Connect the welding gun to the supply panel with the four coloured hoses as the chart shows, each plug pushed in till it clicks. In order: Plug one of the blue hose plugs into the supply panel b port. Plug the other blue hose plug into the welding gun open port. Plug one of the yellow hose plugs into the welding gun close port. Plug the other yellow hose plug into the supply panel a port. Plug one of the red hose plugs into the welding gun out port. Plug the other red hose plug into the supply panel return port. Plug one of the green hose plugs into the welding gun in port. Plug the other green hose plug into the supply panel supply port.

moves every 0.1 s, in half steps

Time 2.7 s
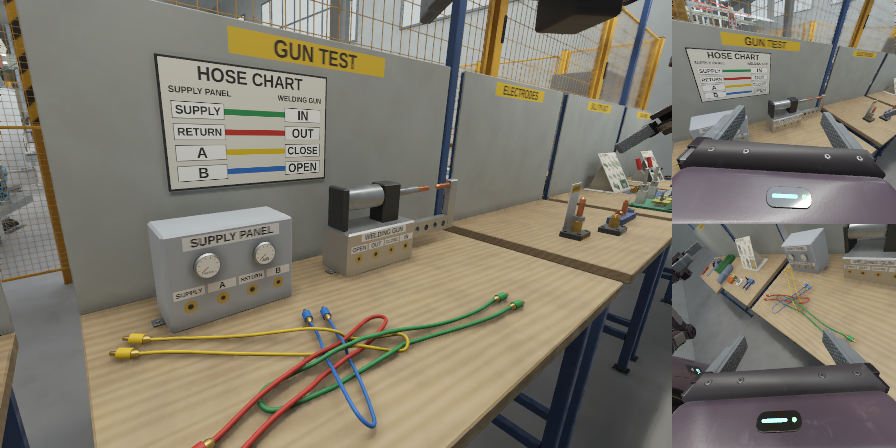C516 R636499402415550480504542590110e744496359 L535474338488508599599498512110e548523220

R501498497 L501498497
B503498498
B509491492
B518482483
R503504510 B527473475
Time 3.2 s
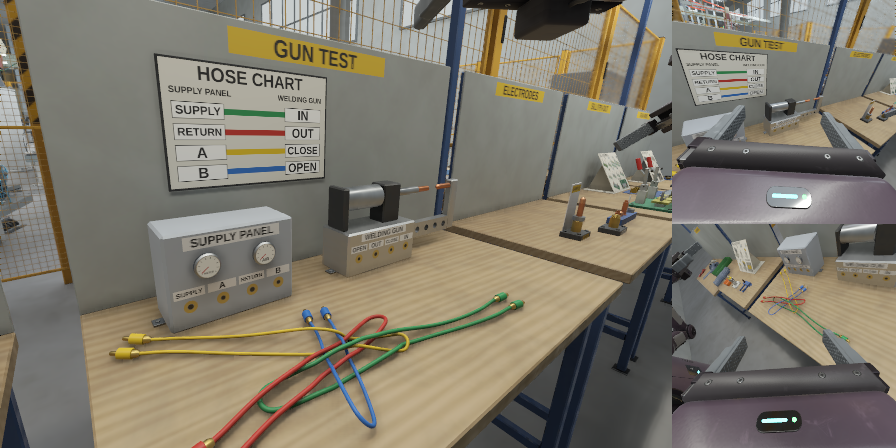C516 R639499408415550484507542591110e745495362 L535473347492508599600498508110e545523228

B535466469
B539460464
B542457460
B544455459
B544456460
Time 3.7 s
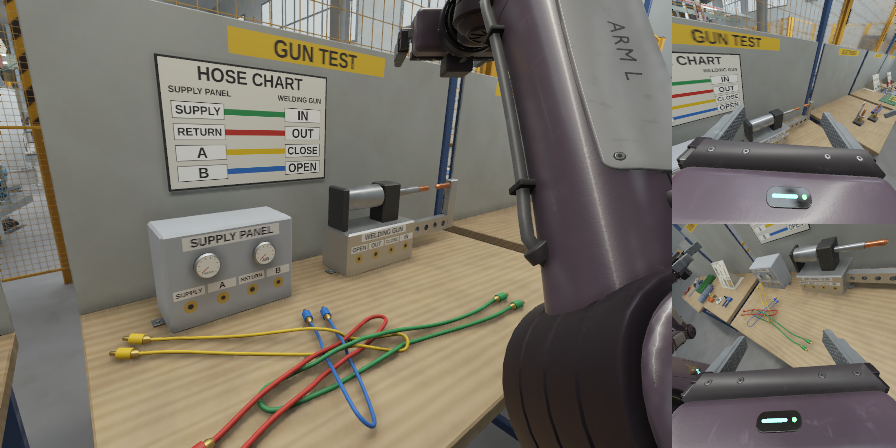C516 R651500442413550496520543588110e750495379 L540474397506509599600498494110e533523274

B541458462
R503498496 B537462465
L503498494 B531469471
B524476477
B515485485
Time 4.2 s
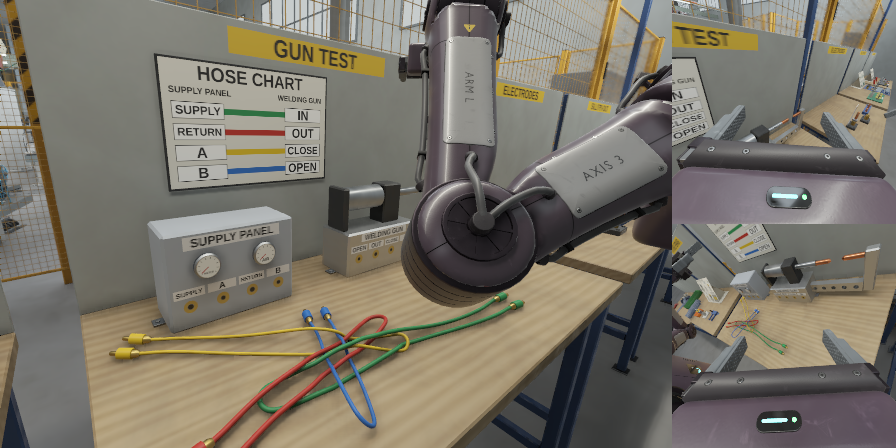C516 R665500467413550505530543585110e756496392 L550474435518509598598498482110e528523315

B507494494
hold
hold
hold
hold
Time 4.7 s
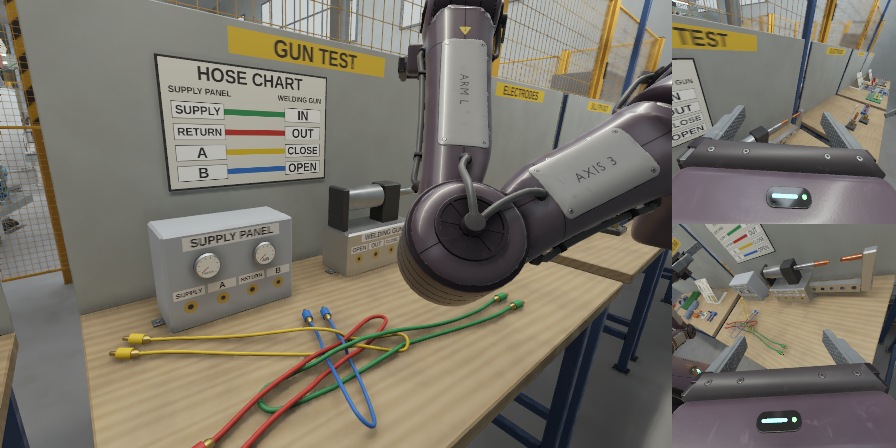C516 R665499466414550506531542585110e756496394 L549474434518508598598498482110e528523319

hold
hold
hold
hold
hold
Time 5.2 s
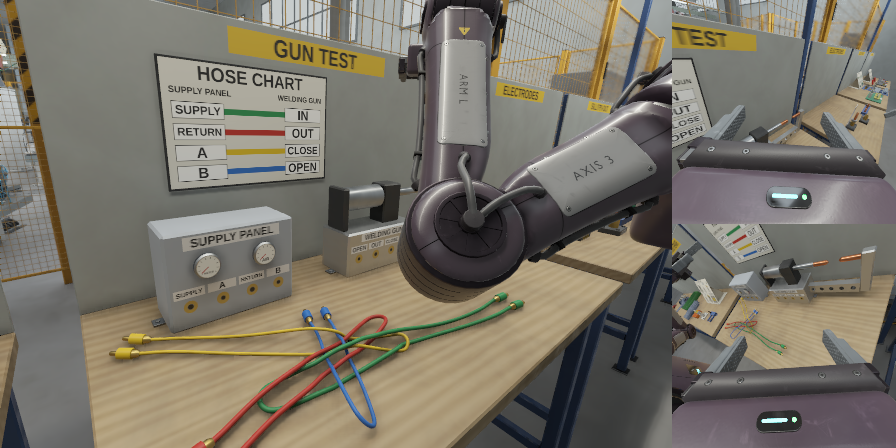C516 R665499467413550506530543585110e756495394 L549474435518508598598498482110e528523319

L490518490496498502496
L478542485492494502490
L468564474488492504500
L460578467485490506485
L453586464482488505500
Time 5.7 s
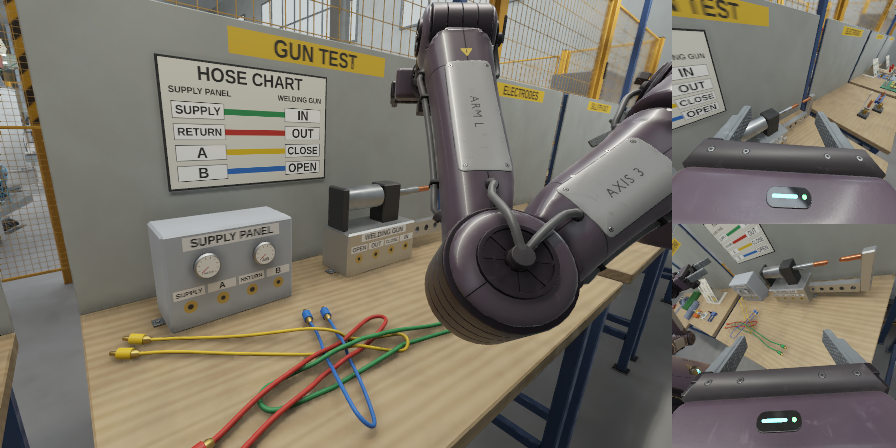C516 R665499467413550506530543585110e756495394 L543487430512517598599500488093e533528311

L453588464481486503493e537534467
L453590464480486501500e538534473
L453590464480488501492
L452590465480488501500
L452590462481488499493
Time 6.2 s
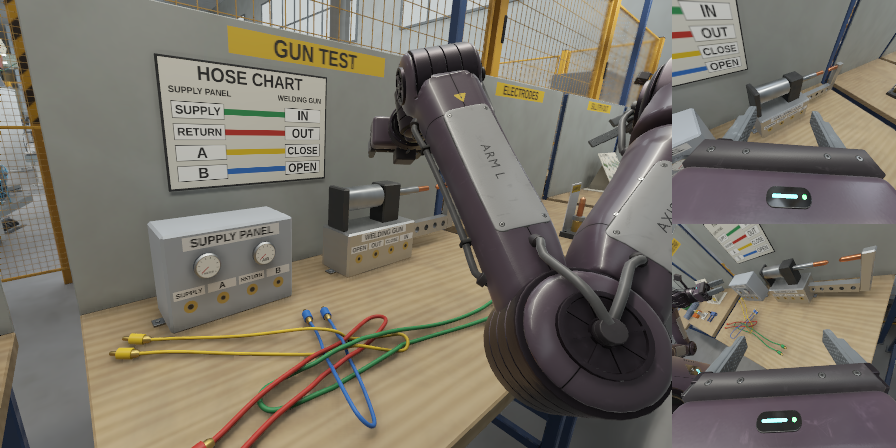C516 R665499467413550506530543585110e756495394 L528514419499536593600500501071e544536302

L454590461481488499500
L452592462479486500493
L453590464481486499500
L453588464481488499493
L454588461481488499500
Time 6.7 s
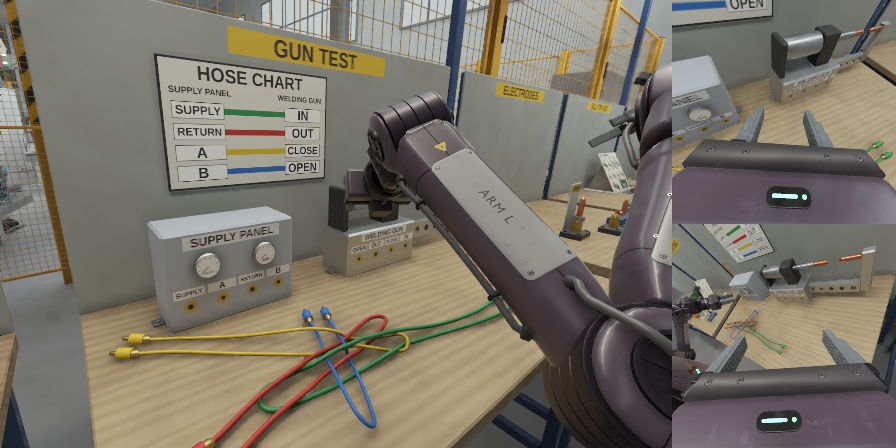C516 R665499467413550506530543585110e756495394 L515539409490552585599500512057e553540296

L454590461481486499493
L454588461480486497500
L454588461480488497492
L454588461482488496500e509502495
L457588462482488496494e506504499
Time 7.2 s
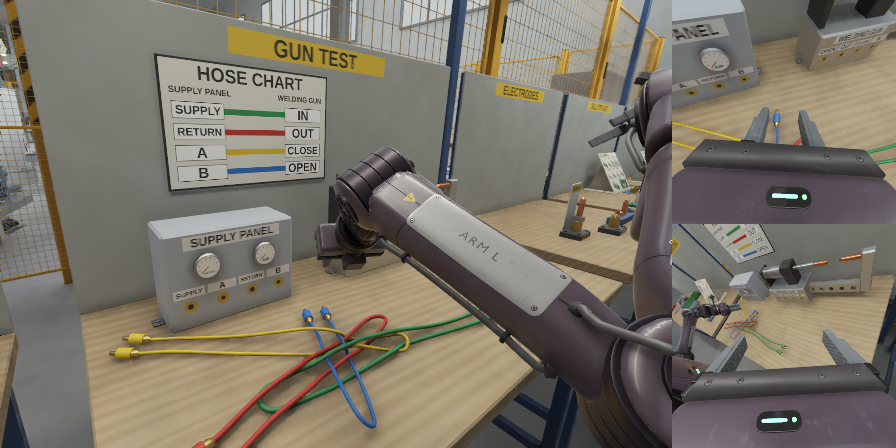C516 R665499467413550506530543585110e756495394 L502564399482567573597499524036e556540292

L458586464482488496500
L460578464485488497496
L468562470487490498500
L479544477490492498500
L489520488495496498500
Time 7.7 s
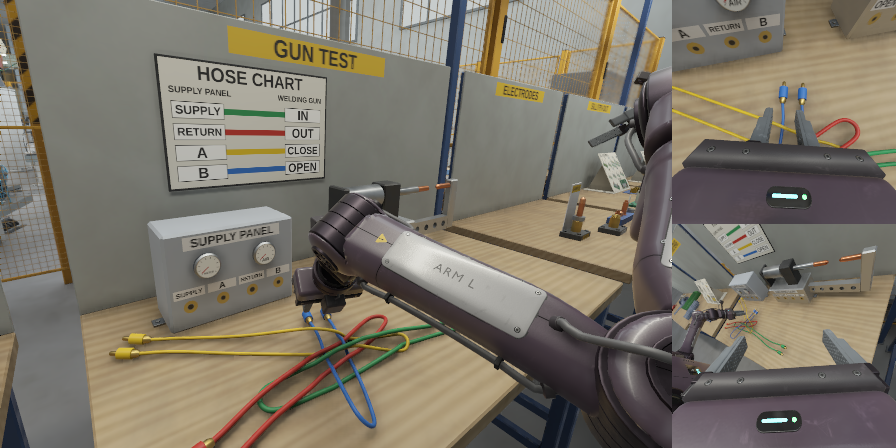C516 R665499467414550506531543585110e756495394 L494581392479575563595500532032e556539292

L497504495
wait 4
L502498499
hold
L502496499
hold
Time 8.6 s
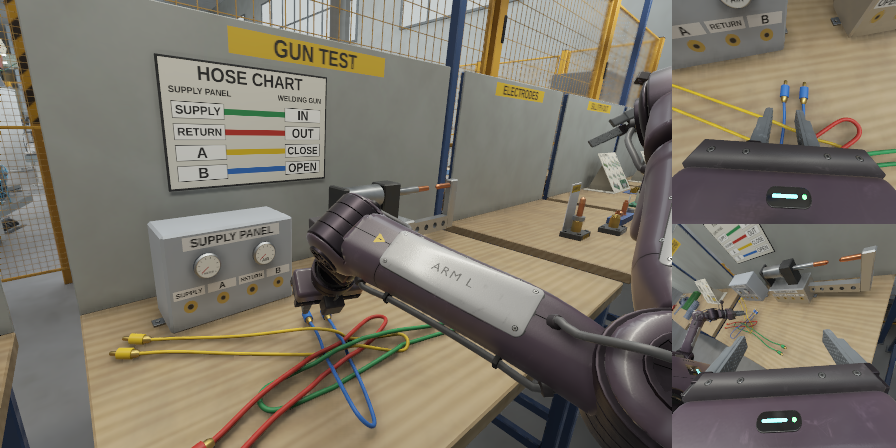C516 R665499467413550506530543585110e756495394 L493582391479576562594500533032e555539292

L502498499
hold
L500504509
L494514526
L486524542498502501500
L483532552e474516545
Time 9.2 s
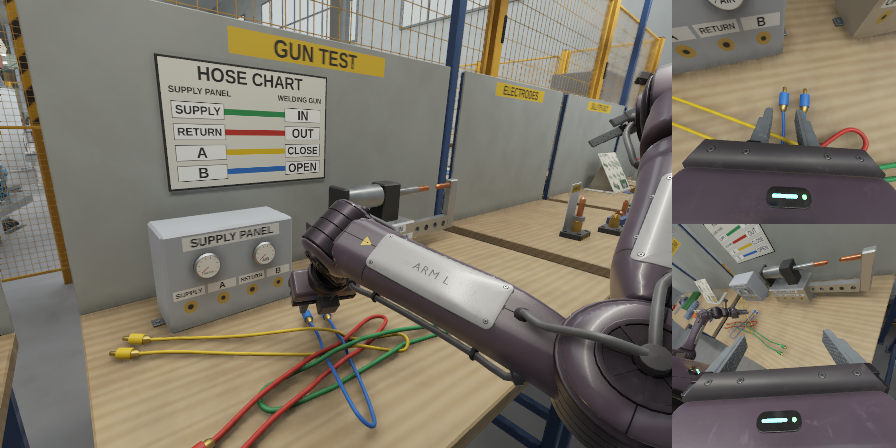C516 R665499467413550506531542585110e756495394 L492585396479576562595500532032e552540296

L485538551
L491540539
L496536522
L498530510
L499518503
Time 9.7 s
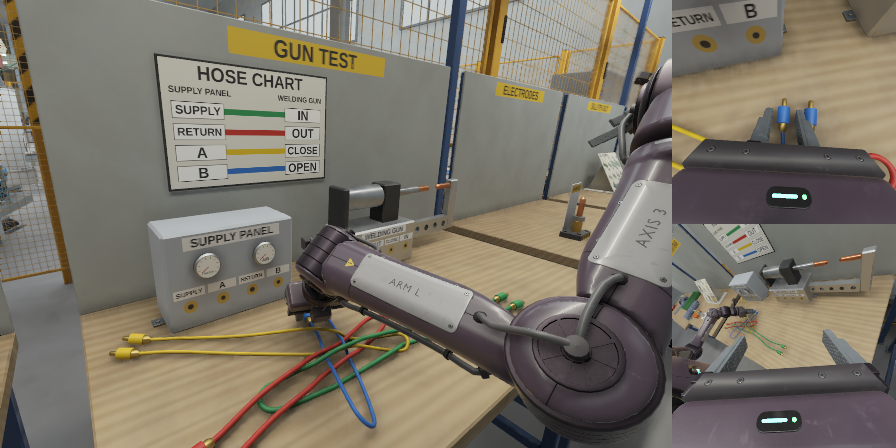C516 R665499467413550506530543585110e756496394 L488596406479576561595500532032e549544305

hold
L502500499
L502500499500500500468
hold
hold
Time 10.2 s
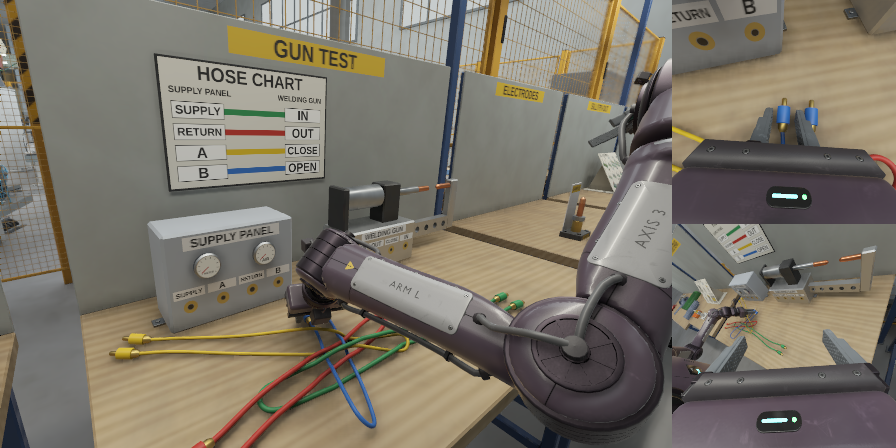C516 R665499467413550506531543585110e756496394 L488597406479576561595500532028e550544305

hold
hold
hold
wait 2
L501474497
L499452498500498500500
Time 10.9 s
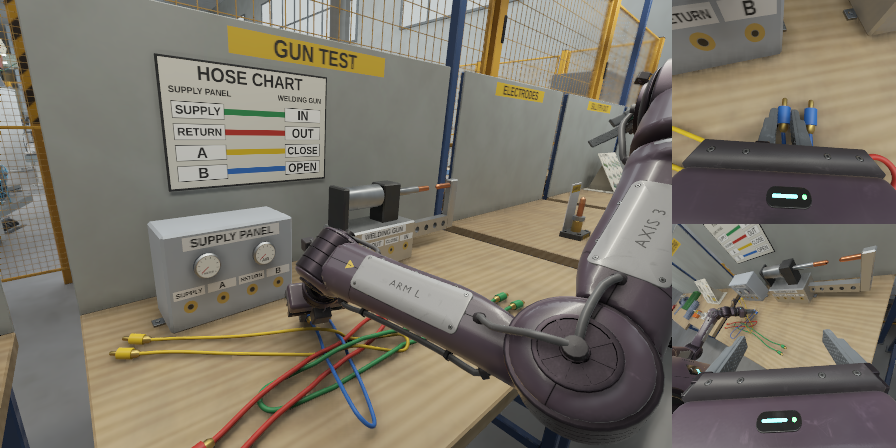C516 R665499467413550506531543585110e756496394 L489596406480576561595500532018e549544305

L495442503500488500500e493496504
L488444507500476500500e498504510
L482454509500468500500
L481472510500466500500
L478496514501468502500
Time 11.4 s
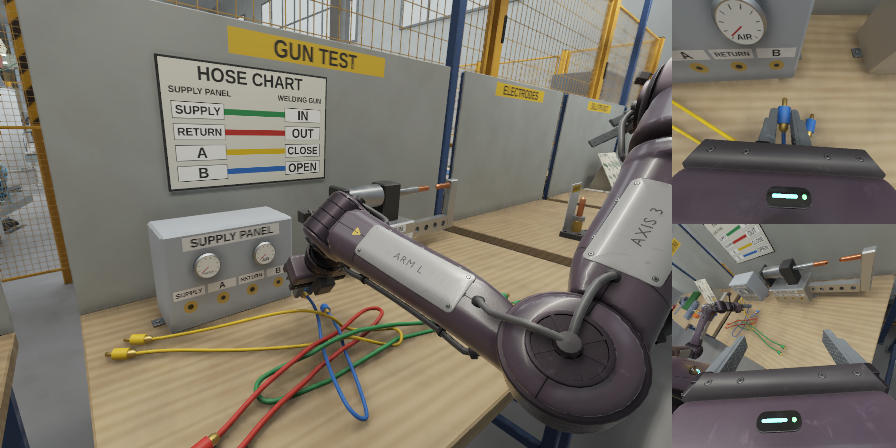C516 R665499467413550506531543585110e756495394 L485583408467576555585500552018e548544307

L476510519501474502500
L476516527500486500500
L477514528
L486508517
hold
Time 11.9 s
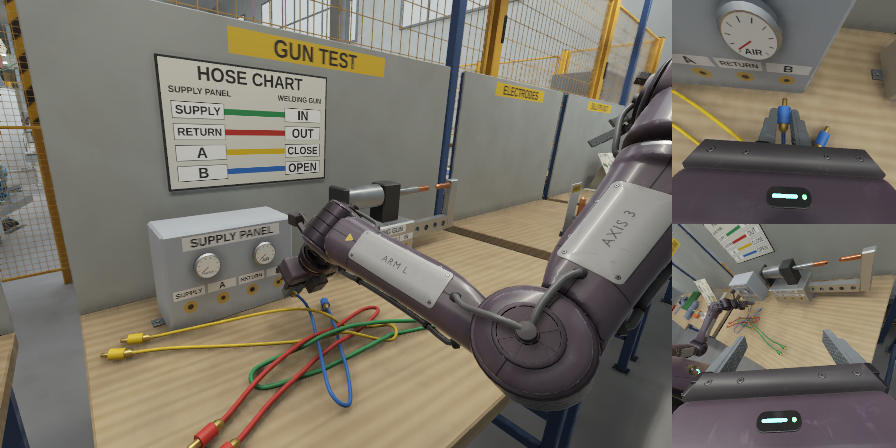C516 R665499467414550506531543585110e756495394 L478586414460576551579500562018e546546314

hold
hold
L502498499
hold
L499500503
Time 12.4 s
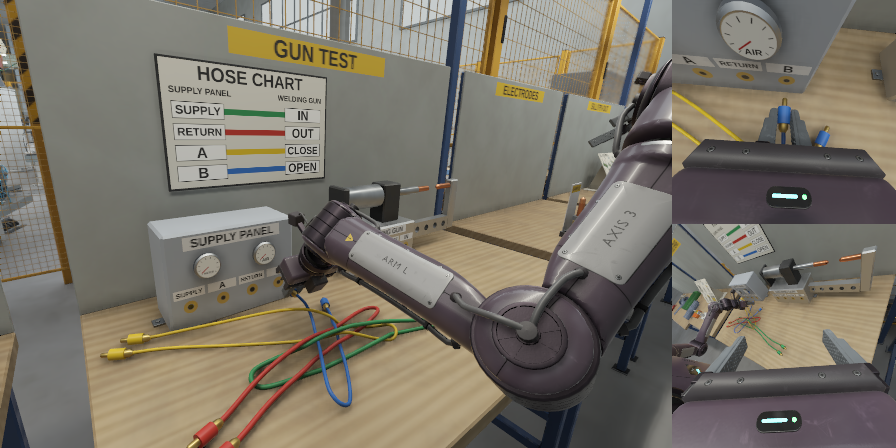C516 R665499467413550506531543585110e756496394 L478586414460576551579500562018e547546314

L490500515
L484498525
L483498523e492504532
L487498518
L491498512
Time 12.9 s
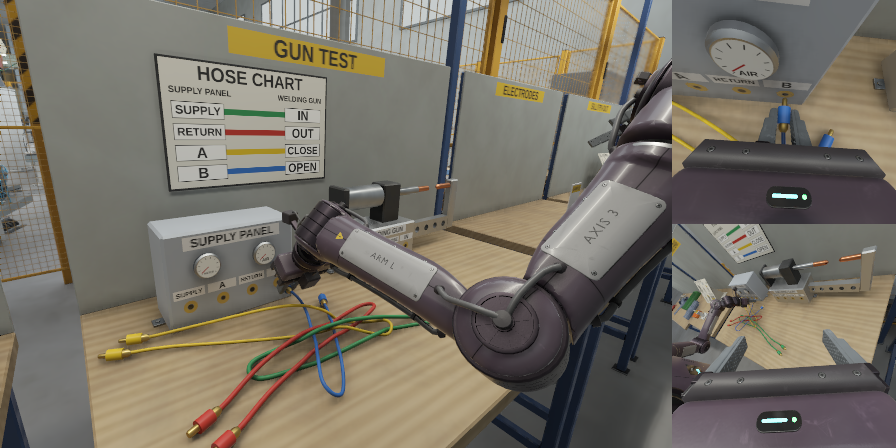C516 R665499467414550506531543585110e756496394 L475587420460576551579500562018e544546320

L493496508
L495498507
L493498508
hold
hold
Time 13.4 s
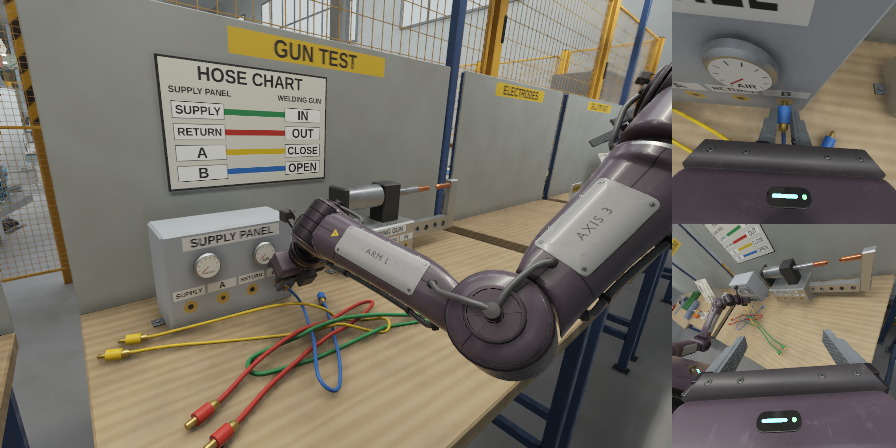C516 R666499466413550506530542585110e756496394 L473587421460576551579500562018e543546323

hold
L489498513
L483498523
L481498524
L478498527
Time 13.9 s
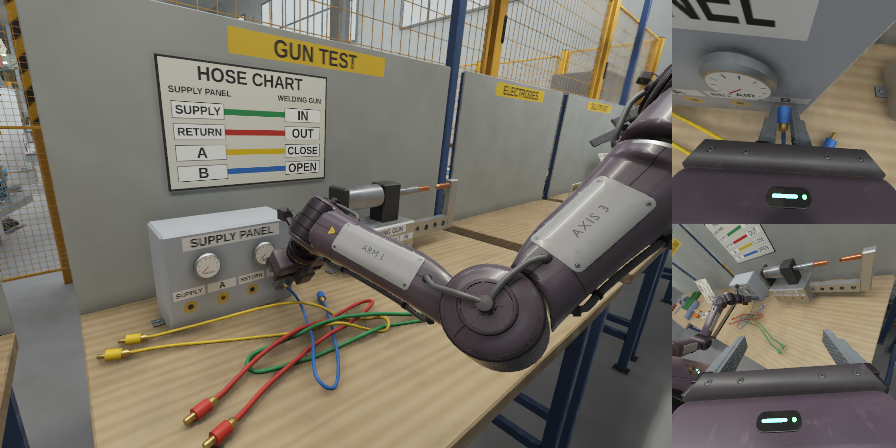C516 R666499466413550506530542585110e756495394 L472587423461577550579500562018e542545326

L479498525
L477498526
hold
L479500525
L485498515
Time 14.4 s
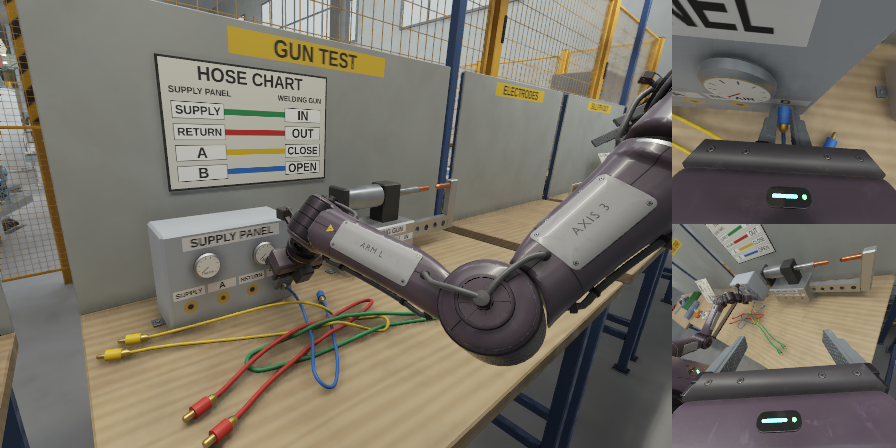C516 R666499466413549506530542585110e756495395 L472587423461578549579501561018e541545328

L494498506
L502498499
L506498494e512508484
L506498494
L507498496
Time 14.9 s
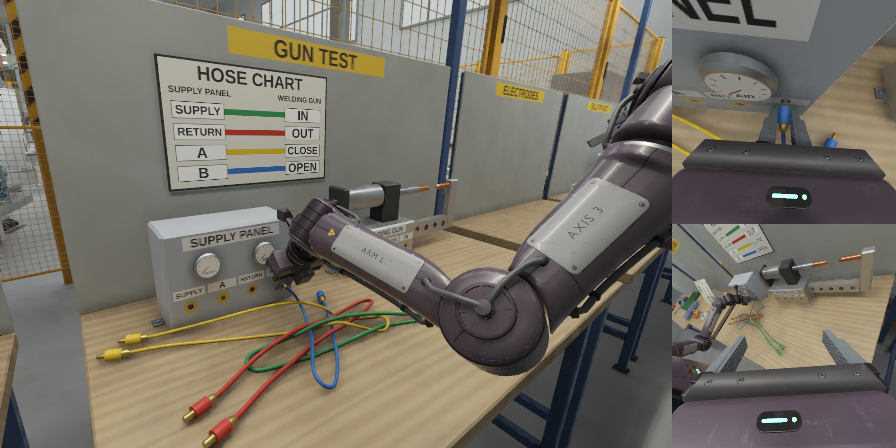C516 R665500467414550506531543585110e756495394 L472587423460576551579500562018e543546324

hold
hold
L505498497500500500515
hold
hold
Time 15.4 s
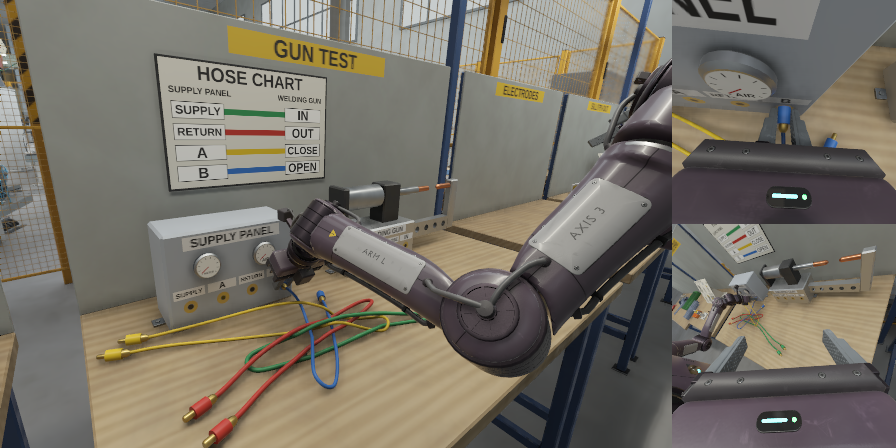C516 R665499467414550506531543585110e756496394 L472587423459576551578500562018e543546324

L504498495
hold
L503496494
L508482489
L515460481
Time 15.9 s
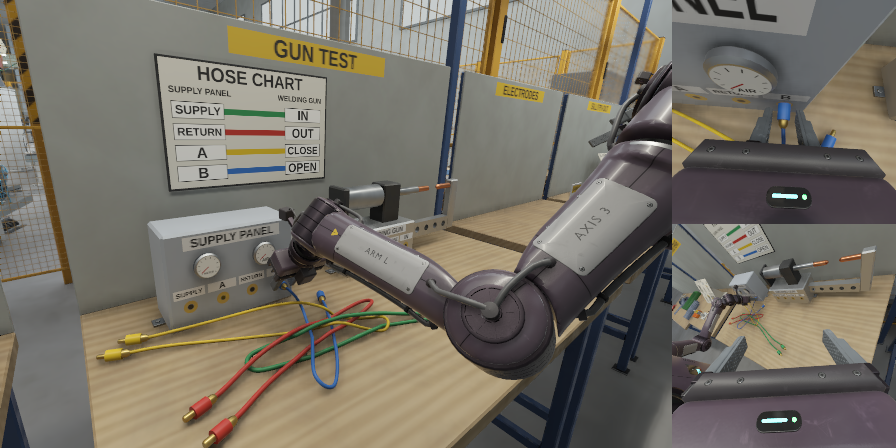C516 R665499467413550506530543585110e756496394 L473585422460576551578500562033e543546323

L526440468500502500500
L536432460500504500500
L543454470500516500500e505494475
L549484485500530500500e507498478
L551498493500538500500e505496479
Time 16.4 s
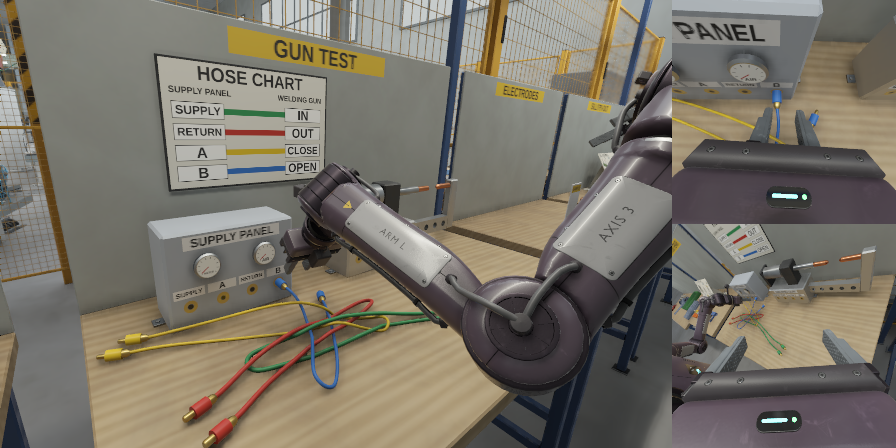C516 R666499467413550506530543585110e756495394 L483573415466576556585500552033e544544315

L551502493502538499500
L549514494502536499500
L548528492500534500500
L539536493500528500500
L528540494502520499500
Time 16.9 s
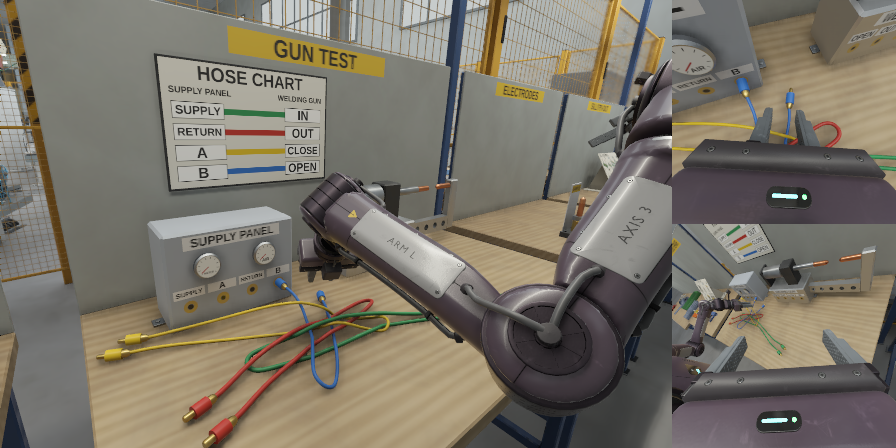C516 R665499467413550506530543585110e756495394 L495578413485575564598500522033e546544310

L517526498502510499500
L506508499500504500500
hold
L501498497
L500500500
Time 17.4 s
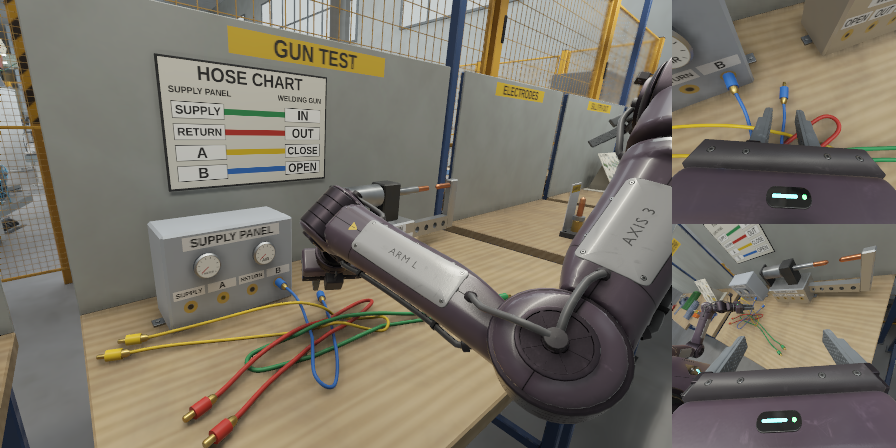C516 R665499467413550506530543585110e756495394 L497582413489575565599500517033e547544309

L498510517500498500500
L497520536500496500500e497516536
L492528549497494499500e496518548
L493536554497494499500e496514552
L493538542e501512540
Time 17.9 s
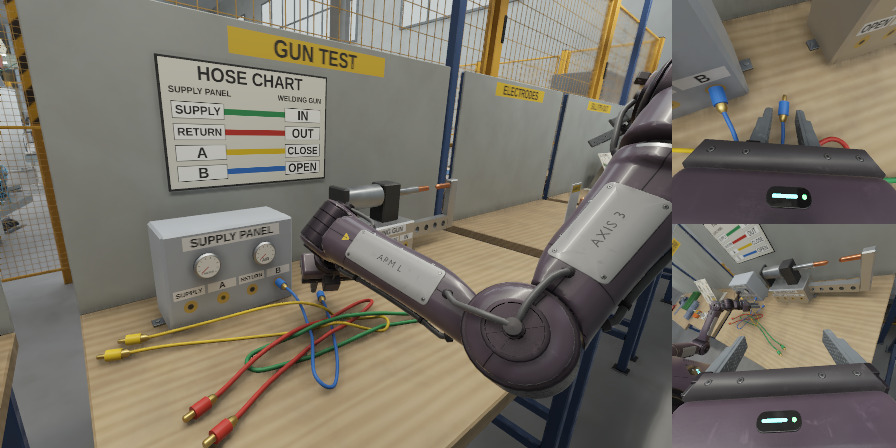C516 R665499467414550506531543585110e756495394 L495590425487576564598499521033e546547318

L496538527500498500500
L499532514
L499524507
L500512500
hold
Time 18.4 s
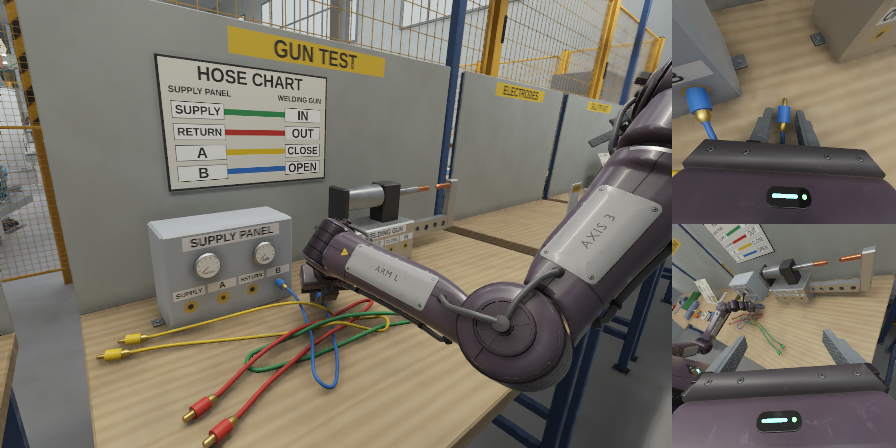C516 R665499467413550506531543585110e756495394 L495596428486576563598499522033e547549322

L501500497
L500498500500500500468
hold
hold
L501500497
hold
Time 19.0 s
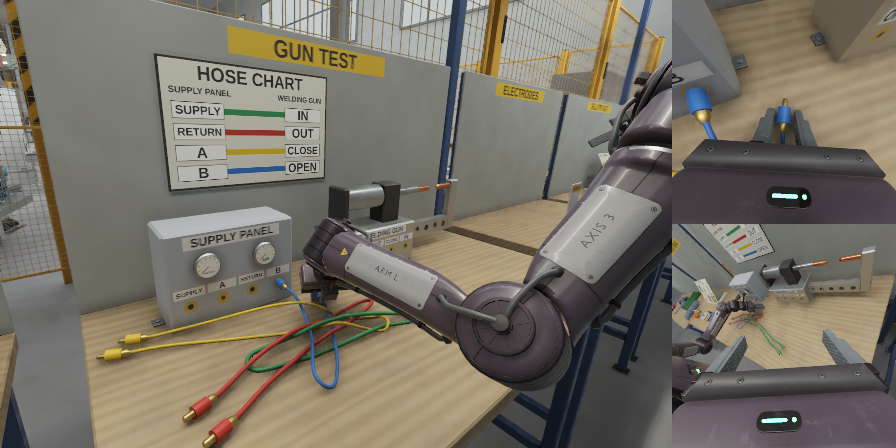C516 R665499467413550506531543585110e756495394 L495596428486576563598499522020e547549323

hold
hold
hold
L504476498
L507450501500498500500
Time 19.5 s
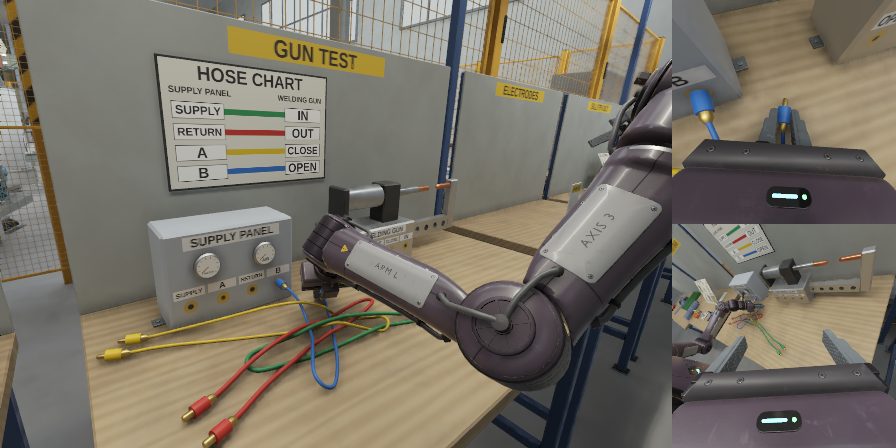C516 R665499467414550506531543585110e756495394 L495593428486576563598500522018e547549322

L515428508501494502500
L530418513501490502500e497500511
L551428523501482502500e509512518
L568450534500476500500e519522524
L582474542502472499500e529528525
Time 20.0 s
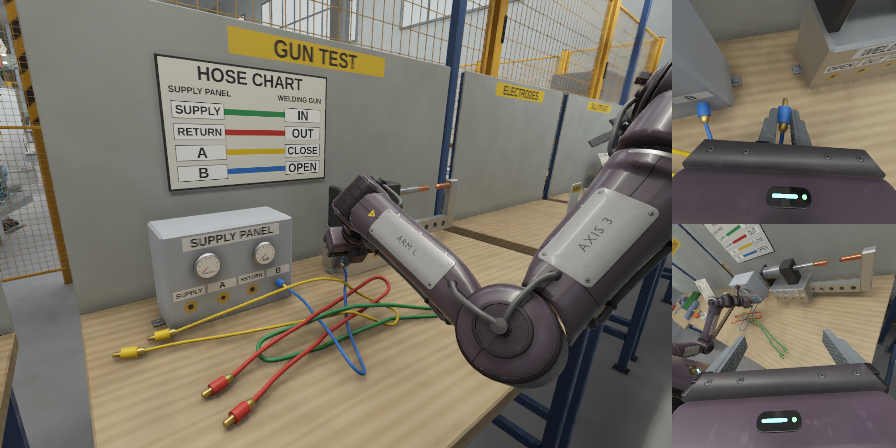C516 R665499467414550506531542585110e756496394 L507576435475575561593500537018e548550325

L588492546503470501500e536530524
L589510543503470501500
L583522540503472501500
L567532541503476501500
L547540541501480502500
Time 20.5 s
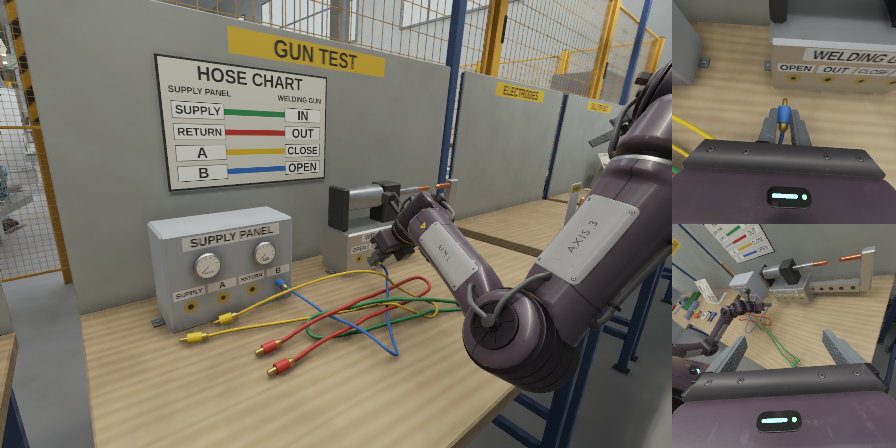C516 R666499467413550506530543585110e756495394 L528582447460574554580500559018e553554329

L514534535500488500500
L487520527
L486508517502500499500
hold
hold
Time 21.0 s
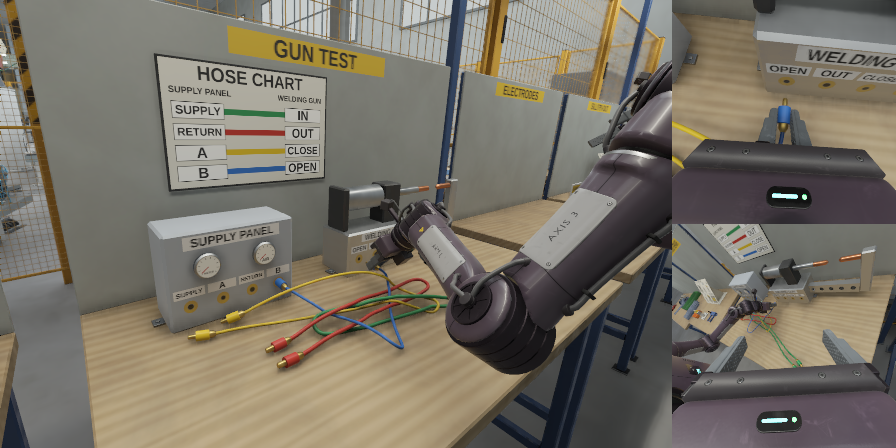C516 R665499467413550506530543585110e756495394 L527586453458574552578500562018e549552335

L501498497
L497500499
L490498510
L482498521
L483498523
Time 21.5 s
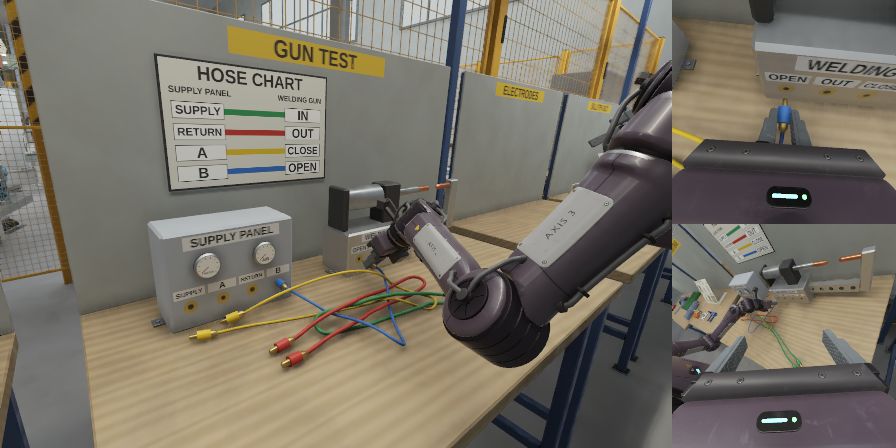C516 R665499467413550506531543585110e756495394 L524586456458574552579500562018e549552337

L486498517
L491498512
L491496509
L490496507
L492498506
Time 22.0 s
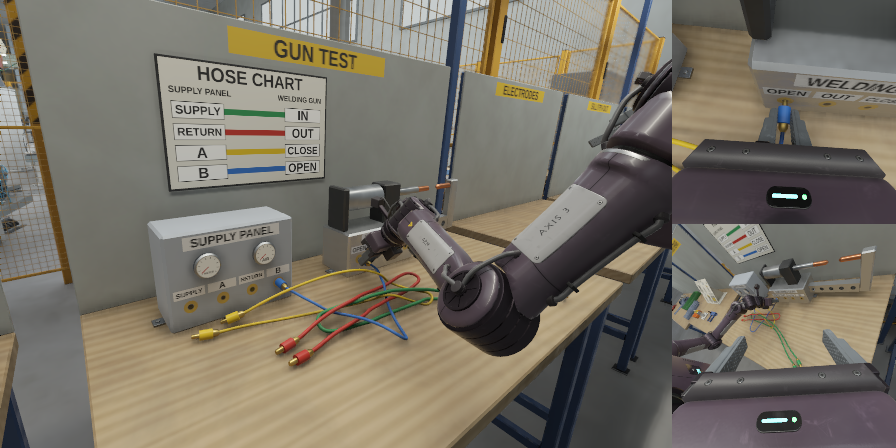C516 R666499467413550506530543585110e756496394 L522586459458574552579500562018e548552341

L494498506
hold
hold
hold
L490498510
L484498520
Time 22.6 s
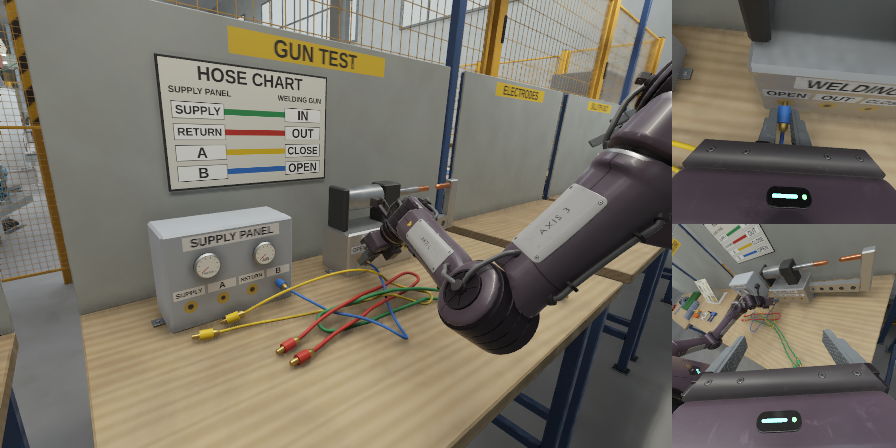C516 R666499467413550506530543585110e756495394 L521586460459575552579500562018e548552343

L480498522
L477498526
L478498523e500496516
L477498524e499496514
L477498524505498502500
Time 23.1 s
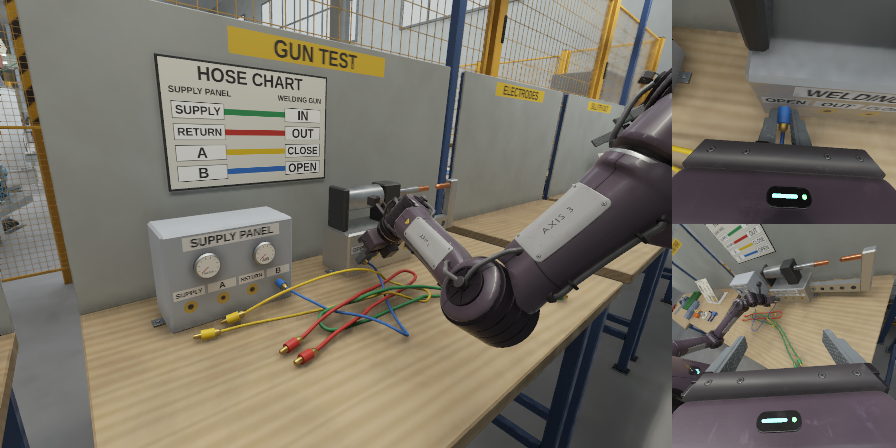C516 R667499466413549506530542585110e756495394 L520586461459576551579501562018e549552346

L478498523
L485498515
L493498504
L500498496
L506498490
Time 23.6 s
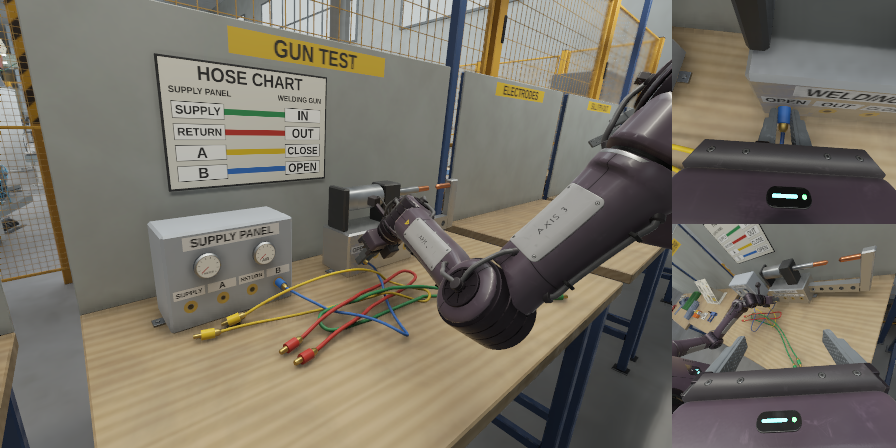C516 R665500467413550506531543585110e756495394 L520586461458575552578501562018e549552344

hold
hold
hold
hold
L503498494500500500515
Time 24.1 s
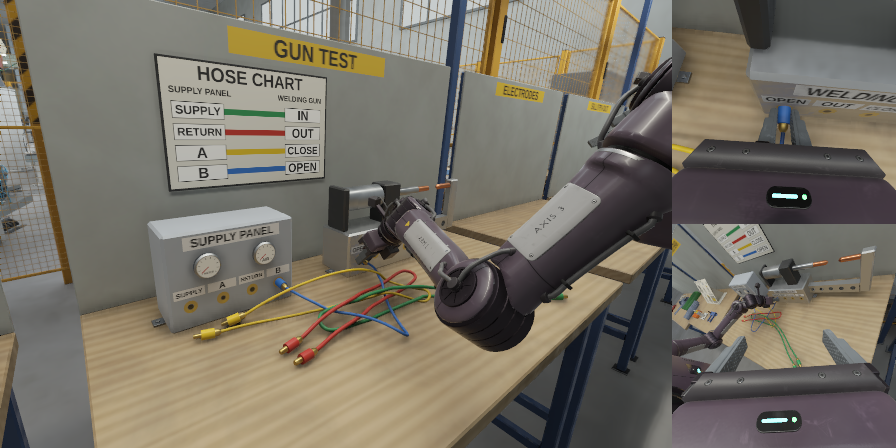C516 R665500467413550506531543585110e756496394 L520586461458574553578500562018e548551343

L502498495
L502498495
hold
hold
L500496496
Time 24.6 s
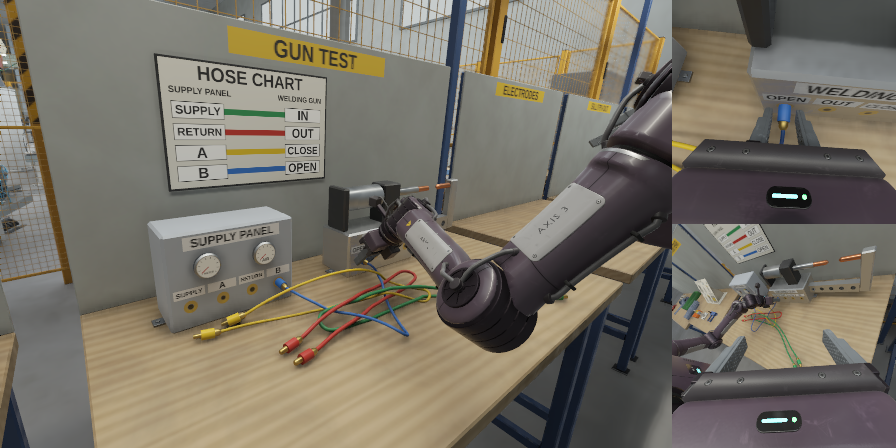C516 R666499467413550506530543585110e756495394 L521586461458574553578500562033e548551343

L506480490
L513460477
L517442459
L505436443500498500504e540528481
L469462433499496498500
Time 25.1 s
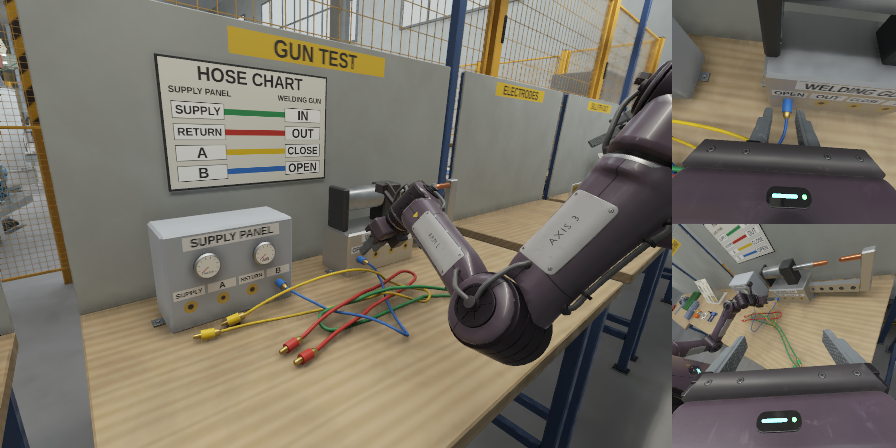C516 R666500467413550506530543585110e756496394 L523575453458574553578500563033e553555339

L432494428497492499507
L414508428497492499500
L411508427499492498504
L414504428499492498500e504500473
L414500428498492501504e499498478
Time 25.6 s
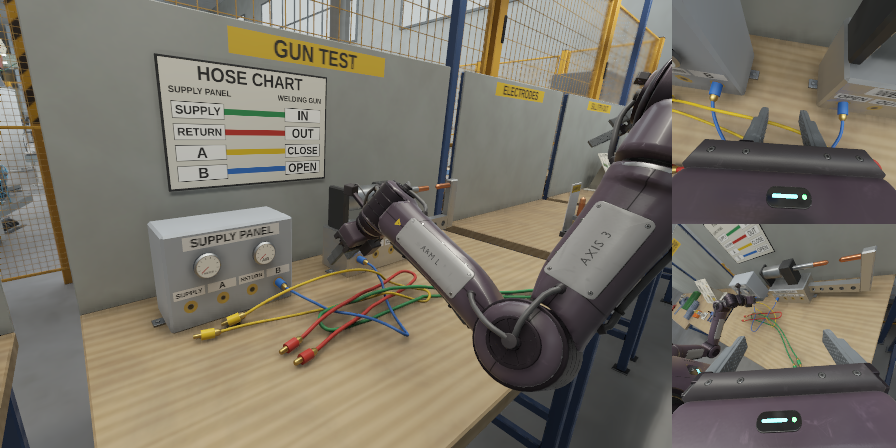C516 R665499467413550506530543585110e756495394 L502575434455575549573500568044e556557330

L416500427498492501500e493494479
L416500429499492498503e488490482
L415500430499492498500e483486482
L414502428497492499504e481484481
L416508427497492499500e480484479
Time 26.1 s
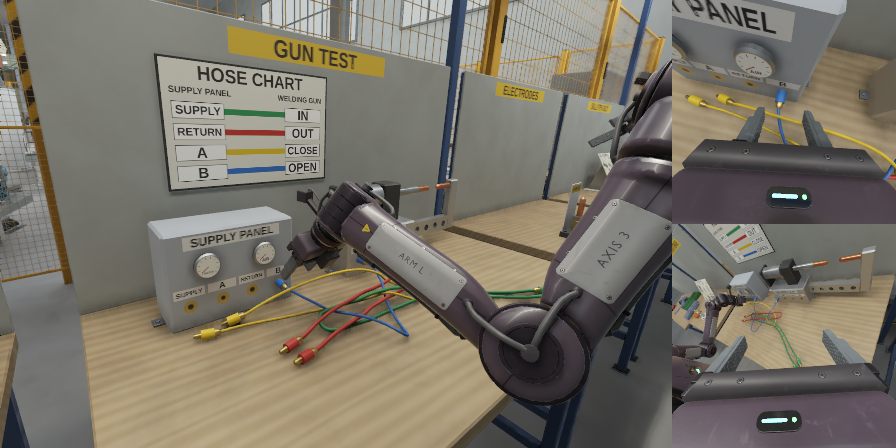C516 R665499467413550506530543585110e756495394 L479576414452576544568500573055e553554324

L417512431500492500503e480482479
L420518432500492500500e481482478
L426522438500492500500e482482483
L441522450500494500500e484484488
L458514464500496500500e489488492
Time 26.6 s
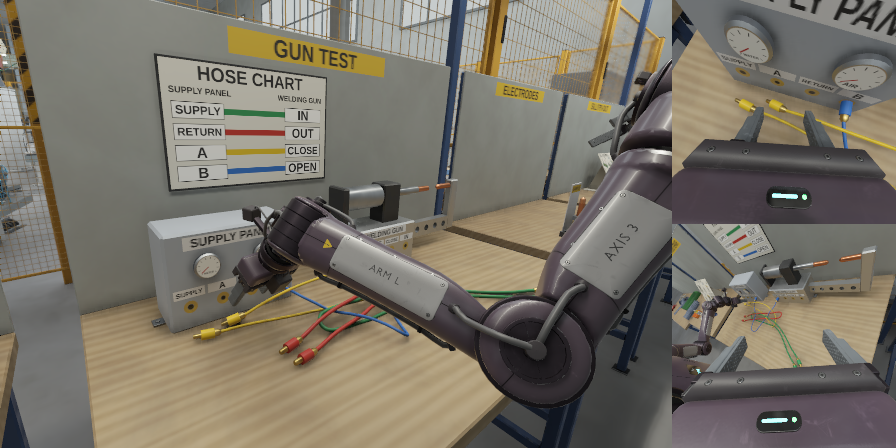C516 R665499467413550506531543585110e756496394 L458581397450577541563500577058e548549319

L480506479
hold
hold
L502498499
L500502500500500500503
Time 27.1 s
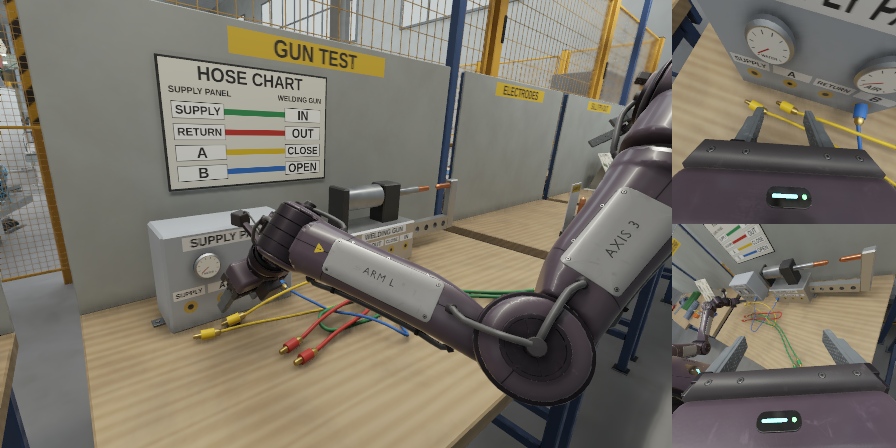C516 R665499467413550506530543585110e756495394 L455582394450577540563500578058e548548318

L491510512
L481520524498502501500
L477528526
L481534524500502500500
L491538512
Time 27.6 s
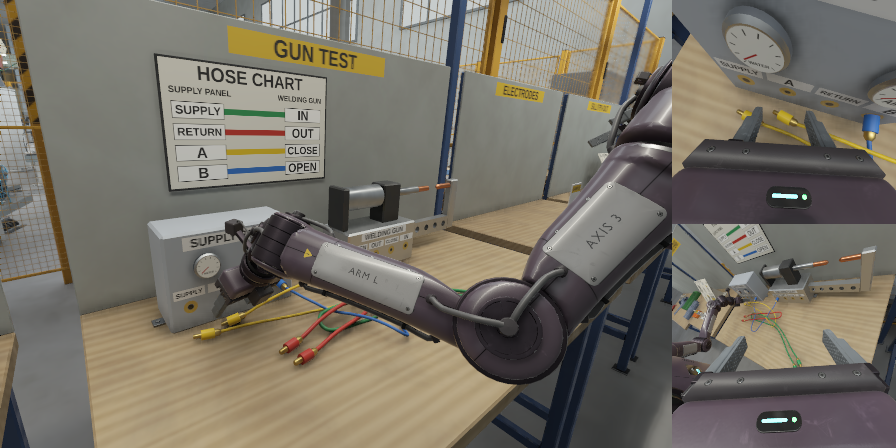C516 R665499467414550506531543585110e756495394 L450589400451577540564501577061e544547323

L497538504
L502534499
L504524498e508508502
L505512493501496502500e511510499
L510506485500492500503
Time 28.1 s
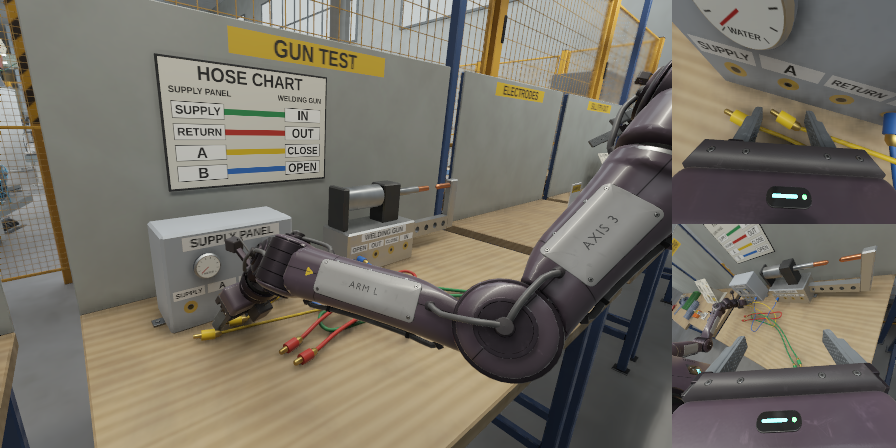C516 R665499467413550506530542585110e756496394 L450596401450577541564500577061e546548323

L517500477500484500500
L525500466500476500507
L532500458500470500500
L536500453500466500504
L538500452500464500500e540516469
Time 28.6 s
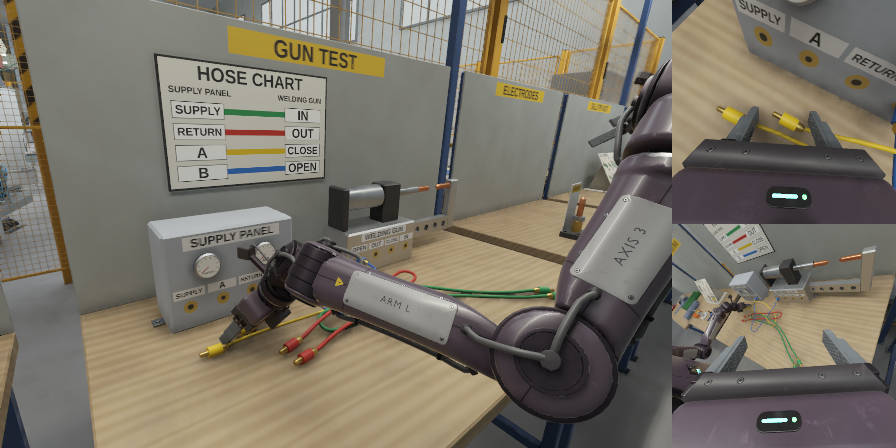C516 R665499467413550506530543585110e756495394 L457596391442577528544500590072e554552315

L536500453500464500503e537512471
L533498460500468500500e527506474
L529498466498474501500e520502478
L521500475498482501500e512500484
L510496485500490500497e504498491
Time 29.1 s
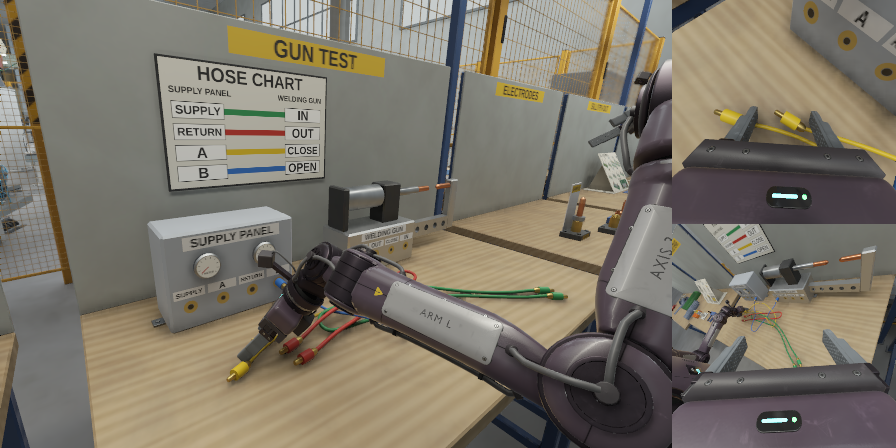C516 R665499467413550506530543585110e756495394 L466596382437577512518500598075e561554309

L502480495e501500502
L499464503500498500490e499504512
L503458510500492500492e493504517
L507460512500482500489e485502519
L508472511500474500500
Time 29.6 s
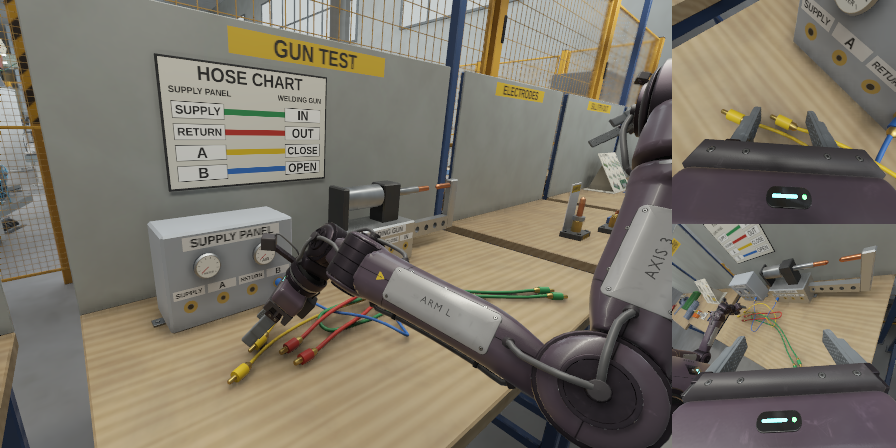C516 R665499467414550506531543585110e756495394 L466588383436577506510500599065e560554312

L507482510500470500490
L509488509500468500500
L514490509500466500489
L514490509500466500500
L515490510500466500495
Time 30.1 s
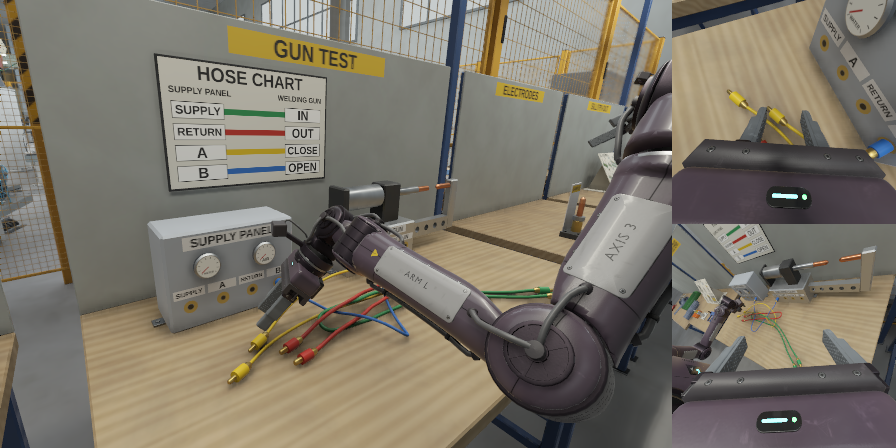C516 R665499467413550506531543585110e756496394 L469585386437577487479500598049e551551317

L516490509500466500500
L516490509500466500494
L515492510498466501500
L515492510500468500496
L515492510500472500500
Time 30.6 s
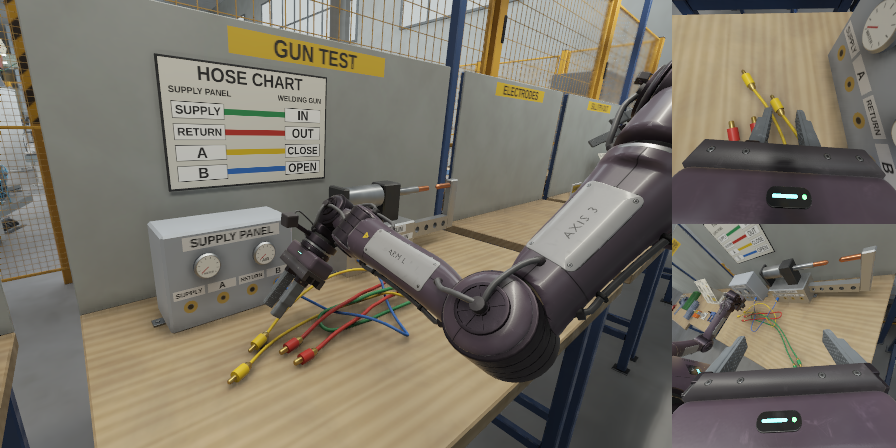C516 R665499467413550506531543585110e756496394 L473583389444576467449500586034e544548326

L514494509500476500500
L509494504500484500500
L505496502500490500500
hold
hold
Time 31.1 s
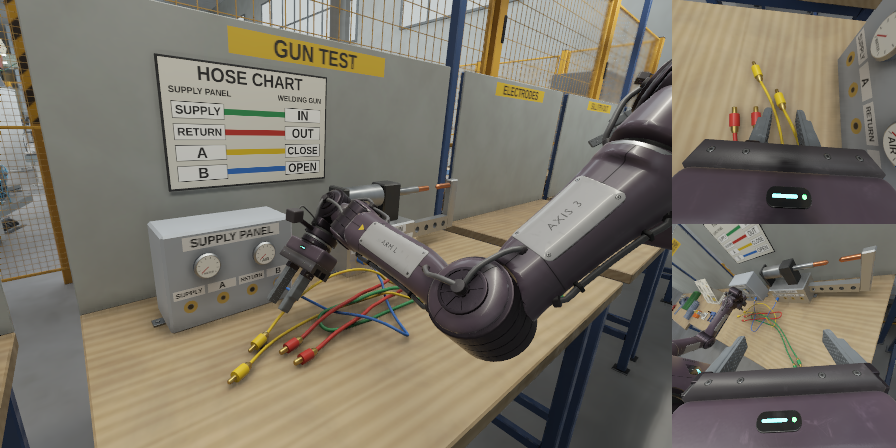C516 R665499467413550506530543585110e756496394 L475582391449576459438500578034e542546332

hold
hold
hold
L501500497
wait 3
L490506485502490499497
L478512471505482497496
L468518461506474494500
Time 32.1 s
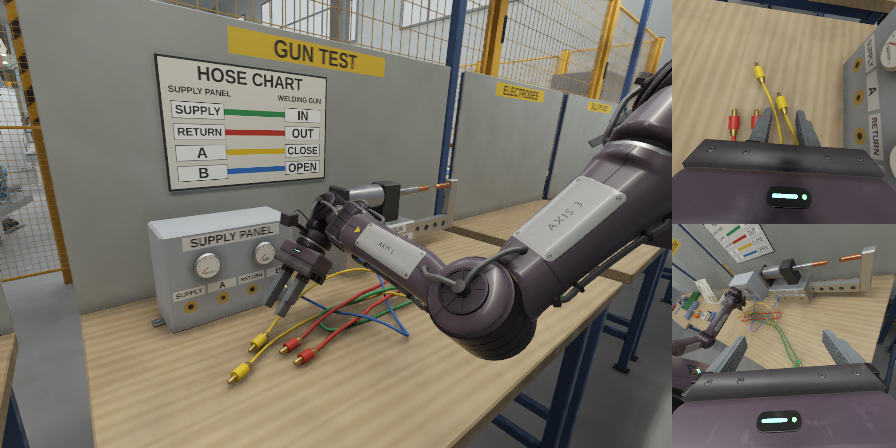C516 R665499467413550506530543585110e756496394 L473583388453577457433500574034e542547332

L462522455506468494500
L459524454506466494500
L463524456507468496497
L474526469505478497500
L487530480502486499500
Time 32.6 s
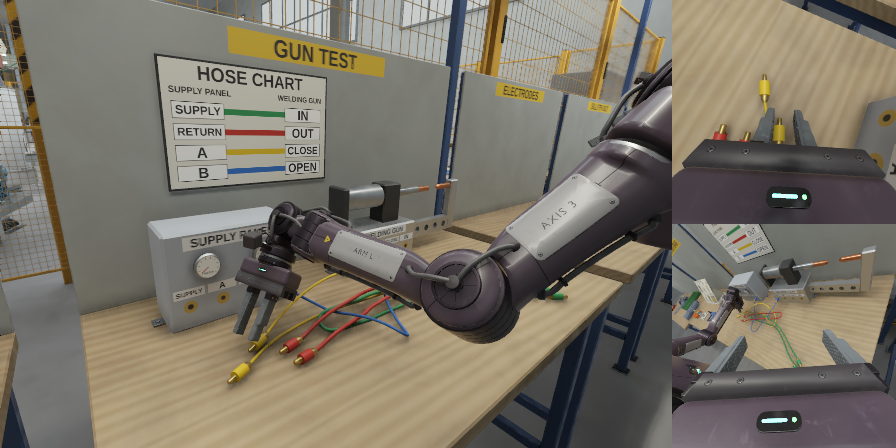C516 R665499467414550506531543585110e756496394 L463590377470582451415500552027e541546338

L494532489
L500530496
L506518499
L513504502
L514498506
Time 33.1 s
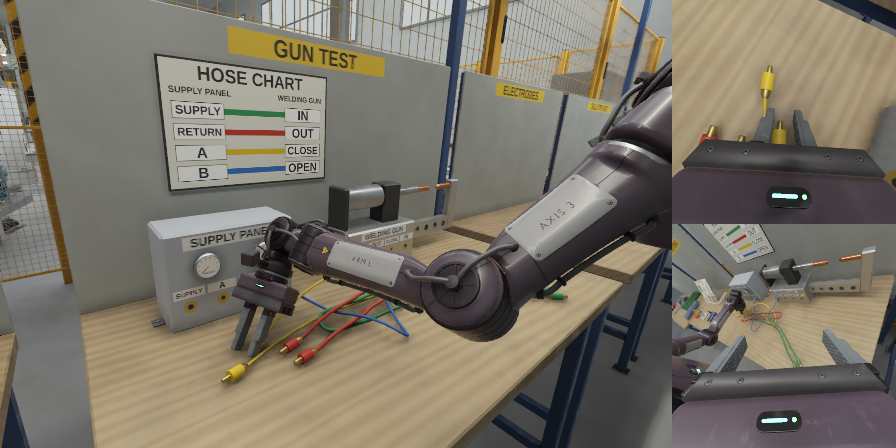C516 R665499467413550506531543585110e756496394 L463597376471582450413500550027e542546339

L516498509
L516498517
L515498524
L514498522
L511498517
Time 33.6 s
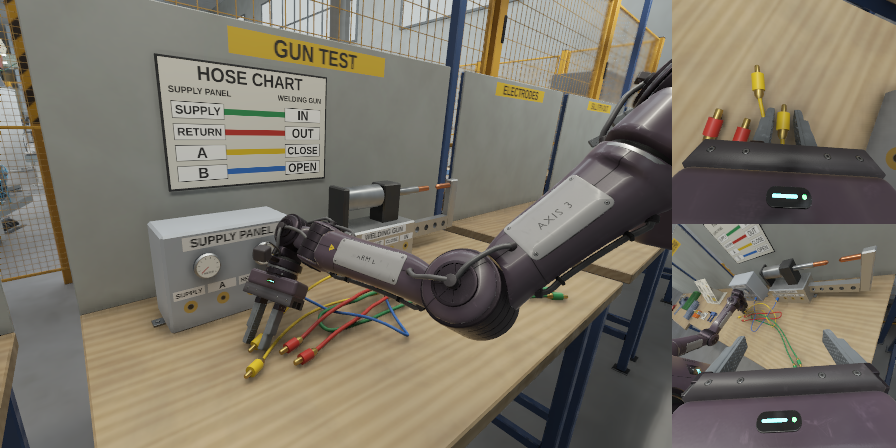C516 R665499467413550506531543585110e756496394 L467597381471582450413500550027e542547341

L507496510
hold
hold
L502500499502500499473
hold
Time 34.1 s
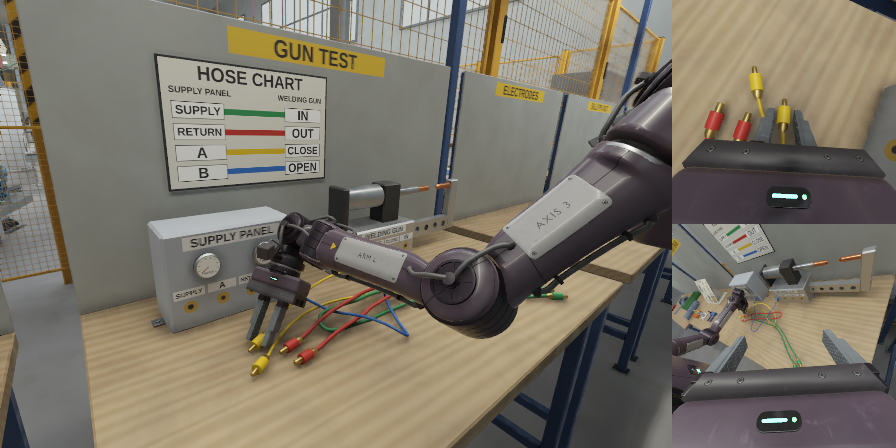C516 R665499467413550506530543585110e756496394 L468596382472582450413500550027e543547341

L501498497500500500500
L501498497
hold
hold
hold
hold
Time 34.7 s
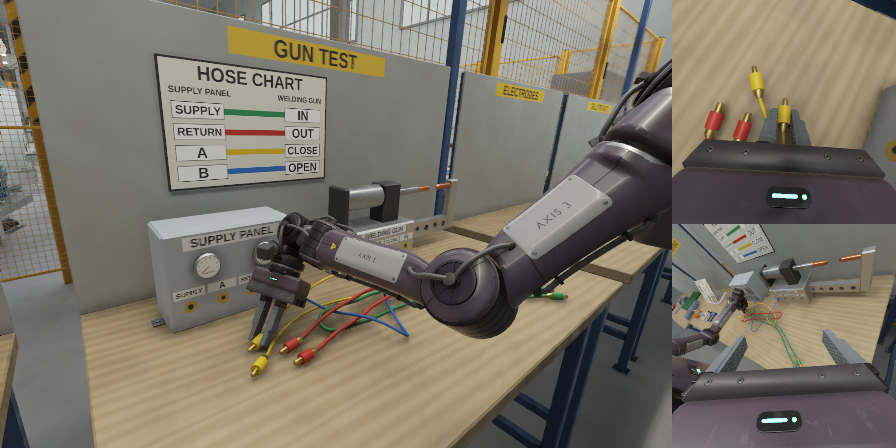C516 R665499467413550506530543585110e756496394 L468596382472582450413500550017e543547341

L503476501
L507450505500502500500
L517430516500510500500
L530422527498520501500
L541416535496528502500e492492486
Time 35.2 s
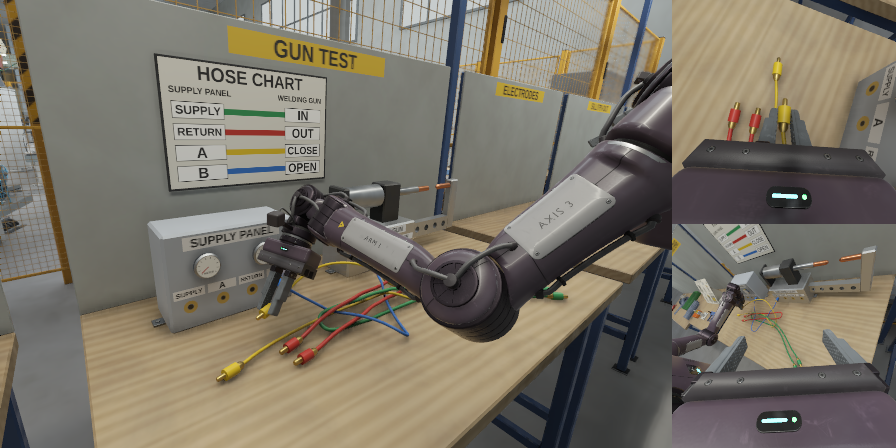C516 R665499467413550506530543585110e756496394 L472580387466581453419500559017e542546339

L546420539496530502500
L548436542498530501500
L550456546498532501500
L553470549496534502500
L554480550496536502500
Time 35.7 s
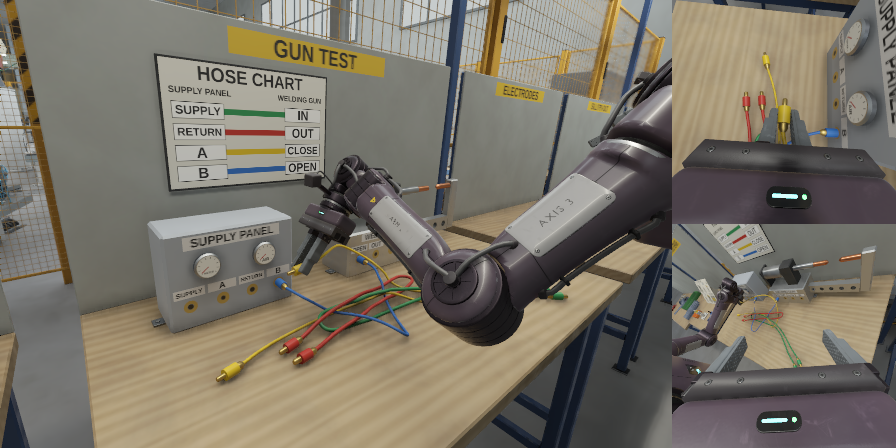C516 R665499467413550506530543585110e756495394 L486567400451579464441500581017e542546337

L554488550498536501500
L554492550499536503500
L554496550501536502500
L554500550501536502500
L554500550499536503500
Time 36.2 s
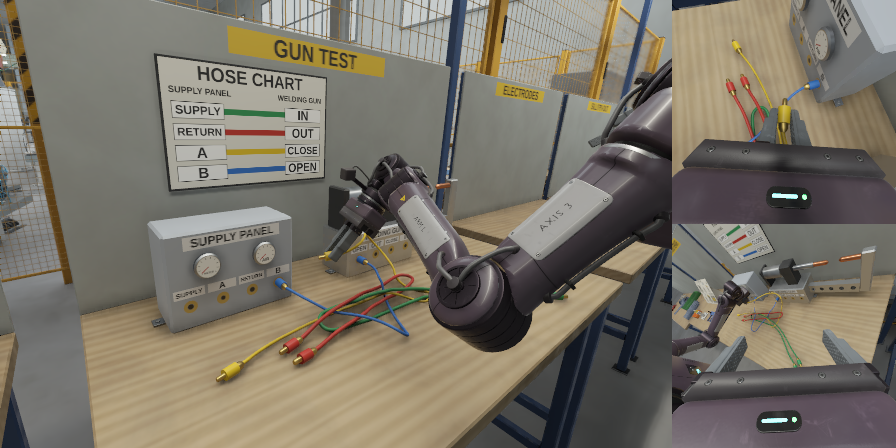C516 R665499467413550506530543585110e756495394 L501565415440578482472500596017e545549339

L557498551499536503500
L558498553501536502500
L557498551501534502500
L557500551500536504500
L557500551500536504500
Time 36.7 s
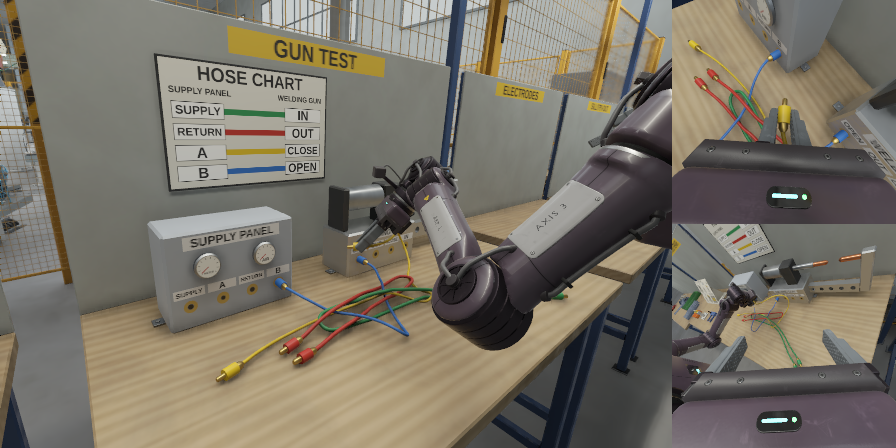C516 R666500467413550506530543585110e756495394 L516566430435576503506501600017e547550342

L557502551501536502500
L557502551503536501500
L557506551501536502500
L559512550501536502500
L559522550502536504500
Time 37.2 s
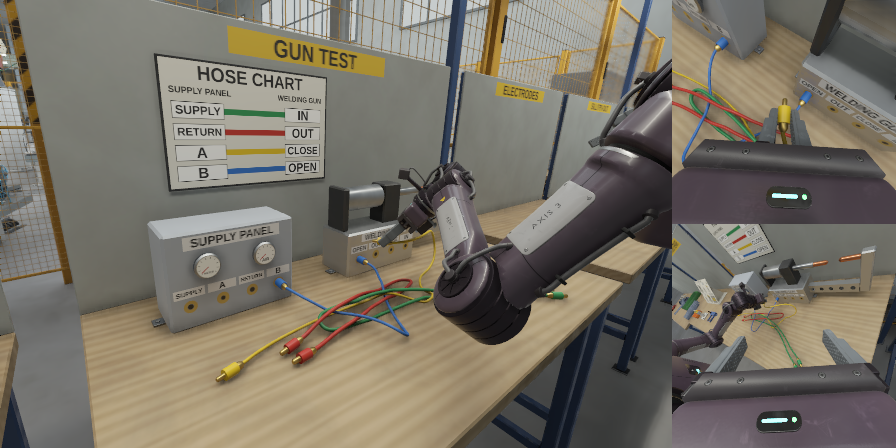C516 R666500467413550506530543585110e756495394 L532568445438574526539501592017e548551346

L559530550504536503500
L560534552503536501500
L561538551503536501500
L561540551504536503500
L558540548503536501500
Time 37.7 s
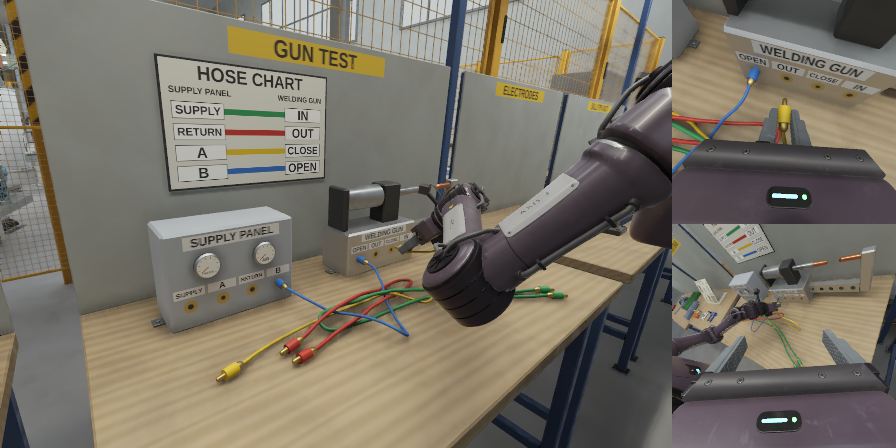C516 R666500467413550506530543585110e756495394 L549578461448572546567500574017e545548351

L544540549503532501500e496490522
L529538550503528501500e498490526
L508528544503516501500
L490518532
L489510517
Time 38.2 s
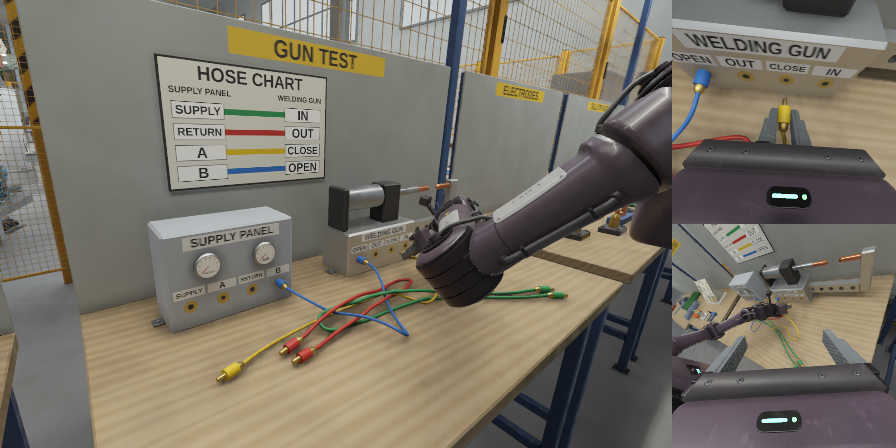C516 R666500467413550506531543585110e756496394 L553587473456571555578500562017e545545357

hold
L498498496
hold
hold
hold
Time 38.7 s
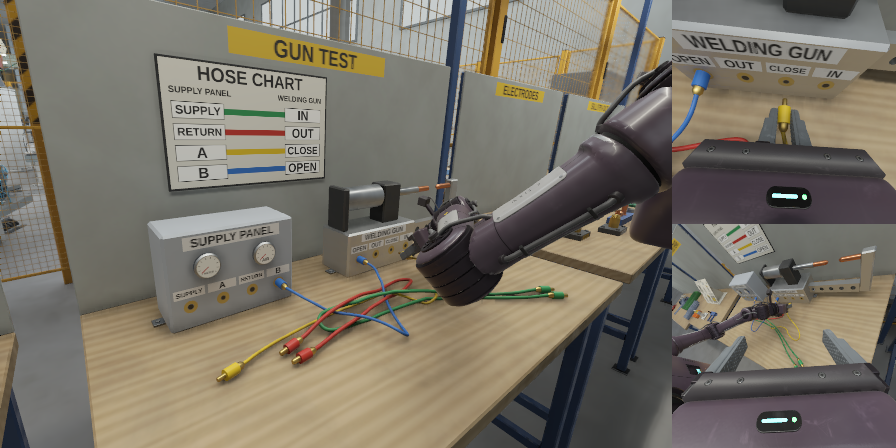C516 R666499467413550506530543585110e756496394 L552587473456571555578500562017e545545358

L490498510500502500500
L480498522
L480498522
L485498515
L490496510
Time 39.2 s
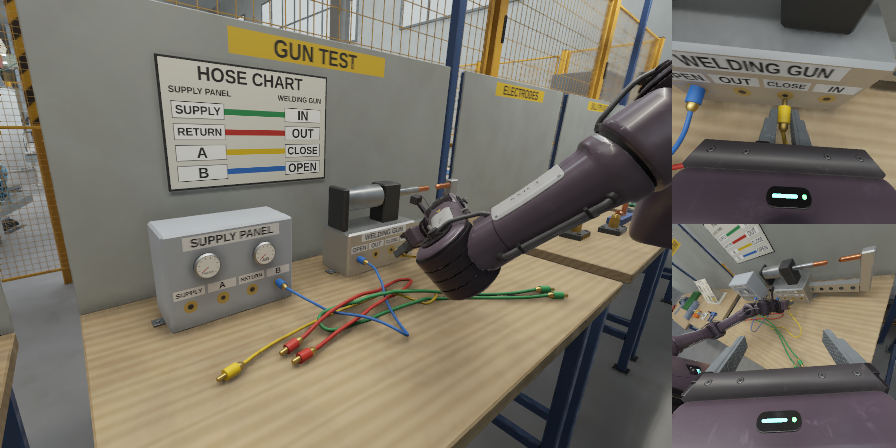C516 R666500467413550506530543585110e756496394 L548587478456571555579500562017e545544361

L490496507500500500500
L490498507
L493498508
L494498506
hold
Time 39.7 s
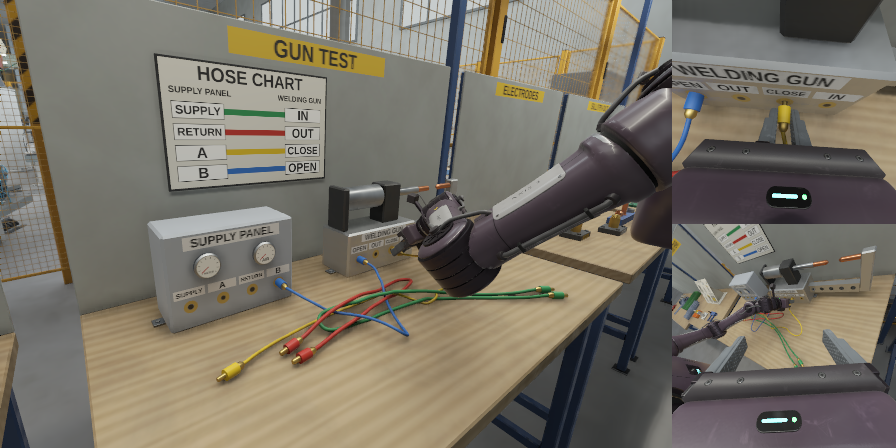C516 R666499467413550506530543585110e756496394 L547587479457572555579500562017e546544363

hold
L488498511
L481498519
L480498522
L476498527
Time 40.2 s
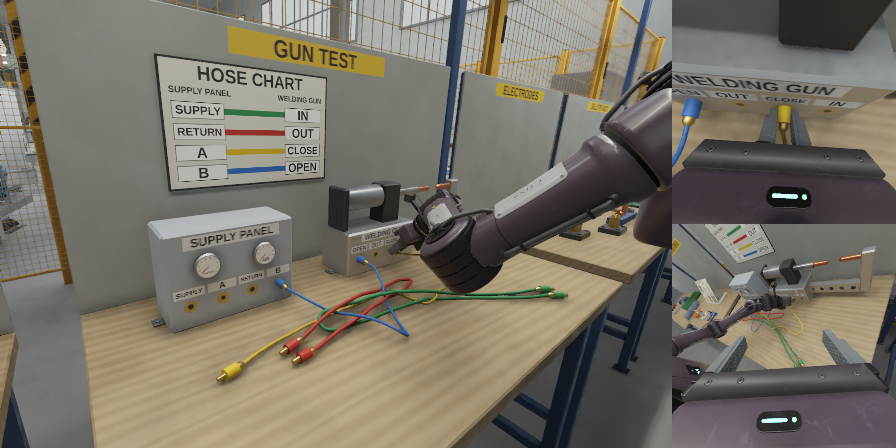C516 R666499466413550506530542585110e756495394 L545587481457572554579501562017e547543365

L479498525
L477498526
hold
L478498523
L485498515
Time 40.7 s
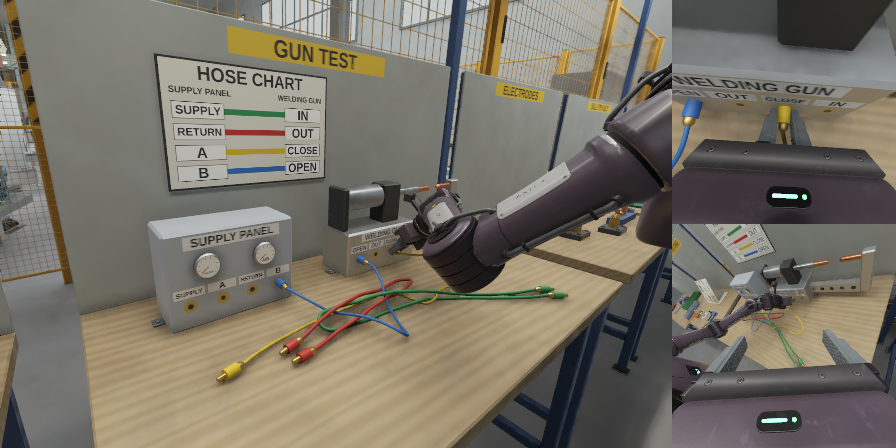C516 R666499466413549506530542585110e756495394 L545587481457573553579501562017e548543366

L493498504
L500498496
L504498491
L506498490
hold
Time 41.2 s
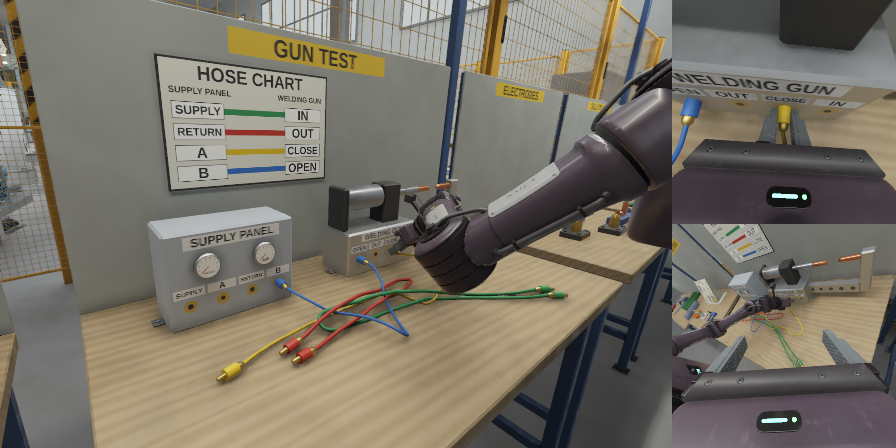C516 R665500468414550506531543585110e756495394 L545587481456571555578500562017e546543364

hold
hold
L503498494500500500515
L501498497
hold
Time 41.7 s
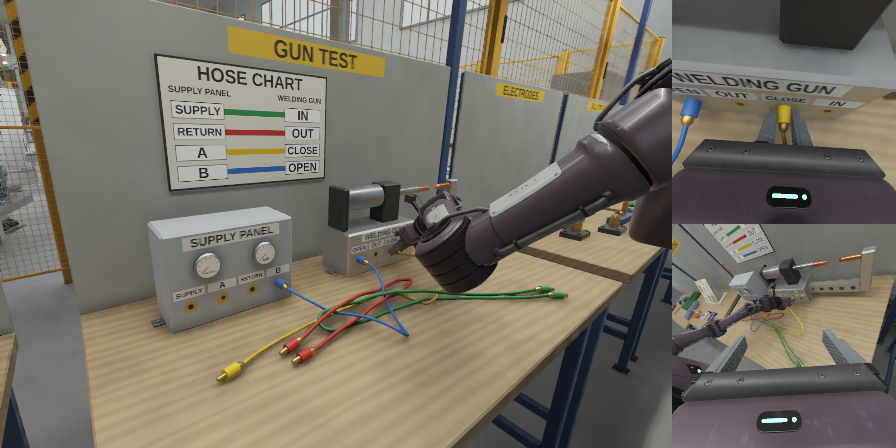C516 R666499467413550506530543585110e756496394 L546587481456571555578500562027e546543364

hold
hold
L499496498
L506480490
L513462477
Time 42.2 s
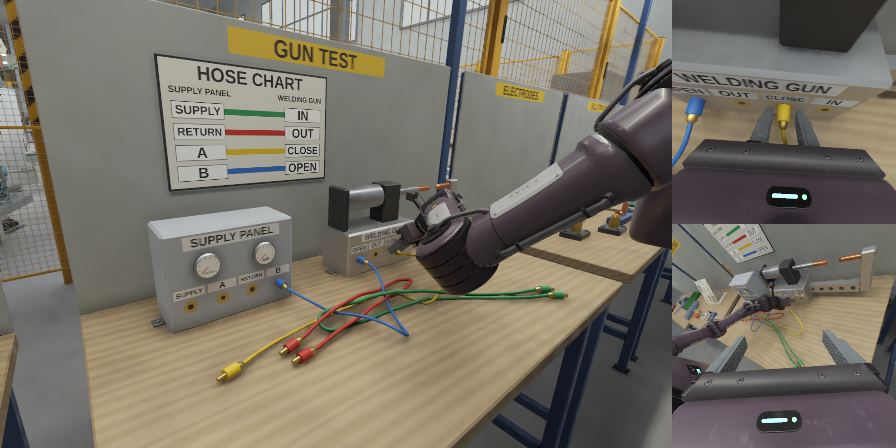C516 R665500467413550506530543585110e756496394 L547584480456571555578500562032e546543363

L515444460500498500500
L511438449500494500500
L487454441500482500500
L462476438499470498500
L447490435499464498500
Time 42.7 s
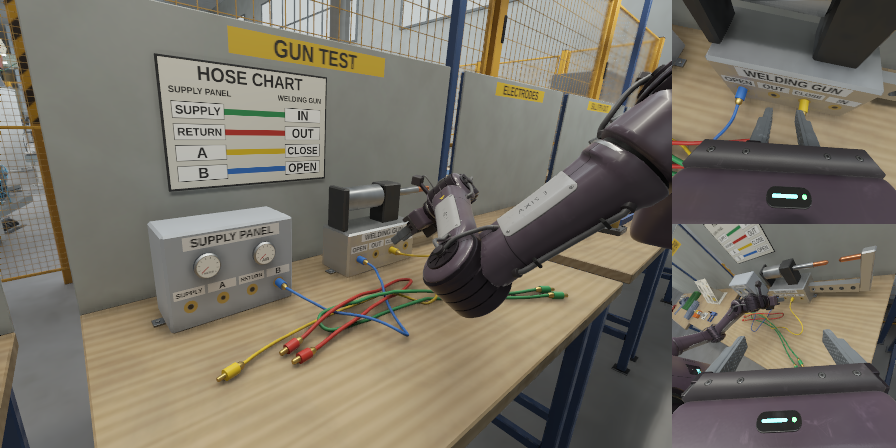C516 R666499467413550506530543585110e756496394 L544573466449572548568499574032e547547356

L441498432497464499500
L441500432498464501500
L441498432500464500500
L441496432500464500500
L440498430499464498500
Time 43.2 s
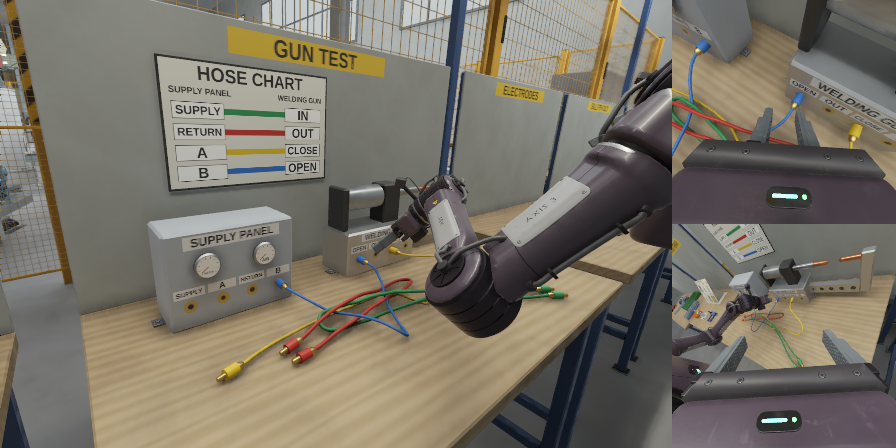C516 R666499467413550506530543585110e756496394 L529572449437572530542500591032e545549346

L441500432499464498500
L443500431498464501500e490496473
L443498431500462500500e490494473
L443500431499464498500
L444500430499464498500
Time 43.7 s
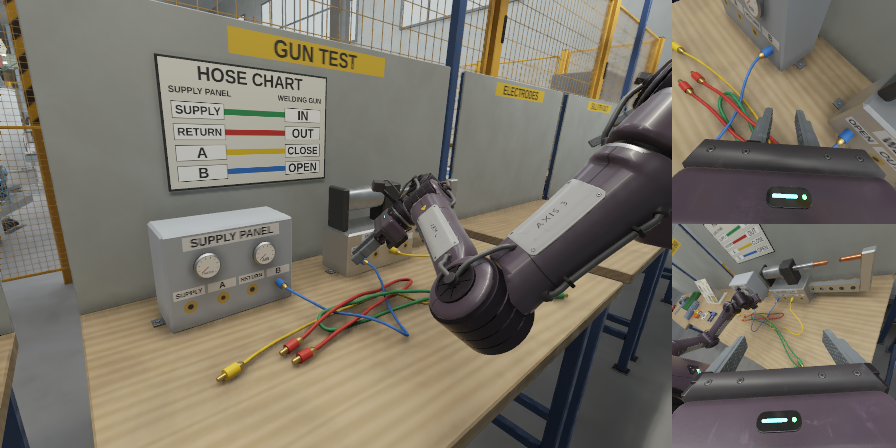C516 R666499467413550506530543585110e756495394 L512572429432573504506500600032e545549338

L444500430500464500500
L445498432500464500500
L445498432500464500500
L445500432500464500500
L445502432499464498500
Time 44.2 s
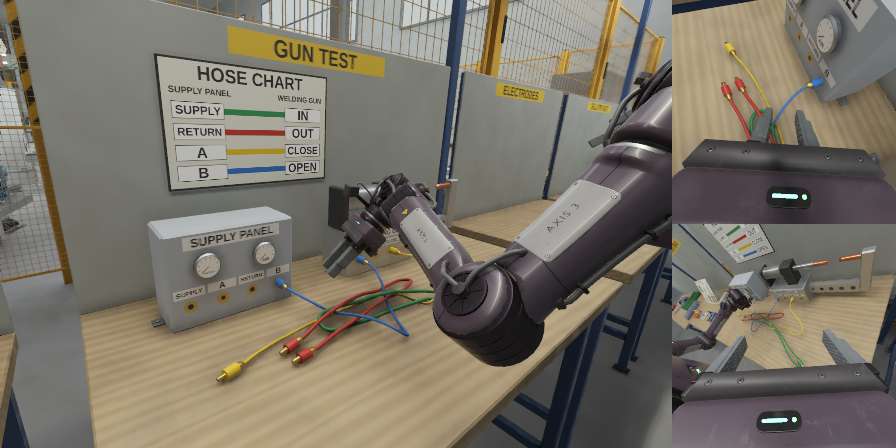C516 R665499467413550506530543585110e756495394 L497573410435574481472500596032e544548333

L447504431499464498500
L448504433500464500500
L448508433500464500500
L448514433500464500500
L448518433500464500500
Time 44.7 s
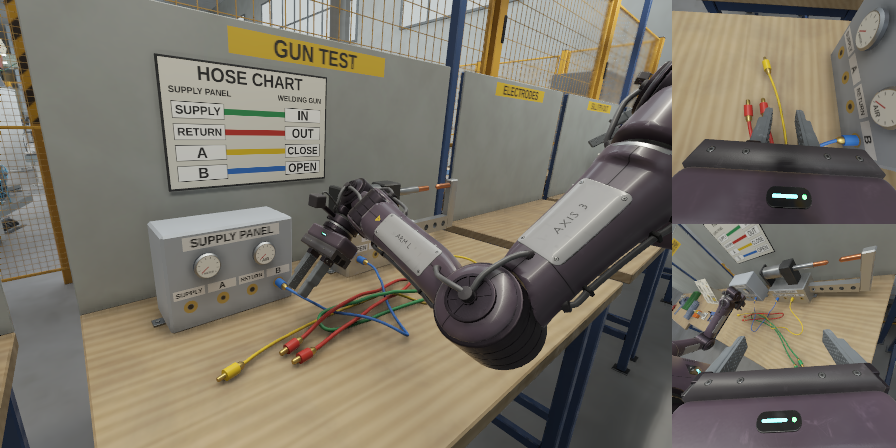C516 R665499467413550506530543585110e756495394 L482576392446574460441500581032e543547330

L448520433502464499500
L452520435502466499500
L457520441500470500500
L464516454500476500500
L475510466500482500500
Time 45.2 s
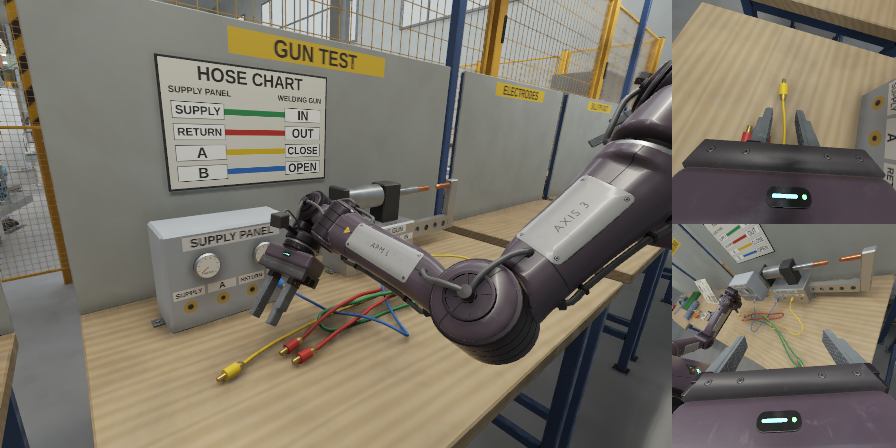C516 R665499467413550506530543585110e756495394 L470581376460575447421501561032e542546330

L488504482
hold
hold
hold
hold
L490510485
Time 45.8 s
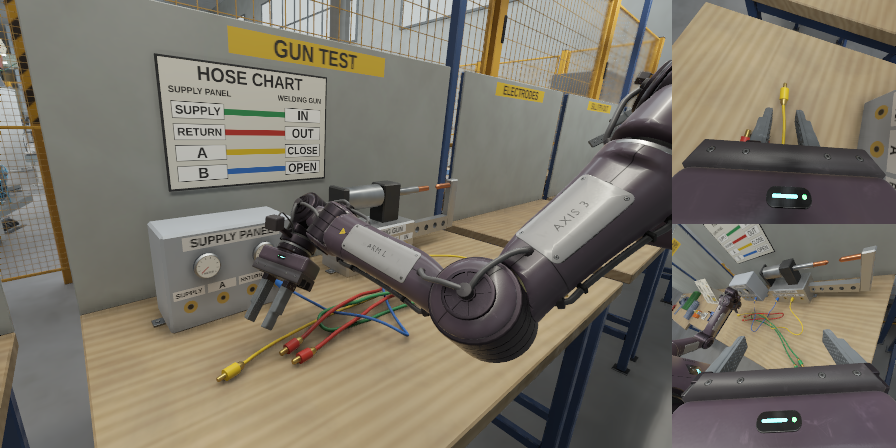C516 R665499467413550506530543585110e756495394 L469581375461575446419500559032e542546330

L478522468499498503500
L470532457
L468536454
L475540461
L484538475
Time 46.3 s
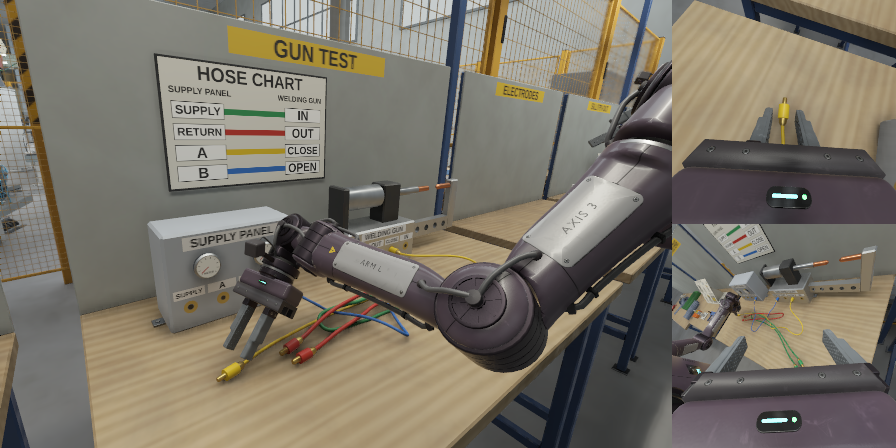C516 R665499467413550506530543585110e756495394 L463589366461574446419500558032e542546326

L492532486
L496524493
L500512496
L502502499
hold
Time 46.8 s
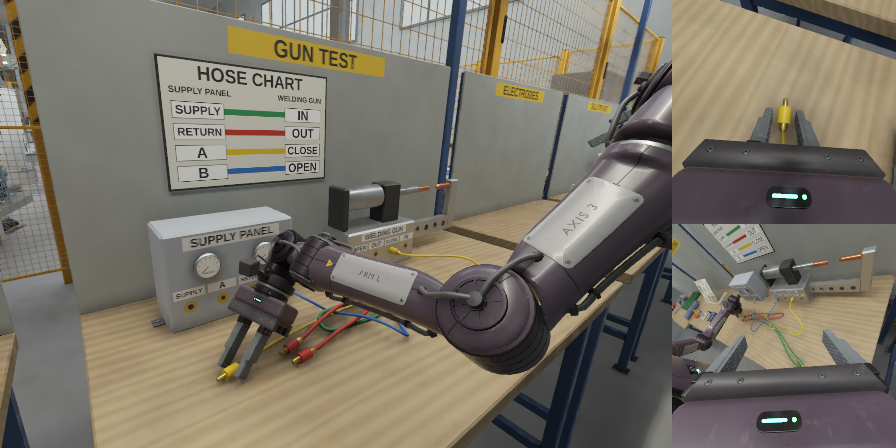C516 R665499467413550506530543585110e756495394 L461596363461574446419500558032e543546326

L502498499498500501468
hold
hold
hold
hold
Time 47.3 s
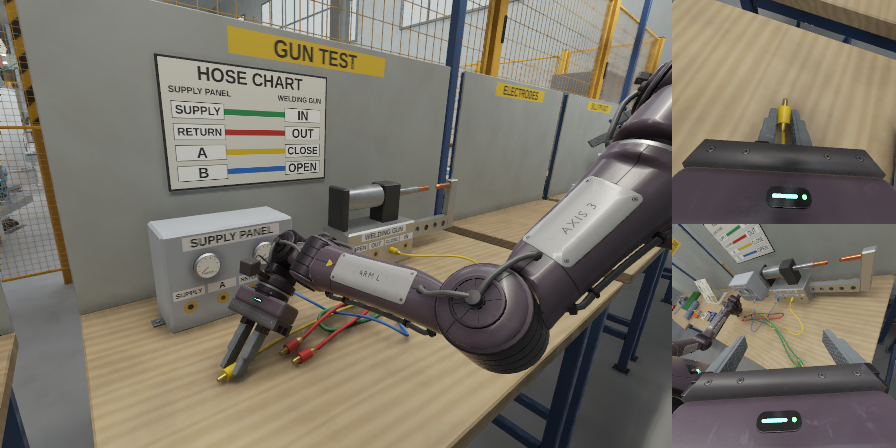C516 R665499467413550506531543585110e756495394 L461596363461574445419500558018e542546326

hold
hold
hold
L500476500
L501452502502502499500
L498440505502514499500
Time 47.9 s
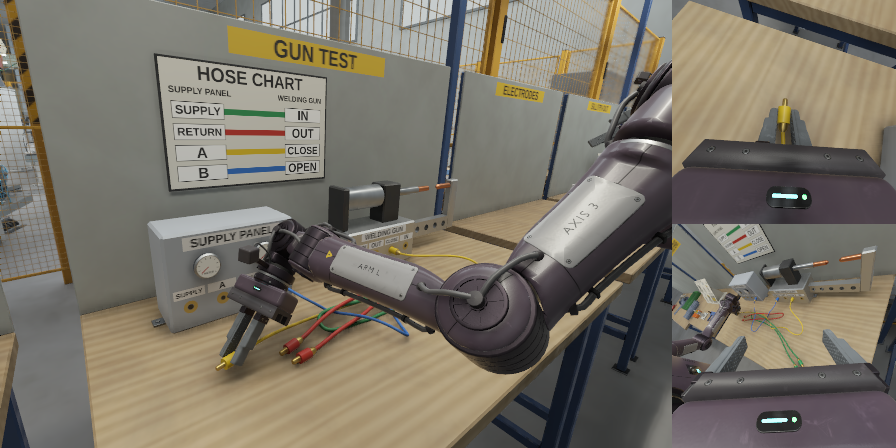C516 R665499467414550506531543585110e756495394 L461590364460574447420500560018e542545325

L498440508500526500500
L495442512500532500500
L494450514500534500500
L494464514500534500500
L496480514500536500500
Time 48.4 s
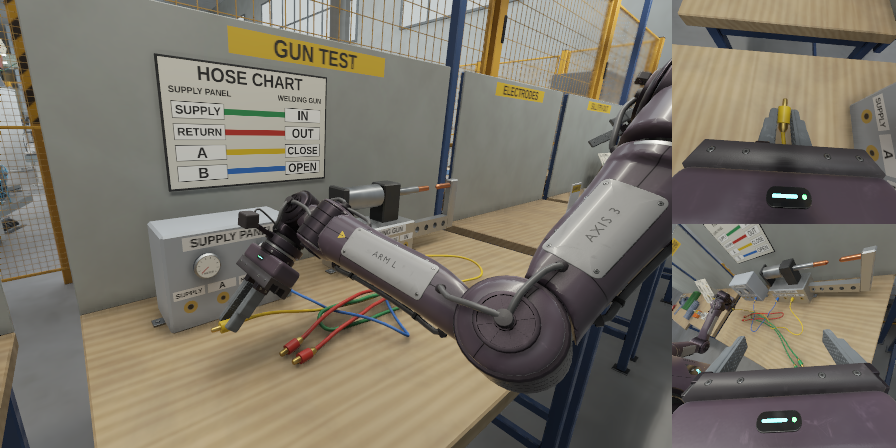C516 R665499467413550506530543585110e756495394 L459577367447574459440500580018e544546319

L497490515500536500500
L497492515500536500500
L497496515502536499500
L497498515502536499500
L498498517500534500500e526518493
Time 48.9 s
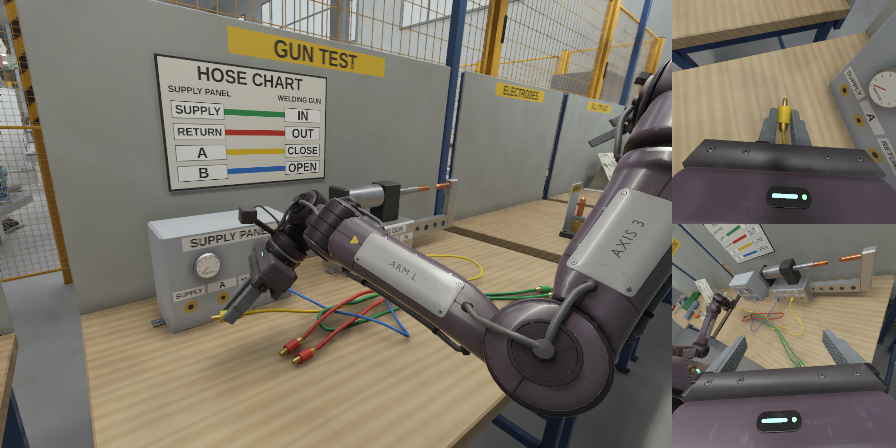C516 R665499467413550506530543585110e756495394 L458576372436575482473500596018e550549315

L498498517500534500500e527520499
L500500516502536499500e526518502
L500498516502536499500e523516506
L501500518500536500500e525518512
L501498518500536500500e520518516
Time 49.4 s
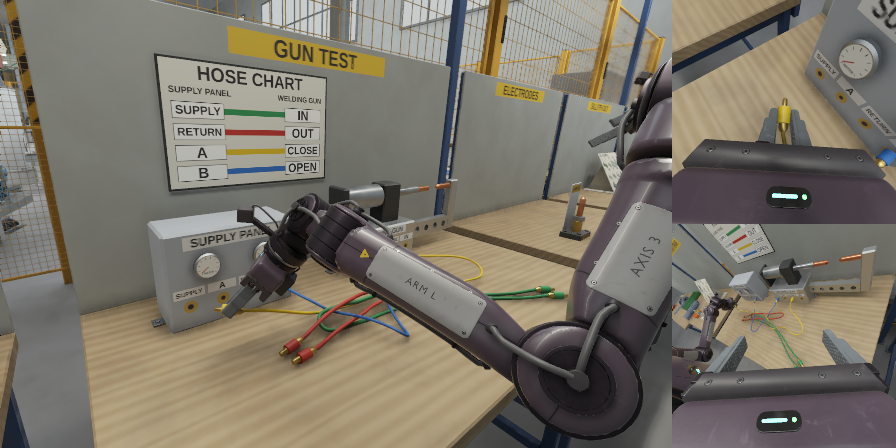C516 R665499467413550506530543585110e756495394 L457576377434575505507500600018e557554316

L500498516500536500500e516516521
L500500516500536500500e512514523
L502504517501536497500e508510523
L501504515501536497500e501506522
L501506515500536500500e496502518
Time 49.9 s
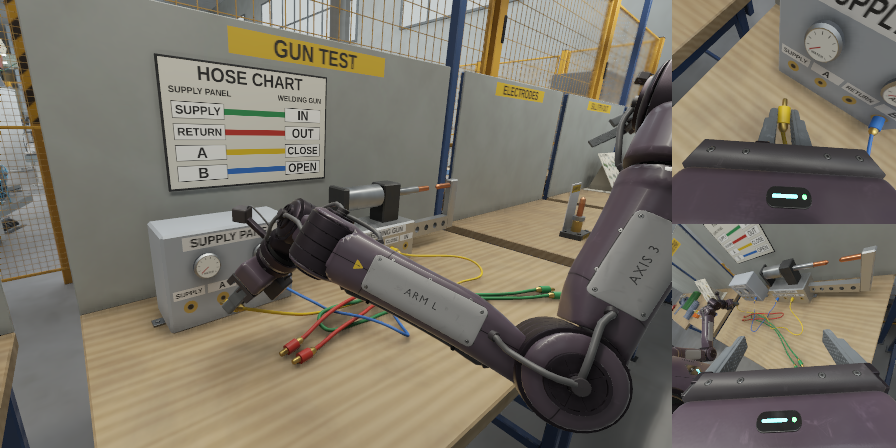C516 R665499467413550506530543585110e756495394 L457577382439576524537500593018e560557321

L502510517500536500500
L503514514500534500500
L503514514499536498500
L503516514501536497500
L501514515502534499500e475488509
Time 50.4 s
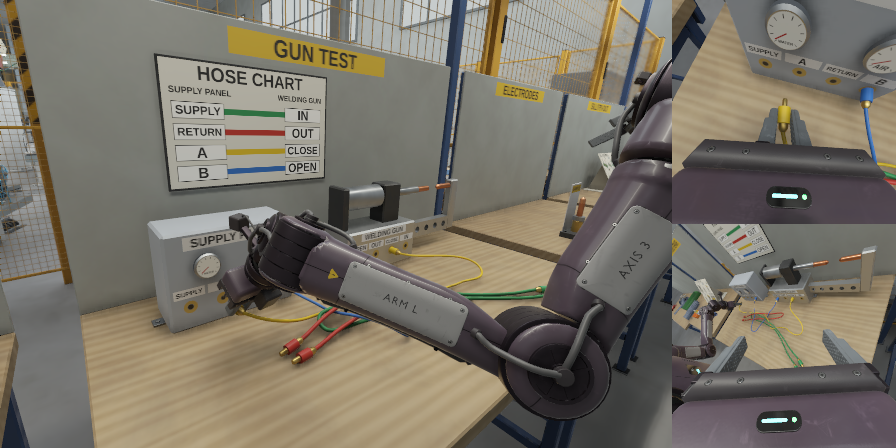C516 R665499467413550506530543585110e756495394 L457581387451576543566500575018e555555323

L499516519500530500500e476486511
L493516524500524500500e473484512
L486516528500514500500e473484517
L481514528e479488520
L486506517
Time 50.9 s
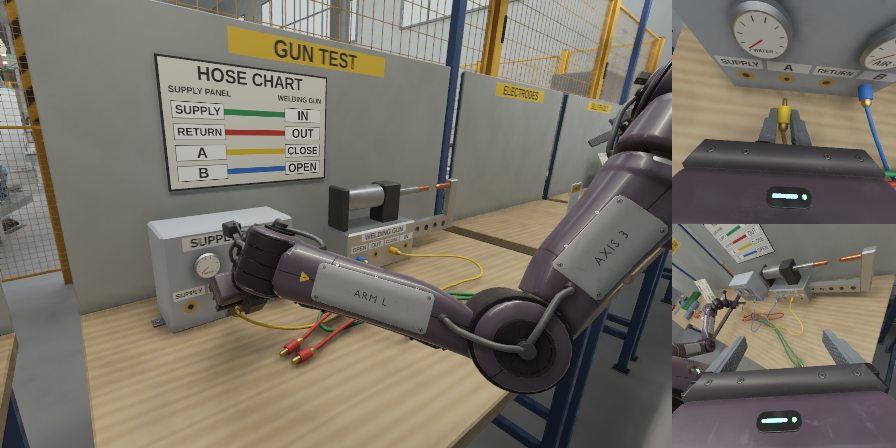C516 R665499467414550506531543585110e756495394 L453586394460576551578499562018e549551327

L497500504
hold
hold
hold
hold
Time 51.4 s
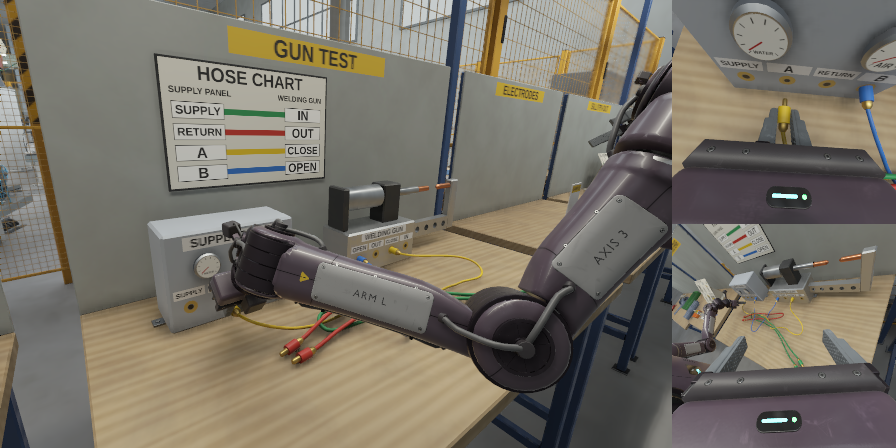C516 R665499467413550506530542585110e756495394 L453586394460576551578500562018e549551327

L503498501
L503498501
hold
hold
L492496511
L483496523
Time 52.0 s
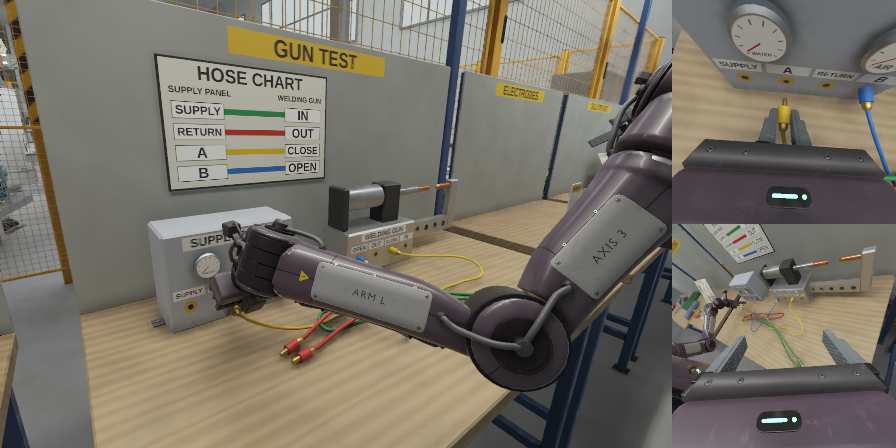C516 R665499467413550506530543585110e756495394 L453586395460576551578500562018e548551328

L481496524
L487496518
L493496513
L493496508
L493498508
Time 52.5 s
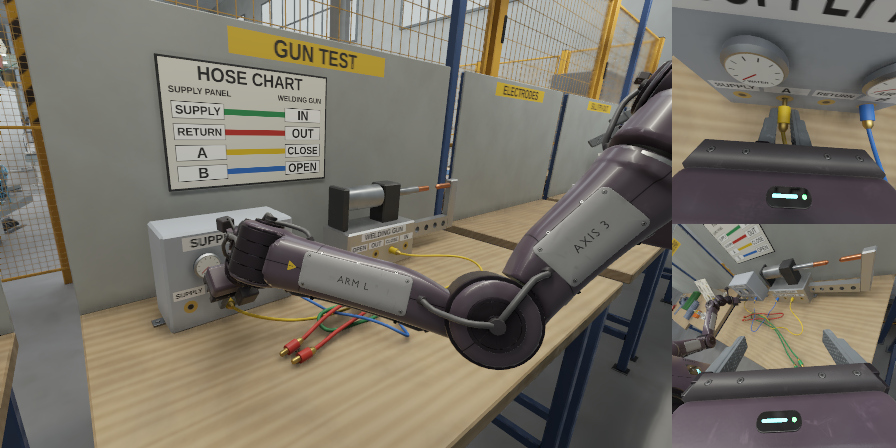C516 R665499467413550506530543585110e756495394 L449586400460576551578500562018e544548331

L494498510
hold
L497498504
hold
hold
L491498512
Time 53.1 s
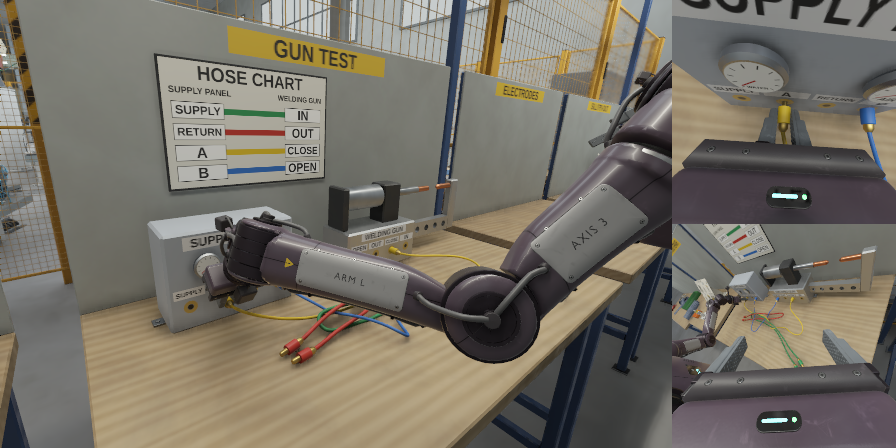C516 R665499467413550506530543585110e756495394 L448586401460576551578500562018e543547332

L484498520
L483498523
L478498527
L480498527
L479498525e488488504
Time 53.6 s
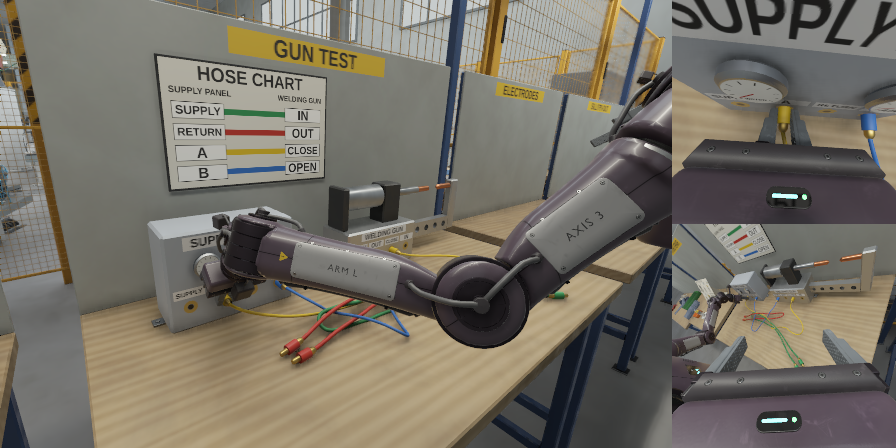C516 R666499466413549506530542585110e756495394 L447586403461578550578500562018e540545335

hold
L480496522
L487496514
L496496505
L503496496505500504500
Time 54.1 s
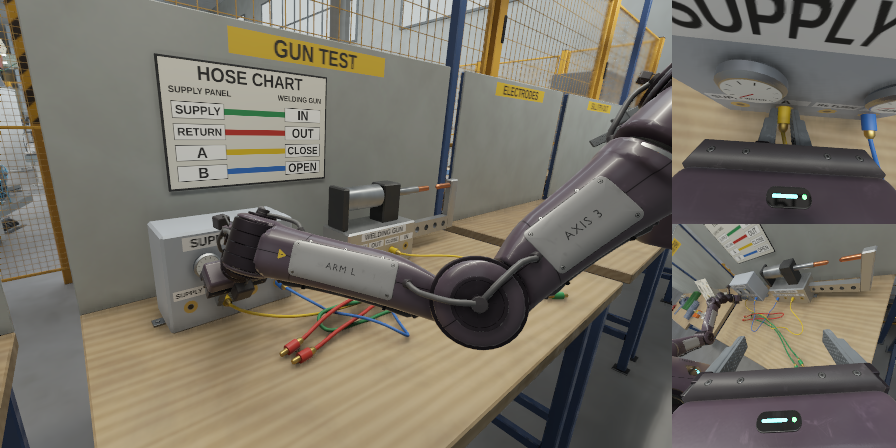C516 R666499466413550506531542585110e756495394 L447586403461577550578500562018e540545333

L508496494
L508496494
hold
hold
hold
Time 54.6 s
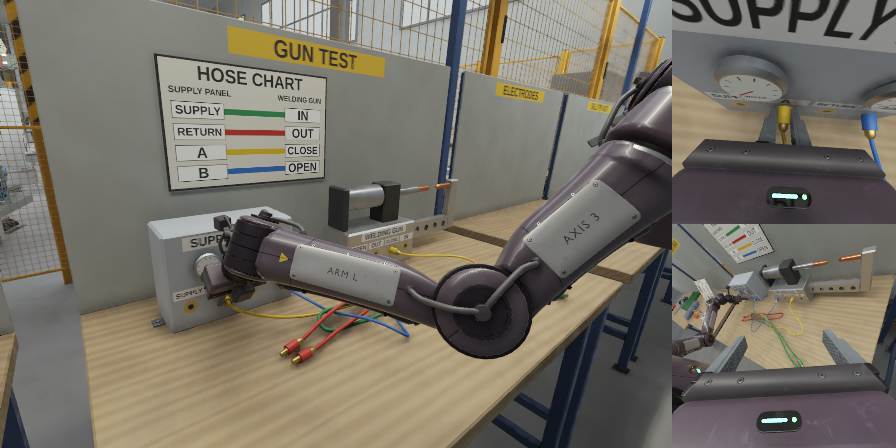C516 R665499467414550506531543585110e756496394 L447586403460576551578500562018e541546331

hold
Le491490487
Le482478471
Le477470465
Le476466463
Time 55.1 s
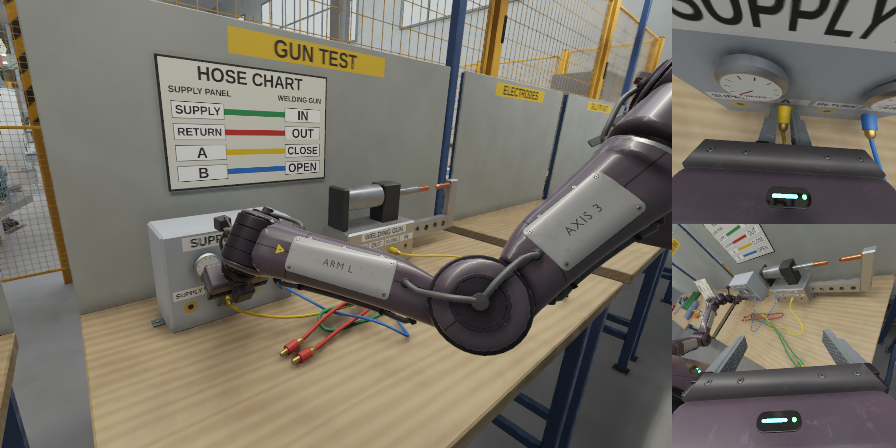C516 R665499467414550506531543585110e756496393 L447586403460576551578500562018e539542326

Le477464465
Le477464469
Le479462473
Le480460475
Le480460479
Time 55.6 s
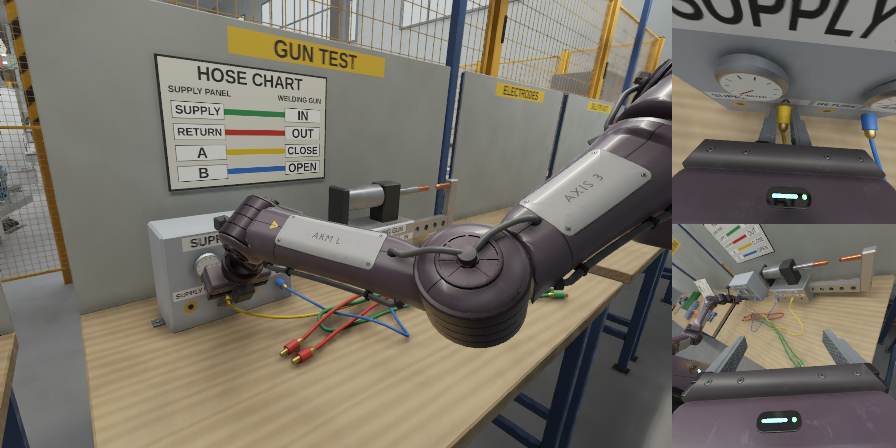C516 R665499467414550506531543585110e756496394 L447586403460576551578500562018e533532319

Le481460481
Le483460484
Le483460486
Le483460489
Le485462492
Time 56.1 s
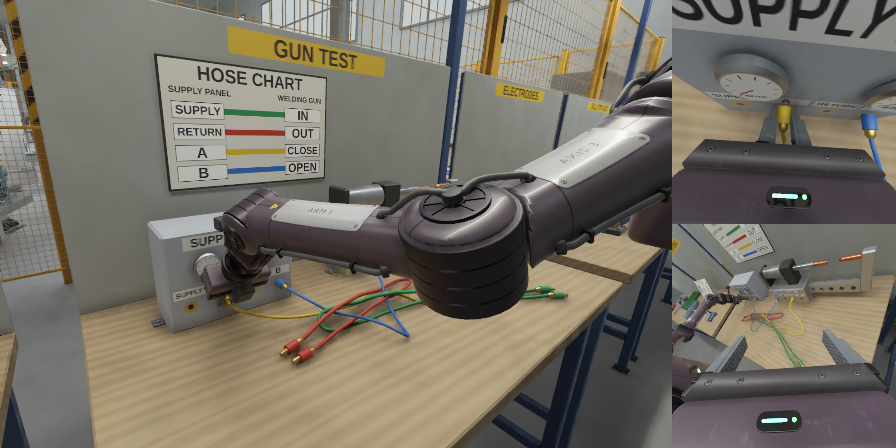C516 R665499467414550506531543585110e756496394 L447586403460576552579500562018e528522315

Le487464493
Le488466495
Le489468497
Le490468498
Le491470500
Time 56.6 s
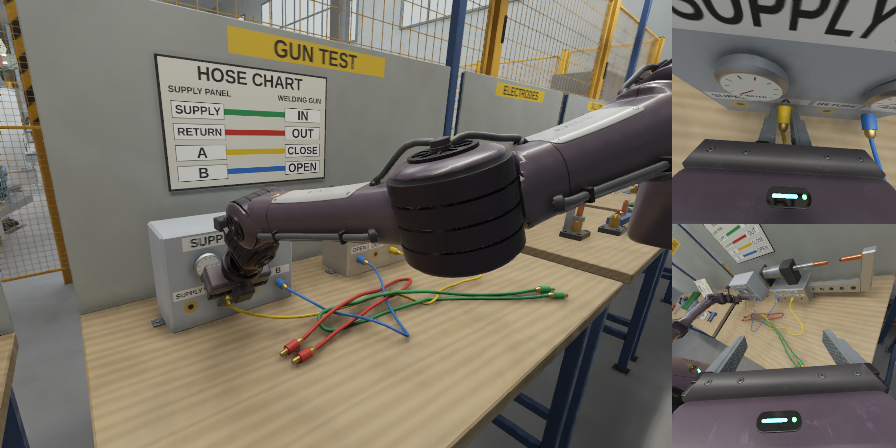C516 R665499467414550506531543585110e756496394 L447586403460576551579500562018e525513314

Le493472499
Le492474502
Le494474501
Le493474504
Le495478503
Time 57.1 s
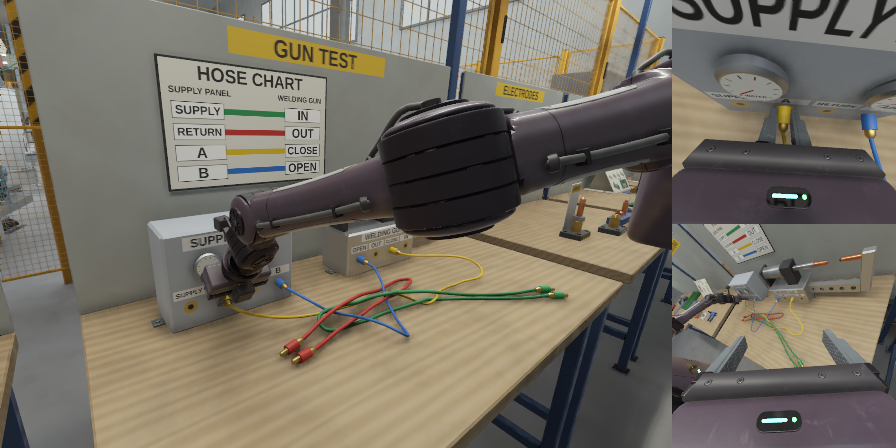C516 R665499467414550506531543585110e756496394 L447586403460576551579500562018e523506315

Le492476506
Le494476506
L509496491500500500515e496478505
L508496494e495484507
L504496495
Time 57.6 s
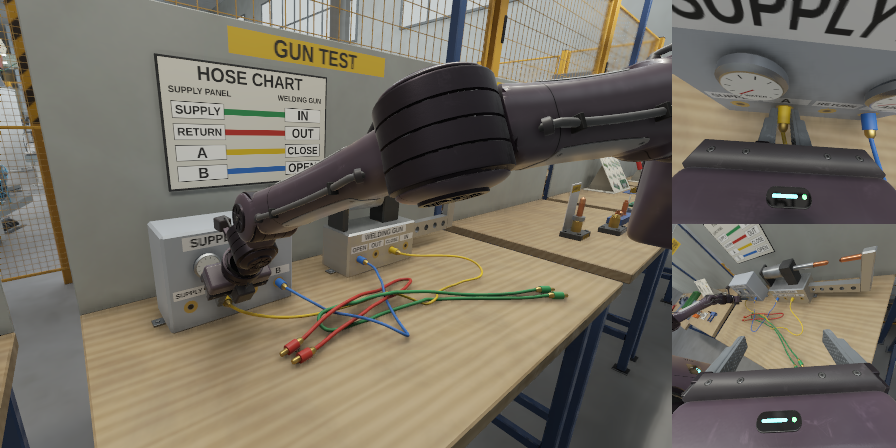C516 R665499467414550506531543585110e756496394 L447586403460575552579500562018e522501316

hold
L504496498
hold
L501500502
L506488494
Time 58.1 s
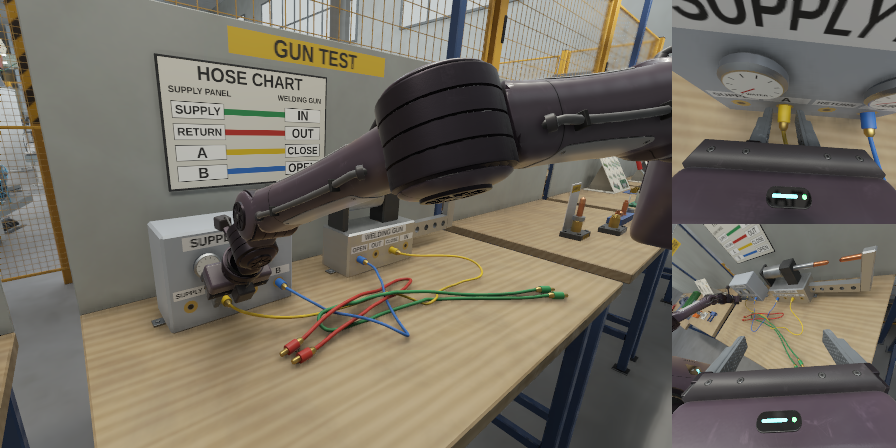C516 R665499467414550506530542585110e756495394 L447586403460576551579500562033e522501317

L514468483
L523446472
L532432462
L535444468499490498500
L529472482499474498500
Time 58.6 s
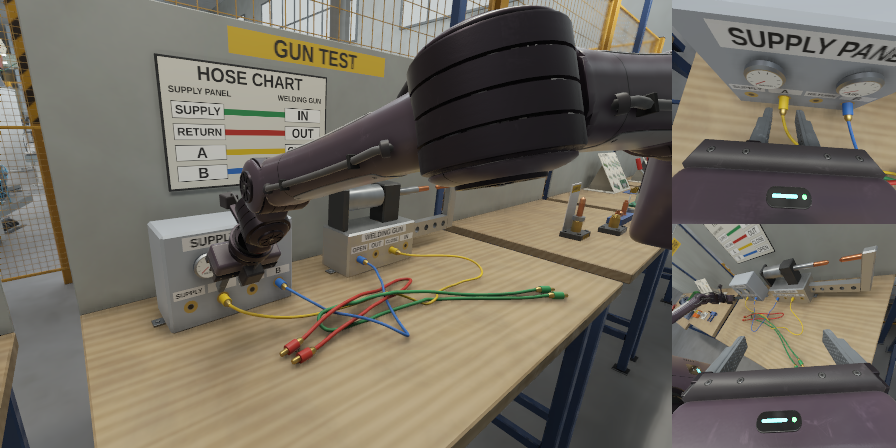C516 R665499466413550506530542585110e756496394 L453573396458576550576500564033e526496304

L527492495499466498500
L527502499497464499500
L528502497497464499500
L529498496499464498500
L530496493499464498500
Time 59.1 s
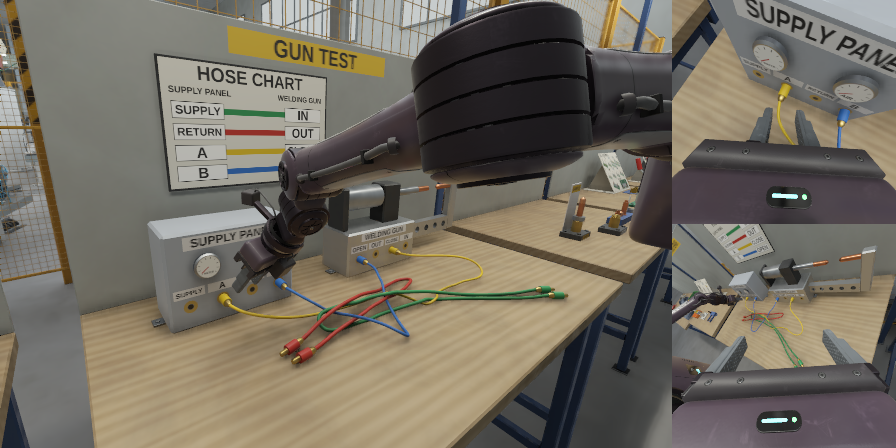C516 R665499467414550506531543585110e756495394 L459573395446577534554500584033e525496305

L530498493499464498500
L529500496499464498500
L529500496499464498500
L531500495499464498500
L531500495499464498500e485500551
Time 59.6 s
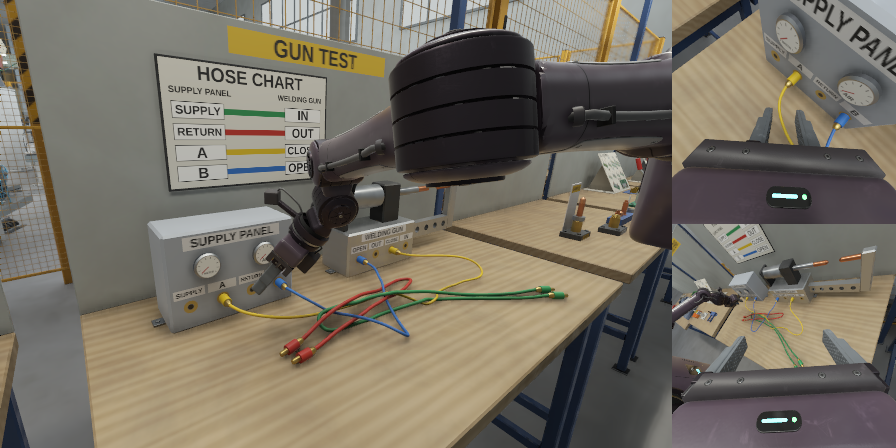C516 R665499467414550506531543585110e756495394 L468573393439578512519499598033e522497313

L531498495499464498500e486500558
L530496493499464498500e486498558
L533500494499464498500
L534502495499464498500e490486571
Re501498502 L535504497499464498500e492454582
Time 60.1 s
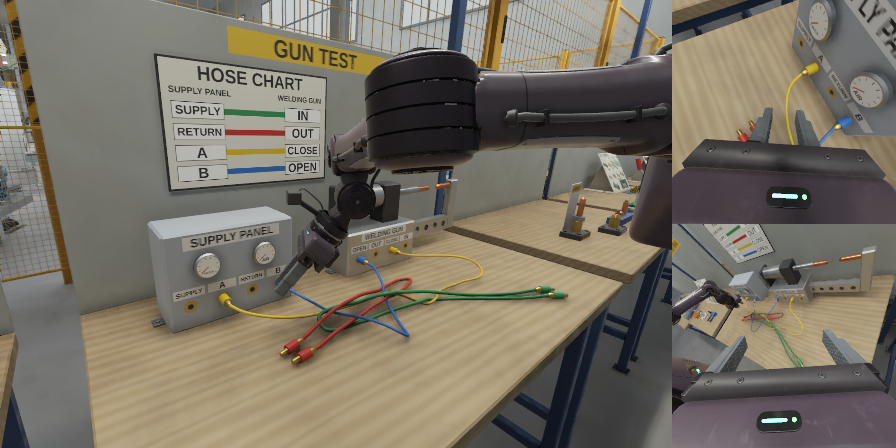C516 R665499467414550506531543585110e756496394 L477573392439579492486500599033e519496328

L534502495499462498500e497430588
Re500500504 L531502490499462498500e507432585
L532508492501462497500e512450582
L532512492501462497500e516466573
L533514494501464497500e516478568
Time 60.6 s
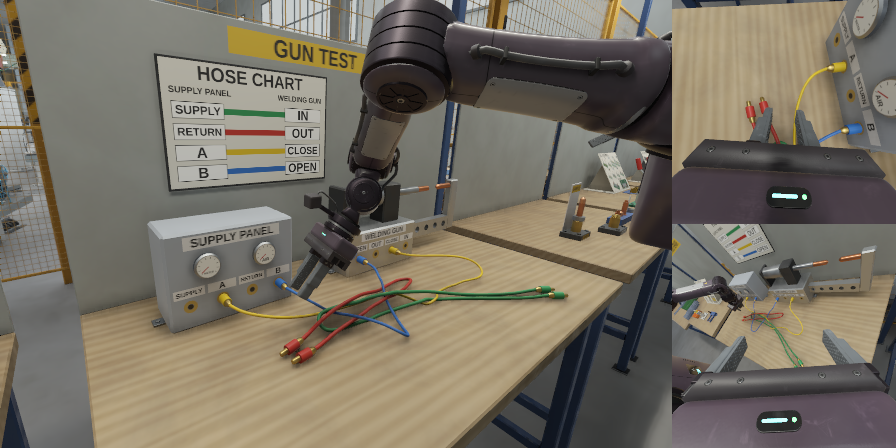C516 R665499467413550506531543585110e756496394 L486575392447580472452500588033e520481350

L535520493499464498500e517492561
L533524494500466500500e517502557
L528520497502472499500e513504541
L523514497501478497500e511504533
L514508497499486498500
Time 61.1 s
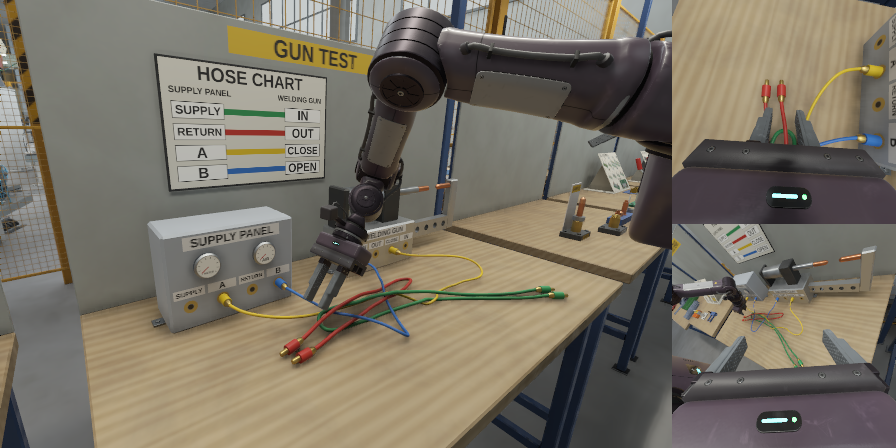C516 R665499467413550506530543585110e756496394 L493580391457581459431500572033e524480362

L505504497
hold
hold
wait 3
L500500496
hold
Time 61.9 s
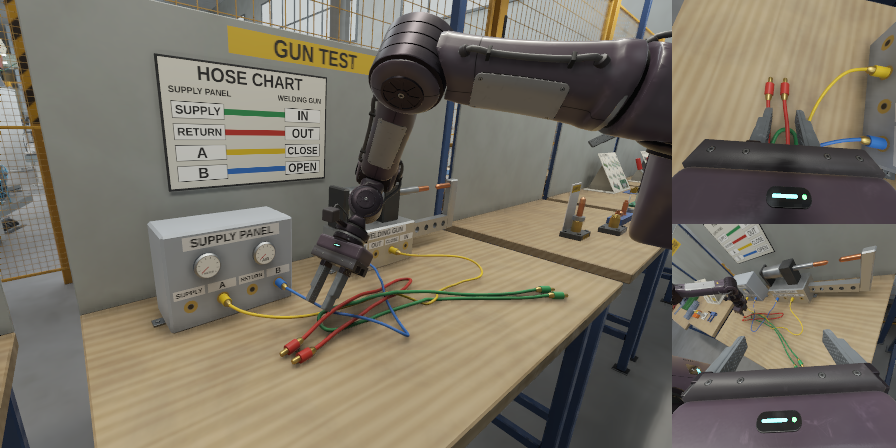C516 R665499467413550506530543585110e756496394 L494581391459580457428501569033e524480363

hold
L497500495502500499496
L487510484500498500500
L473522471501494502500
L461532462501492502500
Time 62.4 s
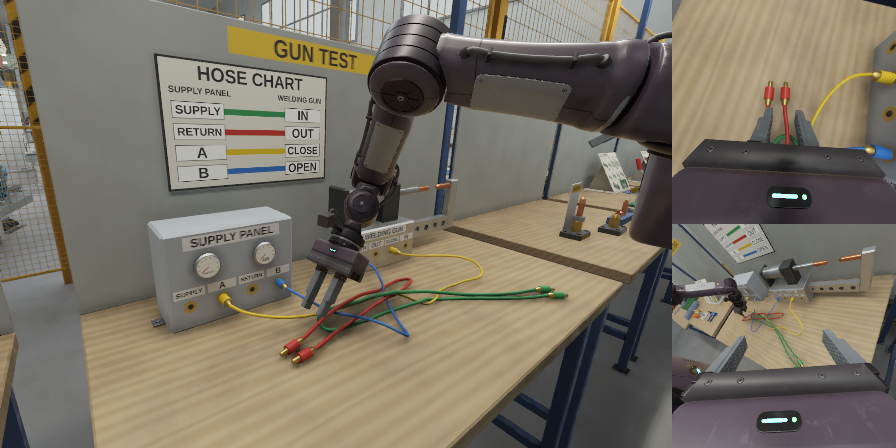C516 R666500467413550506530543585110e756496394 L491584387460580456426500568029e523482362

L457538462500492500500
L464540467
L478540476501498502500
L488534486
L496524493500500500500
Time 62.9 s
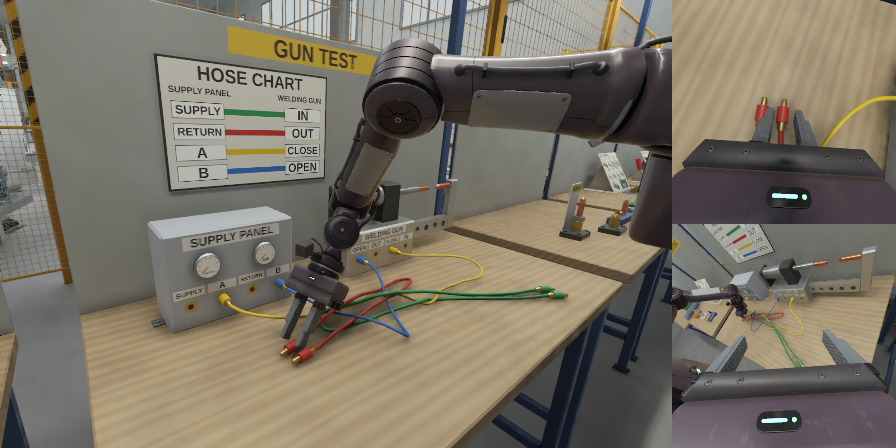C516 R665499467413550506530543585110e756496394 L483594380461580454423500564029e522489360

L501512497
hold
hold
L499498498500500500472
hold
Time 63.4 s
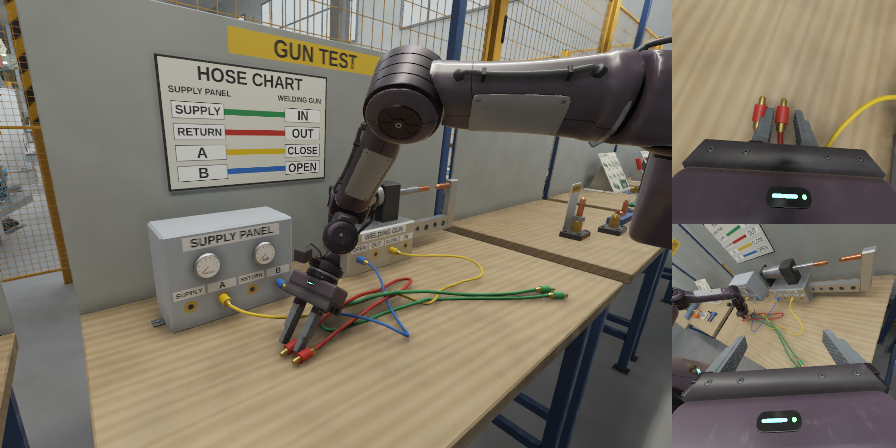C516 R665499467413550506530543585110e756496394 L483596380462580454424500564029e522490360

hold
hold
hold
hold
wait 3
L504476500
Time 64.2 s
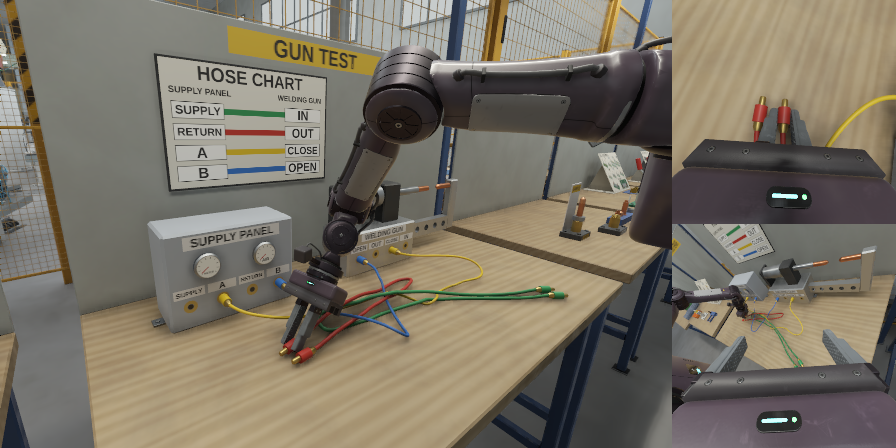C516 R665499467413550506530543585110e756496394 L483596380462580454424500565018e522490360

L512452501e499466489
L530434502500510500500e498450479
L548424504498518501500e498446471
L560420506499522503500e503444476
L568424509498524501500e512432489
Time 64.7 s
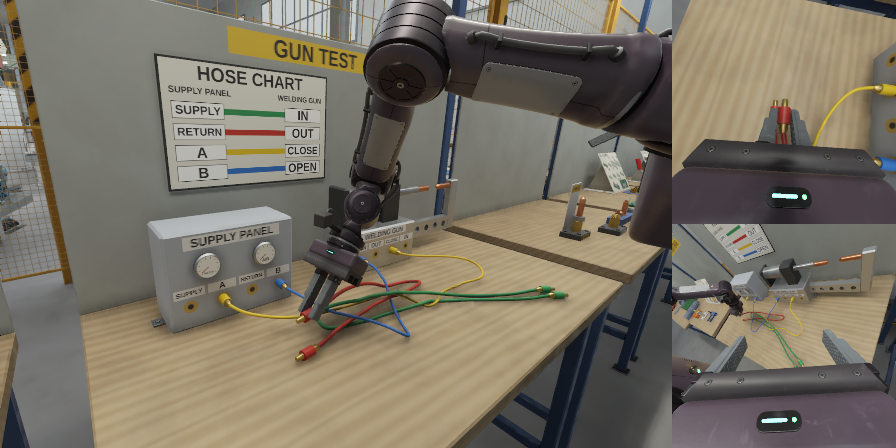C516 R665499467413550506530543585110e756496394 L492579381456580459432499573018e522477354

L572436511498528501500e519436506
L578448515498530501500e524442515
L585466518498532501500e530446531
L587478523498536501500e544442552
L584486525498536501500e548450560
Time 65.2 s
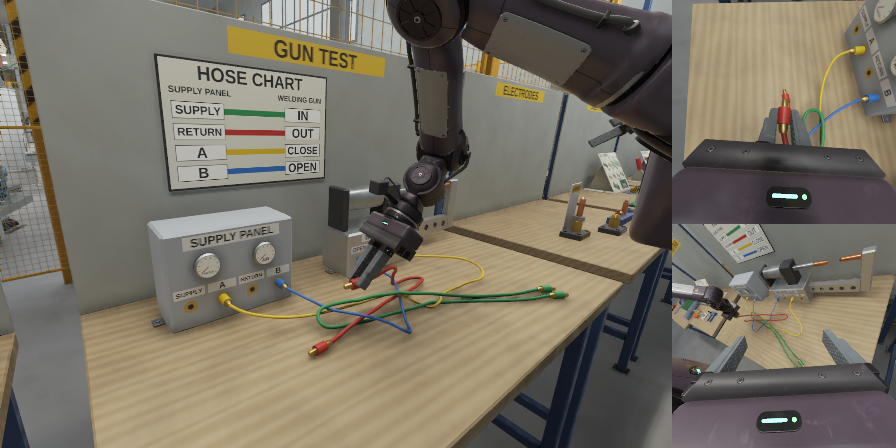C516 R665499467413550506530543585110e756496394 L514566386444578473457500590018e530460360

L578492526498536501500e544468556
L572498532500536500500e548474556
L566500537501536502500e551478557
L560500540501536502500e544490552
L556500545500536500500
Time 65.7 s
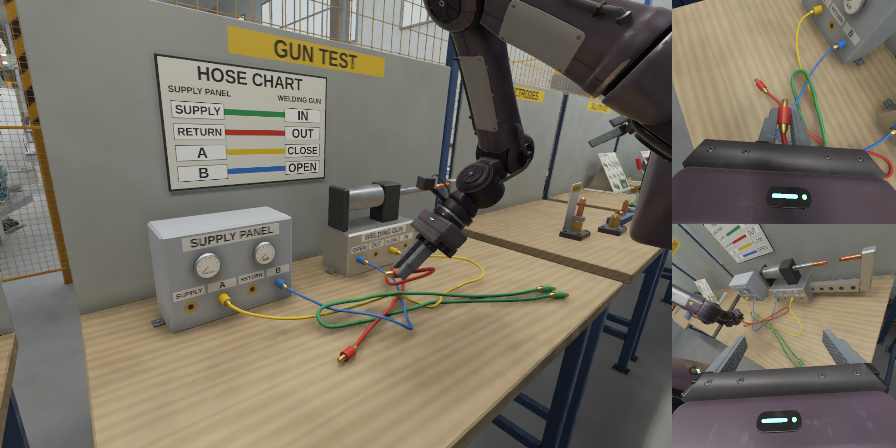C516 R666499467413550506530543585110e756496394 L533565396436577493489500599018e543453376

L547500550500536500500
L540500553501536502500
L534500559503536501500
L530500564503536501500
L523504567501536502500
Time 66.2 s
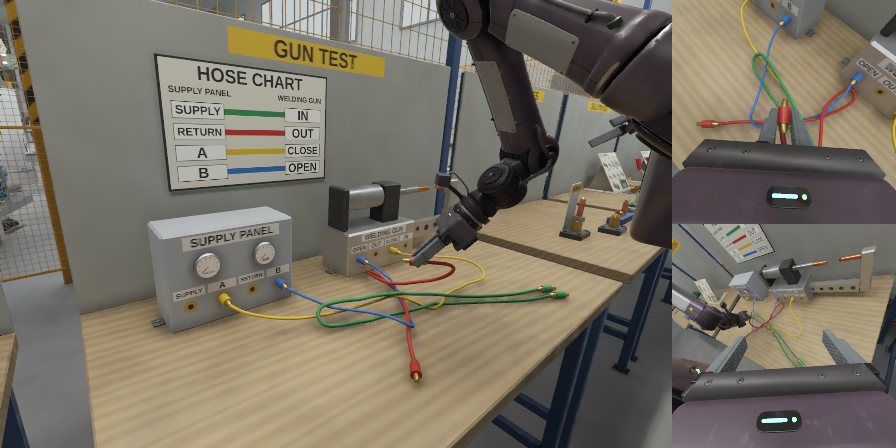C516 R666500467413550506530543585110e756496394 L543565413436576515523500597018e549454384

L516510571501536502500
L511518576503536501500
L508526578503536501500e478536505
L502534580503536501500e452560494
L499540582503536501500e439576483
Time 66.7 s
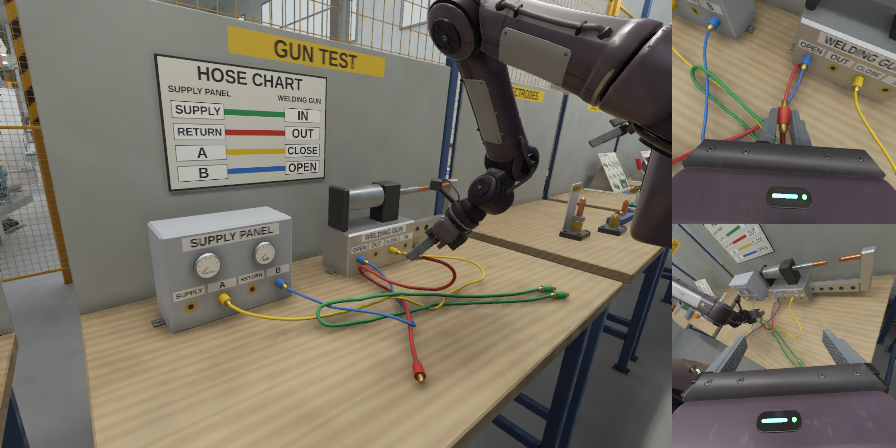C516 R666499467413550506530543585110e756496394 L546570432443574534552500586018e545462386

L495544584503538501500e439580476
L492544586503536501500e446576472
L485540583503532501500e456572474
L482536576503526501500e466566475
L478528557504514500500e478556485
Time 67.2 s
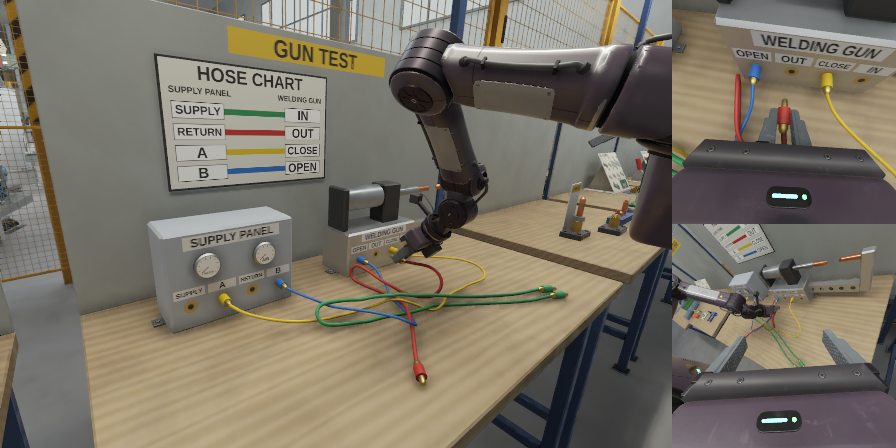C516 R666499467413550506530543585110e756496394 L543583458456573552577501564018e533482380

L479520536e488542491
L486510517502502499500e494522497
Le497506499
hold
hold
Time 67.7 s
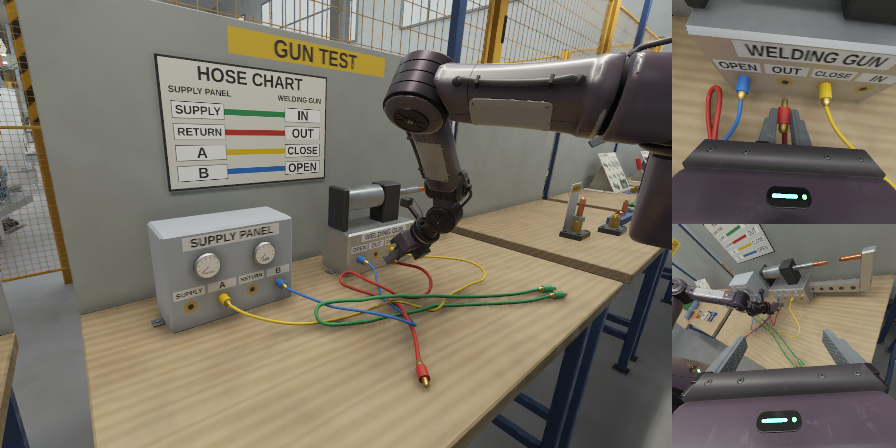C516 R666500467413550506530543585110e756496394 L540586463457573554579500562018e531487378

hold
hold
hold
L487500509
L477500521
L478500523
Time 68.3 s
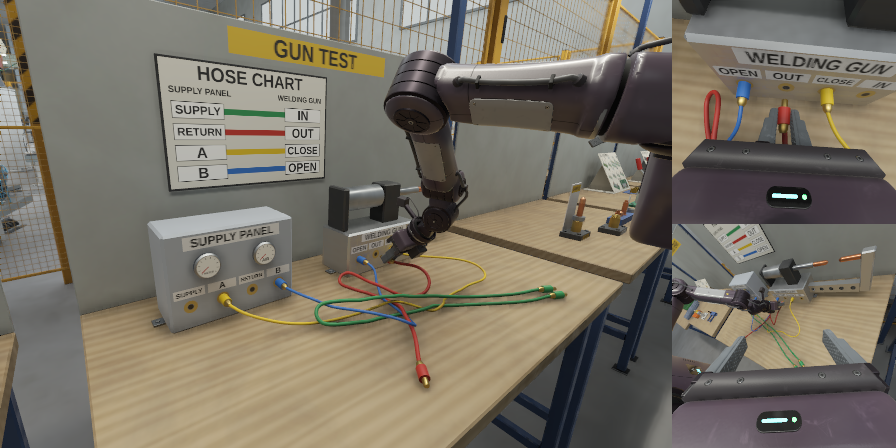C516 R666499467413550506530543585110e756496394 L537586465457573553578500562018e532487379

L484498517
L490498510
L491498509
L491498509
L493498508
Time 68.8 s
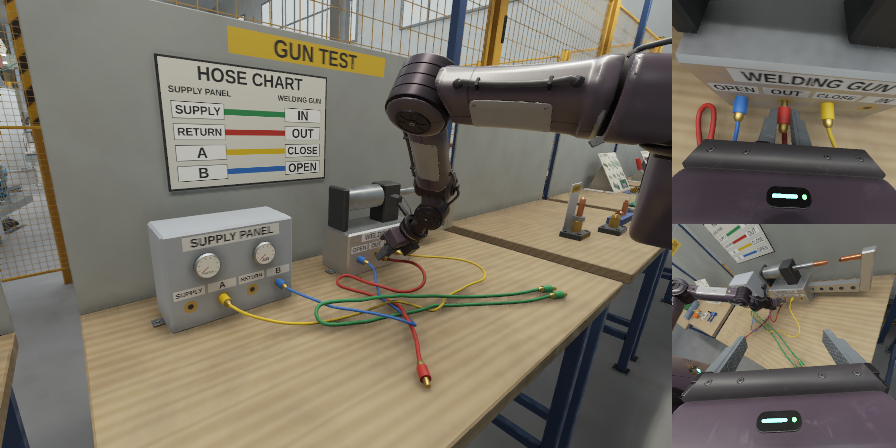C516 R666499467413550506530543585110e756496394 L534586469458573553579500562018e532488380

L493498504
hold
hold
L493498504
L488498511
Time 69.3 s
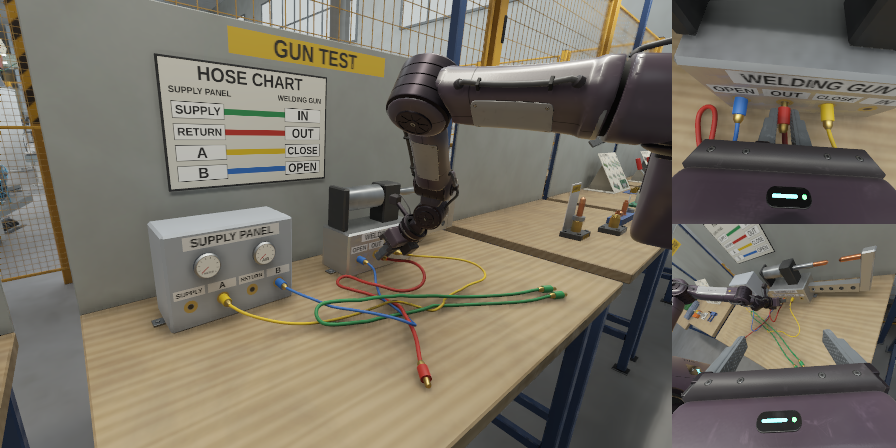C516 R666499467413550506530543585110e756496394 L534586470458573553579500562018e532488380

L481498519
L478498523
L474500528
L474500528
L477498524
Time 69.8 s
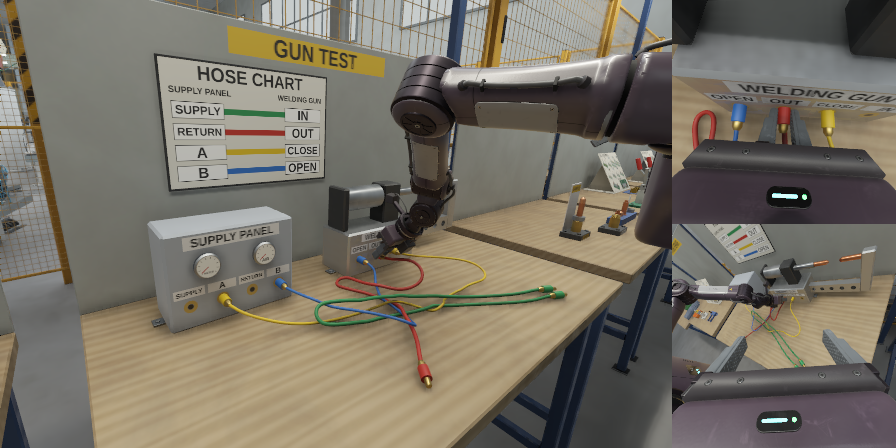C516 R666499466413549506530542585110e756496395 L533586472458574552579501562018e533489381

hold
hold
L485498515
L493500504
L498500496
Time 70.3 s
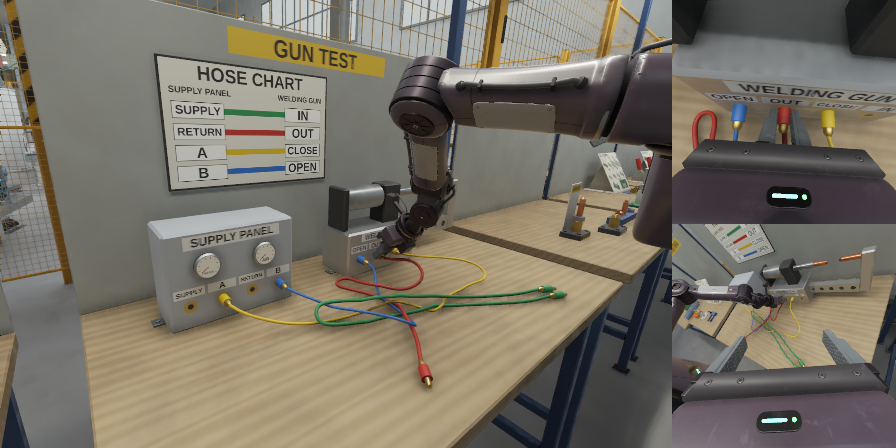C516 R666499466413550506530543585110e756496394 L533586472458574553579501562018e533489381

L504498491
L506498490
hold
hold
hold
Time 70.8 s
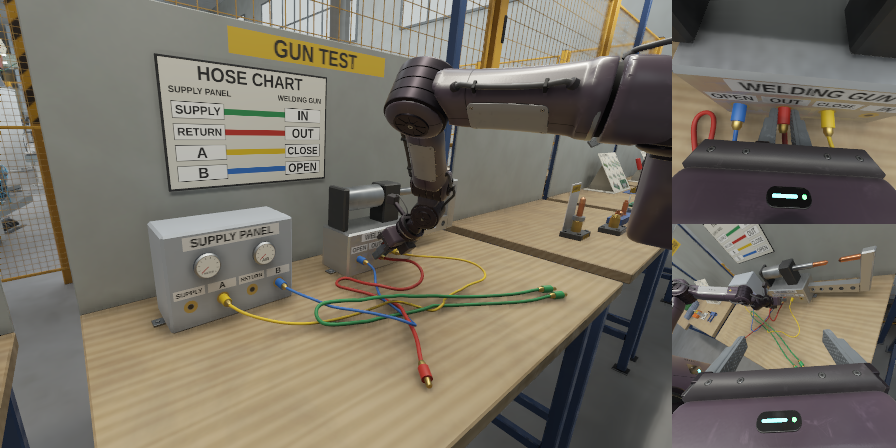C516 R665500467413550506531543585110e756496394 L533586472457573554578500562018e532489380

L503498494500500500515
L500498496
hold
hold
hold
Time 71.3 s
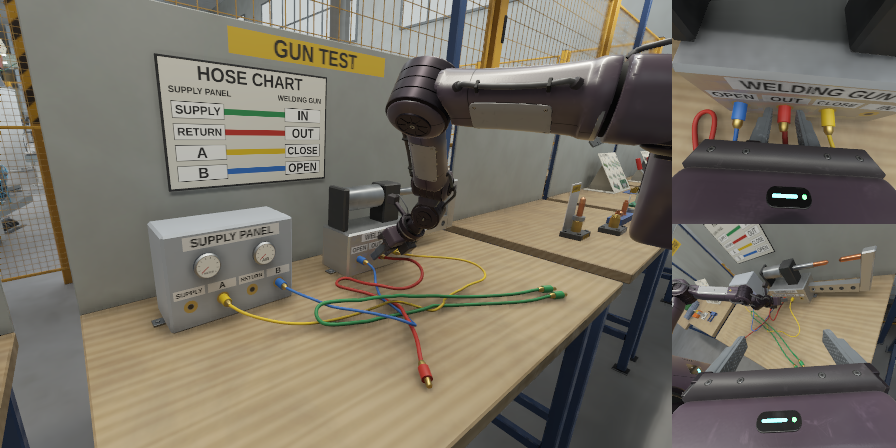C516 R666499467413550506530543585110e756496394 L533586471457573554578500562033e532489380

L501496497
L506482490
L514460479e493474488
L523442463e490462481
L526436452500496500500e489464474
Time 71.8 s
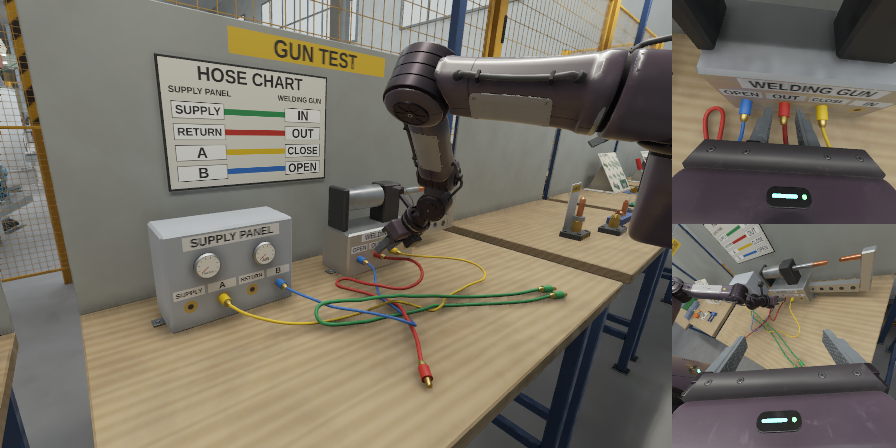C516 R665500467413550506530543585110e756496394 L536579467457573554578500562033e531483377

L516456453499484498500e498480492
L502480458499470498500
L496496459499464498500
L495502457499462498500
L494502455497462499500
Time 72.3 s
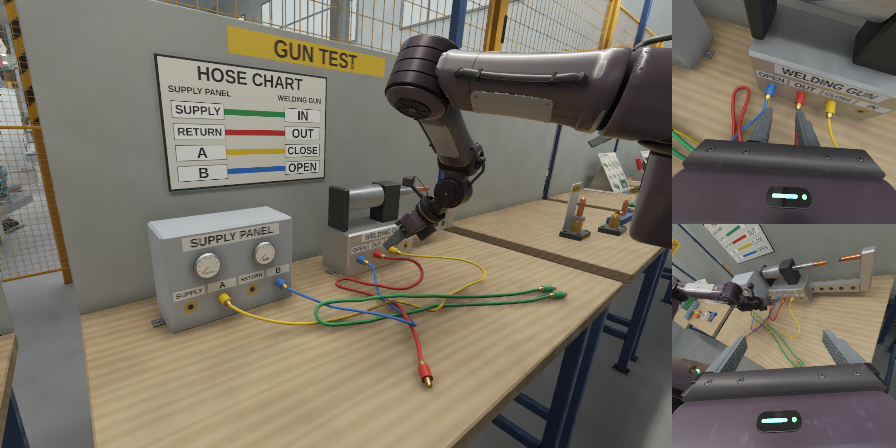C516 R666500467413550506530543585110e756496394 L537573455446574541560499580033e532483378

L495500453497464499500e523500531
L495498453499462498500e525488530
L495498453499462498500e528486531
L495500453499462498500e529480528
L496502454498464496500e530476527
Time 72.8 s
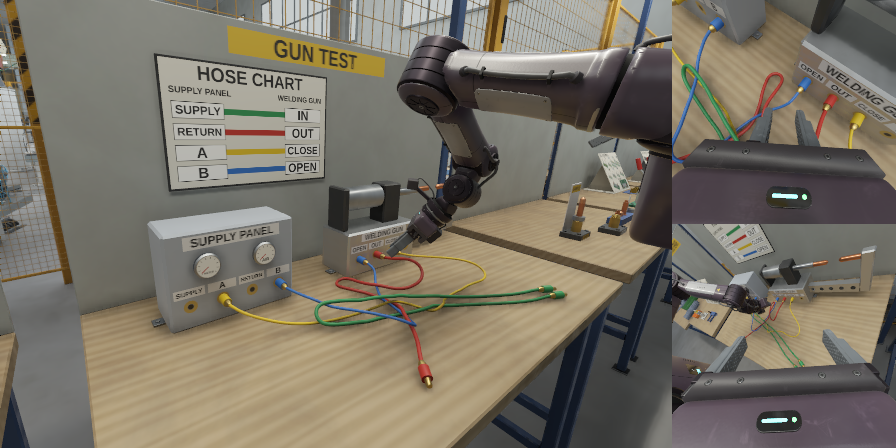C516 R666500467413550506530543585110e756496394 L536573443437575520530499596033e538480386

L496500454498464496500e532472526
L497500452499464498500e533470523
L497498452499464498500e531472520
L500498453499464498500e524478515
L500498454499464498500e520484512
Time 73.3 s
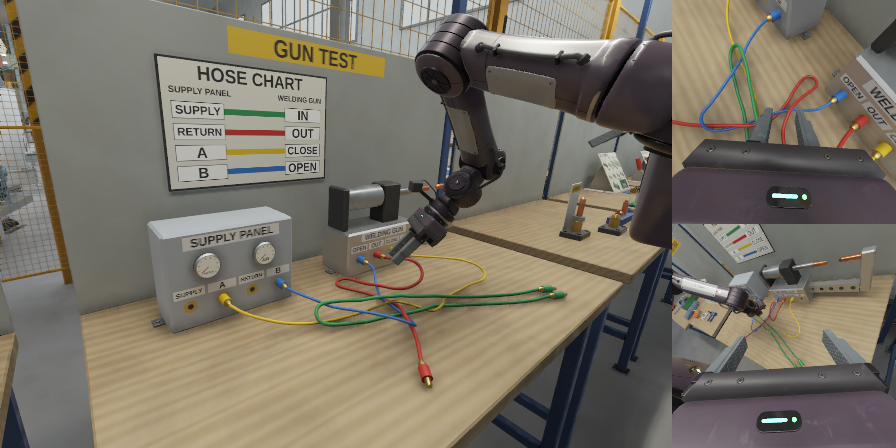C516 R666499467413550506530543585110e756496394 L536573431436577498496499600033e545472391

L499500455501464497500e515486508
L498500454501464497500e511486503
L500500453500464496500e505492502
L500500454500464496500e502494499
L500500454501464497500e504492500
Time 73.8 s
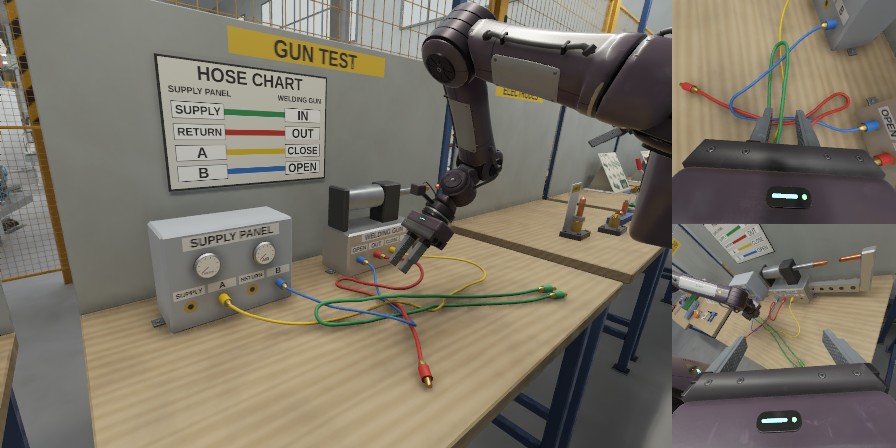C516 R666499467413550506530543585110e756496394 L536573419442578477462500593033e547469391

L500500454501464497500e504490498
L501498456501464497500e503488496
L501500456501464497500e503488496
L501502456502464499500e499488494
L501502456502464499500e498488492
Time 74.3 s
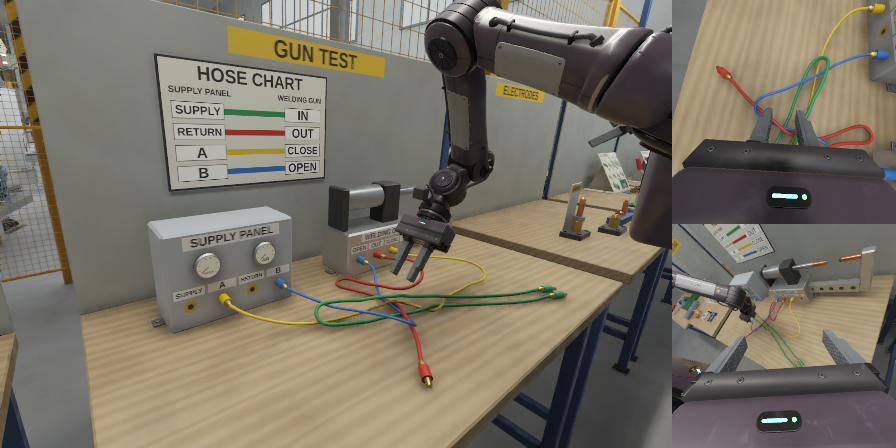C516 R666499467413550506530543585110e756496394 L536573408455580460433499574033e547465389

L501502456501464497500e497488490
L503502455501464497500e493488488
L504504457501464497500e482498483
L502508458502464499500e472506477
L502512458504464498500
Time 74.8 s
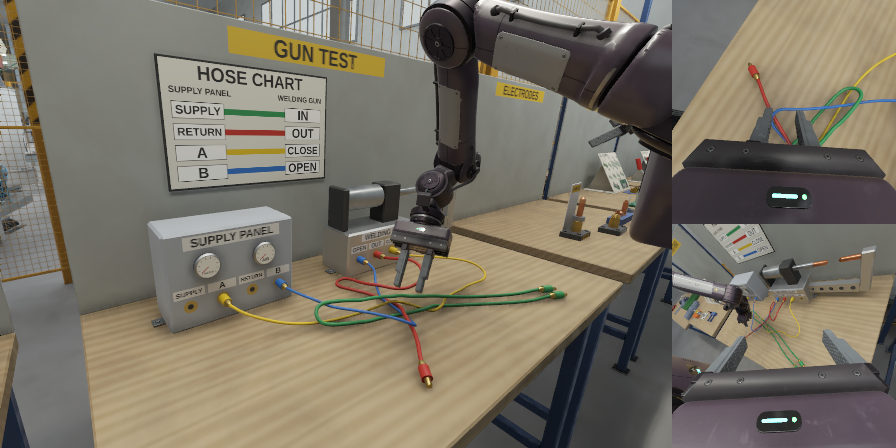C516 R666500467413550506530543585110e756496394 L537575396472581448412500547033e543463385

L502514458502464499500
L502514458502464499500
L503514460502464499500
L505516459502464499500
L503516460502466499500
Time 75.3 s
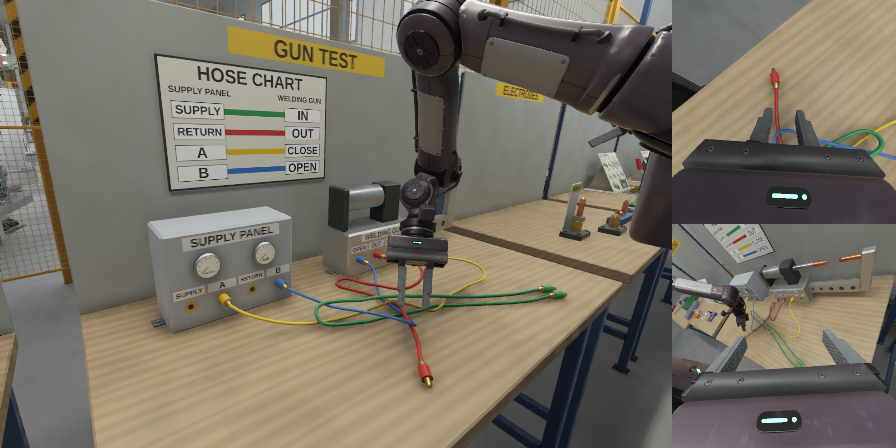C516 R666500467413550506530543585110e756496394 L538579386492582443401500514033e534467375

L503516464502468499500
L503512471502474499500
L502508478503482501500
L501504488
L500500496500498500500
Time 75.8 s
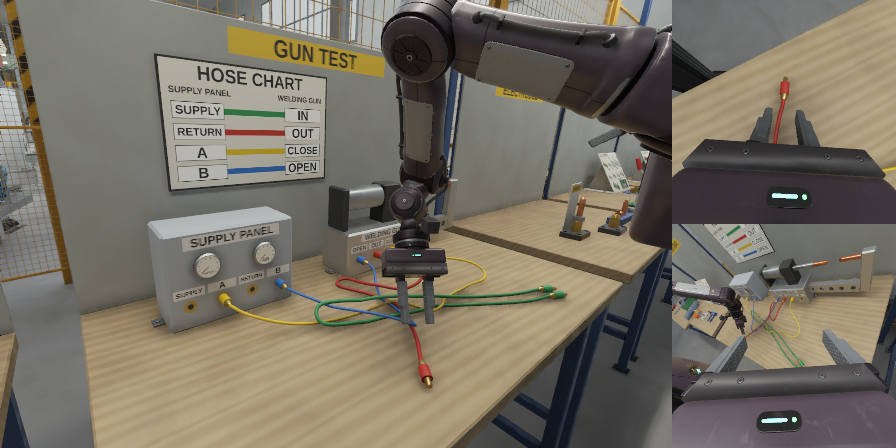C516 R665499467413550506530543585110e756496394 L539582379503583444400500493033e528470367

hold
L501500497
L499502494
L502510478502504499500
L504520461504508498500
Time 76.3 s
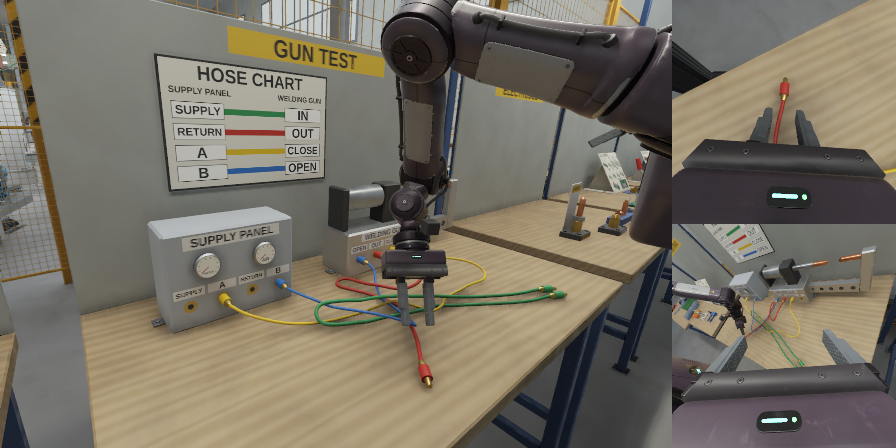C516 R666500467413550506530543585110e756496394 L539583378503583444400500495033e528471366

L504530448504510500500
L504536444503512501500
L502538453503510501500e485528481
L502538470e486532487
L502534483e494528497
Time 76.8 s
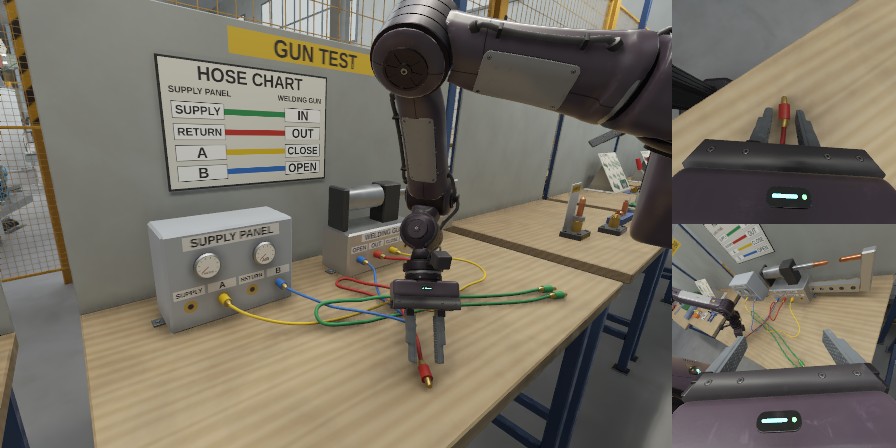C516 R666499467413550506530543585110e756495394 L540593366499584446400500503033e524476360

L502526490e496520502
L502514495
hold
L501500497
L499498498500502500468
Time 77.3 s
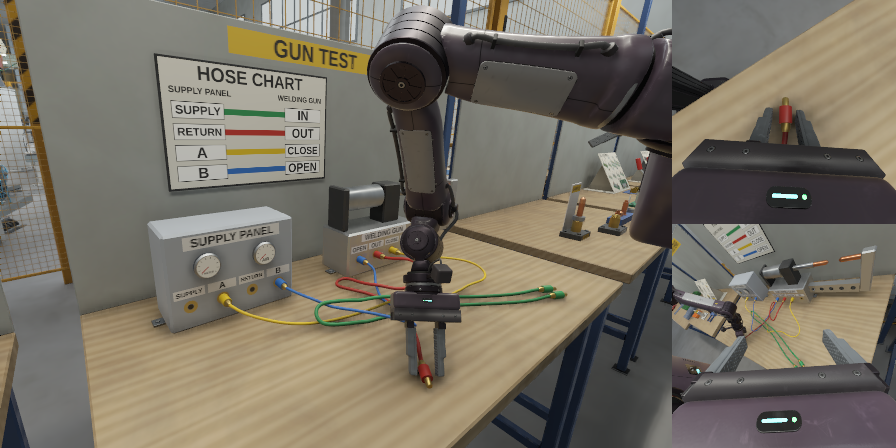C516 R665500467413550506530543585110e756495394 L541596365499584446400500503033e523479361

hold
hold
hold
hold
hold
hold
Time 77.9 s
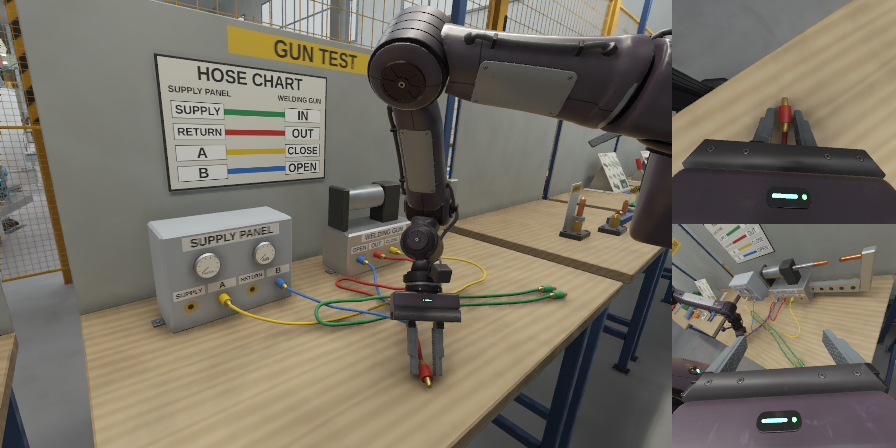C516 R665499467413550506530543585110e756495394 L540596365498584446400500503020e523479361

hold
hold
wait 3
L499476498e494492480
L495450498500502500500
L483434502500514500500
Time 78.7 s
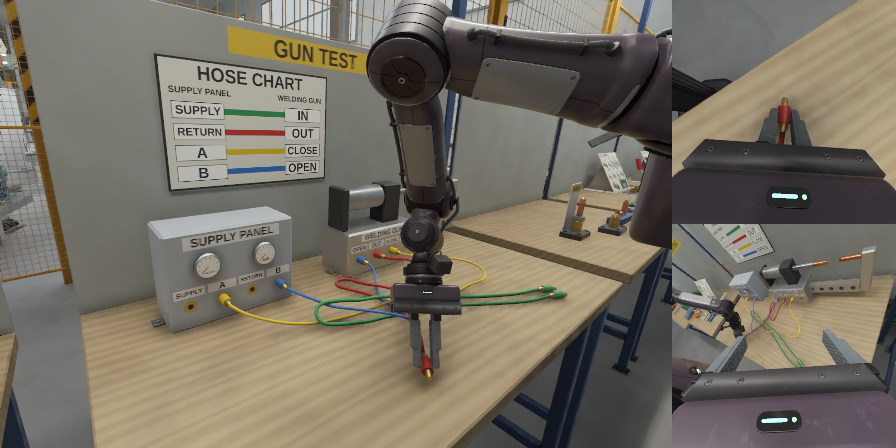C516 R665500467413550506530543585110e756496394 L540591365498584446400500504018e523477357

L472424508500526500500
L465418512498534501500
L463420511496536500500e519440492
L461436512496536502500
L460456515498536501500
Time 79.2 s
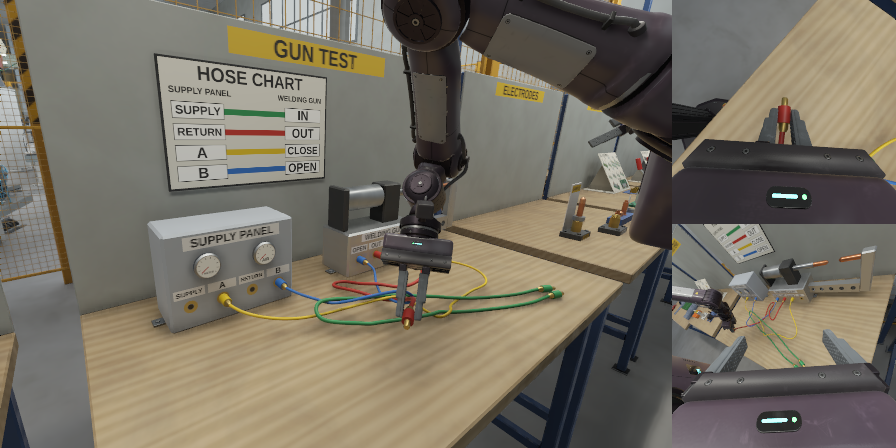C516 R666500467413550506530543585110e756496394 L530571368482583448406500534018e527463354

L462472514498536501500
L461482512498536501500
L462488514499536503500
L460490515501536502500e499496489
L461494516500536500500e493504483
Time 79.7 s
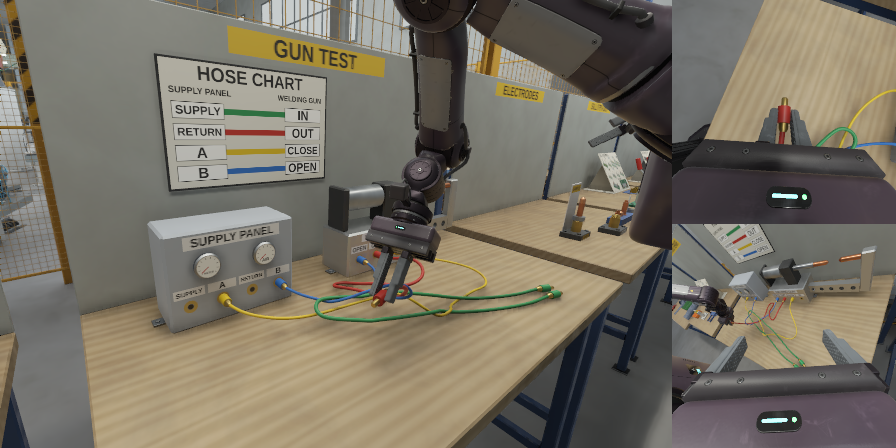C516 R665499467413550506530543585110e756496394 L521566372466582454421500561018e528459353

L461498516501536502500e491508482
L463498515499536503500e491510482
L463498515499538503500e491506475
L463500515501536502500e491510471
L464498517501536502500e488512465
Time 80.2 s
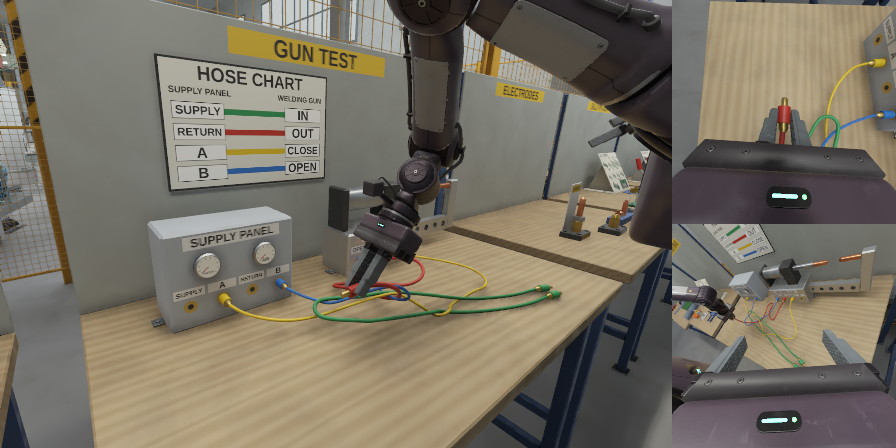C516 R665500467413550506530543585110e756496394 L509566377450581470449500586018e526461347

L464498517501536502500e488514461
L463498515501536502500e490516456
L463498515501536502500e490522451
L466498516501538502500e490524444
L467500518501538502500e491530437
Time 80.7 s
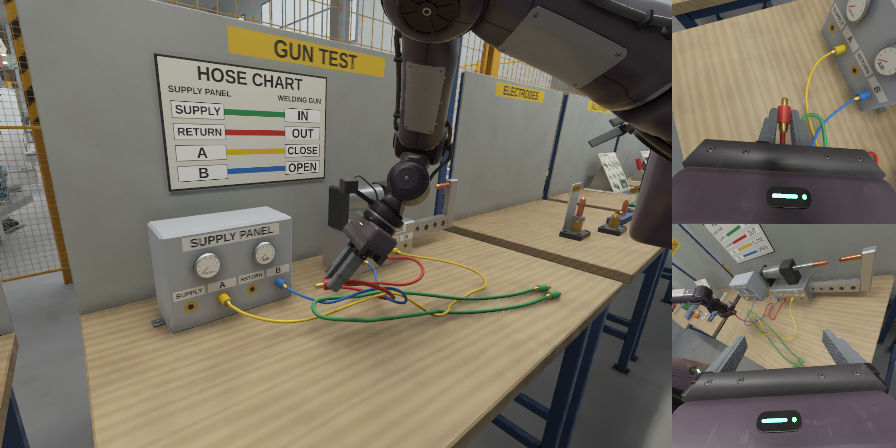C516 R665499467413550506530543585110e756496394 L499566382441580489481500598018e523466334

L467502518501536502500e493538431
L467504518501536502500e497544427
L467504518501538502500e502546424
L468504517501538502500e508550421
L468508517501538502500e510556426
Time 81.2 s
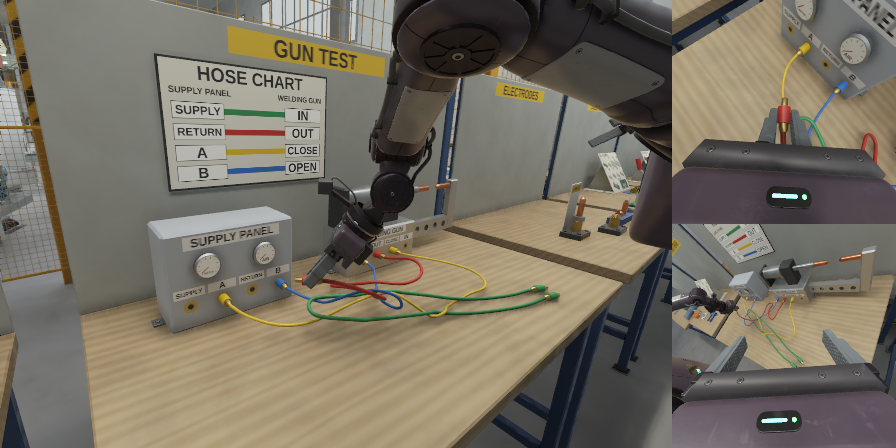C516 R665499467413550506530543585110e756496394 L489567388439579509515500599018e523477315

L468514517501538502500e514554433
L468520517503536501500e517546443
L467526520503538501500e517538455
L467528520504538503500e512530467
L469530519504538503500e508522477
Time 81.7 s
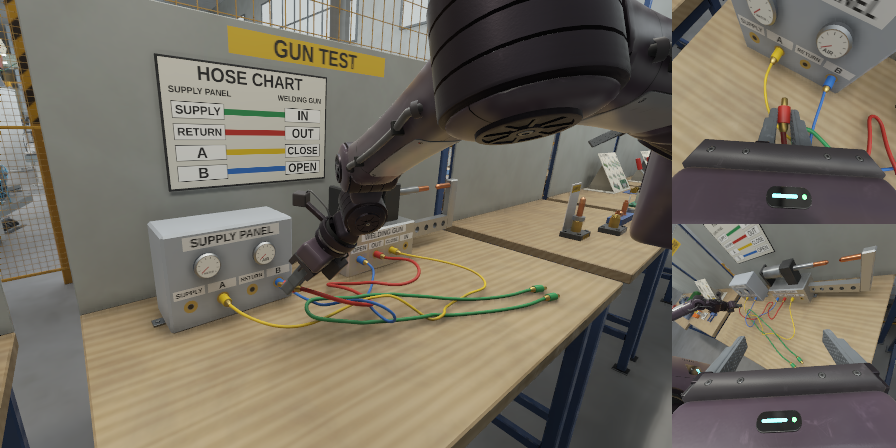C516 R665499467413550506530543585110e756496394 L480573393445578530547500588018e527489302

L472532520503538501500e504514491
L472532520503538501500e498510501
L472530520501538502500e494508510
Re502502504 L472528524501536502500e488508525
L471528531503528501500e482506535
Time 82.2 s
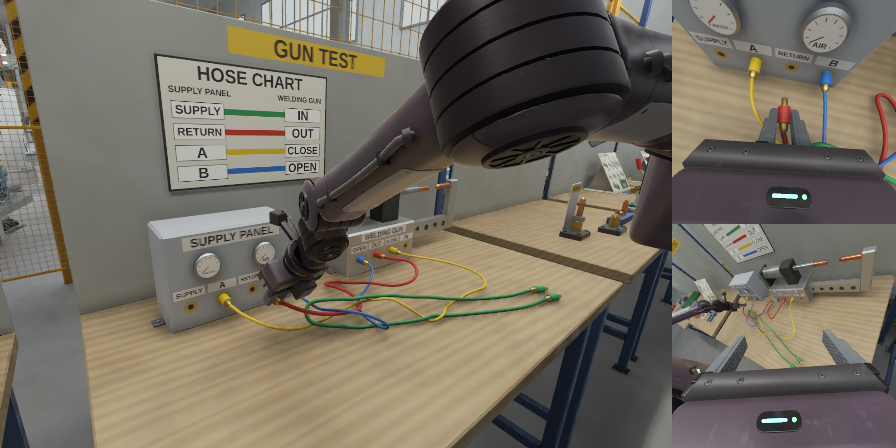C516 R665499467414550506531543585110e756496395 L471582398456577547574500568018e526492303

Re499494498 L472526533503516501500e482508543
L476518531e486510542
L487510518
L498502505
hold
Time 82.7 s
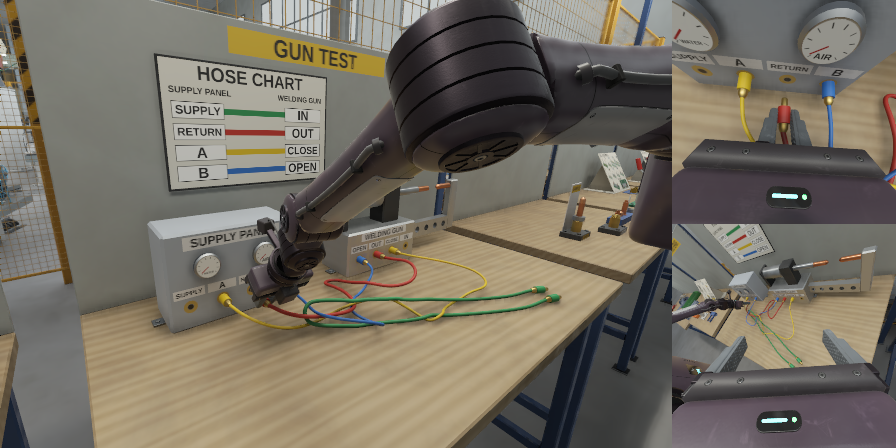C516 R665499467414550506530543585110e756496394 L466587404460576551578500563018e523493311

L502498499500502500500
L501498497
hold
L498498501
L491498512
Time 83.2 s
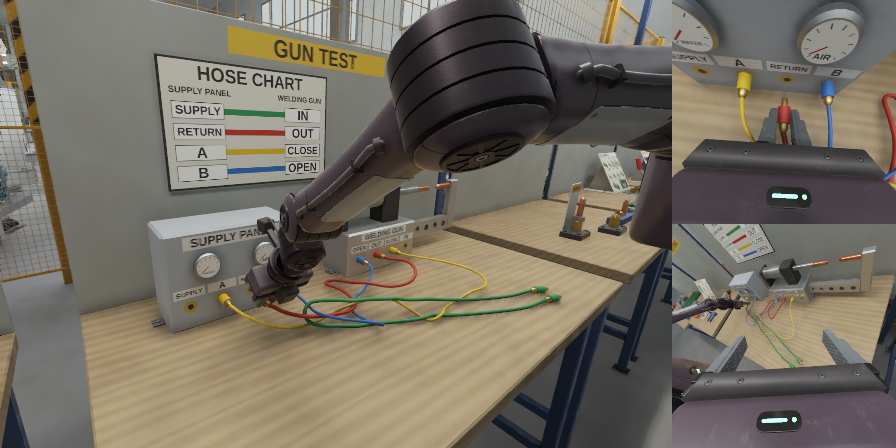C516 R665499467413550506531543585110e756496394 L466587404460576551578499562018e523493311

L483496523
L484496525
L485496519
L489498513
L492498511
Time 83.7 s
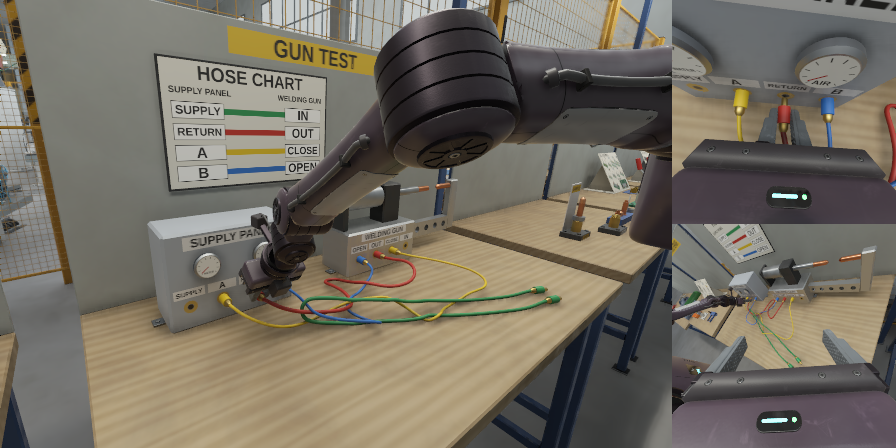C516 R665499467414550506531543585110e756496394 L462586409460576551578499562018e521493318

L492498511
L493498508
L494498506
hold
hold
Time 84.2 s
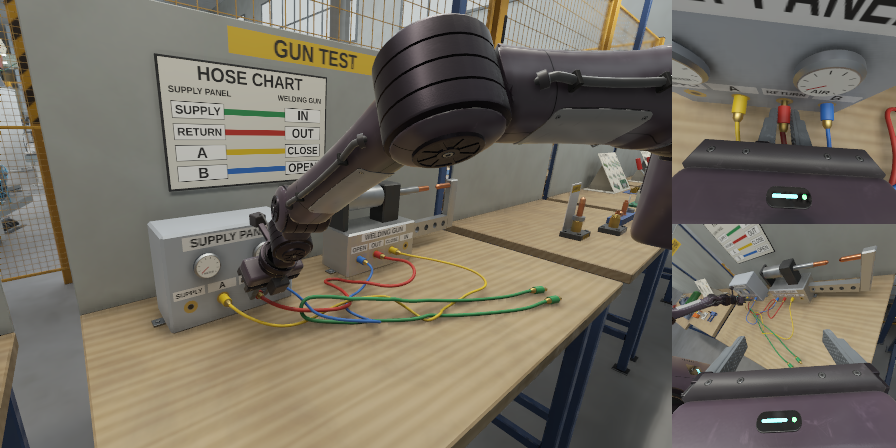C516 R666499467413550506530543585110e756496394 L461586411460576551578499562018e520494320

L490498510
L484498520
L479498525
L477498526
L476498527
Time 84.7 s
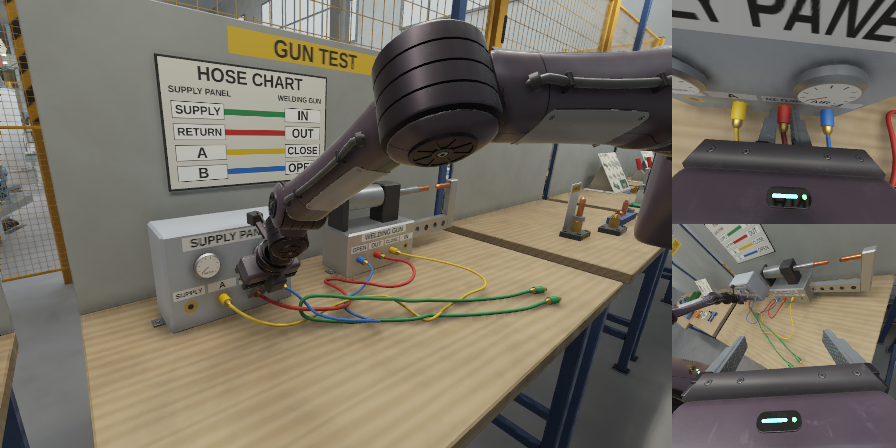C516 R666499466413550506530542585110e756495394 L459586413461577550578499562018e520494324

L478498523
L478498523
L480498522
L487498514
L495498503
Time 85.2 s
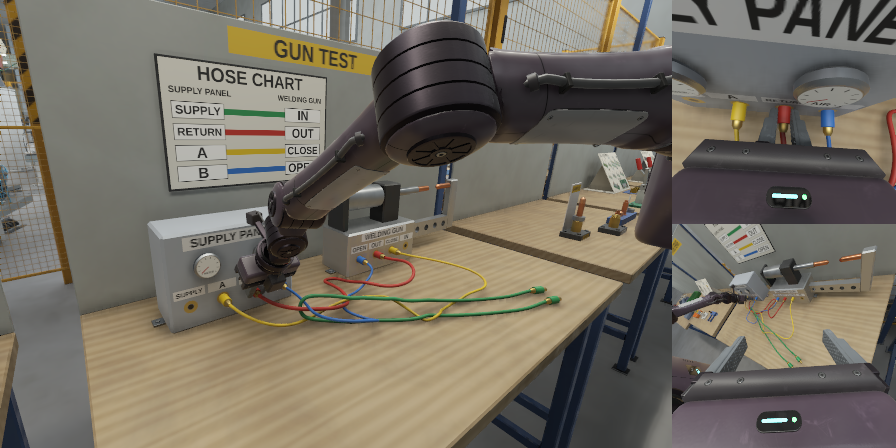C516 R666499466413550506530542585110e756495394 L459587413461577550578500562018e519494324

L501498497
L507498492
L507498492
hold
hold
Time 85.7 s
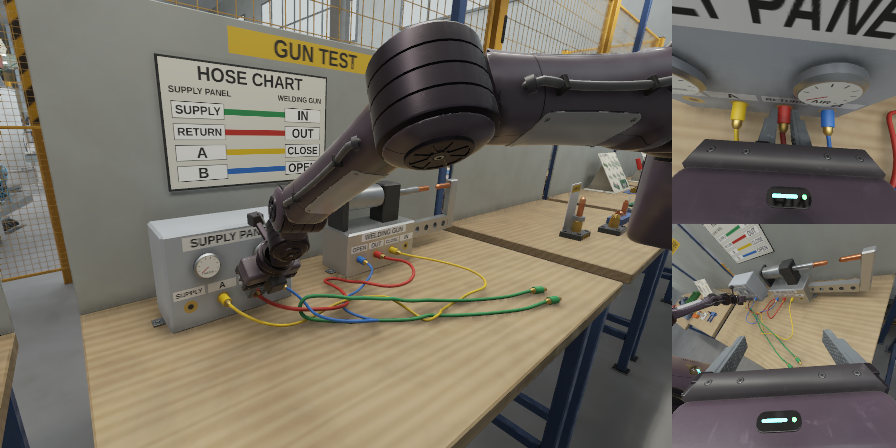C516 R665499467414550506531543585110e756496394 L459587413460576551578499562018e520494321

hold
L504498495500500500515
L503498496
hold
hold
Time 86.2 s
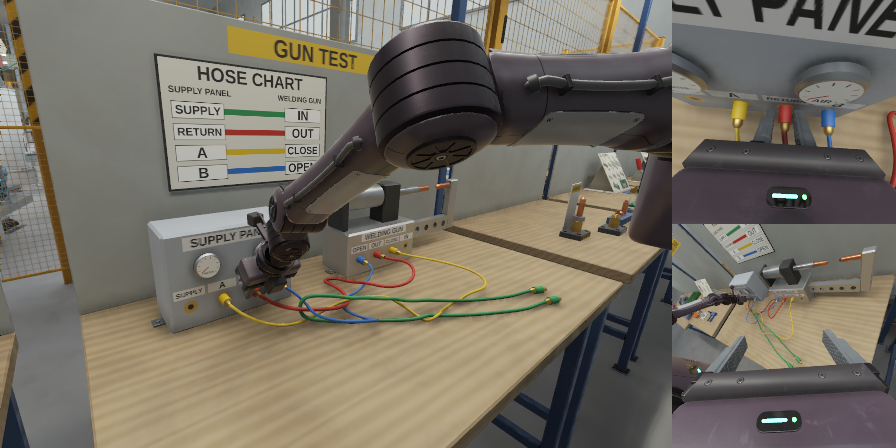C516 R665499467413550506530543585110e756496394 L459587413459576551578499563026e520494321

L504498498500502500500
L504496498
L509480491
L517460482
L537444471500502500500
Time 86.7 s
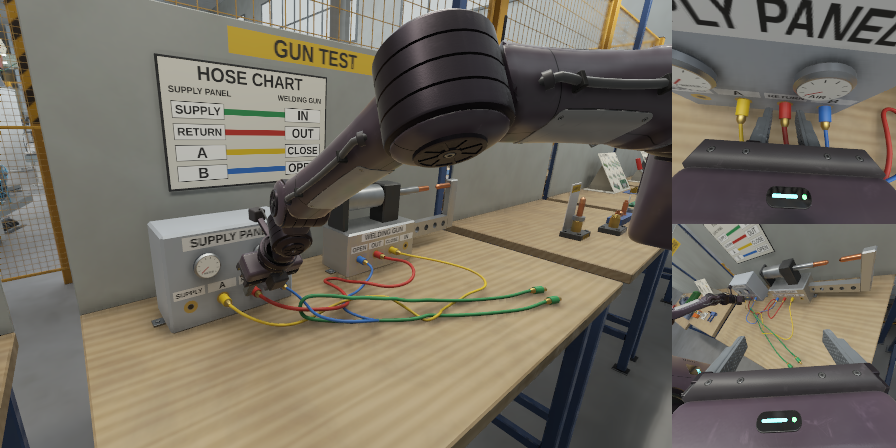C516 R665499467414550506530543585110e756496394 L460584411460576551578500562033e521493316

L554438469500506500500
L575454483500518500500
L590478502498530501500
L600492512497538499500
L604498517499538498500
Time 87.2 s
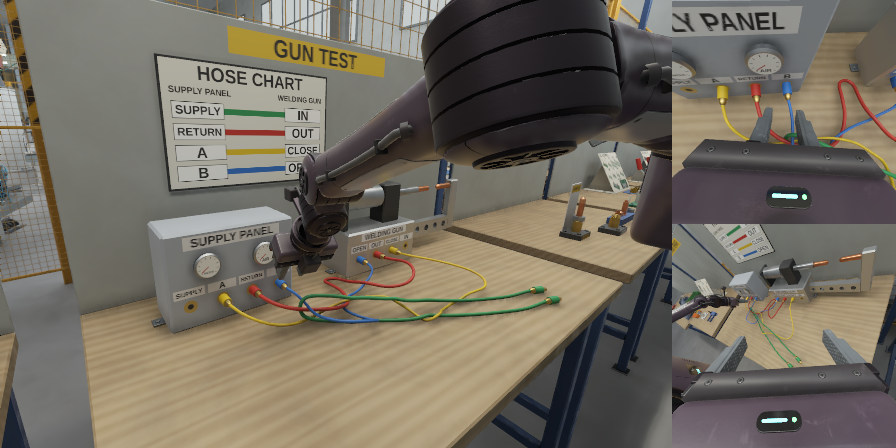C516 R665499467413550506531542585110e756495394 L482573408471576558589500545033e527492302

L608500515500538500500
L607498513500538500500
L607498513500536500500
L607498513499536498500
L605500514499536498500
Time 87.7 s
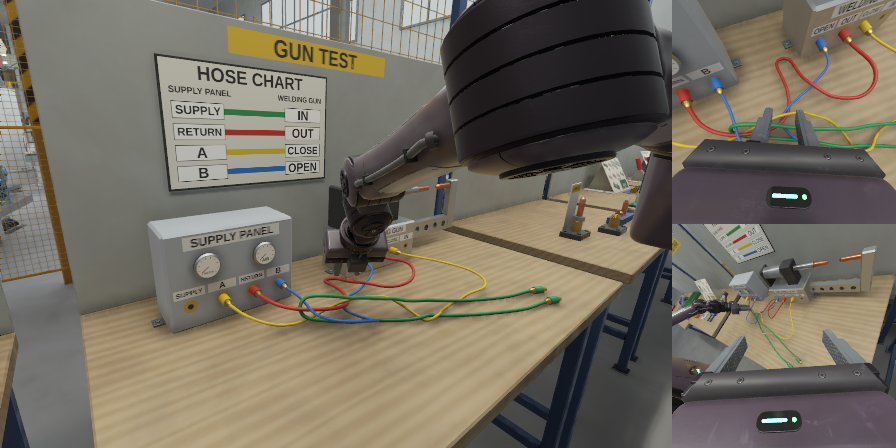C516 R665499467413550506531542585110e756496394 L511573413492577564599500511033e529493299

L605500514500538500500e493494508
L606500511500538500500e490494515
L606498511499536498500e488494520
L605498509499536498500e485496526
L605498509500538500500e482494535
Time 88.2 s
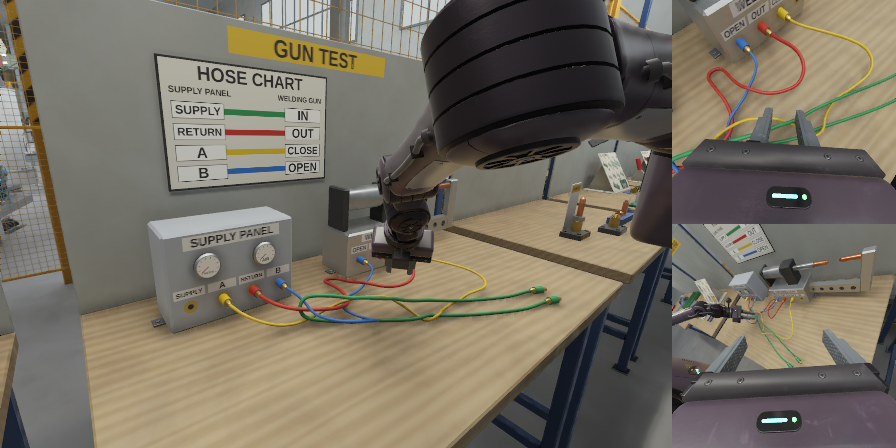C516 R665499467413550506530543585110e756495394 L540573417515577562597500476033e526492303

L605500509500538500500e482492542
L607500509500536500500e483488552
L605500509500536500500
L603500510500536500500
L606502507499536498500
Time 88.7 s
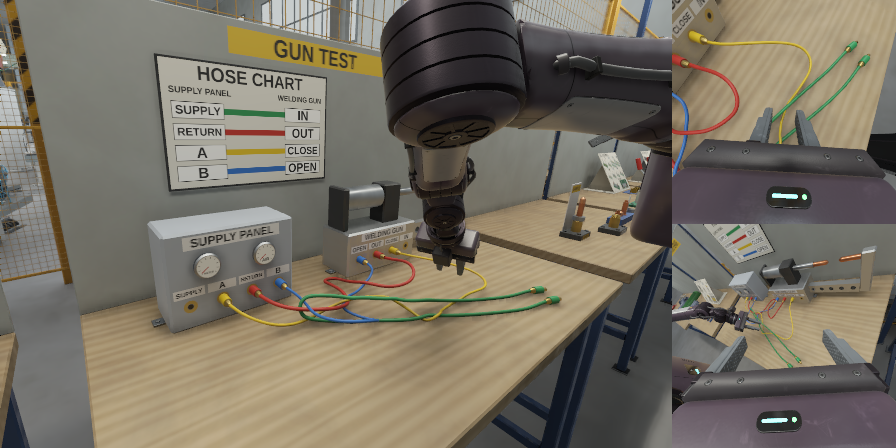C516 R665499467414550506531543585110e756495394 L569573420535577553583500444033e521489318

L604504508499536498500
L604510508500538500500e490494596
L604514508500538500500
L603516506500536500500
L602518504502536499500
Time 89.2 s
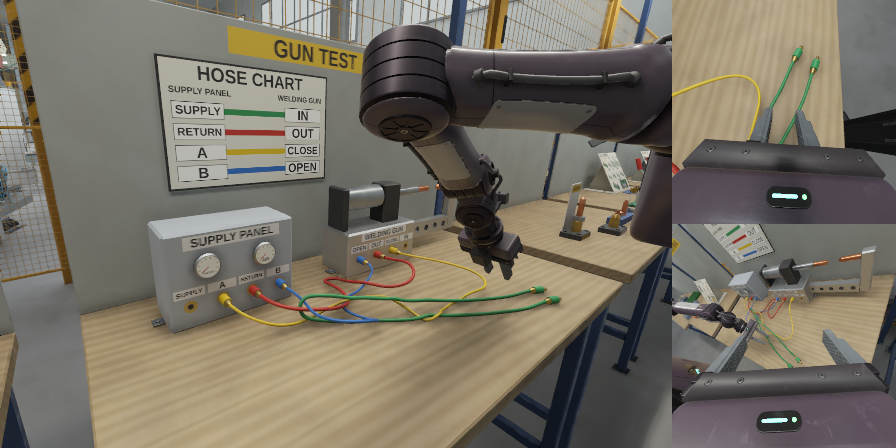C516 R665500467414550506531543585110e756495394 L597576423551578537559499419033e519490345

L598520504502536499500
L590518504500532500500e527512601
L573516504500526500500e530508581
L551512502500518500500
L526504497500510500500
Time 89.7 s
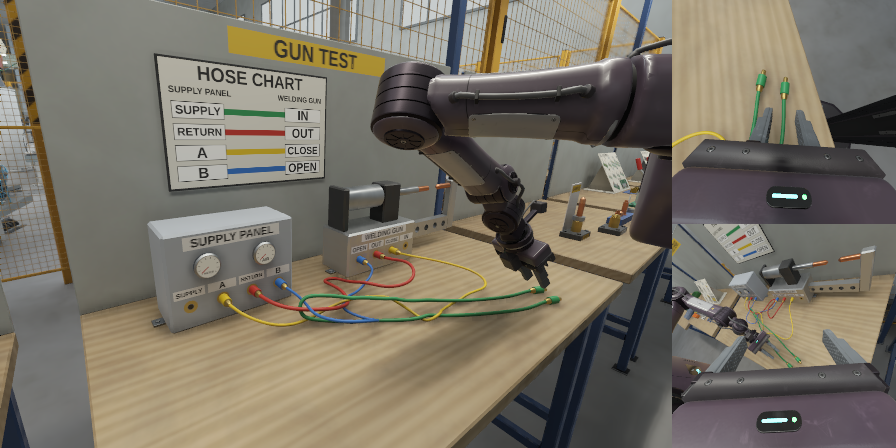C516 R666500467413550506531543585110e756495394 L618581425559577522536500407033e525493368

hold
L498498496
hold
L503502501
L517510507500498500500
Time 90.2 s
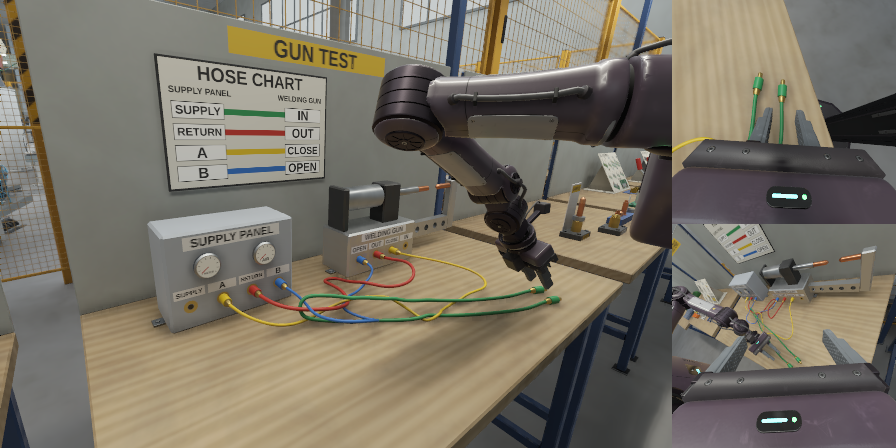C516 R665499467413550506530543585110e756495394 L620582425560578521533499406033e526493369

L533520512500496500500
L548530517501494502500
L552536520501494502500
L542538514501496502500
L527538508
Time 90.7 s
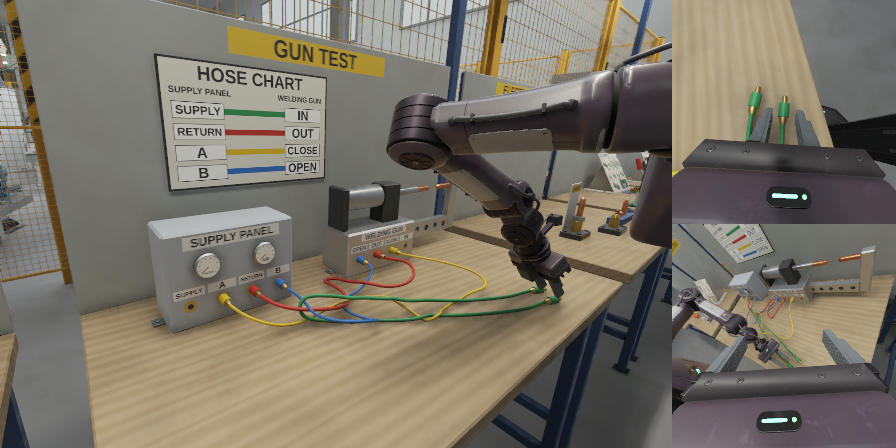C516 R666500467413550506531543585110e756495394 L632590430558578523537500407033e533502380

L515534503
L507526501500498500500
L502512499
hold
hold
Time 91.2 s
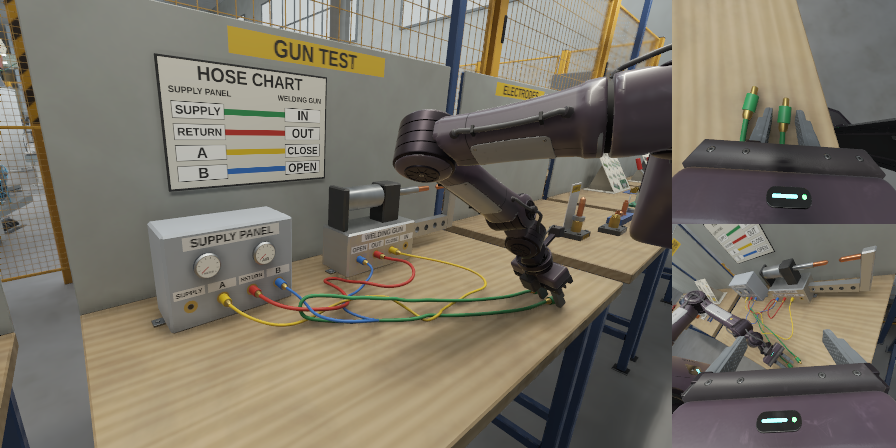C516 R665499467413550506530543585110e756495394 L634596431558578523538500408033e536506382

L501500497502500499468
hold
L498498496500500500500
hold
hold
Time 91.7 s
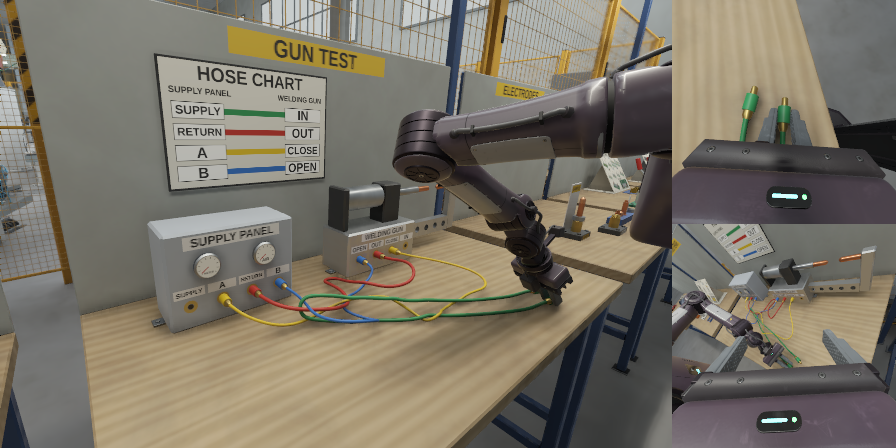C516 R666500467413550506530543585110e756495394 L634596431558578524538500408018e536506382

hold
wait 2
L497476499
L495452503500498500500
L483430511500486500500
L473418521500474500500e479450482
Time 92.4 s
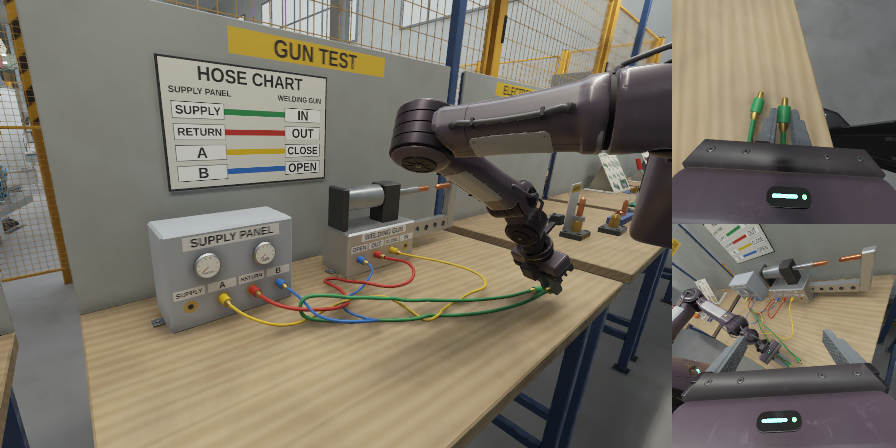C516 R666500467413550506530543585110e756495394 L632587433557578526542500409018e533501380

L463418529500468500500
L458426532500466500500
L458448532500464500500
L460470531500464500500
L460484531500464500500
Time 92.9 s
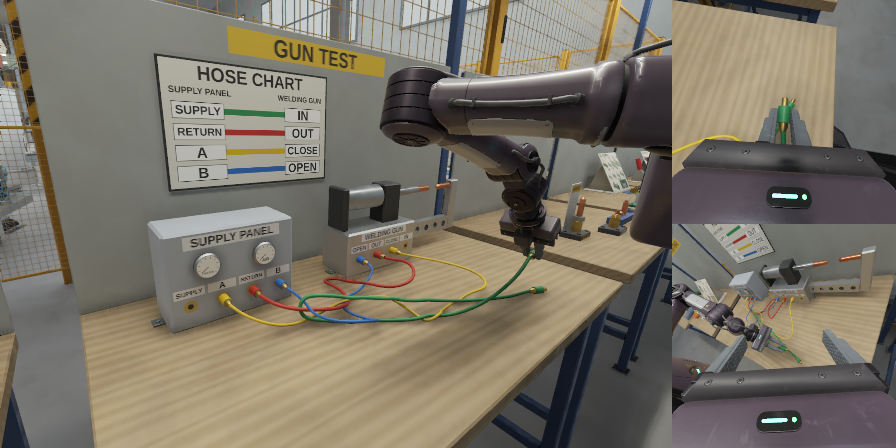C516 R666499467413550506530543585110e756495394 L622571441546578543569499428018e529492374

L458490532501466502500
L457494530501466502500
L455496531501464502500
L455498531500464500500
L456500528500464500500
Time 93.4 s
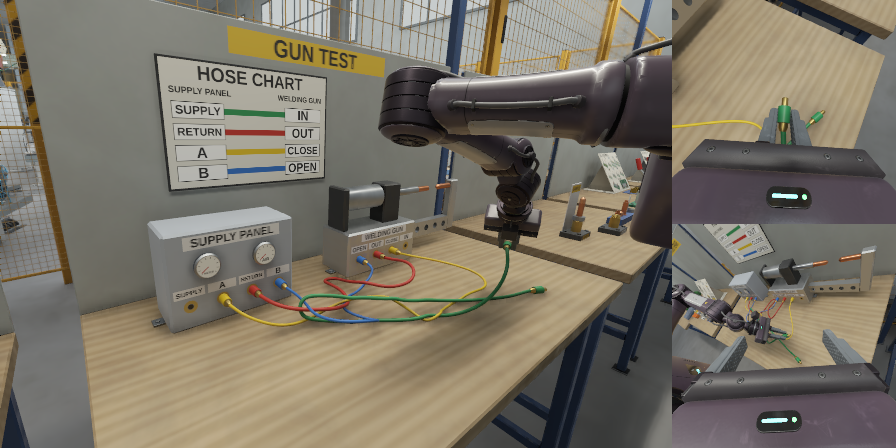C516 R666500467413550506530543585110e756495394 L610569451529578556589500455018e528493373

L458500527500464500500
L456498528501464502500
L456498528501464502500e510496519
L456498528500466500500e512494518
L455500526500466500500
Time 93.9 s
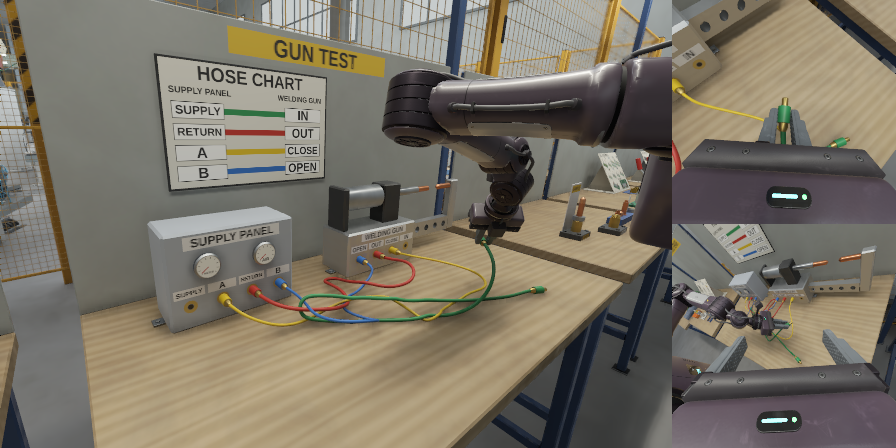C516 R666500467413550506530543585110e756496394 L598569459508577563599500487018e530493377

L457502525501464502500
L457504525501464502500
L457508525500464500500
L455514526500464500500
L455520526500464500500
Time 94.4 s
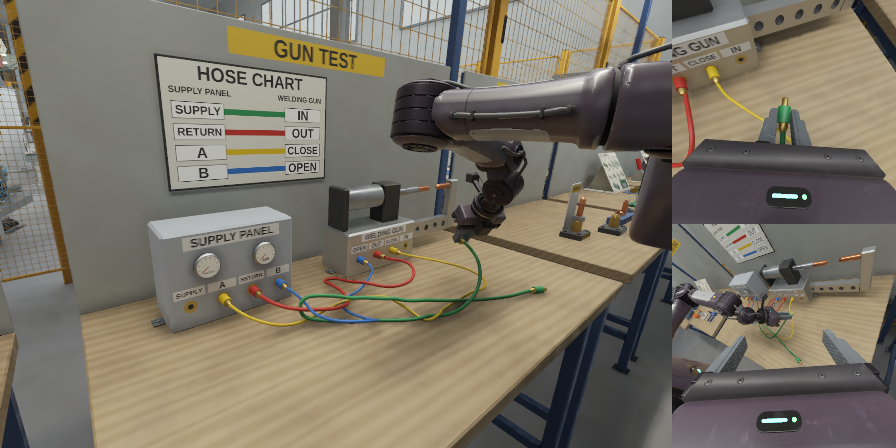C516 R666499467413550506530543585110e756496394 L585572467487577562598500521018e534496383

L457528525500464500500
L457530525501464502500
L456532524501466502500
L458530523500466500500
L458528527500470500500
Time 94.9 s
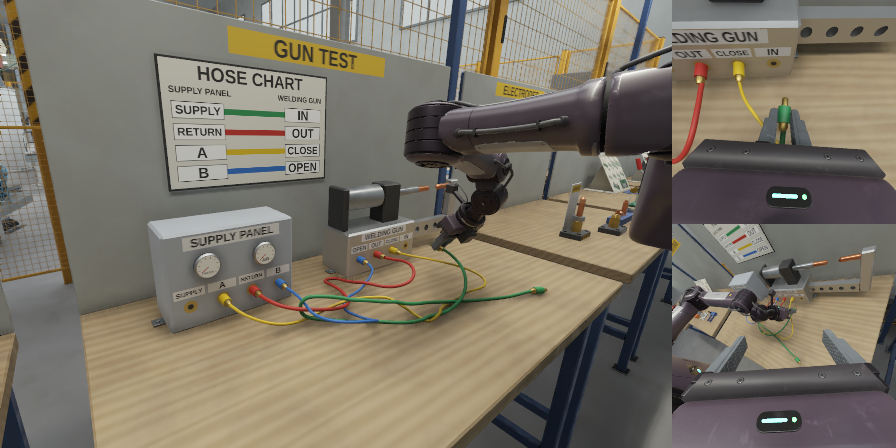C516 R666500467413550506531543585110e756496394 L573580475467577554585500552018e541503390

L460528531500476500500
L466522530500486500500
L476516527
L483506516
hold
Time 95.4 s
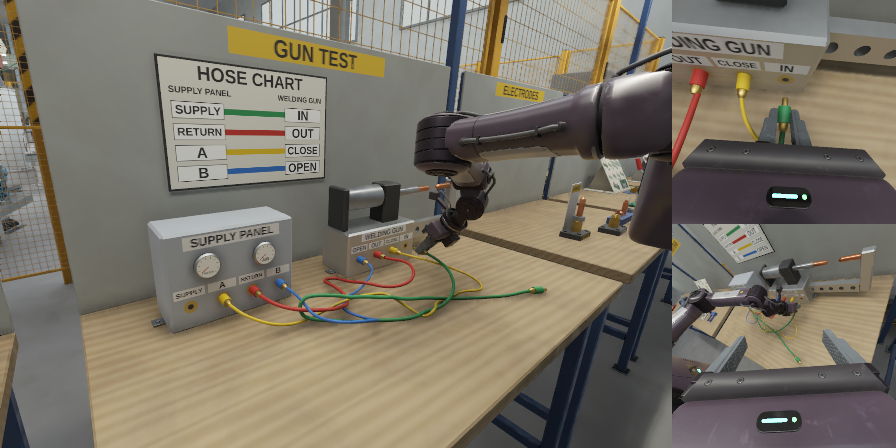C516 R666500467413550506531543585110e756496394 L565586483461577550579500562018e546506393

hold
L501498497
hold
hold
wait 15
L497498499
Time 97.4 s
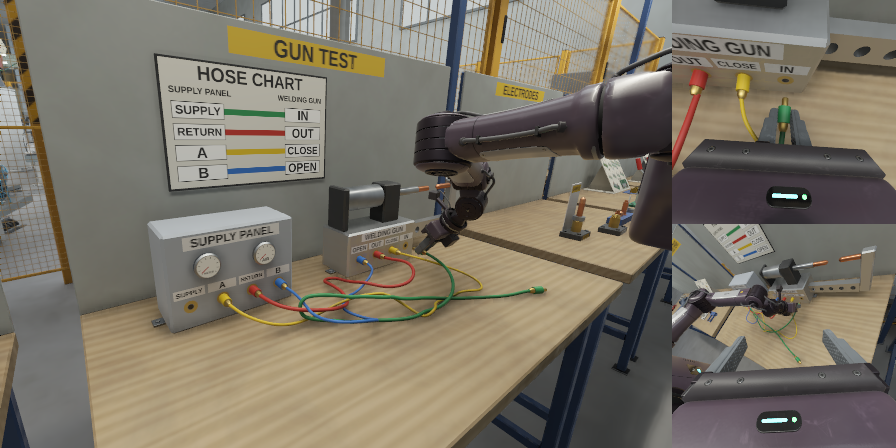C516 R666500467413550506530543585110e756496394 L565586483461577550579500562018e546506393

L489498508
L480498518
L481498519
L486498517
L488498511
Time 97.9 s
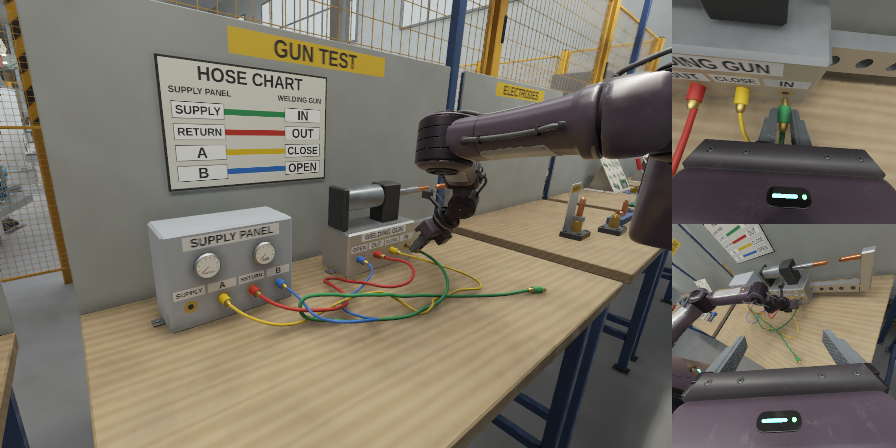C516 R666500467413550506530543585110e756496394 L561586487461577550579500562018e547505394

L489496508
L490496507
L492498506
L494498506503498501500
L495498503503498501500
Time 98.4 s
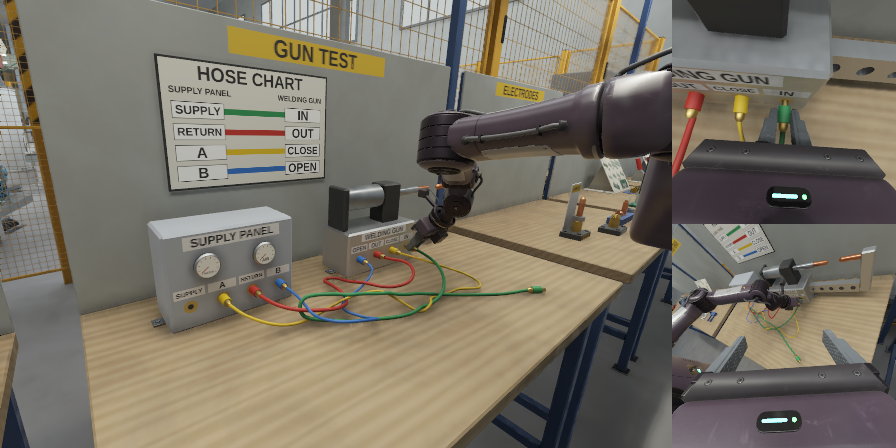C516 R666499467413550506530543585110e756496394 L560586489461577550579500562018e547505394

hold
hold
L488498511
L482496521
L480496522
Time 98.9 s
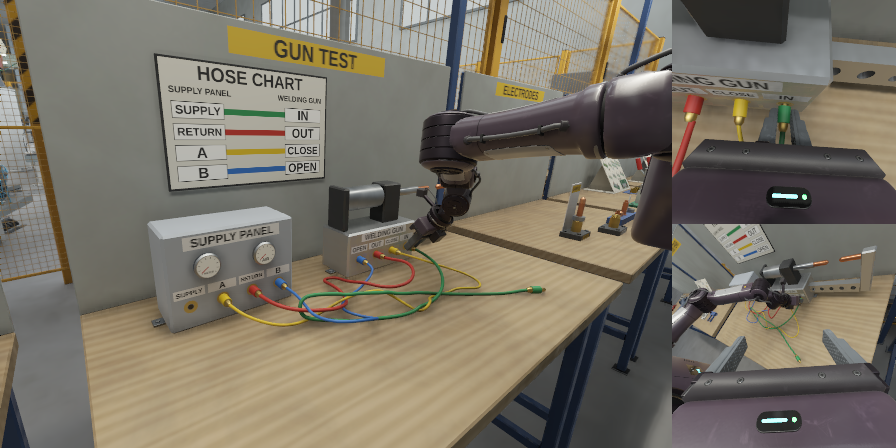C516 R666499466413550506530542585110e756496394 L559586490461578549579500562018e548505395

L476498527
L476498527
L477498526
hold
L478498523
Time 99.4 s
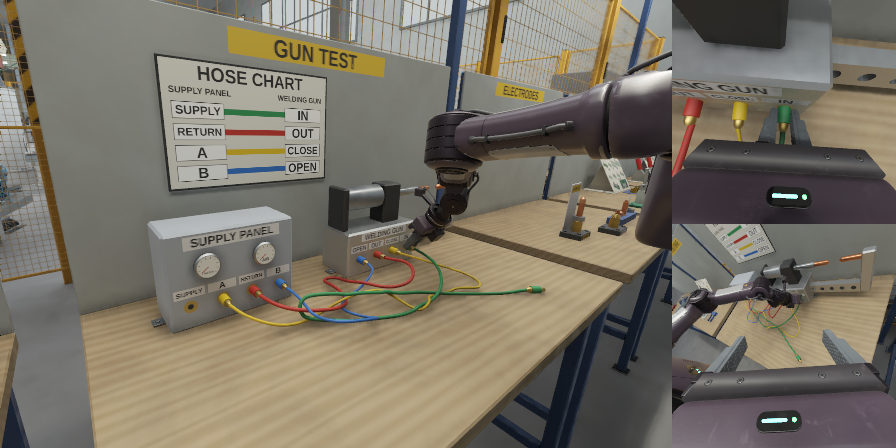C516 R666499466413549506530542585110e756496394 L558586491462579548579501562018e550505396

L485498515
L493498504
L500498496
L504498491
L506498490
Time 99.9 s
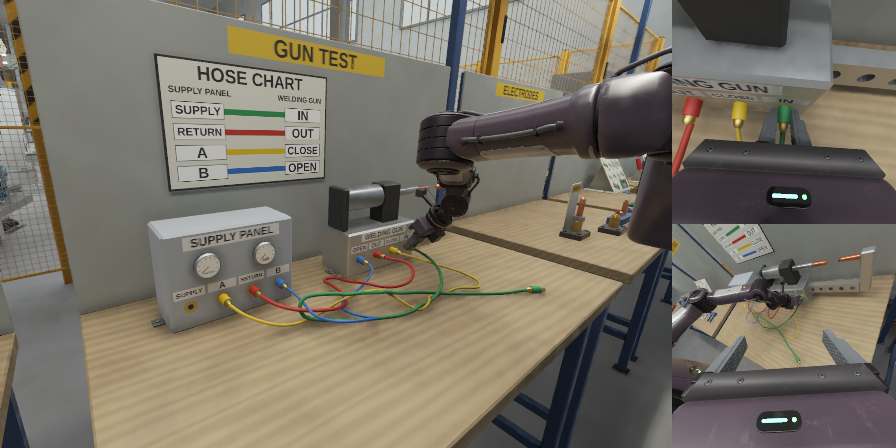C516 R665500468414550506530543585110e756496395 L558586491461577550578500562018e548505395

hold
hold
hold
L502498492500500500515
L502498495
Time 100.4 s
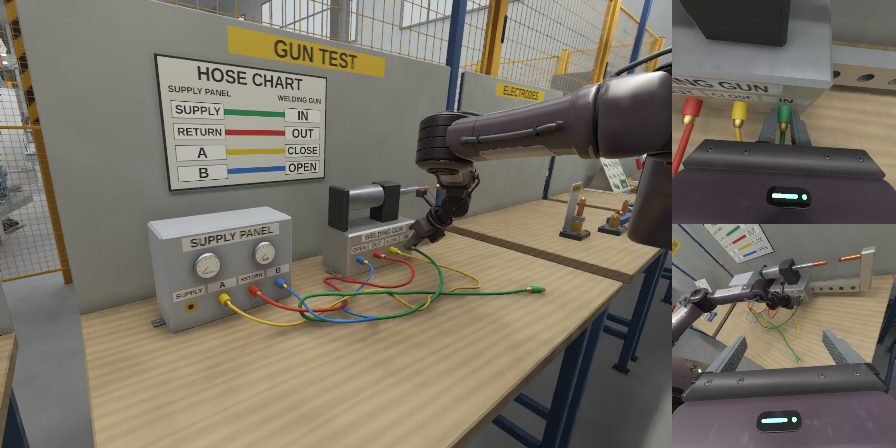C516 R666500467413550506530543585110e756496394 L558586491461577551579500562018e547505395

hold
hold
hold
L502494495
L508480489e498486501
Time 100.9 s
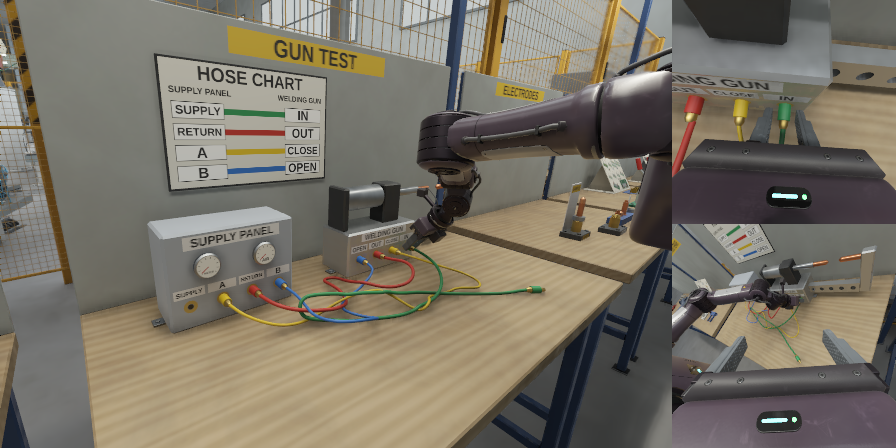C516 R666500467413550506530543585110e756496394 L559585490460577550578500562033e548505394

L514460479
L524442464
L531436456500504500500
L531454465500516500500
L528482476498528501500
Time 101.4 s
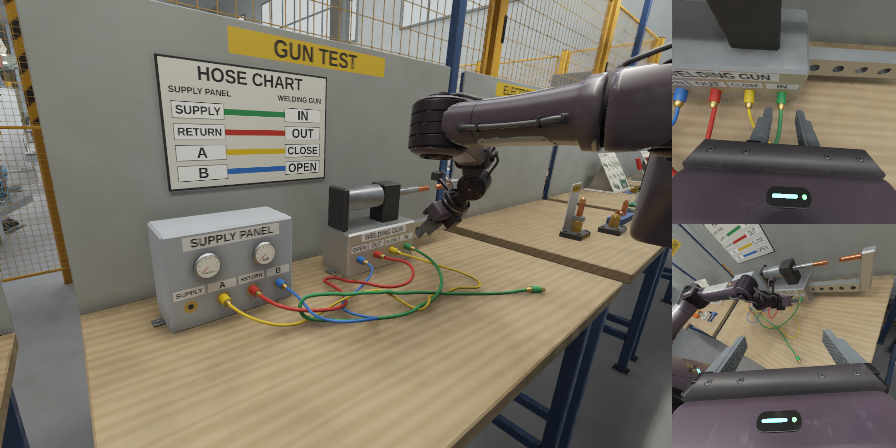C516 R666499467413550506530543585110e756495394 L566572482465577554583500555033e542499391

L529498478498534501500
L529500478500536500500
L531500477502538499500
L532498476502538499500
L532498476500536500500
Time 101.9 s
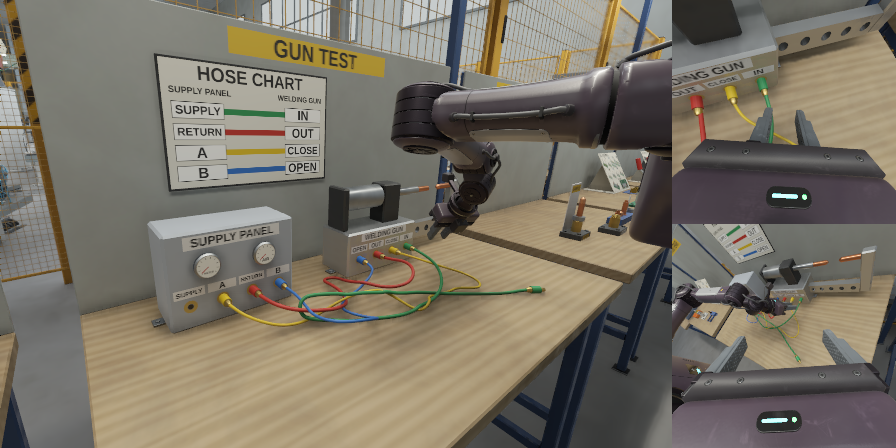C516 R665499467413550506530543585110e756495394 L575573476485577562597500524033e534496382

L531498477500536500500
L531498477502536499500
L532498476502536499500
L531498474499536498500
L531498474499536498500
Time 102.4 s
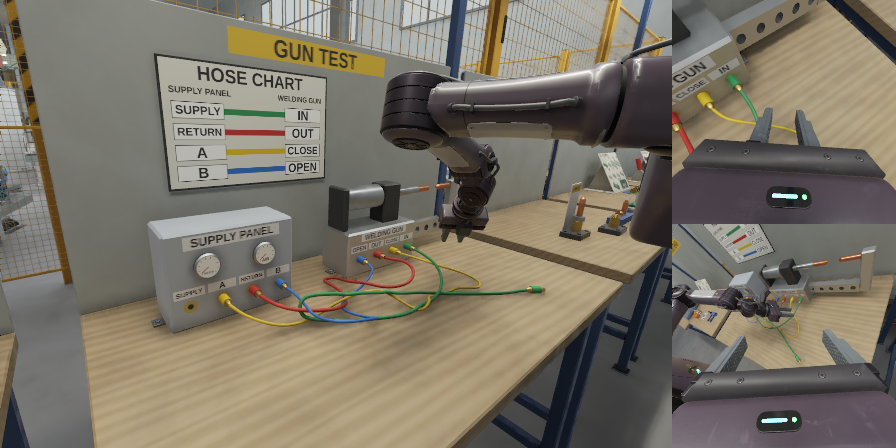C516 R666500467413550506530543585110e756495394 L583573471505577564600500493033e529494375

L531498474502536499500e488490482
L531500474502536499500
L531498472500536500500
L529498473500536500500
L531498472500536500500
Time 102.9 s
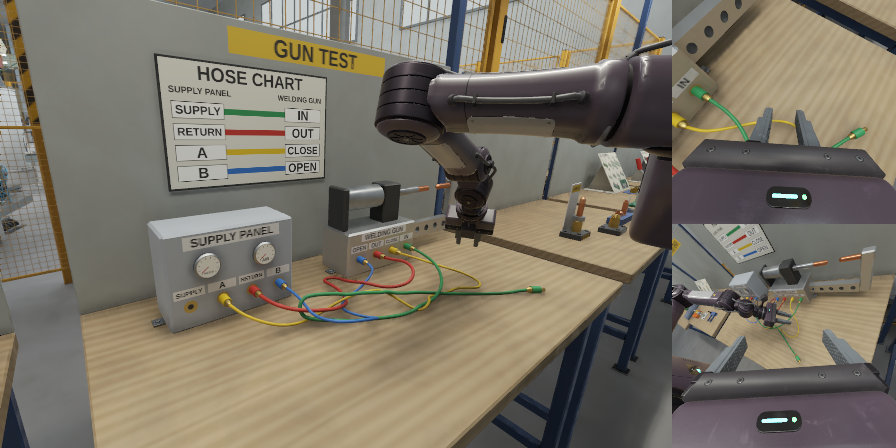C516 R666499467413550506530543585110e756496394 L592573464528576558590500456033e527491371

L531498472502536499500
L531500472501536497500
L530502471499536498500
L530500471500536500500
L530500471500536500500
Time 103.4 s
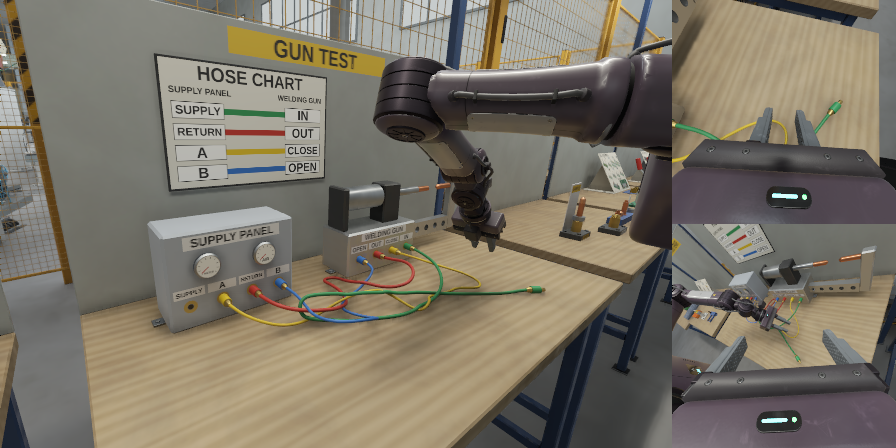C516 R666500467413550506530543585110e756496394 L601573457547576545570500428033e526490370

L530504471500536500500
L530508471500536500500e509492518
L528512471501536497500e510492519
L527514470501536497500e513498520
L528516467500536500500
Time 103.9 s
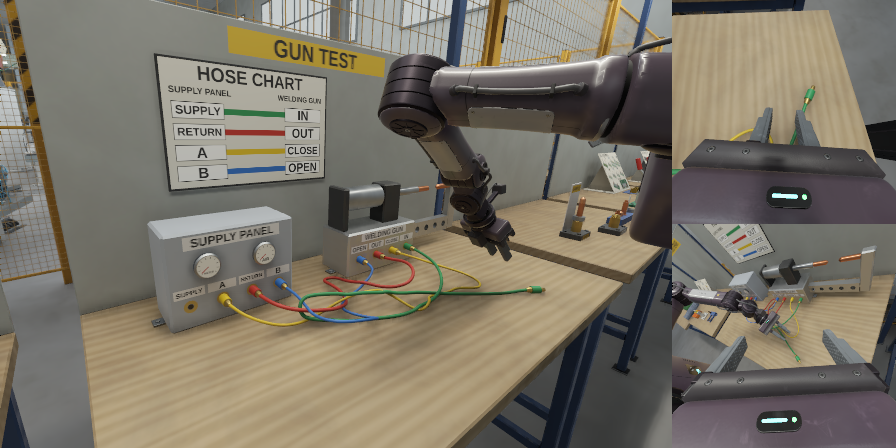C516 R666500467413550506530543585110e756495394 L609576449560575527541500409033e528489374

L527516470500536500500
L525518471500534500500
L524518473500532500500
L519514476500526500500
L513510482500518500500
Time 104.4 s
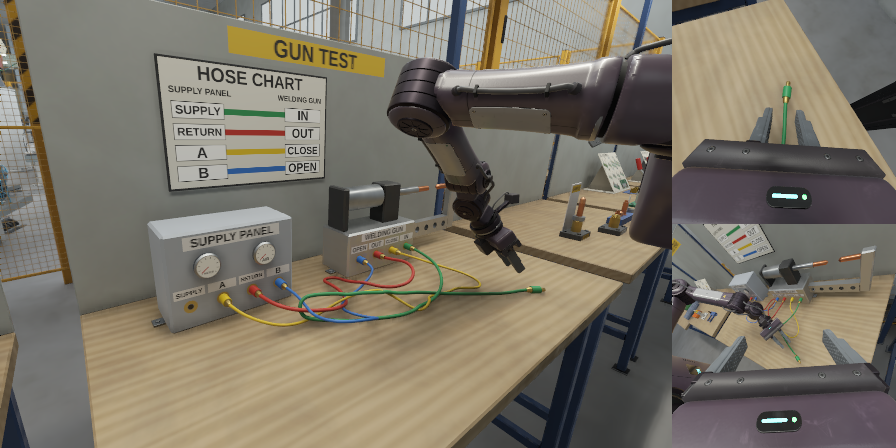C516 R666500467413550506530543585110e756496394 L615581443565575509514500401033e533489381

L508504489500510500500
hold
hold
hold
L518510499500498500500
L538522502501496502500
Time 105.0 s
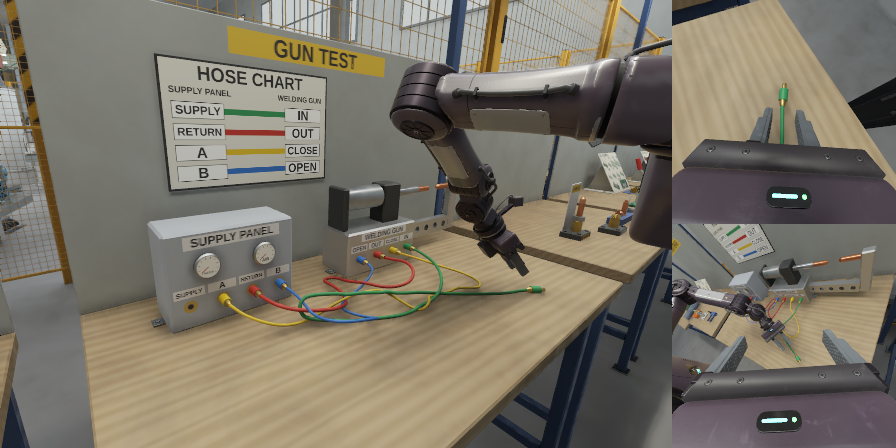C516 R665499467413550506530543585110e756496394 L619583443565575507512499401033e534490383

L552532504502494504500
L556538504500494504500
L547540502
L530540502
L515534499
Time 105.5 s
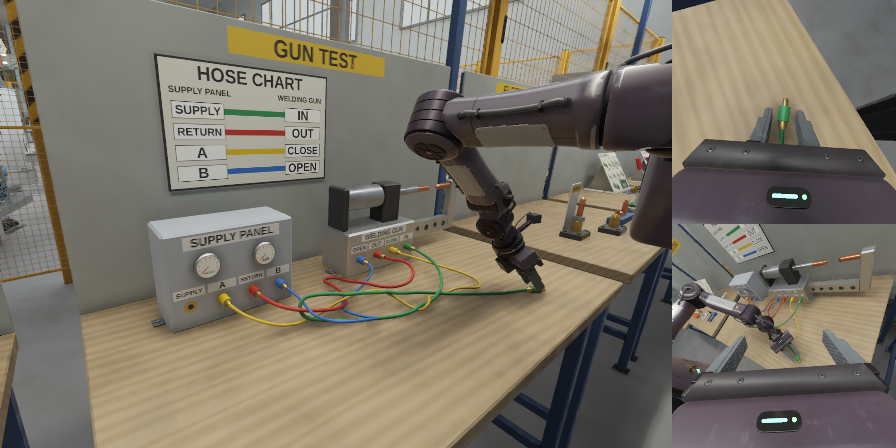C516 R666500467413550506531543585110e756496394 L630594444563577509514500401033e542498391

L507524496
L501514497
L501504497
hold
L501498497500498500468
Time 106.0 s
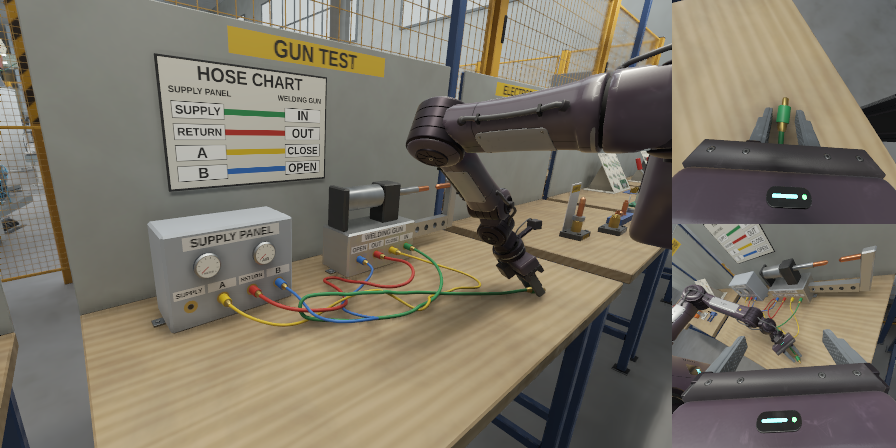C516 R666500467413550506530543585110e756496394 L631596444563577509515500401033e543501391

hold
hold
hold
hold
hold
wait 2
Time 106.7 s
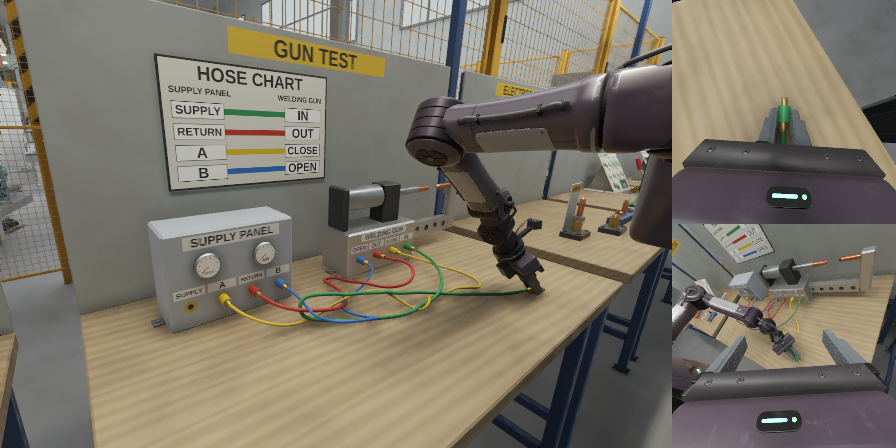C516 R666500467413550506530543585110e756496394 L631596444563577510515500401018e543501391

L495474496
L487450493
L464434488500490500500
L441428479500480500500
L425428474502474499500
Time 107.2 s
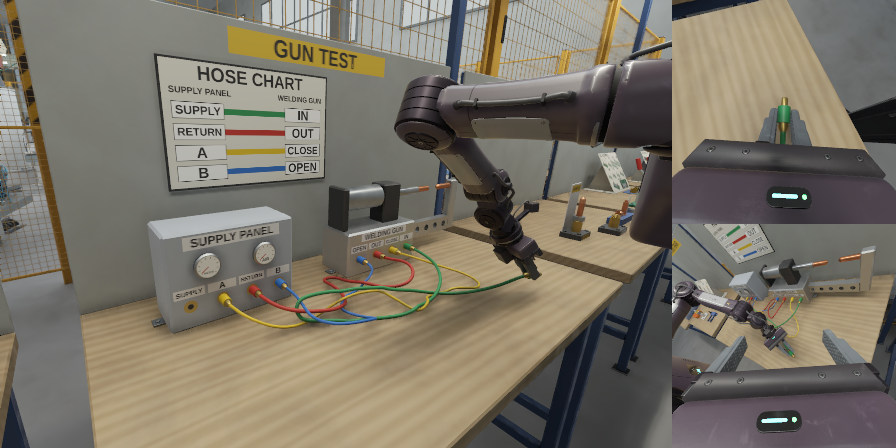C516 R666500467413550506530543585110e756496394 L624583442562577515523500403018e535493383

L420430473502474499500
L414440471500474500500
L410450471499472503500e461466407
L403464471498468501500e466472398
L398476466498466501500
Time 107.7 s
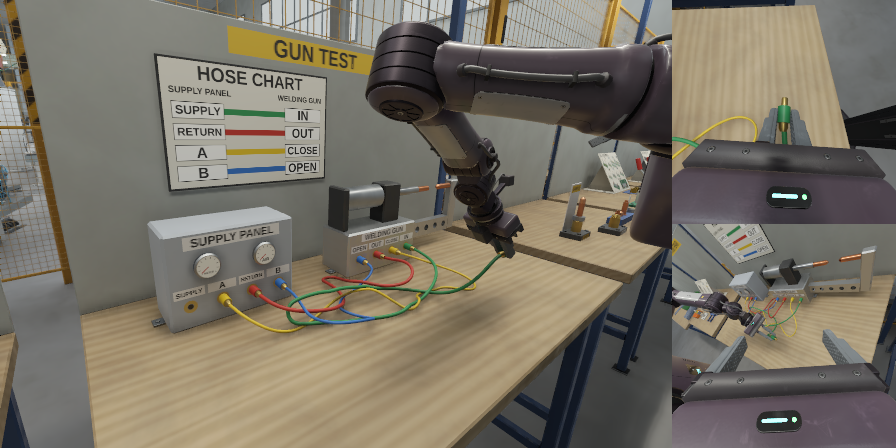C516 R666499467413550506530543585110e756495394 L600568434556577531549500413018e521483356

L395486465500466500500
L392490465500468500500
L392494465501468502500
L395498465499466503500
L395500465498466501500
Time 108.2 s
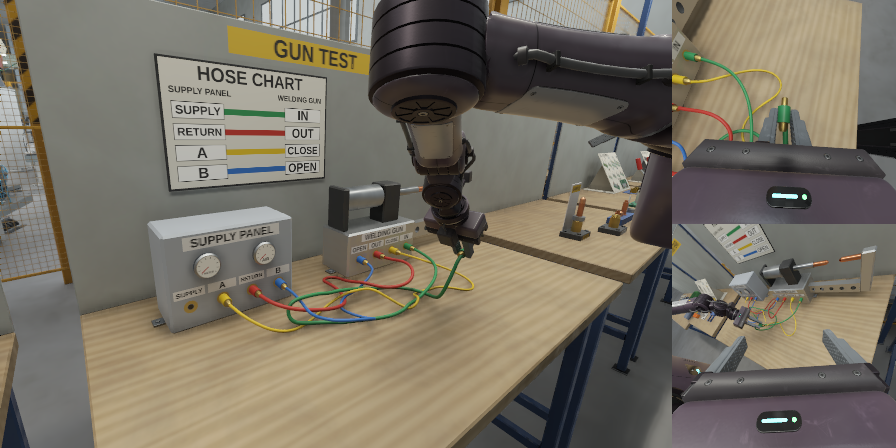C516 R665499467413550506530543585110e756495394 L574565426545576547572500430018e520485324

L393500466498466501500
L393500466500466500500
L392500465501466502500
L392502465499466503500
L394502464498466501500
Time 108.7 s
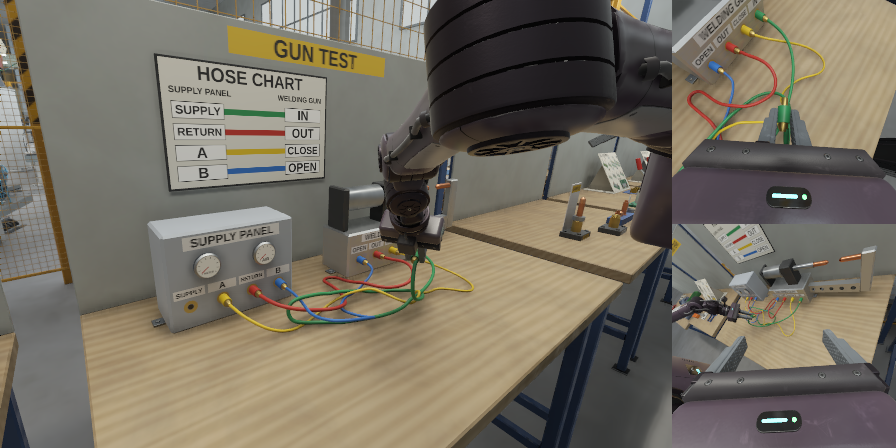C516 R665499467413550506530543585110e756495394 L542565415526576560592500460018e527491302

L394500464498466501500
L393500462498468501500
L393502462499468503500
L393504462499466503500
L393504462498466501500
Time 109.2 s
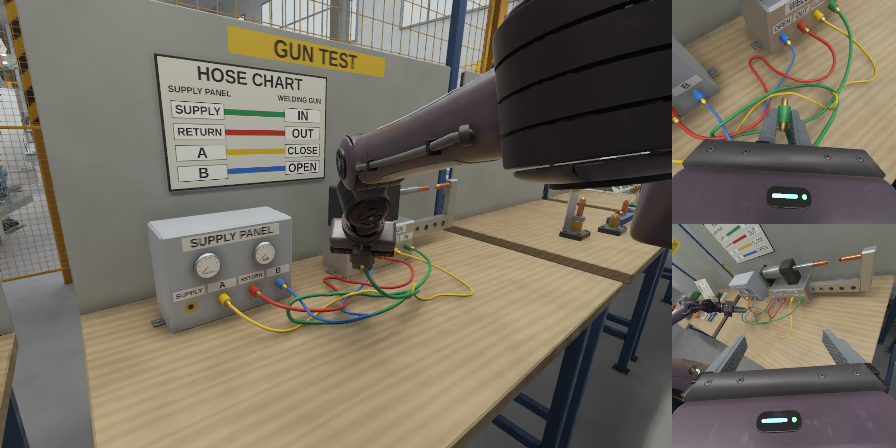C516 R665499467413550506530543585110e756495394 L513566405506576565600500491018e533493292

L393506462498466501500
L395512461499468503500
L395518461499468503500
L398524462498468501500
L398528462498468501500
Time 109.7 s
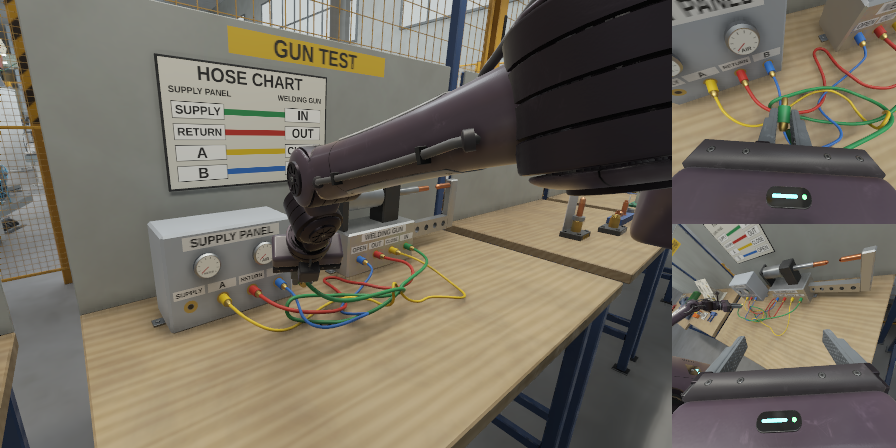C516 R665499467413550506530543585110e756495394 L484571395486576563597499523018e534493291

L398532462498468501500
L400532461499468503500
L400532461499468503500
L400532463499468503500
L406532473499470503500
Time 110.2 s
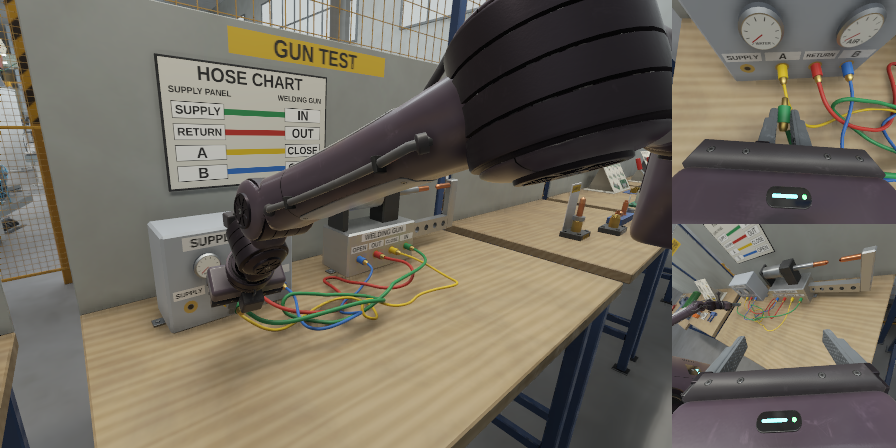C516 R665499467413550506531543585110e756495394 L456580384467577555586499552018e528494299

L413532486498474501500e469502560
L437526505500486500500e472502563
L458516518
L482510512
L496502502499500503500
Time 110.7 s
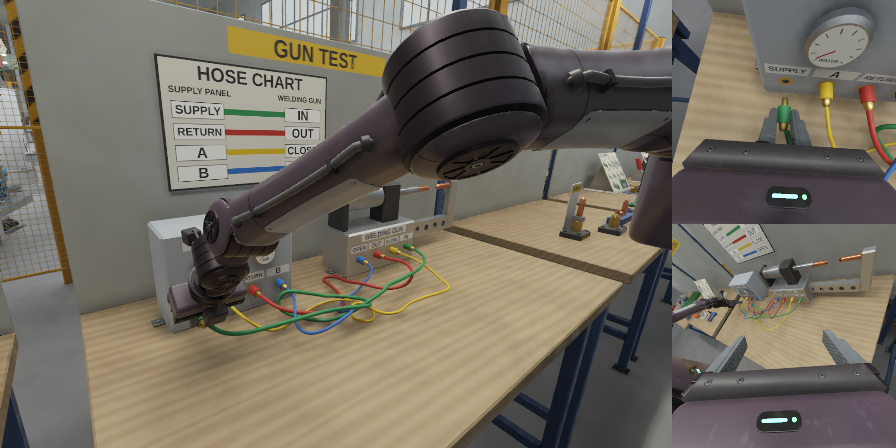C516 R665499467414550506531543585110e756496394 L440587385461577551579499562018e522495313

hold
hold
hold
hold
L495496512
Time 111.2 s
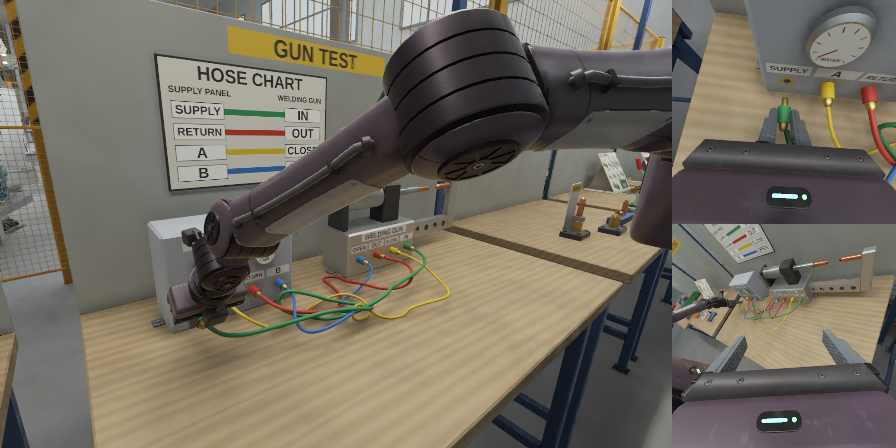C516 R665499467414550506531542585110e756496394 L440587385460576551578500562018e522495312

L487492523
L487494523
L490498519
L491498514
L494498510
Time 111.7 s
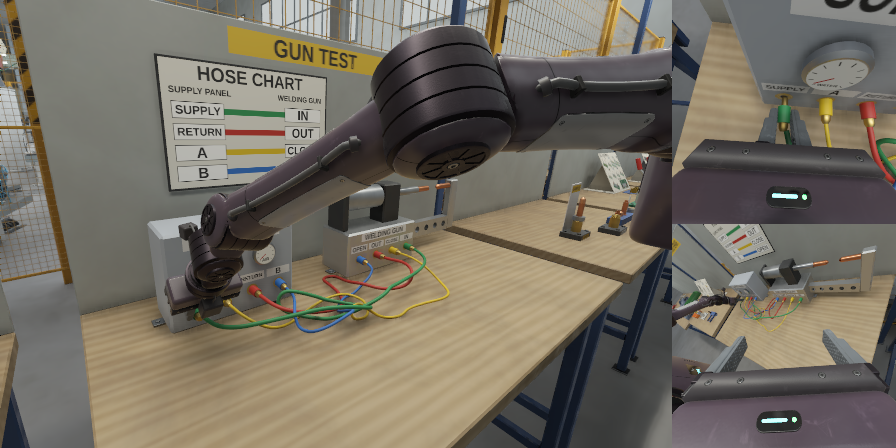C516 R665499467414550506531543585110e756496394 L437586390460576551578500562018e521496319

L495498507
L494498510
hold
hold
hold
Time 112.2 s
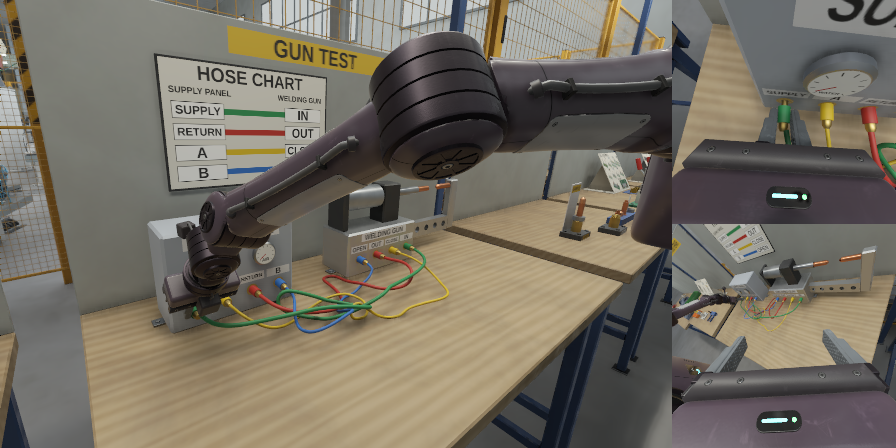C516 R665499467413550506530542585110e756495394 L436586391460577550578500562018e520496321

hold
L491498514
L485498524
L483498527
L480498531
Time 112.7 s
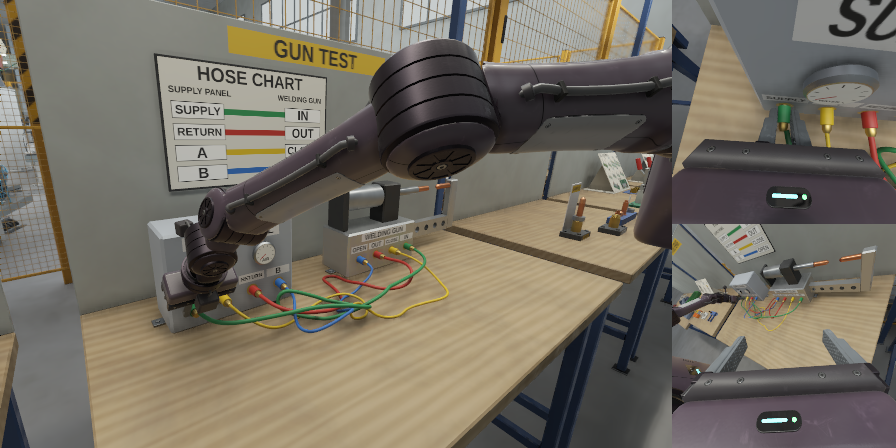C516 R666499466413550506530542585110e756495394 L434586393461578550578500562018e520497324

L480498531
L481498528
hold
L482498526
L489498517
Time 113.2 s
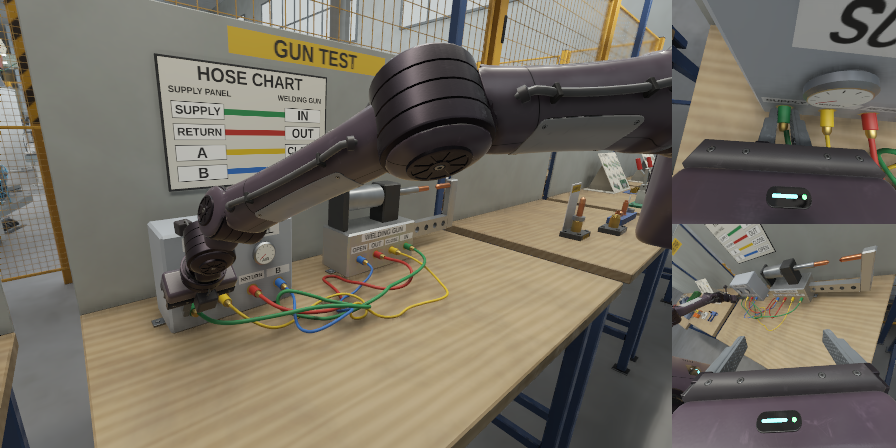C516 R666499466413549506530542585110e756495394 L434586393462578549578500562018e519497327

L498498508
L503498501
L510498497
L510498497
hold
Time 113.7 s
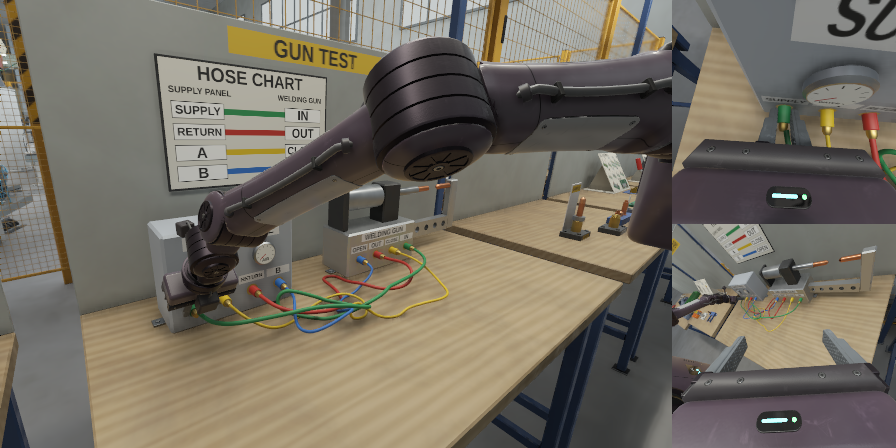C516 R665499467414550506531543585110e756495394 L434586393460576550578500562018e520496322

hold
L508498498502502499515
L508498498
hold
hold
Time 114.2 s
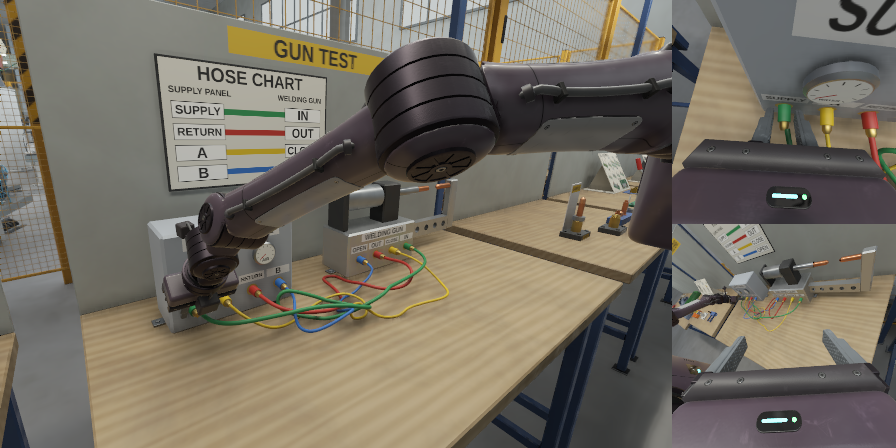C516 R665499467414550506530542585110e756496394 L435586392460576551578499562033e520497322

hold
hold
hold
hold
hold
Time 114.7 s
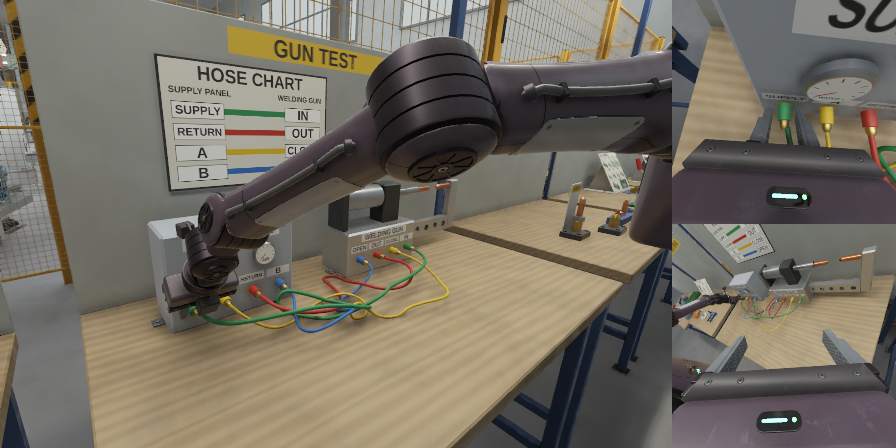C516 R665499467414550506531543585110e756496394 L435586392460576551579499562033e520497321

hold
L506488494
L511470487
L520452473
L528436463
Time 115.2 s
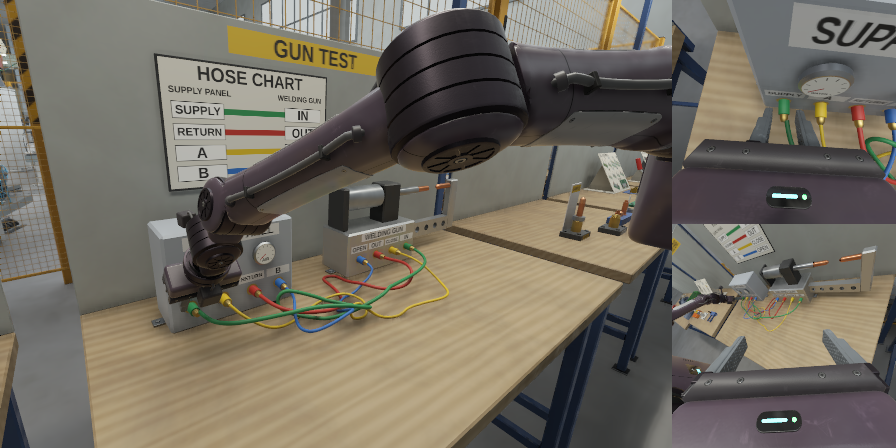C516 R665499467414550506530543585110e756496394 L438579389460576551578499562033e522494315

L536428453500500500521
L541428446
L544430442499502498540
L546432441499502498540
L546434441500500500540
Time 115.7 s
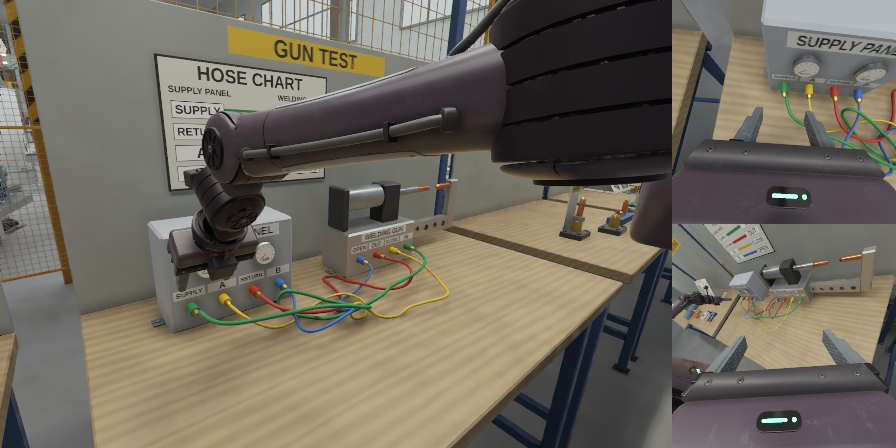C516 R665499467414550506530542585110e756495394 L449560374460576551579499562067e532493293

L546438441500500500538
L540446447499500498537e543528457
L532456458e531524470
L521470475
L511490487
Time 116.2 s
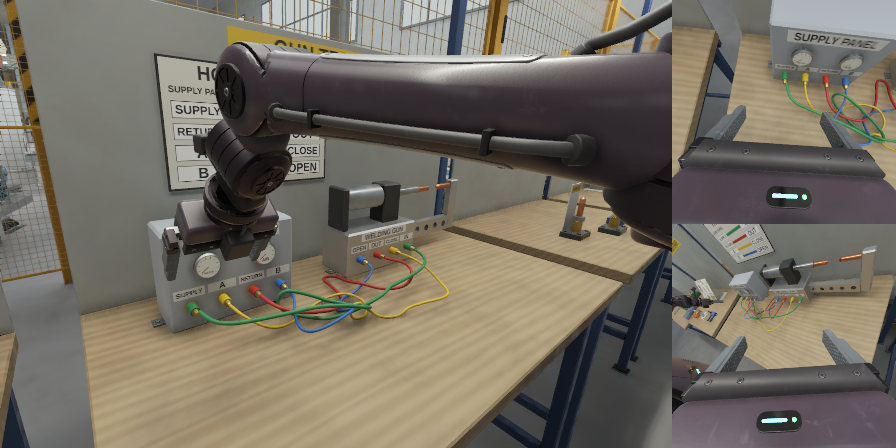C516 R665499467414550506531542585110e756496394 L458549363460576551579499562110e543499281

hold
hold
L502498499
hold
hold
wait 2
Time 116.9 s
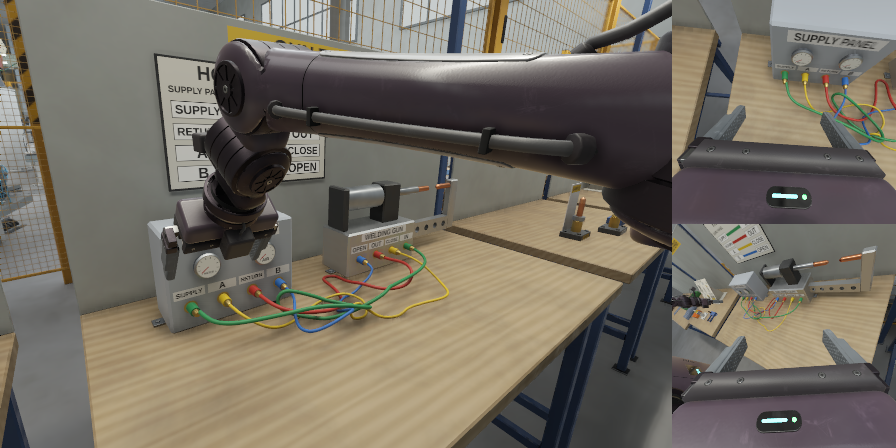C516 R665499467414550506531542585110e756495394 L457549363461577551579499562110e543499281

L505496502
hold
hold
hold
L502498499
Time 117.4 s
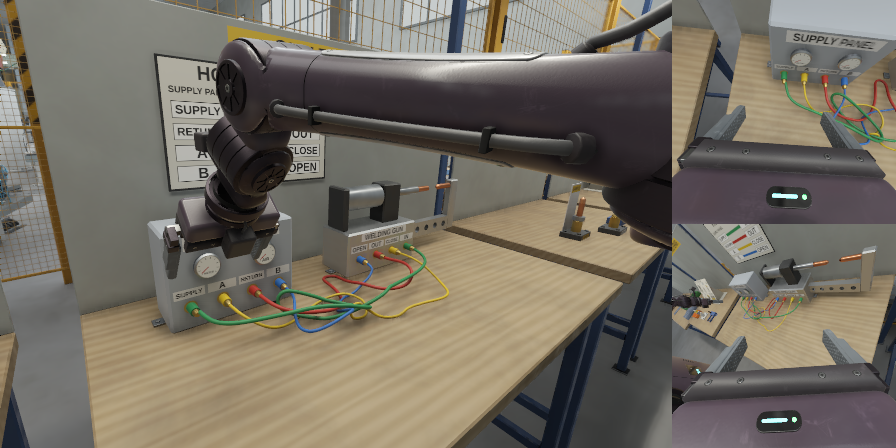C516 R665499467414550506531542585110e756495394 L458549363461577551579499562110e543499281

hold
hold
hold
hold
hold
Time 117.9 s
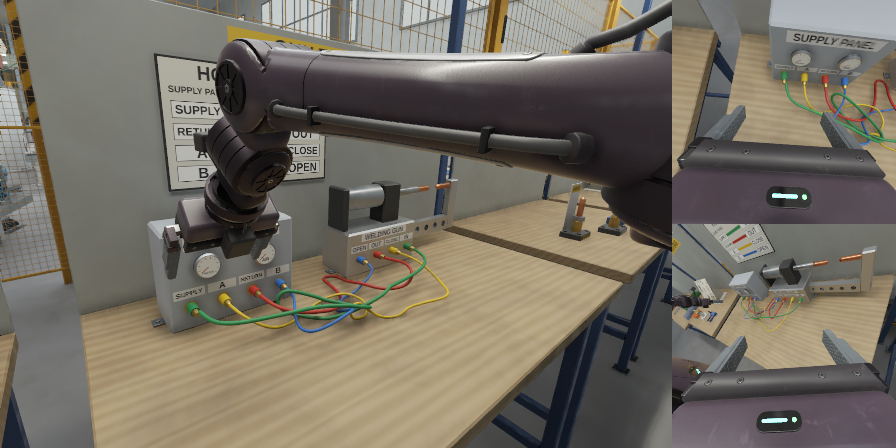C516 R665499467414550506531542585110e756495394 L458549363461577551579499562110e543499281

done
